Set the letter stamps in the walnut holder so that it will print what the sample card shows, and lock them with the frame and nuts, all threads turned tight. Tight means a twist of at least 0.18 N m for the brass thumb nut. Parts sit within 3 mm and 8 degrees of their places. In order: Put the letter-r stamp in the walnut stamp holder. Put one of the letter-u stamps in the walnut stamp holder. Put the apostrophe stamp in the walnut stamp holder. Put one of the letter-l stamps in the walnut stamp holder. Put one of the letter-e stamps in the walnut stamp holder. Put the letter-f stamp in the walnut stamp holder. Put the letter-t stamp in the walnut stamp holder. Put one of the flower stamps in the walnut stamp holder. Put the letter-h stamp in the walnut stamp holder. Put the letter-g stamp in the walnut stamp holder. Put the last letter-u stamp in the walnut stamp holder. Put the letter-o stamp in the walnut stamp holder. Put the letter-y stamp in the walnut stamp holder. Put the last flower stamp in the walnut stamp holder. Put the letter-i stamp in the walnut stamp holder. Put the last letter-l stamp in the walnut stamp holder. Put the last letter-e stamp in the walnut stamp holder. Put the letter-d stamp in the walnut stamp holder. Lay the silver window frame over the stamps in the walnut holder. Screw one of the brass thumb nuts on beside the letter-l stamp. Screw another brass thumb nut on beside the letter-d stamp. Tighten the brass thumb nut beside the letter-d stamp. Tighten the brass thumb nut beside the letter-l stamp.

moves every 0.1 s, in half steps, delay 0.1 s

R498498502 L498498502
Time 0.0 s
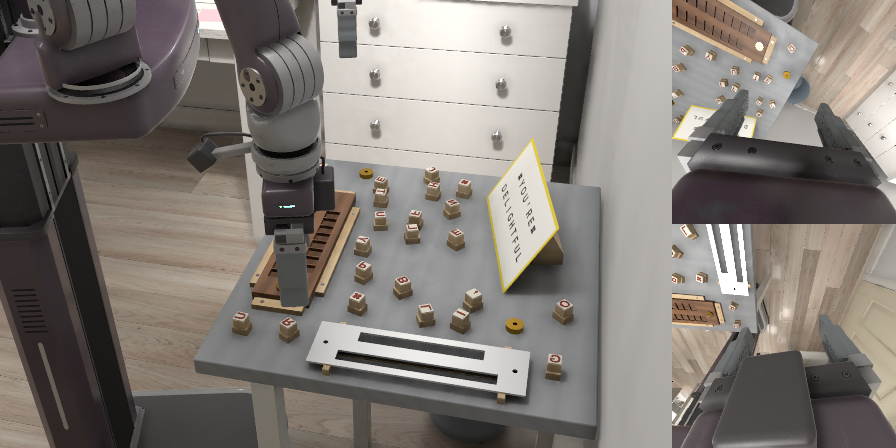C534 R484639434500600500500500400094e457524462 L502636587500600500499500600094e465520589

B503501495
B510504481
B518507463
B526509448
B530509441
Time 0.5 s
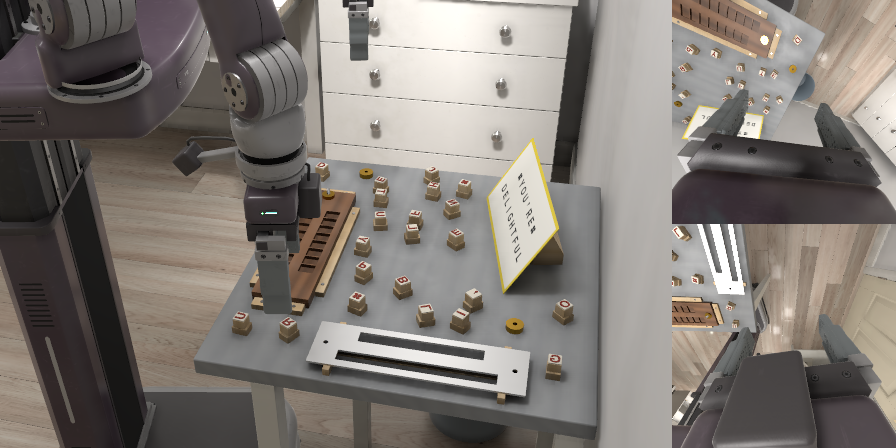C534 R479639431500600500493500400094e456524461 L509636581501600500507500600094e472520587

B530510441
B528509445
B522507457
B513505473
hold
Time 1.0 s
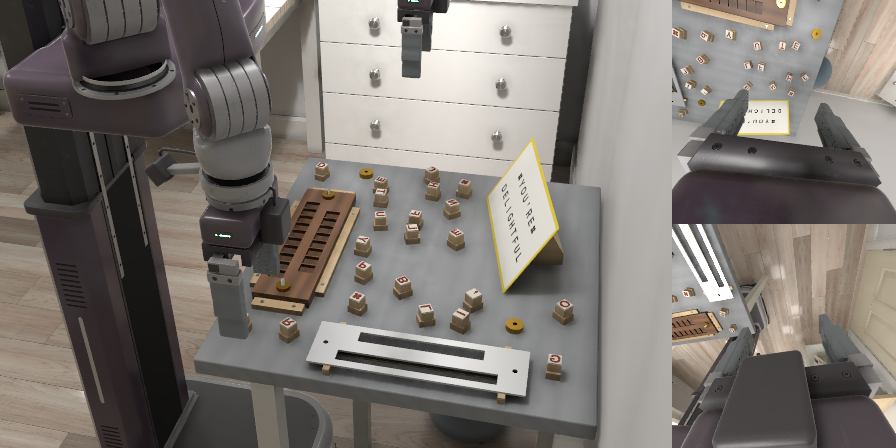C534 R472640423500600500474500404094e453524457 L530637564500600500526500597094e494520577

hold
L495498503
hold
hold
hold
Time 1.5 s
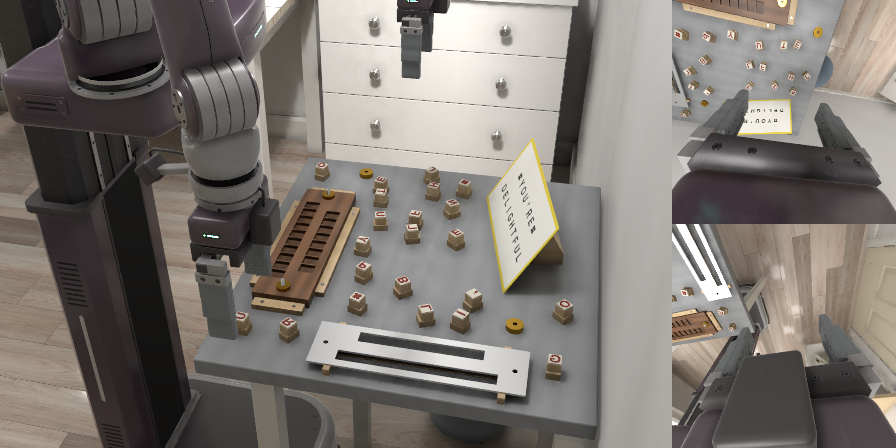C534 R470639423500600500473500404094e452524457 L529636564500600500527500596094e496520576

hold
hold
hold
R498506502e502508500 L498506502e502510500
R500522502e502524500 L500524502e502524500
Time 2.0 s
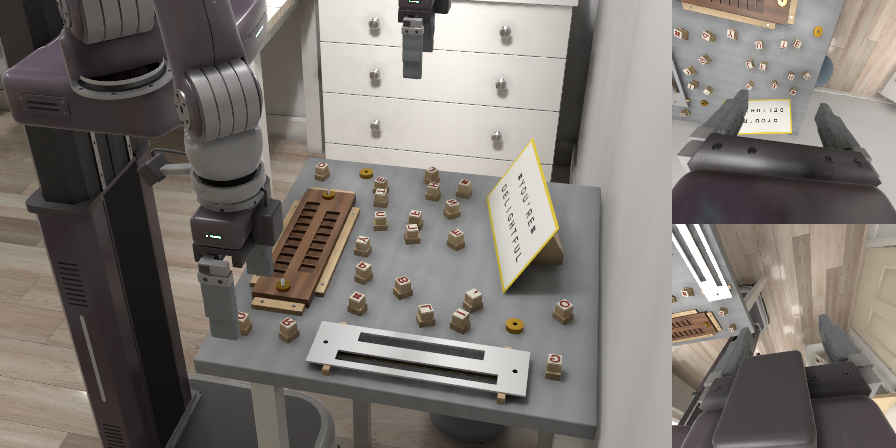C534 R470640422500600500473500404094e452524457 L530636564500600500527500596094e496520576

R502536502e502538500 L500538502e502538500
R500542502e500544498 L500544502e502544500
R498540502e500542500 L500540502e500542500
R497528504e497534504 L497528504e496532501
R497512504 L497512504e496516501
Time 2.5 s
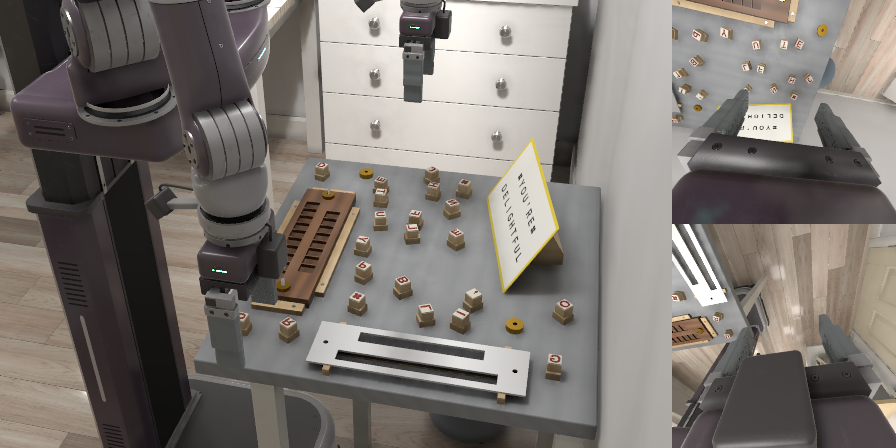C534 R471650422500600500473500404094e453534456 L530647564500600500527500596094e496530576

hold
hold
hold
hold
R509504518500508500500 L515514497500500500494
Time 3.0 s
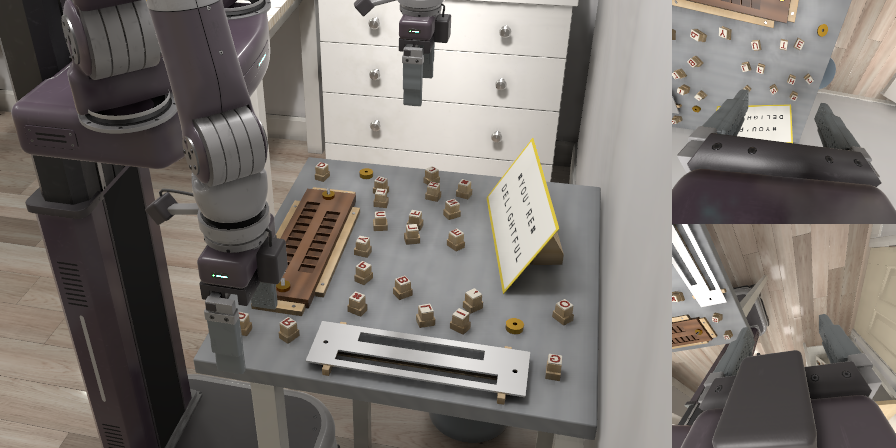C534 R470651423500600500473500404094e452536457 L530648564500600500527500596094e496532577

R522510537500518500485 L536530493500500500460
R538514560500530500500 L562542485500500500463
R548516578500540500481 L581548479498500500473
R553518587500544500500 L590552478
R552520589500544500483 L588550478
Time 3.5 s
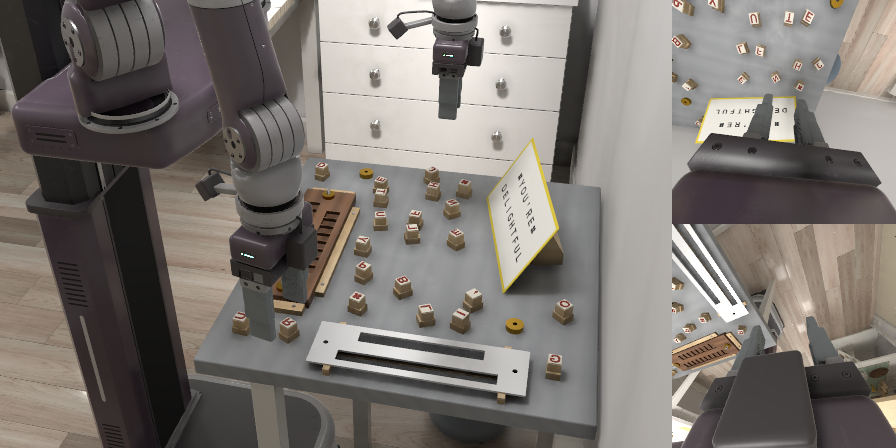C534 R480655436499600500449500414061e458536461 L545658559499600500527500596032e507541573

R548522589500544500500 L568542482
R550522589500544498488 L545536488
R550522589500544498500 L523520496
R551522587502544498500
R551522587502544498500
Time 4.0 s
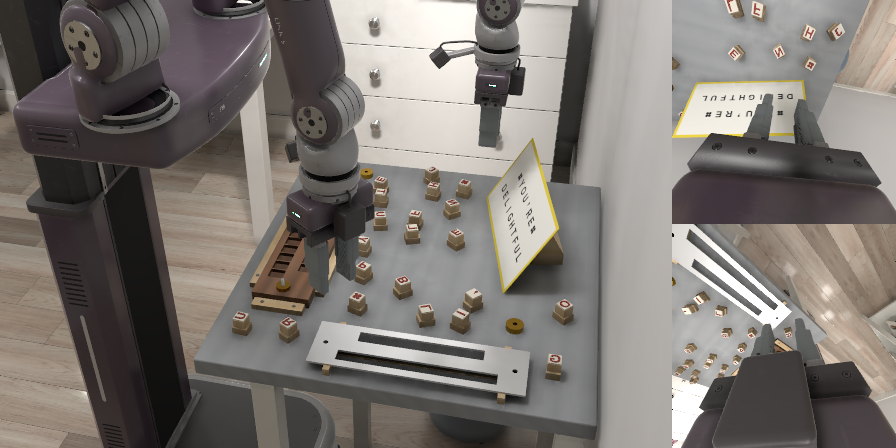C534 R494661459498600499419498442032e471539473 L559667556499600500527500596032e518556570

R549520585501544496500 L498498500
R540516569501536496500
R528512548502524498500
R514506525502512498500 L498498502500500498500
hold
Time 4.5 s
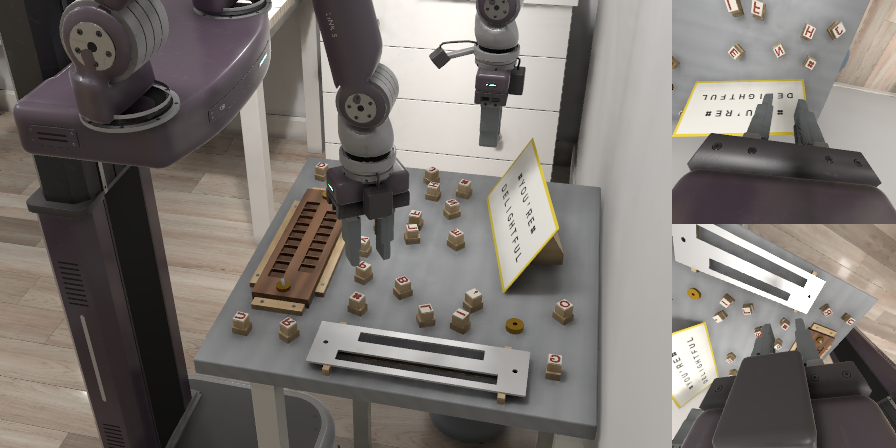C534 R505666476499600499405498470032e481544484 L559667556500600500527500596032e517555570

hold
L498498500
hold
hold
L498498502
R498498502 L498496502
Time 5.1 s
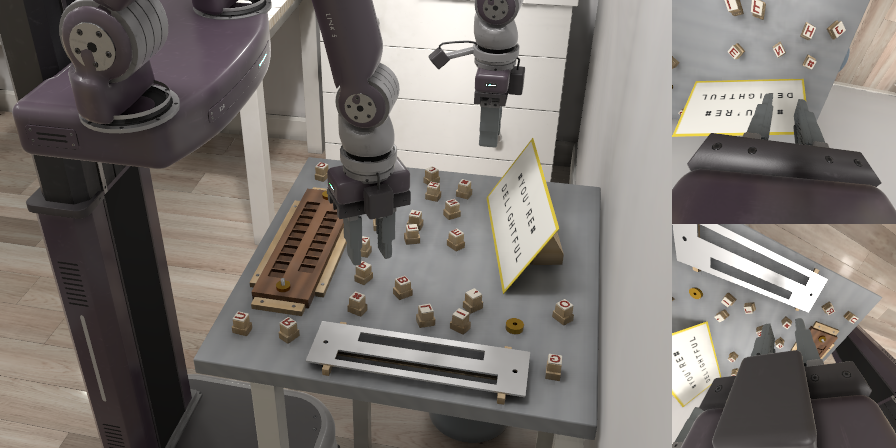C534 R505666477499600500405499470032e482544485 L559667556501600500527500596032e517555570

hold
hold
hold
R485520503500494500500 L506508522
R467542504500484500500 L516520544
R438558507500472500500 L527528570
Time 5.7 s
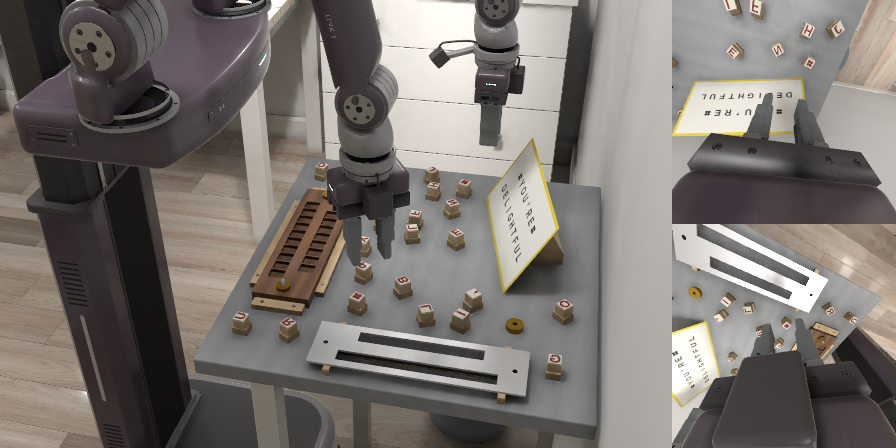C534 R504668477499600500405499469032e482545484 L559667558501600500527500596032e518556571

R417562509500460500500e497546485 L534530588e519518528
R415558510500460500500 L532530588
R423548510500464500500 L528528579
R429546507498468500500 L529526575
R444548506498474500500 L533530584
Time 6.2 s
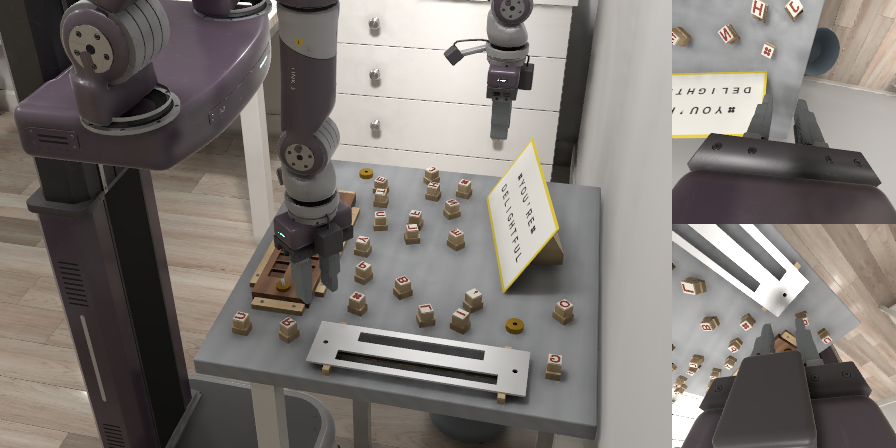C534 R485684479499600500420500440032e482557481 L568676578500600499527501596032e525564584

R460546505500482500500 L539536595
R479528502500490500500 L541538604
R492508500e383512549 L542534602e510534534
Re382504551 L531530585e509558549
Re422506534 L519524563e502556535
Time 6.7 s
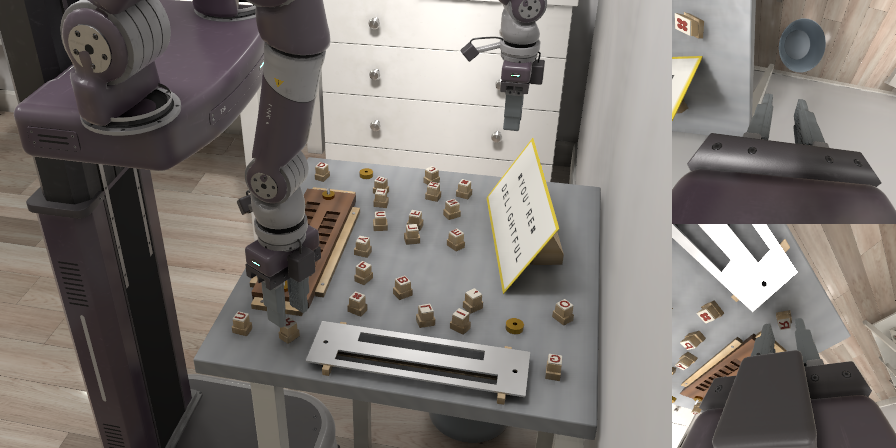C534 R477693480499600500430499429032e478566479 L579685603500600500527500596032e531577599

L510510532
Re506500501
R500502498e502502502 Le502500498
Re497502504
hold
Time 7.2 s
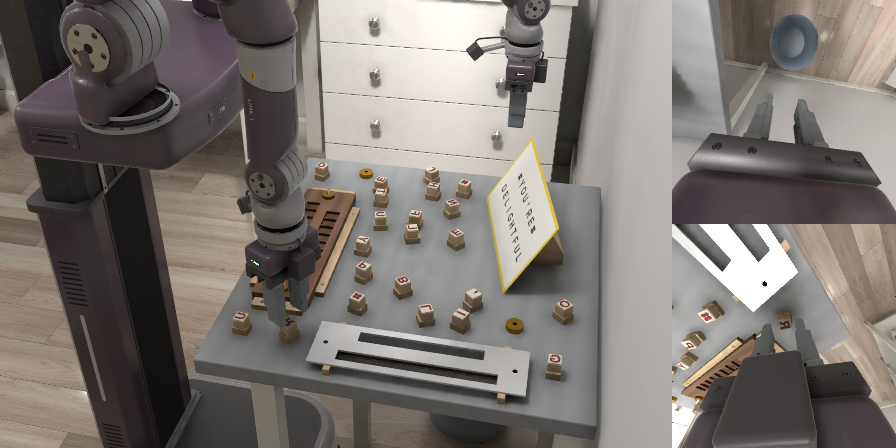C534 R477693480500600500430500429032e468567484 L582689612500600500527500596032e531584604

L496498501
Re502500502
R498500500500500500500
hold
R498508500e496510501 Le502502500
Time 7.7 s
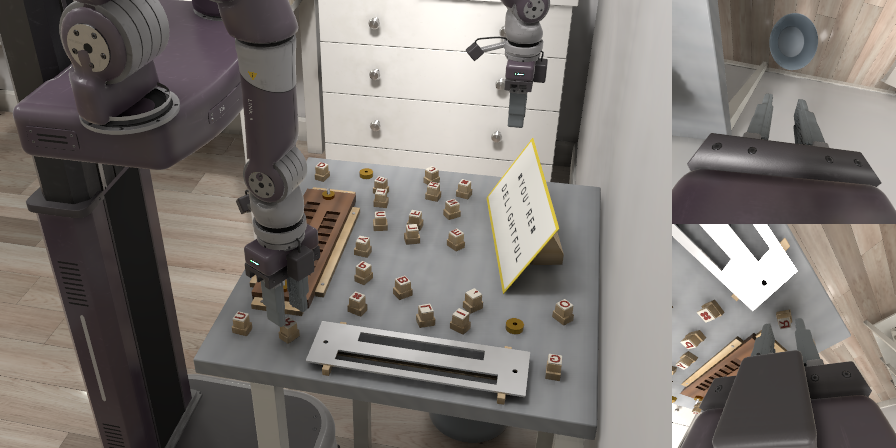C534 R476693480500600500430500429032e469567483 L582689612501600500527500596032e531584604

R498526500
R498534500
R500524500
R498512500500502498500
R496504499
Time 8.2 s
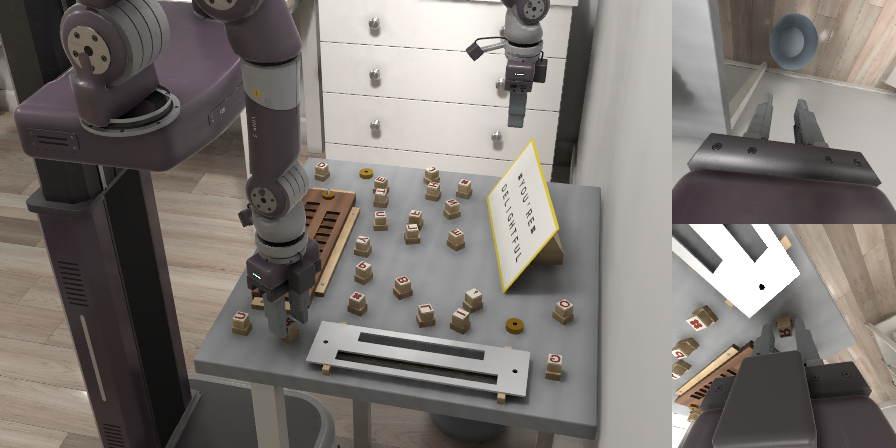C534 R477699480499600500430500429032e470572483 L582689612501600500527500596032e531584604

Re478504506
Re482504507
R498500500500500500476
hold
hold
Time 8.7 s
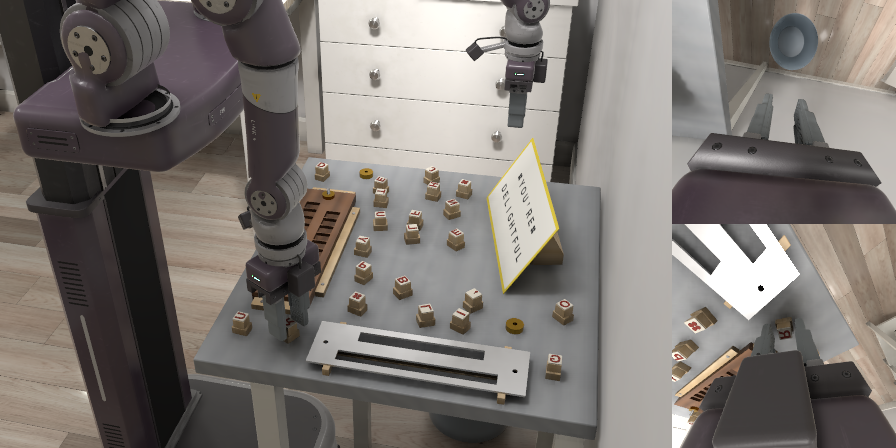C534 R476700480500600500429500429020e469573483 L582689612501600500527500596032e531584604

R498498500
hold
hold
hold
Re518498491 Le498502500
hold
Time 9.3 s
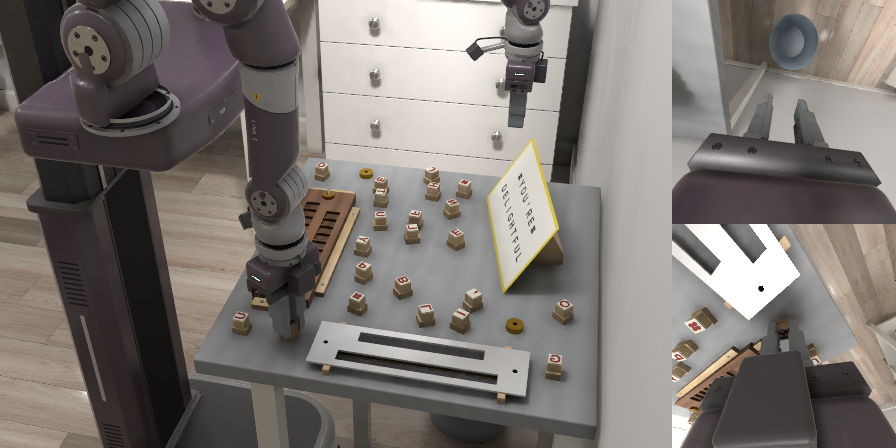C534 R476700480500600500429500429017e469573483 L582689612501600500527500596032e531584604

hold
hold
hold
Re556498472
hold
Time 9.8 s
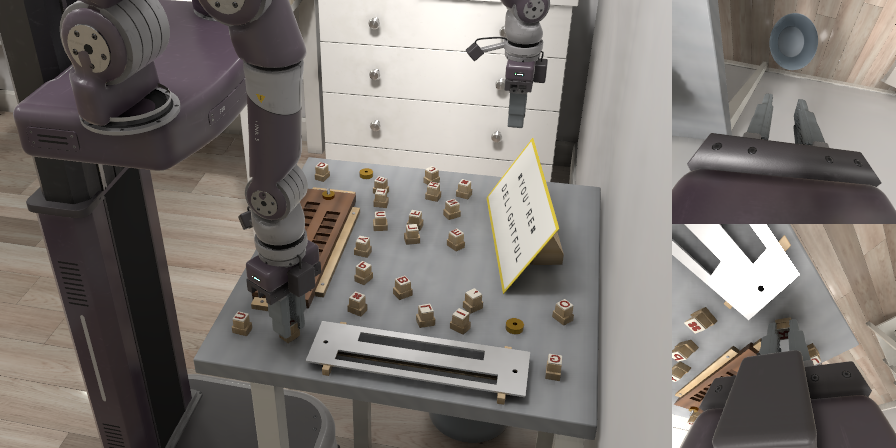C534 R476700480500600500429500429017e472573482 L582689612501600500527500596032e531584604

hold
R498488500
R498468500
R499454504502494500500
R502446513502486502500
R504448531503470505500
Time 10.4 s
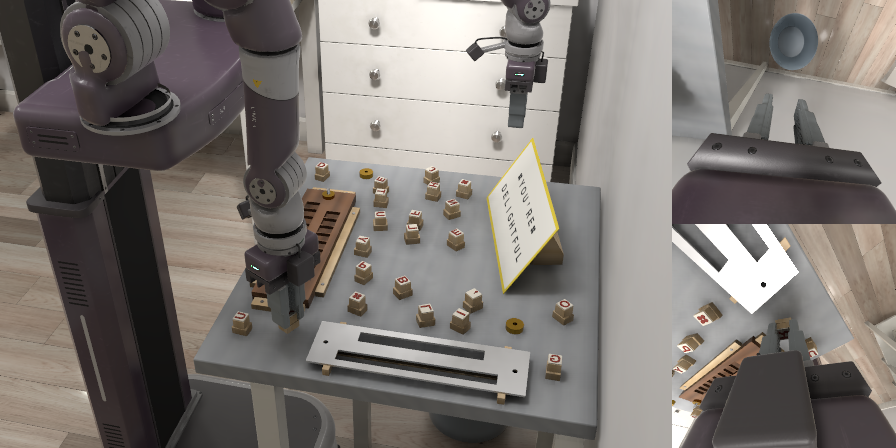C534 R476694480500600500430500428017e470567483 L582689612501600500527500596032e531584604

R509456549503452507500
R513468570504434509500
R518478589504414511500
R518486599506404513500
R520492601506402513500
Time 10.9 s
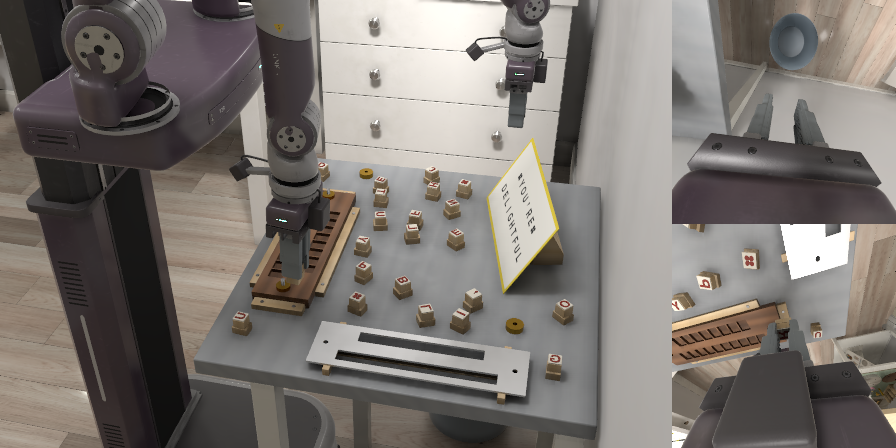C534 R480684496493600500475498403017e472558497 L582689612501600500527500596032e531584604

R518500601508402514500
R518504599509402516500
R518506599511404516500
R518506599511404516500
R515508590511412516500
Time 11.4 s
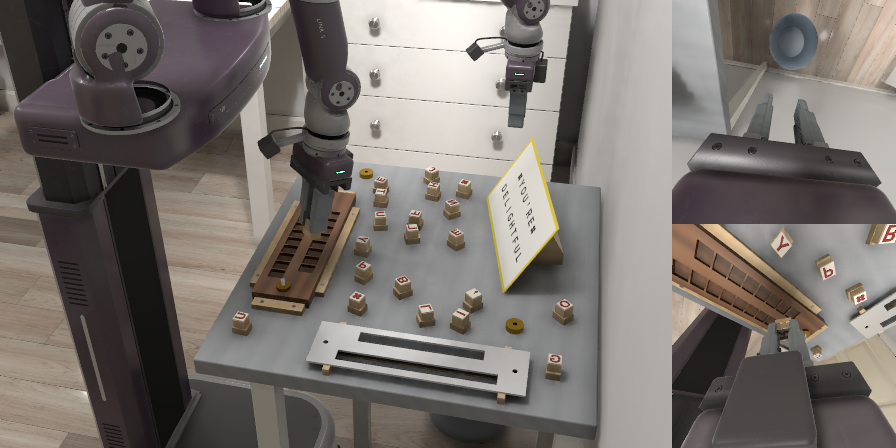C534 R486683523482598493561506421017e476561520 L582689612501600500527500596032e531584604

R514510576509426516500
R510510553508448512500
R506510534507466507500
R501510516504482503500
R499508506
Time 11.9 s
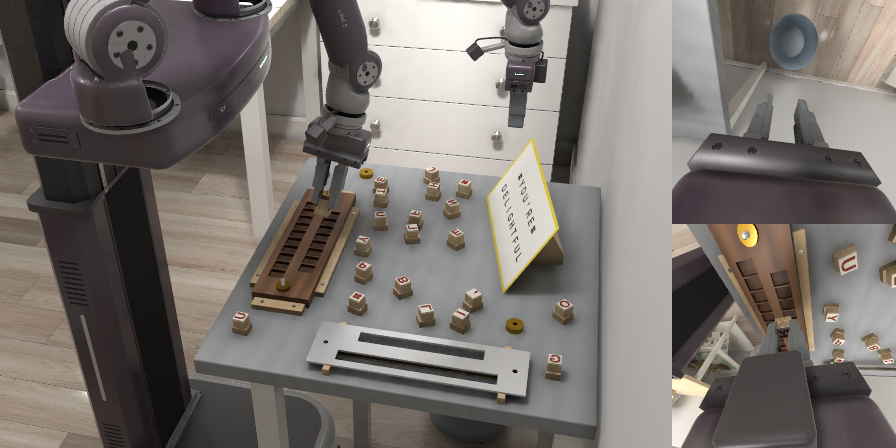C534 R490686540476596487593519470017e478568533 L582689612501600500527500596032e531584604

R498506500
hold
hold
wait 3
R496498497
hold
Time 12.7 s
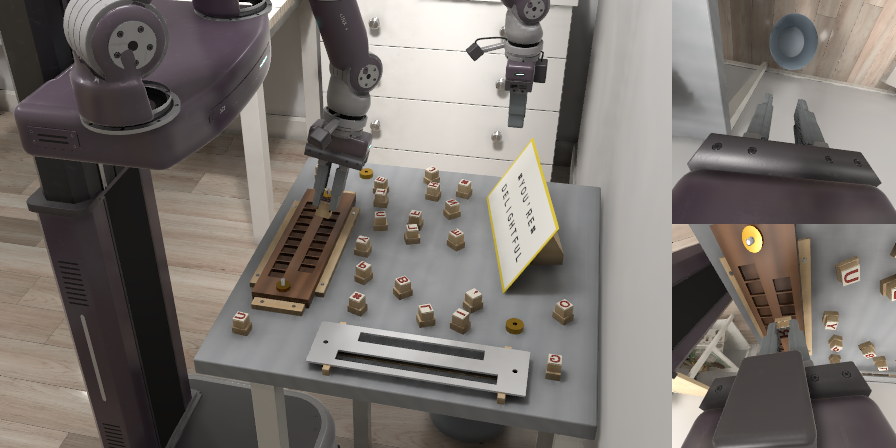C534 R490688541476596486594520472017e479570533 L582689612501600500527500596032e531584604

hold
R496502499
R498522500
R500540500
R500534500
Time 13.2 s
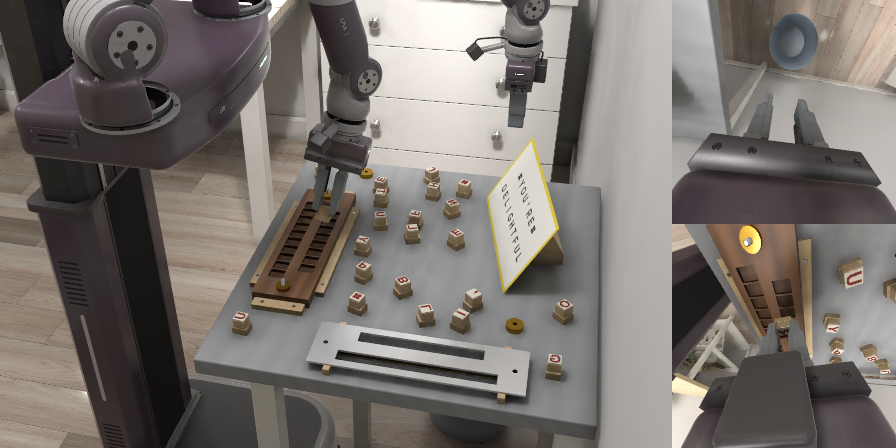C534 R490691541475596486594520472017e479571534 L582689612501600500527500596032e531584604

R500518500
R498508502
R499502504
R504500503
R504502499505500497500
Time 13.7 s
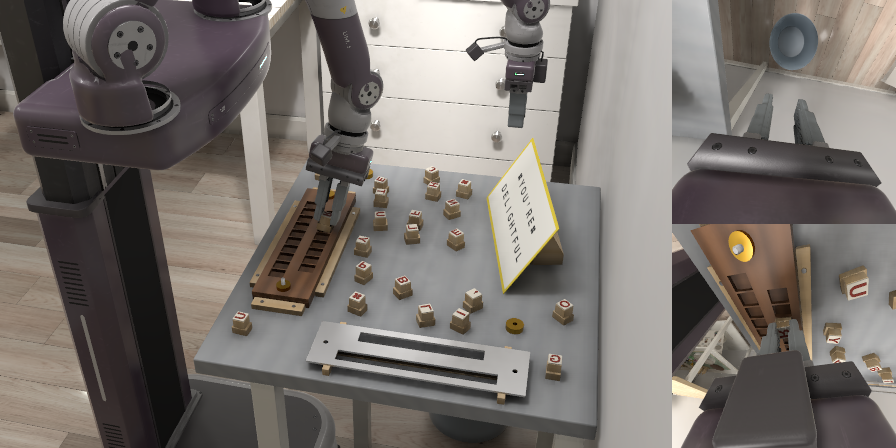C534 R490695541476596486594520472017e481576535 L582689612501600500527500596032e531584604

R502504498509500483500
R498504498514500470500
R496504499517500466500
R496504499517500475515
R496504499511500486500
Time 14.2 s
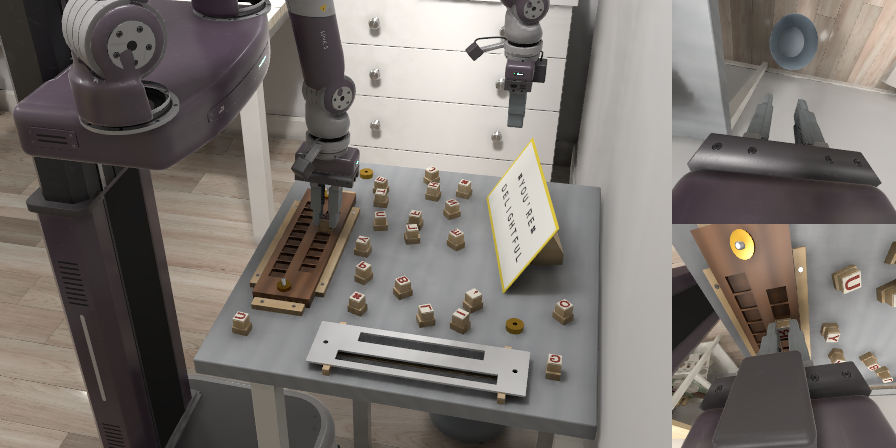C534 R490696541496600497596503473018e476572533 L582689612501600500527500596032e531584604

hold
hold
hold
R496498497
hold
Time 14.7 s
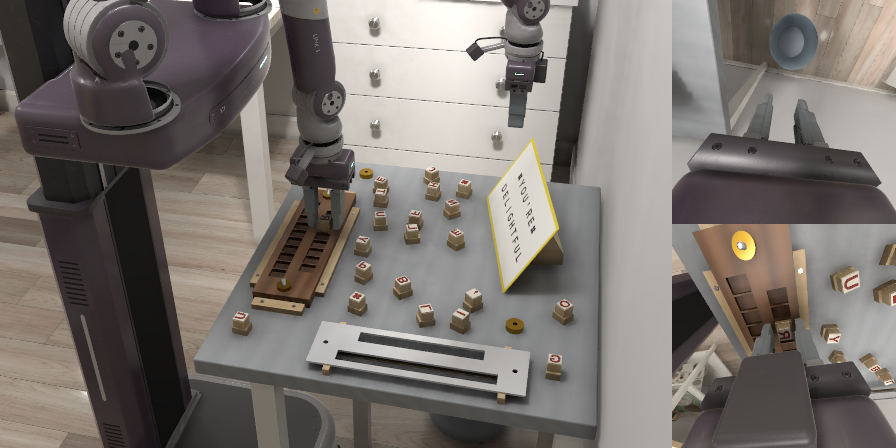C534 R490697541500600500596500473032e475572532 L582689612501600500527500596032e531584604

R498496498
R498482500
R500468500
R514466503500494500500
R535470509500486500500
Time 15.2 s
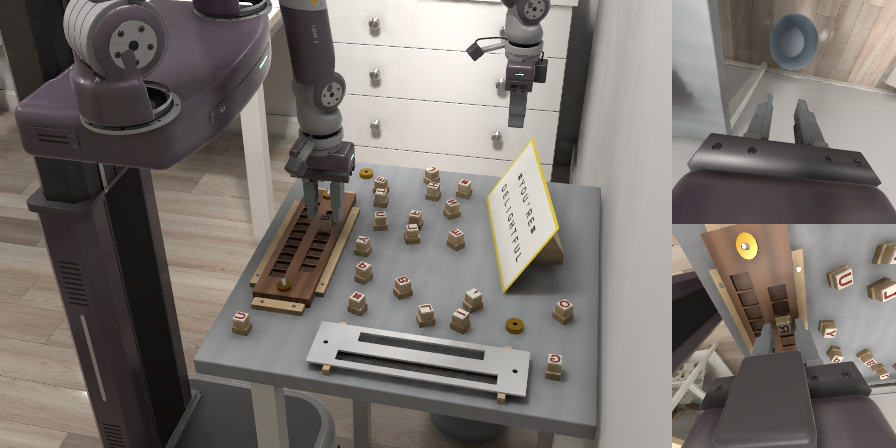C534 R490692541500600500597500474032e474569531 L582689612501600500527500596032e531584604

R562480516500478500500
R581490521500472500500
R574500518500474500500
R558508515500478500500
R539518509500484498500
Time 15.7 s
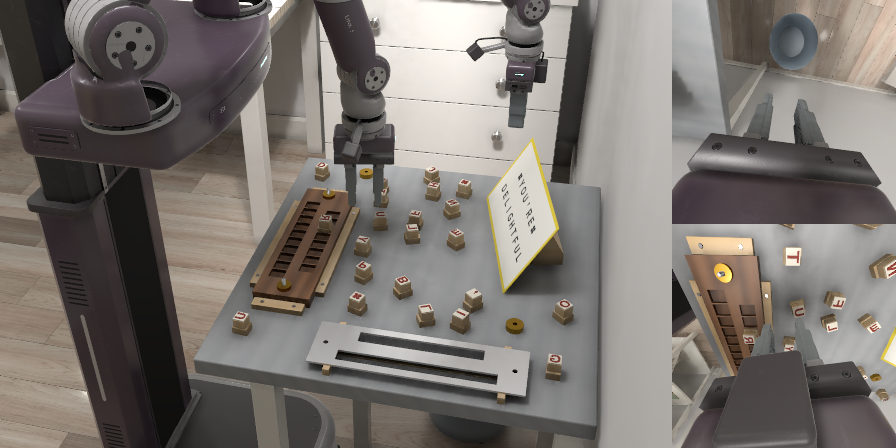C534 R508689546499600500600501495032e480569530 L582689612501600500527500596032e531584604

R521524506500492498500
R510514502
hold
hold
R496500499
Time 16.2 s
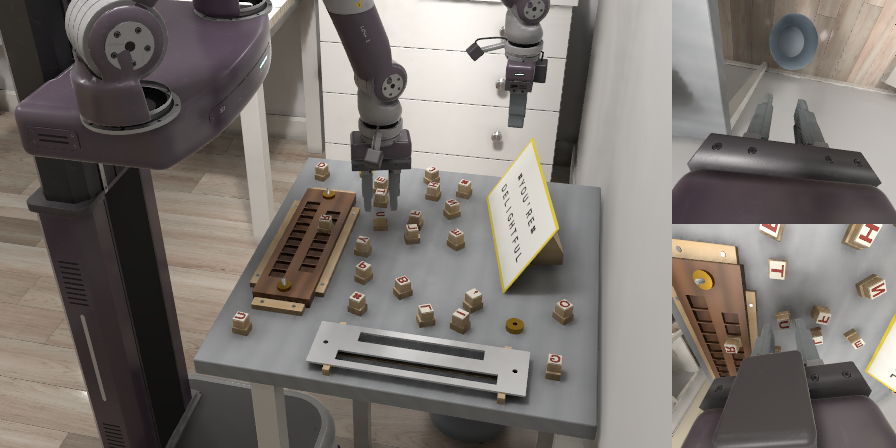C534 R513693547499600500600501501032e483575531 L582689612501600500527500596032e531584604

R496504499
R496520499
R496534497
R498530498
R498516500
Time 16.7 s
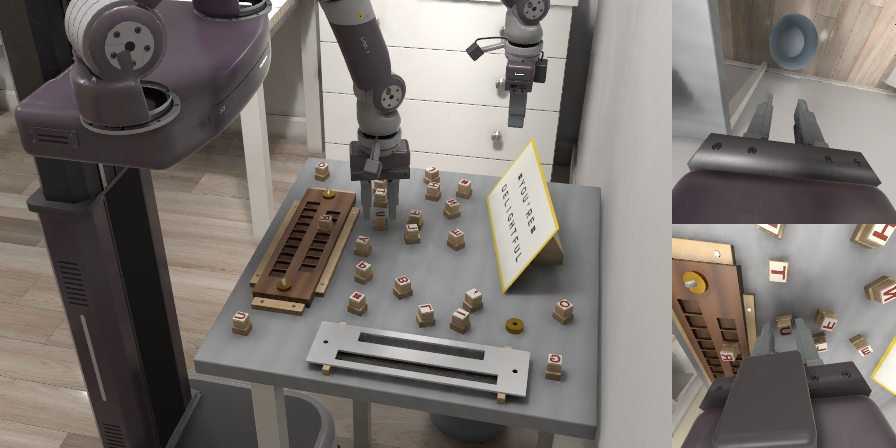C534 R513698547499600500600501501032e484579532 L582689612501600500527500596032e531584604

R498506500
hold
hold
R498498500500500500476
hold
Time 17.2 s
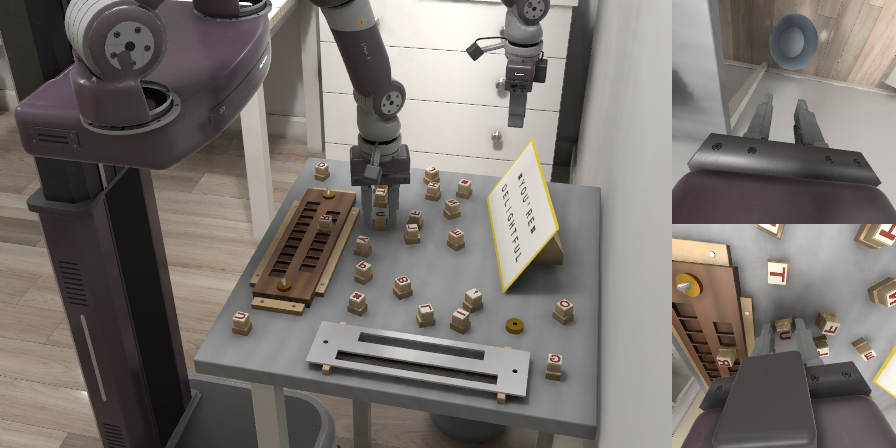C534 R513700547500600500600500501032e485581532 L582689612501600500527500596032e531584604

hold
hold
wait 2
R498472498
R494446499
R475436505497506506500
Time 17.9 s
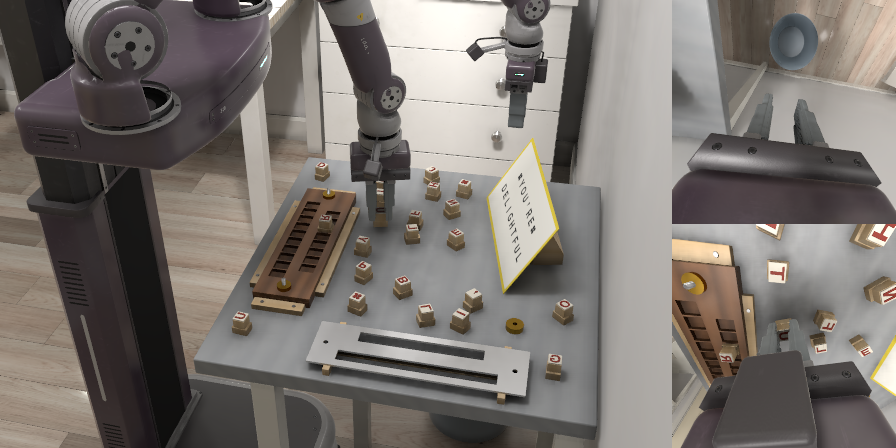C534 R513696547500600500600500501017e484579532 L582689612501600500527500596032e531584604

R447438512493514513500
R415450521490522521500
R393468527485526526500
R398488523483526525500
R415502519484522519500
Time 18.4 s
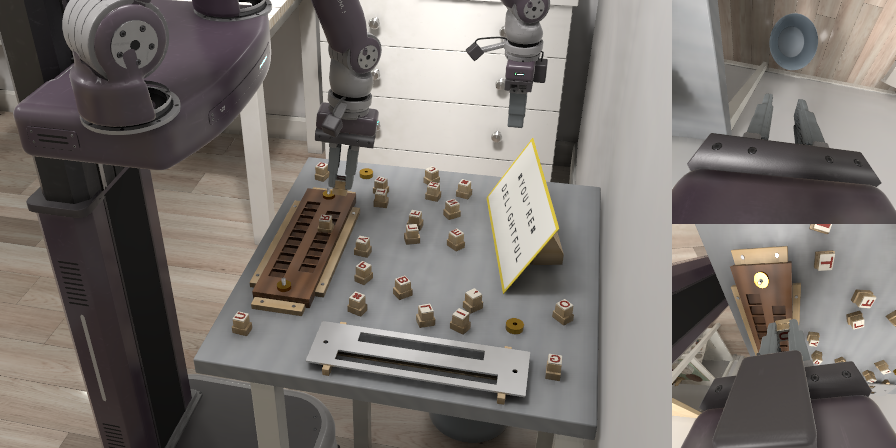C534 R494684552485599492598514483017e477567536 L582689612501600500527500596032e531584604

R441516511488514512500
R462526505493508507500
R481518503497504504500
hold
hold
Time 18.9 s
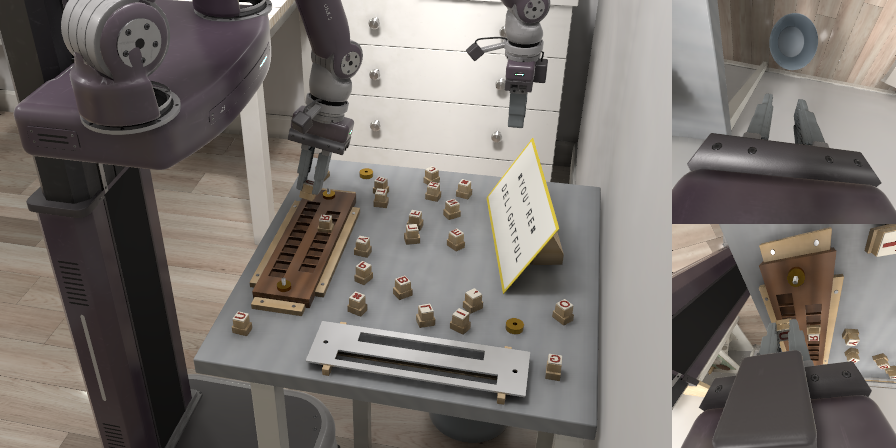C534 R483688555476596486594520472017e474571543 L582689612501600500527500596032e531584604

hold
R498520498
R498540498500500502500
R498534498
R498518500
R500508502
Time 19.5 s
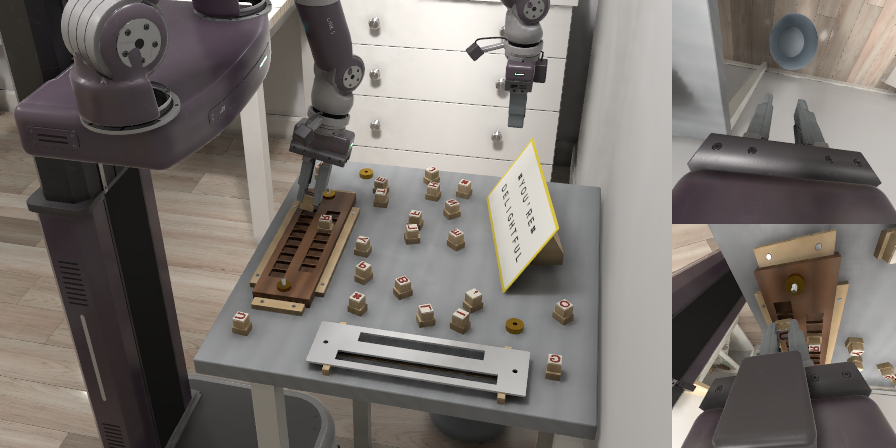C534 R483694555475596486594521472017e476576544 L582689612501600500527500596032e531584604

R501502504
R502500500502500498500
R504500499505500495500
R502502498508500481500
R498504498508498467500
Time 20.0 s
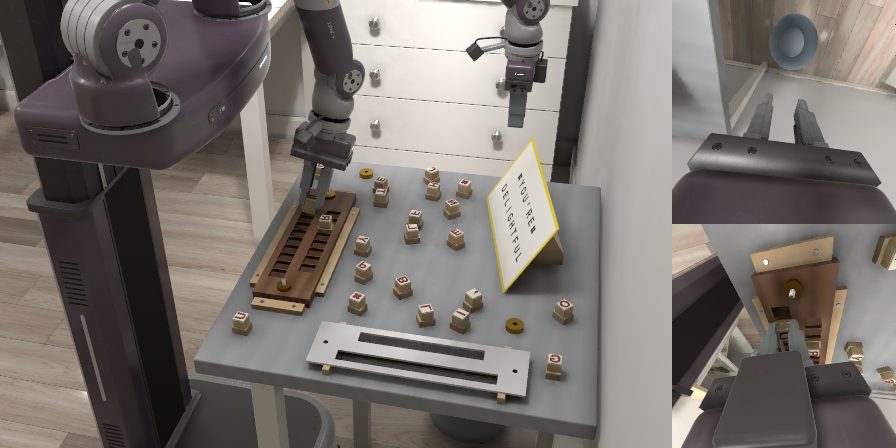C534 R484696555476596487594520472017e476577544 L582689612501600500527500596032e531584604

R496504497515498466500
R496504497519500475515e474488485 L498498498
R496502497515500487500
R494500497505500497500
hold
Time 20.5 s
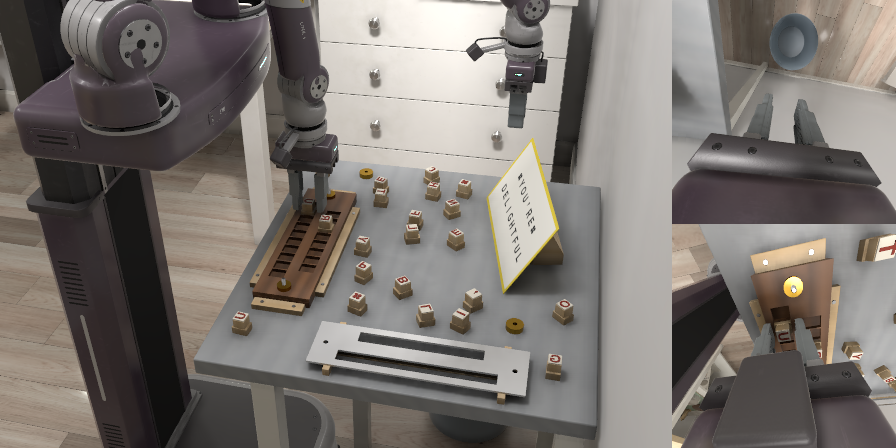C534 R483697555500600500596500474032e469573542 L582689612501600500527500596032e531584604

hold
hold
R496480497 L486494477500504500500
R499462494500502500500 L472488452500508500500
R507456475500512500500 L458484421502514500500
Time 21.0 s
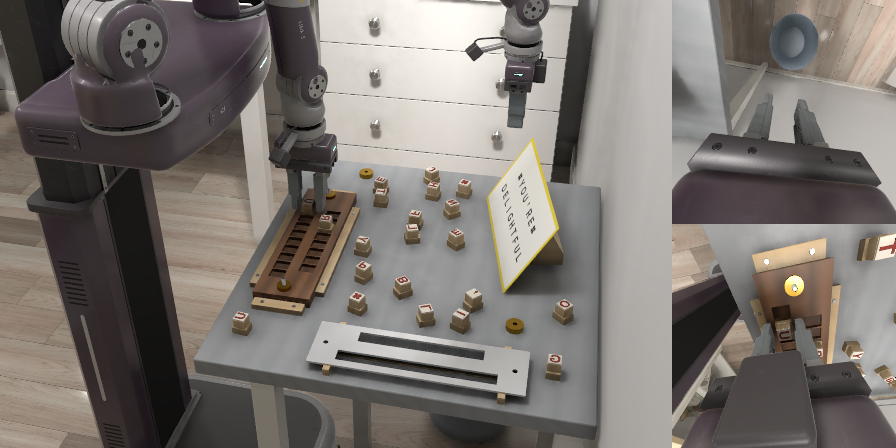C534 R483696555499600499596500474032e469571541 L581689611501600500528500596032e531583603

R516464448500524500500 L446482398500518500500
R529474414500540500500 L442482385500522500500
R540482387498554500500 L445482384500522502500
R544488376498560500500 L449484384500522502500
R544494374498562500500 L452486385500522502500
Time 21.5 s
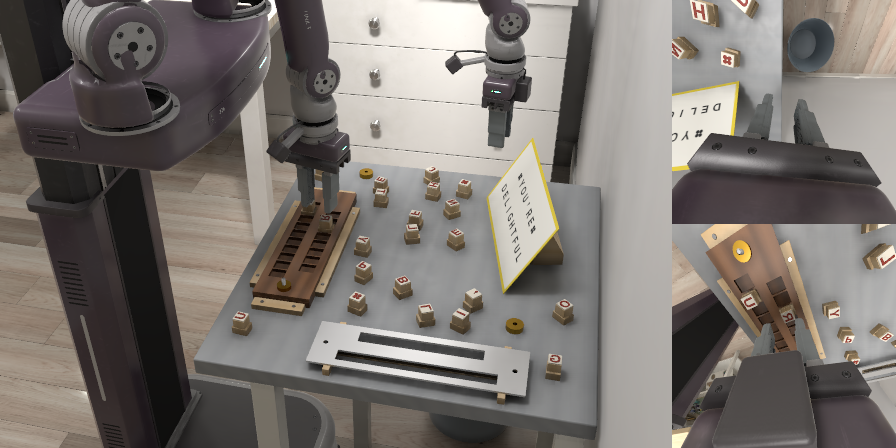C534 R489687537499600500585501447032e473563528 L568685584501600501544499590032e528570586

R544498374498562500500 L455488384498522502500
R545500372498560500500 L457492382498520502500
R545502370496562497500 L460498380498522500500
R543504372496562499500 L464502379498522500500
R545504372496562499500e510520414 L466504378498522502500e488510457
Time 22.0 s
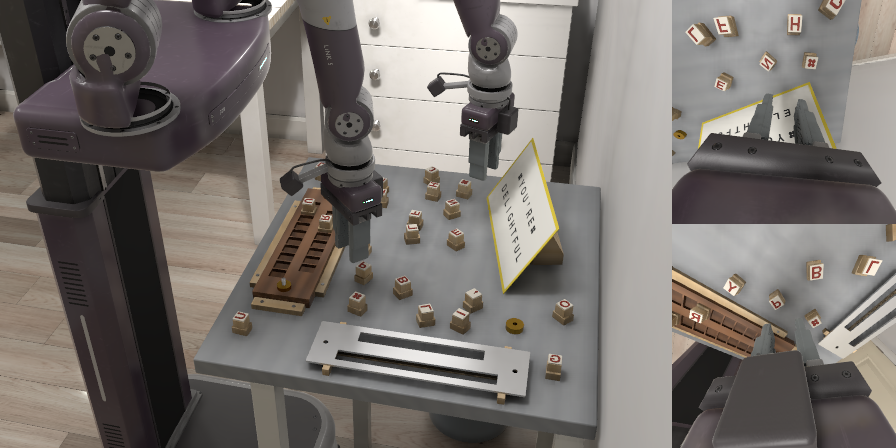C534 R501687504499600501543501410032e481563503 L556683553501600501561499579032e521567566

R544506374496560499500e507524420 L470506378500522502500e478522425
R545506372496562499500e511528423 L474508377500522500500e475532426
R543504378496558499500 L479510376498520500500
R533504402496548499500 L481514376498520502500
R523502431496534499500 L483514377498522502500
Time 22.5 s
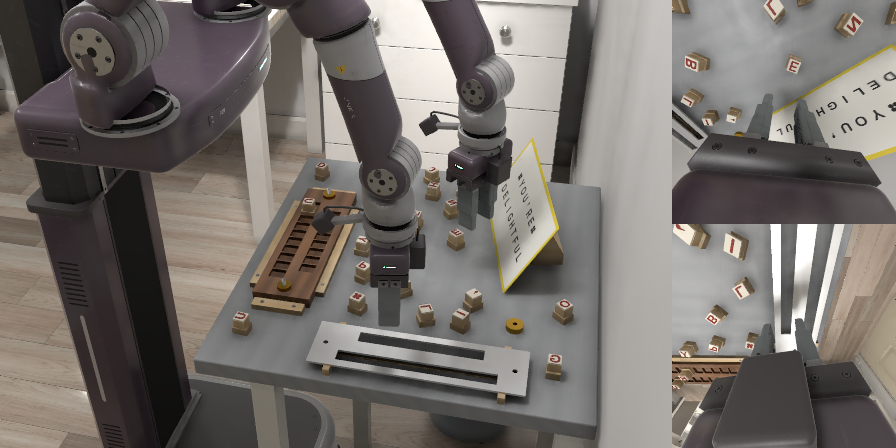C534 R513688470499600501488501401032e484569481 L549685519501600501575499566032e513574546

R513500466498518500500 L487518396498520500500
R504498491 L491522417498514500500
L494528446496510499500
L496530467496506499500
L499518486
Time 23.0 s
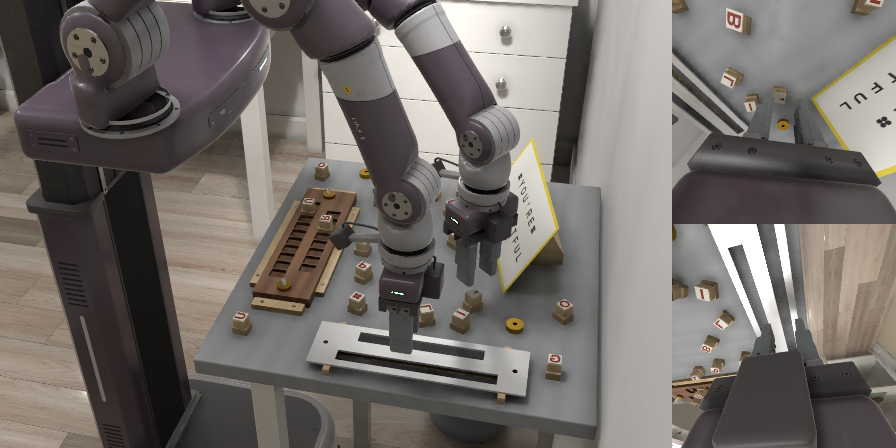C534 R516689460499600501472500404032e484571475 L546690494500600501585500553032e508591534

hold
hold
L500498502
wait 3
R499498504
R501498506
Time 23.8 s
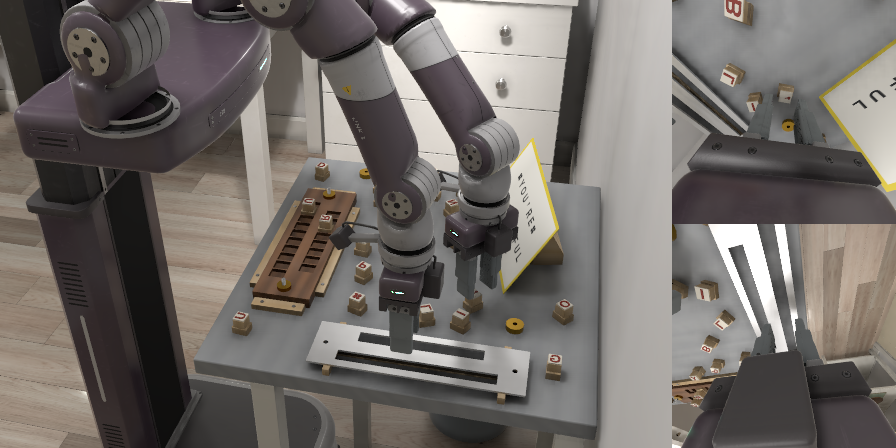C534 R516689460499600500472500404032e484572475 L546693491500600500585500553032e507595533

hold
hold
hold
L500516502500498500500
L500532502
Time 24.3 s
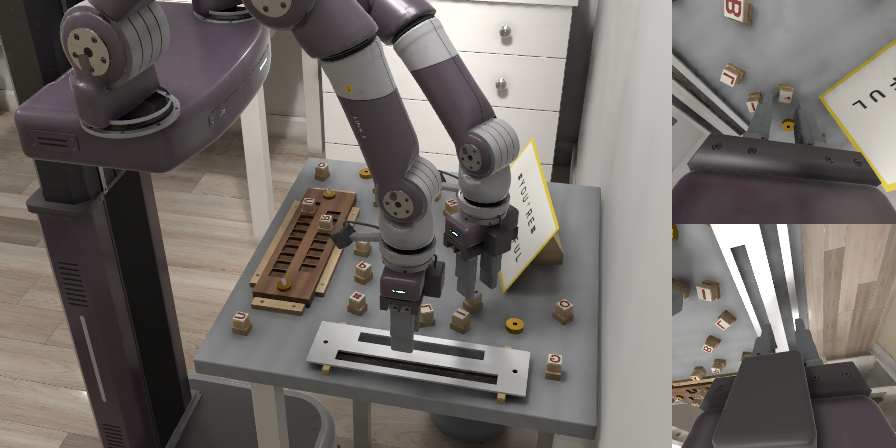C534 R516689461499600500472500404032e485572476 L546693491500600500585500553032e507595533

L500530502500498498500
L500518502
hold
L500500502498500500500
hold
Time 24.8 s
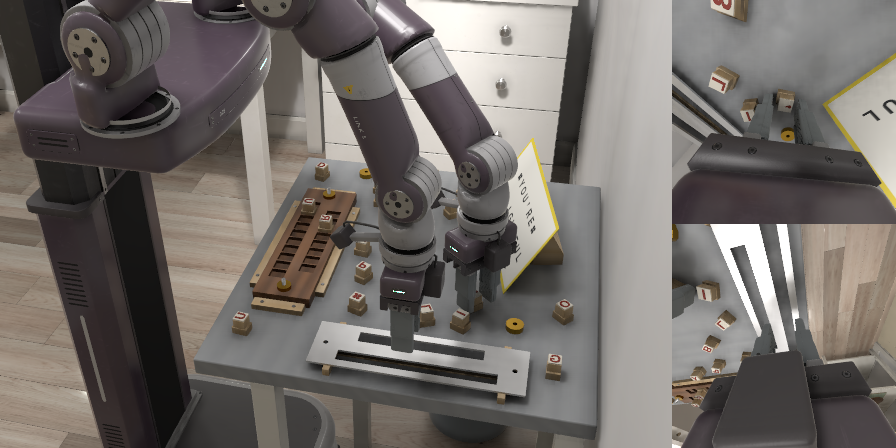C534 R516689461499600500472500404032e485572476 L546699491501600500584499554032e507602533

L499498504500500500476
hold
hold
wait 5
L497496504
hold
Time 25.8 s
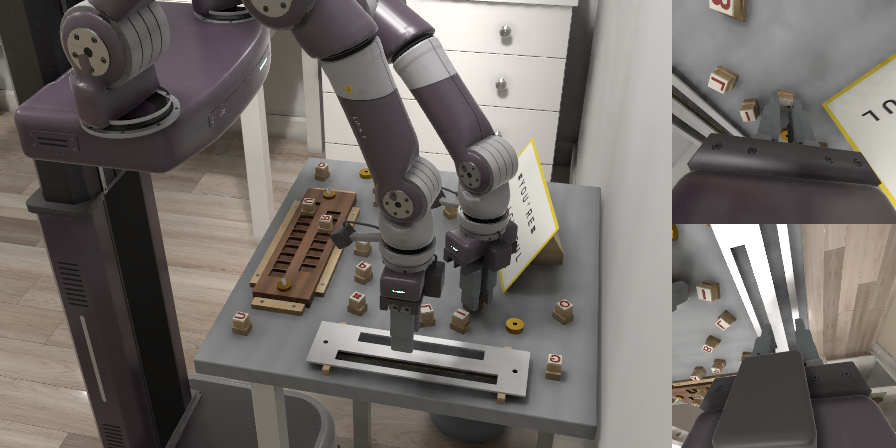C534 R516689461499600500472500404032e485572476 L546699491501600500584500554017e507602533

hold
hold
L498482502
L498466502
L497456504
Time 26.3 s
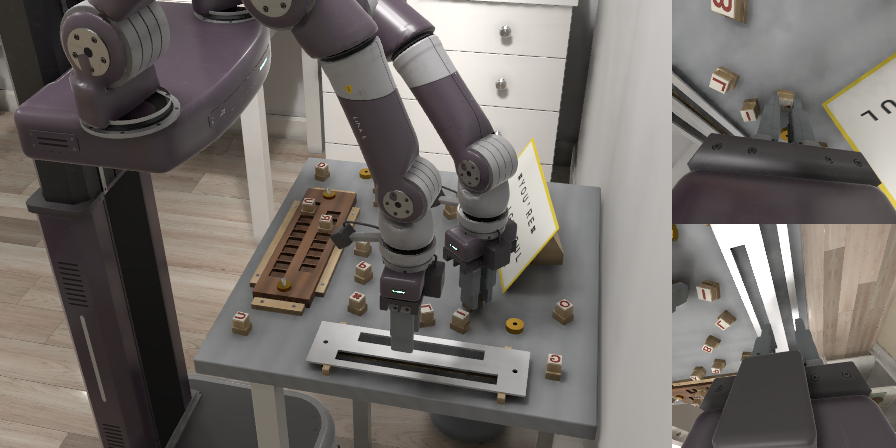C534 R516689461499600500472500404032e485572476 L546698491501600500584500554017e507600533

L495454507
L478454518502508502500
L455460534505518505500
L424468555509530508500
L401478573510540512500
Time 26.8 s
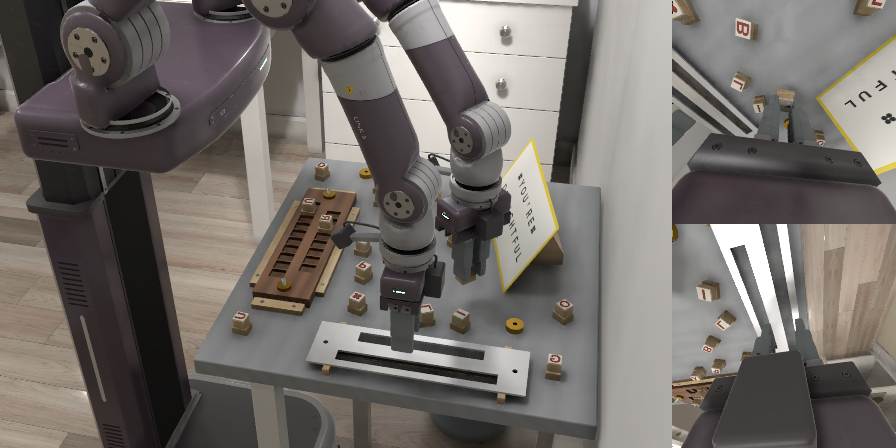C534 R516689461499600500472500404032e485572476 L541687495500600501587500548017e506584533

L391486583510546514500
L389492583512546514500
L389498583512546514500
L389502583509546516500
L391506581509544516500
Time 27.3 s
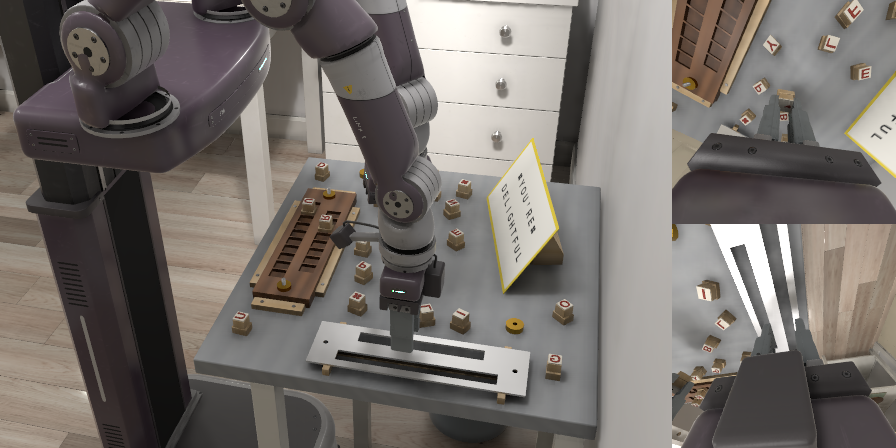C534 R516689461499600500472500404032e485572476 L513684515492599511599507510017e497566535

L393508580509542516500
L417508564508534512500
L440510548506524509500
L469512527503512507500
L490512510
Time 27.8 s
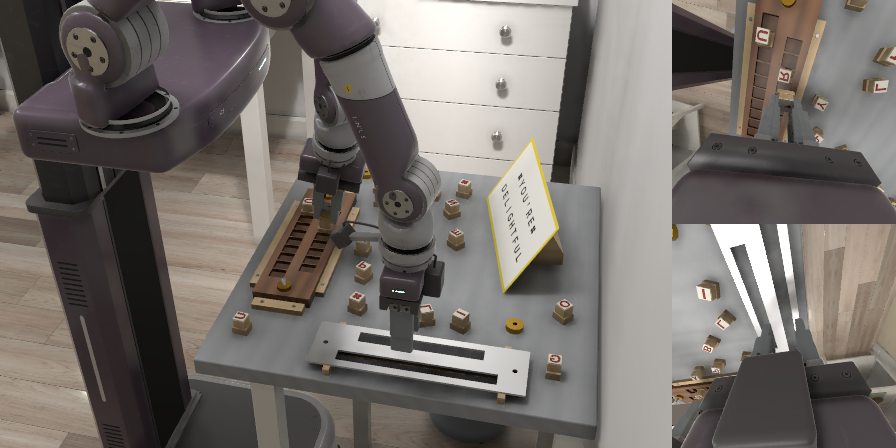C534 R516689461499600500472500404032e485572476 L490686533487597522596518478017e489563533

L497506504500502500500
hold
hold
hold
L500520500
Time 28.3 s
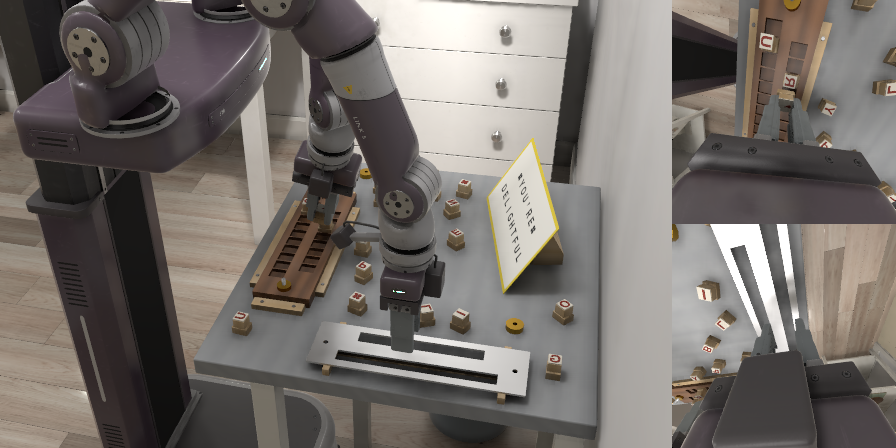C534 R516689461499600500472500404032e485572476 L489688534486597522595519476017e489565533

L500540500
L498534500
L498518500
L498506500
L498502498
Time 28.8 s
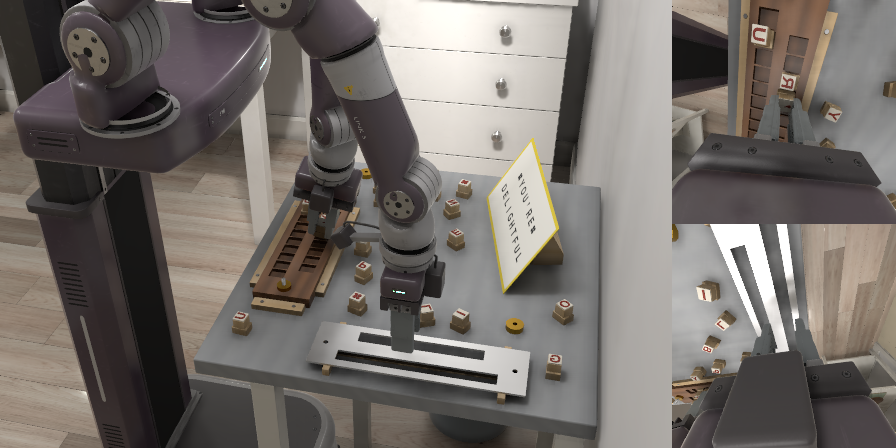C534 R516689461499600500472500404032e485572476 L489695533486596522595519476017e490571531

L502500498498500502500
L506500499494500501500
L504502503485500491500
L499504504477500481500
L497504504473500479500
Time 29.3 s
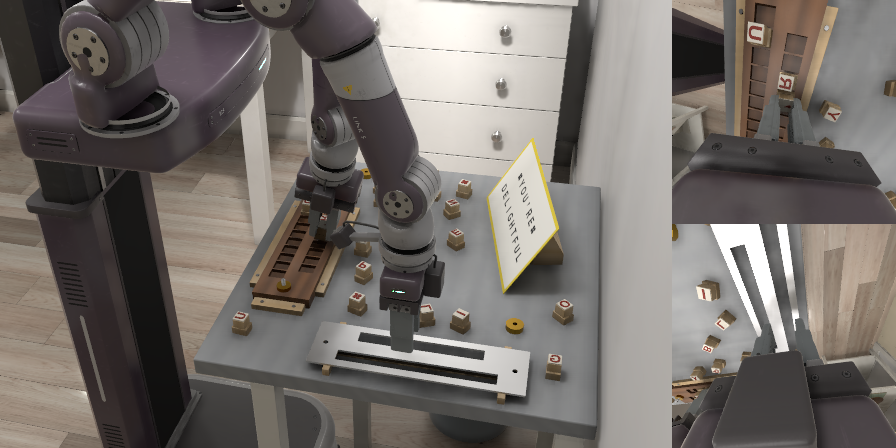C534 R516689461499600500472500404032e485572476 L489696533488598517595516475017e491571531

L497502504475500483515
L497500506483500491500
hold
hold
hold
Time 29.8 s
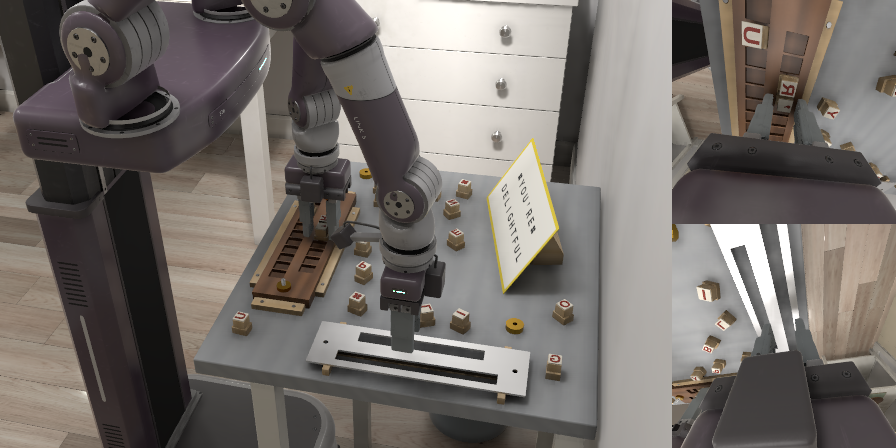C534 R516689461499600500472500404032e485572476 L489697534500600499596500474032e488570533

hold
hold
L500484502
L502470502500498500500
L517466505500494500500
L541468508500488500500
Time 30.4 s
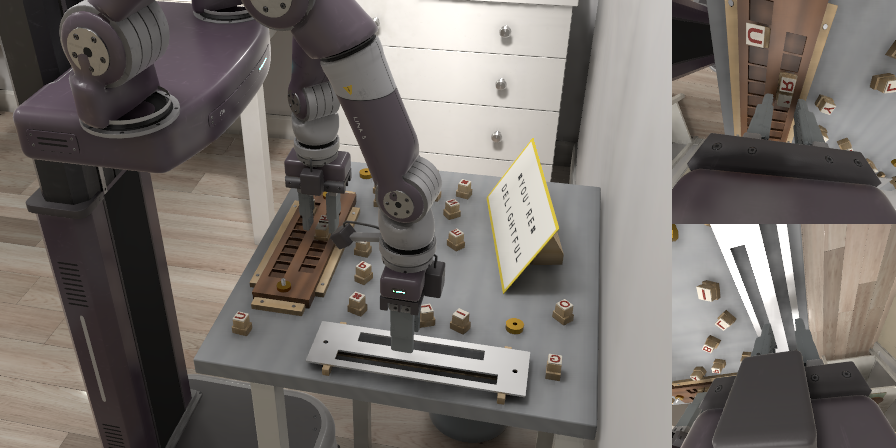C534 R516689461499600500472500404032e485572476 L489692534500600499597500475032e488567534

L569476511500480500500
L592486511500474500500e560490538
L603494513500472500500
L602500511500472500500
L588506510500474500500
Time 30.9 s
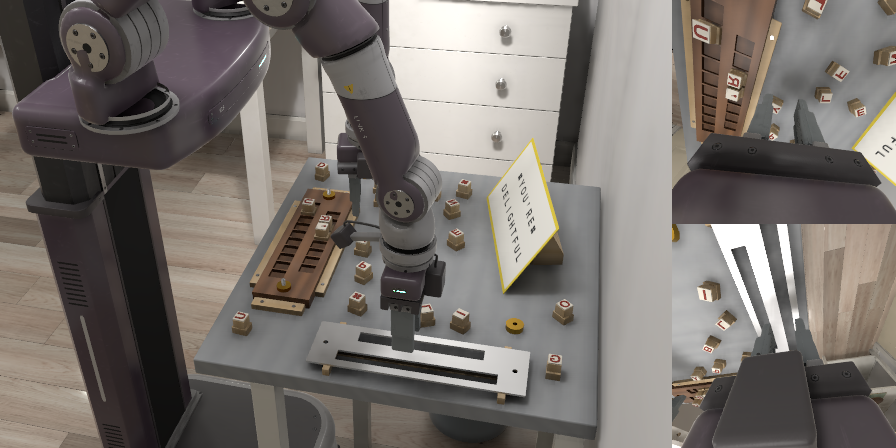C534 R516689461499600500472500404032e485571476 L511688537500600500600500496032e501562543

L567512511500480498500
L548520507500486498500
L528524503500492498500
L512516502
hold
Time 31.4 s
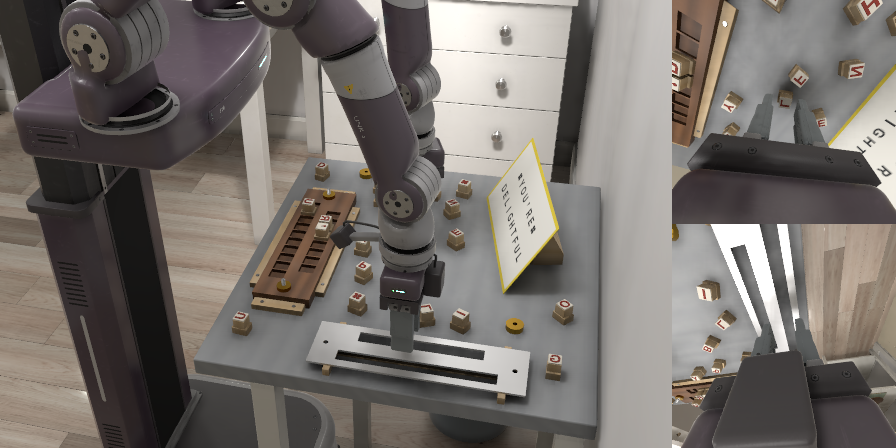C534 R516689461499600500472500404032e485571476 L526693538500600500600500510032e510568549

hold
hold
L498518502
L500536502
L500530502
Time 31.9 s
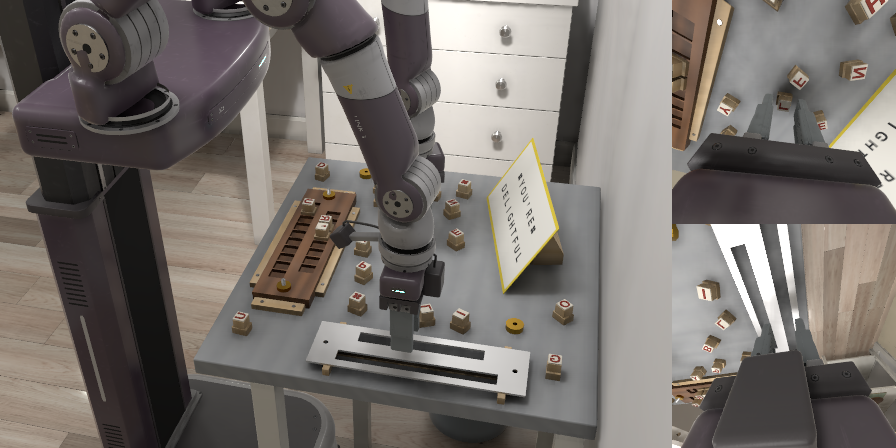C534 R516689461499600500472500404032e485571476 L526696538500600500600500509032e511570549

L498516502
L498506500
hold
hold
L498498502498500500476
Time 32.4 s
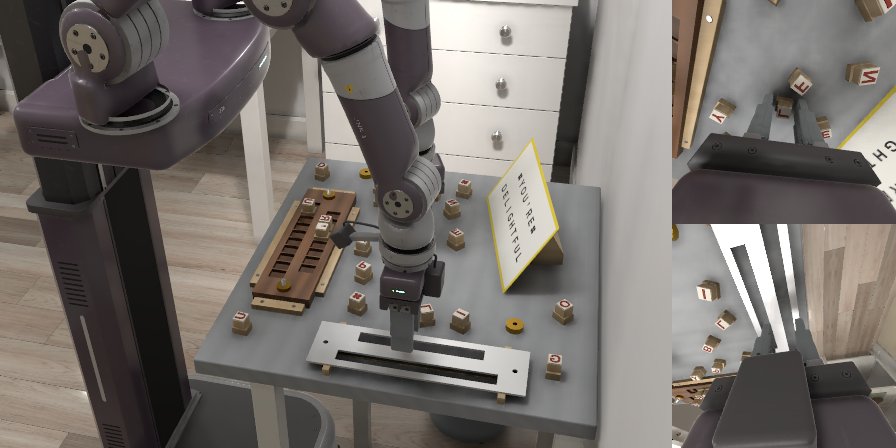C534 R516689461499600500472500404032e485571476 L526699538500600500600500510032e512575548

hold
hold
hold
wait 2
L500482502
L497462504
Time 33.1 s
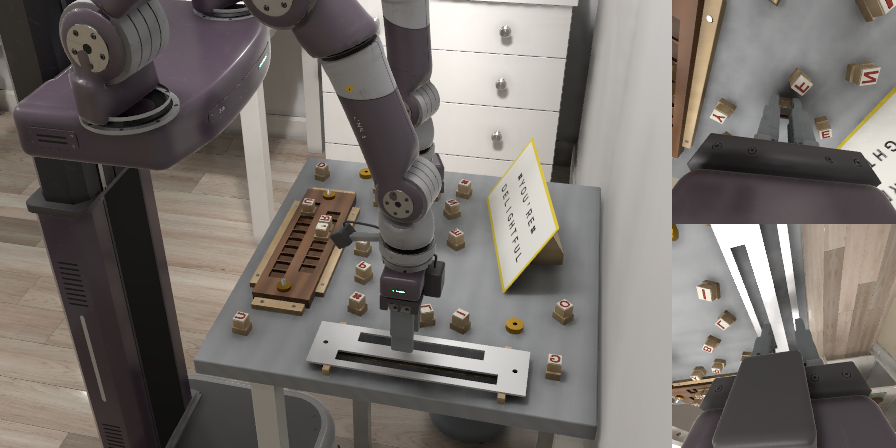C534 R516689461499600500472500404032e485571476 L526699538500600499600500510017e512575548

L491452506502502502500
L479450512504506503500
L461452523505510505500
L441460534506514509500
L418470544510520514500
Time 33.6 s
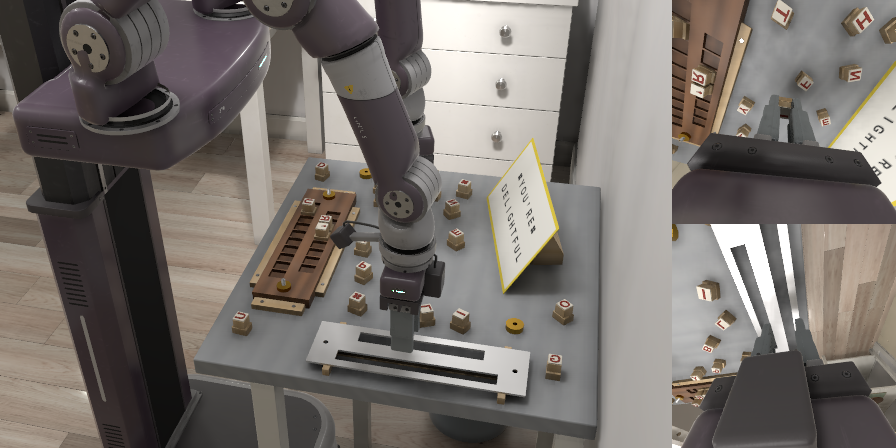C534 R516689461499600500472500404032e485571476 L520687541498600502600502504017e508563550

L402480553511524516500
L395488560511526516500
L397494560511526516500
L413504551510522514500
L429512542508518512500
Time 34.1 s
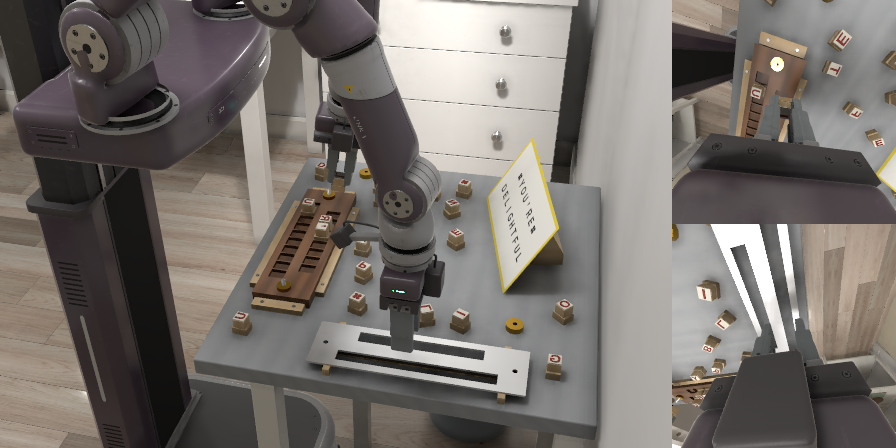C534 R516689461499600500472500404032e485571476 L494683555487598513597515483017e501557549

L452520530507512507500
L470524519503508505500
L488516510
hold
hold
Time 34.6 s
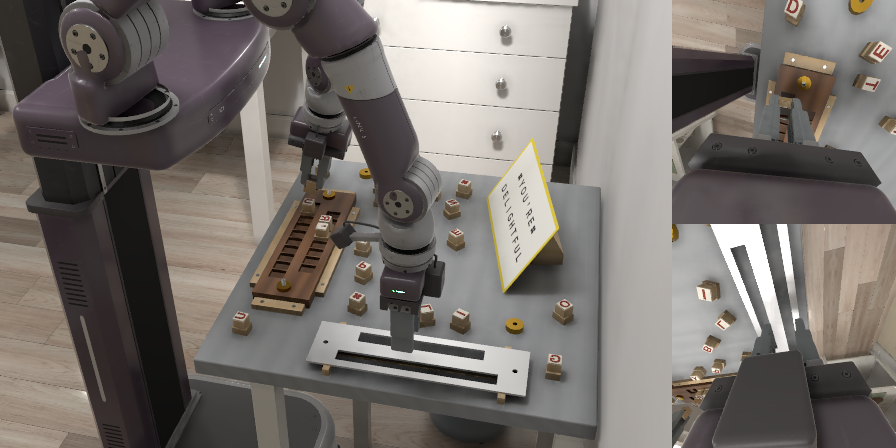C534 R516689461499600500472500404032e485572476 L485688560483597518595521475017e499563545

L498498502
hold
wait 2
L500500500
hold
L498500502
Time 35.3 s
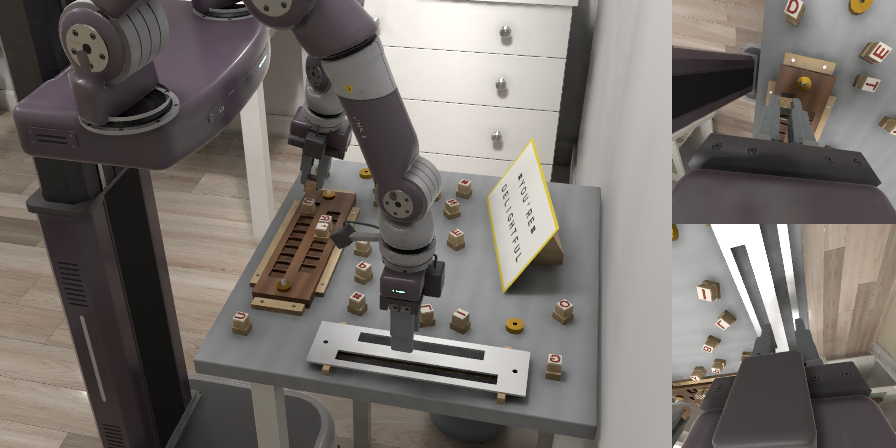C534 R516689461499600500472500404032e485571476 L485688560483597518595521476017e499563545

L498500502500500500500
hold
L500510502
L498528502
L497534504502500500500
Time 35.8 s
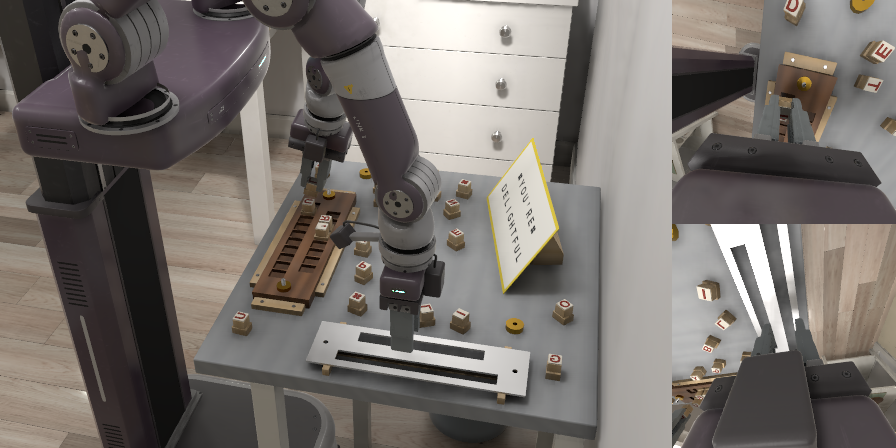C534 R516689461499600500472500404032e485571476 L485690560483597518595521476017e500565545

L498524502
L498512500
L497504495496500499500
L501502496
L504502499494498501500
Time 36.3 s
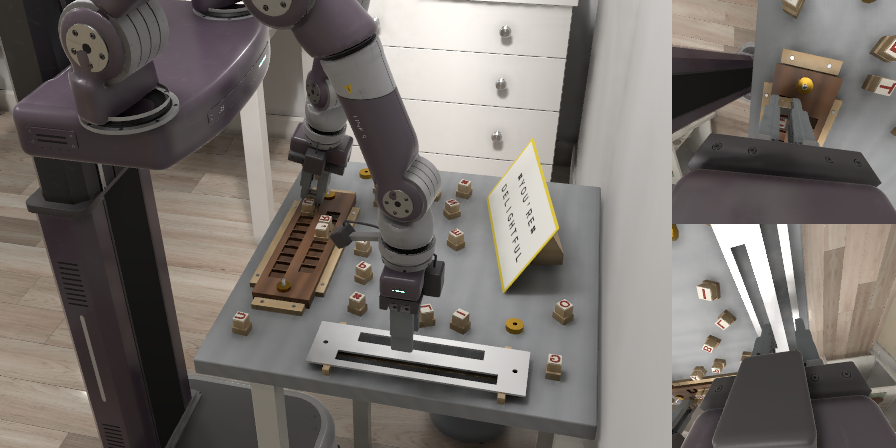C534 R516689461499600500472500404032e485571476 L485695560483597518595521476017e500571543

L504502499489498496500e522504504
L500504502485500483500
L497506504482502474500
L497506504480502476500
L497502504485500485515
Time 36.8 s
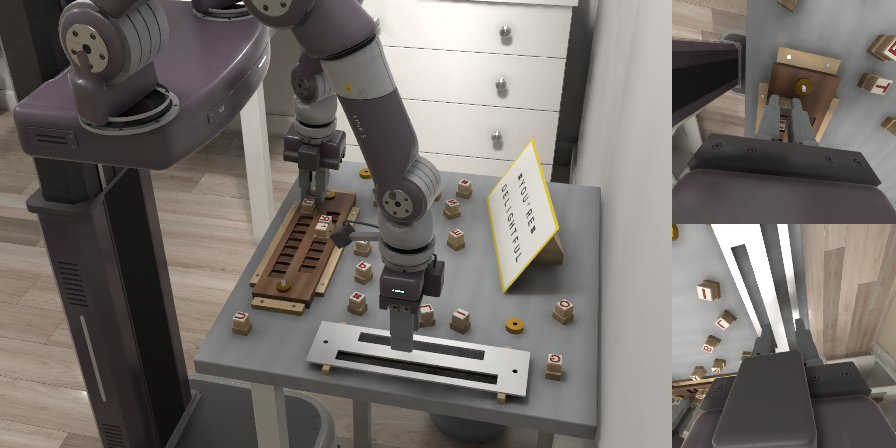C534 R516689461499600500472500404032e485572476 L485696560495600506596506474017e500572543

L497500504
L497500504498500498500
hold
hold
hold
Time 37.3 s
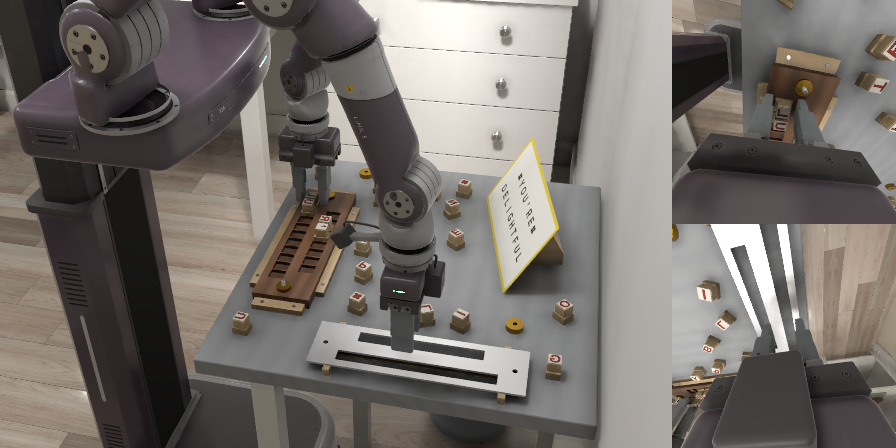C534 R516689461499600500472500404032e485572476 L485697560500600500596500474032e500574544

hold
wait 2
L498484502
L501468504
L514464511500504500500
L533470518500508500500
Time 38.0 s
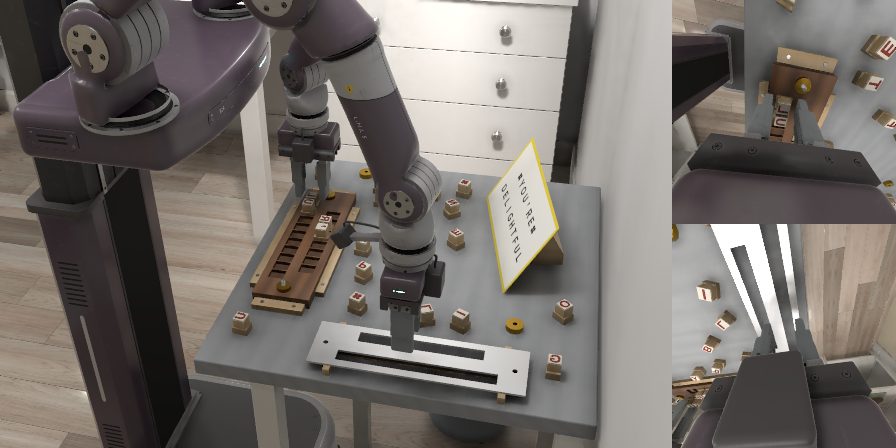C534 R516689461499600500472500404032e485572476 L485693560500600500596500474032e499570545

L557478531500514500500
L576486541500520500500
L585494545500522500500
L585502545500522500500
L572508538500518498500
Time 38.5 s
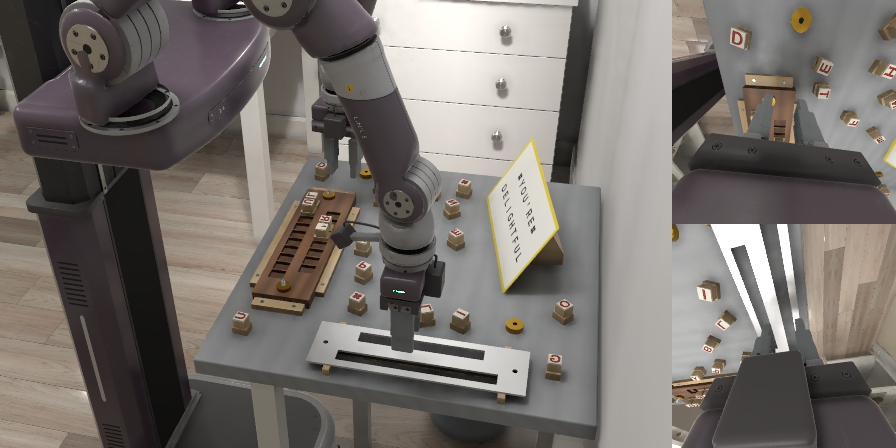C534 R516689461499600500472500404032e485572476 L501688569500600500592500460032e512562564

L556514529500514498500
L537520519502510498500
L522522512
L509514506500502498500
hold
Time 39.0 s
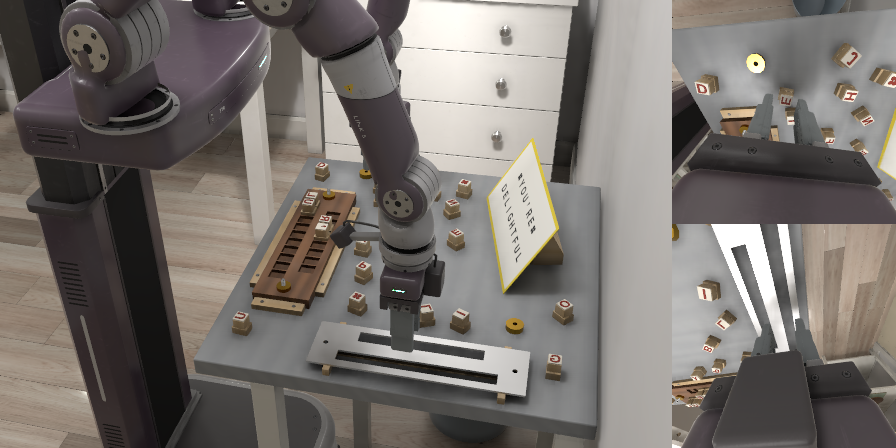C534 R516689461499600500472500404032e485571476 L515693576500600500586500450032e519566575

hold
hold
L498518500
L500536500
L500532500
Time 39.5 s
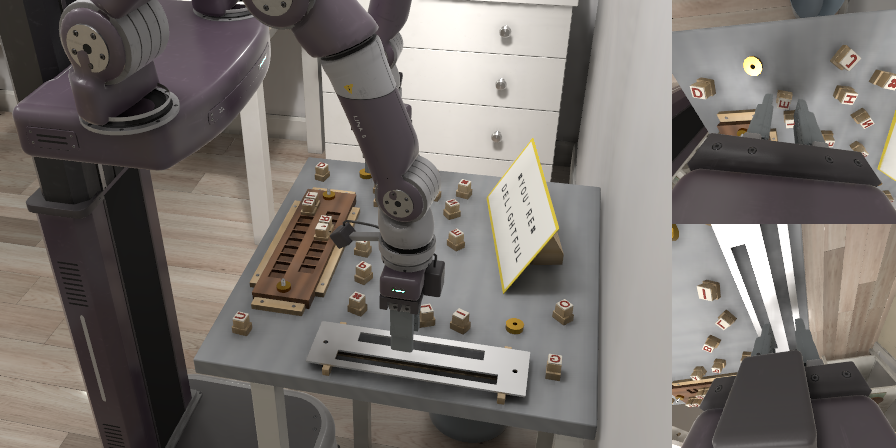C534 R516689461499600500472500404032e485571476 L515695576500600500586500449032e519568575

L500516500
L498506502
hold
hold
L498498500500500500476
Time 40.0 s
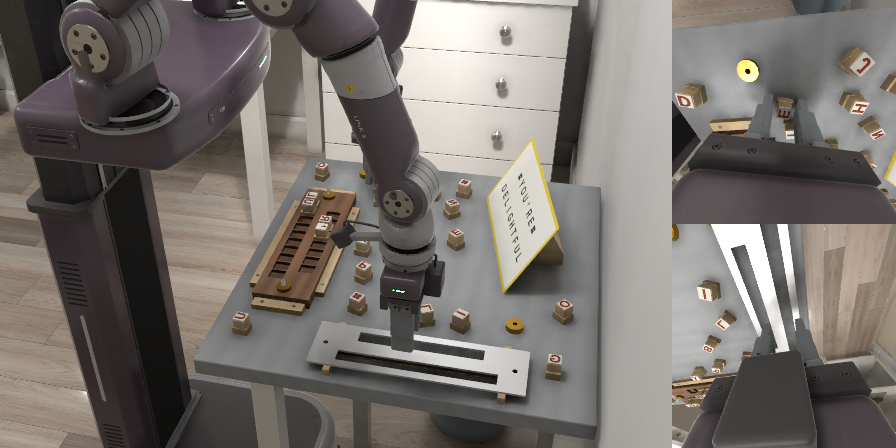C534 R516689461499600500472500404032e485571476 L516700576500600500586500449032e521573575

hold
hold
hold
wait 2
L500474500
L498450498
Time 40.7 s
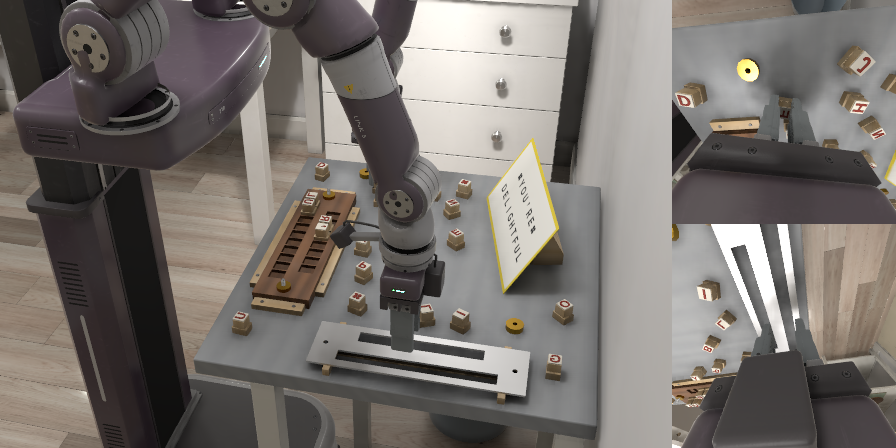C534 R516689461499600500472500404032e485571476 L516700576500600500586500449017e521573575

L485438485501496504500
L471440468504492509500
L454450444508486512500
L439464425511480516500
L434482420513480517500
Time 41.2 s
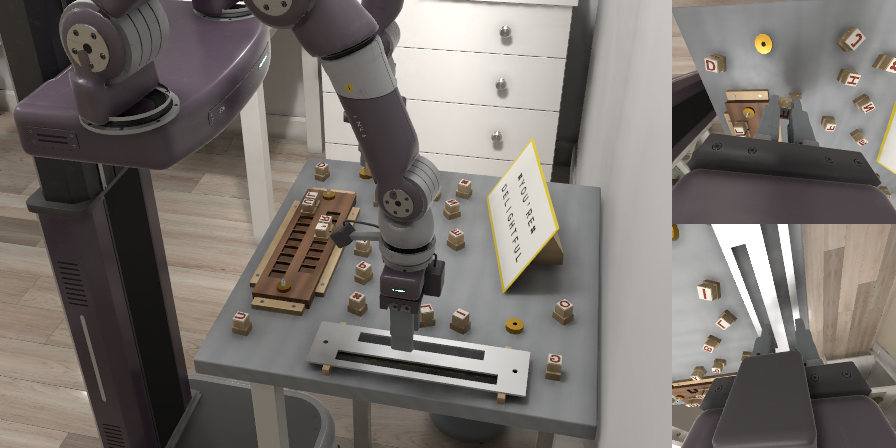C534 R516689461499600500472500404032e485571476 L510685569496600503589505455017e513559567

L437492423518480514500
L451500434519482510500
L463510450515486505500
L469522468510490502500
L481524482506494501500
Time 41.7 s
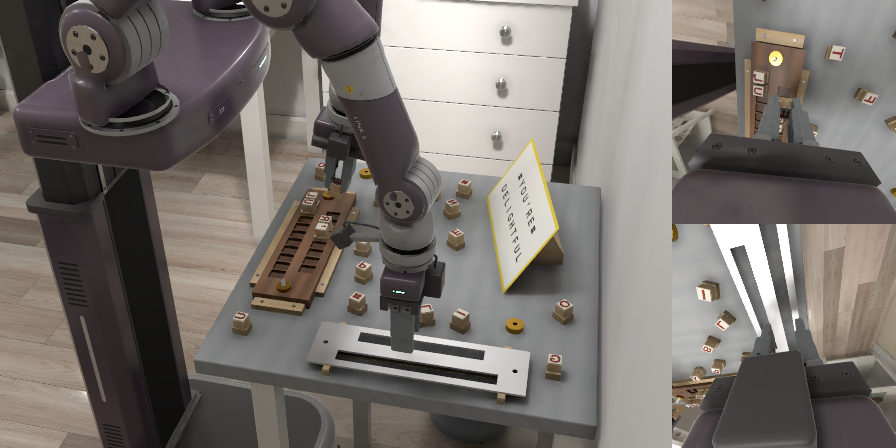C534 R516689461499600500472500404032e485571476 L495684549485597516594519472017e501559542

L491516492
hold
hold
hold
L498520502
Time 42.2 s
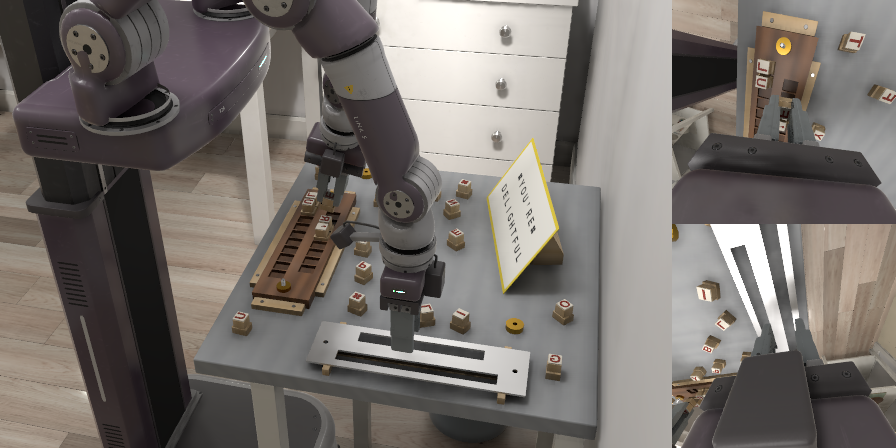C534 R516689461499600500472500404032e485572476 L492688547484597519595521475017e499563538

L498538502
L498534502
L500520502
L498508500496498499500
L498502498
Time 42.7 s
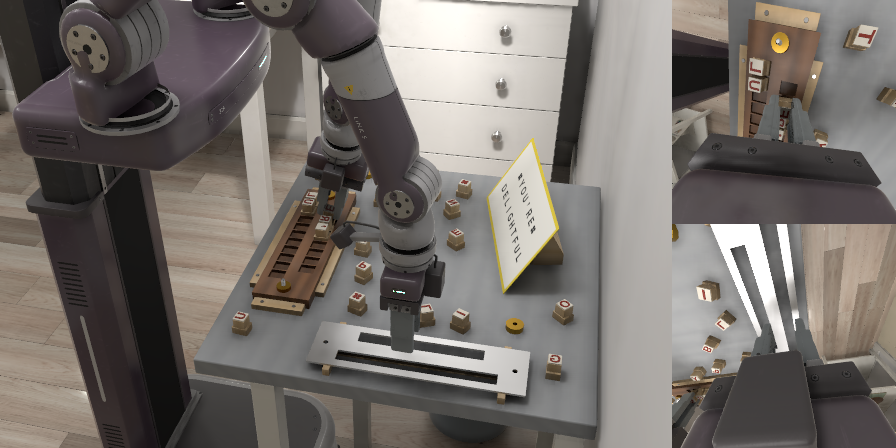C534 R516689461499600500472500404032e485571476 L492695547484597519595521475017e501570536

L500500498496500501500
L505500497492500500500
L504502499488500490500
L502502498486500477500
L498502500484500477500
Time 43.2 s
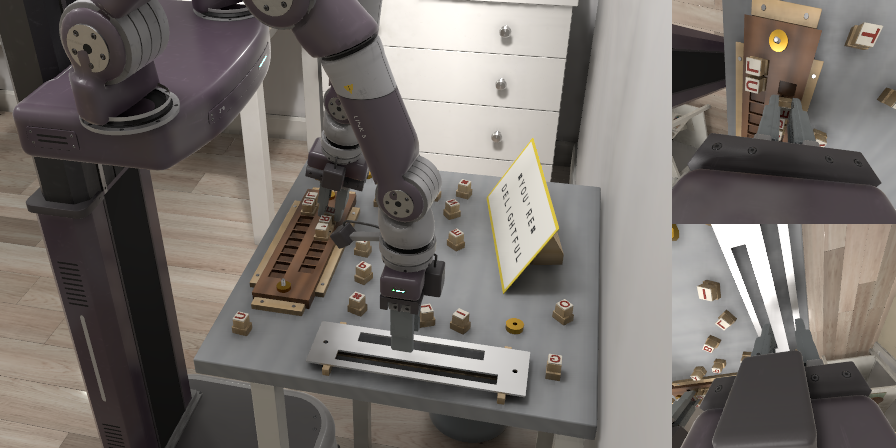C534 R516689461499600500472500404032e485572476 L493696546486598513595517475017e500570539

L498502502481502482500
L498502502484502489515
L495502503491500494500
hold
hold
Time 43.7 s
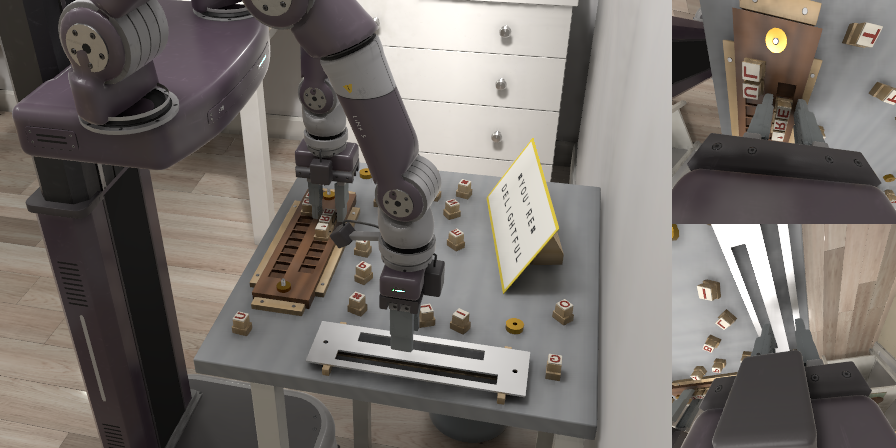C534 R516689461499600500472500404032e485572476 L492697547500600500596500473032e486571554

hold
hold
hold
hold
hold
L498482502503500507500
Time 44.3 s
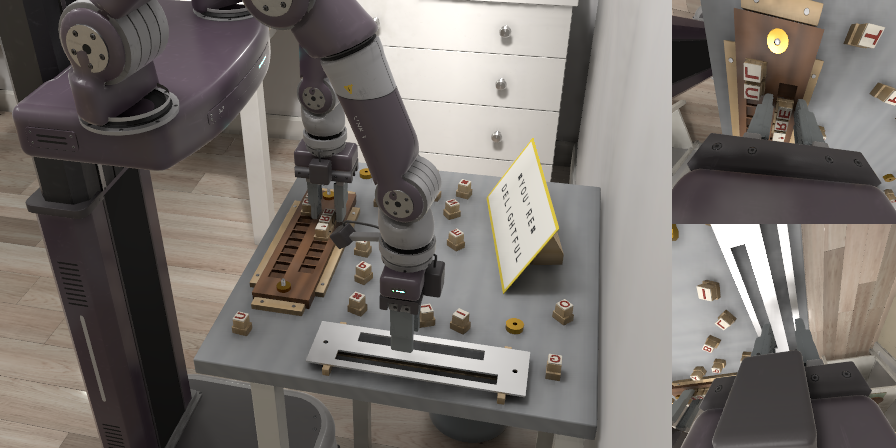C534 R516689461499600500472500404032e485572476 L492697547500600499596500473032e485571554

L500466502506500511500
L516464501506502511500
L536470501506502509500
L565478500505504505500
L586486500502508500500
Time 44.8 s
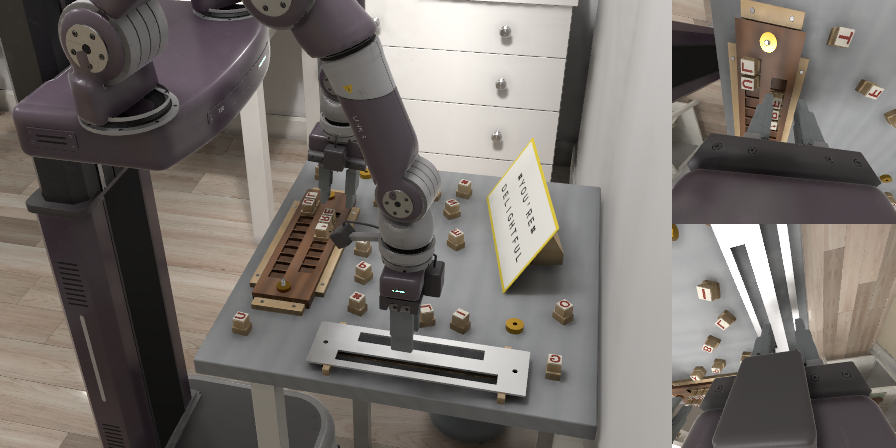C534 R516689461500600500472500404032e485572476 L497689547492600504596509472032e494564551

L598494500500508498500
L598502500499508496500
L584508500495506493500
L568512497494506491500
L547518497494504489500
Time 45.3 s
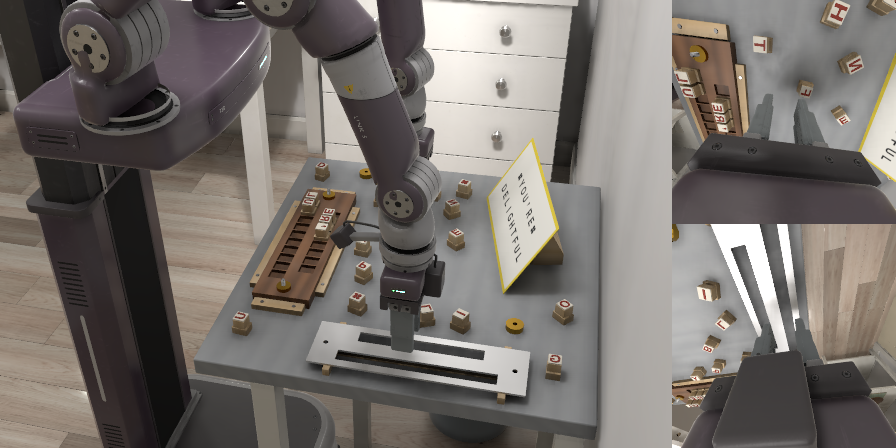C534 R516689461499600500472500404032e485571476 L522689546495600503594506466032e508565555

L531522498494502489500
L514516501
hold
hold
hold
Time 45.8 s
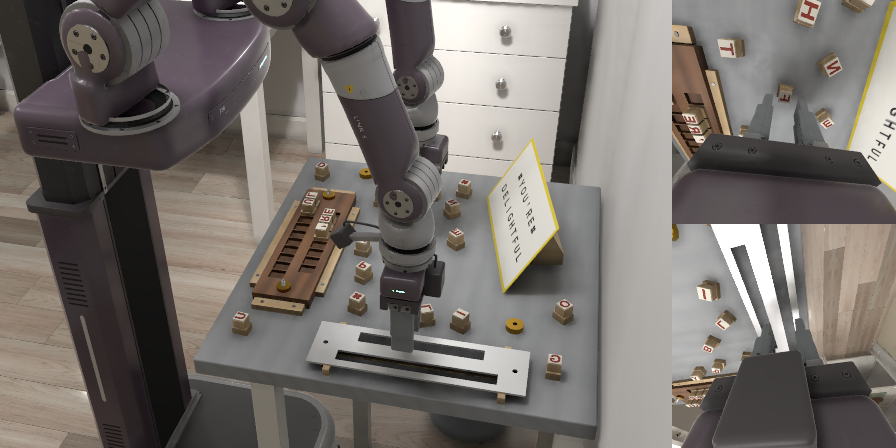C534 R516689461499600500472500404032e485571476 L528693546500600500593500464032e511569556

Re500502500 L498518500e512516490
L496534499500500498500e514530488
L498530500e509530494
L498518502e505518497
hold
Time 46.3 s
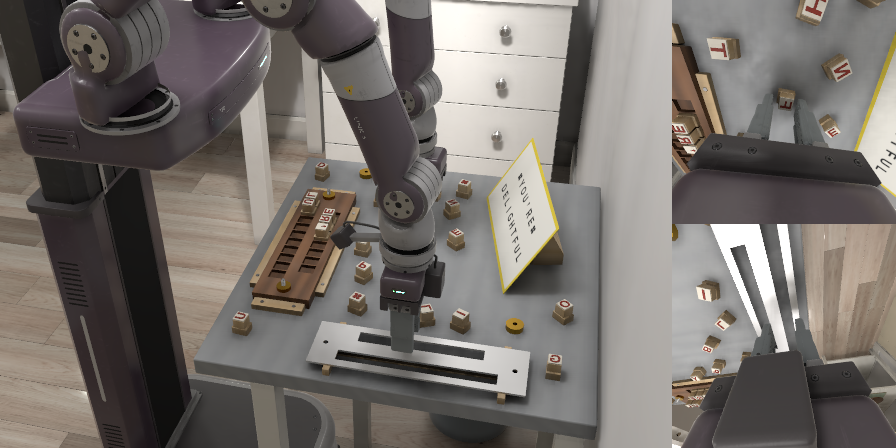C534 R516689461499600500472500404032e485572476 L528699545501600500593499464032e512574554

hold
hold
L500500500500500500476
hold
hold
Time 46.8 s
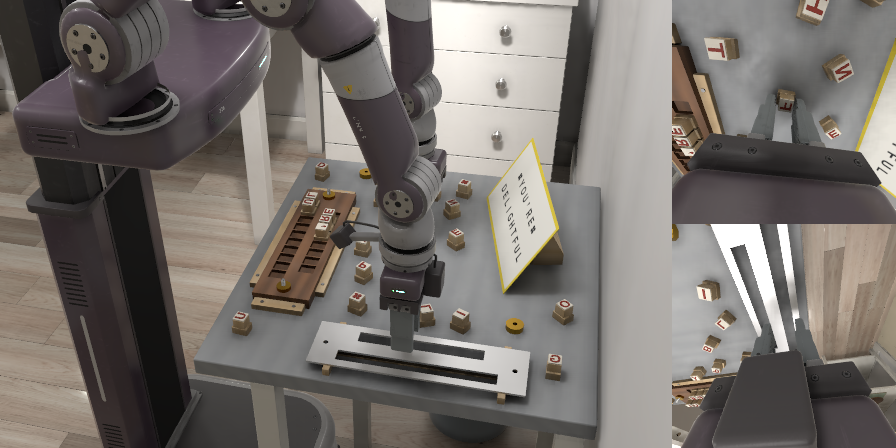C534 R516689461499600500472500404032e484572476 L528700545501600500593499464017e513575554

hold
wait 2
L498480502
L498462502
L489452502500500502500
L475450501501500504500
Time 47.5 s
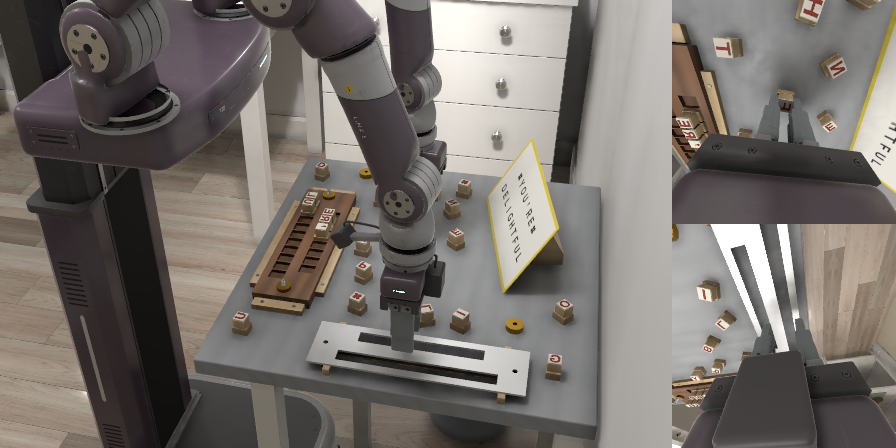C534 R516689461499600500472500404032e484572476 L527694545501600500593499464017e512571555

L455452502505498507500
L433458501508496510500
L406468503512494512500
L387480503514492513500
L383490504516494513500
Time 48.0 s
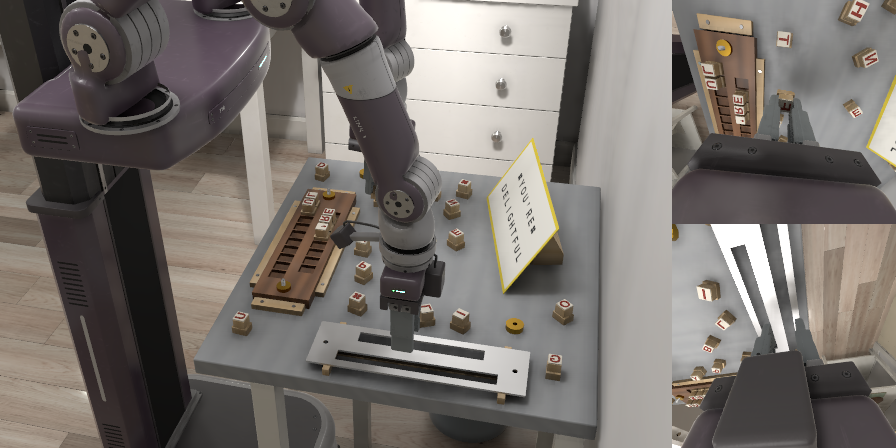C534 R516689461499600500472500404032e485572476 L510684545494600507594508468017e503559552

L385498507518494512500
L401506506517494507500
L422512506513494505500
L444520506509496504500
L467524504506498503500
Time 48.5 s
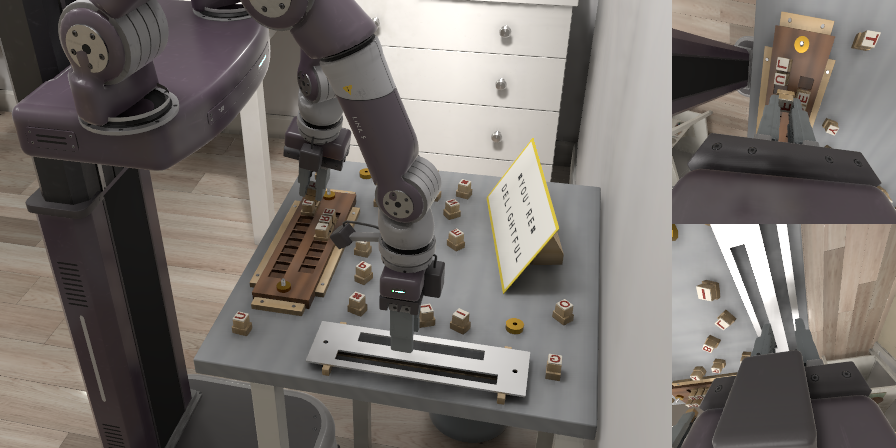C534 R516689461499600500472500404032e485572476 L484685546487597520595518475017e489560540

L485518503
L495506503500500500500
hold
hold
L500518502
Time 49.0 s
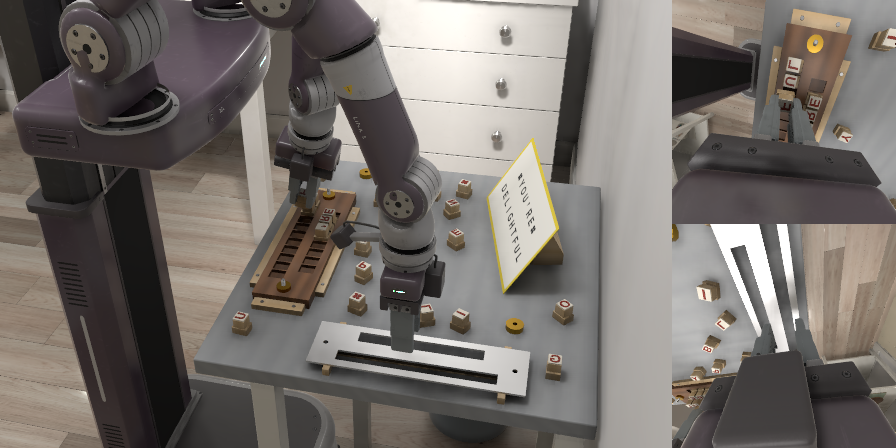C534 R516689461499600500472500404032e485572476 L481688546486597522595519476017e487564537

L500538502
L499534504
L498518502
L498506498
L499502496
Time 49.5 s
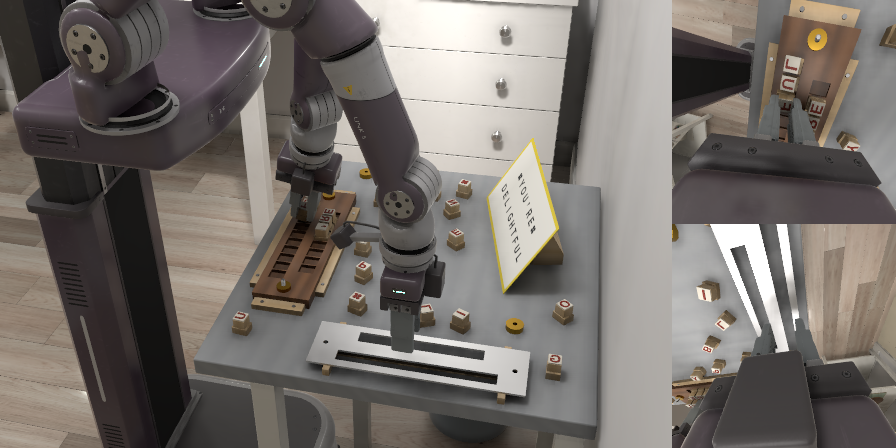C534 R516689461499600500472500404032e485572476 L481695546486596522595519476017e488570535

L502500498498498502500
L504500499494498501500
L502502500485500491500
L500502502477502481500
L498502502475500481500
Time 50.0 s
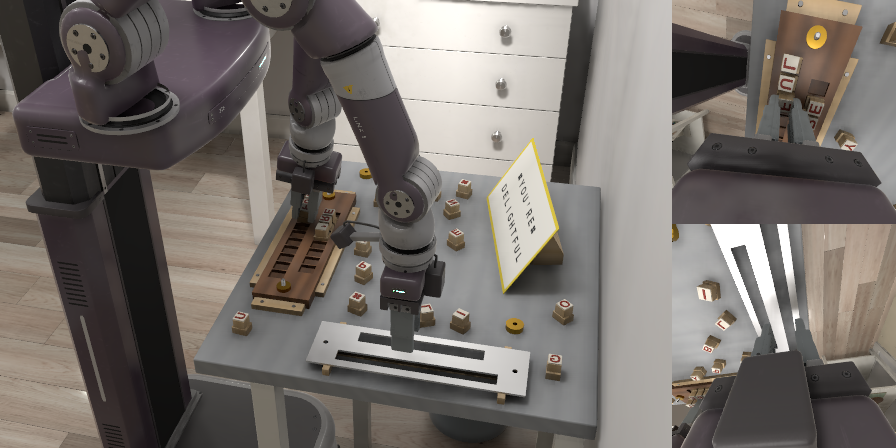C534 R516689461499600500472500404032e485572476 L482696546490598515596514475017e488570536

L495502503476500485500
L497502504482500488515
L498502502
L496500501498500500500
hold
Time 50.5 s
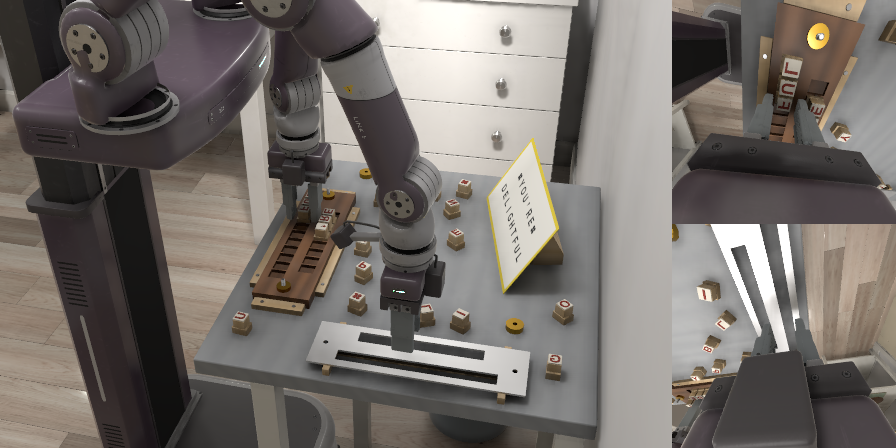C534 R516689461499600500472500404032e485572476 L481697547500600500597500474032e483570543

hold
hold
hold
L500500502
hold
hold
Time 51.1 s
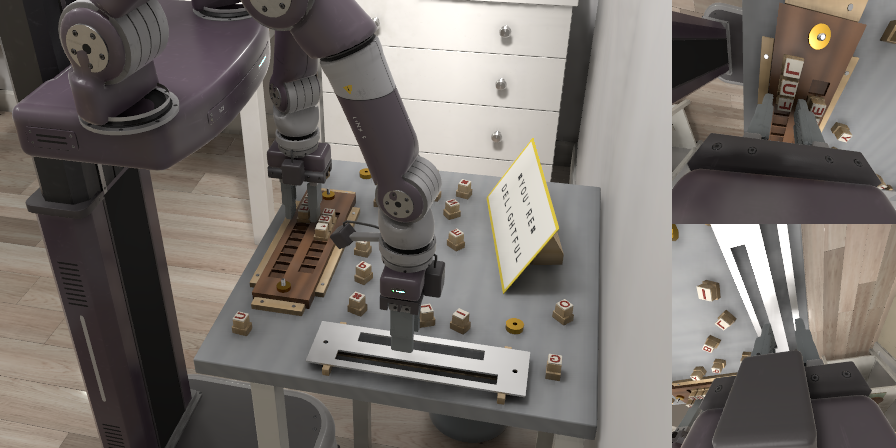C534 R516689461499600500472500404032e485572476 L481697547500600500596500474032e483570543

L498482502
L501468504500500498500
L516466511
L537470521
L561476532
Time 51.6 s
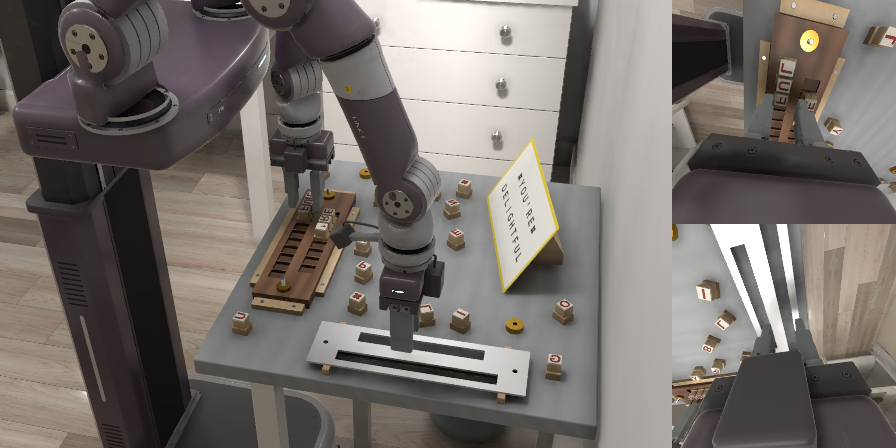C534 R516689461499600500472500404032e485572476 L484691548501600500596499474032e483565545

L582486542
L591494548
L586500549
L576508541500498498500
L559514532
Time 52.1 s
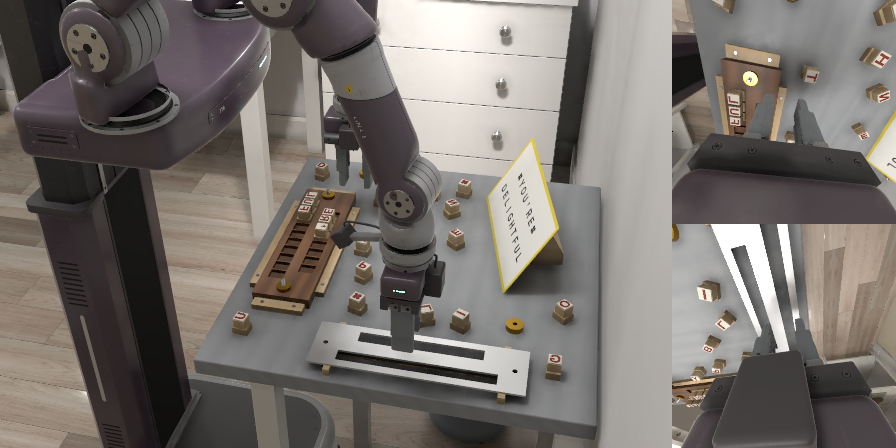C534 R516689461499600500472500404032e485572476 L506688560500600500597500474032e500561561

L539522522
L522524512
L509516506
hold
L498500502500500500500
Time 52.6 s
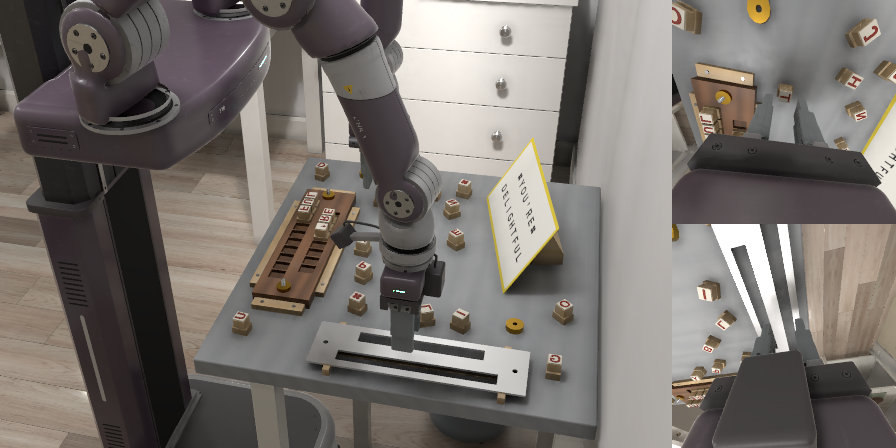C534 R516689461499600500472500404032e484572476 L514693564501600500597499475032e508566566

hold
hold
L498518502
L498534502
L498530500
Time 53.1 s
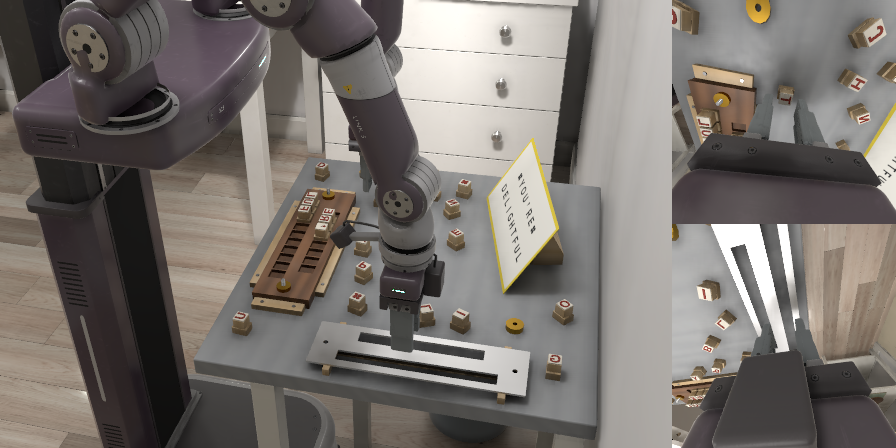C534 R516689461499600500472500404032e485572476 L514696564500600500597500474032e509568566

L500516500
L498506502
hold
hold
L500498500498500500476
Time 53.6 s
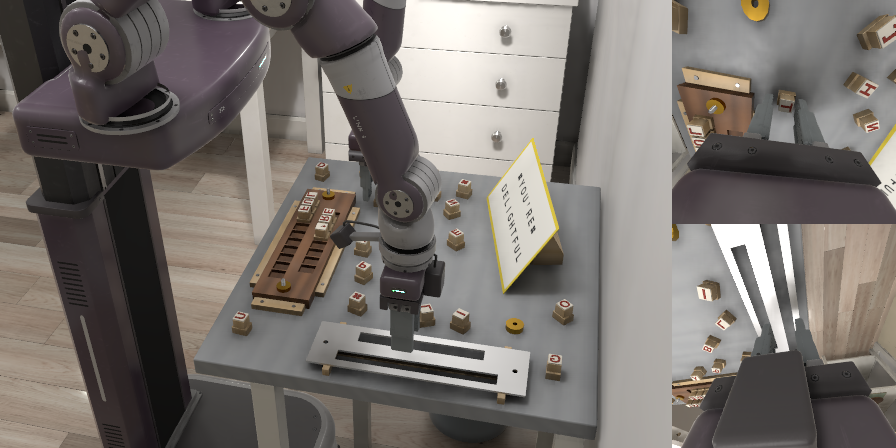C534 R516689461499600500472500404032e484572476 L514699564500600500597500475032e510573565

hold
L500500502500500500500
hold
hold
hold
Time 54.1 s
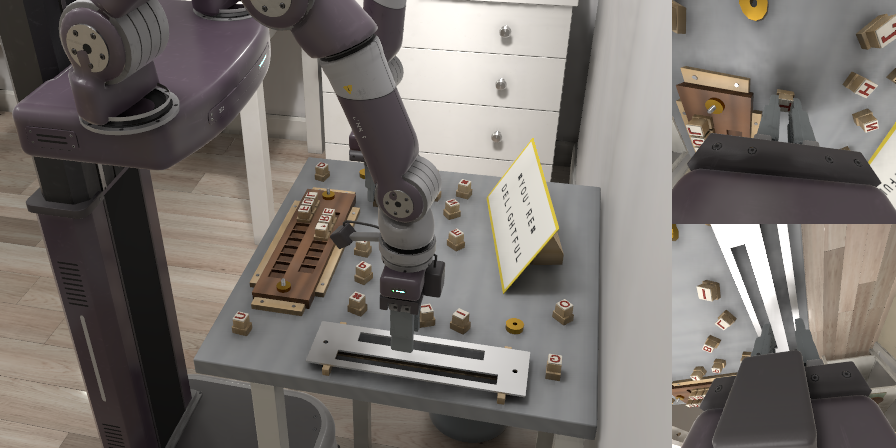C534 R516689461499600500472500404032e485572476 L514699564500600500597499475017e510573565

L498482502
L496462499
L491452496
L481450490501500504500
L467452480505500507500
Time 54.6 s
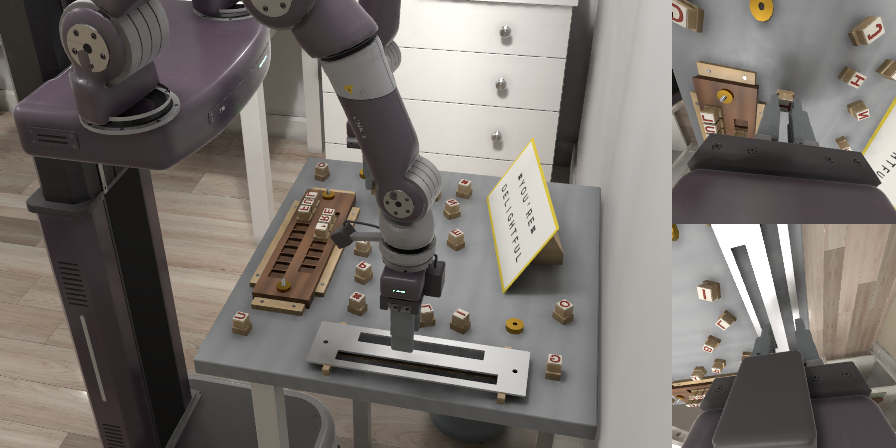C534 R516689461499600500472500404032e485572476 L513692563501600500597499475017e508566566

L451460468508500510500
L433472457512502512500
L418482450513502515500
L410490446516500513500
L412498447518500512500
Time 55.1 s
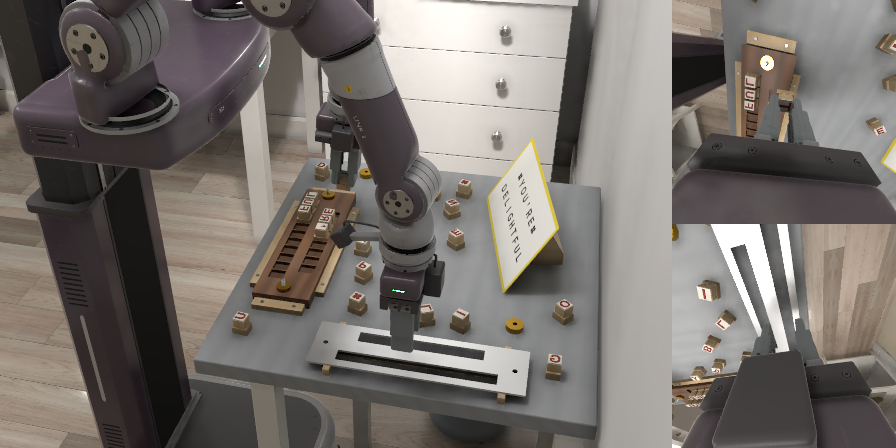C534 R516689461499600500472500404032e485572476 L496683552491599510596511475017e496558554

L425506455517502509500
L441512466513502507500
L459520478509500504500
L476522487
L489514494500500500500
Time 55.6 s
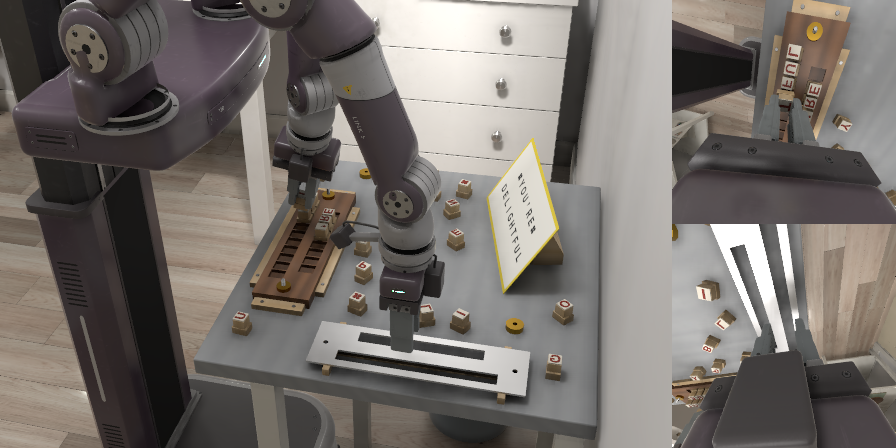C534 R516689461499600500472500404032e485572476 L480687542486596523595519476017e483562539

L496504499500500500500
hold
Le517498463
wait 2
L498520502
L498540502
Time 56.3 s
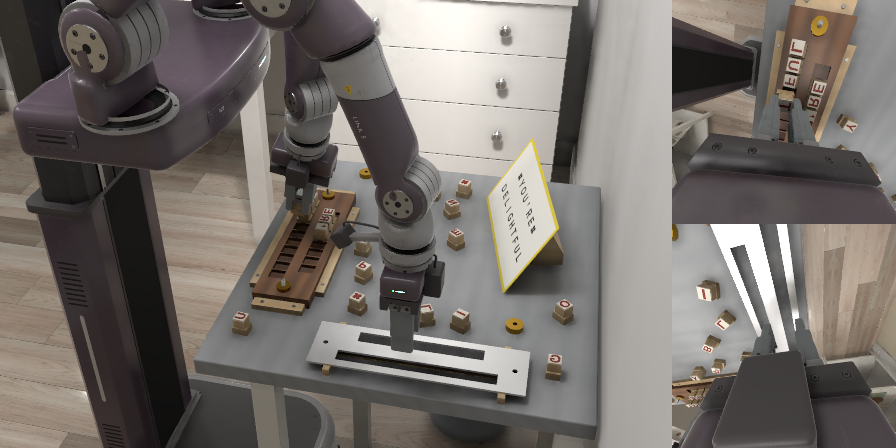C534 R516689461499600500472500404032e485572476 L480688541486596523595520476017e482564537

L500536502
L500518502
L498508500
L498502498
L503500496496500499500
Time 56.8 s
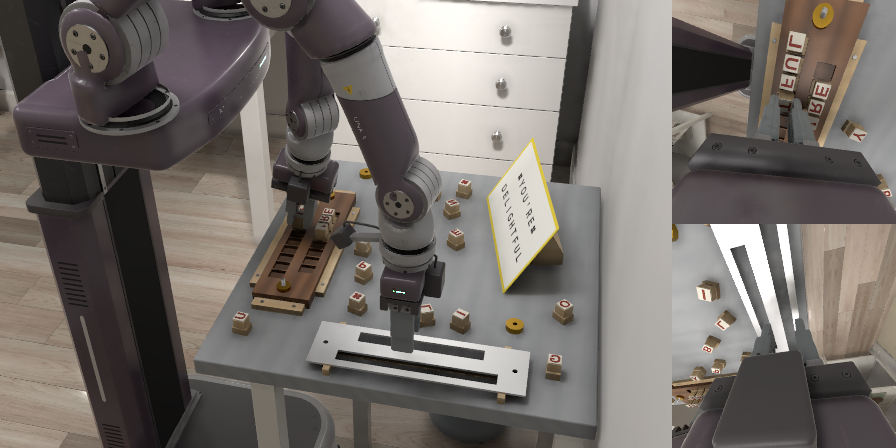C534 R516689461499600500472500404032e485572476 L480695541486596523595520476017e483571535

L505500497492500499500
L502502498483500491500
L500502502475500481500
L498502502471500480500
L495502503474500485515
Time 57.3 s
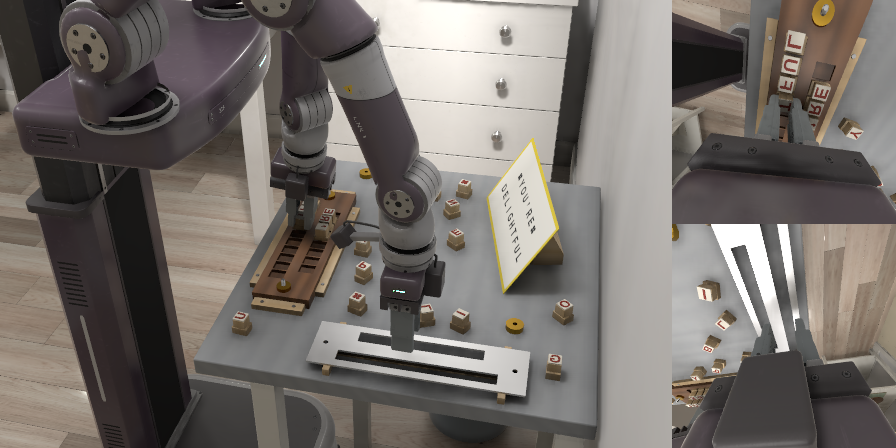C534 R516689461499600500472500404032e485572476 L480696541493599512596510475017e482570536

L495502503483500491500
hold
hold
hold
hold
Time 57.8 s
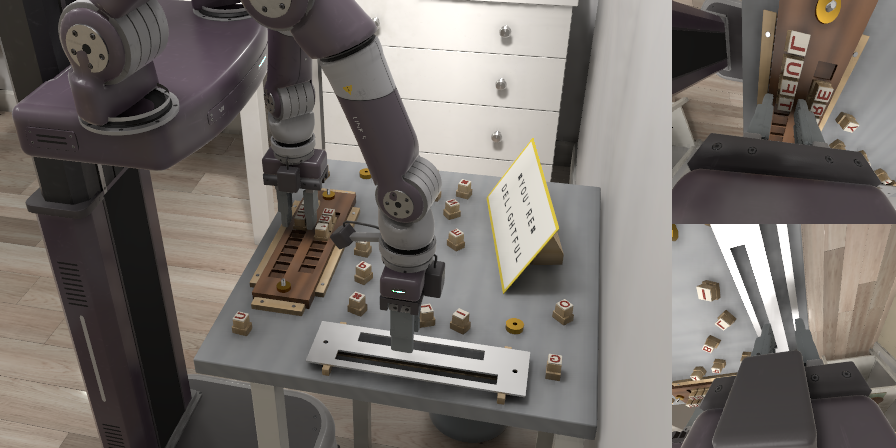C534 R516689461499600500472500404032e485572476 L479696541501600500597499474032e480570539

hold
hold
L500488502
L500476502
L509472506
L522474512500502500500
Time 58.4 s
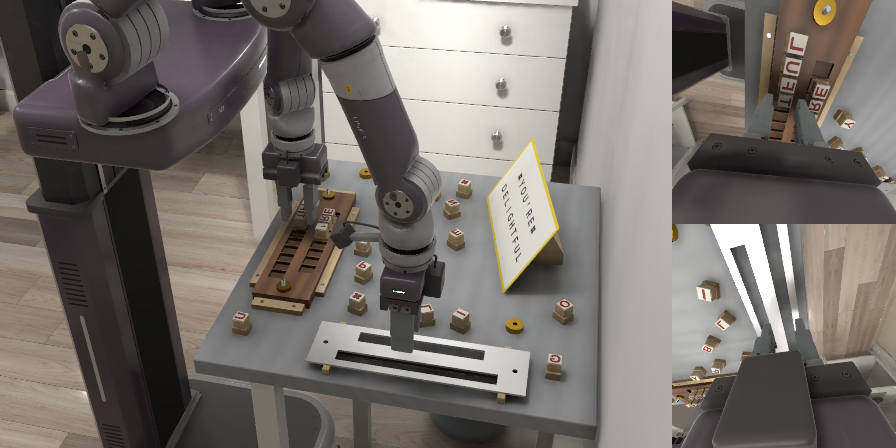C534 R516689461499600500472500404032e485572476 L480693542501600500597499474032e480567539

L543478520500506500500
L566484529500508500500
L591490537500508500500
L610492545500510500500
L615496548500512498500
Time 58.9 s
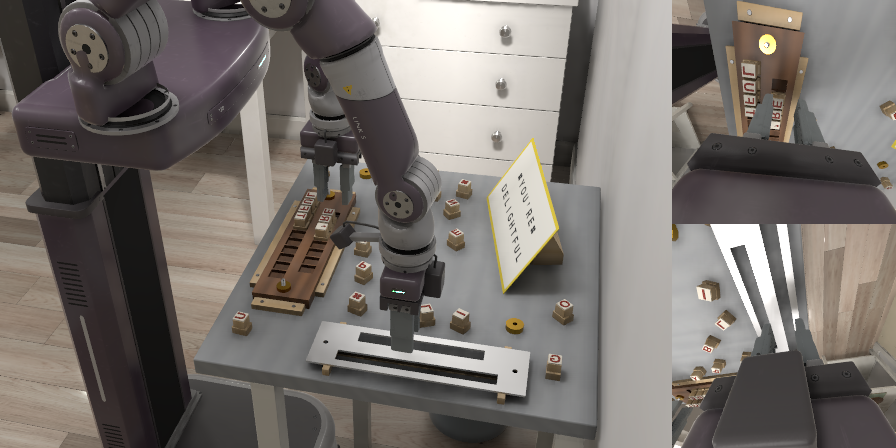C534 R516689461499600500472500404032e485572476 L498689549500600499595500468032e493562550

L615500548500514498500
L617502549500512498500
L621500547500512500500
L623502548500512500500
L619504551500512498500
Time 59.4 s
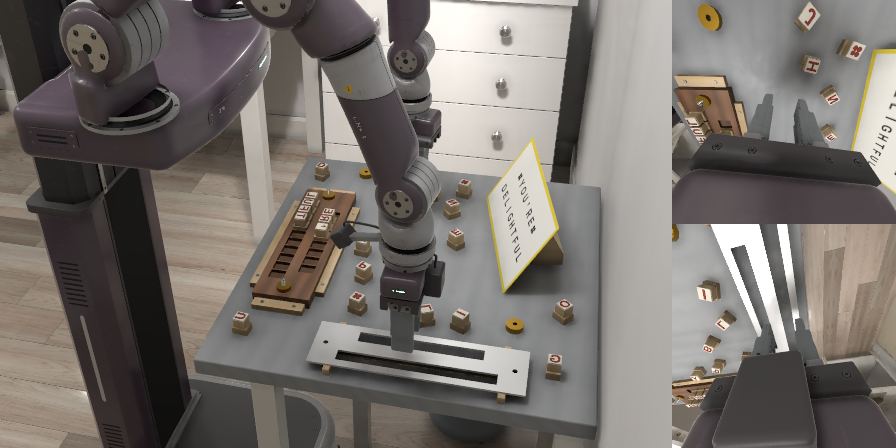C534 R516689461500600500472500404032e484572476 L530689562499600499590501457032e513564566

L601506546501510496500
L579508533501508496500
L555508523
L532510514500504498500
L513510507
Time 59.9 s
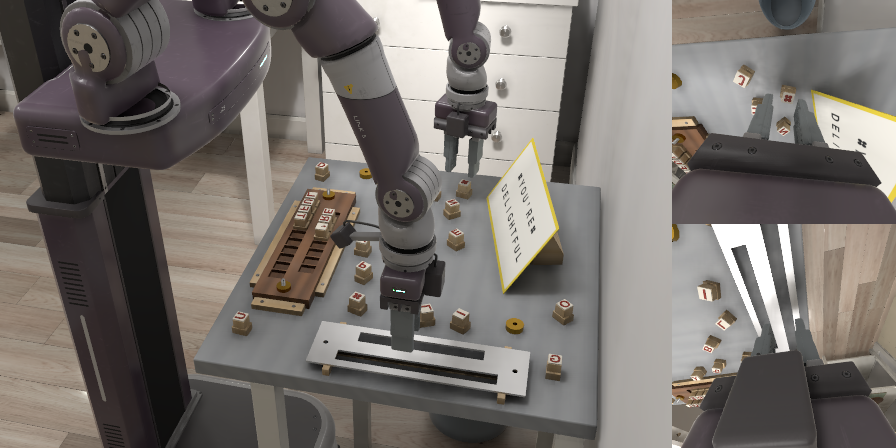C534 R516689461499600500472500404032e484572476 L552691571500600499587500450032e522570577

L504508501
L500504500
hold
hold
L496518499
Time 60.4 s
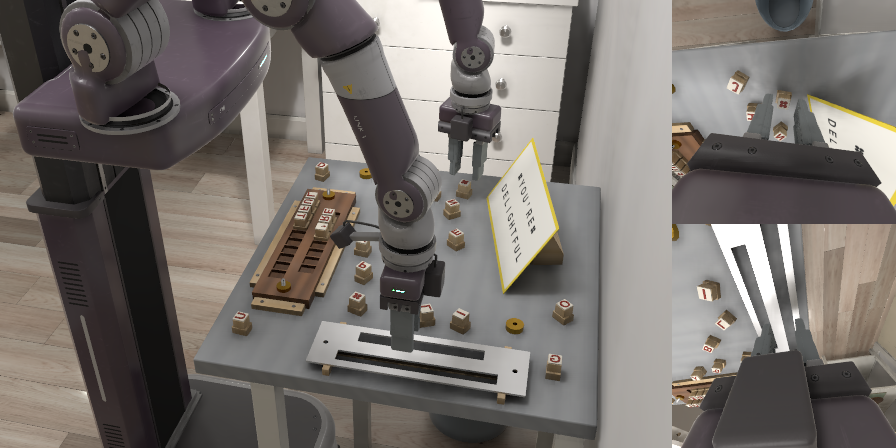C534 R516689461499600500472500404032e484572476 L553693572500600499586499449032e523573578

L496536499
L498532500
L500516500500500498500
L498506500
hold
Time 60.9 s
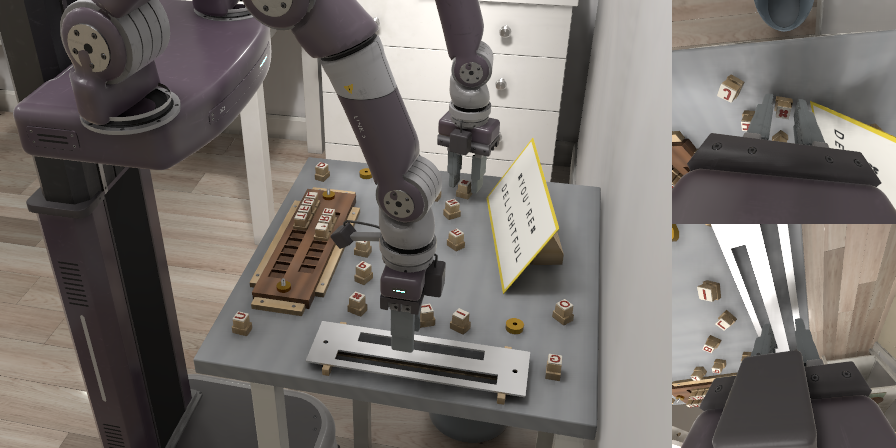C534 R516689461499600500472500404032e484572476 L553699571501600500586499449032e525578577

hold
L500498502500500500476
hold
hold
hold
hold
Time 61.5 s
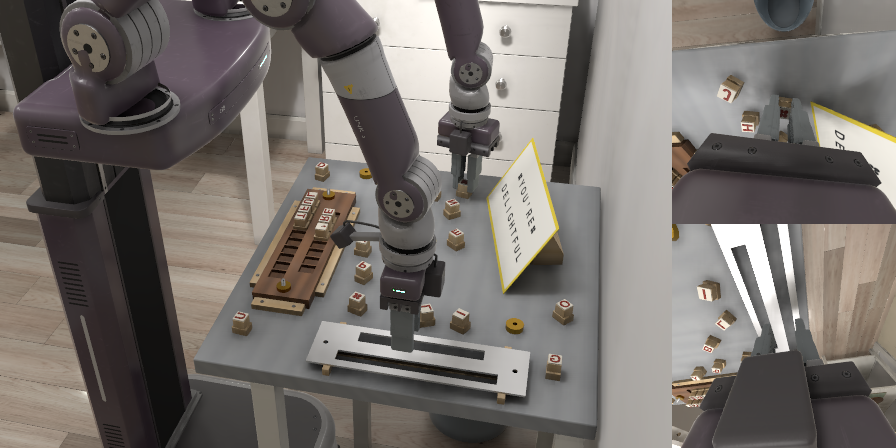C534 R516689461499600500472500404032e484572476 L553700571501600500586499449017e525579577

hold
L498478500
L496458499
L486446497500498502500
L473448493501496504500
L452452485503494507500
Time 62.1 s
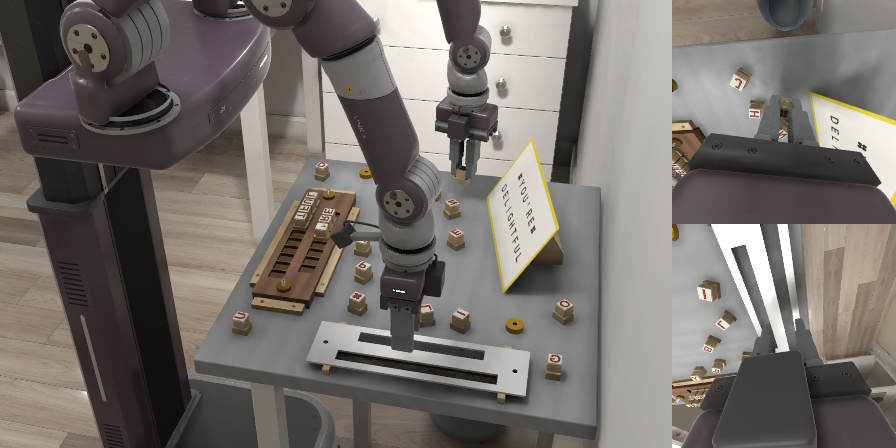C534 R516689461499600500472500404032e484572476 L551691571500600500587499450017e523572577

L429460476502492509500
L400474467506488513500
L380484459507484516500
L374494458510484514500
L369500459512484512500
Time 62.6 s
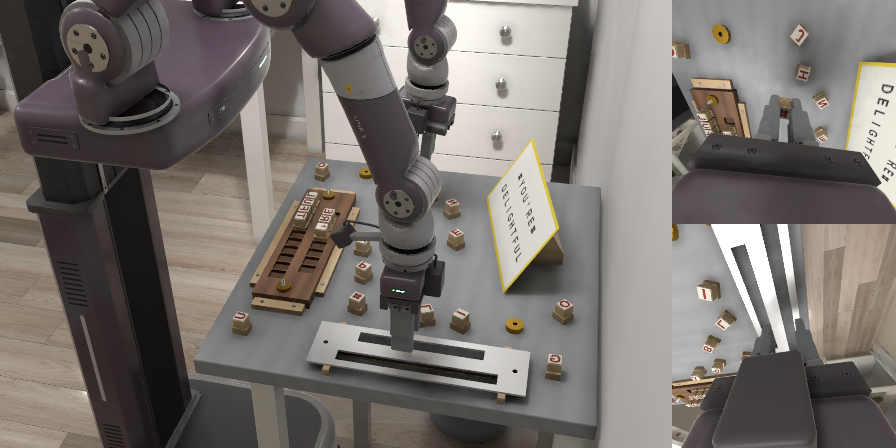C534 R516689461499600500472500404032e484572476 L527683562491600505591510460017e514560569

L369506461516484511500
L375508462519484510500
L402512471515488505500
L430514483510492502500
L463514493504496503500
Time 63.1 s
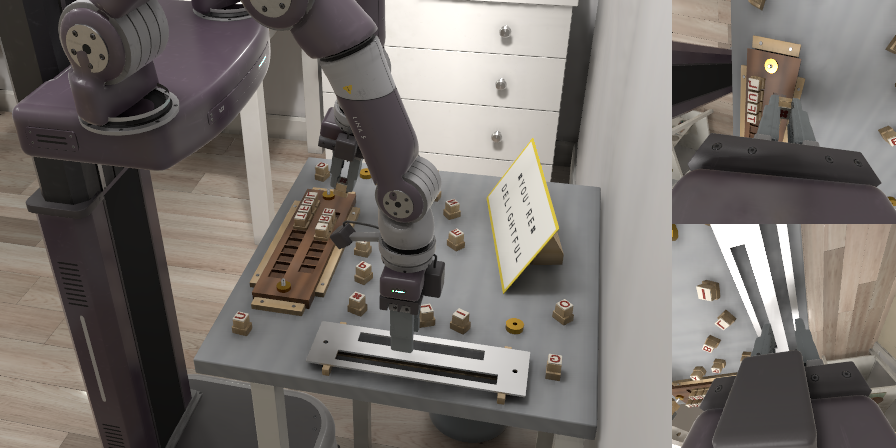C534 R516689461499600500472500404032e485572476 L496686553484597518595520475017e500561550

L488512500
hold
L500502502500500500500
hold
hold
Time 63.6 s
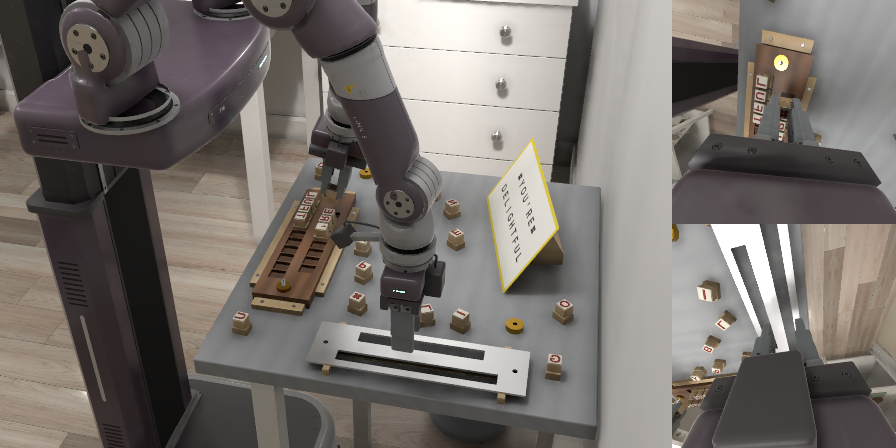C534 R516689461499600500472500404032e485572476 L494688552483597518595522476017e498563547

L498520500
L498540500
L500534502
L500518502
L498506498498500500500
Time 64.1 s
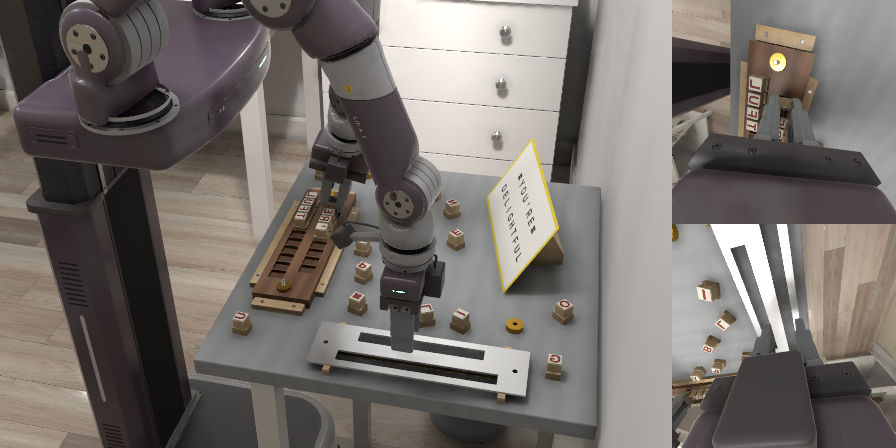C534 R516689461499600500472500404032e485572476 L494694552483597519595522476017e499569545

L499502496496500499500
L502500498494500501500
L505502497492500500500
L502504498488500490500
L500504500484500477500
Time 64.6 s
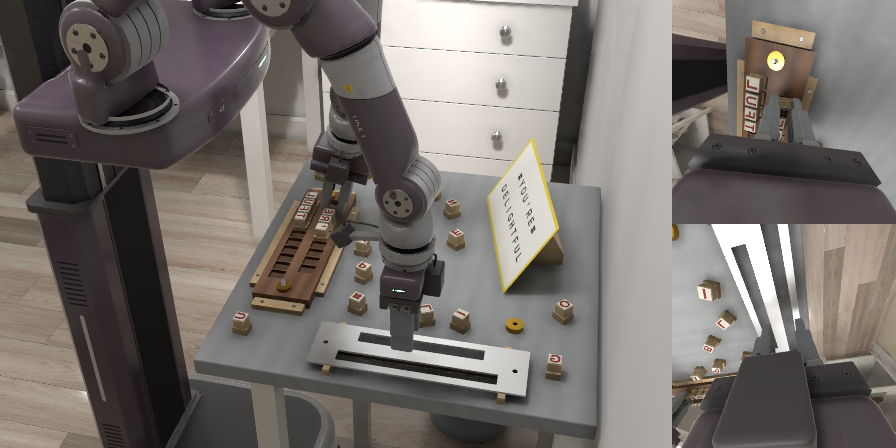C534 R516689461499600500472500404032e485572476 L494695552483597515595520475017e500570546

L498504502481500474500
L496502501480500478515
L496502501486500489500
hold
L497500504500500500500
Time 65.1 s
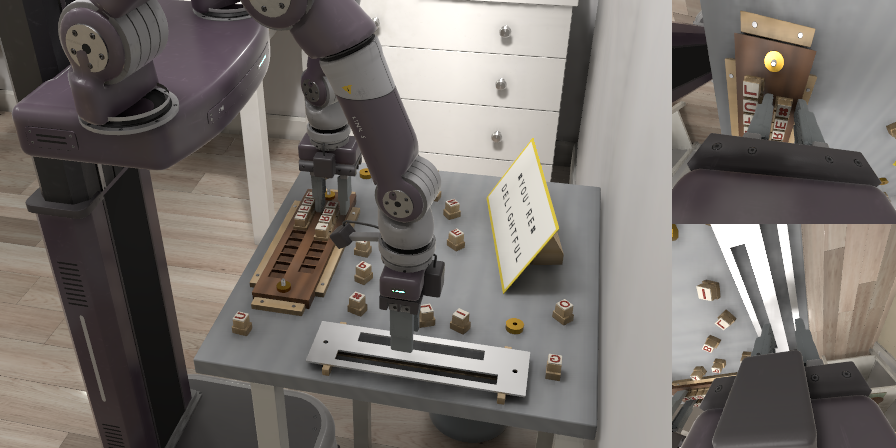C534 R516689461499600500472500404032e485572476 L493697552501600499597499474032e496570548

hold
hold
hold
L500482502
L502466502
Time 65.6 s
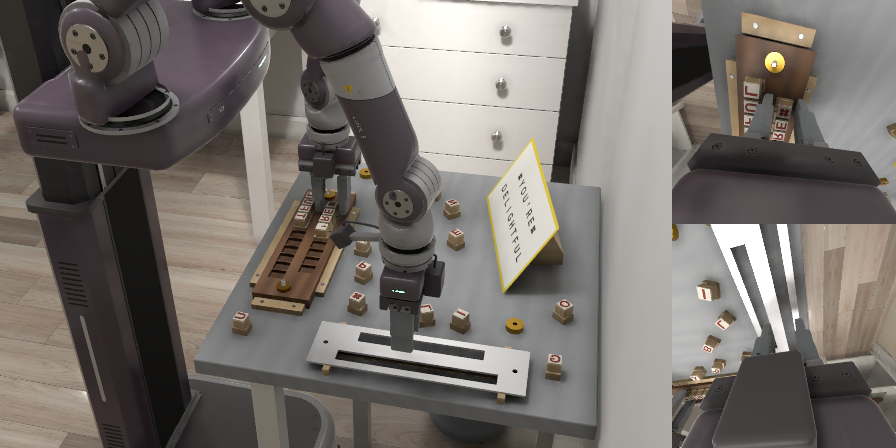C534 R516689461499600500472500404032e485572476 L493696552501600500597499474032e496570548

L519464508500502500500
L540470516500506500500
L568480527500510500500
L591488534500512500500
L601496537500512500500
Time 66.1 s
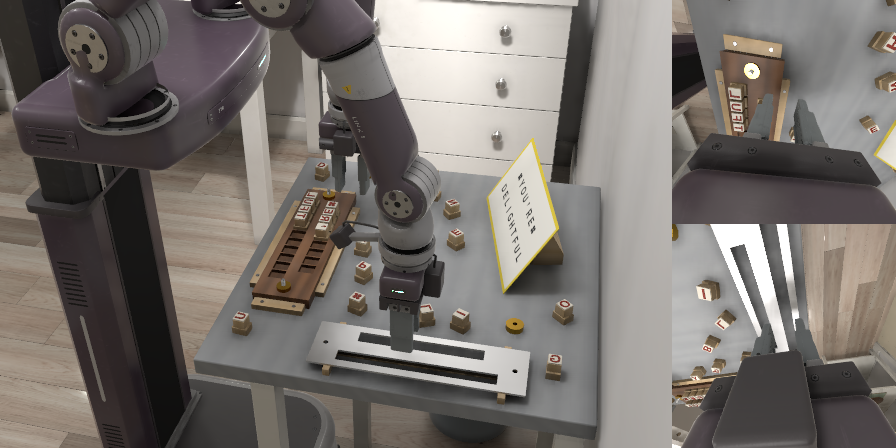C534 R516689461499600500472500404032e485572476 L505689556500600499595500469032e501562556

L601502537500512500500
L603506538500514500500
L601508535500512500500
L582510530500510498500
L555512523500508498500
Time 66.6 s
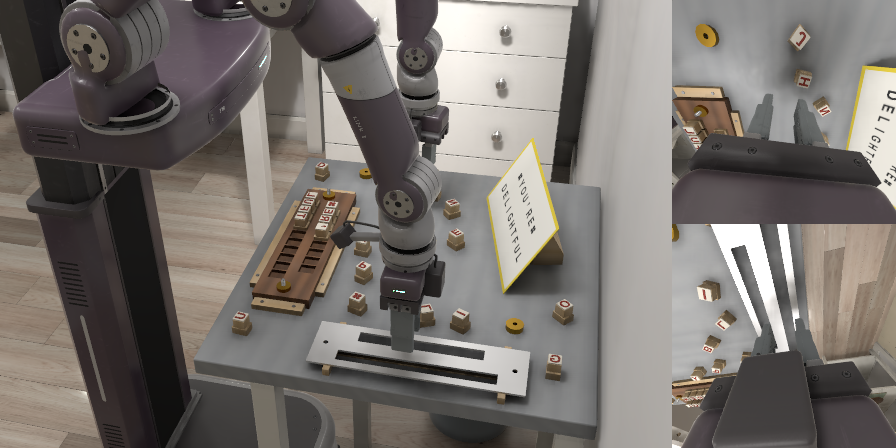C534 R516689461499600500472500404032e484572476 L532690566499600500591500458032e516565570

L526514511
L509512504
L500506500
hold
hold
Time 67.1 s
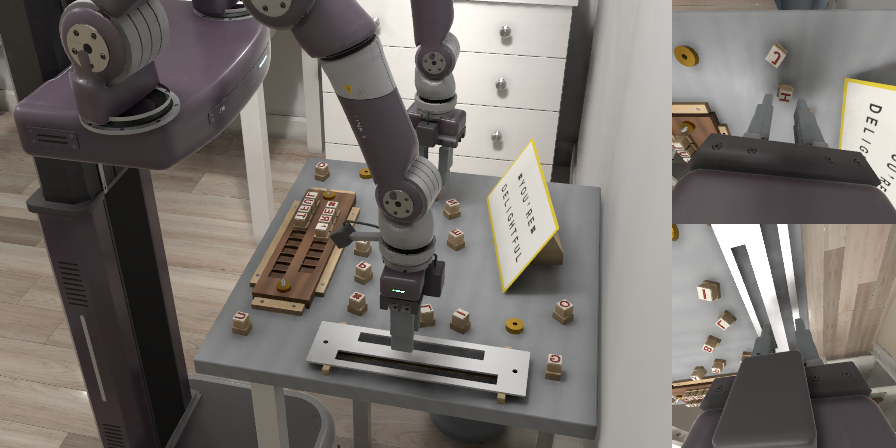C534 R516689461499600500472500404032e484572476 L537693568500600500590500456032e519569573

hold
L500518500500500498500
L500536500
L498530500
L498516502
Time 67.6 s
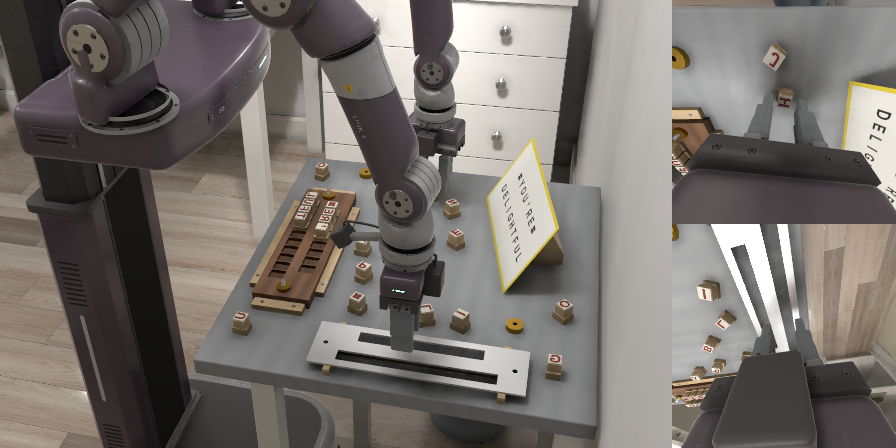C534 R516689461499600500472500404032e484572476 L537698568500600500590500456032e520573572

L498506502
hold
hold
L500498500498498500476
hold
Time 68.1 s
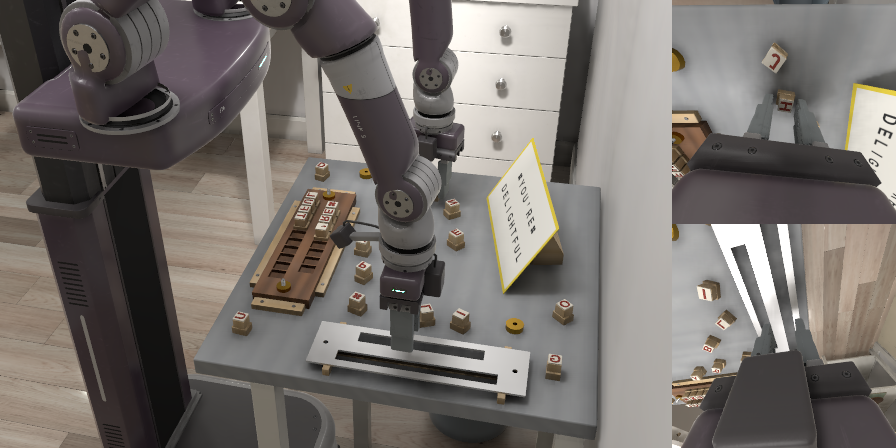C534 R516689461499600500472500404032e484572476 L537700568501600500590499456032e521575572

L498498502500500500500
hold
hold
hold
L500480500
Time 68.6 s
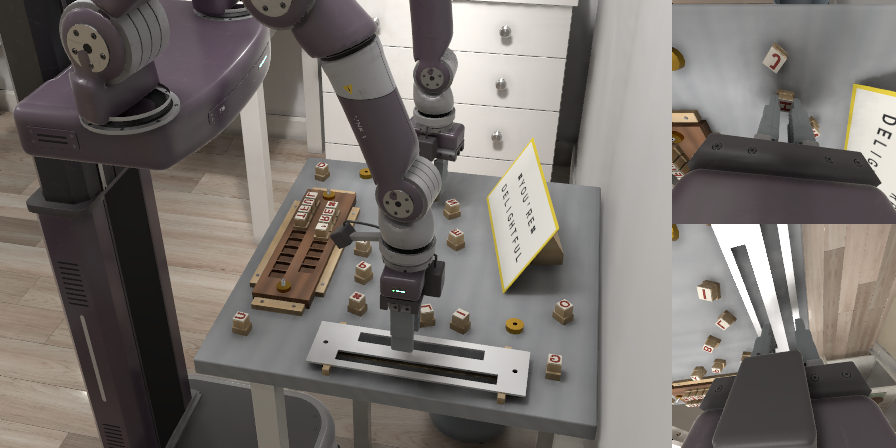C534 R516689461499600500472500404032e484572476 L537700568501600500590499456017e521575572

L498462500
L489452496
L478450490502498502500
L459454480503496507500
L441462468504494509500
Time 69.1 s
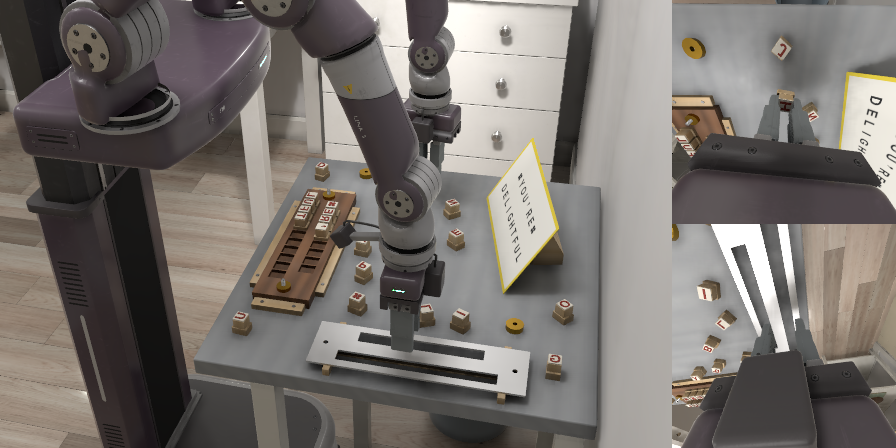C534 R516689461499600500472500404032e484572476 L534689566500600500590500457017e517566572

L419472456506494511500
L402482449508492512500
L394492445510490512500
L392498445512490510500
L392502445513490508500
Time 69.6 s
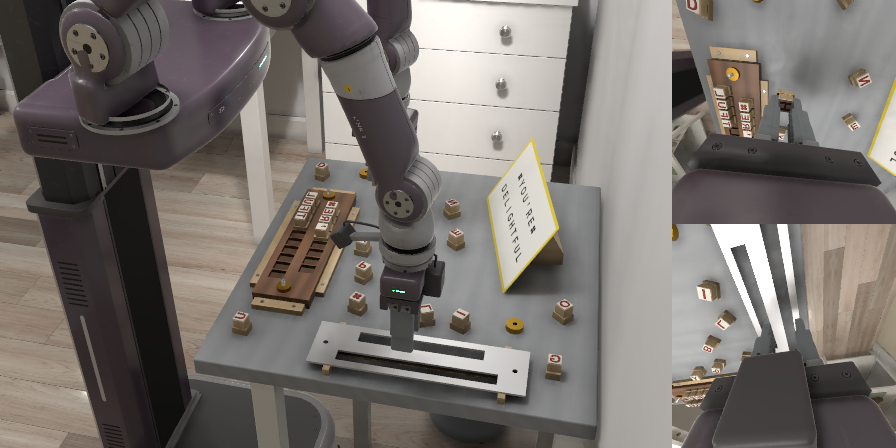C534 R516689461499600500472500404032e485572476 L511684553491599508593511465017e506559558

L392504447513492508500
L394508447515492505500
L399510450516492503500
L418512460514492503500
L444512475508494501500
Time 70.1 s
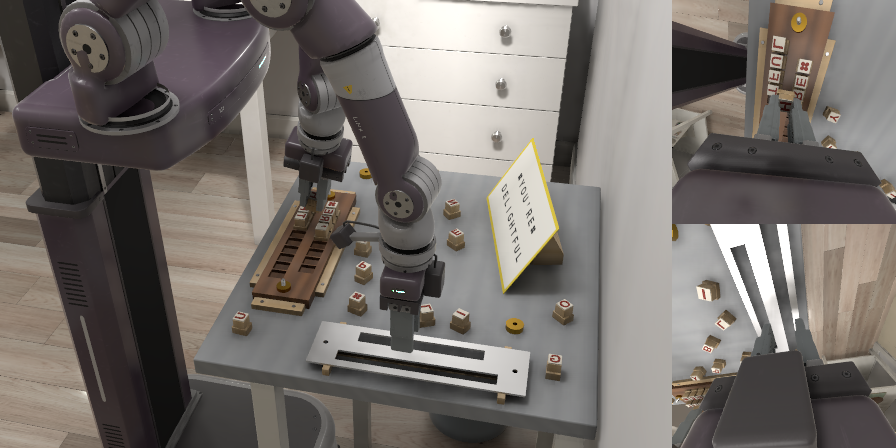C534 R516689461499600500472500404032e485572476 L483686538488597522595518474017e486561537

L472512489
L490512498
L500506502500500500500
L500502502
hold
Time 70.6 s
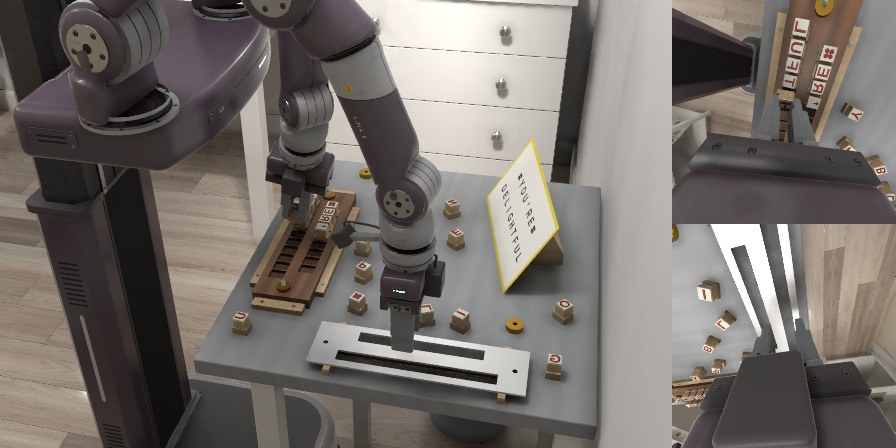C534 R516689461499600500472500404032e485572476 L478688536487596524595519476017e481565532

hold
L497518504
L497536504502498502500
L498532502
L498518500
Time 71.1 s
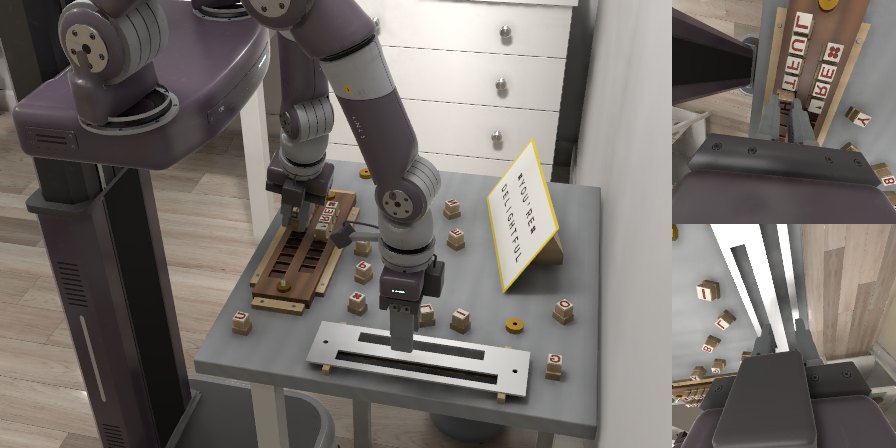C534 R516689461499600500472500404032e485572476 L478693536486596525595520477017e481569531

L498508500
L498502498
L503500496496500499500
L505500497492500499500
L504500499483500491500
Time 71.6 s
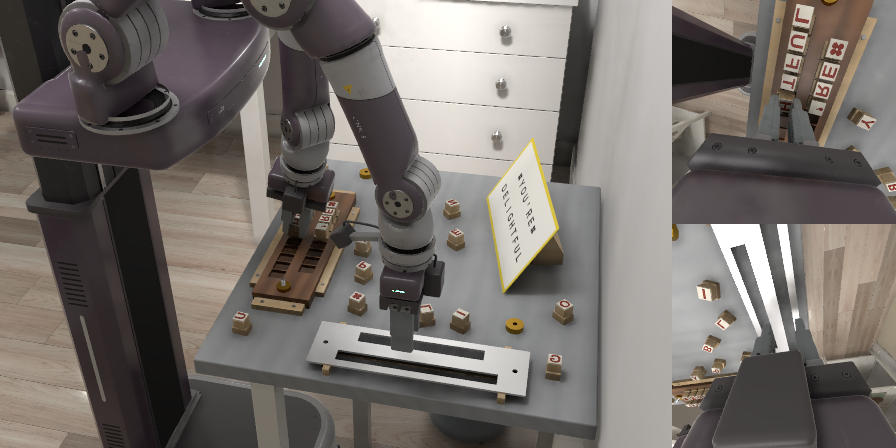C534 R516689461499600500472500404032e485572476 L478695535486596524595520477017e482572530

L500502502475502481500
L495502503469502480500
L495502503472500485515
L497502504483500493500
hold
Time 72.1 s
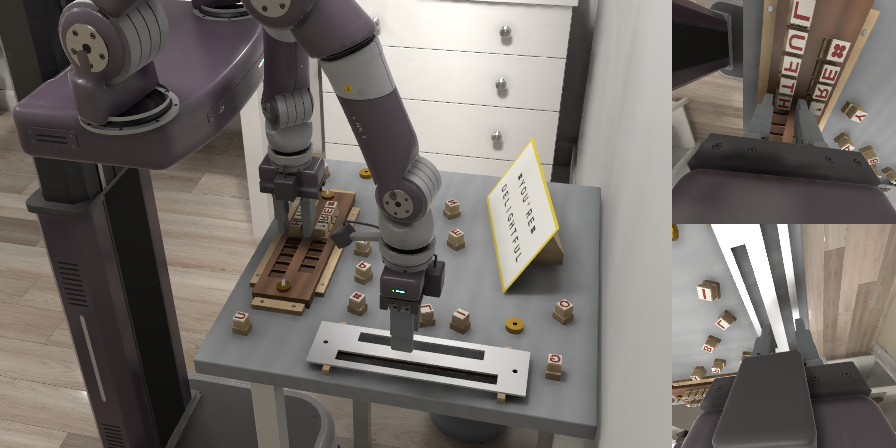C534 R516689461499600500472500404032e485572476 L478696536500600501597500474032e478569533

L497500504500500500500
hold
hold
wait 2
R520496500498500498500 L500486502
R545494498 L499474504500498500500
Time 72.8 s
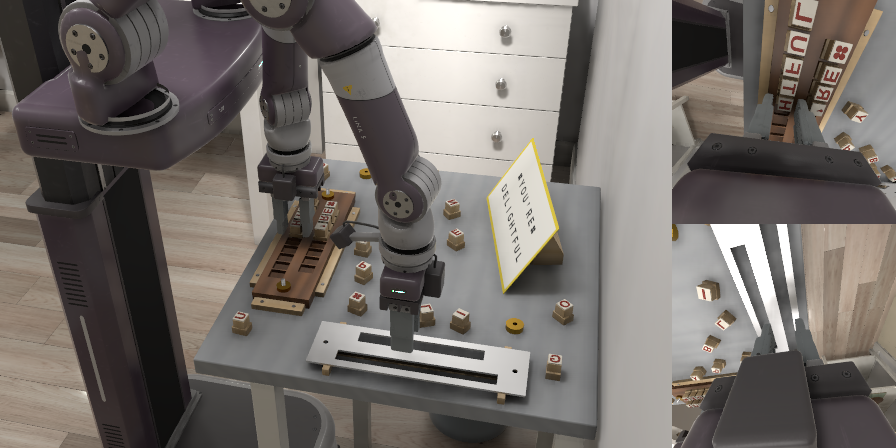C534 R516689461499600500472500404032e485572476 L478696536500600501597500474032e478570533

R572494497498500498500 L502470511500482500500
R594494495497500495500 L505472519500460500500
R607494496497500493500 L509476528500434500500
R609496494497500493500 L513482537500412500500
R609498494499500494500 L515488541500404500500
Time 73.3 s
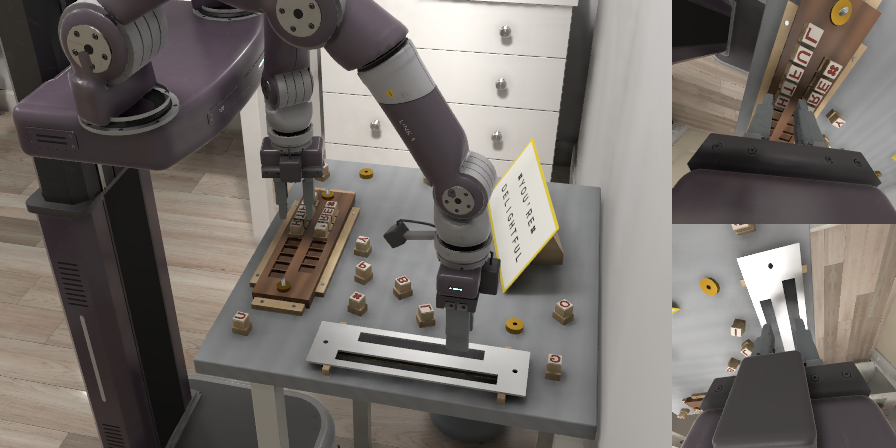C534 R537688459502600499472499404032e492579477 L479689539500600500600500503032e480563537

R607502496500498492500 L515492541500402498500
R592506497 L513494541500402498500
R572512497497500493500e526574503 L513496541500402500500e514500511
R547520497 L513496541500404500500
R529526499 L514498543500402500500
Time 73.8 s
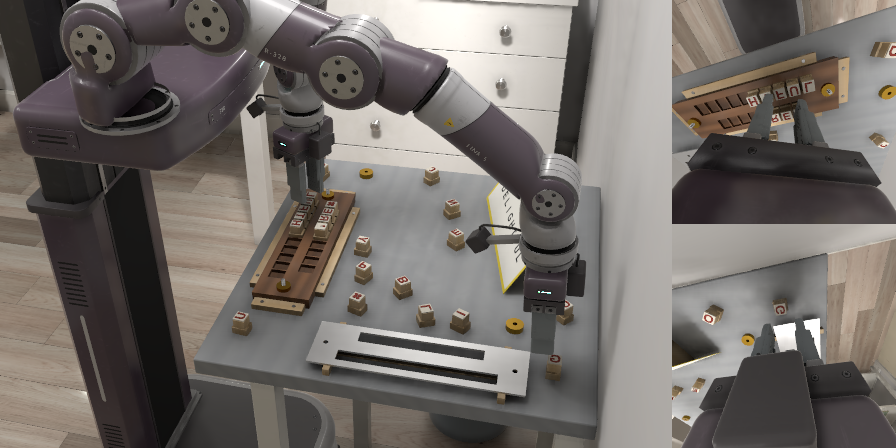C534 R563690457506600498472499404032e502599478 L483687550500600500559500581032e487561544

R514516501 L515500541500402500500
L513500541502402500500
L513500541502402498500
L513500541500402498500
L513500541500404498500
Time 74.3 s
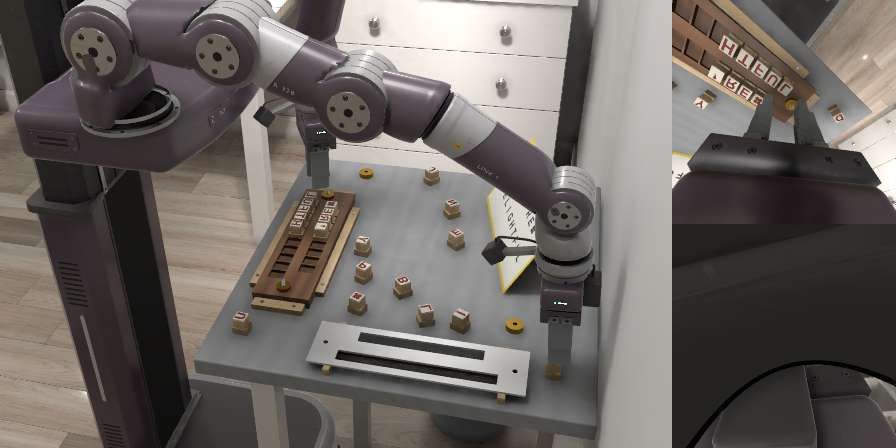C534 R567693457507600497472499404032e503608478 L488687561500600500470500595032e497562553

L513502541500402500500
L513502541500402500500
L513502539502404498500
L513502539502402498500
L513500539502402498500
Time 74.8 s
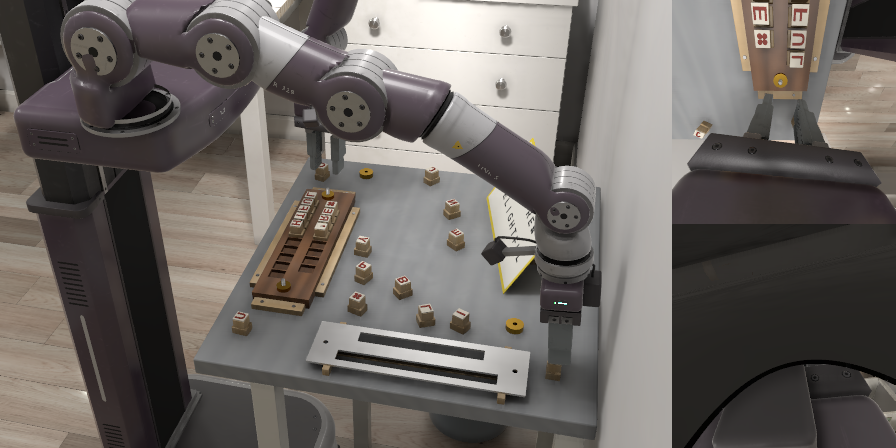C534 R567693457508600497472499404032e503608478 L492688572500600500406500533032e505563565

L515500541500404500500
L515502541500404500500
L513502541502402498500
L513500539502406498500
L511500530502424500500
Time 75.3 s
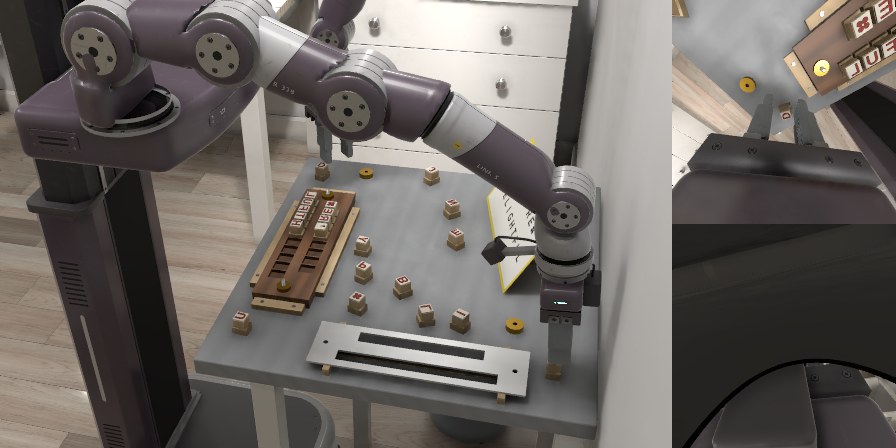C534 R567693457508600497472499404032e503608478 L496689584500600499417499445032e511564581

L506500520502448500500
L502500511502474498500
hold
L498498500500500500500
hold
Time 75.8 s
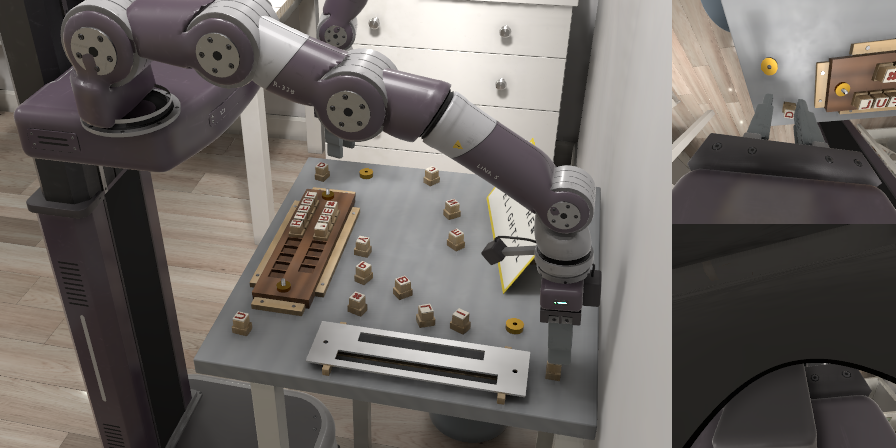C534 R567693457508600497472499404032e503608478 L498689589500600500447500415032e512564587

hold
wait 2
R496498499
R494498499
hold
hold
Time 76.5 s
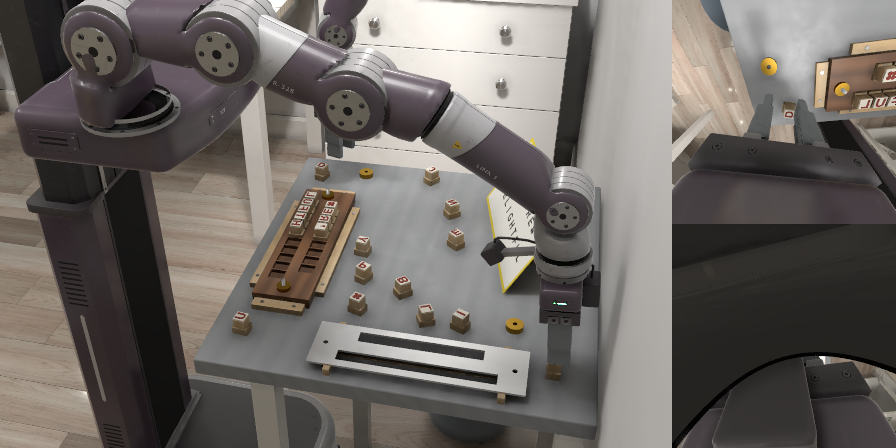C534 R567693457508600497472499404032e503607478 L498689588500600500447500415032e512564587

hold
R500516500
R502532498
R500530498
R498516500
R496506501 Le492498500
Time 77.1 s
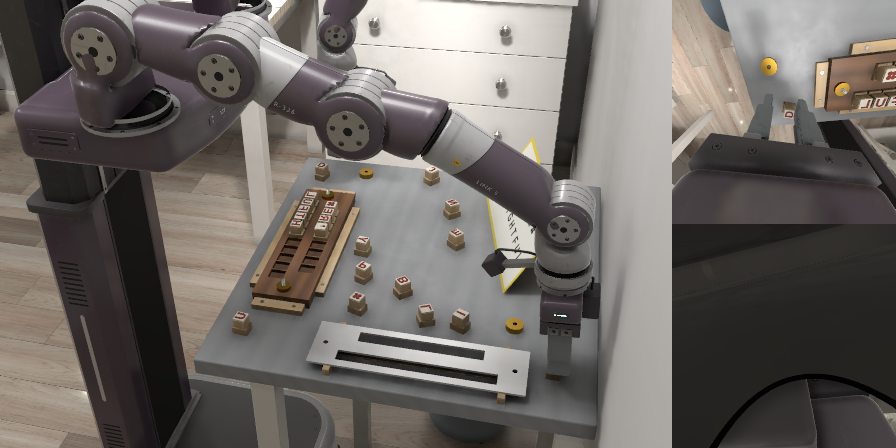C534 R567698456507600497472499404032e502615478 L498689588500600500447500415032e512564587

hold
hold
R498498500500500498476
R498498500
hold
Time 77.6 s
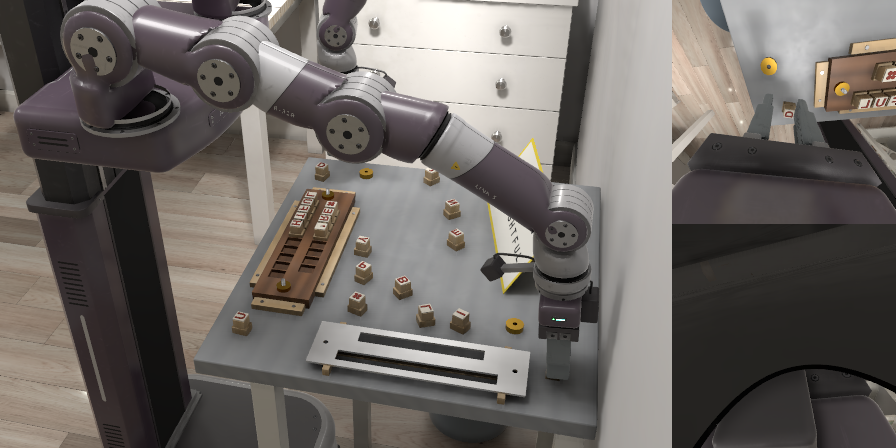C534 R567700456508600497472499404020e502615478 L498689588500600500447500415032e511564587

hold
hold
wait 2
R498486502
R498474502e509466498
R498462502e511450498
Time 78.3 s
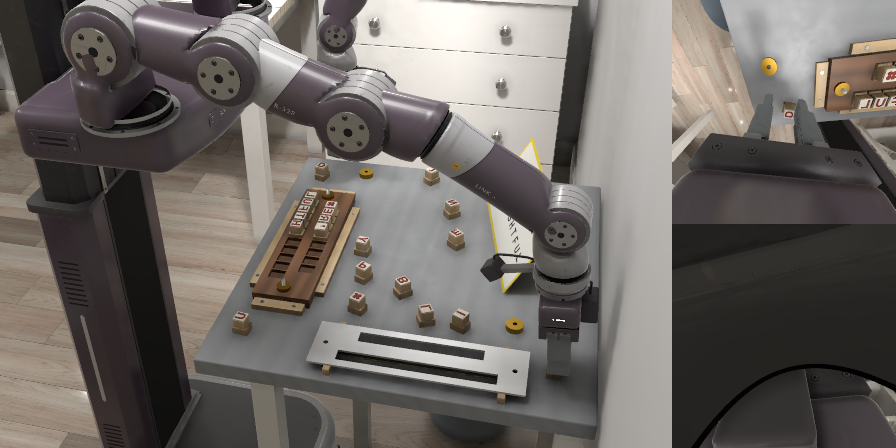C534 R568699456508600497472500404017e503613478 L498689588500600500447500415032e511564587

R495460503e511446498
R488456508502504502500
R477458516501510504500
R459464533503518505500
R440470550505528507500
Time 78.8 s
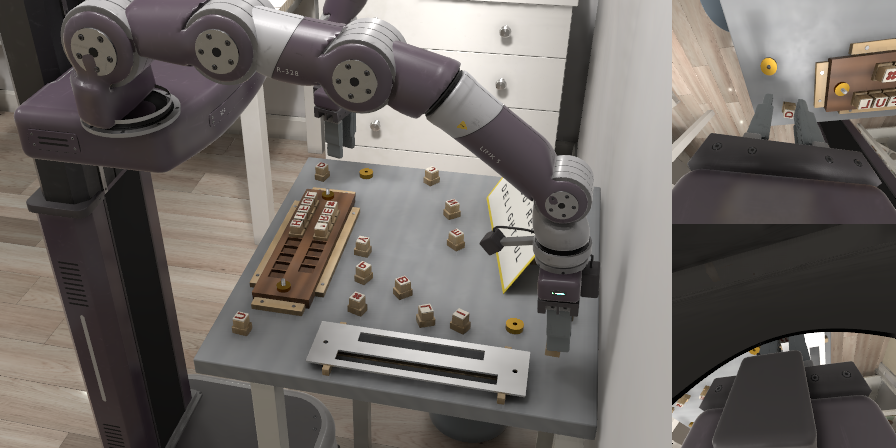C534 R566689458508600497469500405017e505596478 L498689588500600500447500415032e511564587

R416476566504538509500
R402482579506546513500
R394486586505550515500
R392492587503550515500
R394496586499550514500
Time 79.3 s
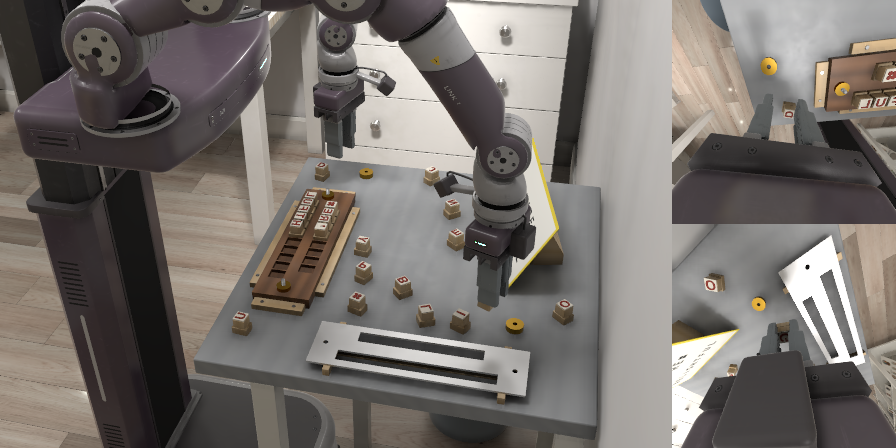C534 R544683476499600500437499422017e501572486 L498689588500600500447500415032e511564587

R394498586499550514500
R395500584497550516500
R393500584493550515500
R395500582492548513500
R395502584488550512500
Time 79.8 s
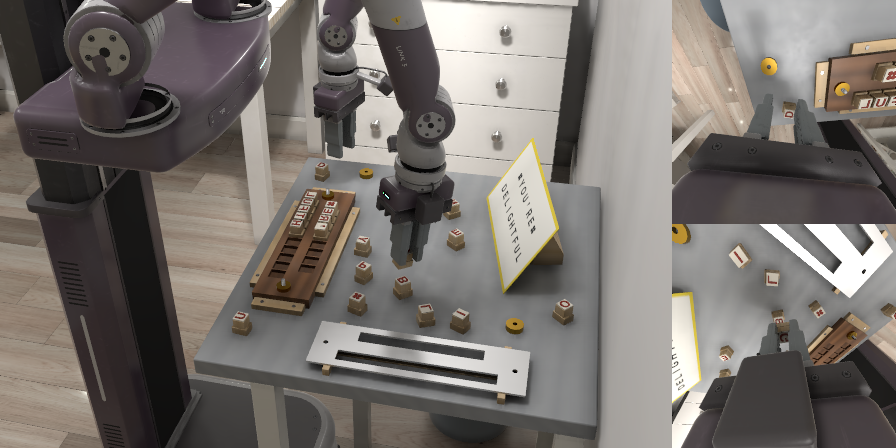C534 R516683499487599499410488459017e497562501 L498689588500600500447500415032e511564587

R395504584484550511500
R395506582482548509500
R395506580478548506500
R400506577475546503500
R419510560480536500500
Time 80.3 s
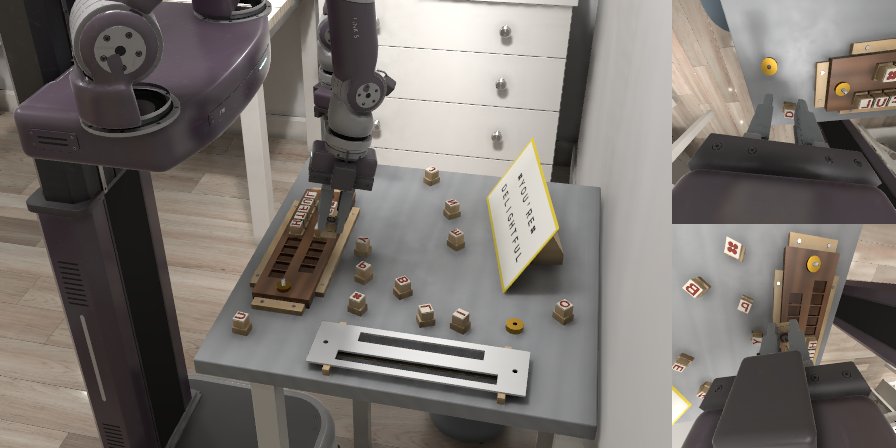C534 R489684522478597490402478505017e490560524 L498689589500600500447500415032e511564587

R444512538486524499500
R470514519494514501500
R491514506
hold
R498502500
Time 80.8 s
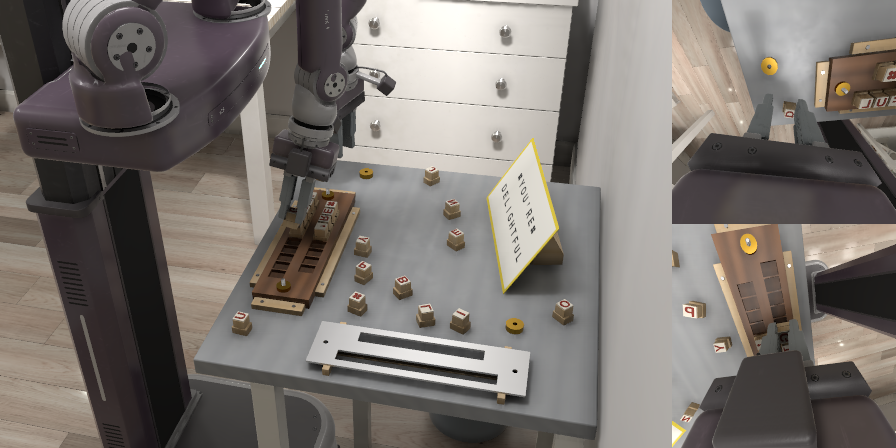C534 R477687532475595483406480527017e484564537 L498689589500600500447500415032e511564587

hold
hold
hold
hold
R500500498
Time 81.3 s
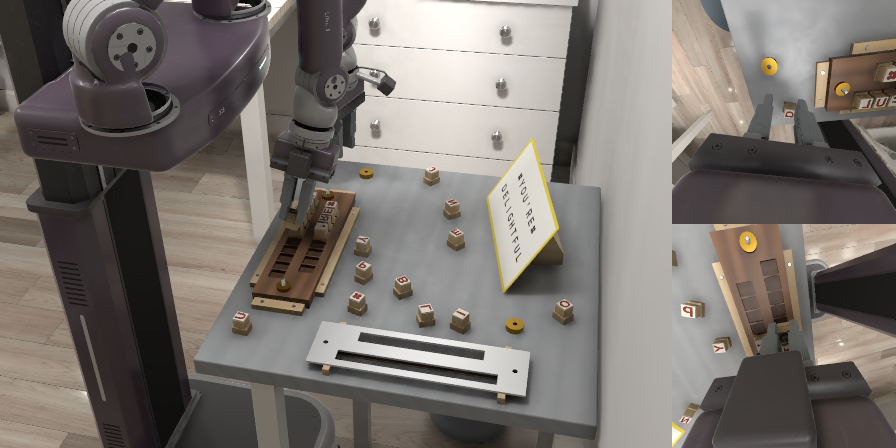C534 R477688532475595483406480527017e484564537 L498689589500600500447500415032e511564587

hold
R498500498
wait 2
R496520497
R496538497
R496534499
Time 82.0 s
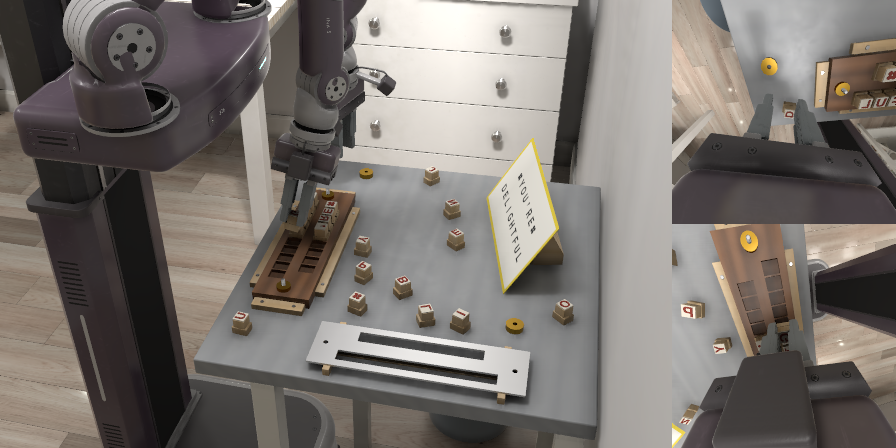C534 R477690531475595483406480527017e485566538 L498689589500600500447500415032e511564587

R498518500
R500506502
R501502504502502498500
R502500500505502497500
R505500497507500495500
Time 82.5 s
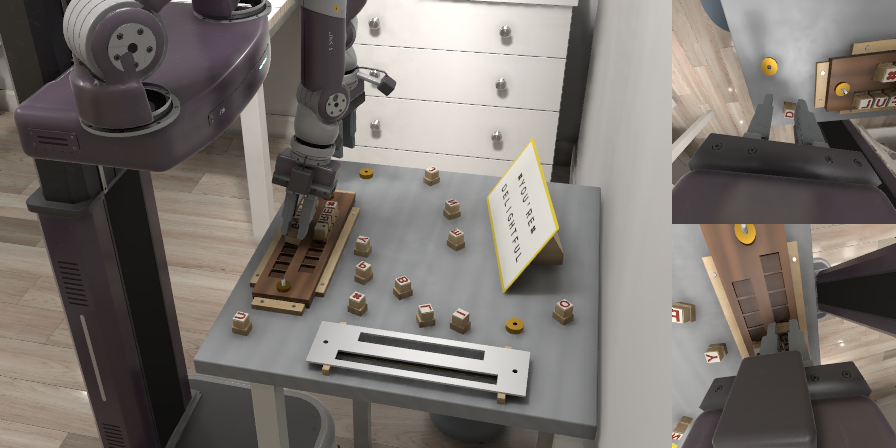C534 R477695532475596484406480527017e487571539 L498689589500600500447500415032e511564587

R503502496503498486500
R498502498497500475500
R496504499501500472500
R496504497511500476515
R494504497511500484500
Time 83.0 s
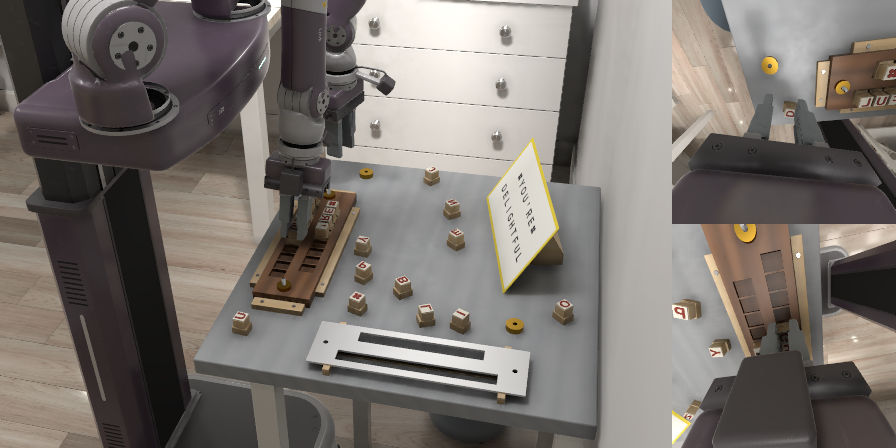C534 R477696532490599486404494526017e478570537 L498689589500600500447500415032e511564587

R493502497505500493500
hold
hold
hold
hold
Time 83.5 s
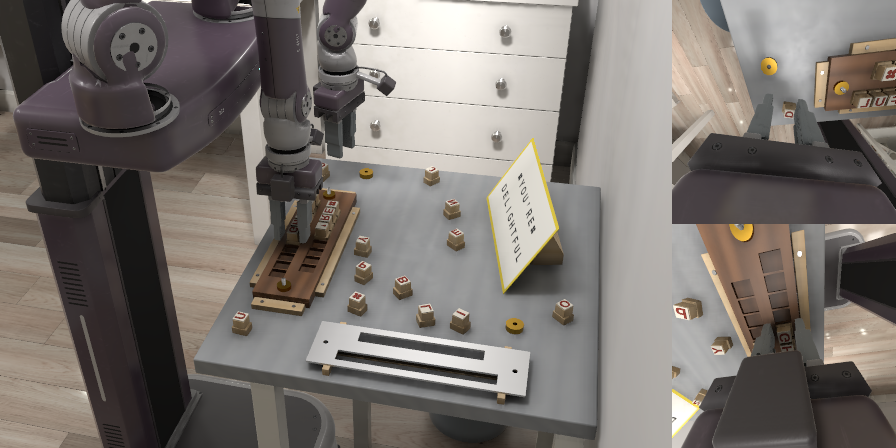C534 R476696532498600491403500526032e469571531 L498689589500600500447500415032e511564587

hold
hold
R499482504517500497500
R501466504534500494500
R506462481530502489500
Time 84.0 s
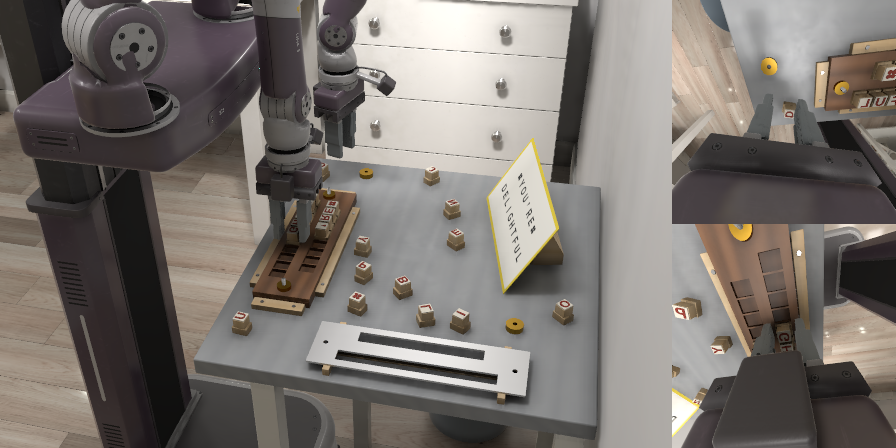C534 R476695532498600495403500526032e469569529 L498689589500600500447500415032e511564587

R509468451519504485500
R506478414503506484500
R500488384488508488500e464490420
R485496377483508493500
R467500382482508497500
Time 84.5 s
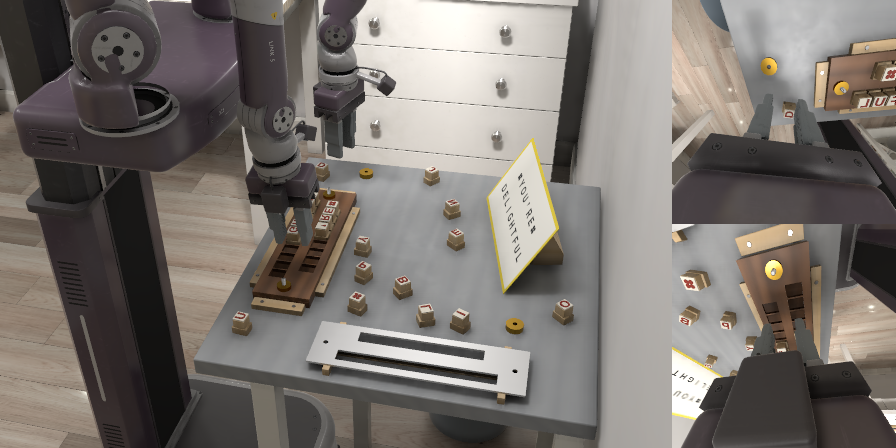C534 R478688515511599508405508530032e464562509 L498689588500600500447500415032e511564587

R448504386485508503500
R435508394488508510500
R433514422495506515500
R444516451501504518500
R466516477504502521500
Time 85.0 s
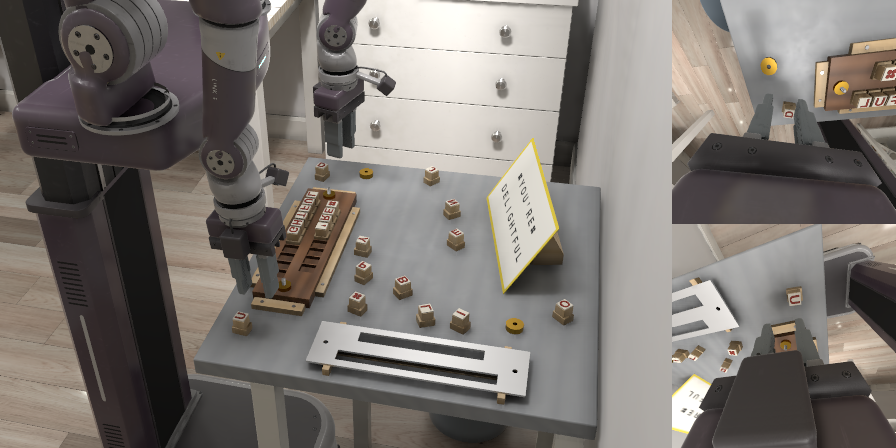C534 R464690488506600500407506535032e460563488 L498689588500600500447500415032e511564587

R485514495504500521500
R498508502504500513500
R501502504
hold
hold
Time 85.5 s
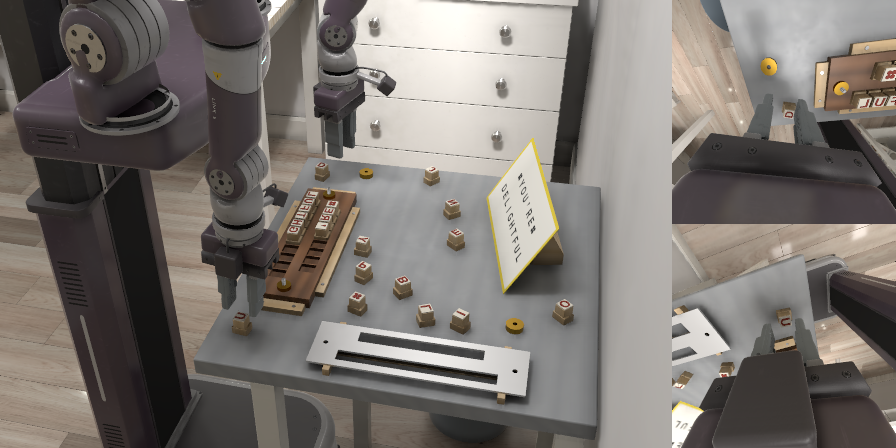C534 R460693485493600504407492536032e461566484 L498689588500600500447500415032e511564587

hold
hold
hold
R500500502
hold
hold
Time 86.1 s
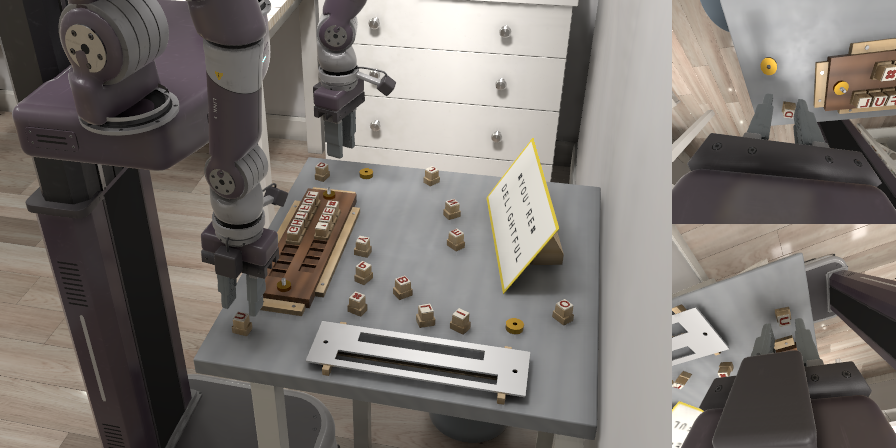C534 R460693485493600504407492536032e462566484 L498689588500600500447500415032e511564587

hold
R496518501
R495534503e532536482
R496530501
R500516500500500500500
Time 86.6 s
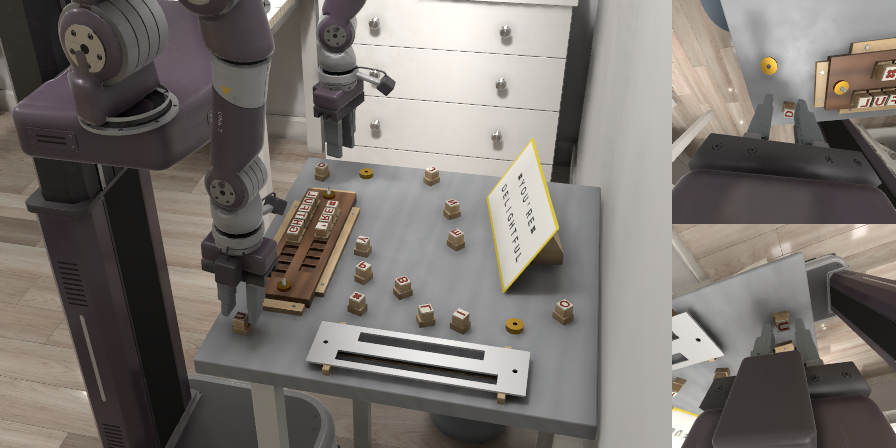C534 R459698486493600504407492536032e465570483 L498689588500600500447500415032e511564587

R498506500
hold
hold
R500498502500500500476
hold
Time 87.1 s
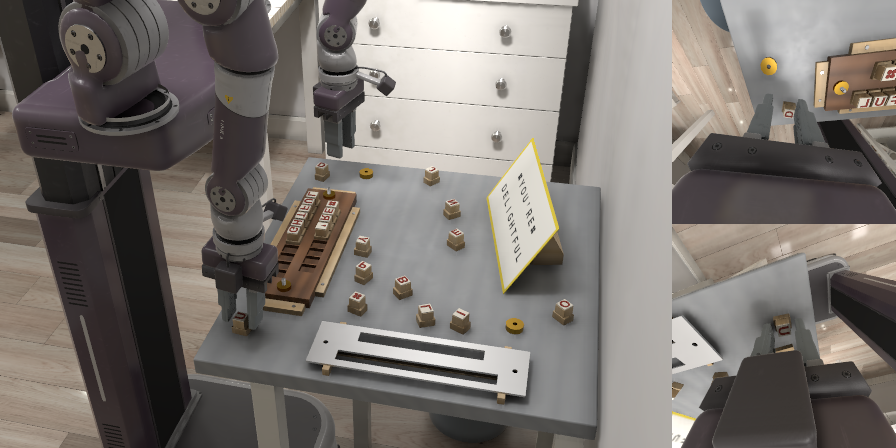C534 R459699486493600504407492536032e466573482 L498689588500600500447500415032e511564587

hold
R498500500
hold
hold
R496490501506500513500e520494492
R491478502511500527500
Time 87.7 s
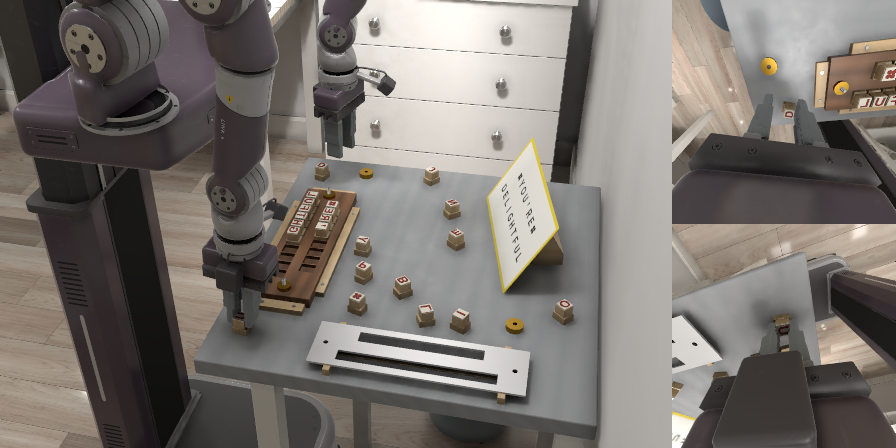C534 R459699486492600505407491536017e467573482 L498689588500600500447500415032e511564587

R493470503511500527500
R495466503509498518500
R499464506506492509500
R502464511506482503500
R507466518508464501500
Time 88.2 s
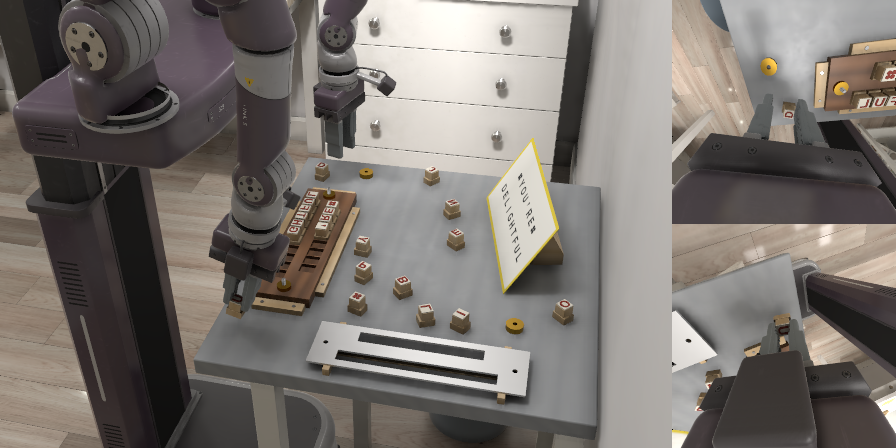C534 R459691487475596512409473531017e470567481 L498689588500600500447500415032e512564587

R514470525510446500500
R522476535514426501500
R525482541518410501500
R526486544520404502500
R528490546522404502500
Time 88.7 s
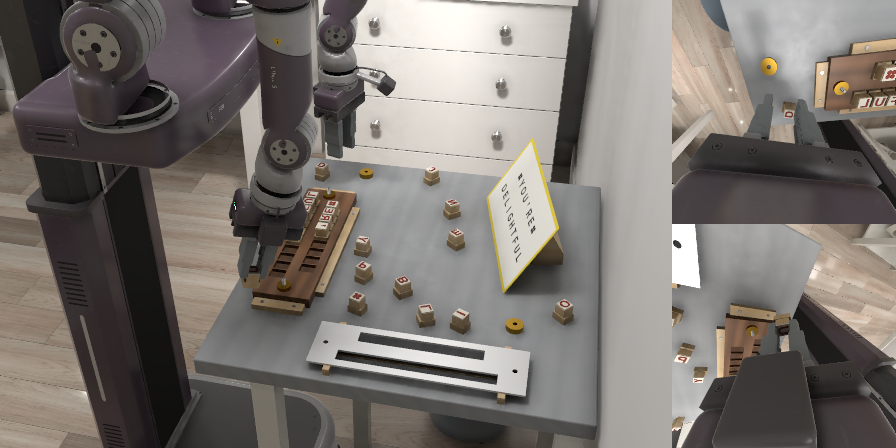C534 R464684495469595504410472467017e473561493 L498689588500600500447500415032e512564587

R526492546524404504500
R528494544526404505500
R528496546527404507500
R528498546527406509500
R528498546527404509500
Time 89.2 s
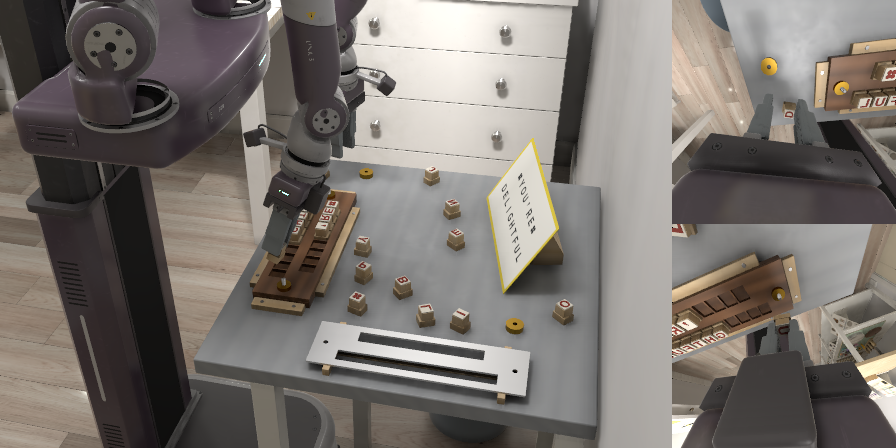C534 R472683507464593494473484405017e477561507 L498689588500600500447500415032e512564587

R528500546528404511500e518510546 Le498500500
R528502544528406513500
R528502544530408514500
R528504546532406512500
R528506546531410506500
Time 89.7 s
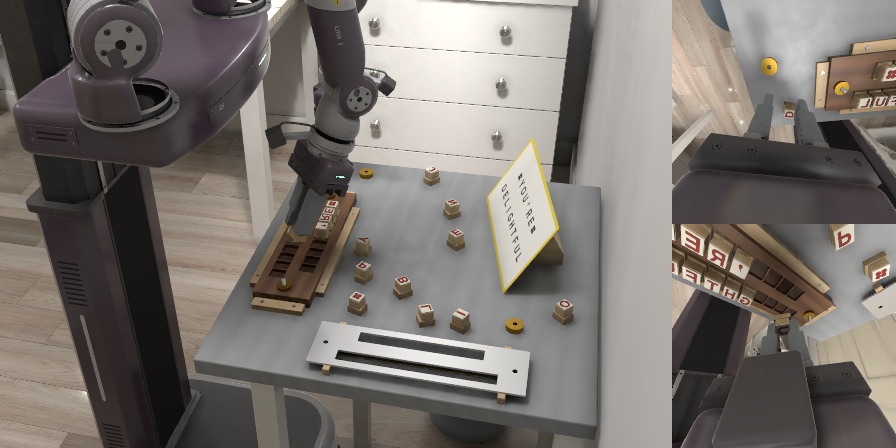C534 R480683520462591486558512419017e481564520 L498689589500600500447500415032e511564587

R525510539529424499500
R523514531526438493500
R516516521523458488500
R510516512519476487500
R505510507512488492500
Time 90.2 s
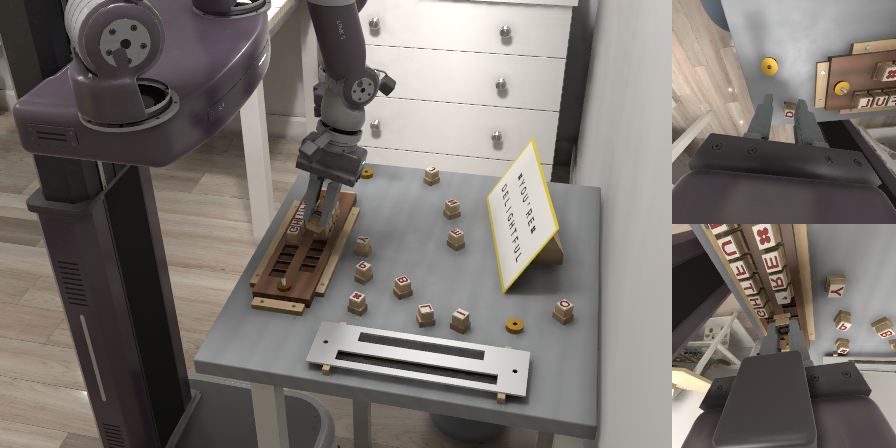C534 R487687529474596488593521469017e480566526 L498689589500600500447500415032e511564587

hold
R498500500
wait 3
R496498497
hold
hold
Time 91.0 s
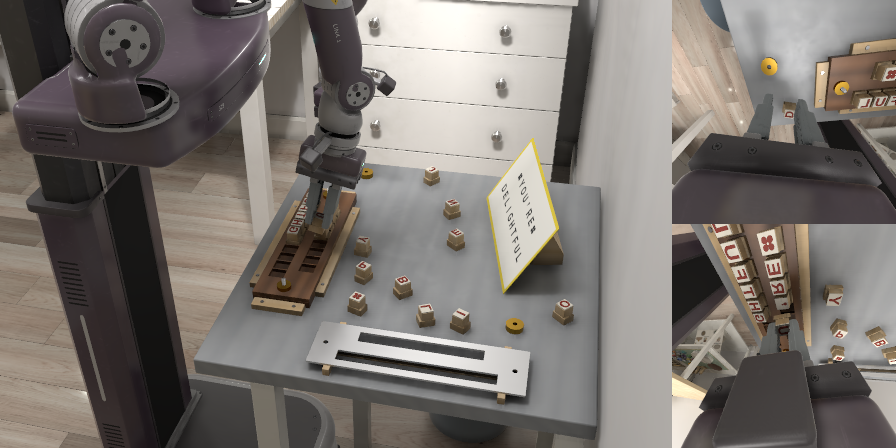C534 R487688529477597491594520473017e480567525 L498689589500600500447500415032e511564587

hold
R498520502
R498540502
R498536500
R498518500500502498500
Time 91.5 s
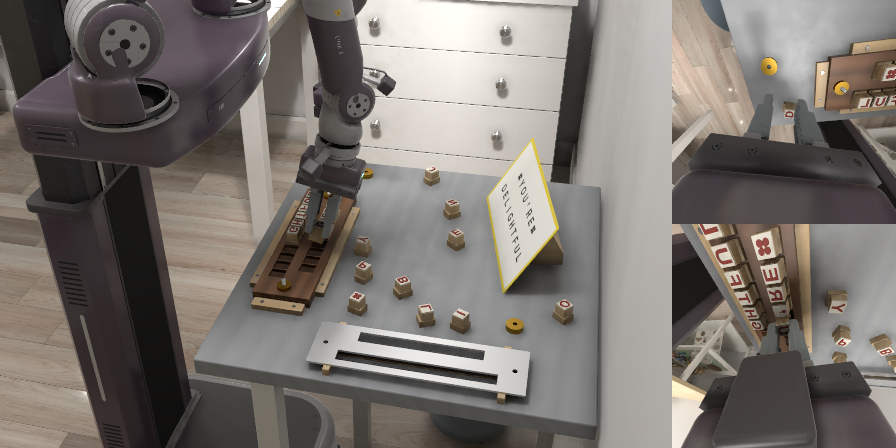C534 R487693529476597491594521473017e482571526 L498689589500600500447500415032e511564587

R500506502
R499502504502500498500
R504502501506500499500
R506502499507500495500
R504502501503500484500
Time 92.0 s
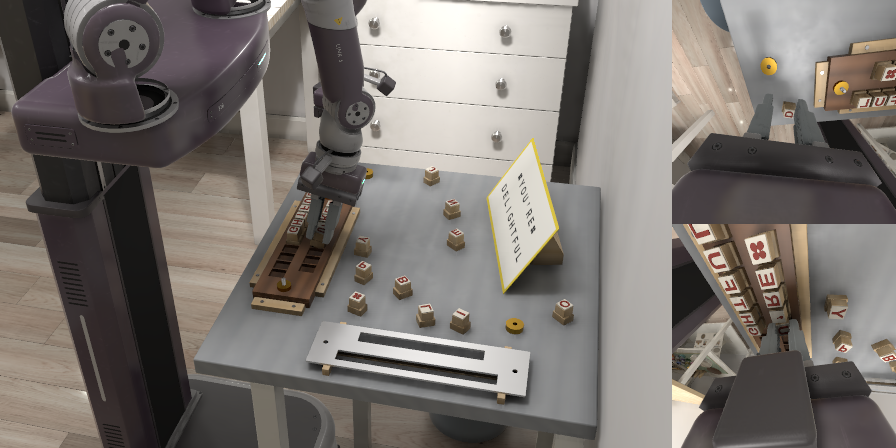C534 R487695529477597493594520472017e482573526 L498689588500600500447500415032e511564587

R500504502499500473500
R498504500506500471500
R498504500511500476515
R498504500509500485500
R494502499
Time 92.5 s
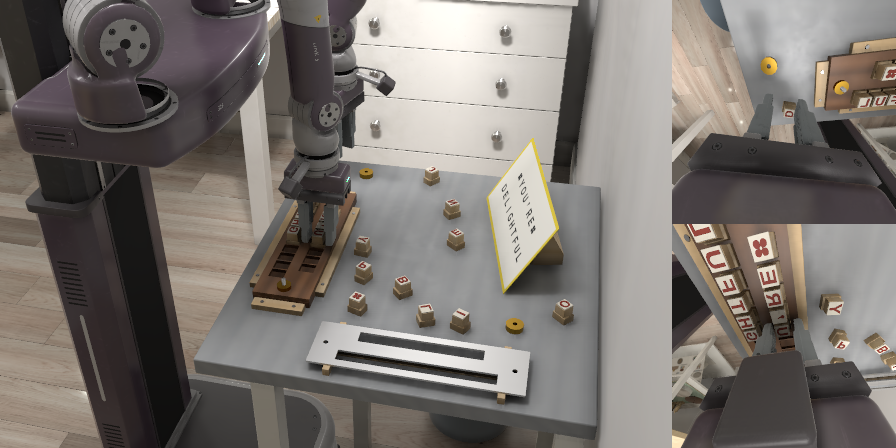C534 R487697529499600497596501473032e477571525 L498689588500600500447500415032e511564587

hold
hold
hold
hold
hold
R498484500
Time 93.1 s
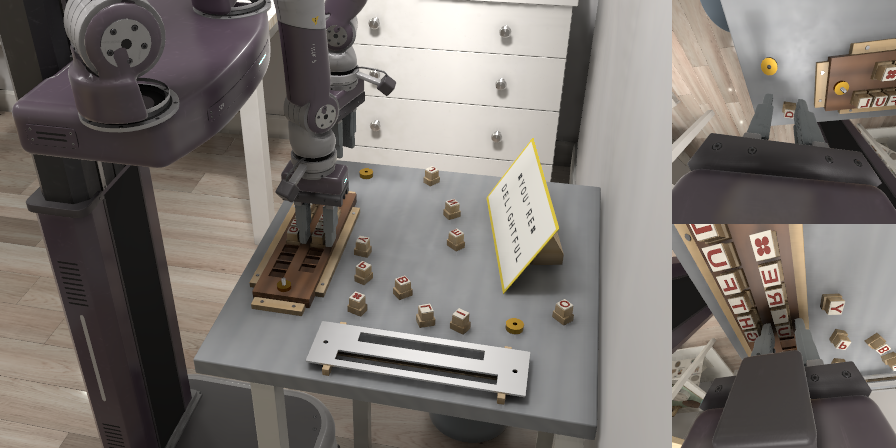C534 R487697529499600498596500473032e476571525 L498689589500600500447500415032e511564587

R500468498
R519460487500506498500
R545460476502512498500
R577462460503518496500e525476454
R602466444503526494500
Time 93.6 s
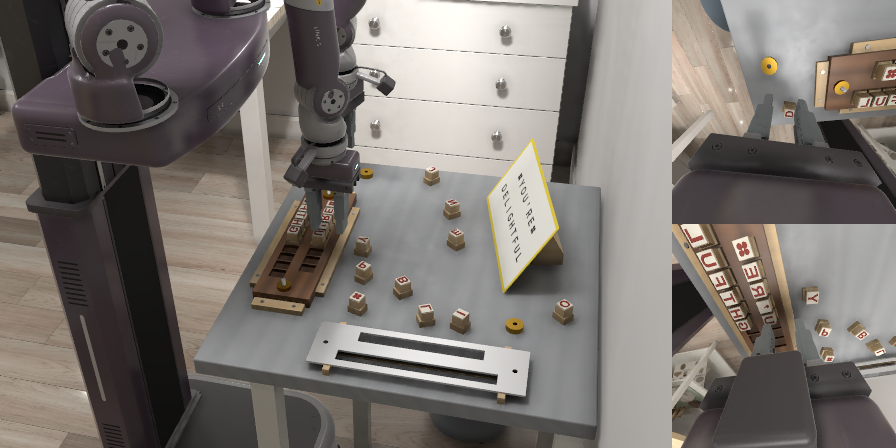C534 R493688525500600499594500467032e477564522 L498689589500600500447500415032e511564587

R613468438501528494500
R616470436501528494500
R618472437500530492500
R618476437500530492500
R615480438500530492500
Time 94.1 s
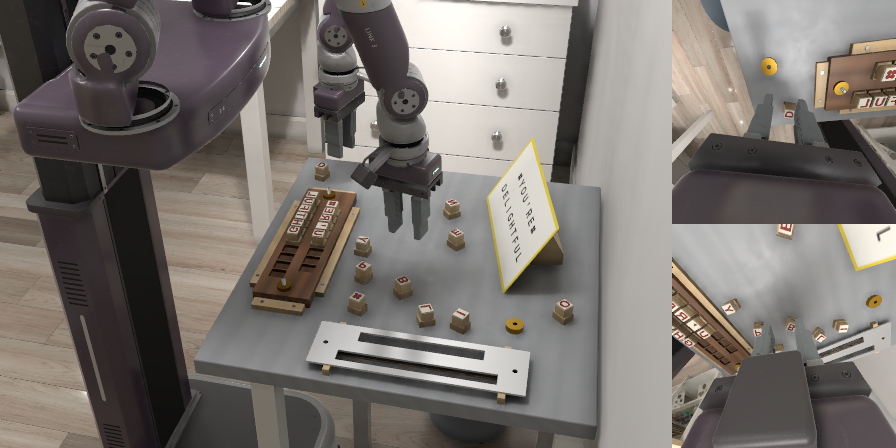C534 R525680509506600501582496443032e485562507 L498689588500600500447500415032e511564587

R615486438500528492500
R616492436504528491500
R615500438510528490500
R617512441514530490500
R610526444514528492500
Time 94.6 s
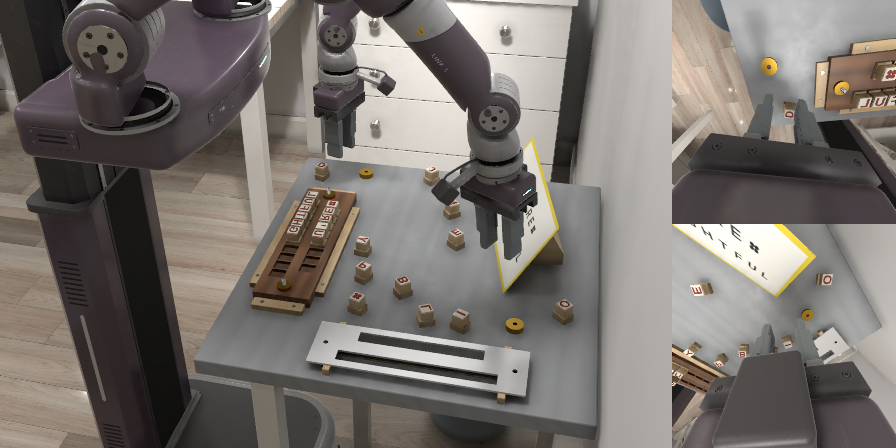C534 R556678492512599504564495423032e496573496 L498689589500600500447500415032e511564587

R588542454512522492500
R561552469507516493500
R529554485503508494500
R509548496
R500528500
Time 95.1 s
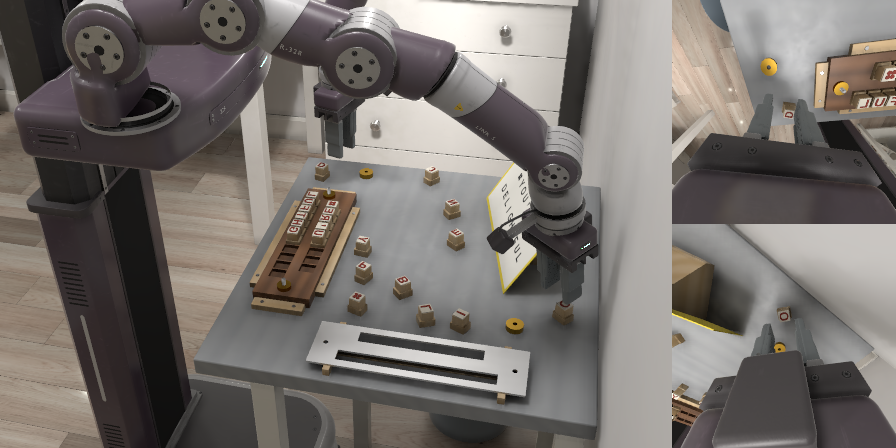C534 R573691483517598510552500415032e504599488 L498689588500600500447500415032e511564587

R498510502
hold
hold
R502518502500498500500
R505534505500496500500
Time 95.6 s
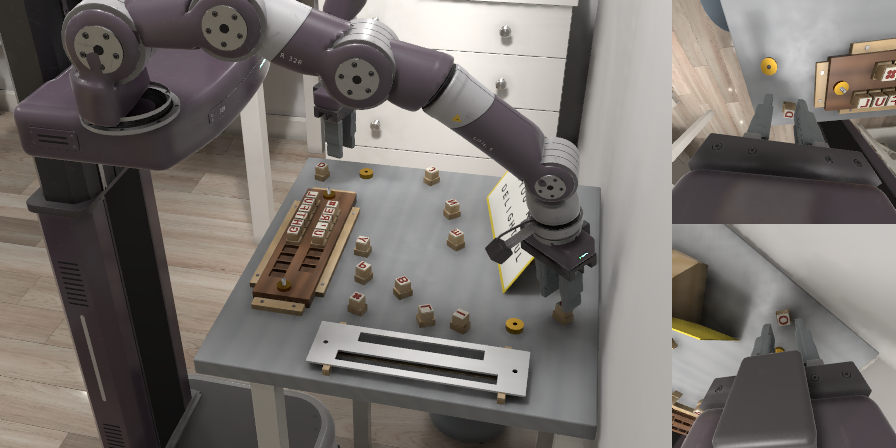C534 R574694483518598510552499415032e504602488 L498689588500600500447500415032e511564587

R505532505
R502518502
hold
R498500500
hold
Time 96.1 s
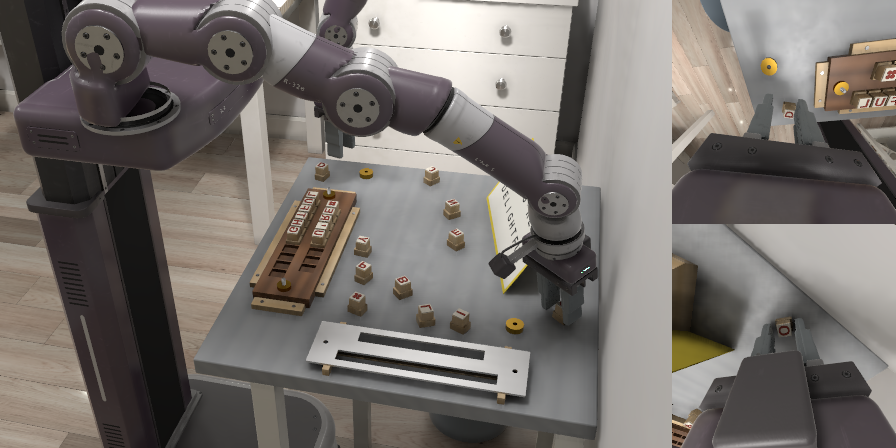C534 R575700484517598510553499415032e504612489 L498689588500600500447500415032e511564587

R498498500498500500476
hold
hold
hold
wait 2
R498472500
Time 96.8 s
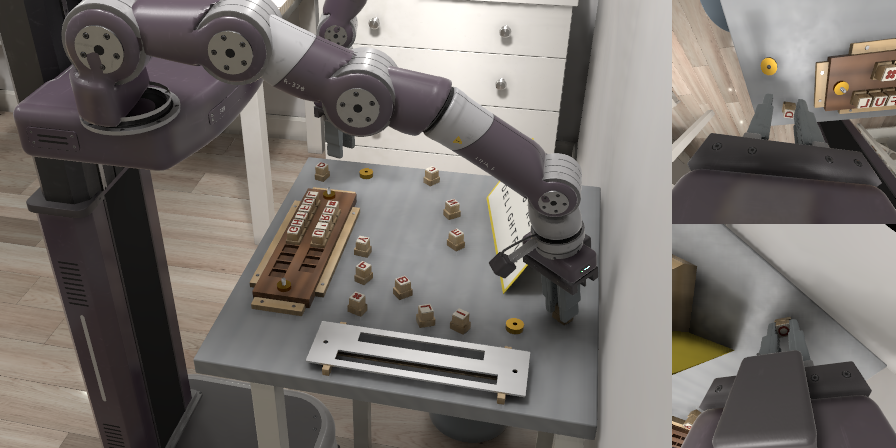C534 R575700484517598509553499415017e504612489 L498689588500600500447500415032e511564587

R494446501500498500500
R474434509498494502500
R449436521495490505500
R414446535490482508500
R388460544488476512500
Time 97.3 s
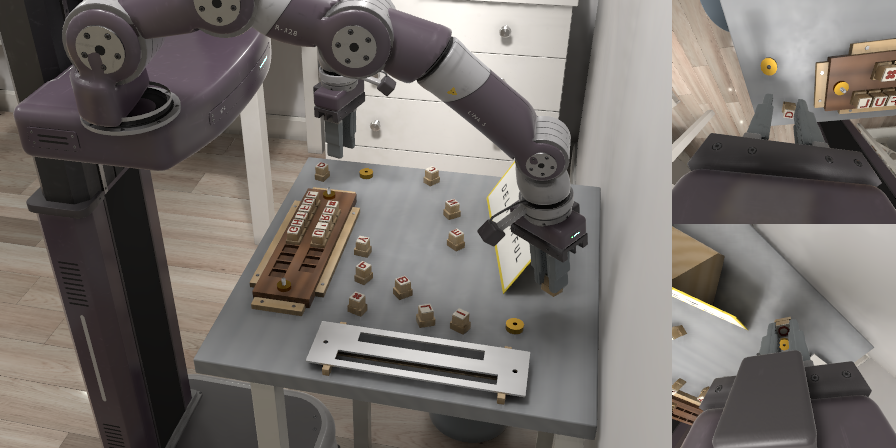C534 R568686487516598507558497419017e503593490 L498689588500600500447500415032e511564587

R379474548485474513500
R377484550487472516500
R376492552493472515500
R378498552497472514500
R376504552499472514500
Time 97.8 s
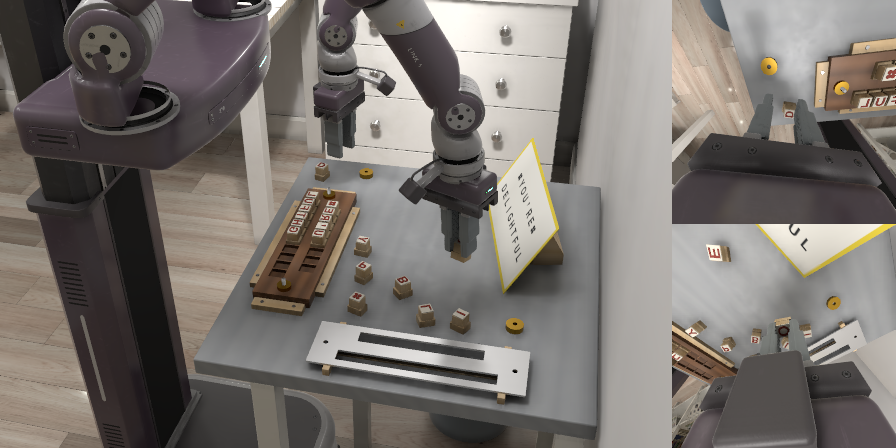C534 R536682501505600500577496436017e493570500 L498689589500600500447500415032e511564587

R376506554501472514500
R378508554508472514500
R375510556513472515500
R376512554515472517500
R382512553515472517500
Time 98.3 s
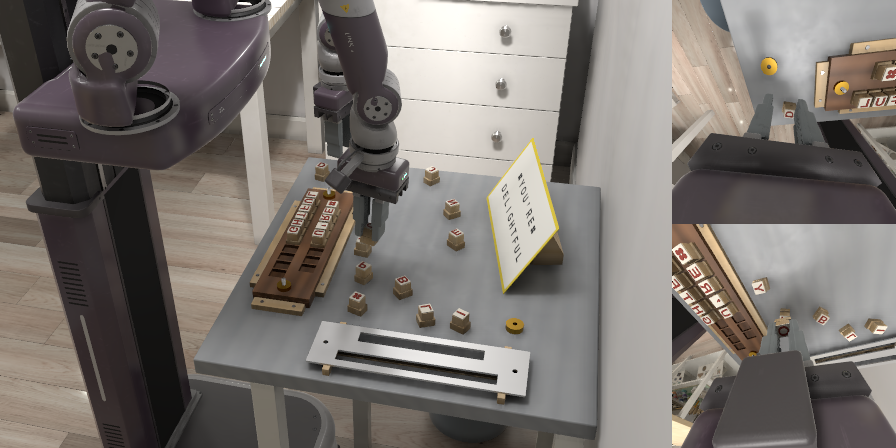C534 R504684516493600505590508458017e483562509 L498689589500600500447500415032e511564587

R404512543513478515500
R431512530510486510500
R463512515507492507500
R487510506
R496506499
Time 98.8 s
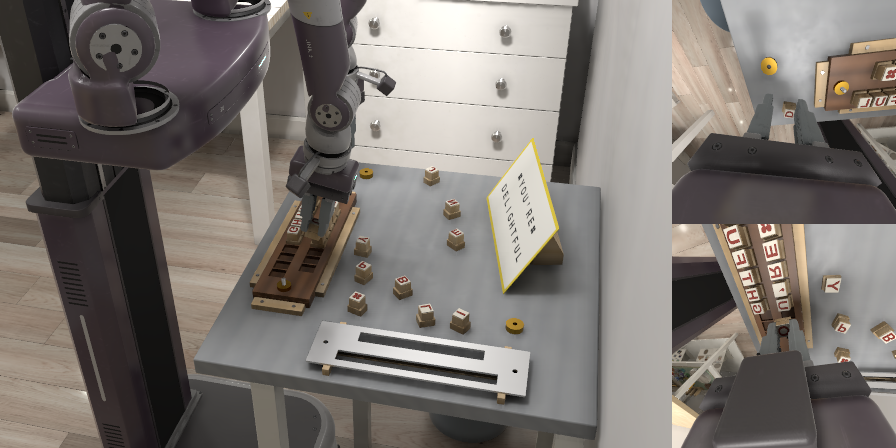C534 R485688524482598512594520473017e478564513 L498689589500600500447500415032e511564587

hold
hold
hold
R500520502498500498500
R500540502
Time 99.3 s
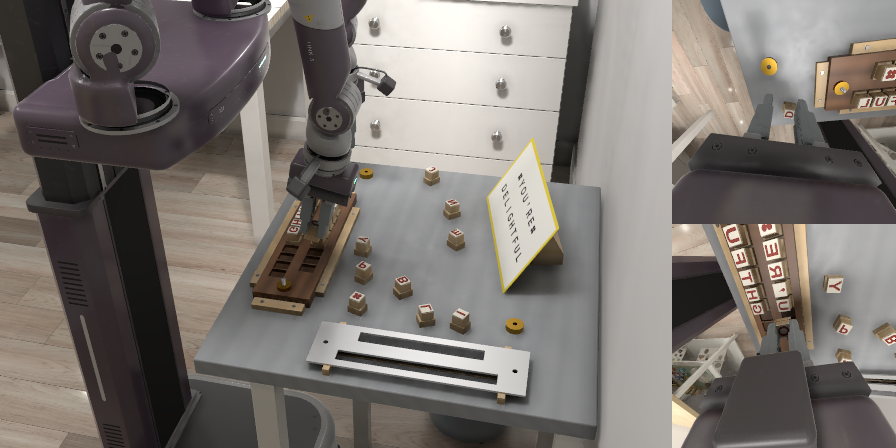C534 R486689524482598512594520473017e478565513 L498689588500600500447500415032e511564587

R500534502498502500500
R500518500500502500500
R500508502
R499502504502500498500
R502500500505500497500
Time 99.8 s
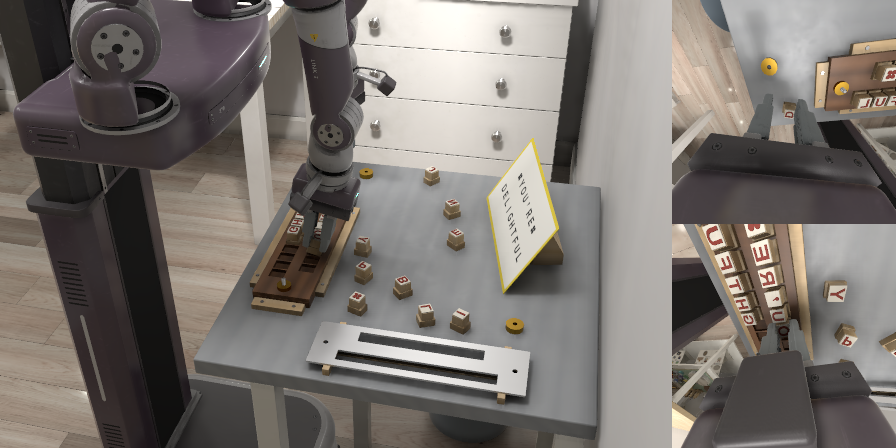C534 R486695525482598511594520472017e480572514 L498689589500600500447500415032e511564587

R504500499507500495500
R504500501496500487500
R502502502484498479500
R500502502484498477500
R500502502492498478515
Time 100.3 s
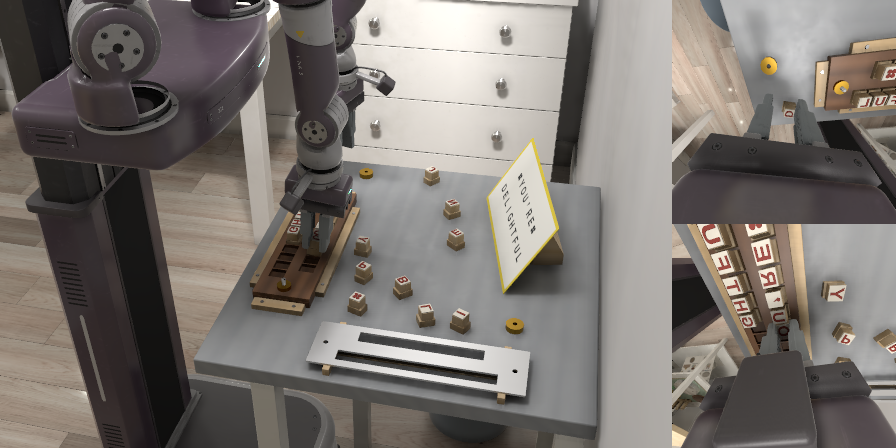C534 R486696525493600506596508472017e477571516 L498689589500600500447500415032e511564587

R500502502496498487500
R496502501
hold
hold
hold
hold
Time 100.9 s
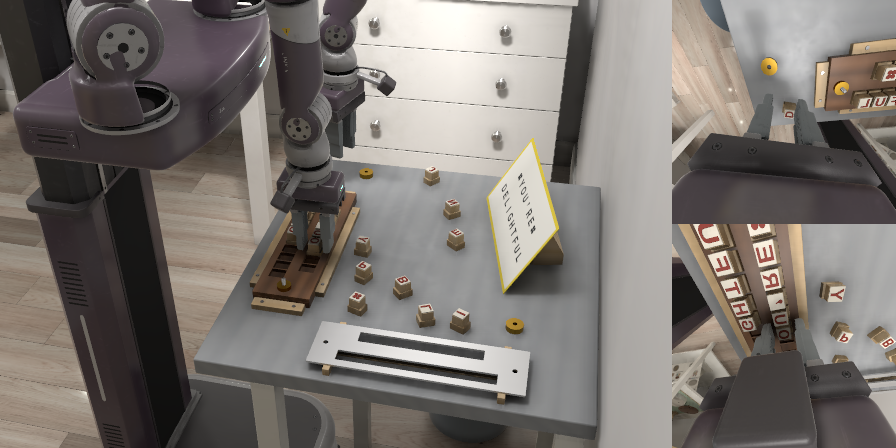C534 R486697525501600503596500473032e473571519 L498689589500600500447500415032e511564587

hold
R496480499504500513500
R496464501503500525500
R518462503500506522500
R546470507493512513500
R566484508490516500500
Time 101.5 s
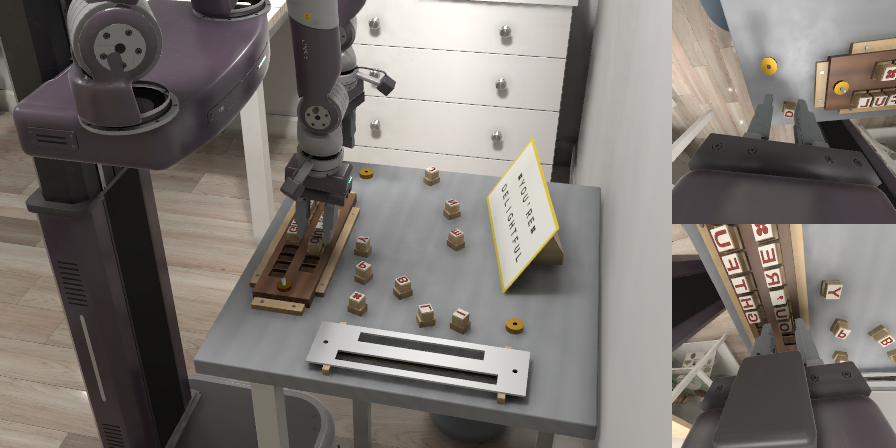C534 R487691526489599505595512472032e481565519 L498689588500600500447500415032e511564587

R575500510490516488500
R561518510495514483500
R537528507499510482500
R518520501501504486500
hold
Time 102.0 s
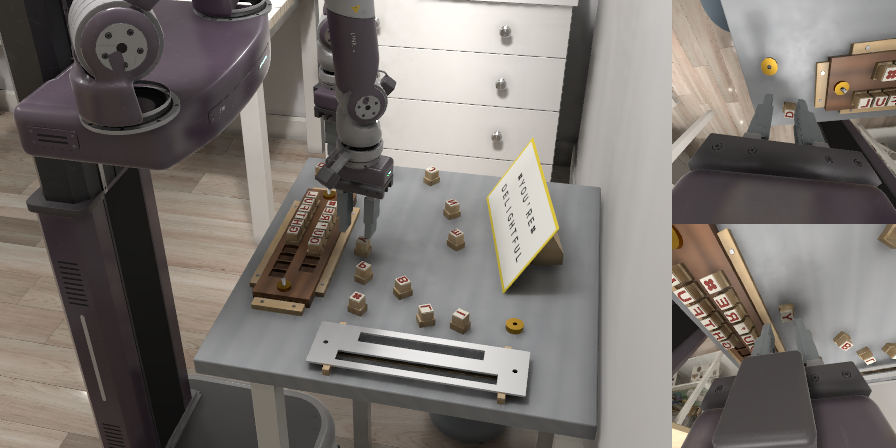C534 R503692528497600500591502459032e490567523 L498689589500600500447500415032e511564587

R498500500
hold
R498502500
R498518500
R498534500
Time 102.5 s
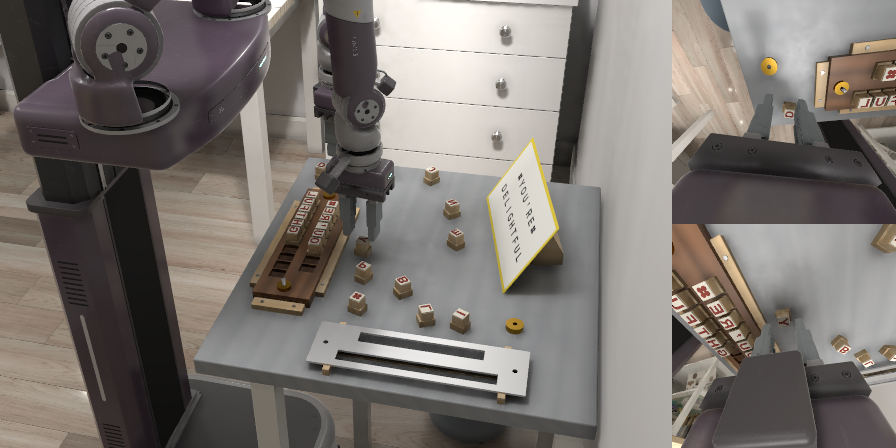C534 R504694528500600500591500459032e491568523 L498689589500600500447500415032e511564587

R496530497
R498518498
hold
R498500500
R498498500500500500476
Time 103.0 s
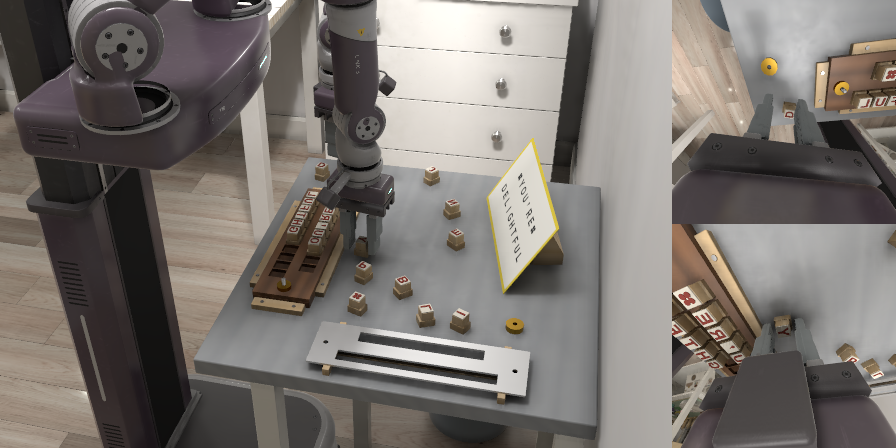C534 R504700528500600500591500459032e493574524 L498689589500600500447500415032e511564587

R498498500
hold
hold
hold
hold
R493476497500500502500
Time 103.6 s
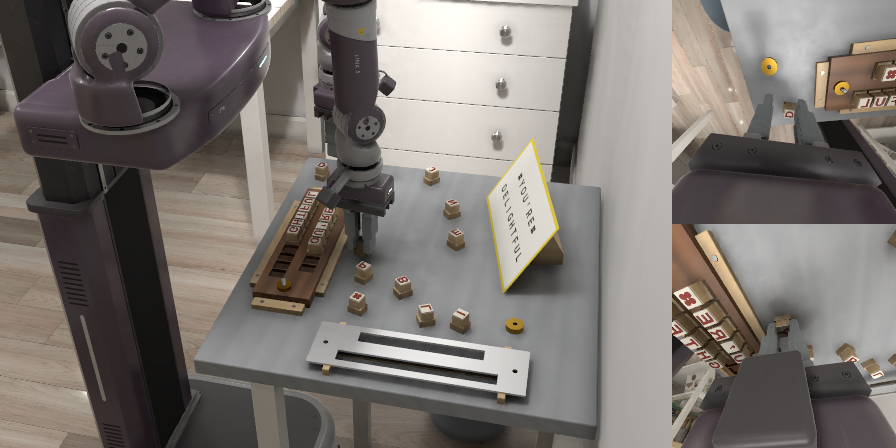C534 R504700528500600500591500459017e493574524 L498689589500600500447500415032e511564587

R487452493499498504500
R476442489497494507500
R466440483496492511500
R455450479495492515500
R446466475494490519500
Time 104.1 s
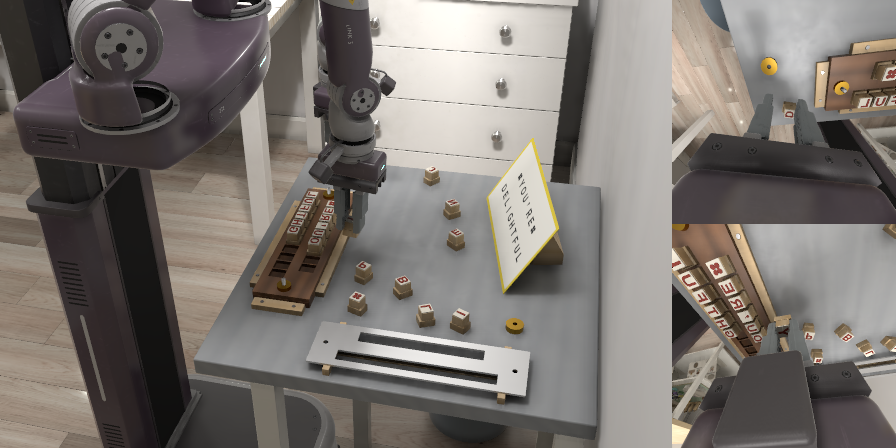C534 R499687525494600498593505463017e489563522 L498689589500600500447500415032e511564587

R440484472496488522500
R442498473496488522500
R453514477497490518500
R466524483498492512500
R481518492499496506500
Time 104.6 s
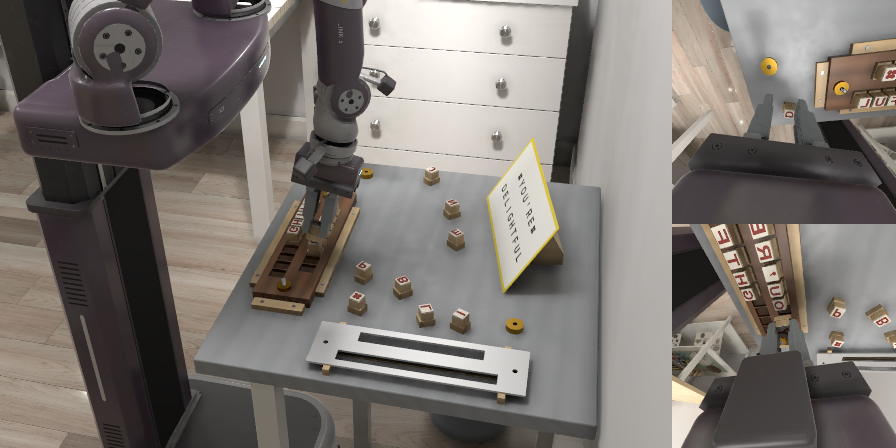C534 R485686519477597493594520472017e488561520 L498689589500600500447500415032e511564587

hold
hold
hold
R498520498
R498538498
R498534498498500500500
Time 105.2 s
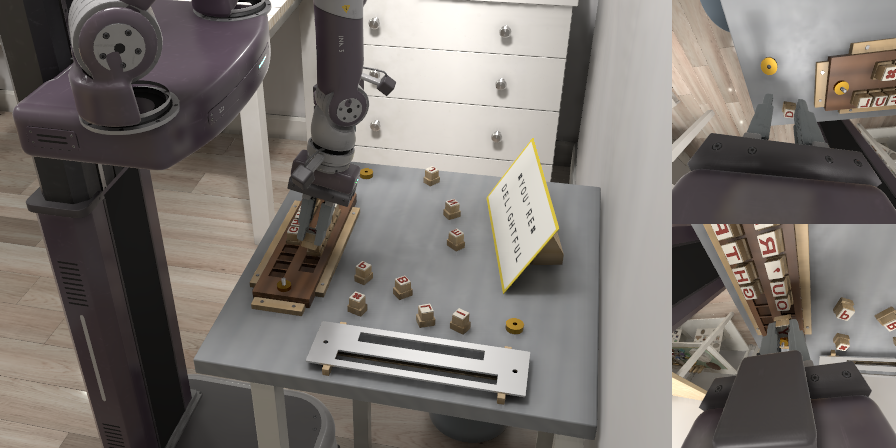C534 R484689519476597493594521473017e490565521 L498689589500600500447500415032e511564587

R500518500
R499508504
R499502504504500499500
R502500500506502499500
R505502497507502495500
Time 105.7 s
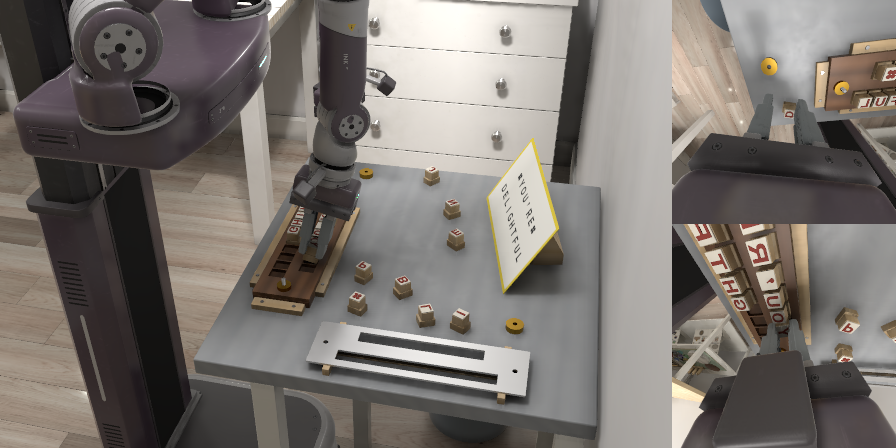C534 R484695519476597493594521473017e492570521 L498689589500600500447500415032e511564587

R502504498505500485500
R500504500501500472500
R498504500502500468500e495496513 Le498500500
R498506500506500471515
R498504498505500485500
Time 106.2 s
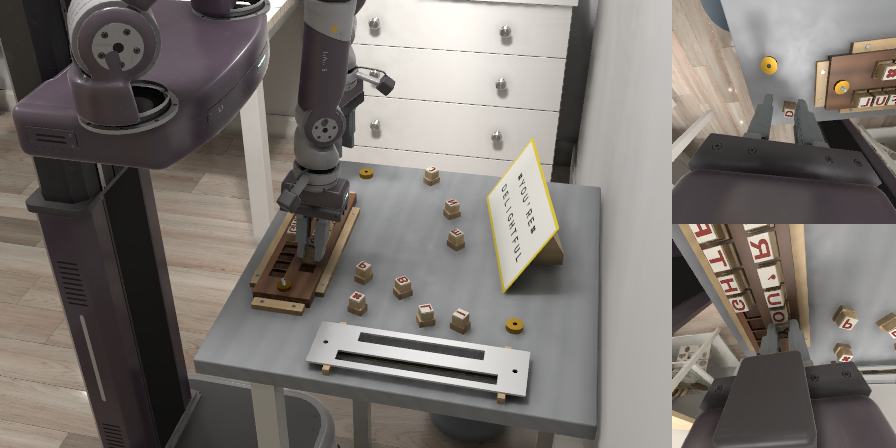C534 R484696519492600497596506473017e491570521 L498689589500600500447500415032e511564587

R494500499503500496500
hold
hold
hold
hold
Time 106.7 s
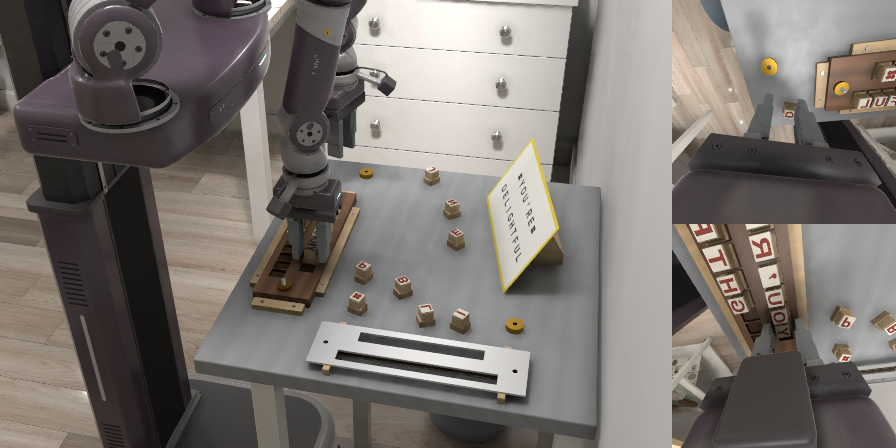C534 R484697519500600499596500473032e490570521 L498689589500600500447500415032e511564587

R498482498
R501466494
R512462480500506500500
R524468458500516500500
R544478427500526500500
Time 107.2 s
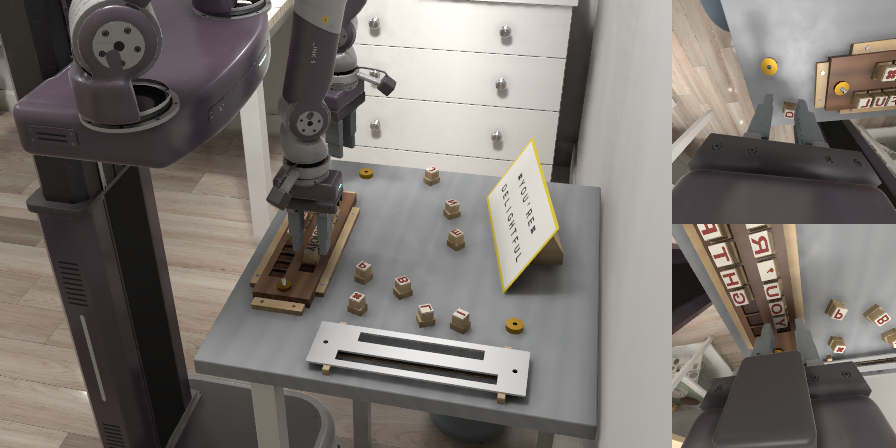C534 R485691517499600499596500471032e489564518 L498689589500600500447500415032e511564587

R559488405500532500500
R556500411500532498500
R544510427500526498500
R529522453498518500500
R515528474498510500500
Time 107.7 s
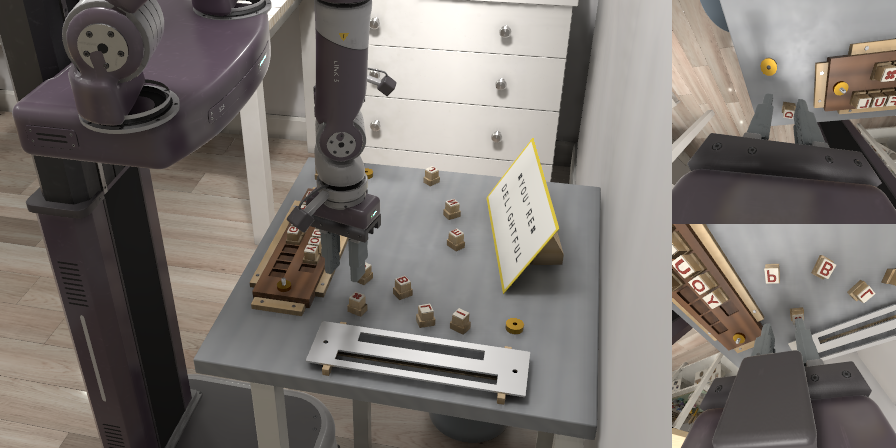C534 R498689495500600500585500448032e492563496 L498689588500600500447500415032e511564587

R506520489
R501506496500502498500
hold
hold
R500518502500500500500
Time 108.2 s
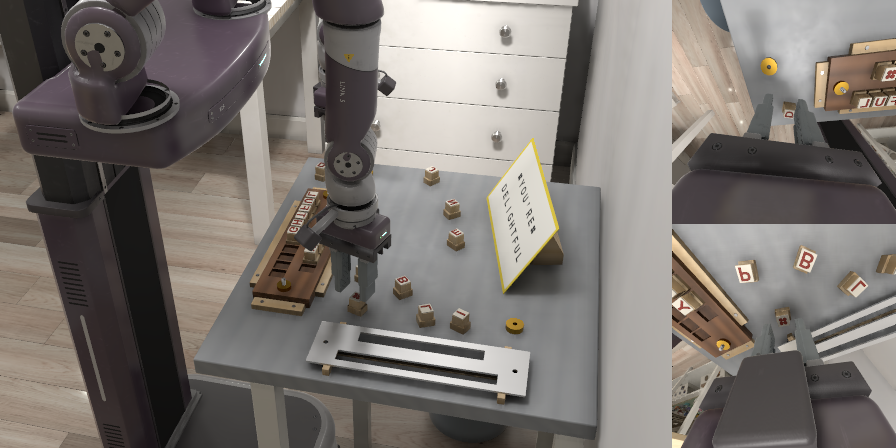C534 R500693492500600500583500444032e494567493 L498689588500600500447500415032e511564587

R500536502e520536502
R498530502e518530501
R498518502e510518502
Re504508501
hold
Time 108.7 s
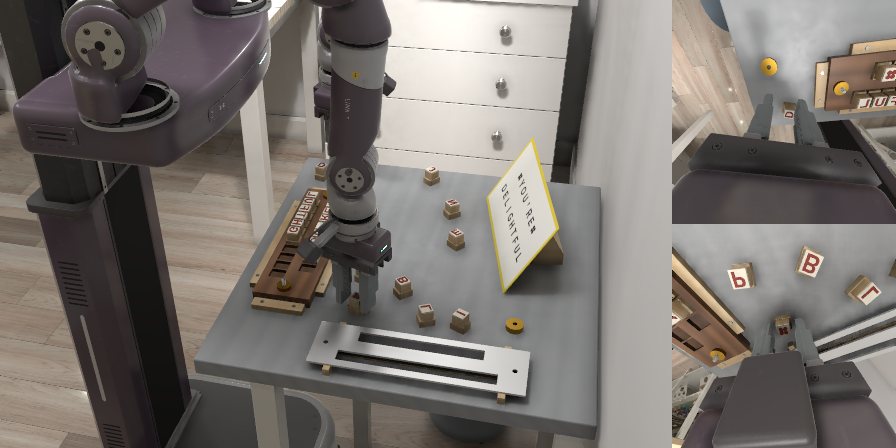C534 R501700492499600500583500444032e497573493 L498689588500600500447500415032e511564587

hold
R498500500500500500476
hold
hold
R498498500
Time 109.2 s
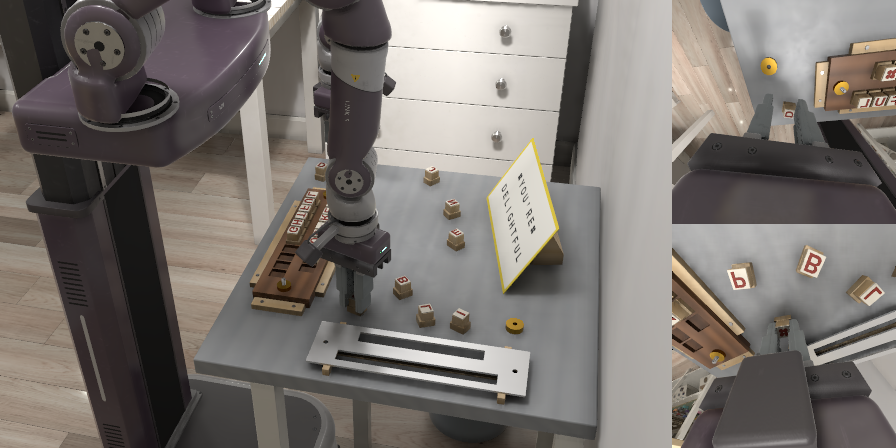C534 R500700492500600500583500444017e497573493 L498689588500600500447500415032e511564587

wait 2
R498472500
R496446501
R484436517501494506500
R469438537502484513500e471444533
R450452558500474522500e475460556
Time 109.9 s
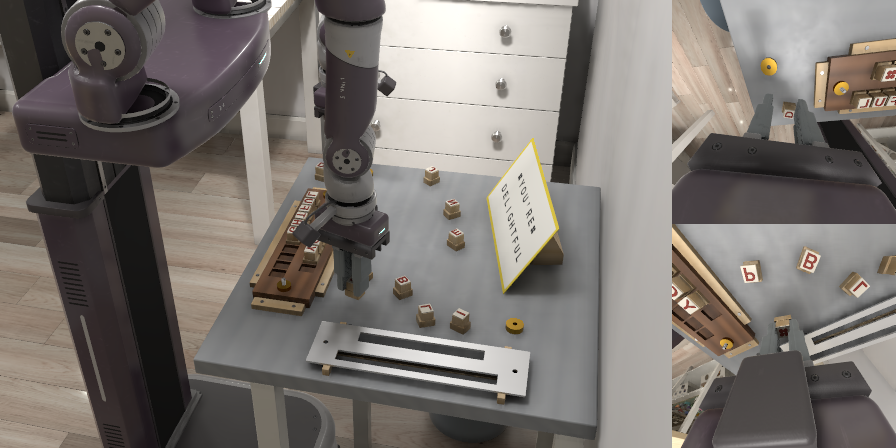C534 R499691494498600500584501445017e494564495 L498689588500600500447500415032e511564587

R435470573499468528500
R438488568497468526500
R449504555498474522500
R464516538499482516500
R477524522500490508500
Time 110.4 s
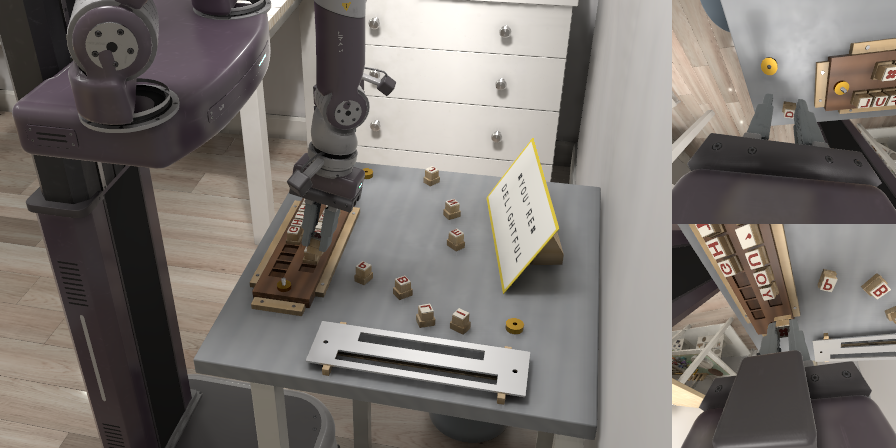C534 R485684510478597495593519468017e490559512 L498689589500600500447500415032e511564587

R488516508
R493506503500498500500
hold
R498498500
R500502500
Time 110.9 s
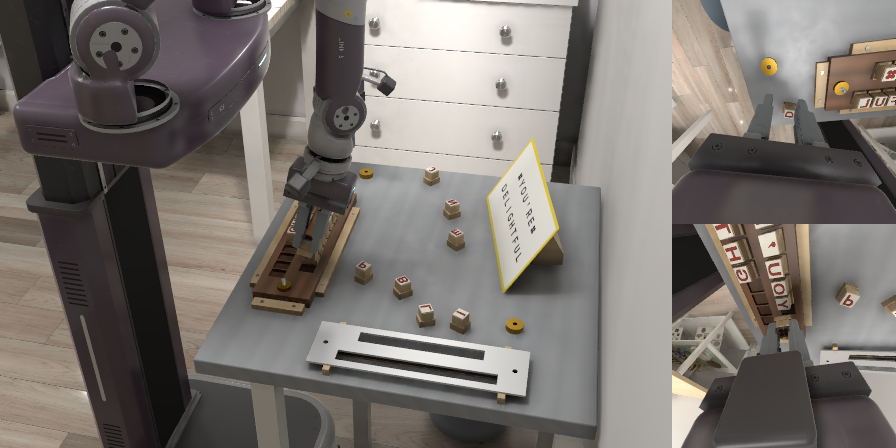C534 R483688513475597493593522472017e491563516 L498689588500600500447500415032e511564587

R500520500
R498538498
R496534497500500500500
R498518500
R499508504
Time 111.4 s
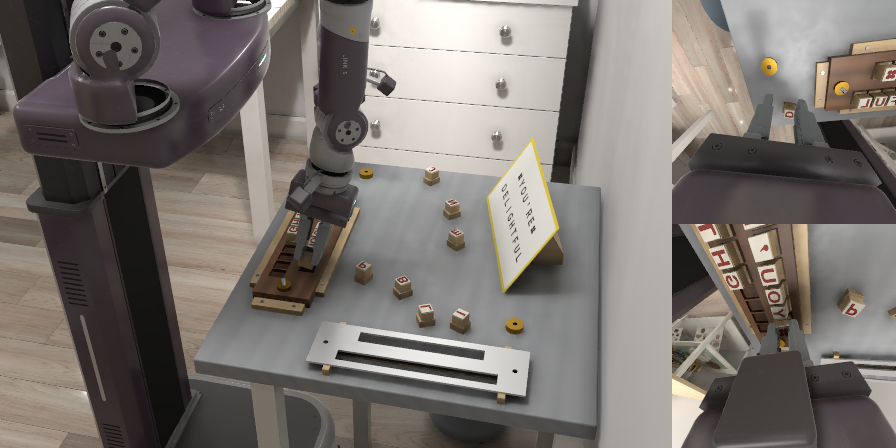C534 R483694513474596493593523472017e494569517 L498689588500600500447500415032e511564587

R499502504502500498500
R502500500504500499500
R506500499507500495500
R502502500505500485500
R500504500501500472500
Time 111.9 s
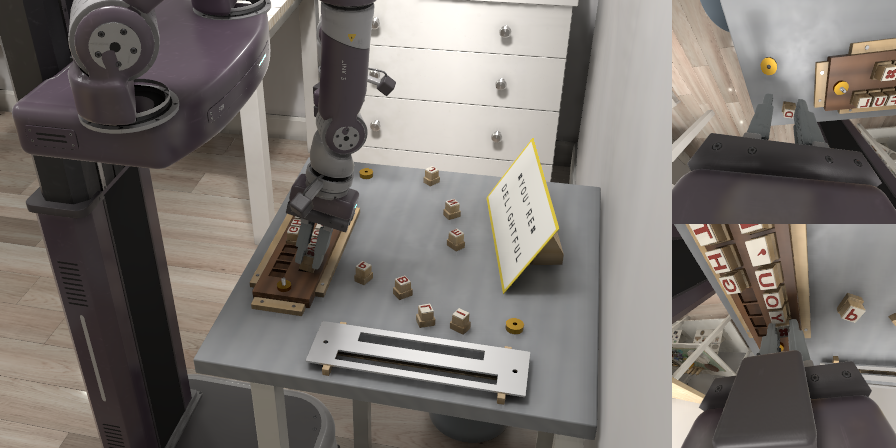C534 R483695514475597496594523473017e494571516 L498689588500600500447500415032e511564587

R500504500504500468500
R498504500506500471515
R498502500505502483500
R496502499501500494500
Re483498495
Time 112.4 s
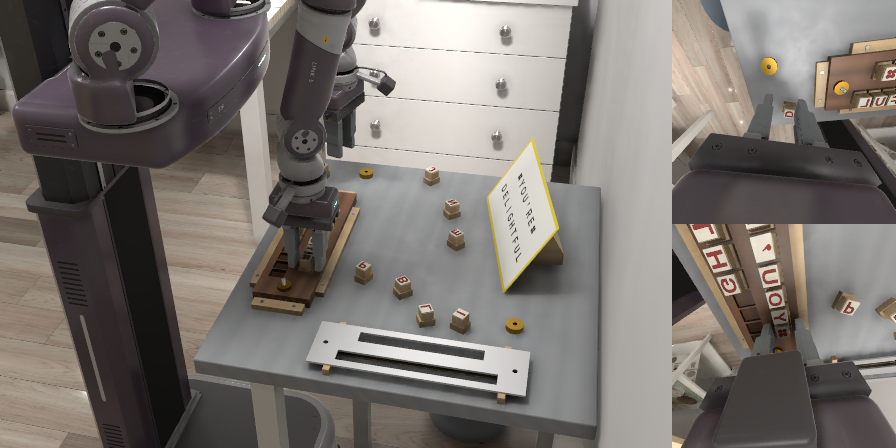C534 R482697513499600499596501473032e491571516 L498689588500600500447500415032e511564587

R496498499500500500500e485498495
Re491498496
R498498500
hold
hold
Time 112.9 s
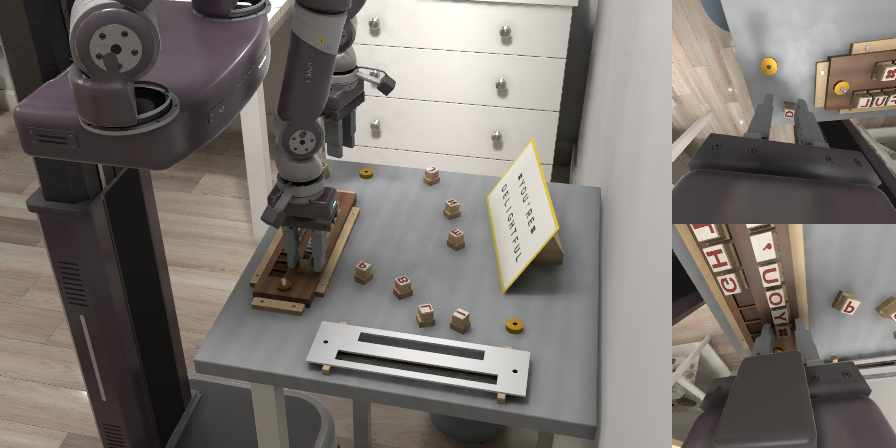C534 R482697513500600499596500473032e489570516 L498689589500600500447500415032e510563587

hold
hold
R496482499
R500466498
R518462489500504500500
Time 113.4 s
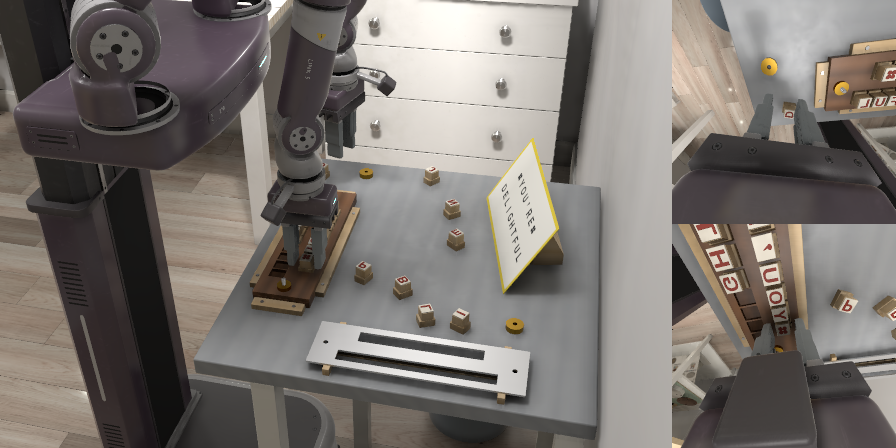C534 R482694513499600499596500473032e489569515 L498689588500600500447500415032e510563587

R541468475500510500500
R567478458500516500500
R590486444500520500500e534488441 Le498500500
R601492440500524500500e535502442
R601500442500524500500e528512448
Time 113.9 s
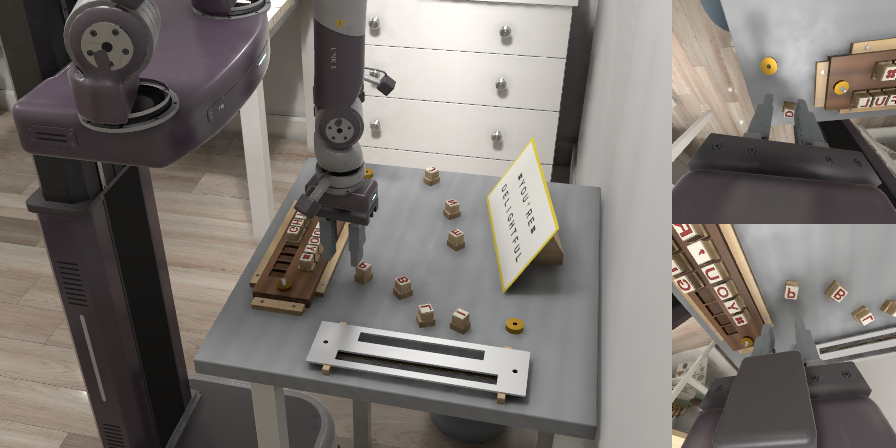C534 R499688503499600500592501461032e491561505 L498689588500600500447500415032e510563587

R599504439500524500500
R602504436498524498500
R601508438498524498500
R599512439498524498500
R580514452498520498500
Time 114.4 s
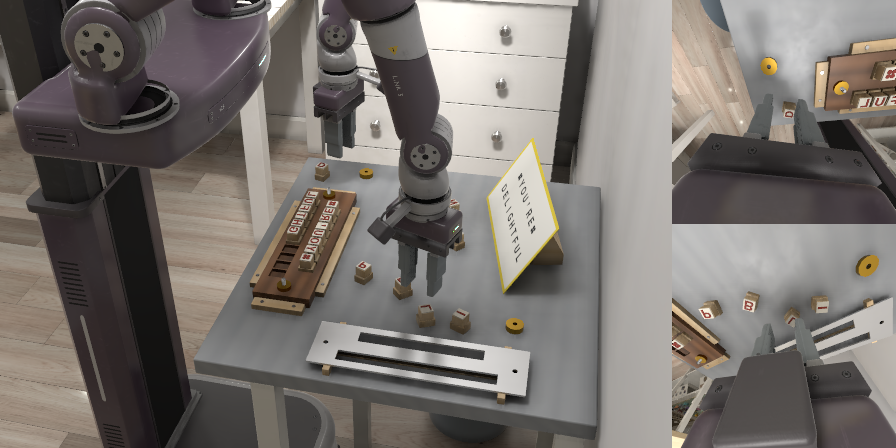C534 R527689487499600501581501441032e498568492 L498689588500600500447500415032e510563587

R555514468498514498500
R527512485
R507512495
hold
hold
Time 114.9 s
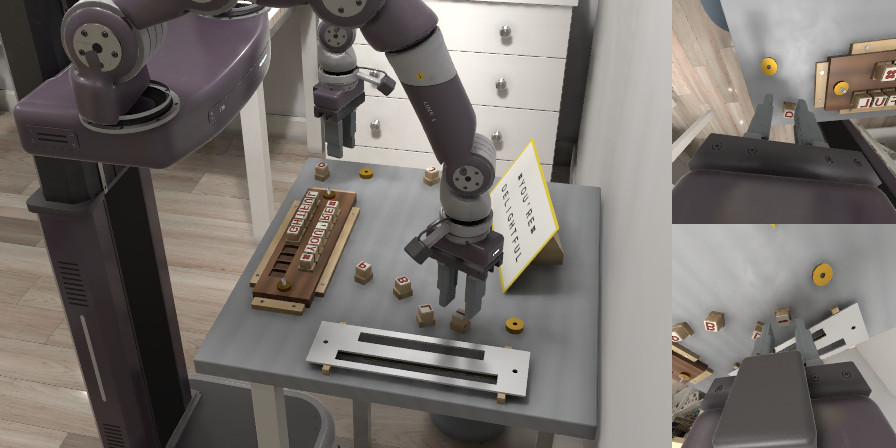C534 R537693480499600500576501435032e501577487 L498689588500600500447500415032e510563587

R498500502500500500500
hold
R500502500
R498518502500498500500
R498534502
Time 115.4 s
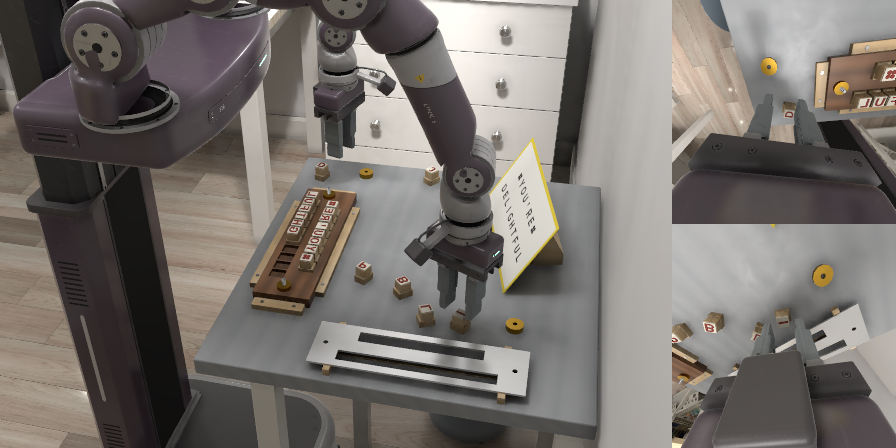C534 R537694480499600500576500435032e501577488 L498689588500600500447500415032e510563587

R498530502
R498518500
hold
hold
hold
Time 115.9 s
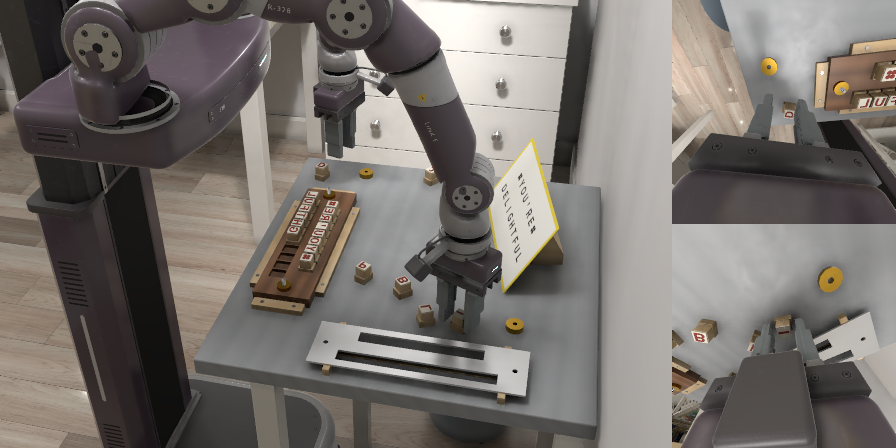C534 R537700480499600500576501435032e502583487 L498689588500600500447500415032e510563587

R498498500500500500476
hold
hold
hold
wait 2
R498478502
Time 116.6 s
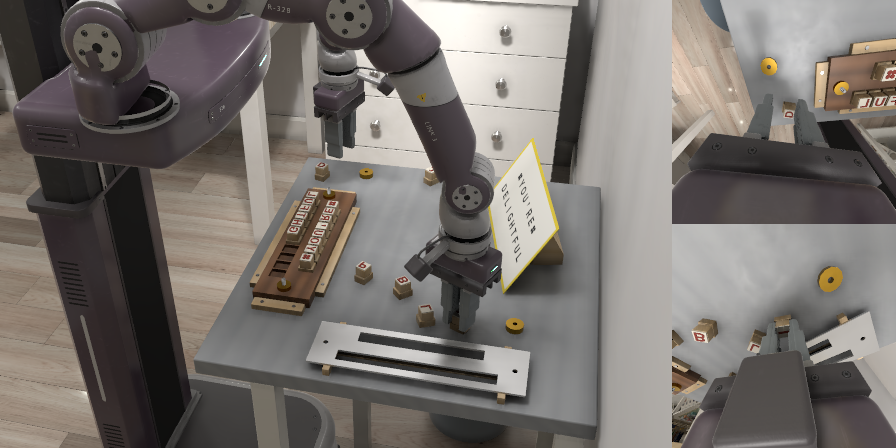C534 R537700480499600500576501435017e502583487 L498689588500600500447500415032e510563587

R498458502
R490448508500498500500
R477446516500494502500
R458452531501492506500
R437460545500488508500
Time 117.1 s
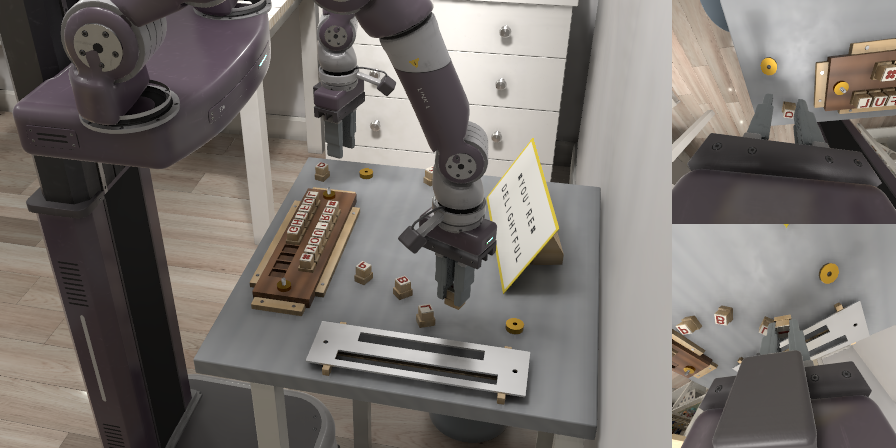C534 R534689483499600500578501438017e500573489 L498689588500600500447500415032e510563587

R413470561502484511500
R396480576502480513500
R389490581501478514500
R387498580499478514500
R387504580499478514500
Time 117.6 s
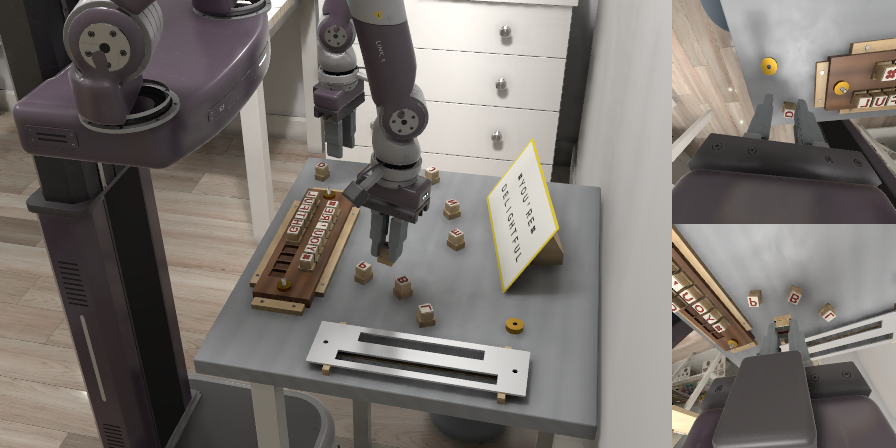C534 R509683502490599499587508452017e494560501 L498689588500600500447500415032e510563587

R387506578497478514500
R388508577495478513500
R390512575494478511500
R414512559494484509500
R440512538497490506500
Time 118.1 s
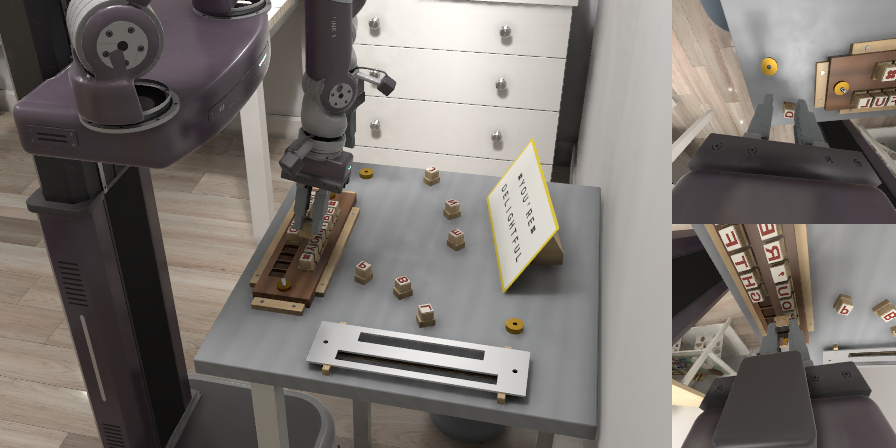C534 R481685523481598490594515469017e487560524 L498689589500600500447500415032e510563587

R466514518503494507500
R489512506507498505500
hold
R500502498504500501500
hold
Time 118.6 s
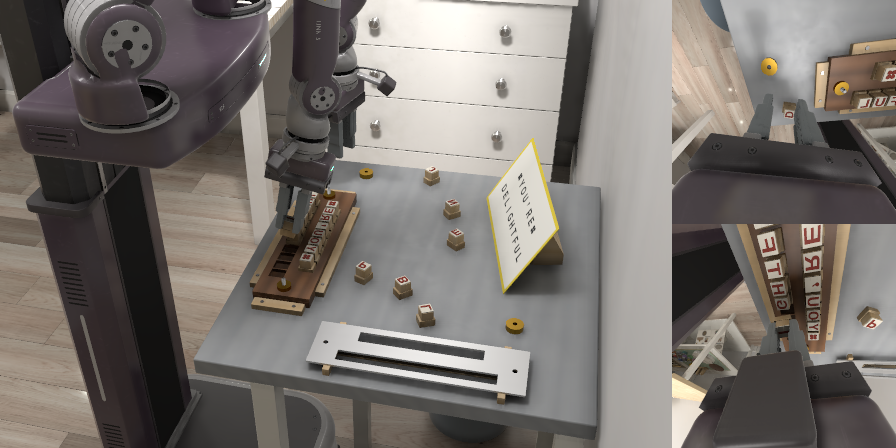C534 R476688527477597492594520473017e485563530 L498689588500600500447500415032e510563587

hold
R496520501498502500500
R496540501
R498534500
R500518500
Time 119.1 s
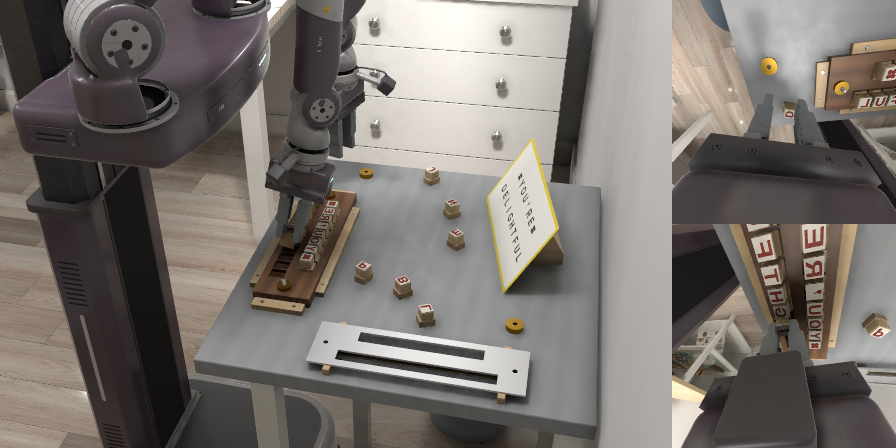C534 R475694527477597491594520472017e487568531 L498689589500600500447500415032e510563587

R500508502
R499502504502500498500
R504502503504500499500
R506504501507500495500
R504506501503500484500
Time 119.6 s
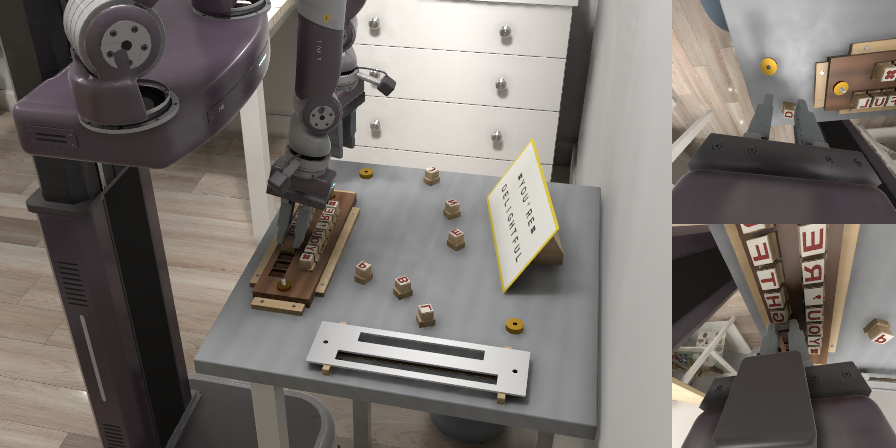C534 R475695527476597493594521472017e487570531 L498689588500600500447500415032e510563587

R502506502499498471500
R500508502504500470500
R498510502511500476515
R498506502509500483500 L498498500
R496504499
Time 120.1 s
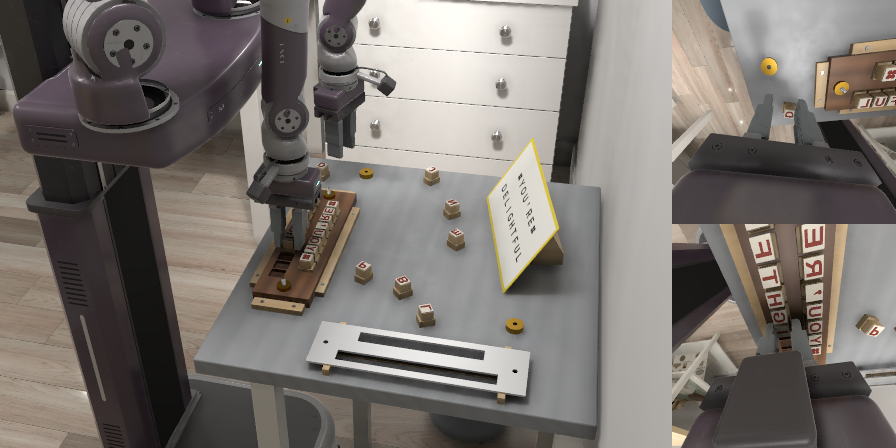C534 R475697527498600498596501473032e474570527 L498689588500600500447500415032e510563587

hold
hold
hold
hold
R492488499499500514500e509492496
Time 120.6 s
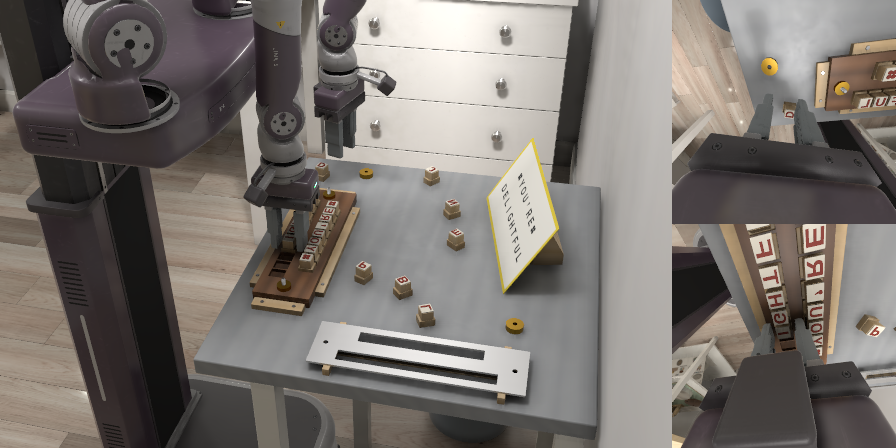C534 R475697527499600498596500473032e470570525 L498689589500600500447500415032e510563587

R490476498497502528500e520484494
R499470494493508527500
R508472487490518519500
R520476479488536508500
R532482469486554499500
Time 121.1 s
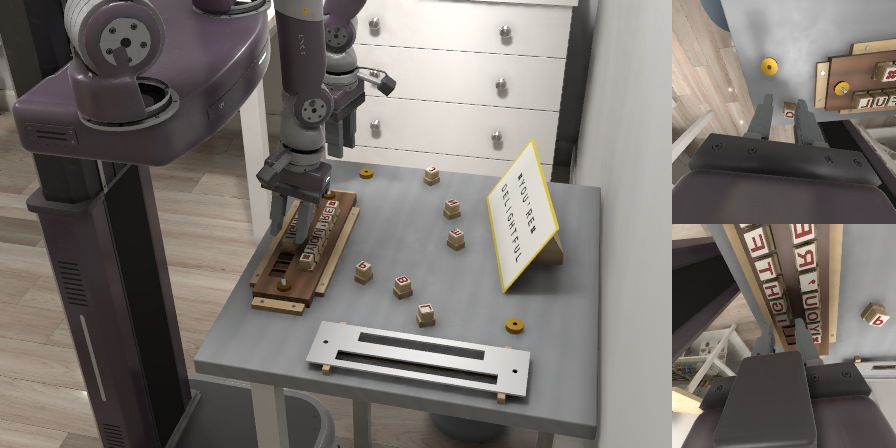C534 R476691525481598495591516463032e475566524 L498689589500600500447500415032e510563587

R546486460484572497500
R558490454485588495500
R563494449485596495500
R563498449485596495500
R565498449484596497500
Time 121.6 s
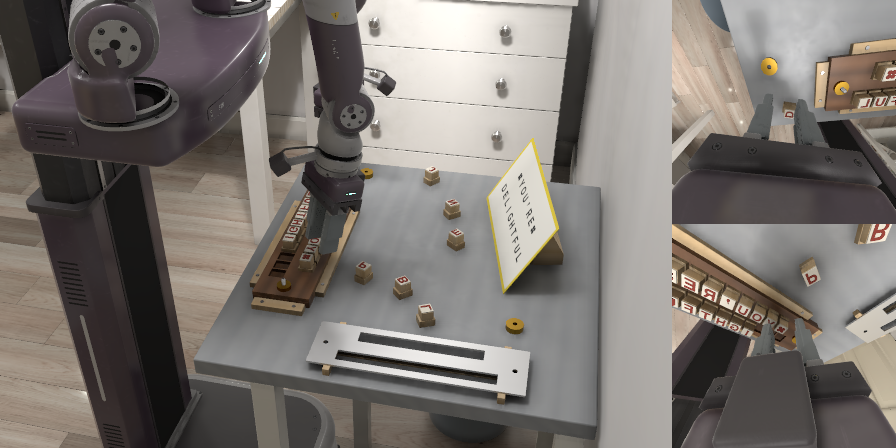C534 R490688513479598497540505408032e483565513 L498689589500600500447500415032e510563587

R562500451484596497500
R562502451482596497500
R562502451482594497500
R564502451482596499500e515526462 Le502500500
R565504449484598499500
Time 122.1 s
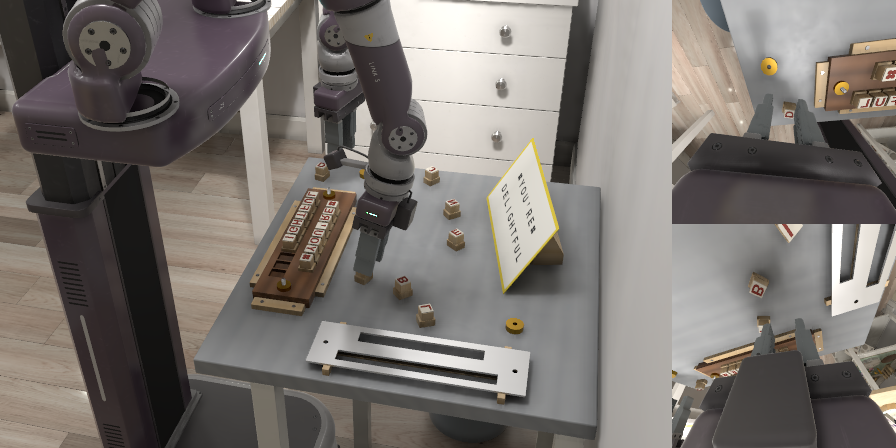C534 R507689500479598501453491412032e489569501 L498689589500600500447500415032e510563587

R565506449485596495500
R564508451483592491500
R552510461487574485500
R538512473490552480500
R521512486494526477500
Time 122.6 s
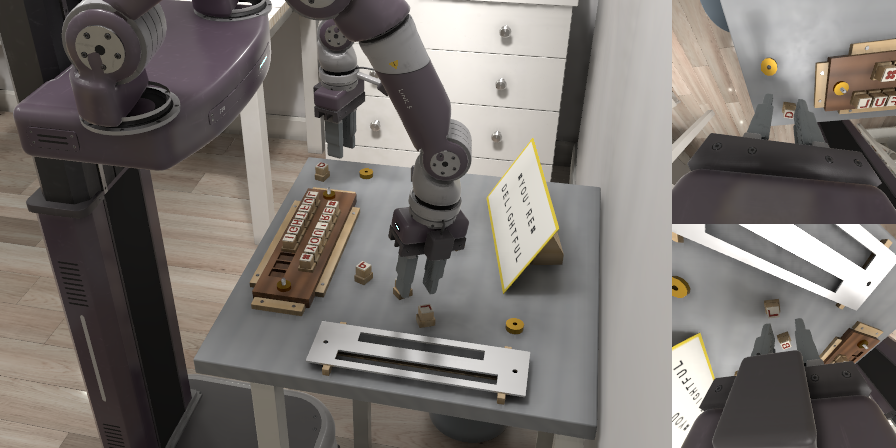C534 R523691487487599502404488474032e493576492 L498689588500600500447500415032e510563587

R509510496496508477500
R502506500497500485500
hold
hold
hold
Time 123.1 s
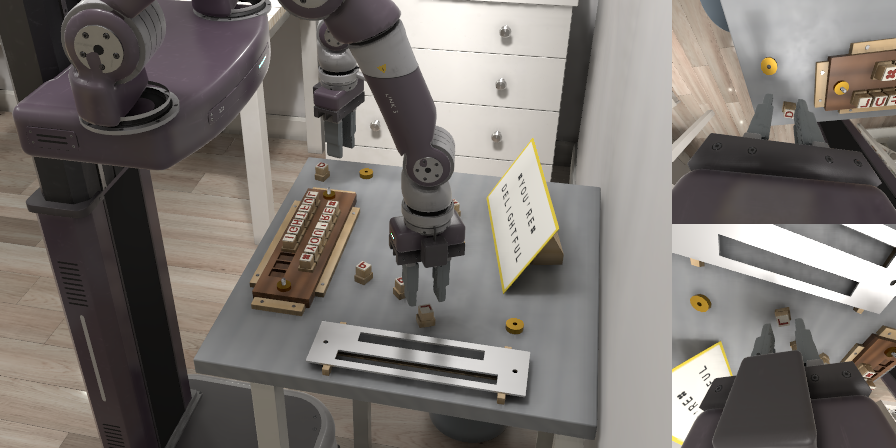C534 R525693486500600500402500481032e491575492 L498689589500600500447500415032e510563587

hold
R498518500
R498536500
R500532498
R500518500
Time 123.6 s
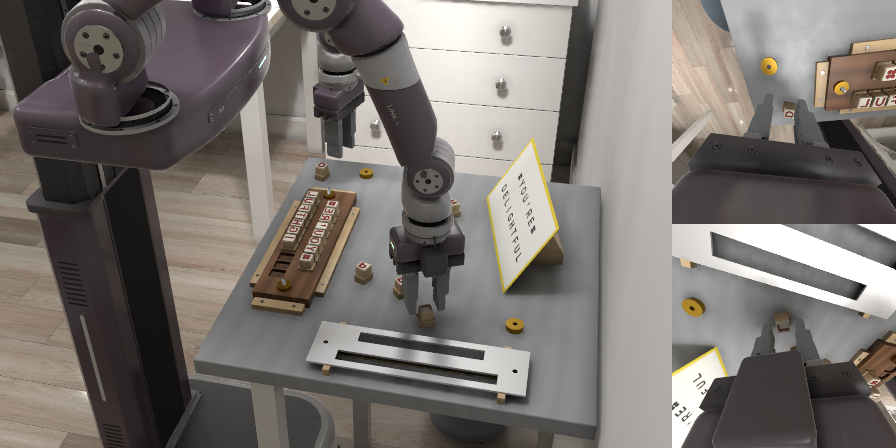C534 R525698486500600500402499481032e493579492 L498689589500600500447500415032e510563587

hold
hold
R498500500
R498500500500500500476
hold
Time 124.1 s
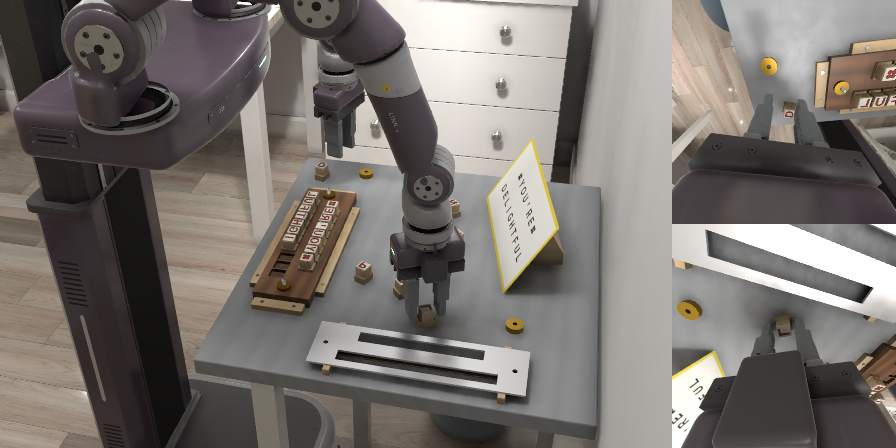C534 R526700486500600500402500481032e493581492 L498689589500600500447500415032e510563587

hold
hold
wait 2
R498486500
R498472500
R498462500
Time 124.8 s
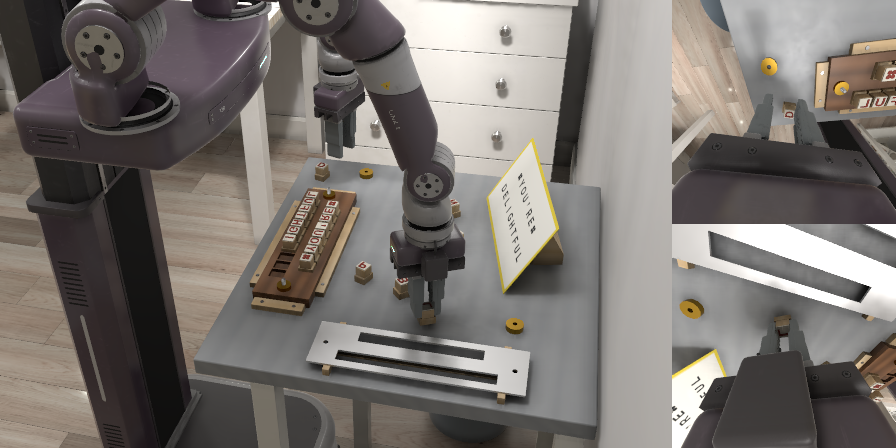C534 R526698486500600500402500481017e493580492 L498689588500600500447500415032e510563587

R496458501500498500500
R486456508500482502500
R472460517501462504500
R453466532503436507500
R439474541504414509500
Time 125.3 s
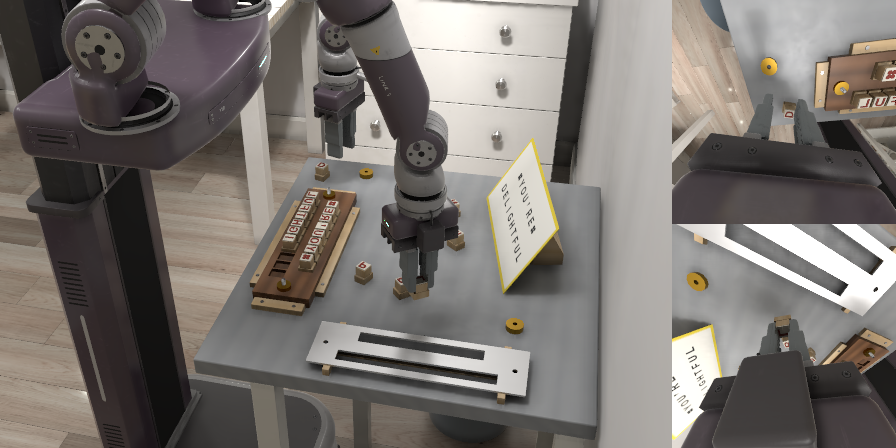C534 R522687489499600500408499461017e489570493 L498689588500600500447500415032e510563587

R435482545504404509500
R430488546506402509500
R430492546506402511500
R431496544508402512500
R433498544510402510500
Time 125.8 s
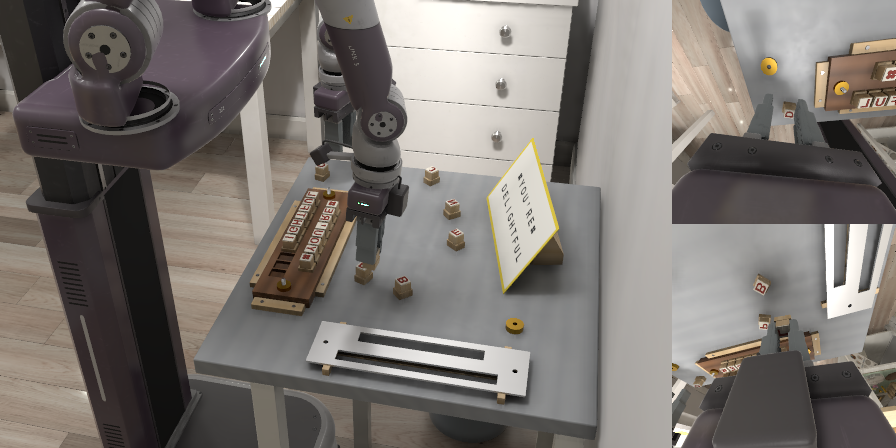C534 R504684501490600499473497404017e484562501 L498689589500600500447500415032e510563587

R433500544510402510500
R431504544512402510500
R431506544512404512500
R433504544512404512500
R433504540514406513500
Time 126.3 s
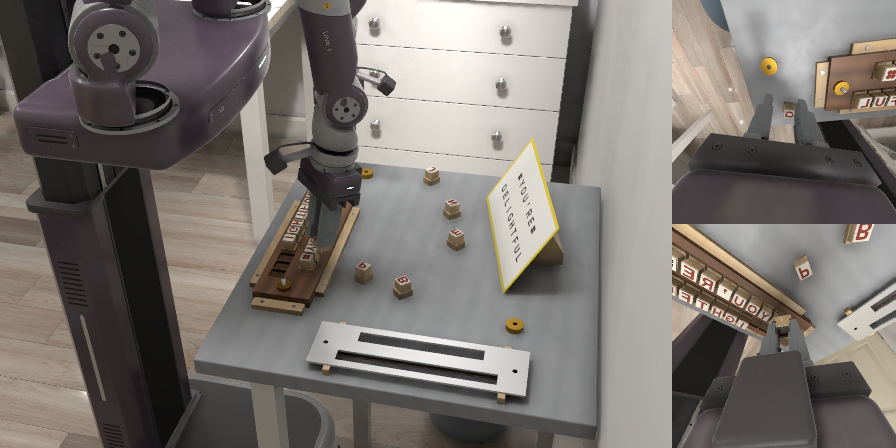C534 R486684513482598496560508420017e480561511 L498689589500600500447500415032e510563587

R441508534512418510500
R454508528511436508500
R468508518507456507500
R480510510503474505500
R489510504502488502500
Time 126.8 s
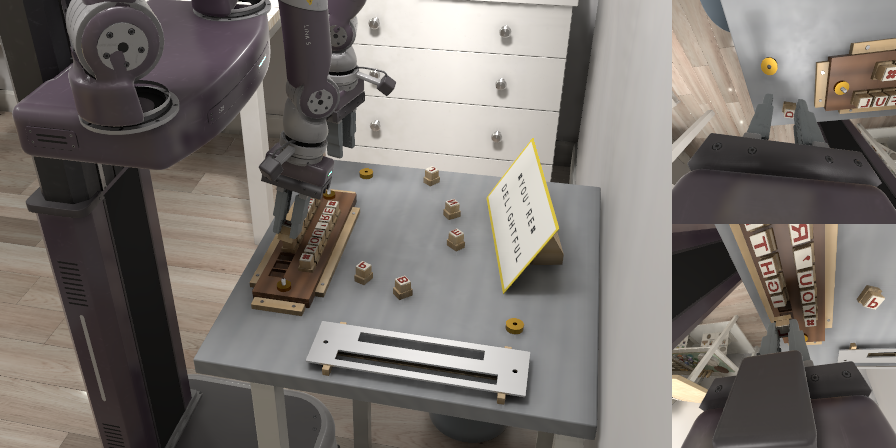C534 R475686521478597492593519469017e477562521 L498689589500600500447500415032e510563587

R496508501
hold
hold
hold
R498520498
R498540498
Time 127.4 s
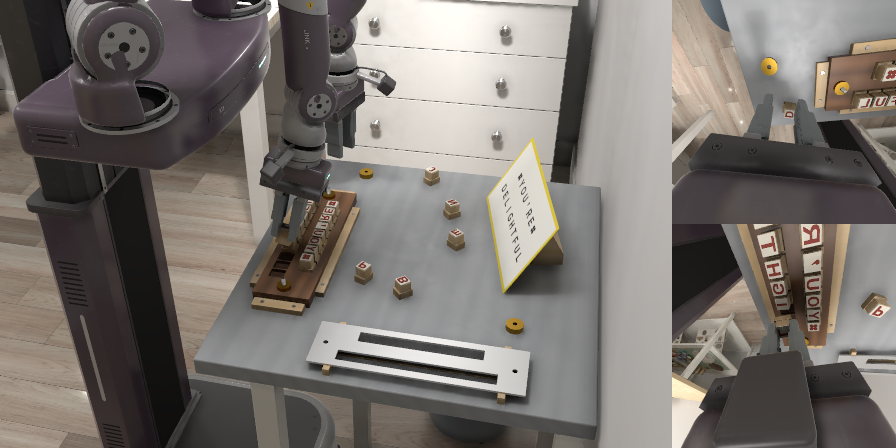C534 R474688522477597492594520472017e477564522 L498689589500600500447500415032e510563587

R498534498
R498518500
R498508502502500500500
R499502504
R504500501505500497500
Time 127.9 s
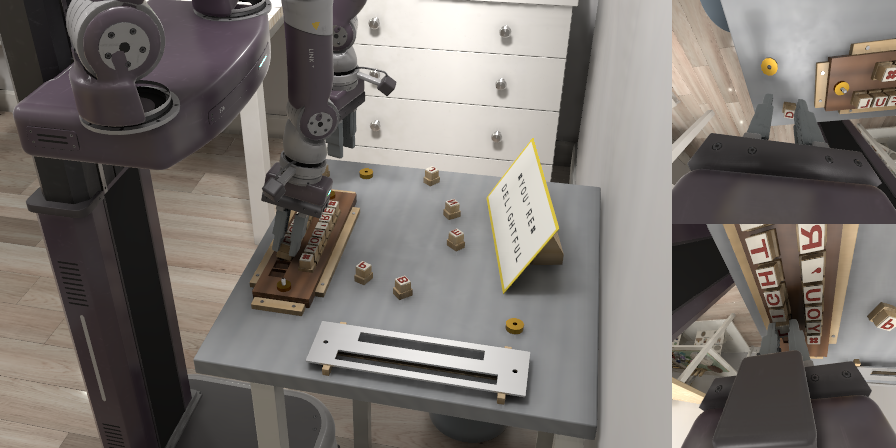C534 R474695521477597492594520472017e480571523 L498689589500600500447500415032e510563587

R505500497507500495500
R503502496503500486500e481498494 Le502500500
R500504498499500473500
R498506500506500471500
R498506500511500474515
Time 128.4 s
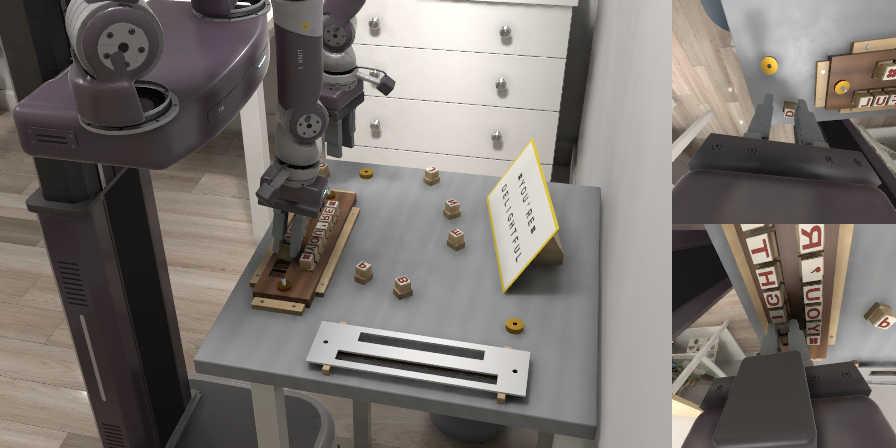C534 R474696521487599494596511473017e476570522 L497689589500600500447500415032e511564587

R498504498507500483500
R496502499503500494500
hold
hold
hold
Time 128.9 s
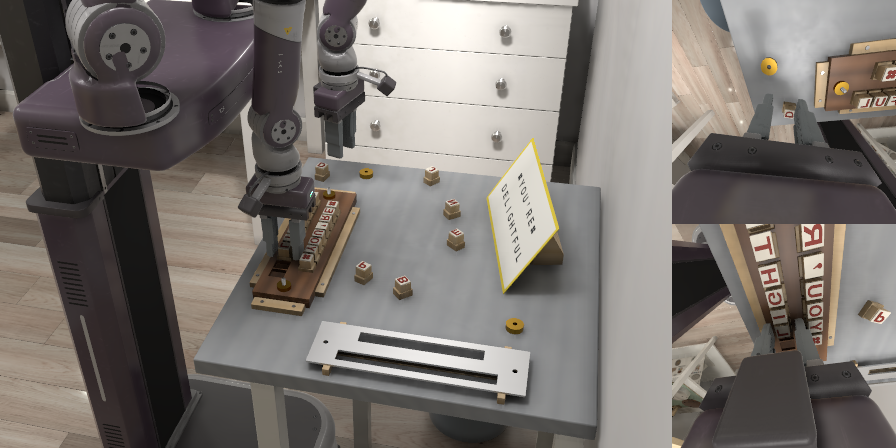C534 R474697521500600500596500473032e473570521 L498689589500600500447500415032e511564587

hold
hold
hold
R498482500
R502464500
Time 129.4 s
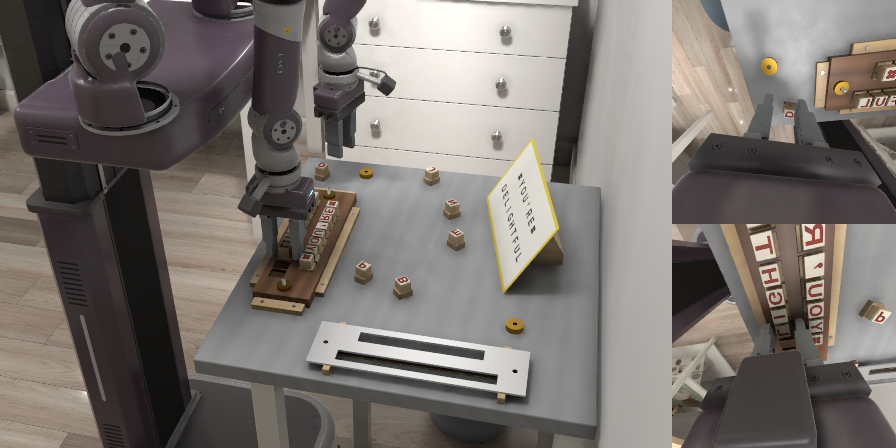C534 R474696521499600500596501473032e473570521 L498689589500600500447500415032e511564587

R522462502500506500500e505464497 Le498500500
R550468507500516500500
R585478512500526500500
R615486518500534500500
R627492518500538500500
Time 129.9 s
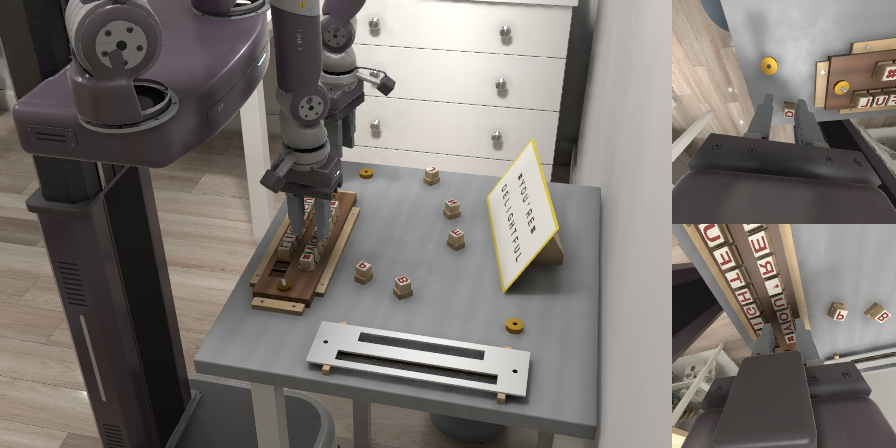C534 R488688523499600500591500460032e475563519 L498689589500600500447500415032e510564587

R627498518498538500500
R625502518498536498500
R627506518500538498500
R625508518500538498500
R621510519500536498500
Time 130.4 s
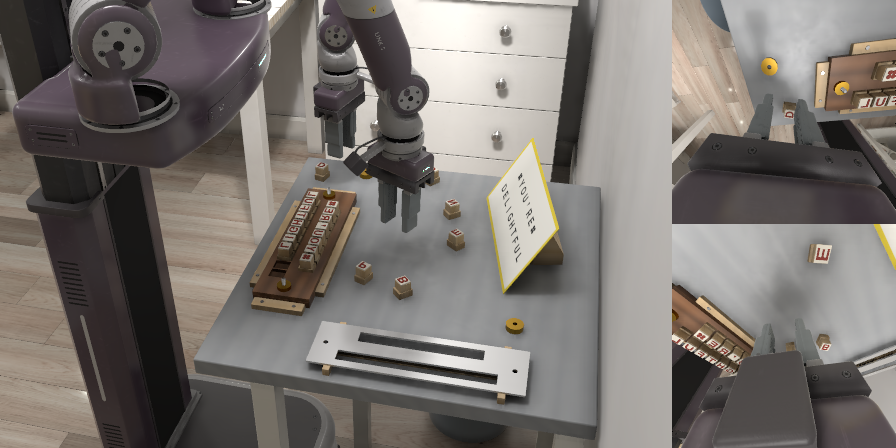C534 R523689528498600500571501430032e488570519 L498689589500600500447500415032e510563587

R595512514501528496500
R565512510501520496500
R533512506
R508512501
R498508500500500498500
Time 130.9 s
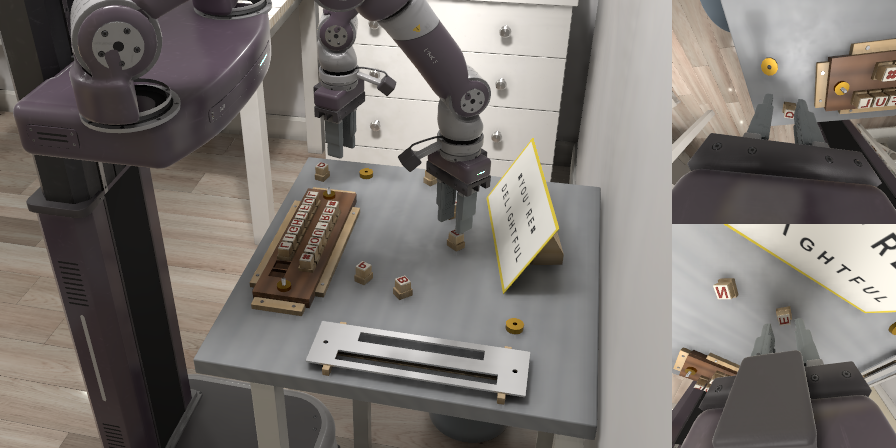C534 R542693531499600500557501418032e497584519 L498689589500600500447500415032e510563587

hold
hold
hold
R498516498
R498534498
R498532498
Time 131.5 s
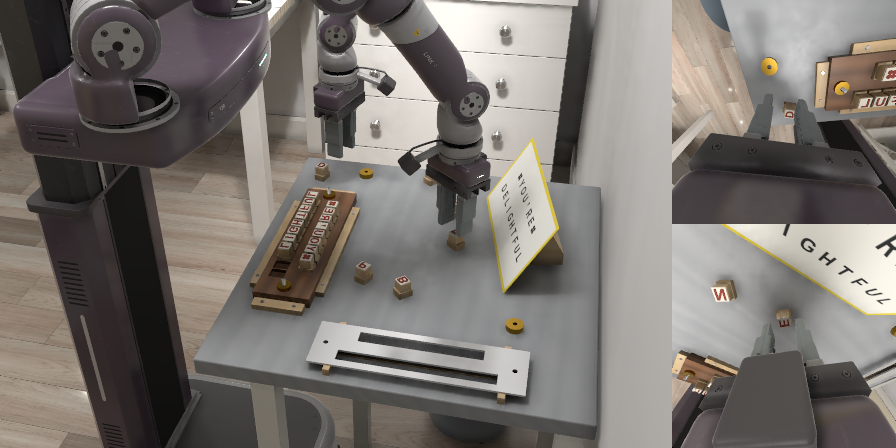C534 R542695531499600500557500418032e497586520 L498689589500600500447500415032e510563587

R498518500
R498506500
hold
hold
R498498500500500498476
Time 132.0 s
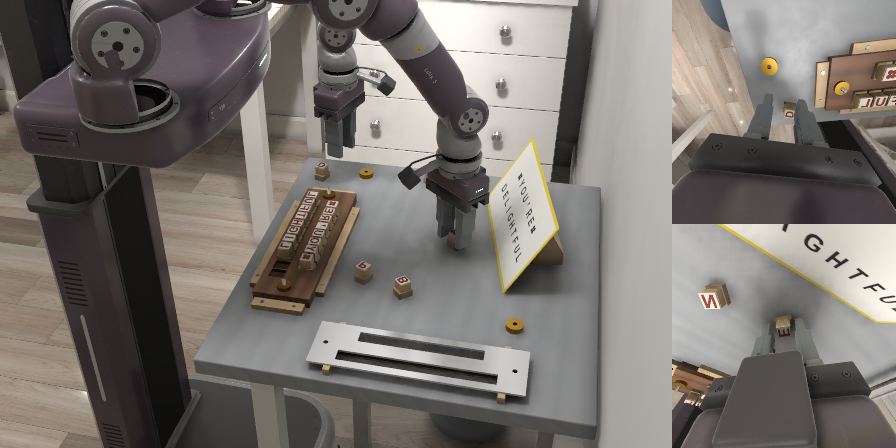C534 R542700531500600500557500418032e498590520 L498689589500600500447500415032e510563587

hold
R496498497500500500500
hold
R498498500
hold
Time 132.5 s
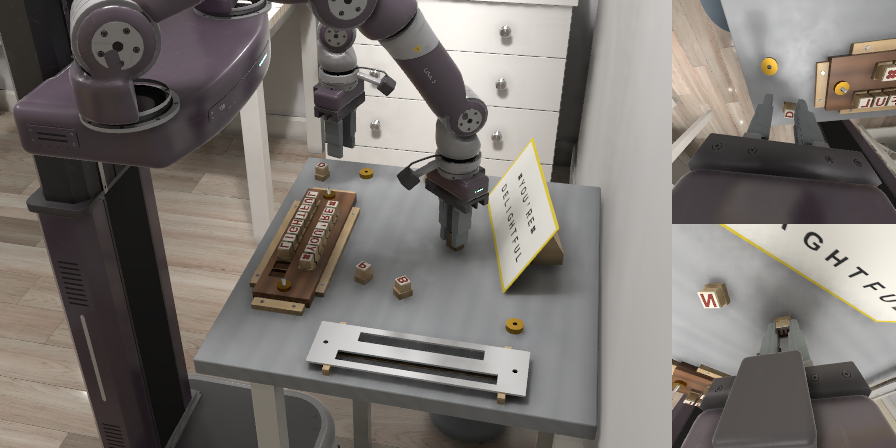C534 R542700531500600500557500418017e498590520 L498689589500600500447500415032e510563587

hold
hold
R498478498
R496458497
R488446498500498502500
R474446495499494504500
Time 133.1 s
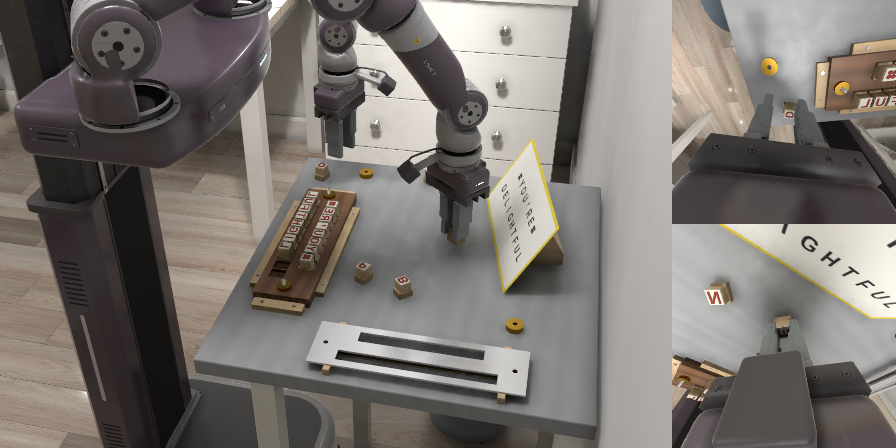C534 R542696531500600500557500418017e497586519 L498689589500600500447500415032e510563587

R451450489499486506500
R430458485499480508500
R404470480498474510500
R385480474497468514500
R377490471497464516500
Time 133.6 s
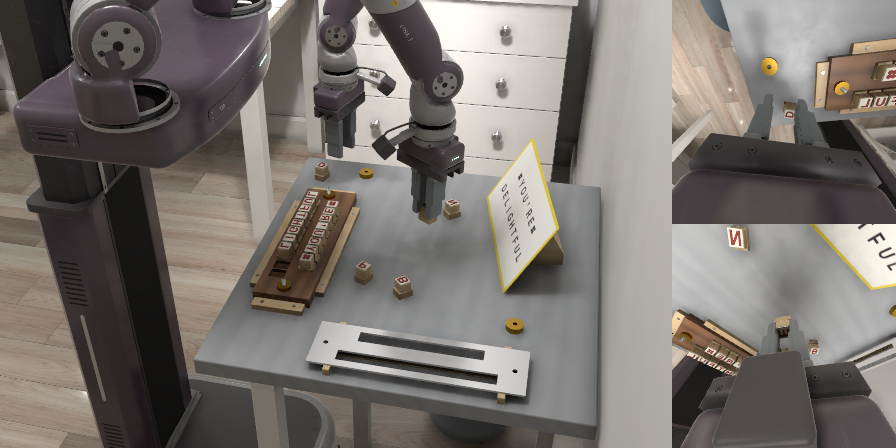C534 R527684528496600499568502427017e490570518 L498689589500600500447500415032e510564587

R375498470499464516500
R375502472499466514500
R377506473501466514500
R377508473503464517500
R381510473501466516500
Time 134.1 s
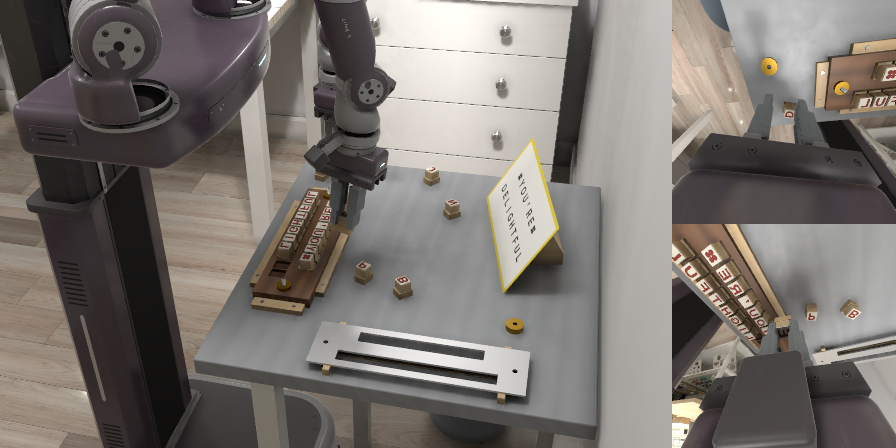C534 R494684521485599495587511453017e481561517 L498689589500600500447500415032e510563587

R402512477502474513500
R434512485502482509500
R463512491
R486510497
R498506500
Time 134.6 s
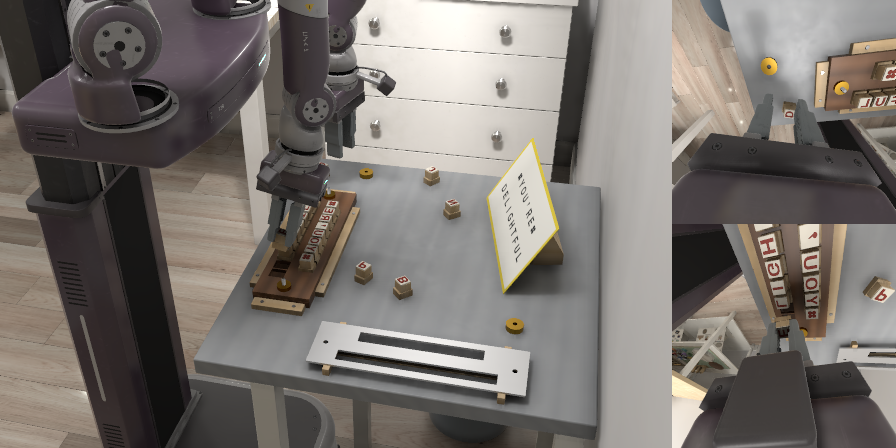C534 R473687516477597493594521472017e478562518 L498689589500600500447500415032e510563587

hold
hold
hold
R496520499500498500500
R496540499
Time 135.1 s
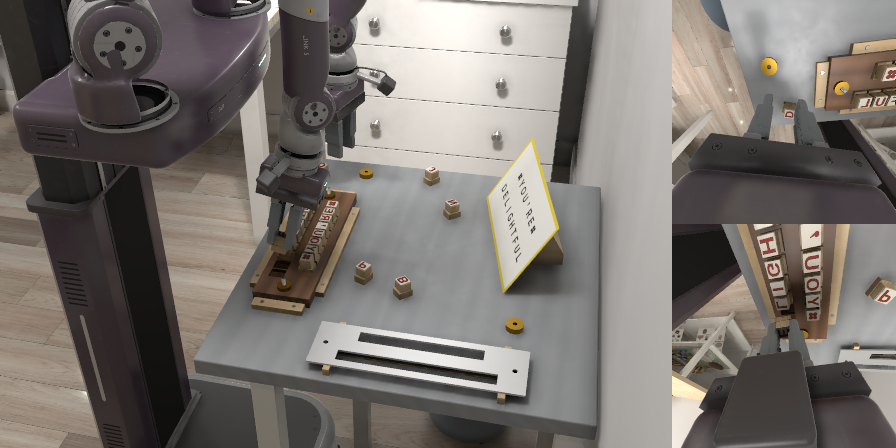C534 R473688516476597493594521472017e478563518 L498689589500600500447500415032e510563587

R498534500
R500518500
R500508502
R501502504502500498500
R504500503505500497500
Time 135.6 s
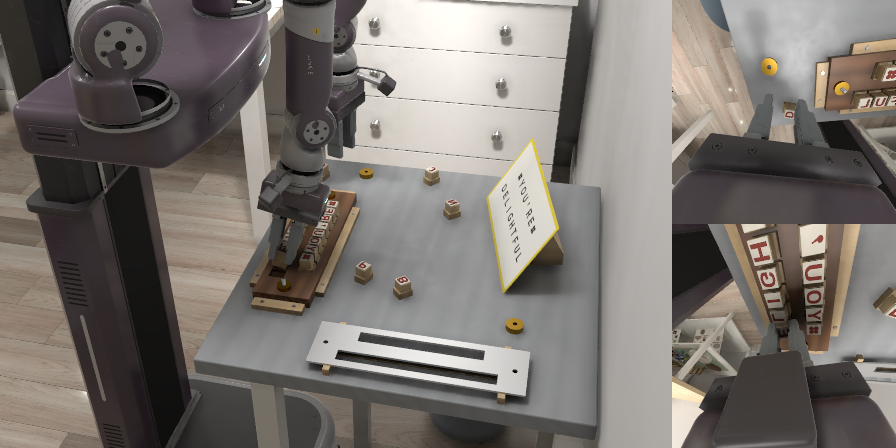C534 R472695517476597493594521473017e481570519 L498689589500600500447500415032e510563587

R504500499507502495500
R502502498505500485500
R498504498501500474500
R498504500504500470500e486498510
R496506499507500473515
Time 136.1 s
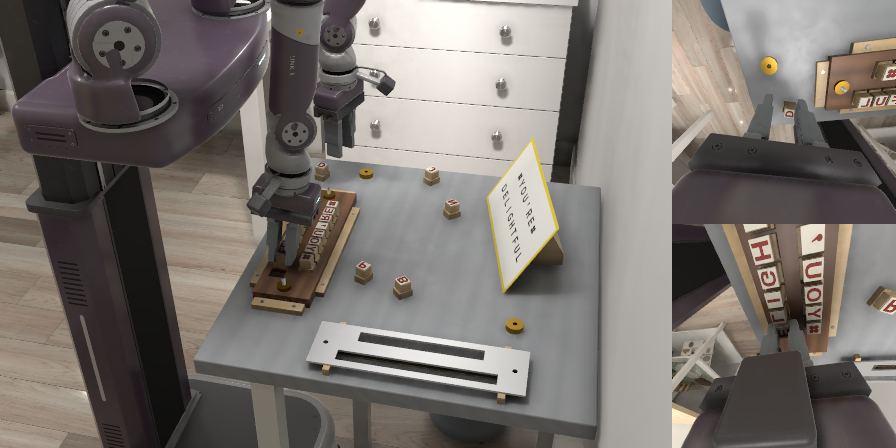C534 R472696516490599496596509473017e479570518 L498689589500600500447500415032e510564587

R496504499505500485500
R496500499503500496500
hold
R496500499500500500500
hold
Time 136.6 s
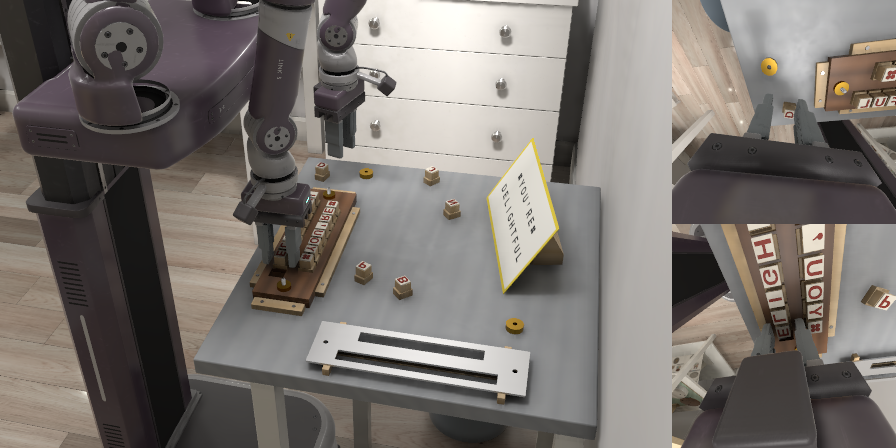C534 R472697517499600500596501474032e477570518 L498689589500600500447500415032e510563587

hold
hold
hold
R498482500 L486500501502500502500
R497468495 L469502504501498506500
R492464476 L458504506500498510500
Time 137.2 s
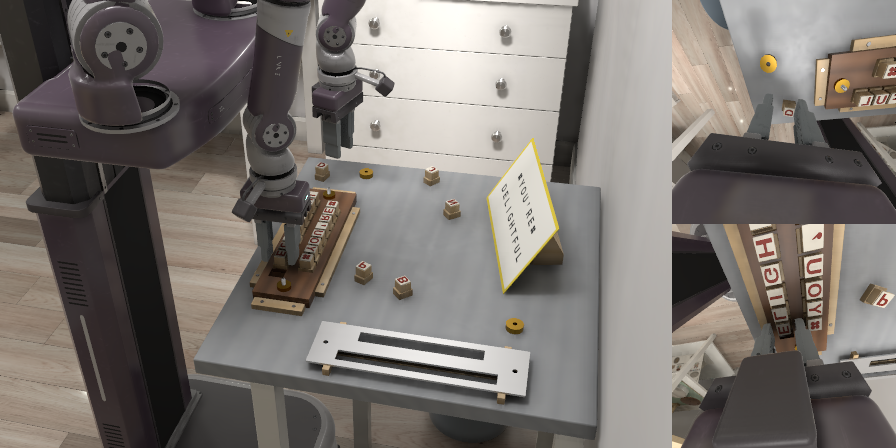C534 R472694516499600500596500474032e476569518 L496689589499600500447499415032e510564587

R489468451 L456508508500498510500
R483476417 L465516504500498508500
R478482392 L477518502501498506500
R474490379 L490510500
R472494377 L496502499
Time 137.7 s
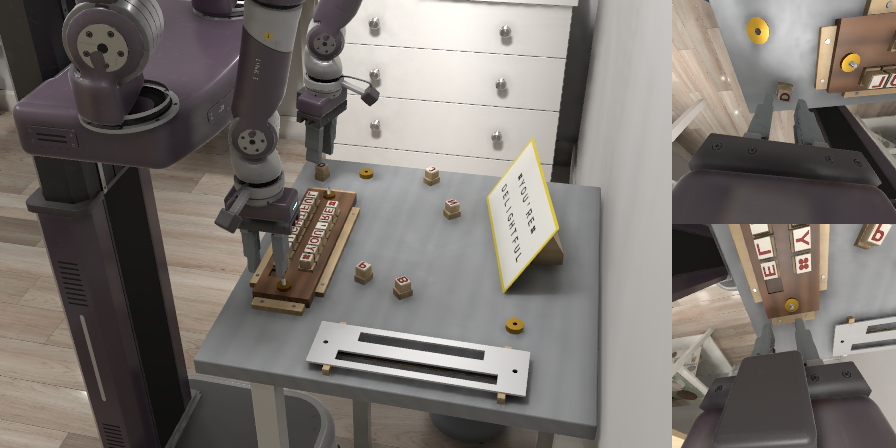C534 R468688496500600501596501474032e475561499 L488693590491600500449495414032e512569589

R472498379
R472500379
R472502381e440502409
R474504379e445504416
R474504379e455506416
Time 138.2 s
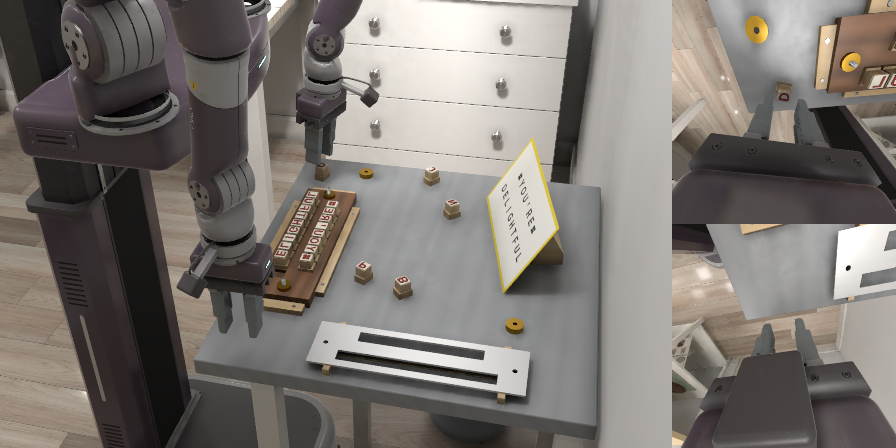C534 R460688463500600501596500474032e462561466 L487693590491600500449495414032e512570589

R477504384498502500500e460510433
R481506405498502500500e467512457
R487504439
R492500468
hold
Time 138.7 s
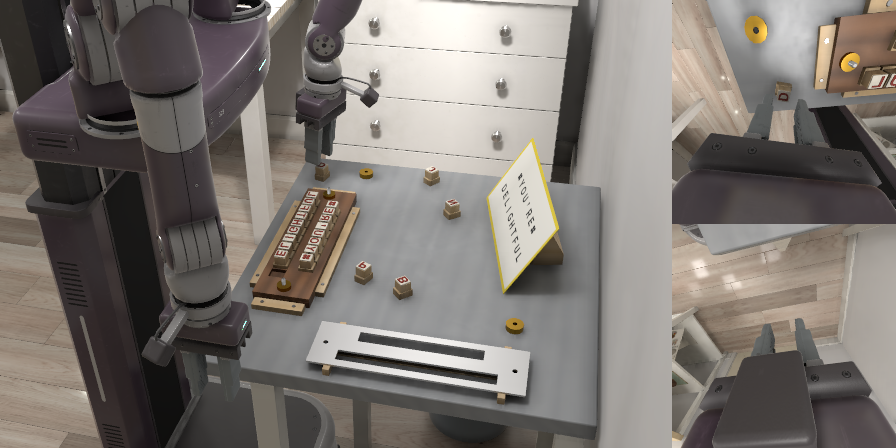C534 R455689439500600501596500473032e451563451 L487693590491600500449496414032e511569589

hold
hold
hold
hold
R500498502
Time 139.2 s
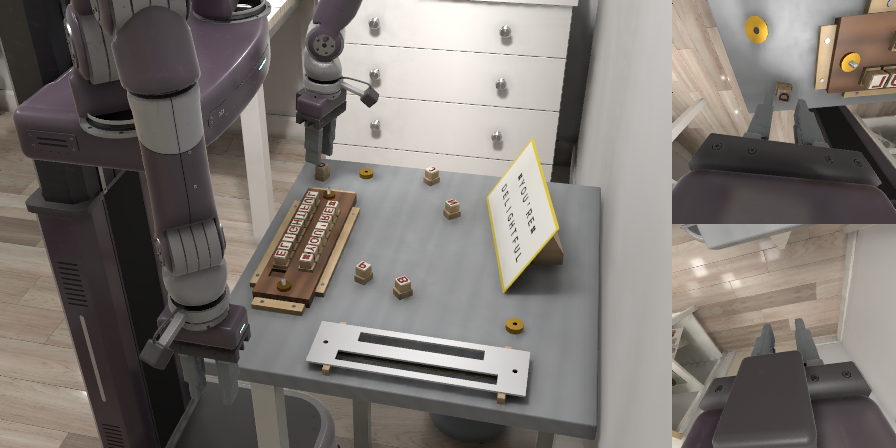C534 R455689439500600500596500473032e450563450 L487693590491600500449496414032e511569589

hold
hold
R500498502 L500520502500502498500
L497536504
L495530503500502500500
L498516502
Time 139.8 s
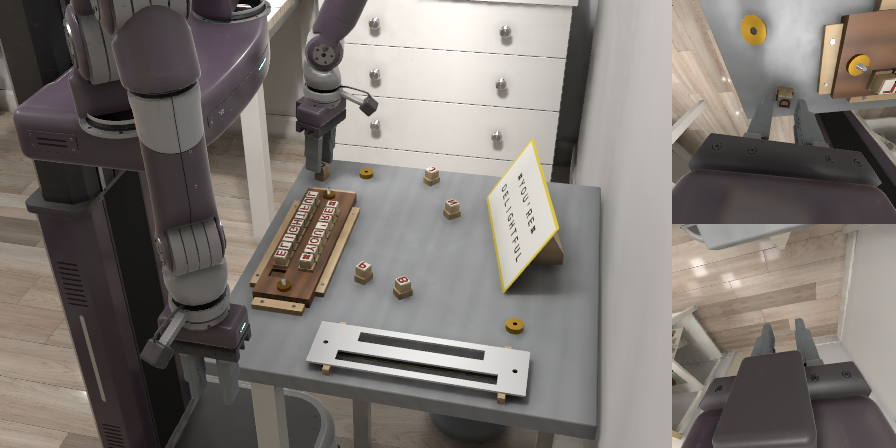C534 R455689439500600500596500473032e451563450 L487698590491600501448496415032e513574589

hold
hold
L500500502500500500476
hold
hold
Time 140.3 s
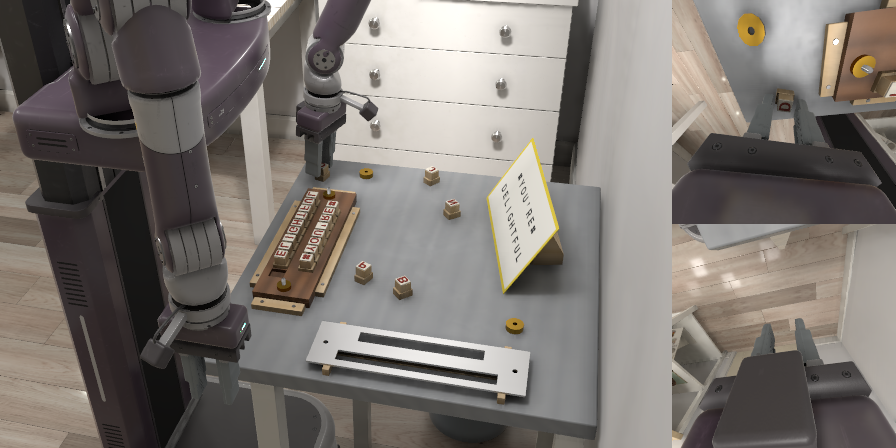C534 R455689439500600500596500473032e451563450 L487700590491600501447496415018e513577589

hold
hold
hold
L498488500
L498476500
L498468502
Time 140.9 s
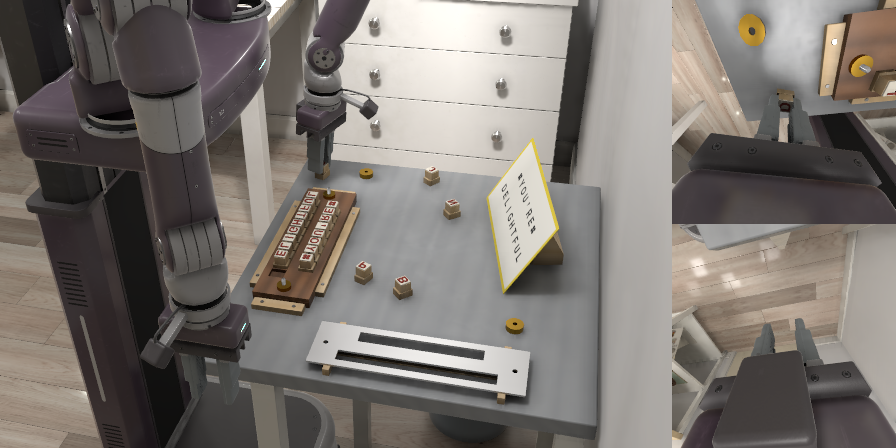C534 R456689439500600500596500473032e451563450 L487698590491600501448496415017e513576588

L500466502
L503464496500508500500
L505464487500520500500
L511468474498538502500
L515472462497556504500
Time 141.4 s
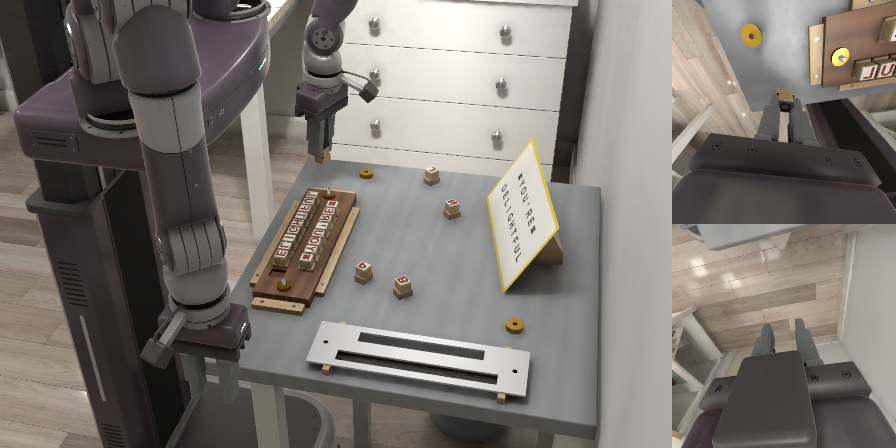C534 R455689439500600500596500473032e451563450 L488689588492600502439496421017e510565586

L520478447495576503500
L522484435493592505500
L519488432493600505500e481486429
Re499502508 L517492434493602507500e486490432
Re496502511 L514496436493600507500e494496434
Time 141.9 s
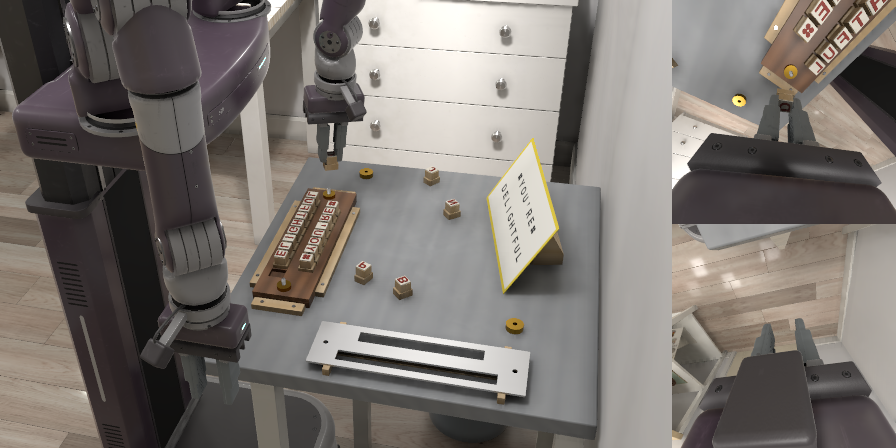C534 R455689439500600500596500473032e451563450 L493683571491599506401491489017e504558568

L510498439493600507500
L506500438492602509500
L505500440495600507500e474502456
L501500443495600507500e475504459
L493502442492600509500e476506457
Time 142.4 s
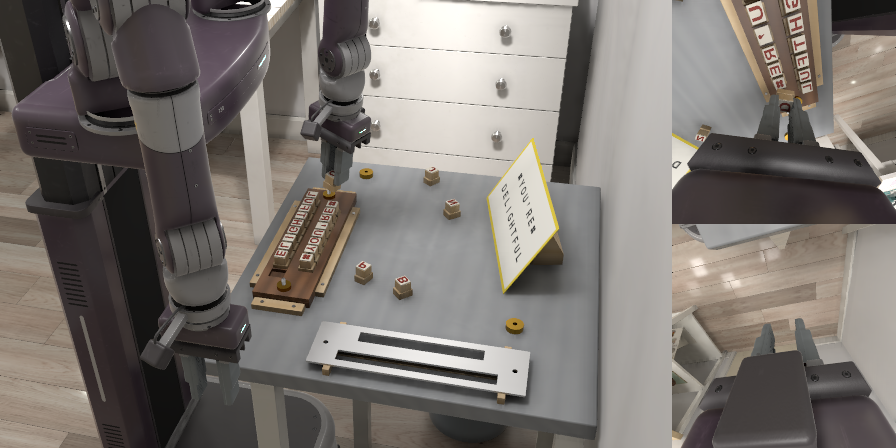C534 R455689439500600500596500473032e450564452 L495683553491599510433487573017e497557552

L487502441494600511500
L485504440494600511500
L481504441493598513500
L476502443493598515500
L470502441491598517500
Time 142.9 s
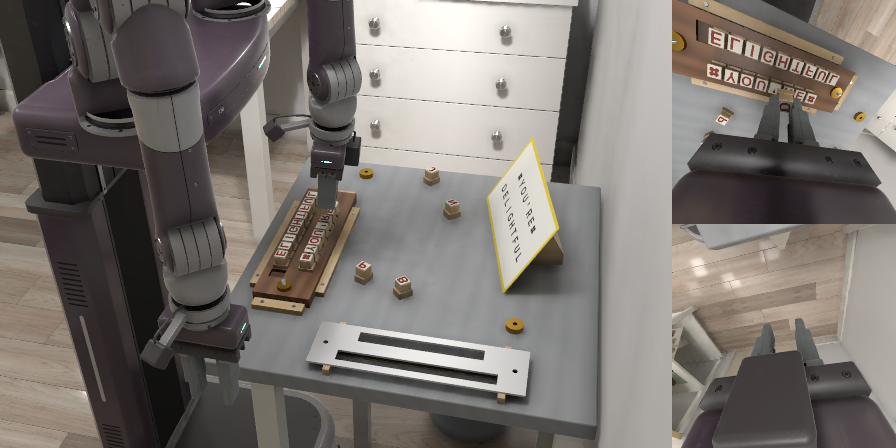C534 R455689439500600500596500473032e450564452 L491684536492599513522489597017e489559540

L466504443490596519500
L462504442490598521500
L458502443488598520500
L454504444488598520500
L453504446488594520500
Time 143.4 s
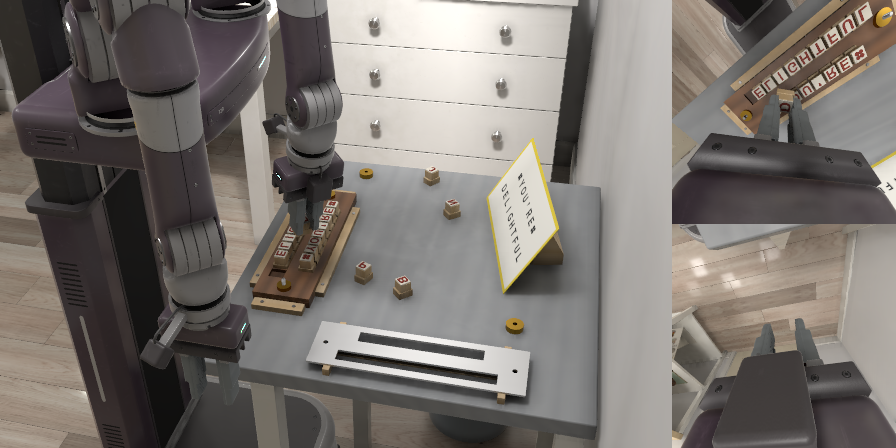C534 R455689439500600500596500473032e450564452 L481685520488598514591505540017e480562532

L456506453490582519500
L462506464491564515500
L472508476492544511500
L482508486495526507500
L493508497497512504500
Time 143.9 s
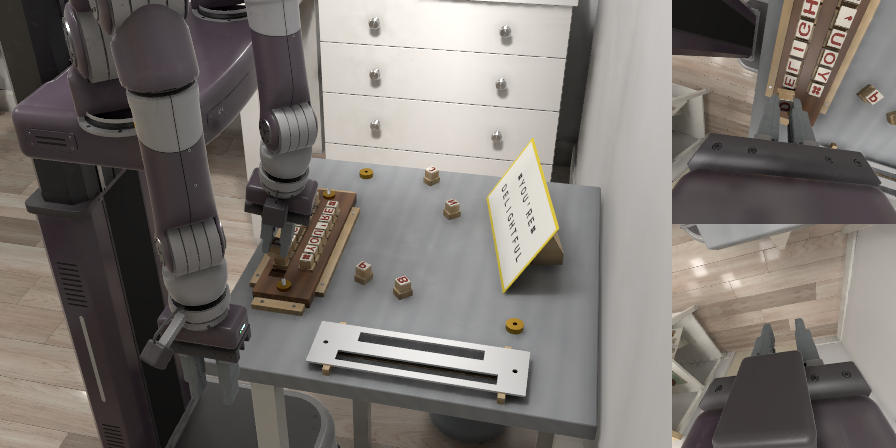C534 R455689439500600500596500473032e450563452 L471687510485598516596519479017e473566527

L498508500
hold
L500500502
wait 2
L498520502504500499500
L498538502509500498500
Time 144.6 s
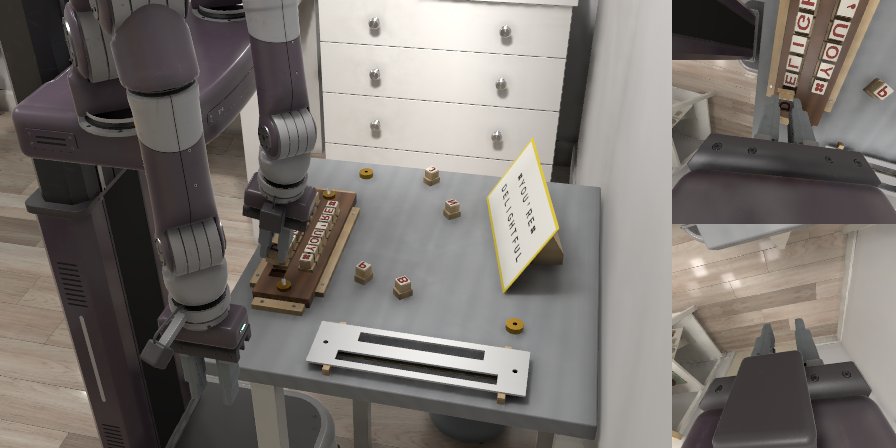C534 R455689439500600500596500473032e450563452 L471688509484597516595519476017e473568526

L498532502
L498518502
L498508500
L499504496
L503502496498500500500
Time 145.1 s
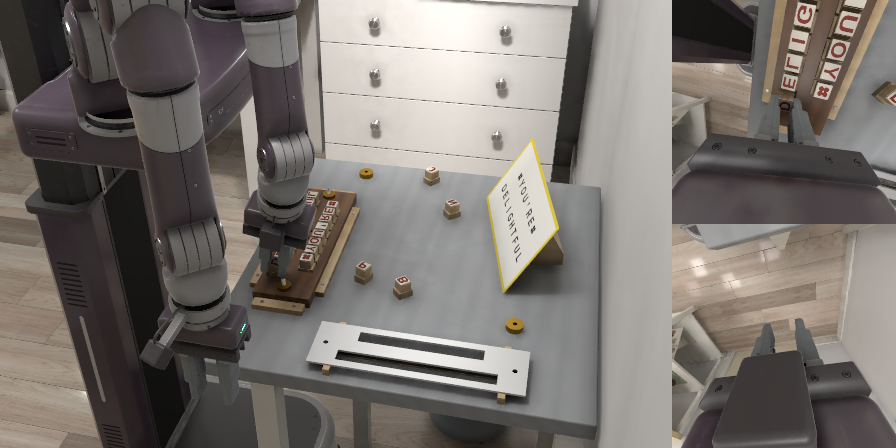C534 R455689439500600500596500473032e450563452 L471695509485597520595519477017e472575523

L505502497492500499500
L504504499485502485500
L502508500479502474500
L498508502474502477500
L496504501474502489515
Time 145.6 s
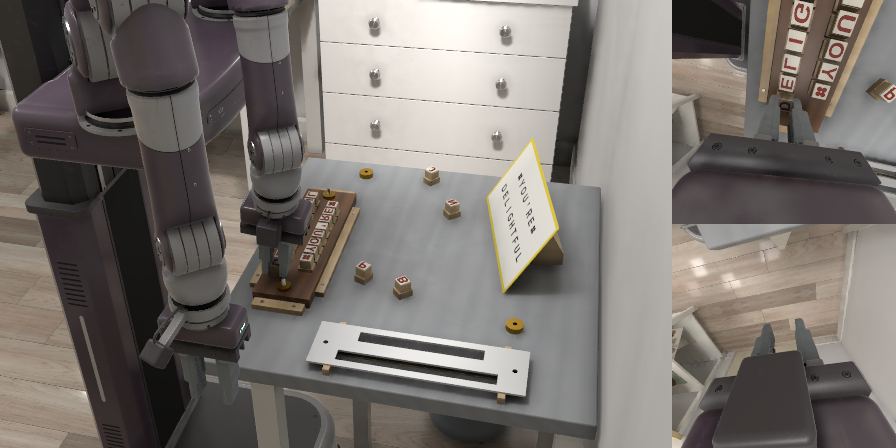C534 R455689439500600500596500473032e450564452 L471696509495599511596508475017e469573524

L497504504484500497500
hold
L497498504
hold
hold
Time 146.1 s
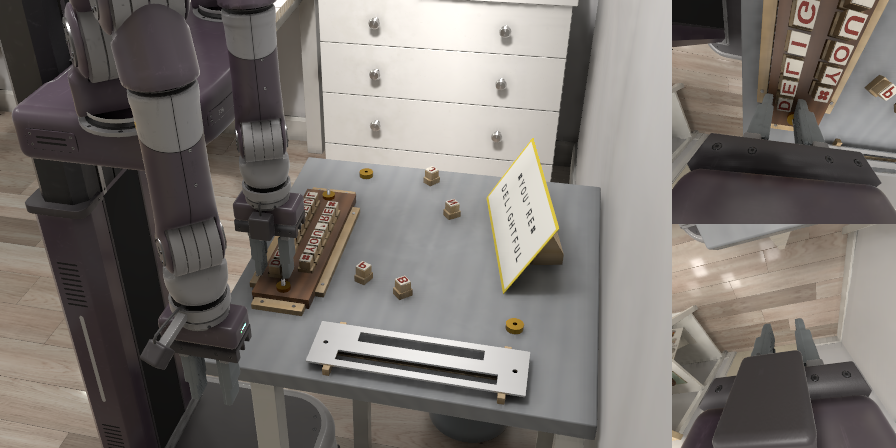C534 R455689439500600501596500473032e450564452 L471696509501600499597499474032e467571526

hold
hold
hold
R520496512500514500500 L500484502
R547494521500532500518 L501468506
R579492533500554500500 L510464524
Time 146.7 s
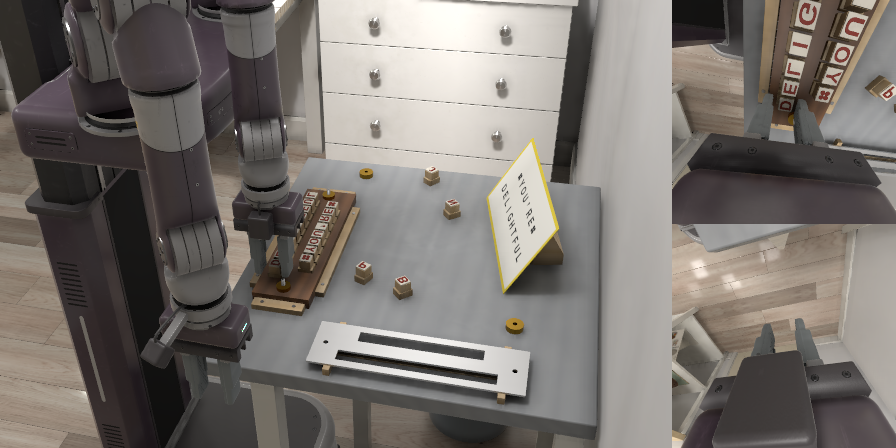C534 R457689439500600501595500469032e451563453 L470695510501600499597499474032e467570526

R604492544500570500520e573500542 L521470549
R615492548500578500500e574504553 L537476582
R615492548500578500520 L549482609
R613494548500578498500 L551488618502500500500
R617496549500580498504 L551494619
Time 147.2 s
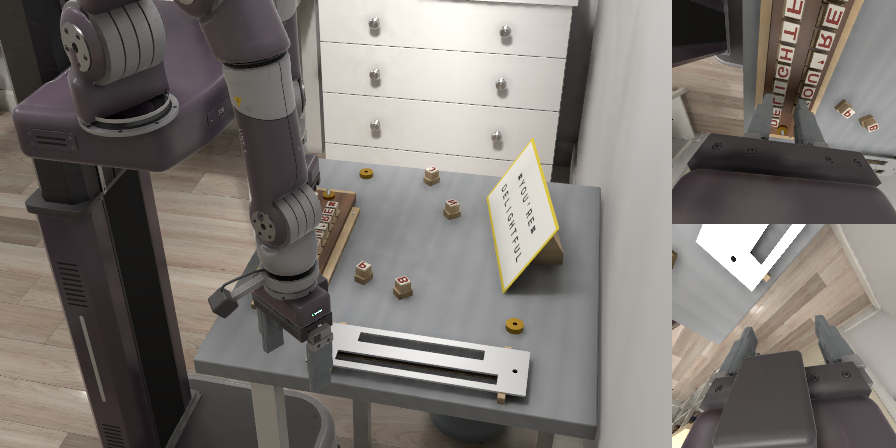C534 R483687449499600500559501419090e470563463 L478688526500600498597499474032e475562534

R615498548500578498500 L551498619
R611500547500578498500 L552500622
R596506541501566496500 L551502619
R577514535501552496500 L551504619
R552522524500536498500 L550504621
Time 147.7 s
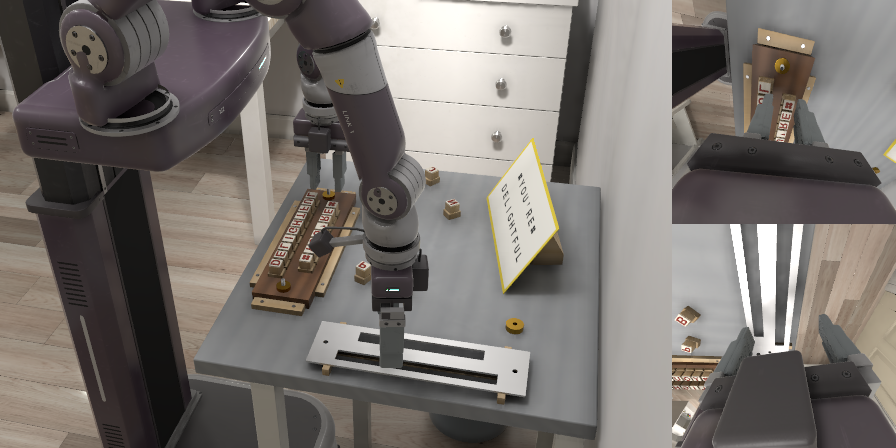C534 R513688461499600500492499400094e485569475 L493687558499600499597500474032e497561556

R530528514500522498500 L549506617
R513518507 L537504593
L527502564
R498500500500500498500 L514502531
L504500509
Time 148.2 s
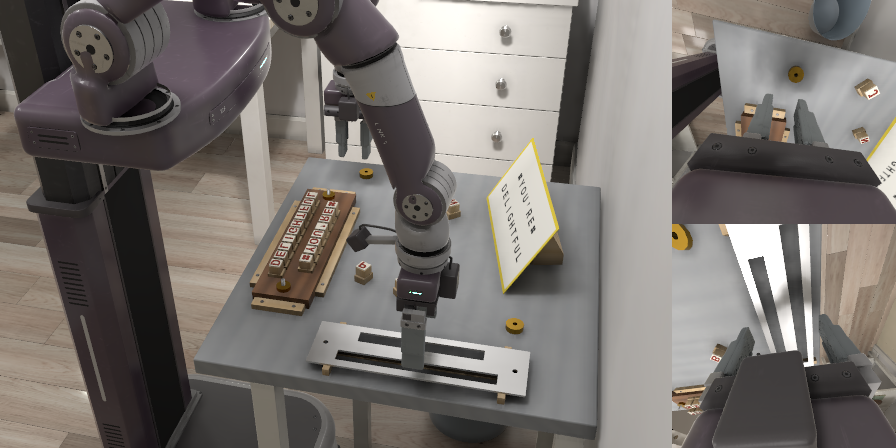C534 R521693464499600500474499403094e490575477 L504689585500600499597500474032e510562585

hold
hold
hold
hold
hold
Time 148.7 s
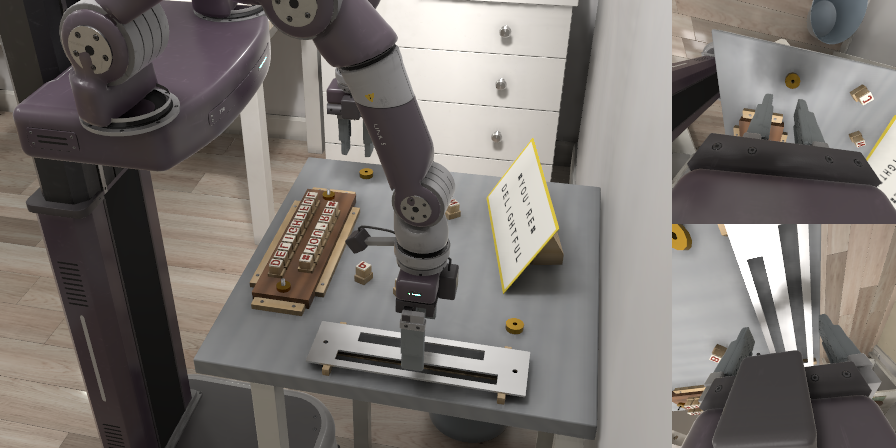C534 R521693464500600500474500404094e490575477 L505689586501600500597499474032e510562586

R498516500
R498532498500502500500
R498534498
R498526500
R498518500
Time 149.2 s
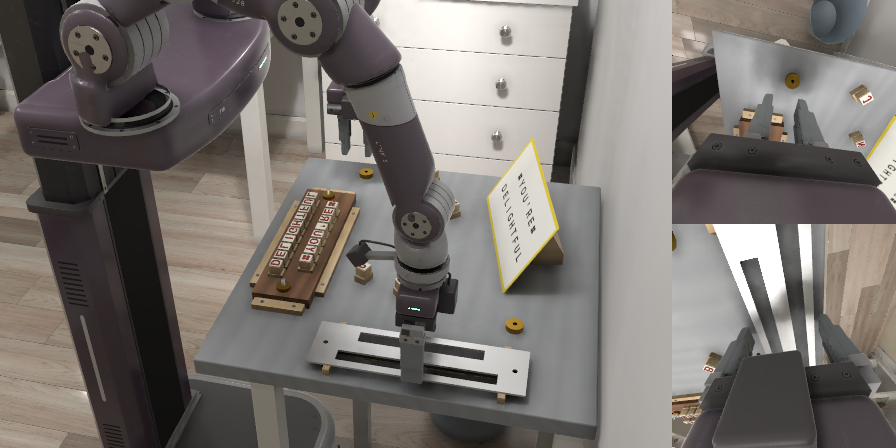C534 R521700464499600500473500404094e491580476 L505689586501600500597499474032e510562586

R498512502
hold
hold
R498498500500500500478
hold
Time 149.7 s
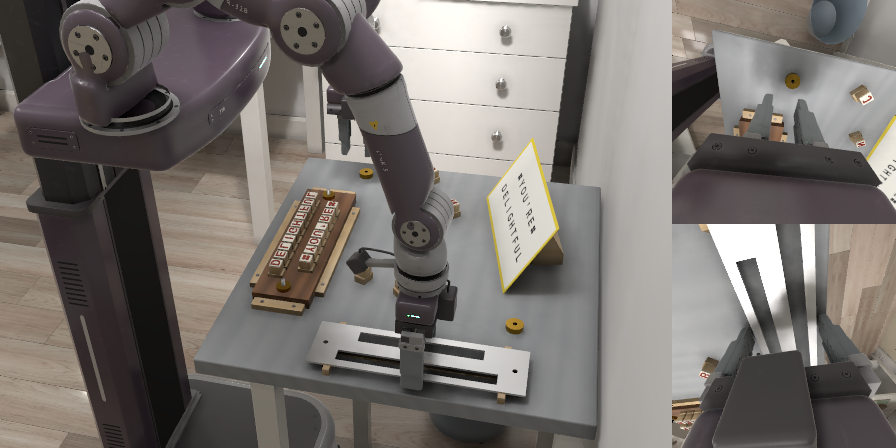C534 R521702464499600500473500404094e492583476 L505689586501600500597499474032e510562586

hold
hold
hold
hold
R498486500498500500500
R498472500
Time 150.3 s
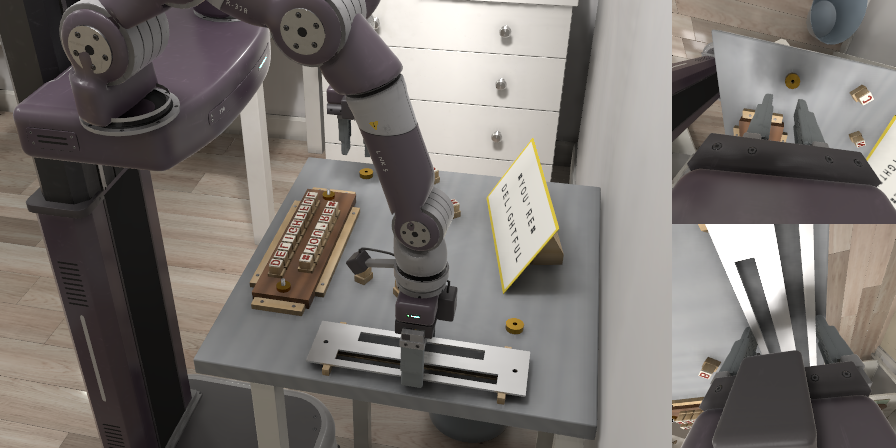C534 R521702464499600500473500404083e492583476 L505689586501600500597499474032e510562586

R500462500
R497460504498500502500
R492462511498506502500
R488466520500512500500
R476472538500524500500
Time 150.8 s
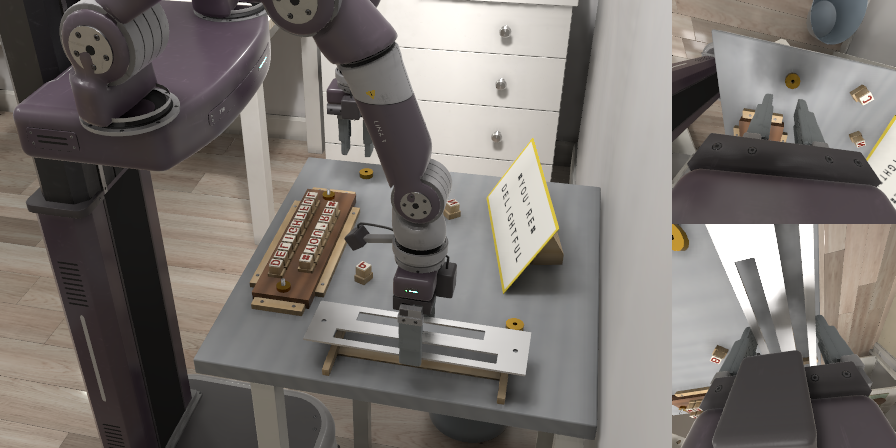C534 R520692465499600498470498405083e490575478 L505689586501600500597500474032e510562586

R465478558500536500500
R454484581500550498500
R447490598500560498500
R442496603502564498500
R440498603502564498500
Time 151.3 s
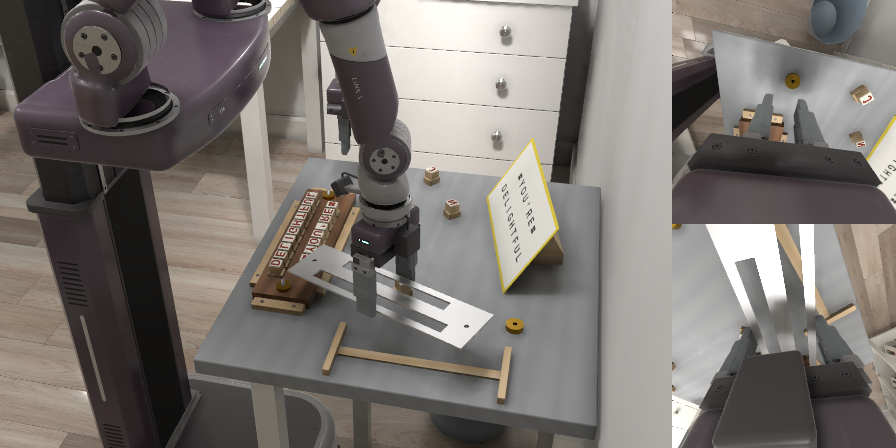C534 R510688485500600497432498427083e486566490 L505689586500600500597500474032e510562586

R440500603502566498500
R440502603502564498500
R440504605502564498500
R437506606504566499500
R436506604504566499500
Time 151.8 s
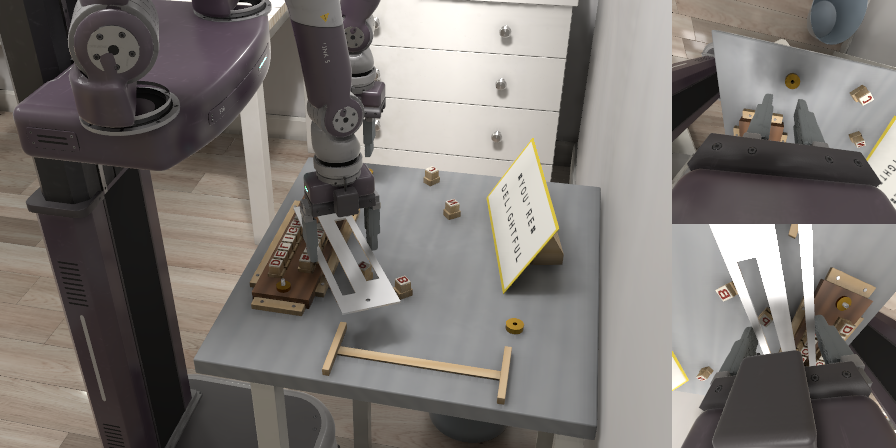C534 R495689513501600496402500481083e477564509 L505689587500600500597500474032e510562586

R440508601504562499500
R450510580504548499500
R463512556504534499500
R480512529504518501500
R492512509506506503500
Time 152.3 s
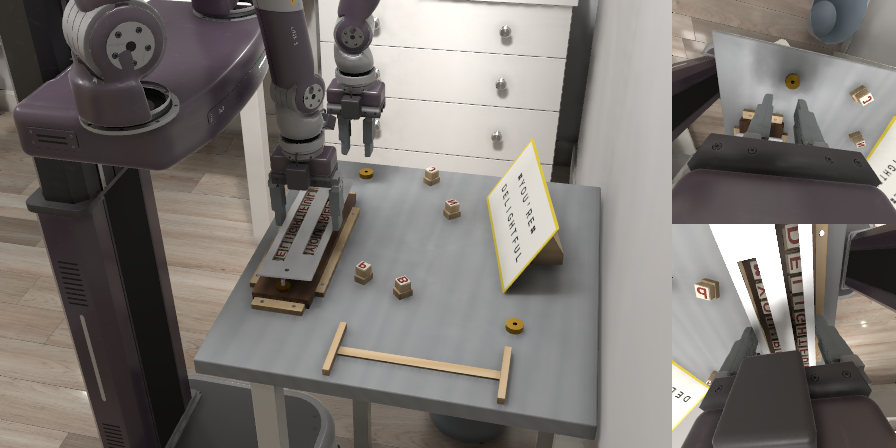C534 R483692534502600498403502526083e466567524 L505689587501600500597499474032e510562586

hold
R500502500
hold
hold
hold
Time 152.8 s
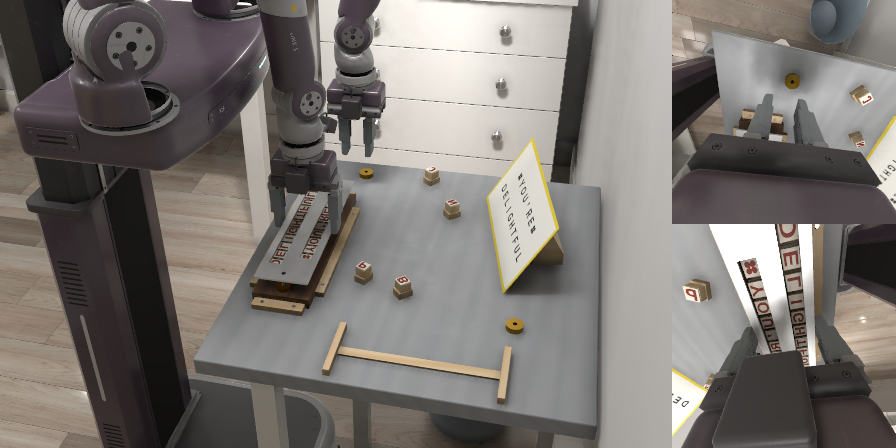C534 R483693535500600500404500527083e468568526 L505689587501600500597499474032e510562586

hold
R498498498
hold
R496498497
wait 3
R498496498
R498496498500500502500
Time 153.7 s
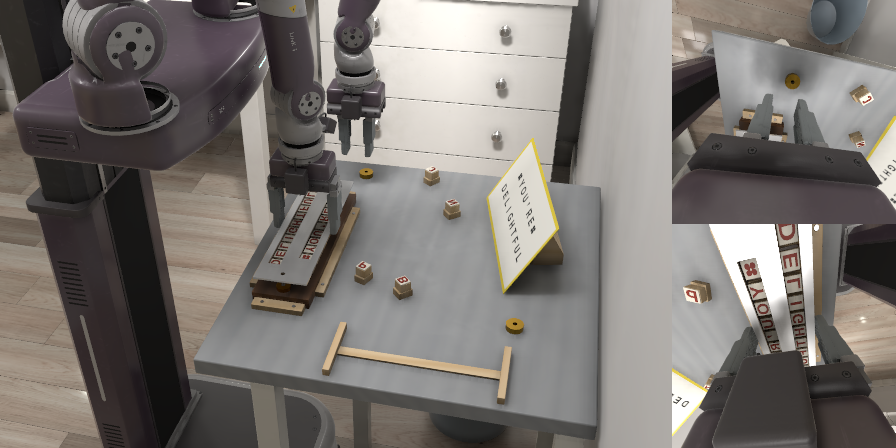C534 R482693534500600500404500527083e468568526 L505689587501600500597499474032e510562586

R498498498
R498502500
R498506500
R498508500
hold
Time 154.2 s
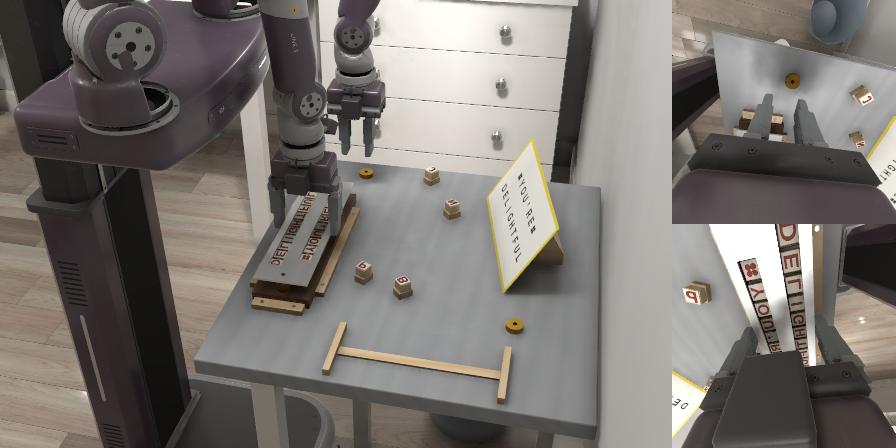C534 R483694534499600500404499527083e468569526 L505689587501600500597499474032e510562586

hold
R498498500
hold
hold
R498502500
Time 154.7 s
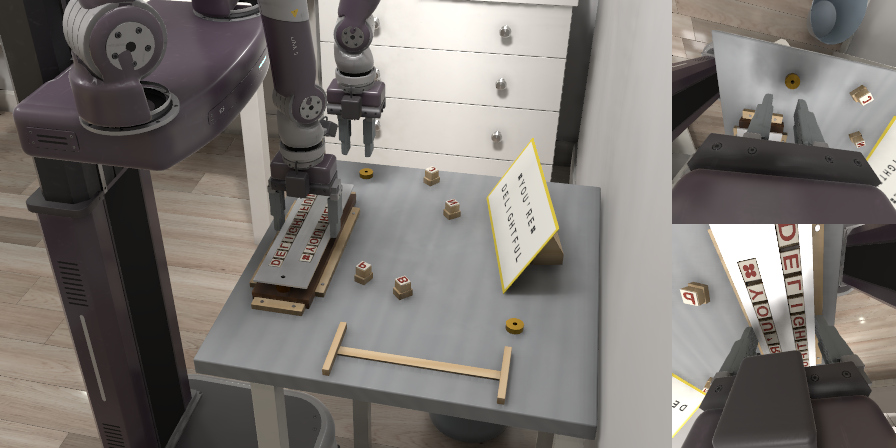C534 R482694534499600500404499527083e469570526 L505689587501600500597499474032e510562586

R498508500
R498512500
R498510500
R498506498
R498504498500500498511
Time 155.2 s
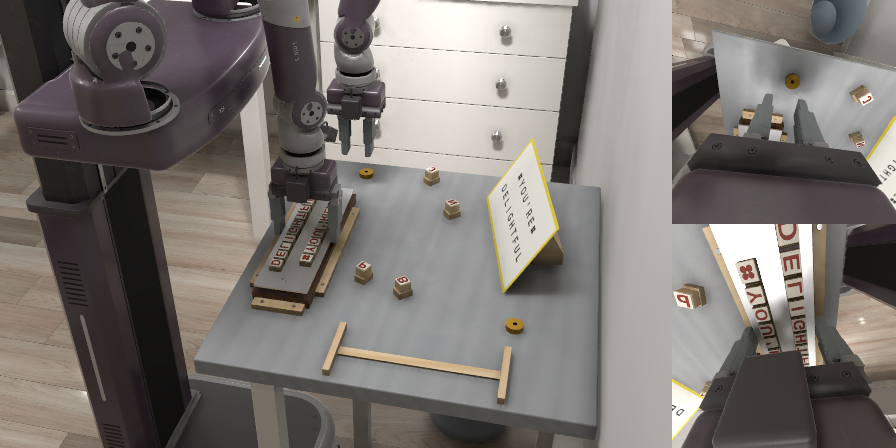C534 R482697534499600500404499527083e469572526 L505689587501600500597499474032e510562586

R498502500
hold
hold
hold
hold
R498492498 L498498500500482500500
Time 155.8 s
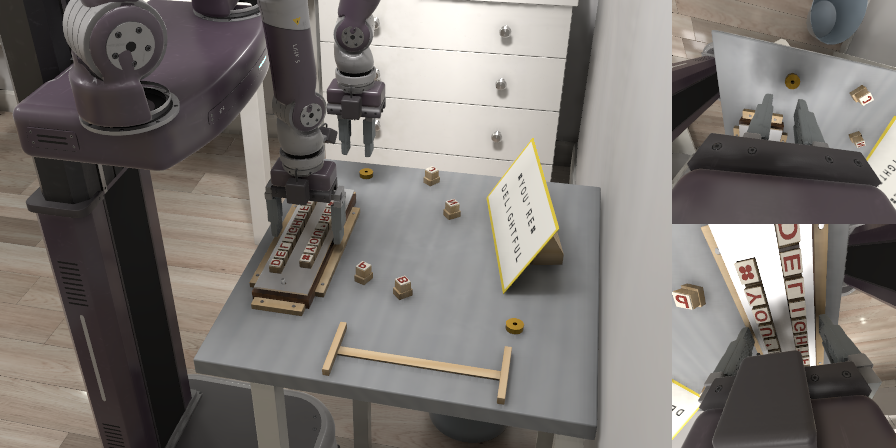C534 R482698534500600500404500527094e470572527 L505689587501600500597499474032e511562586

R498484498 L500498500500458500500
R498478500 L502498502500432500500
R498476500 L502498502500410500500
R505476495500492500500 L502498502500400500500
R512478488500482500500 L502498502500398500500
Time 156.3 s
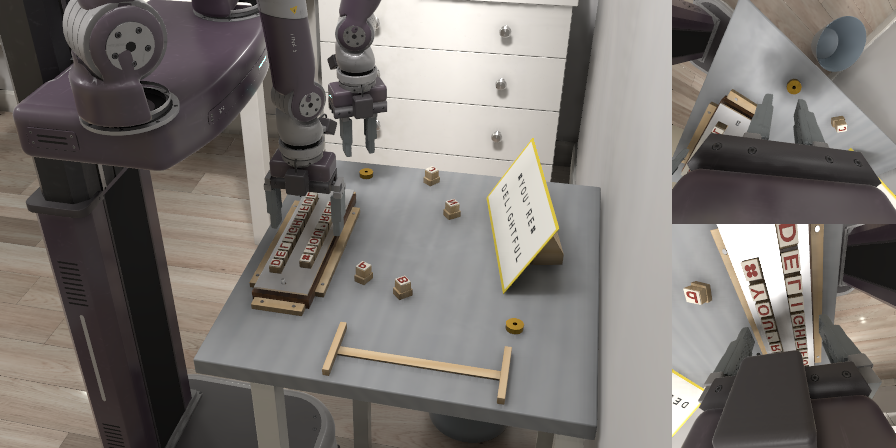C534 R483693534500600500403500526094e468569526 L506689587500600500595500531032e511562586

R526482481500464500500 L504498503500396500500
R540488471500444500491 L504498503500398500507
R556490460500424500500 L502498502500398500500
R569492450500408500483 L501500504500398500500
R573494447498402500500 L501500504500398500500
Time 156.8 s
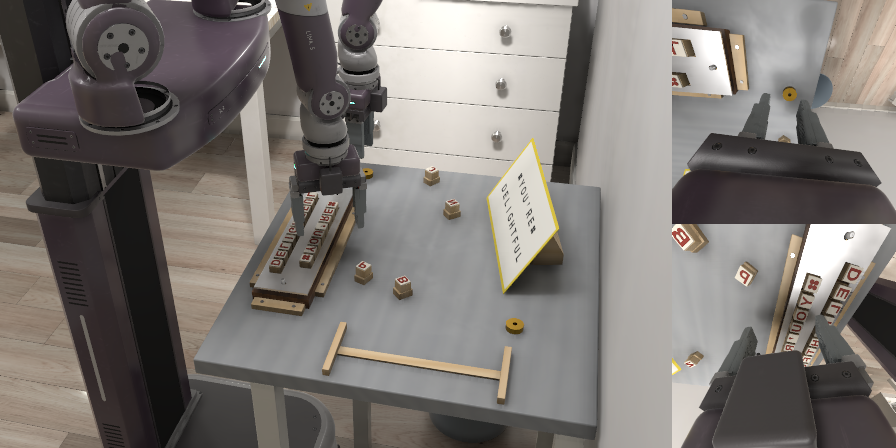C534 R494689526500600501403500475075e472566519 L507689588500600500527500596039e511562587

R576496445498400500491 L502498502500398500500
R574498445498402498500 L502498502500398500500
R574498445498400498490e527520464 L502500502500396500500e504500503
R573498447498400498500 L502502502500398500500
R576498445498400500490 L501502504500398500500
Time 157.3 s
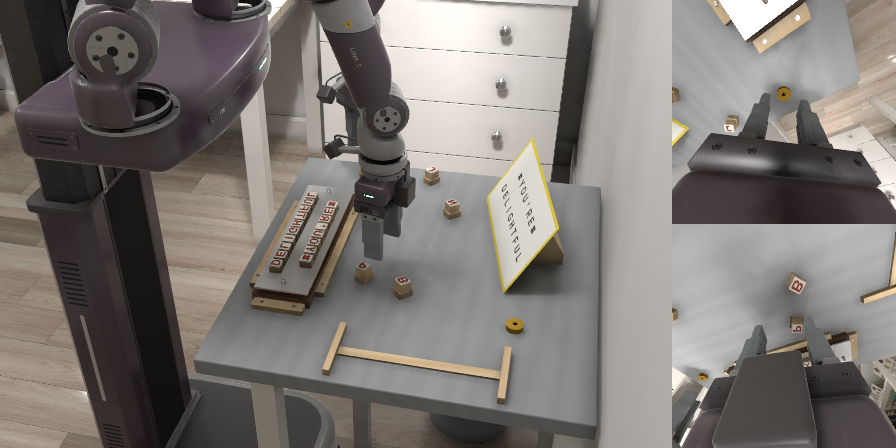C534 R514689511499600501463500407056e481569509 L508689589500600500436500577039e512562589

R573498447498402500500 L501504504500398500500
R573500447498400498493 L502508502500400500500
R573502447500402498500 L502510502500414500500
R573502447500402498500 L500510502500432500500
R575502447498400498500 L500512502500454500500
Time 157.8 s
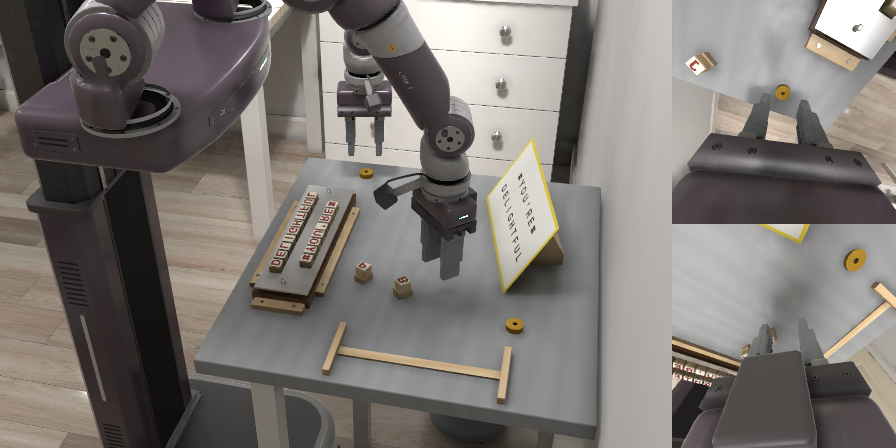C534 R534689497499600501552502415039e490576499 L509691590500600500400500499039e513564590

R575504447498400498500 L500512500500474500500
R574506445498400498500 L498508500500488500500
R569508448498404498500
R554510459498424498500
R540512471498446498500
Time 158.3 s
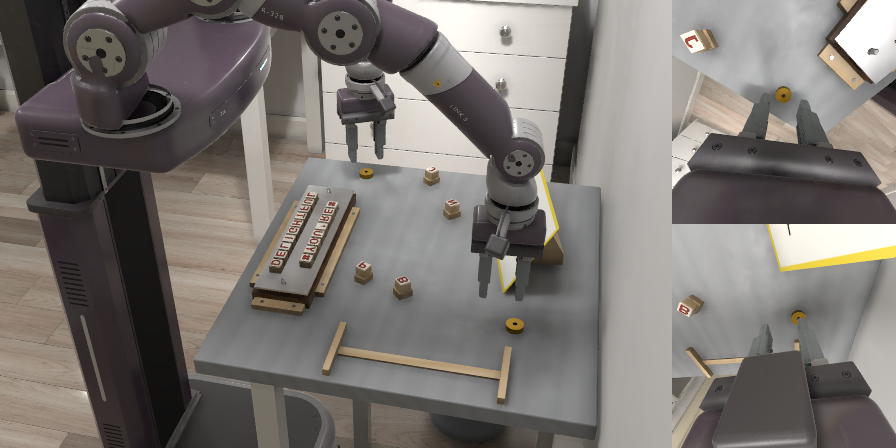C534 R554691483498600500599502489039e499589492 L509694590500600500402500481039e514567590

R521514486498472498500e518522491
R505514497 Le491498496
R500508500
hold
R498498500
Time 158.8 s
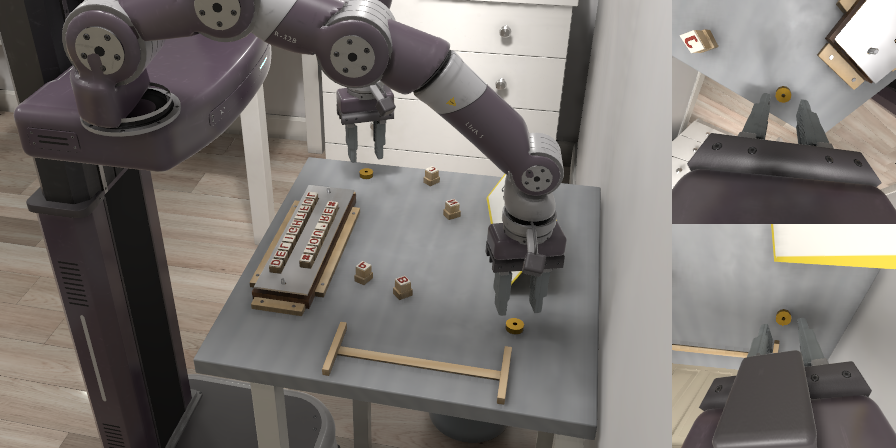C534 R558694480499600500600501507039e503596489 L509694590500600500402500481039e514567590

hold
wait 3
L498498498
hold
L498498500
hold
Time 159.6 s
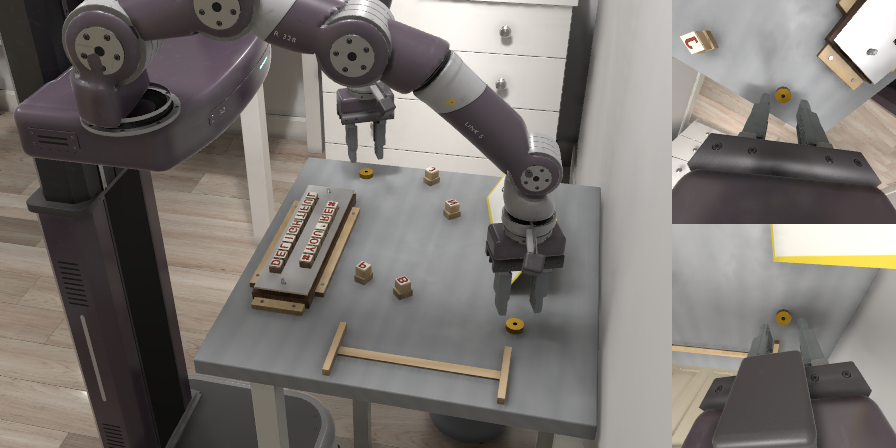C534 R558694480499600500600501507039e503596489 L509694590500600500402500481039e514567590

hold
R498514502 L498516502500498498500
R495532503500500498500 L498532502
R498538502 L498538502
R498534500 L500534500500500500500
R496524499 L498522500
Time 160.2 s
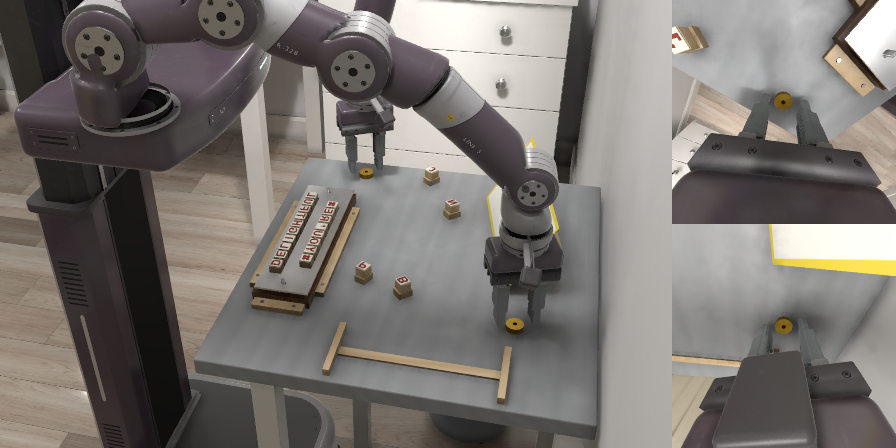C534 R558701480500600500600500507039e503601490 L509701590500600500402500480039e516573590

R498512500 L498512500
R498504502
hold
hold
R498498500500500500474 L498498500500500500474
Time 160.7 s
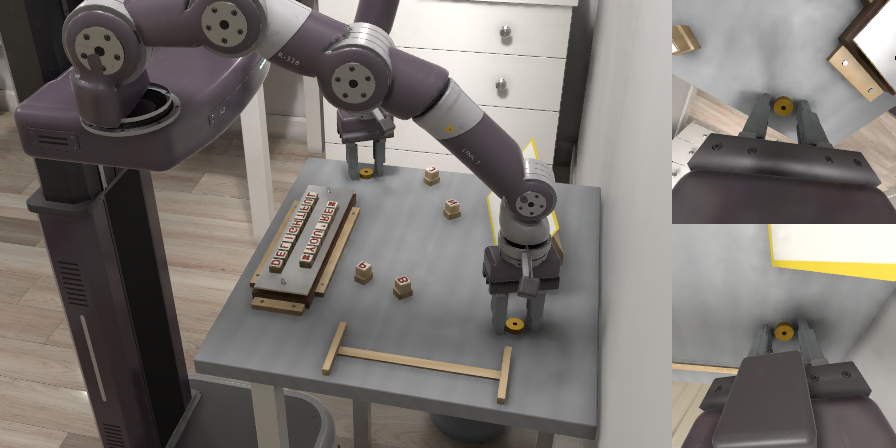C534 R558703480500600500600500507039e503604490 L509703590500600500402500480039e517577590

hold
hold
hold
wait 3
R496486499 L498478500
R496472499 L496454497
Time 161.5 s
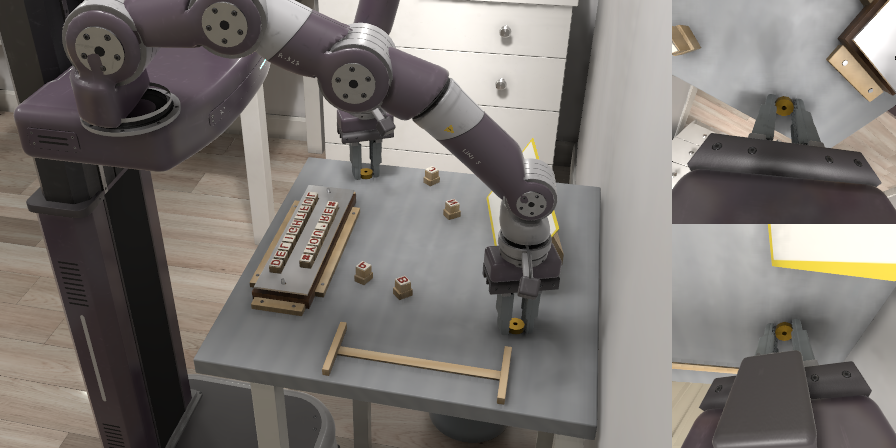C534 R557703480500600500600500507024e503604490 L509703590500600500402500480025e517577590

R498462500 L487442485500502500500
R496460501500498500500 L475442469500504500500
R487458502500496500500 L463450448500508500500
R475460503500492500500 L450464430500510500500
R453466510502484500500 L443480422500510502500
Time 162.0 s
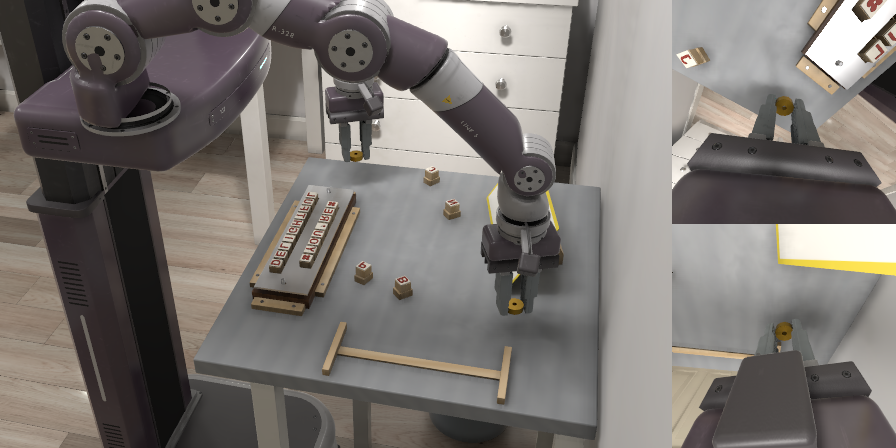C534 R556694481501600499600499509024e502594490 L503689582501600500401501484025e511563582

R428472517502474502500 L443494424500510502500
R402480524500466502500 L454514440498508502500
R384486531500458502500 L467526459498506502500
R376492533500454502500 L481520480
R374496533500454502500
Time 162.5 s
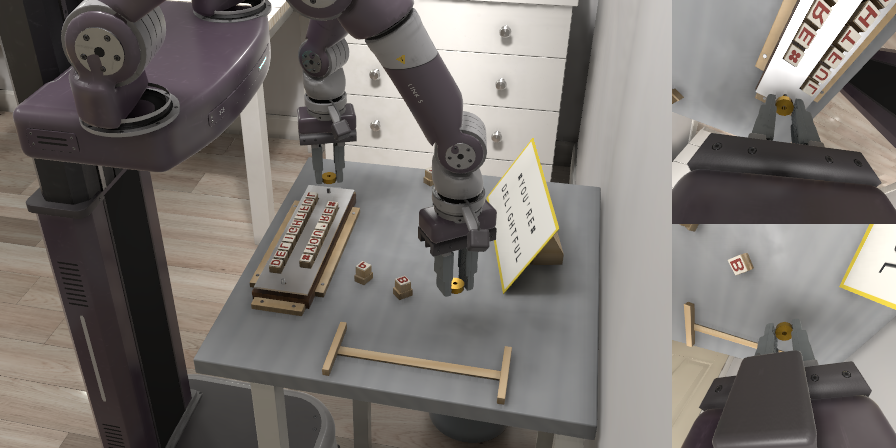C534 R532688487501600500592499538024e494575492 L492691566500600501400500491025e501565559

R376500533500456502500 L498500500498500500500
R374502533501454504500
R374504531501454504500
R372506531500454502500
R374508531500456500500
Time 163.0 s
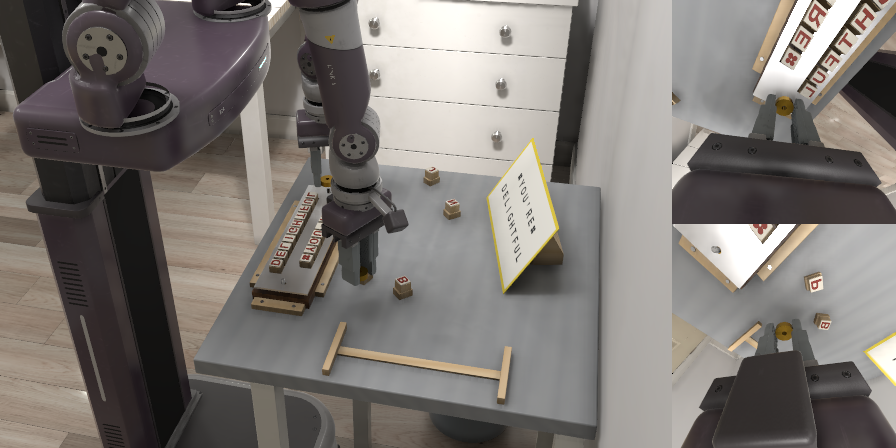C534 R499689495500600500569500573024e482565497 L491692565500600500400500491025e501566558

R378508532500456500500e465496522
R406506525500466502500e482502519
R434506516500476502500e497506514
R466508508e503508507 Le493500503
R487506502
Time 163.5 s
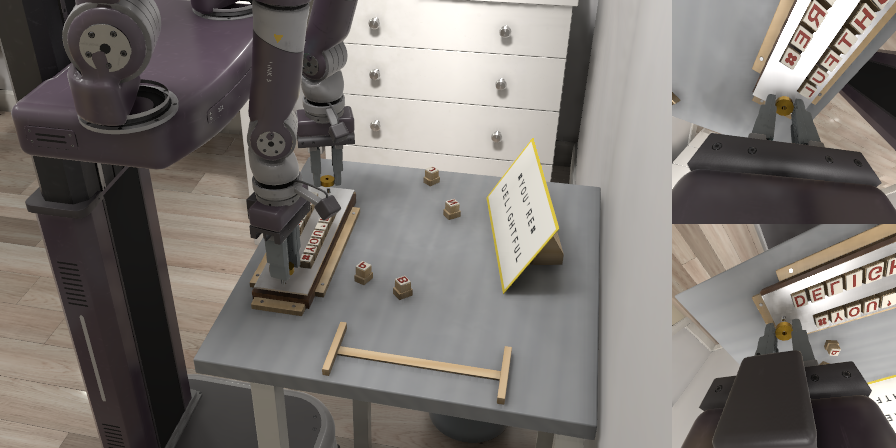C534 R474691502500600500542500591024e475564502 L491692565500600500400500491025e501566558

hold
hold
R500500502
hold
hold
R500506502500498500500 L500504502
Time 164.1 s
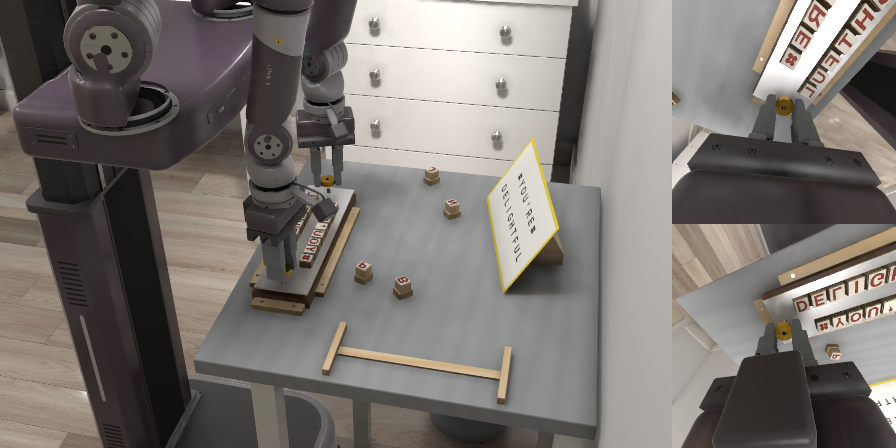C534 R474692502500600500542500591024e476565503 L491692565500600500400500491025e500566559

R500512502 L499510504500500498500
R500512502 L500510502
R498508500 L500508500
R498506500 L498506502
R498506500 L498506502
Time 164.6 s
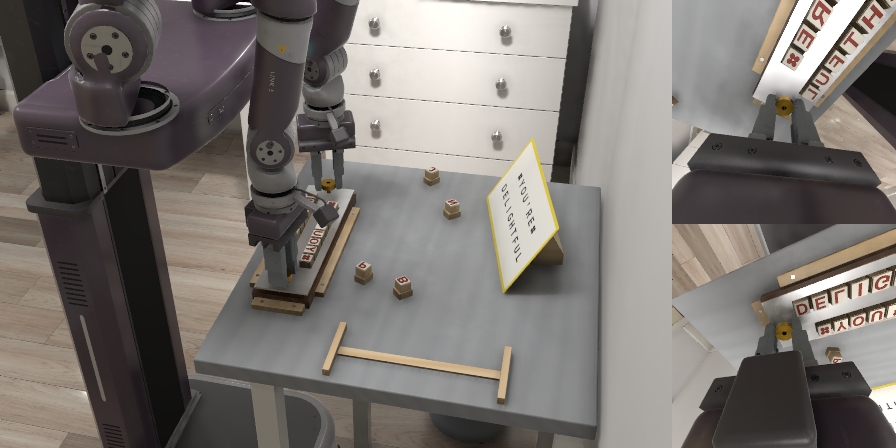C534 R474694502500600500542500591024e477568503 L492694566501600500400501491025e501568558

R498508502 L500508500
R500508502 L500508500
R500504500
hold
hold
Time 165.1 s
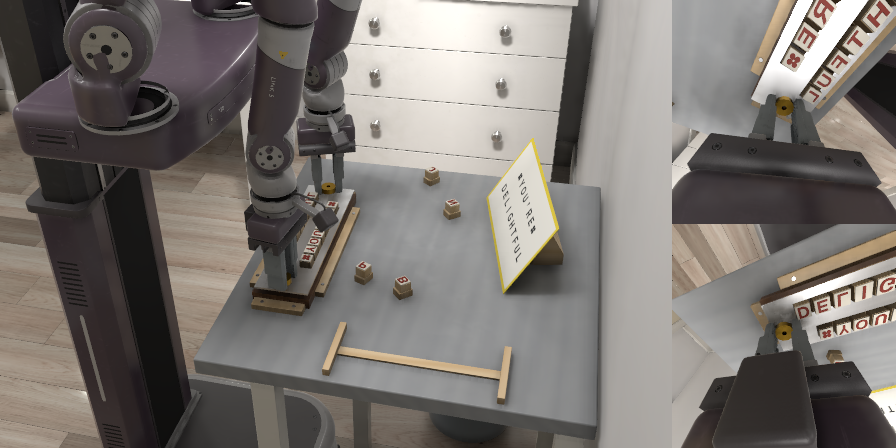C534 R474696503500600500542500591024e478569503 L492696566500600500400501491025e501570558

R500500500500546500500 L498500500500546500500
R500500500500592500500 L500498500500592500500
R500500500500608500500 L498498500500608500500
R498500500500608500500 L498498500500606500500
R498500500500608500500 L498498500500606500500
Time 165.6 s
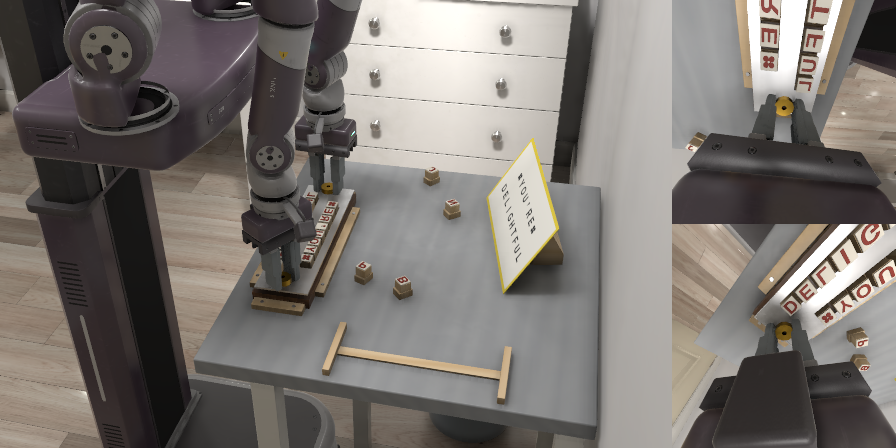C534 R474696503500600500582500557023e478569503 L492696566501600500410501544025e501570558

R498498500500610502500 L498498500500610500500
R498498500500610502500 L498498500500610502500
R498498500500610500500 L498498500500610502500
R498498500500608500500 L498498500500610500500
R498498500500608500500e496500499 L498498500500608500500
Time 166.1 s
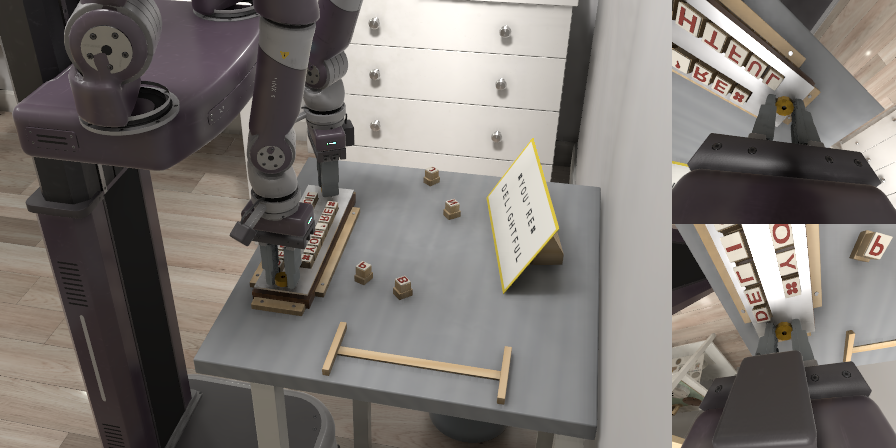C534 R474696503500600500591500459023e478569503 L492696566500600500491500600025e502570558

R498498500500608500500 L498498502502606500500
R498498500500608500500 L498498502500608500500
R498498502500610500500 L498498502500610500500
R498498502500608500500 L498498502502608498500
R498498500500608500500 L498498502500608500500
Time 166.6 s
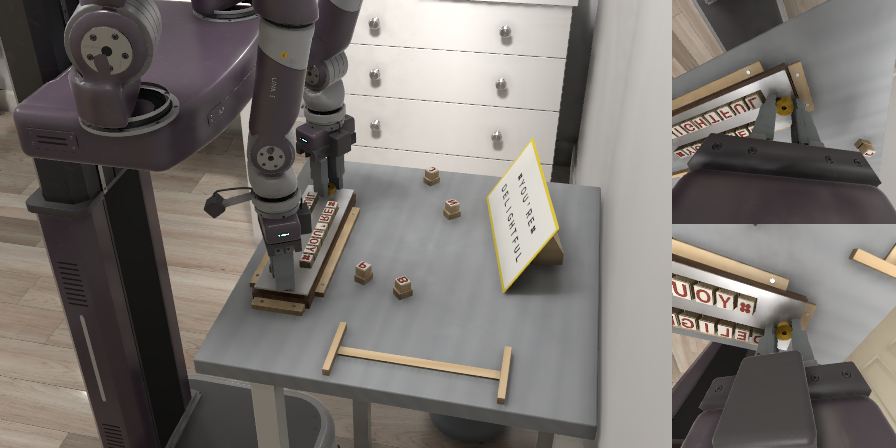C534 R474696503500600500512500401023e478569503 L492696566500600500580500559025e502570558

R498498500500608500500 L498498500500608500500
R498498500500608500500e496500499 L498498500500608498500
R498498500500608500500 L498498500500608500500
R498498500500610500500 L498498500500608500500
R500498502500608500500 L498498502500608498500
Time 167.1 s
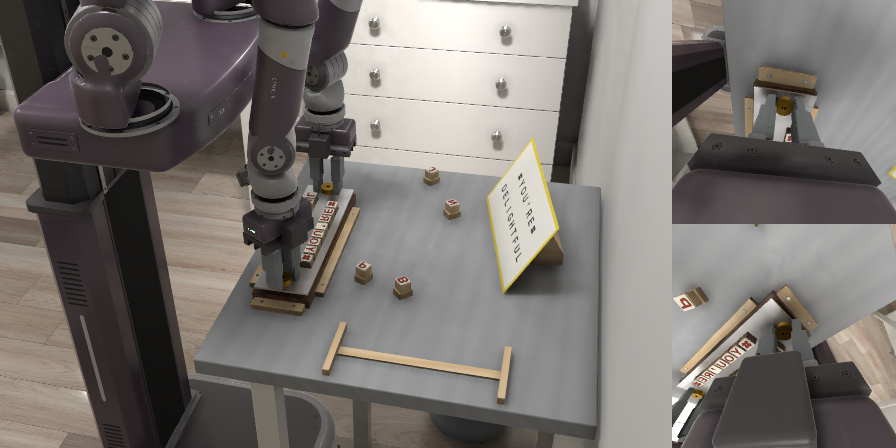C534 R474696502500600500422500438023e478569503 L492696566500600500593500463025e502570558

R500498502500608500500 L498498502500610498500
R500498502500610500500e494500501 L500498500500610500500e498500498
R500498500500608500500 L500498500500608500500
R498498500500600500500 L500498500500600500500
R500498500500562500500 L498498500500562500500
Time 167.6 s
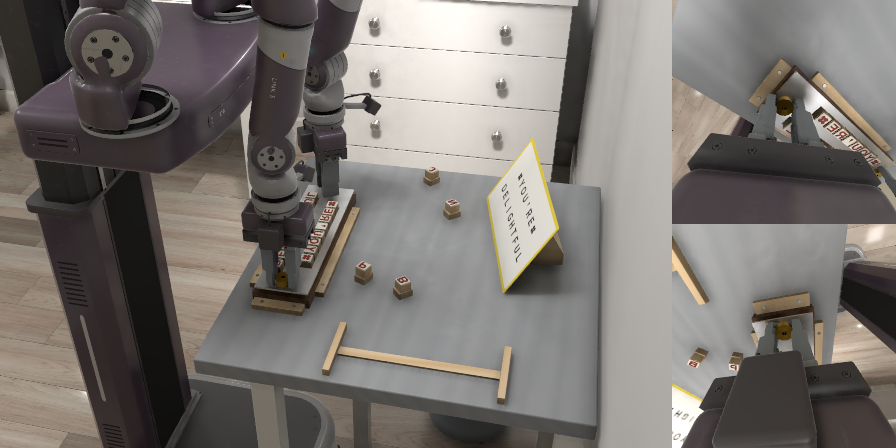C534 R474696503499600500406499535023e477569503 L492696566500600500516500401025e502570558

R500498500500522500500
hold
L498498500500500500500
hold
R500498502500500500510 L500498500500502500510
L500498500500500500508
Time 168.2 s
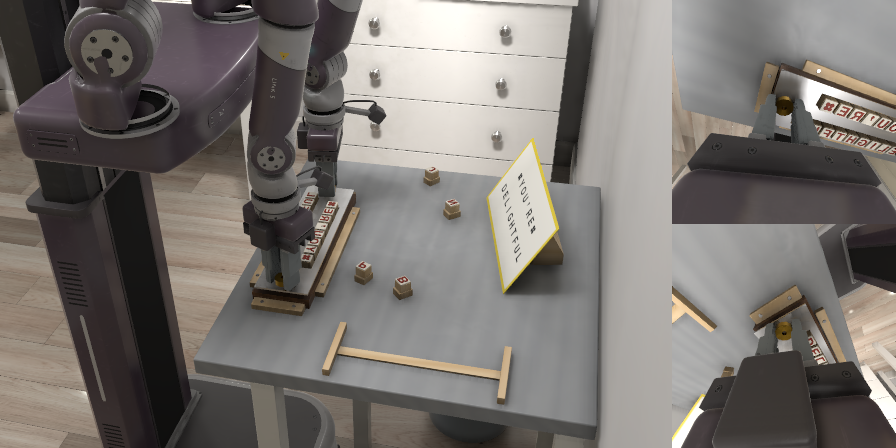C534 R474696502499600500420499560023e478569503 L492696566500600500488500401025e502570558

hold
L498500502500500500500
R498498500500492500500 L498498502500494500500
R498492500500452500500 L498492500500452500500
R498486500500410500500 L498486500500410500500
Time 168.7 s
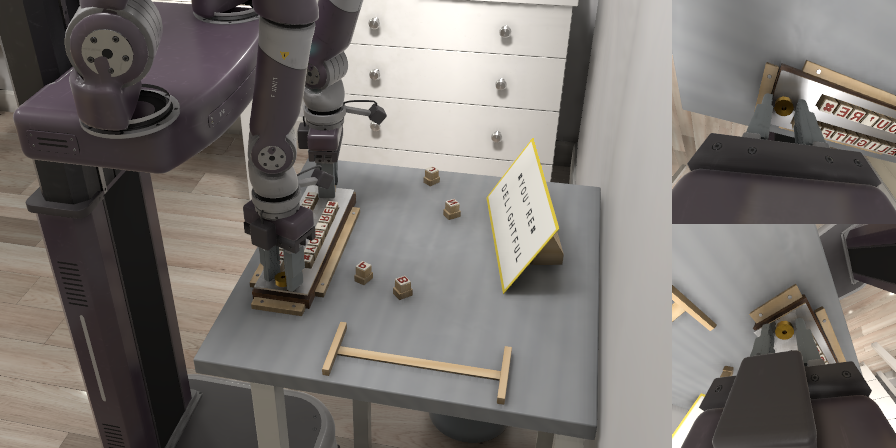C534 R474696503499600500418499558033e478569503 L492696566500600500490500401033e502570558

R498484500500392500500 L498486500500392498500
R498488502500388500500 L498488502500388498500
R498492502500386500500 L498492502500386500500
R498496500500384500500 L498498500500384500500
R498498500500386500500 L500500500500386500500
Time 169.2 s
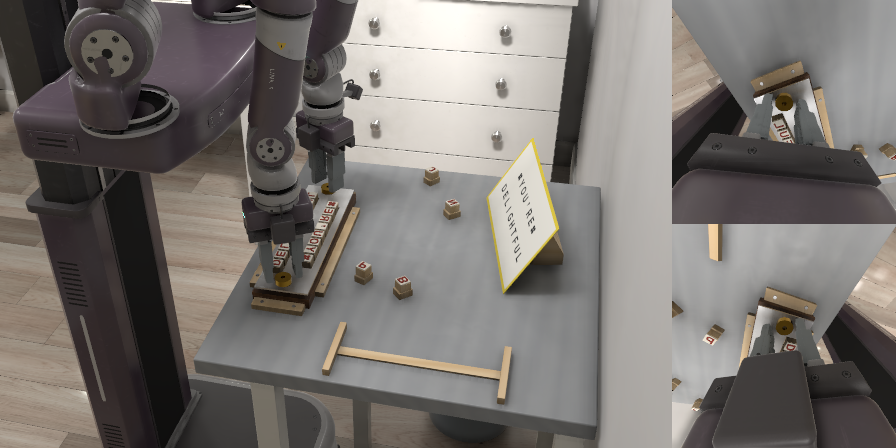C534 R474693503500600500406500466033e477566503 L492693566501600500576499435033e501567558

R500500500500388500500 L498498502500388500500
R500500502500386500500 L498498502498386500500
R498500502500388500500 L498500500498388500500
R498498500500386500500 L500500500500386500500
R498498500500386502500 L500498500500386500500
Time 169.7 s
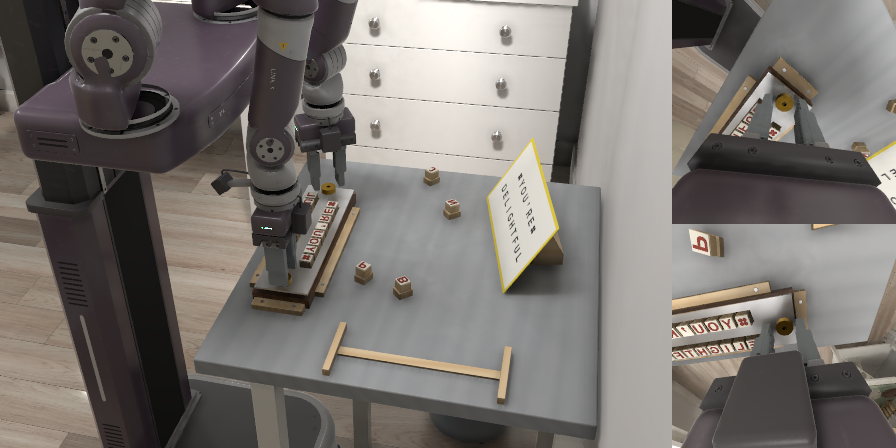C534 R474693503500600500485500401033e478566503 L492693566501600500593499536033e501567559

R498498500500388502500 L498498500500388500500
R498500502500388500500 L498498502500388500500
R498500502500388498500 L498498502500388500500
R498500502500386500500 L498498502498386500500
R498498500500388500500 L500500500498388500500
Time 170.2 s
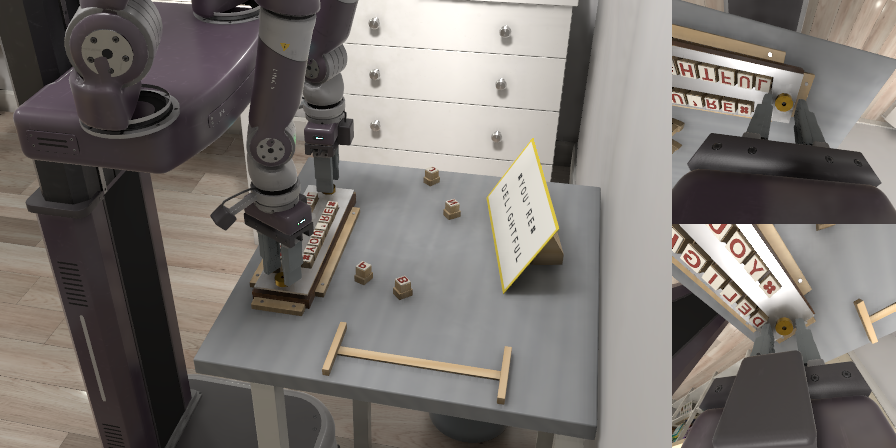C534 R474693503500600500580500440033e478566503 L492693566500600501513499599033e500567558

R498500500500388500500 L500500500500388500500
R498502500500388500500 L500502502500388498500
R500506500500386500500 L500504502500386498500
R500508502500386498500 L498508500498386500500
R498510502500394498500 L498510500498394500500
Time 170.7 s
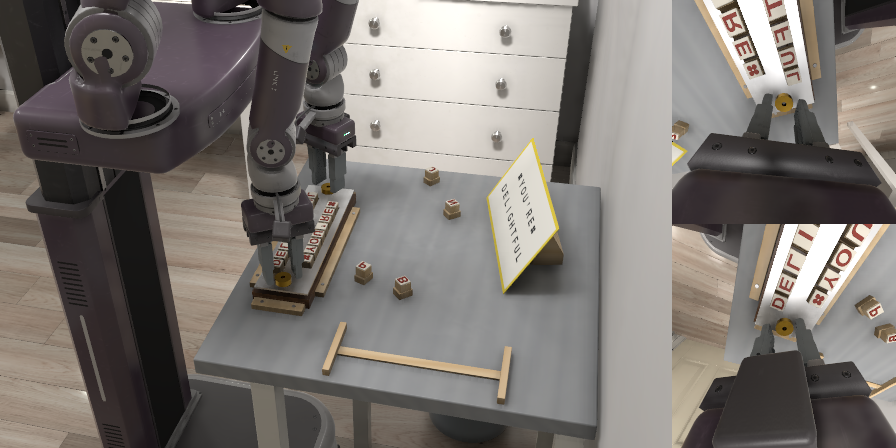C534 R474694502499600500591501541033e480567503 L492693566501600501419500559033e501568559

R498508500500436500500 L498508502500434500500
R498506500500478500479 L498504502500478500480
L498502500
hold
hold
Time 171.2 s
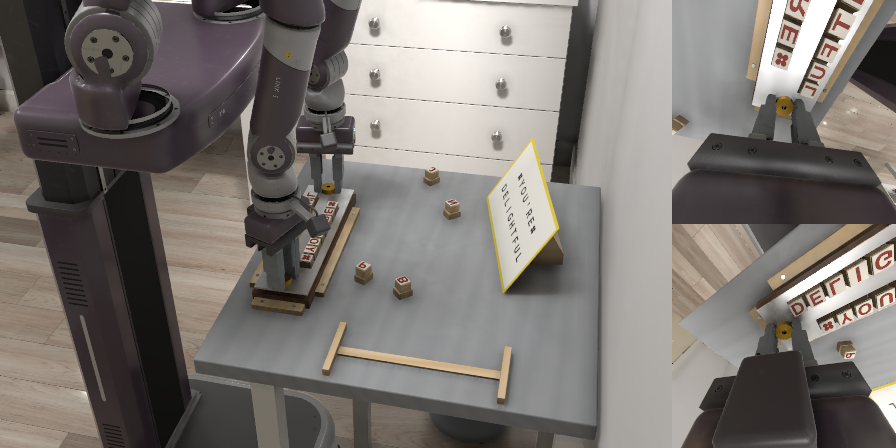C534 R474696502500600500559500581023e481569503 L492695566500600500401500512025e501570559

R498500502500508500500 L498500500500508498500
R498500502500548500500 L498500500500548500500
R498500502500590500500 L498500500500590500500
R498500502500610500500 L498500500500610500500
R498500502500614500500 L498500500500614502500
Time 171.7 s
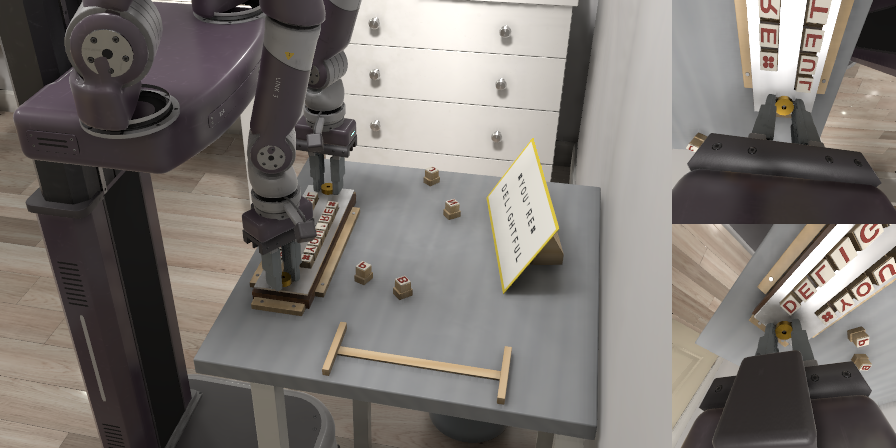C534 R474696502499600500583501556023e481569503 L492695566501600500411500545025e501570558

R498500502500614500500 L498500500500616502500
R500500502500614500500 L496500499500616502500
R500500502498616500500 L496502499500614502500
R500498502498614500500 L496502499500614500500
R500498502500614500500 L496502499500616500500
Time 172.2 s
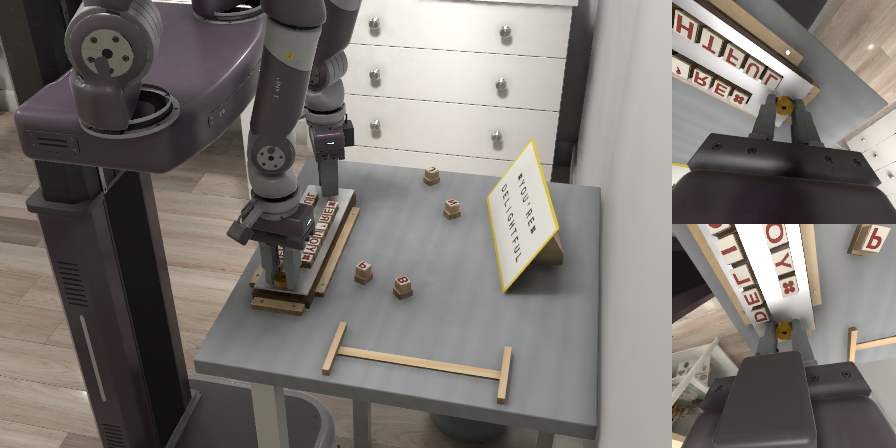C534 R474696502499600500588500453023e481569503 L492695566501600500496500600025e501570558

R500500500500614500500 L496502499502616502500
R500500500500614498500 L496502501502616500500
R500500500500614498500 L496502501500616500500
R500498500500612500500 L496502501500614500500
R500498500498612500500 L498502502502614500500
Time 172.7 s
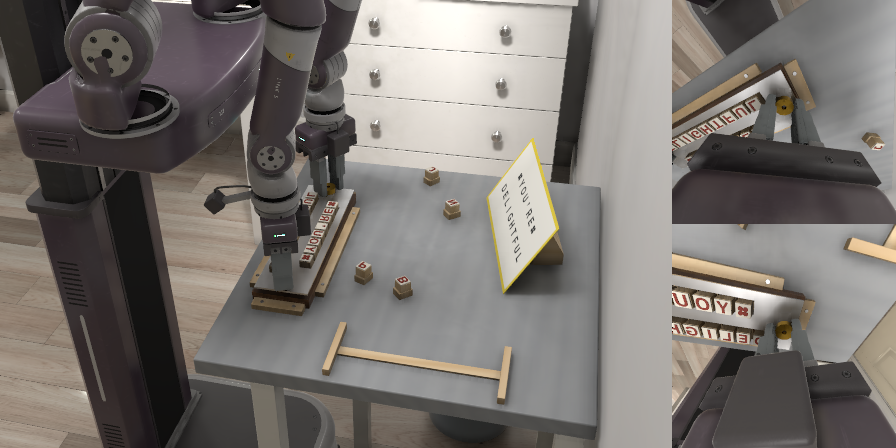C534 R473696503499600500501500400023e481570503 L492696566501600500586500550025e502570558

R500498500498614500500 L498502502502616500500
R500500500498614500500 L498500502500614500500
R500500500498614500500 L498500502500616500500
R500500500498614500500 L498502502500614500500
R500498500500614500500 L498502502500614500500
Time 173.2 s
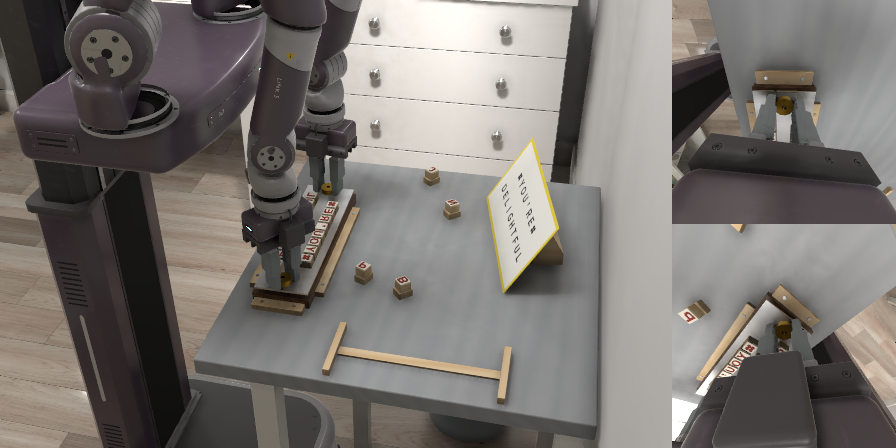C534 R474696503499600500413500450023e481570503 L492696566501600500586499449025e502570558

R498498500500614500500 L498502502500614500500
R498500500498614500500 L500500500500614500500
R498500500498606500500 L500500500500606500500
R498500500500564500500 L500500500500564500500
R498500500500524500500 L500500500500524500500
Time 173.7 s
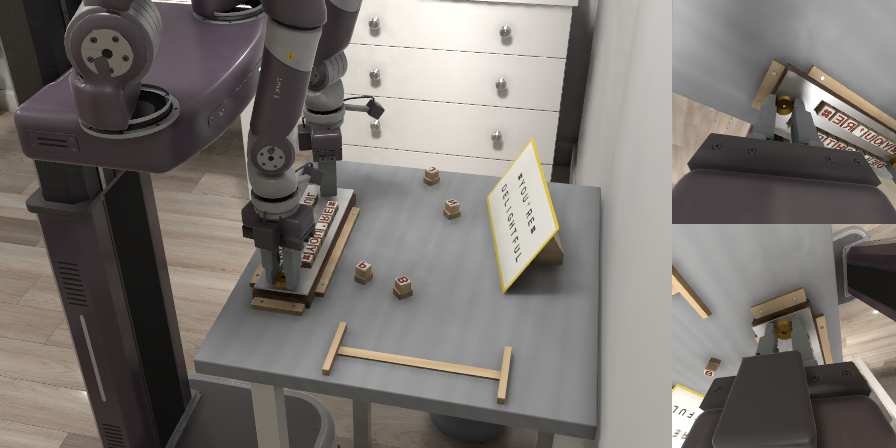C534 R474696503500600500414500551023e481570503 L492696566500600500498500400025e502570558

hold
hold
R498500500500500500510 L500500500500500500510
L500500500500500500508
hold
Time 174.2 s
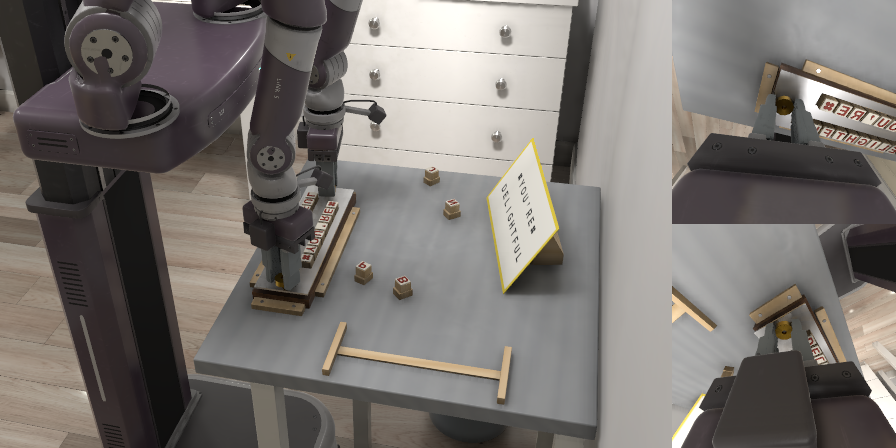C534 R474696503500600500420500560032e481570503 L492696566500600499487500401027e502570558

hold
R498496500500492500500 L498498502500492498500
R498490500500452500500 L496492501500452498500
R500486502500410500500 L496486499500410500500
R500486502500390500500 L498484500500390500500
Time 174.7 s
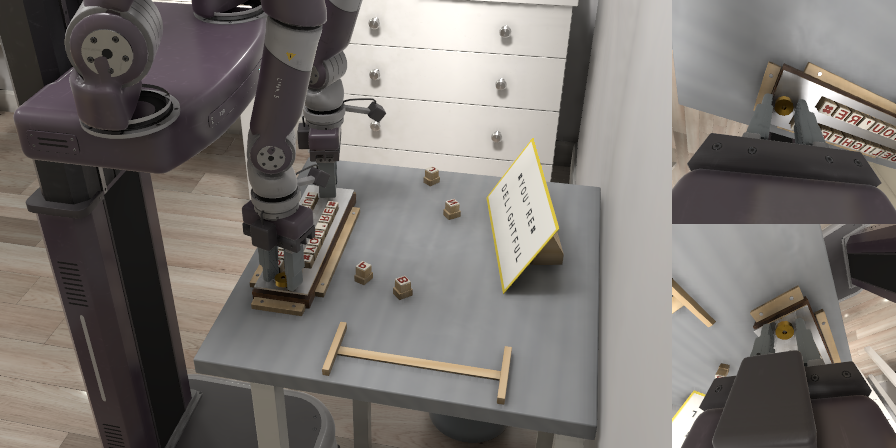C534 R474695502500600500412499547033e481569503 L492695566501600500503500400033e502570558

R498486500500386500500 L500488502500386500500
R498492500500388500500 L500494502500388500500
R500498502500388500500 L498498500500386500500
R500500502500388500500 L498498500500388500500
R498498500500386500500 L498498500500386500500
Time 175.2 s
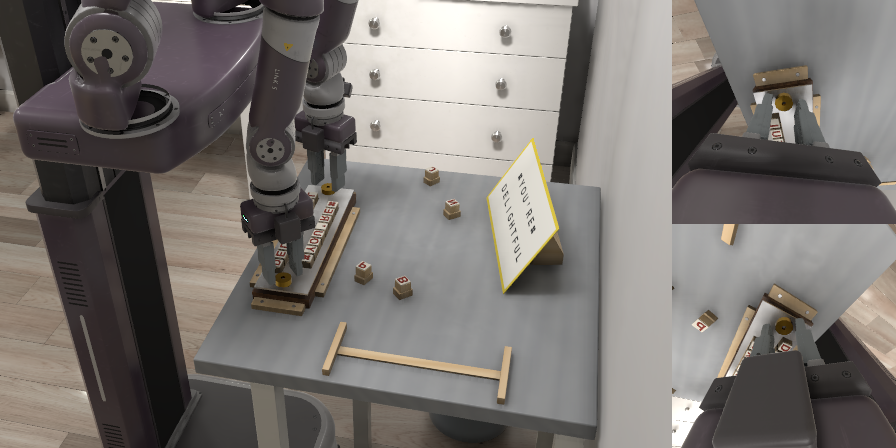C534 R474693503499600500415500447033e480567503 L492693566501600500588499453033e501567558

R498498500500386500500 L498500502500388500500
R498498500500388500500 L498500502500388500500
R498500500500388500500 L498498502498388500500
R500500502500388500500 L498498500498388500500
R500498502500388500500 L498500500500388500500
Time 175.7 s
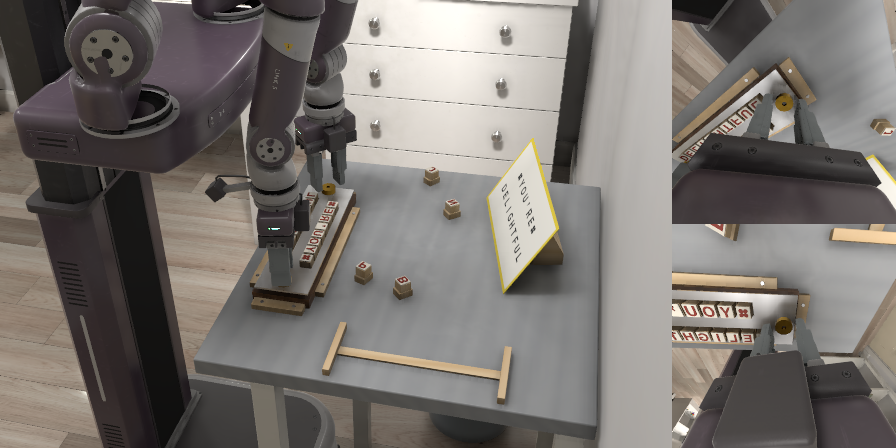C534 R474693502499600500507500400033e481567503 L492693566501600500583499555033e500567559

R498498500500388500500 L500500500500388500500
R498500500500388500500 L500498502500386500500
R498500502500388500500 L500498502500388500500
R498500502500388500500 L498498500498388500500
R498500500500386500500 L498498500498386498500
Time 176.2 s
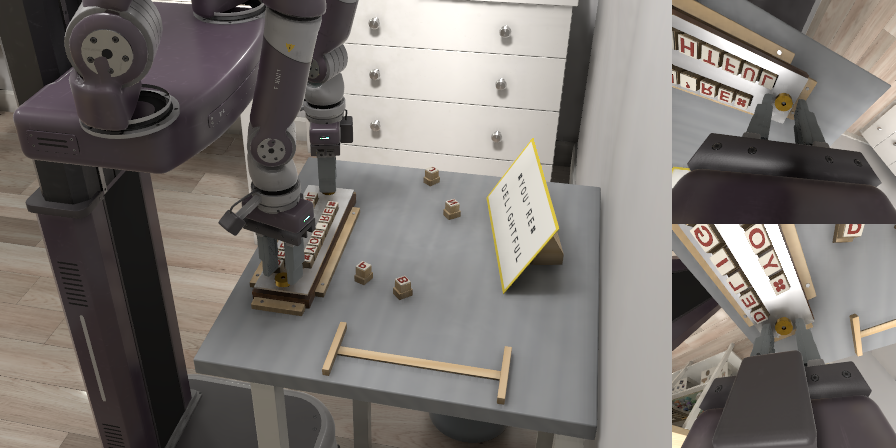C534 R474693503499600500591501458033e481567503 L492693566500600501492499600033e500567559

R498502500500386498500 L500502502500386498500
R498506500500388498500 L500506502500388500500
R500510500500388500500 L498510500498388500500
R500510502500394500500 L498512500498394500500
R498508502500434500500 L498508502500434500500
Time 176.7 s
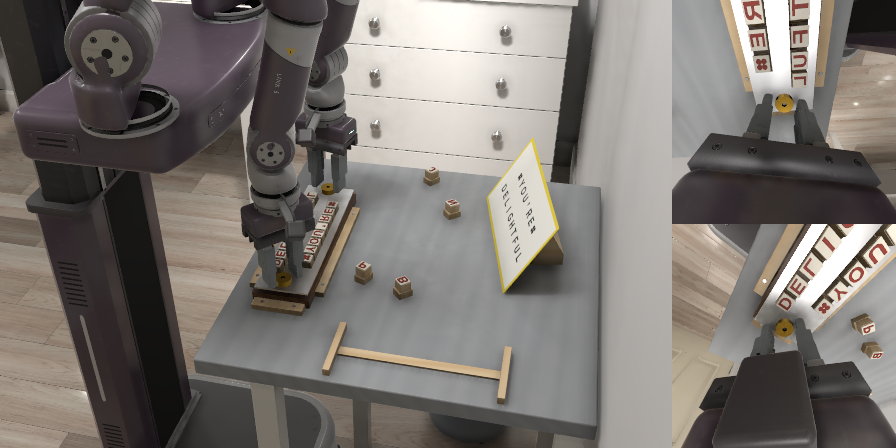C534 R474695502499600500580501560033e482568503 L492694566501600500409500540033e501569559

R498506500500478498479 L498504502500478500480
L498502500
hold
hold
R498500500500508500500e494500501 L498502500500508500500
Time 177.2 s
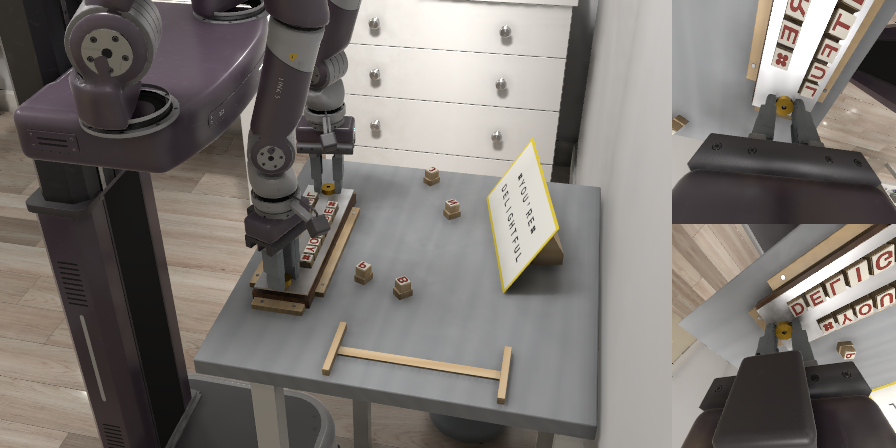C534 R474696503500600500559500581023e483570503 L492695566500600500401500512025e501570559

R498500500500548500500e494500501 L498502500500548500500
R498500500500592500500 L498502500500592500500
R498500500500610500500 L498502500500612500500
R498500500500612500500 L498502500500614500500
R498500500500612500500 L498502500500614500500
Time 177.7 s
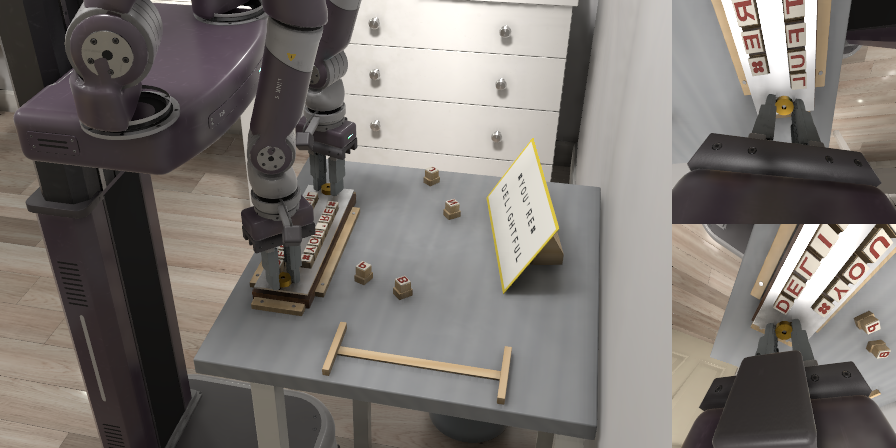C534 R474696503500600500593500536023e482570503 L492696566500600500422500563025e501570559

R498500500498614500500 L496502499500616500500
R498500500498614502500 L496502499500618500500
R500500500500614500500 L496502499500616500500
R500500500500614500500 L496502499500616500500
R500500500500614500500 L496502499502616502500
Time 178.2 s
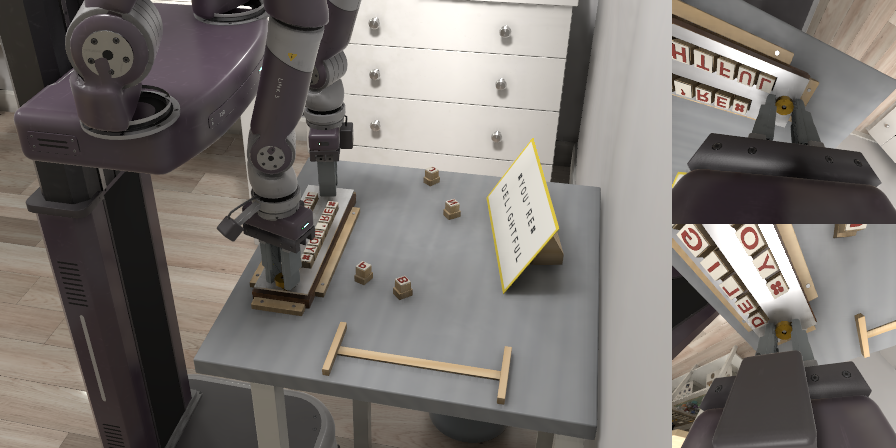C534 R474696503500600500577500436023e482570503 L492696566501600500517500598025e501570558

R500500500500612500500 L496502501502614500500
R500500500500614500500e496500501 L498502502500616500500
R500500500500614500500 L498502502500616500500
R500500500500614500500 L498502502500616500500
R500500500498612500500 L498502502502616500500
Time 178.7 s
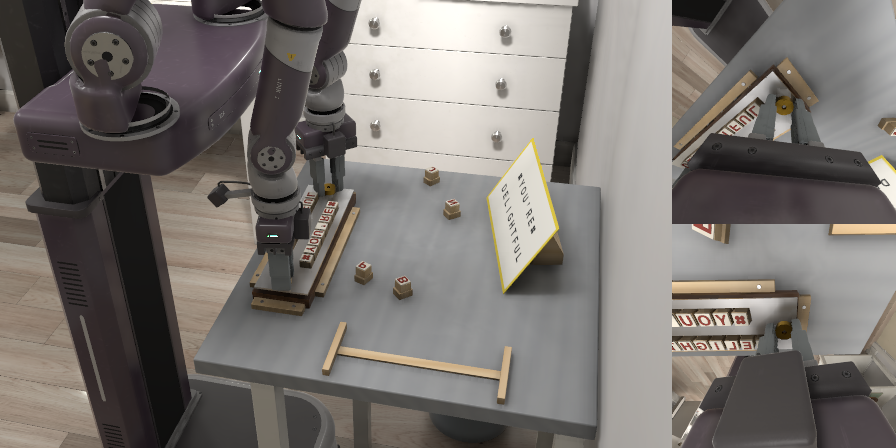C534 R474696503499600500480500402023e482570503 L492696566501600500595499532025e501570558

R500500500498614500500 L498502502502616500500
R500500500498616500500 L498502502500616500500
R500500500498614500500 L498502502500614500500
R498500500500614500500 L498502500500616500500
R498500500500612500500 L498502500500616500500
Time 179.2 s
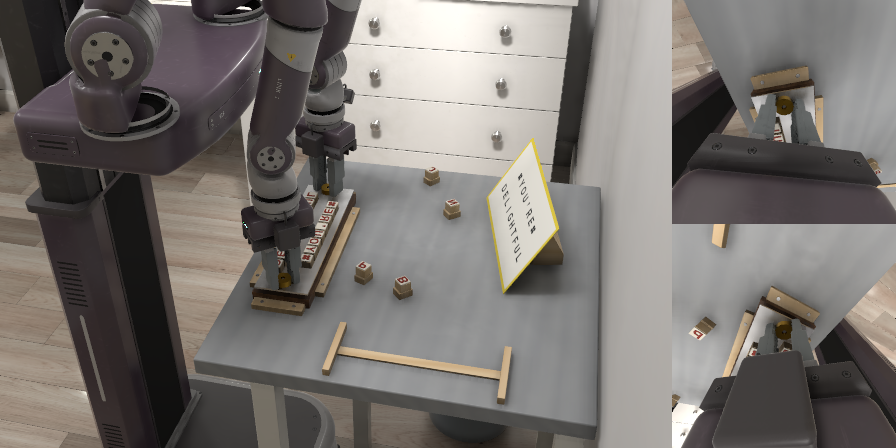C534 R474696503500600500404500471023e482570503 L492696566501600500574499432025e501570558

R498500500500612500500 L498502500500614500500
R498500500500606500500 L500502500500608500500
R498500500500564500500 L500502500500568500500
R498500500500524500500 L500502500500526500500
hold
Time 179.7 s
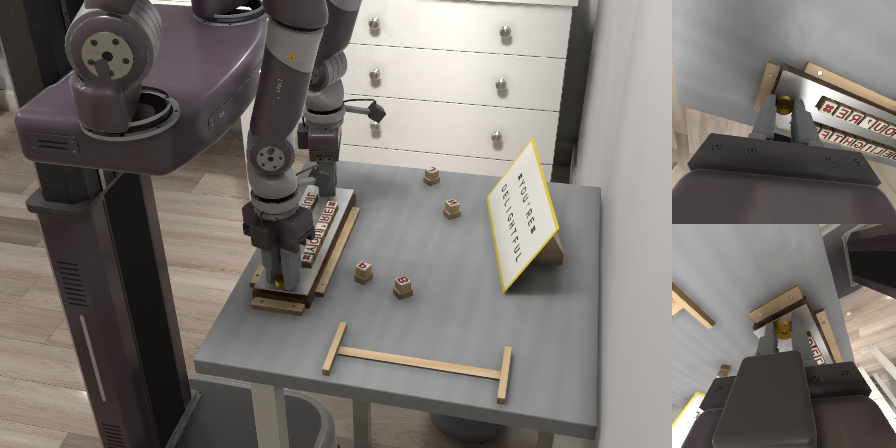C534 R474696503500600500419500558023e482570503 L492696566501600499490499400025e502570558

hold
R498500500500498500510 L500502500500502500510
L500502500500502500508
R500500500500500500500
hold
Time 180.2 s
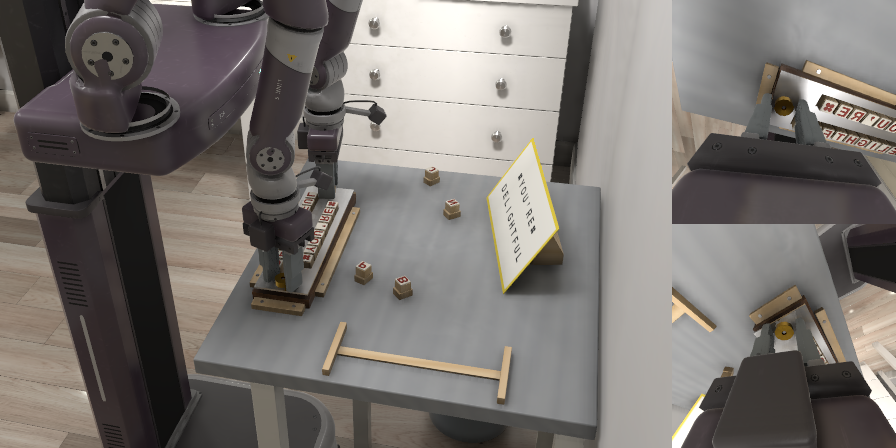C534 R474696502500600500420500559033e482570503 L492696566500600499488499401033e502571558

R498496502500492500500 L498496500500492500500
R498490502500452500500 L498490500500452500500
R498484500500410500500 L498484502500410500500
R498484500500392500500 L498484502500392500500
R500486500500386500500 L498488502500386500500
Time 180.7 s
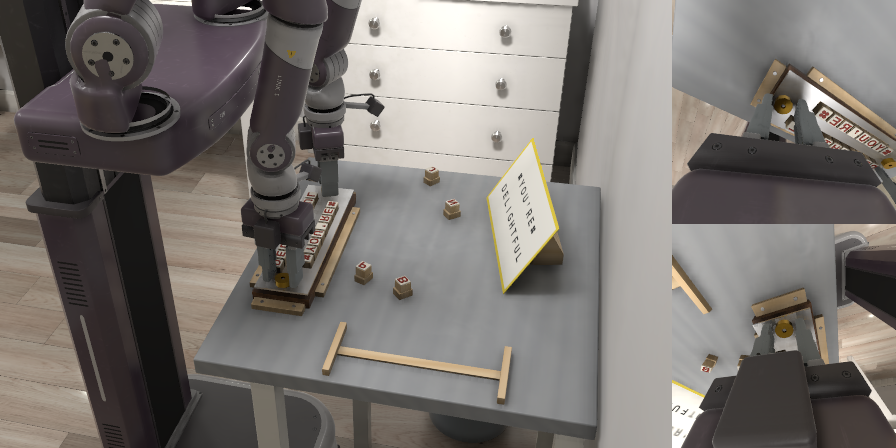C534 R473695502499600500404499529033e482568503 L492694566500600499522499403033e501569559

R500492502500386500500 L498494500500386500500
R500498502500388500500 L498498500502388500500
R498500500500386500500 L498498502500388500500
R498500500500388500500 L498498502500388500500
R498498500500388500500 L498500502500388500500
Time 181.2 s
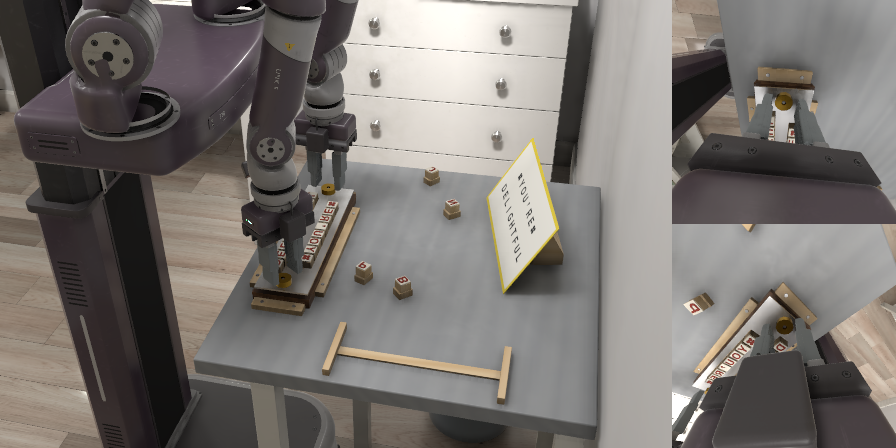C534 R474693503500600500430500429033e481567503 L492693566501600500596499473033e501567559

R498498500500388500500 L498500500500388500500
R498500502500386500500 L498498500500386500500
R498500502500388500500 L498498500500386500500
R500498500500386500500 L498500502498386500500
R498498500500386500500 L500500500498388500500
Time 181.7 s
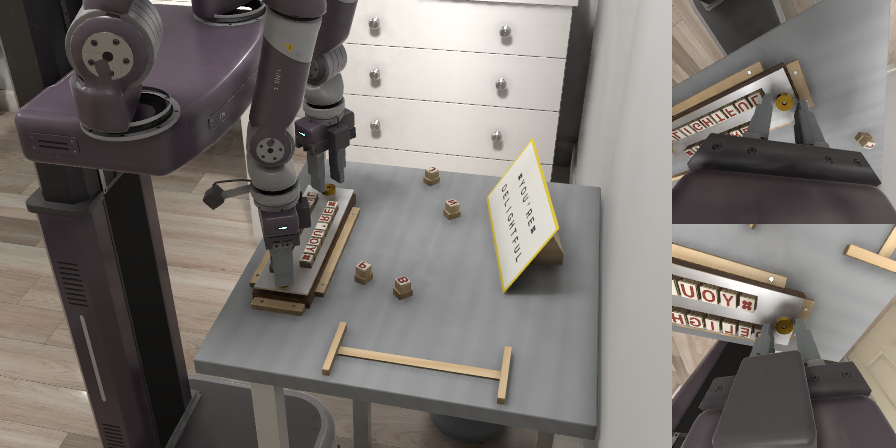C534 R474693503499600500528500404033e481567503 L491693566501600501570499572033e500567558

R498500502500388500500 L500498500500388500500
R498500502500388500500 L500498500500386500500
R500500500500386500500 L500498502500386500500
R500500500500386498500 L500500502500388498500
R500502500500386498500 L498502500498386498500
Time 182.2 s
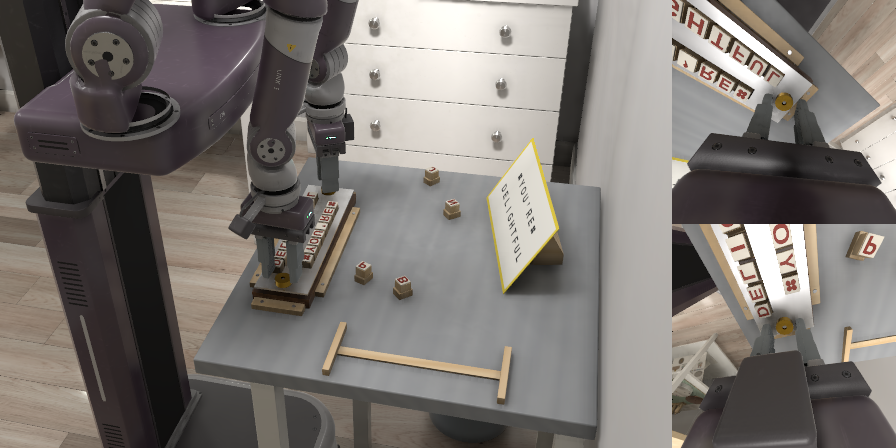C534 R474693503499600500597501478033e482567503 L492693566500600500471500596033e500567559

R498506500500388500500 L498506500498388500500
R498510502500388500500 L500510502500388500500
R498512502500394498500 L498512502500394500500
R498510500500434498500 L498510500498432498500
R498506500500476500479 L498506500500476498480
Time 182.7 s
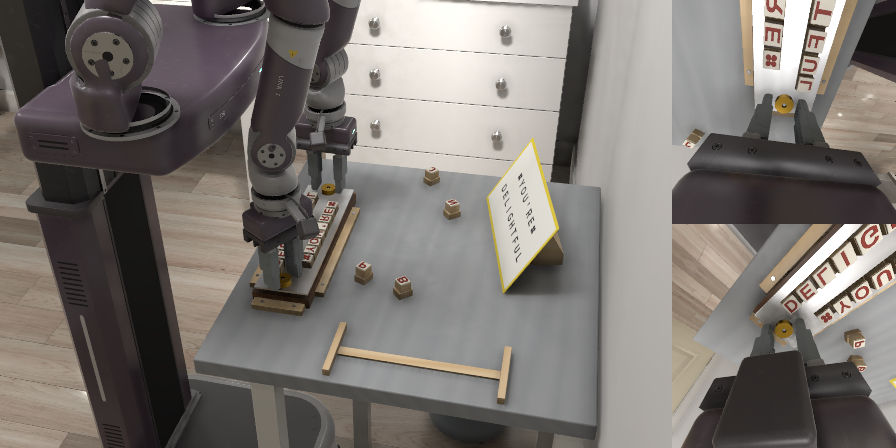C534 R474695503500600500568500574033e483569503 L492695566500600500403500523033e501569559

hold
hold
hold
R498498500500510500500 L498498502498508500500
R498498500500548500500 L498498502500548500500
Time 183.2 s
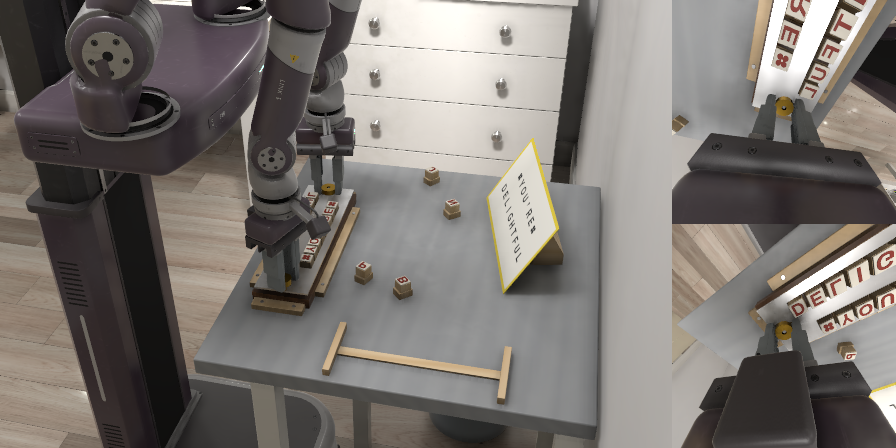C534 R474696502499600500559500581023e483570503 L492696566501600500401501512025e501570558

R498500502500590500500 L498500502500592500500
R498498500498610500500 L498500502500610500500
R498498500498612500500 L498500500500612500500
R498498500498614500500 L498500500502612500500
R498498502498614502500 L496500499502614500500
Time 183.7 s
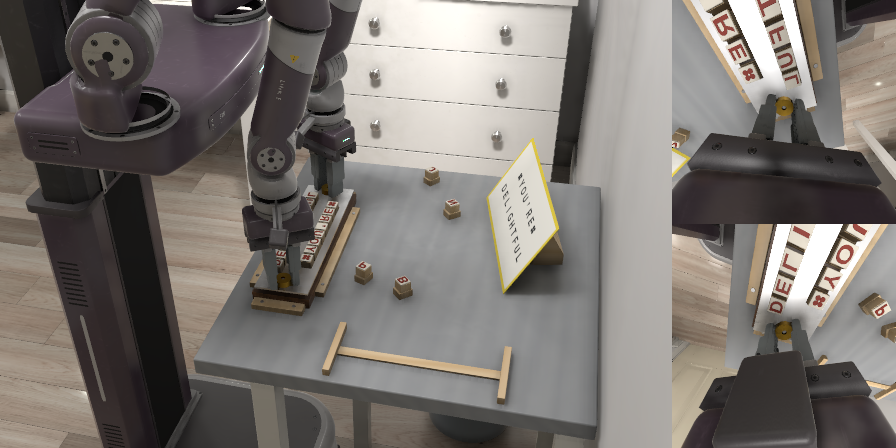C534 R474696502500600500599500516023e483570503 L492696566501600500438501578025e501570558

R498498502500612502500 L496500499502614502500
R500498502500612500500 L496500499502612502500
R500498502500614500500 L498500500500612500500
R500498502500614500500 L498500500500614500500
R500498502500612500500 L498500500500614500500
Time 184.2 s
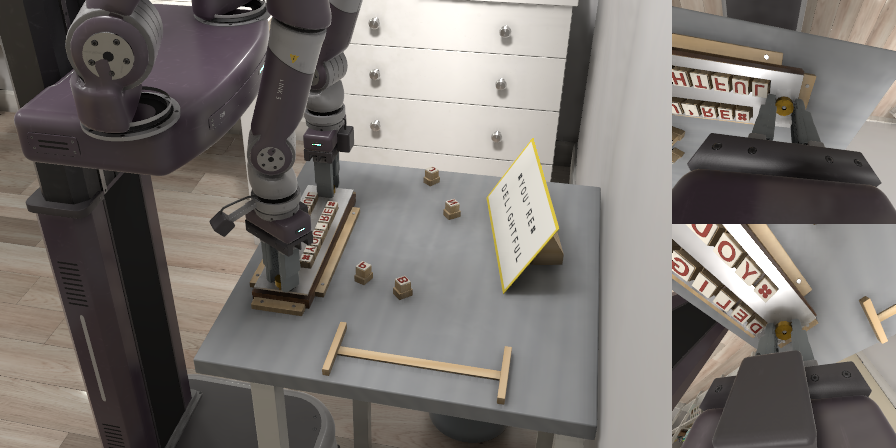C534 R473696502499600500561500420023e483570503 L492696566501600500539500592025e502571558

R500498500500612500500 L498500500500612500500
R500498500500612500500 L498500500500612500500
R500498500498614500500 L498500500500614500500
R500498500498612500500 L498500500500612500500
R500498500498614500500 L498500500500614500500
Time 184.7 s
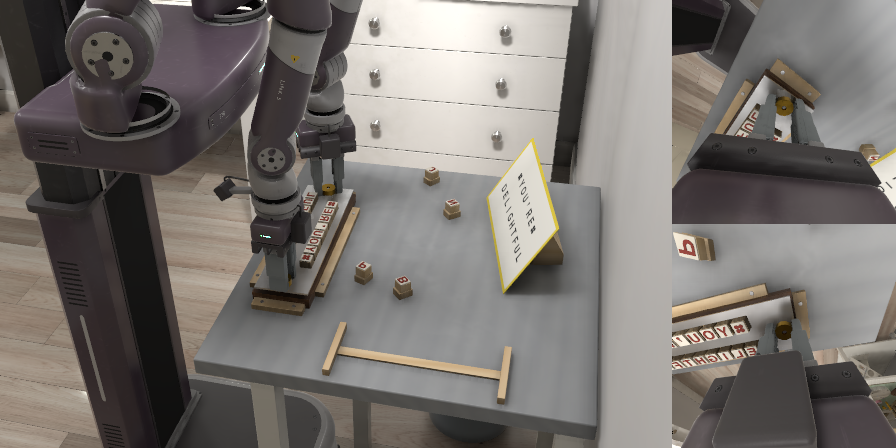C534 R473697503499600500460500409023e484570503 L492696566500600500600500510025e502571558

R500498500498614500500 L498500500500614500500
R500498500498614500500 L498500500500614500500
R500498500498614500500 L498500500500614500500
R500498500498614500500 L498500500500614500500
R498498500498614500500 L500500500500614500500
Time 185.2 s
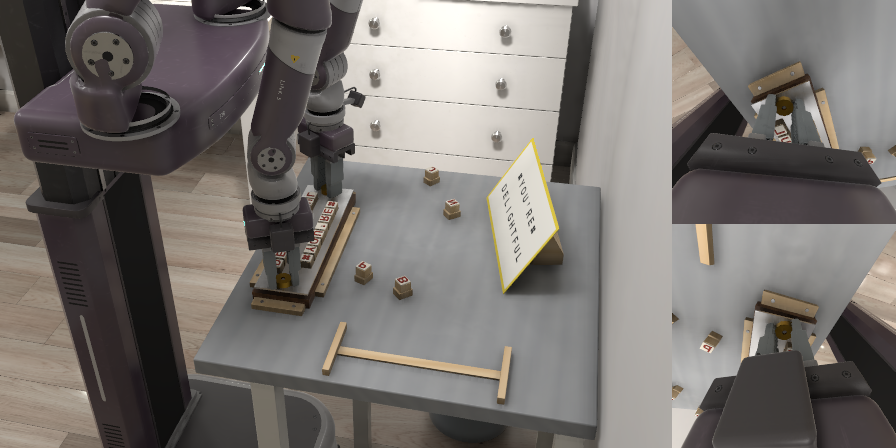C534 R474697503500600500400500491023e484570503 L492696566500600500557500418025e502571558

R498498500500606500500 L500500500500606500500
R498498500500566500500 L500500500500564498500
L500500500500524498500
hold
hold
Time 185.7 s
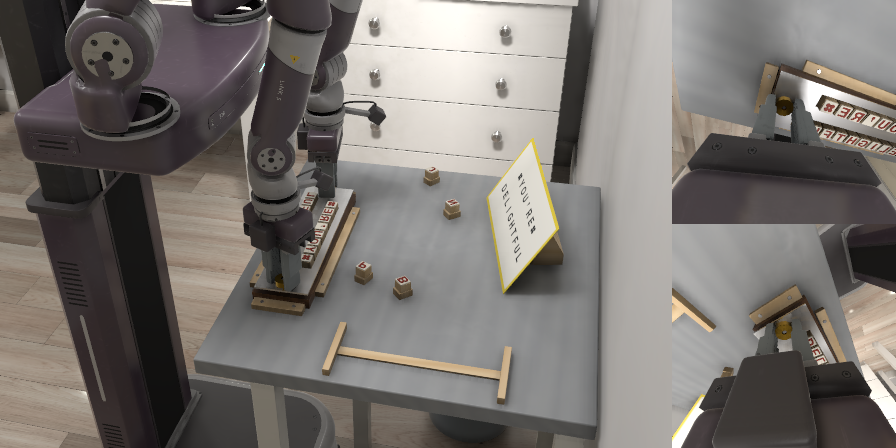C534 R474697503500600500420500560023e484570503 L492696566501600500488500401025e502571558

R498498500500500500510 L500500500500500500510
L500500500500500500508
hold
L498498502
R498498500498492500500 L498496502500492500500
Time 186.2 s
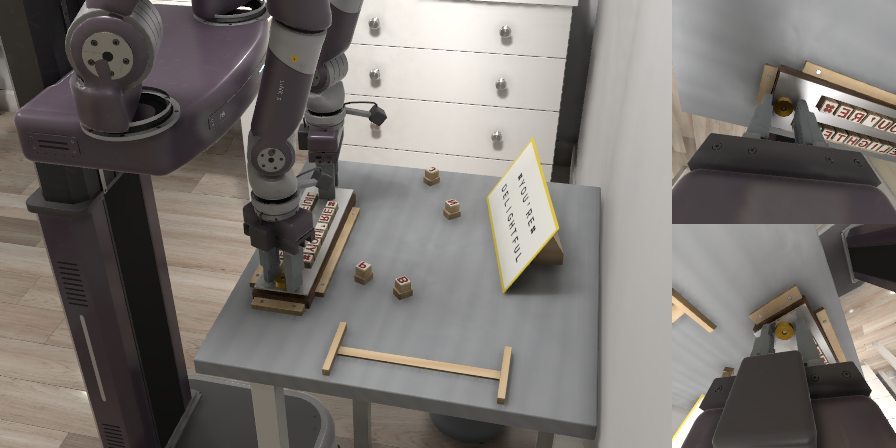C534 R474697502500600500420499560033e484570503 L492696566500600500487500401033e502571558

R498490502498452500500 L498490500500452500500
R498482502500410500500e478482500 L498484500500410500500e498492498
R498482500502390500500 L498484500500390500500e496484499
R498486500500388500500 L496486501500388500500e494486501
R500492500500386500500 L498492502500386500500e496492501
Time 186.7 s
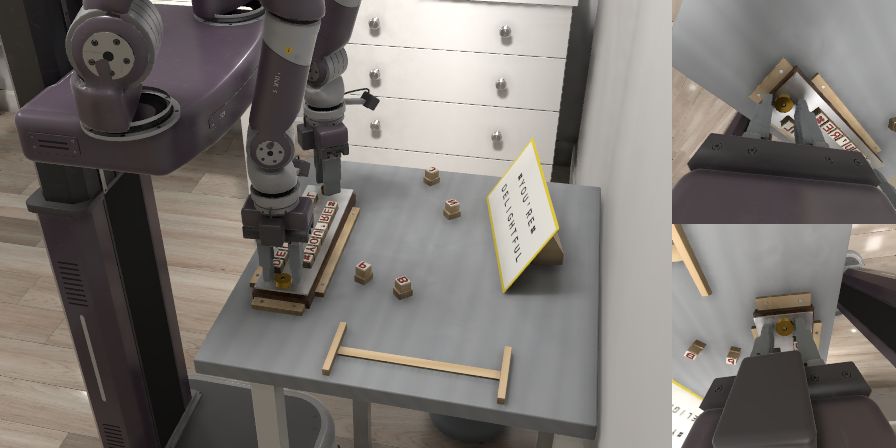C534 R474694502500600500400500508033e480567503 L492694566500600500542499409033e501568558

R498498502500386502500 L500498502500386500500e498498500
R498500502500388500500 L500500500500388500500
R500498500500388500500 L498498500500386500500
R498498500500388500500 L498498502500388500500
R498498502500386500500 L498498502500386500500
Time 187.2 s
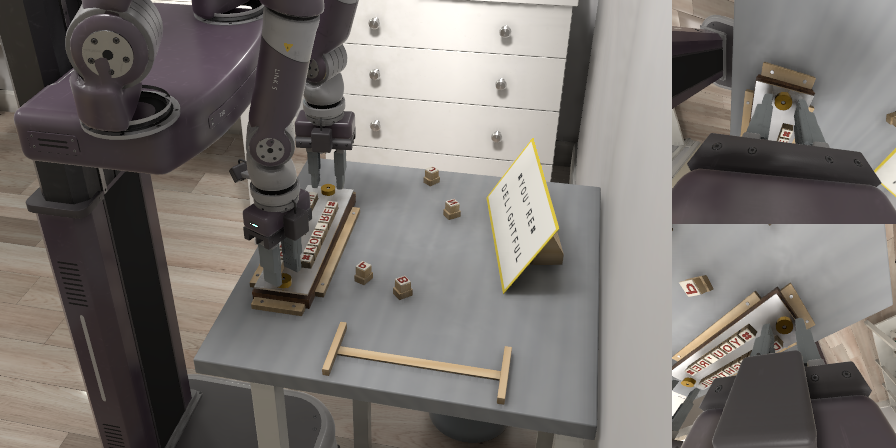C534 R474693502500600500445500416033e480566503 L492693566501600500600499494033e501567558

R498500502500388500500 L498498500500388500500
R498500500500388500500 L498500500500388500500
R498498500500388500500 L498500502500388500500
R498498500500386500500 L498498502498388500500
R498500502500388500500 L500498500498388500500
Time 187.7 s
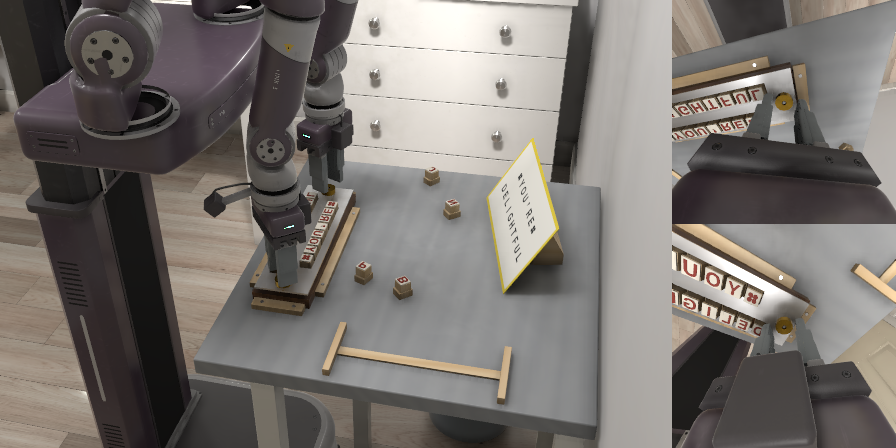C534 R474693502499600500548501412033e481566503 L492693566500600501553499585033e500567558

R498500502500388500500 L500498500500388500500
R498498500500388500500 L500498500500386500500
R500500500500386498500 L498500502500386498500
R500504500500388498500 L498504502500388498500
R498508502500388500500 L500506500498388500500
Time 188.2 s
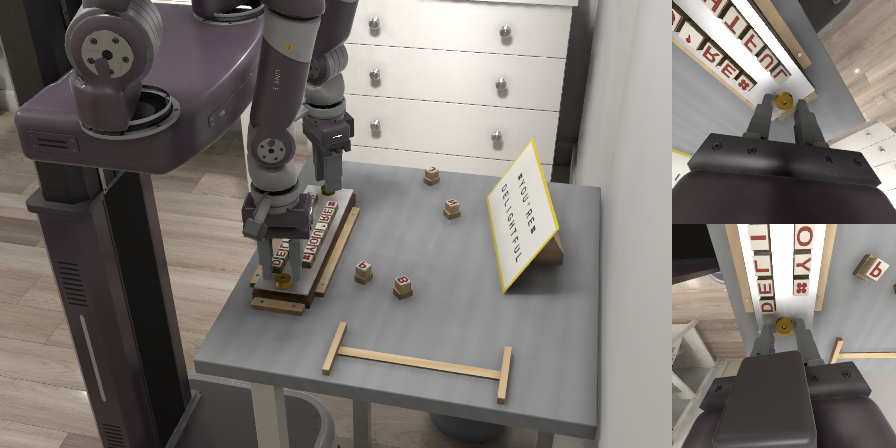C534 R474693502499600500600501500033e481567503 L492693566500600501451500587033e500567559

R498510502500386500500 L500510500498388500500
R498512500500394498500 L498512502500396500500
R498510500500434498500 L498510502500432498500
R500506500500478500479 L498506500500476498480
hold
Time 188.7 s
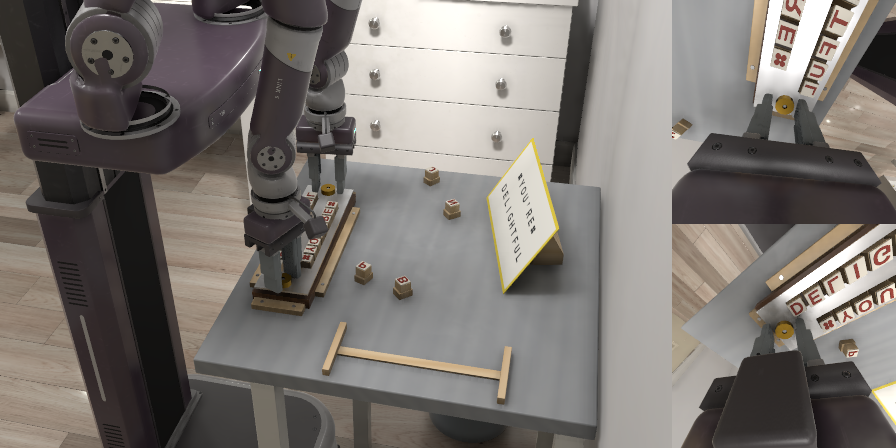C534 R474696502499600500561500580033e482570503 L492696566500600500401500513033e501570558

L498500500498502500500
hold
R498500502498508498500 L498500500500510500500
R498500502498548498500 L498500500500548500500
R498500502500592500500 L498502500500590500500
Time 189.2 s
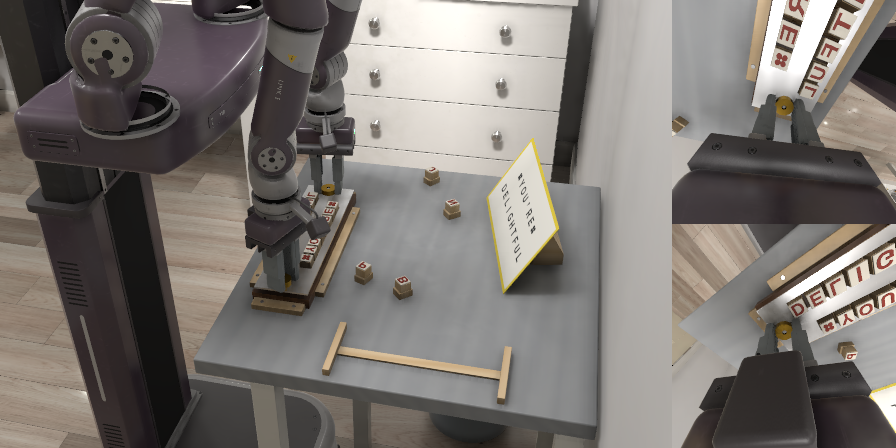C534 R474697502500600500561500579023e482570503 L492696566500600500401500514025e501570558

R498500502500610500500 L498502500500610500500
R498500500500614500500 L498502500500616500500
R498498502500612500500 L498502500500616502500
R498498502500612500500 L496502499500614502500
R500498500500614500500 L496502499500616500500
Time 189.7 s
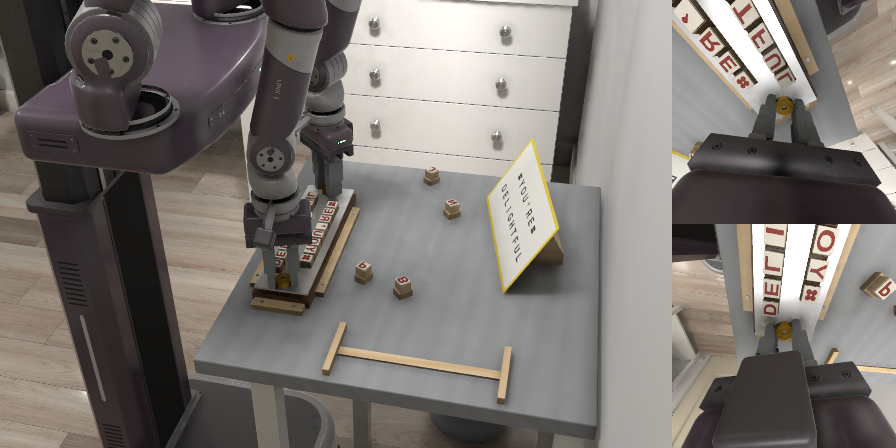C534 R474697502500600500600500495023e482570503 L492696566501600500455500589025e501570558

R500498500500614500500 L496502499500616500500
R500498502500614500500 L496502499502614500500
R500498502500612500500 L496502501502614500500
R500498502500612500500 L496502501502616500500
R500498500500612500500 L498502502500614502500
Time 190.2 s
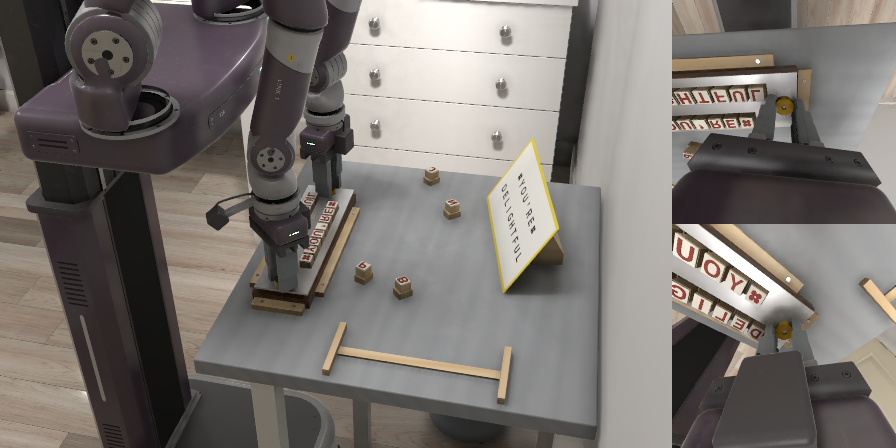C534 R474697502499600500542500409023e482570503 L492696566501600500557499582025e501571558

R500498500500614500500 L498502502500616502500
R500498500500614500500 L498502502502616500500
R500498500500614500500 L498502502502614500500
R500498500500614500500e496498501 L498502502500616500500
R500498500500612500500 L498502502500614500500
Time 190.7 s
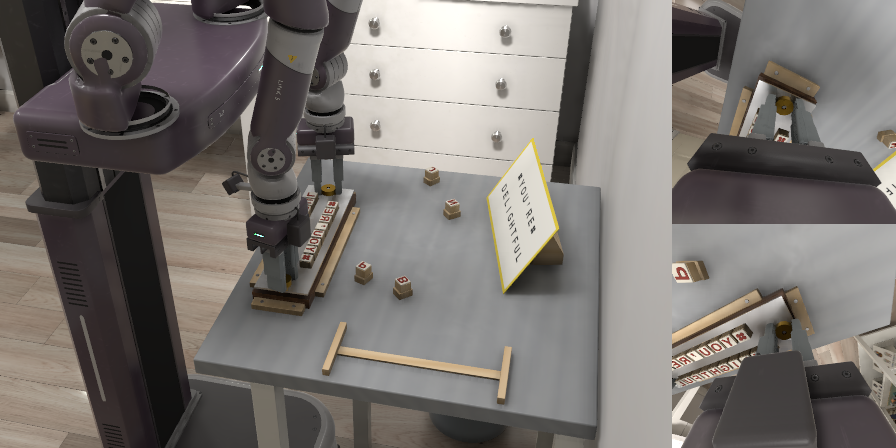C534 R474697503499600500441500419023e482570503 L492696566501600500599499489025e502571558

R500498500498612500500 L498502502500614500500
R500498500498614500500 L498502502500616500500
R498498500500614500500 L498502502500614500500
R498498500500614500500 L498502500500614500500
R498498500500606500500 L498500500500608500500
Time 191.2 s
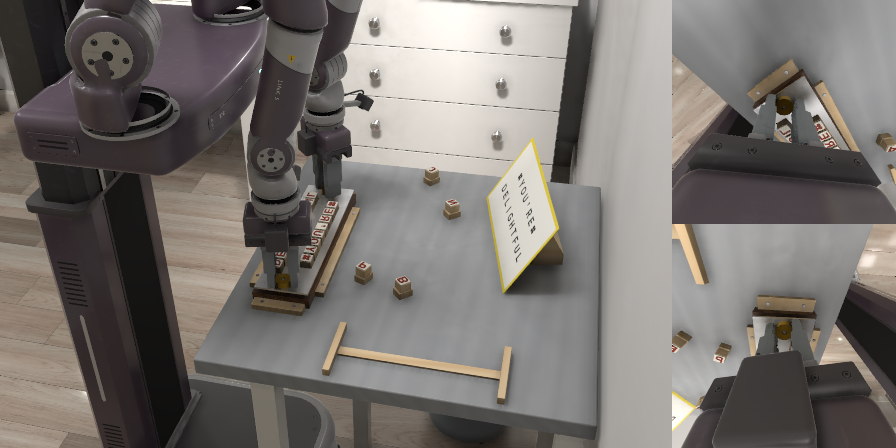C534 R474697503500600500401500513023e482570503 L492696566501600500538499408025e502571558

R498498500500566500500 L500500500500568500500
L500500500500526500500
R498498500500504500500
hold
hold
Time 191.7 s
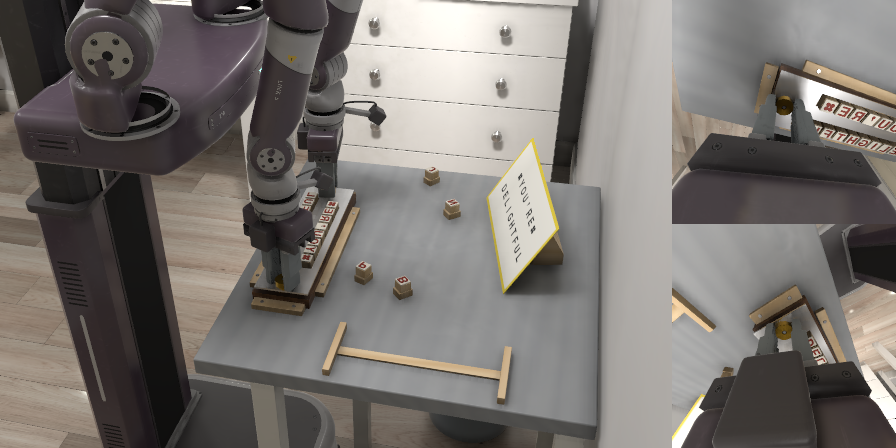C534 R474697503500600500420500560023e482570503 L492696566500600500487500401025e502571558

R498498500500500500510 L500500500500500500510
L500500500500500500508
L498500502
hold
R498498502500492500500 L498498502500492500500
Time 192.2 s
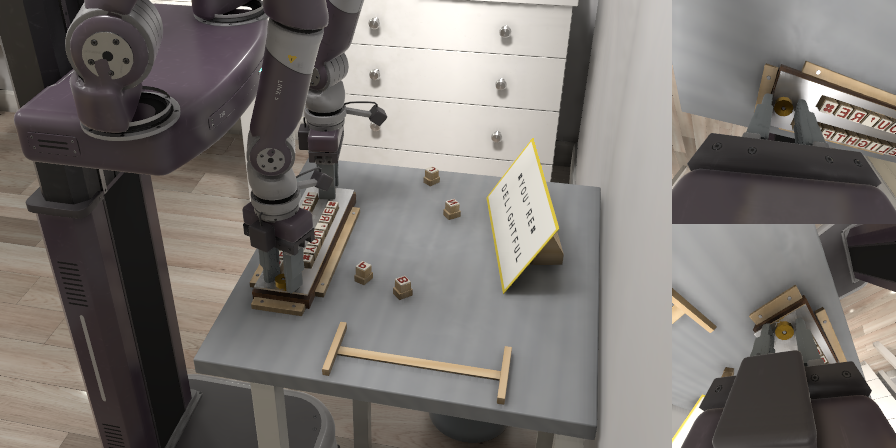C534 R474697502500600500420500560033e482570503 L492696566500600500487500401033e502571558

R500490502500450500500 L498490500500452500500
R500482500500408500500 L498484500500408500500
R498482500500388500500 L498482500500388498500
R498486500500384500500 L496486501500384500500
R498492502500384500500 L498492502500384500500
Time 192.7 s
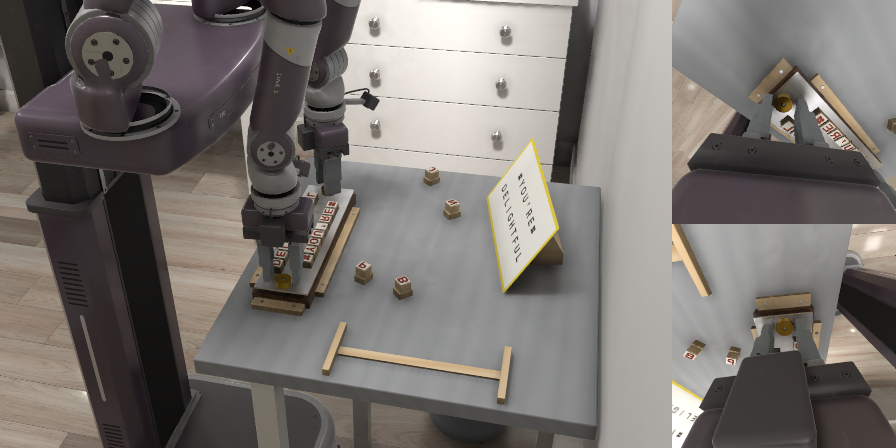C534 R474694502500600500400500507033e481567503 L492694566501600500543499410033e501568558

R498496502500384500500 L500496502500384500500
R498498500500384500500 L498498500500384500500
R498500500500386500500 L498500500500386500500
R498500500500386500500 L498500502500386500500
R500498500500386500500 L498498502500386500500
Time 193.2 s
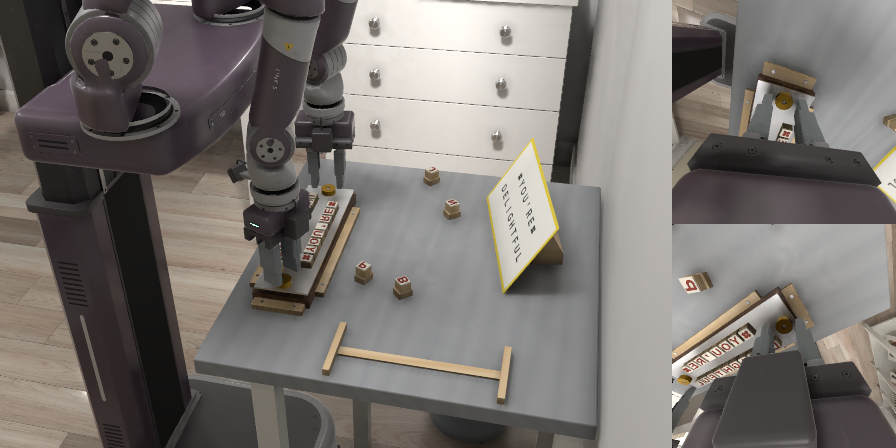C534 R474693502500600500448500414033e481566503 L492693566501600500600499497033e500567558

R500498502500384500500 L498498500500384500500
R498500502500384500500 L498500500498384500500
R498500500500386500500 L500500502498386500500
R498500500500386500500 L500500500500384500500
R498502502500386500500 L500502500500386500500
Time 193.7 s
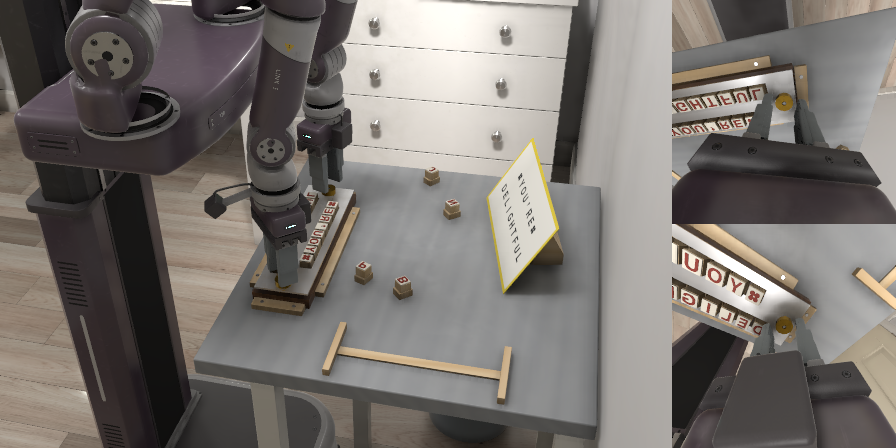C534 R474693502499600500552501415033e481567503 L492693566501600500549500587033e500567559

R498508502500384500500 L498506500498386500500
R498512500500386500500 L498510502498386500500
R500514500500392498500 L500514502500390500500
R500510500500432498500 L500510502500432500500
R498506500500476500479 L498506500500476500480
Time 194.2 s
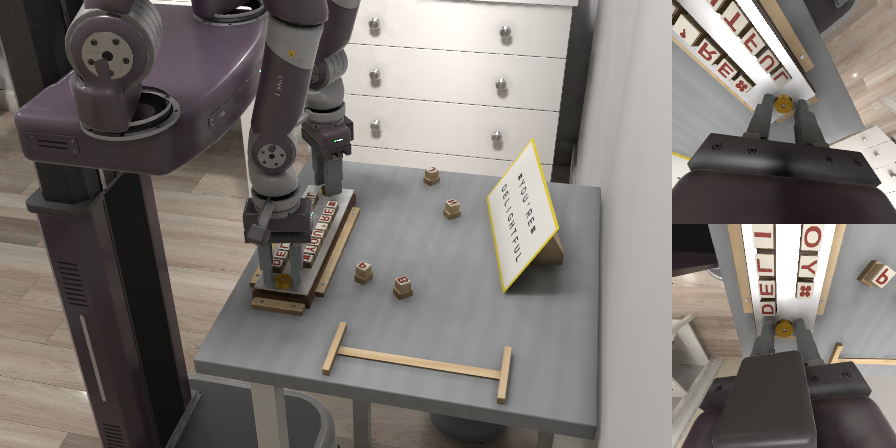C534 R474696502499600500600501504033e482569503 L492695566500600500447500585033e501570558

R498502502
hold
hold
R498500502500508498500 L498502500500508500500
R500500502500542500500 L498502500500544500500
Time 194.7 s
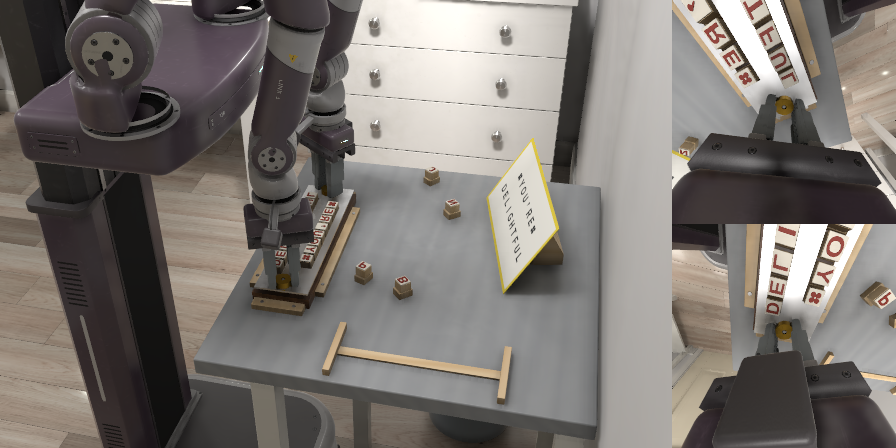C534 R474696502499600500599501514023e482570503 L492696566500600500439500579025e501570558

R500500502500580500500 L496502499500582500500
R500500502498598500500 L496502499500598500500
R500500502498602500500 L496502499500602502500
R500500502500602500500 L496502501500602502500
R500500502500602500500 L496502501500602502500
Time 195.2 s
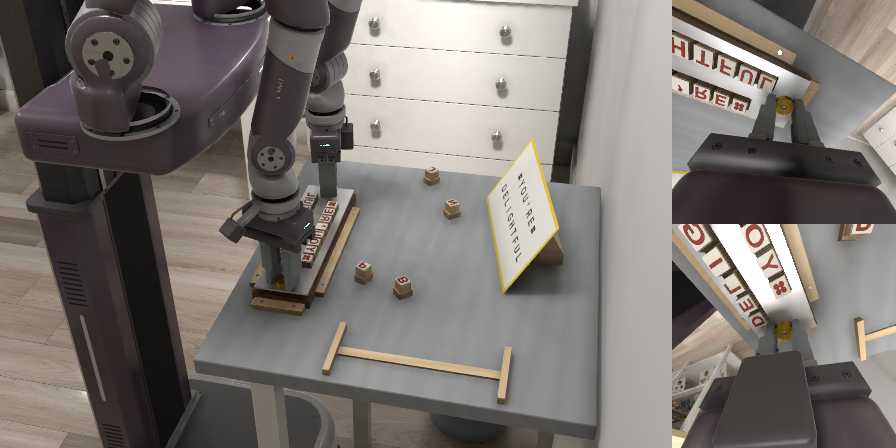C534 R474697502499600499581500441023e483570503 L492696566501600500511500599025e501571558

R500500502500602500500 L496502501500604500500
R500500502500602498500 L496502501500602500500
R500500502500602498500 L496502501500602500500
R500500500500604500500 L496502501502604500500
R500500500500604500500 L498502502502606500500
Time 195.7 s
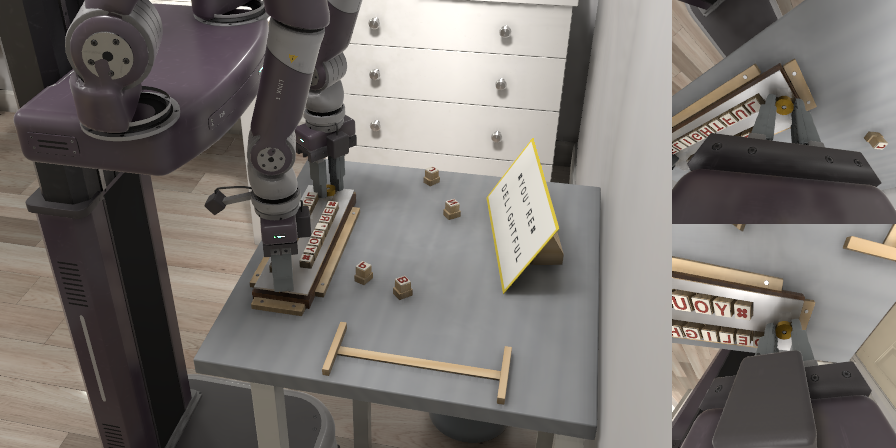C534 R474697502499600500500500400023e483570503 L492696566501600500587499550025e501571558

R498500500500604500500 L498502500500606502500
R498500502500606500500 L498500500500604502500
R500500502500598500500 L498500500500596500500
R500498502500560498500 L498500502500560500500
R500498502500522498500 L498500502500524500500
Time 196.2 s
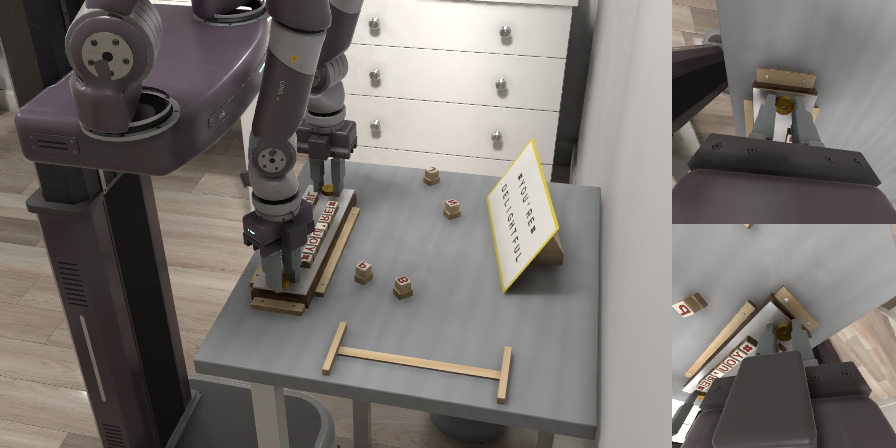C534 R474697502499600500422499438024e483570503 L492696565501600500593500463025e502571558

hold
hold
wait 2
R500498502500530500500 L498500502500530500500
R500498502500554500500 L498500502500554500500
R500498502500544500500 L498500502500542500500
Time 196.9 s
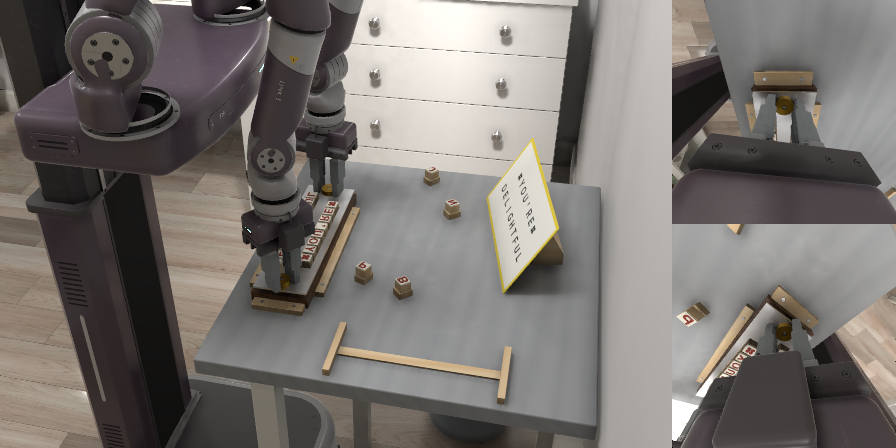C534 R473697502499600500415499447024e483570503 L492696566500600500588500452025e502571558

hold
hold
hold
hold
R502498502498502498510 L498500502500500500510
R502498502498502498505e484498501 L498500502500500500505
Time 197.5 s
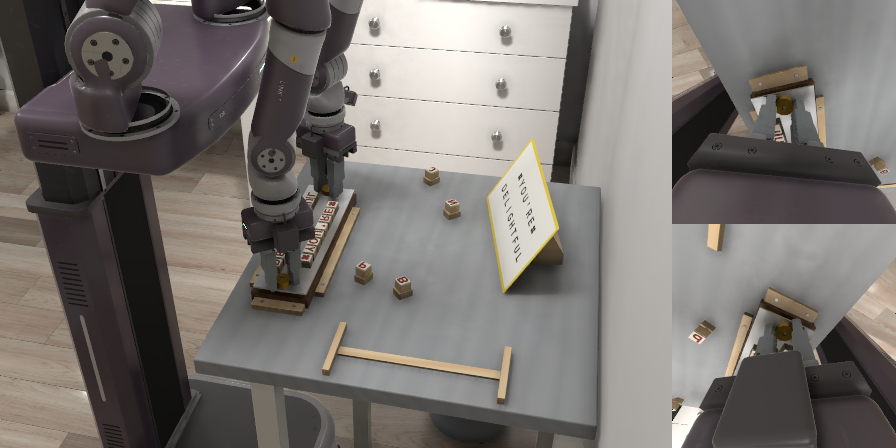C534 R473697502499600500407499464025e483571503 L492696566501600500577500437024e502571558

R498500502500500500500
hold
R498496500 L500496500
R499480494 L501478504
R500462488500500500504 L506460511500500500505
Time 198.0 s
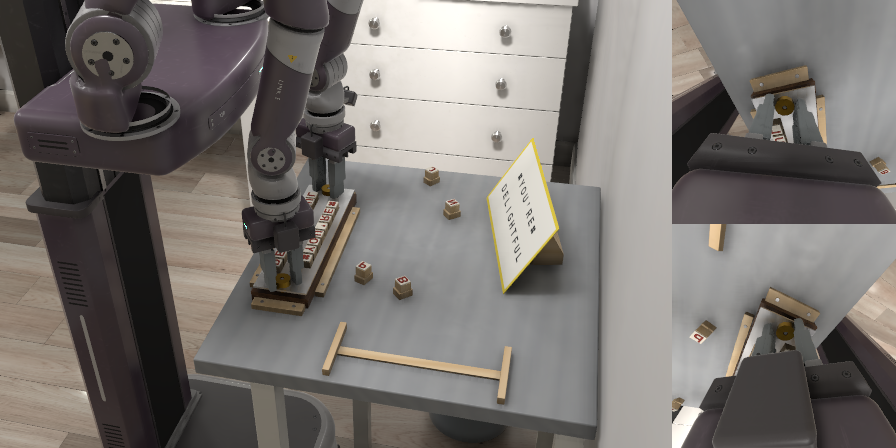C534 R474697503499600500407499464030e482570503 L492696566500600500577500436029e502571558

R498450477 L512450523
R500444465500500500512 L520444534500500500512
R503440450 L528442546
R503440440500500500512 L537442554500500500512
R502440435 L538442558
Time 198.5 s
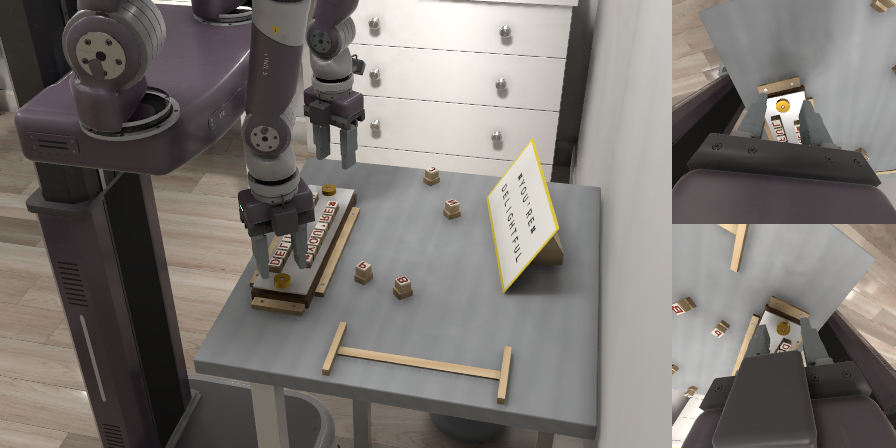C534 R474683494500600501407500464046e476556494 L496683573501600500577499436046e502557570

R502442435498500502500 L538444560
R504446436 L538446558
R504448436 L536450556
R506454448 L528458544
R503464464500500500503 L521466530500500500503
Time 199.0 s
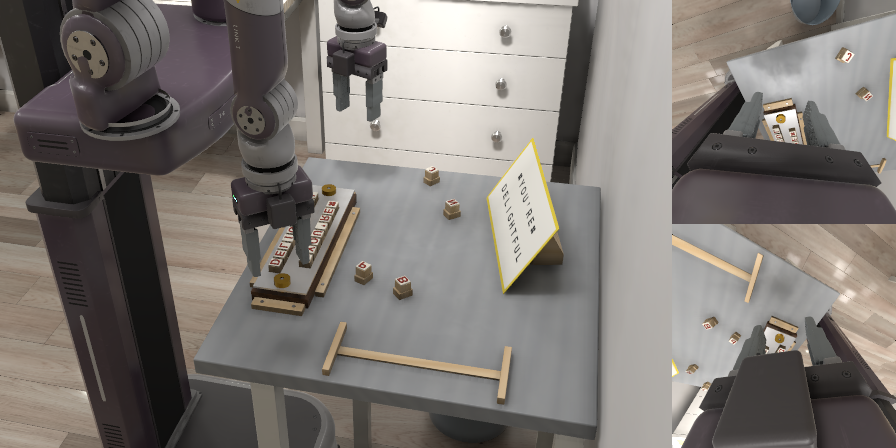C534 R475669477500600500407500464058e465543482 L507668589501600500577499436058e499542589

R500480480e494484491 L513478517
Re505494493 Le530490504
Le533496500
Le529498499
Le527496499
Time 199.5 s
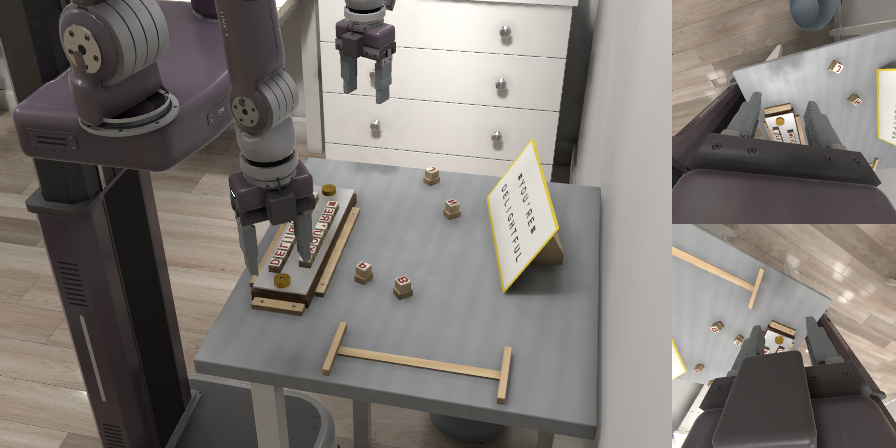C534 R475664472500600500407500464061e462539481 L510664593501600500577499436061e497538593

Le526496501
Le526496501
Le526496501
Le526496501
hold
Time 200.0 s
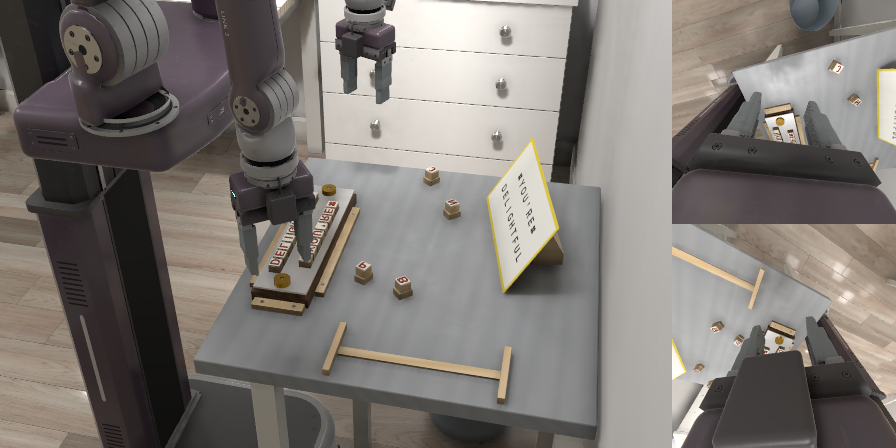C534 R475664472500600500407500464061e462539481 L510664593501600500577499436061e497538593

hold
hold
hold
hold
hold
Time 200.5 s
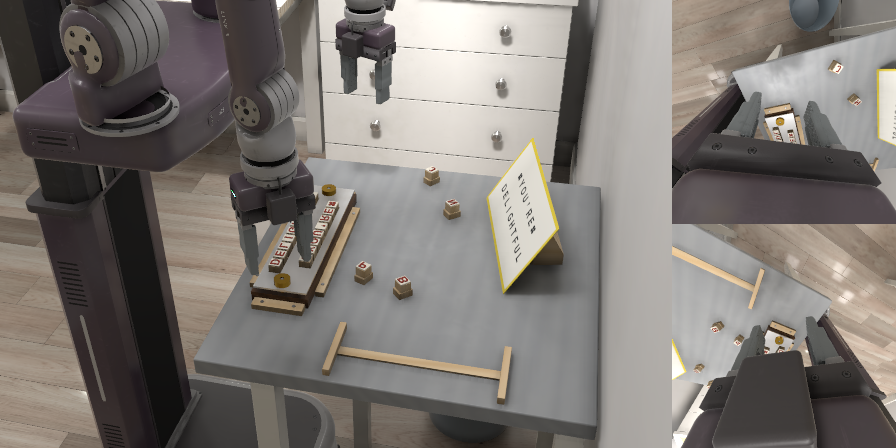C534 R475664472500600500407500464061e462539481 L510664593501600500577499436061e497538593

done
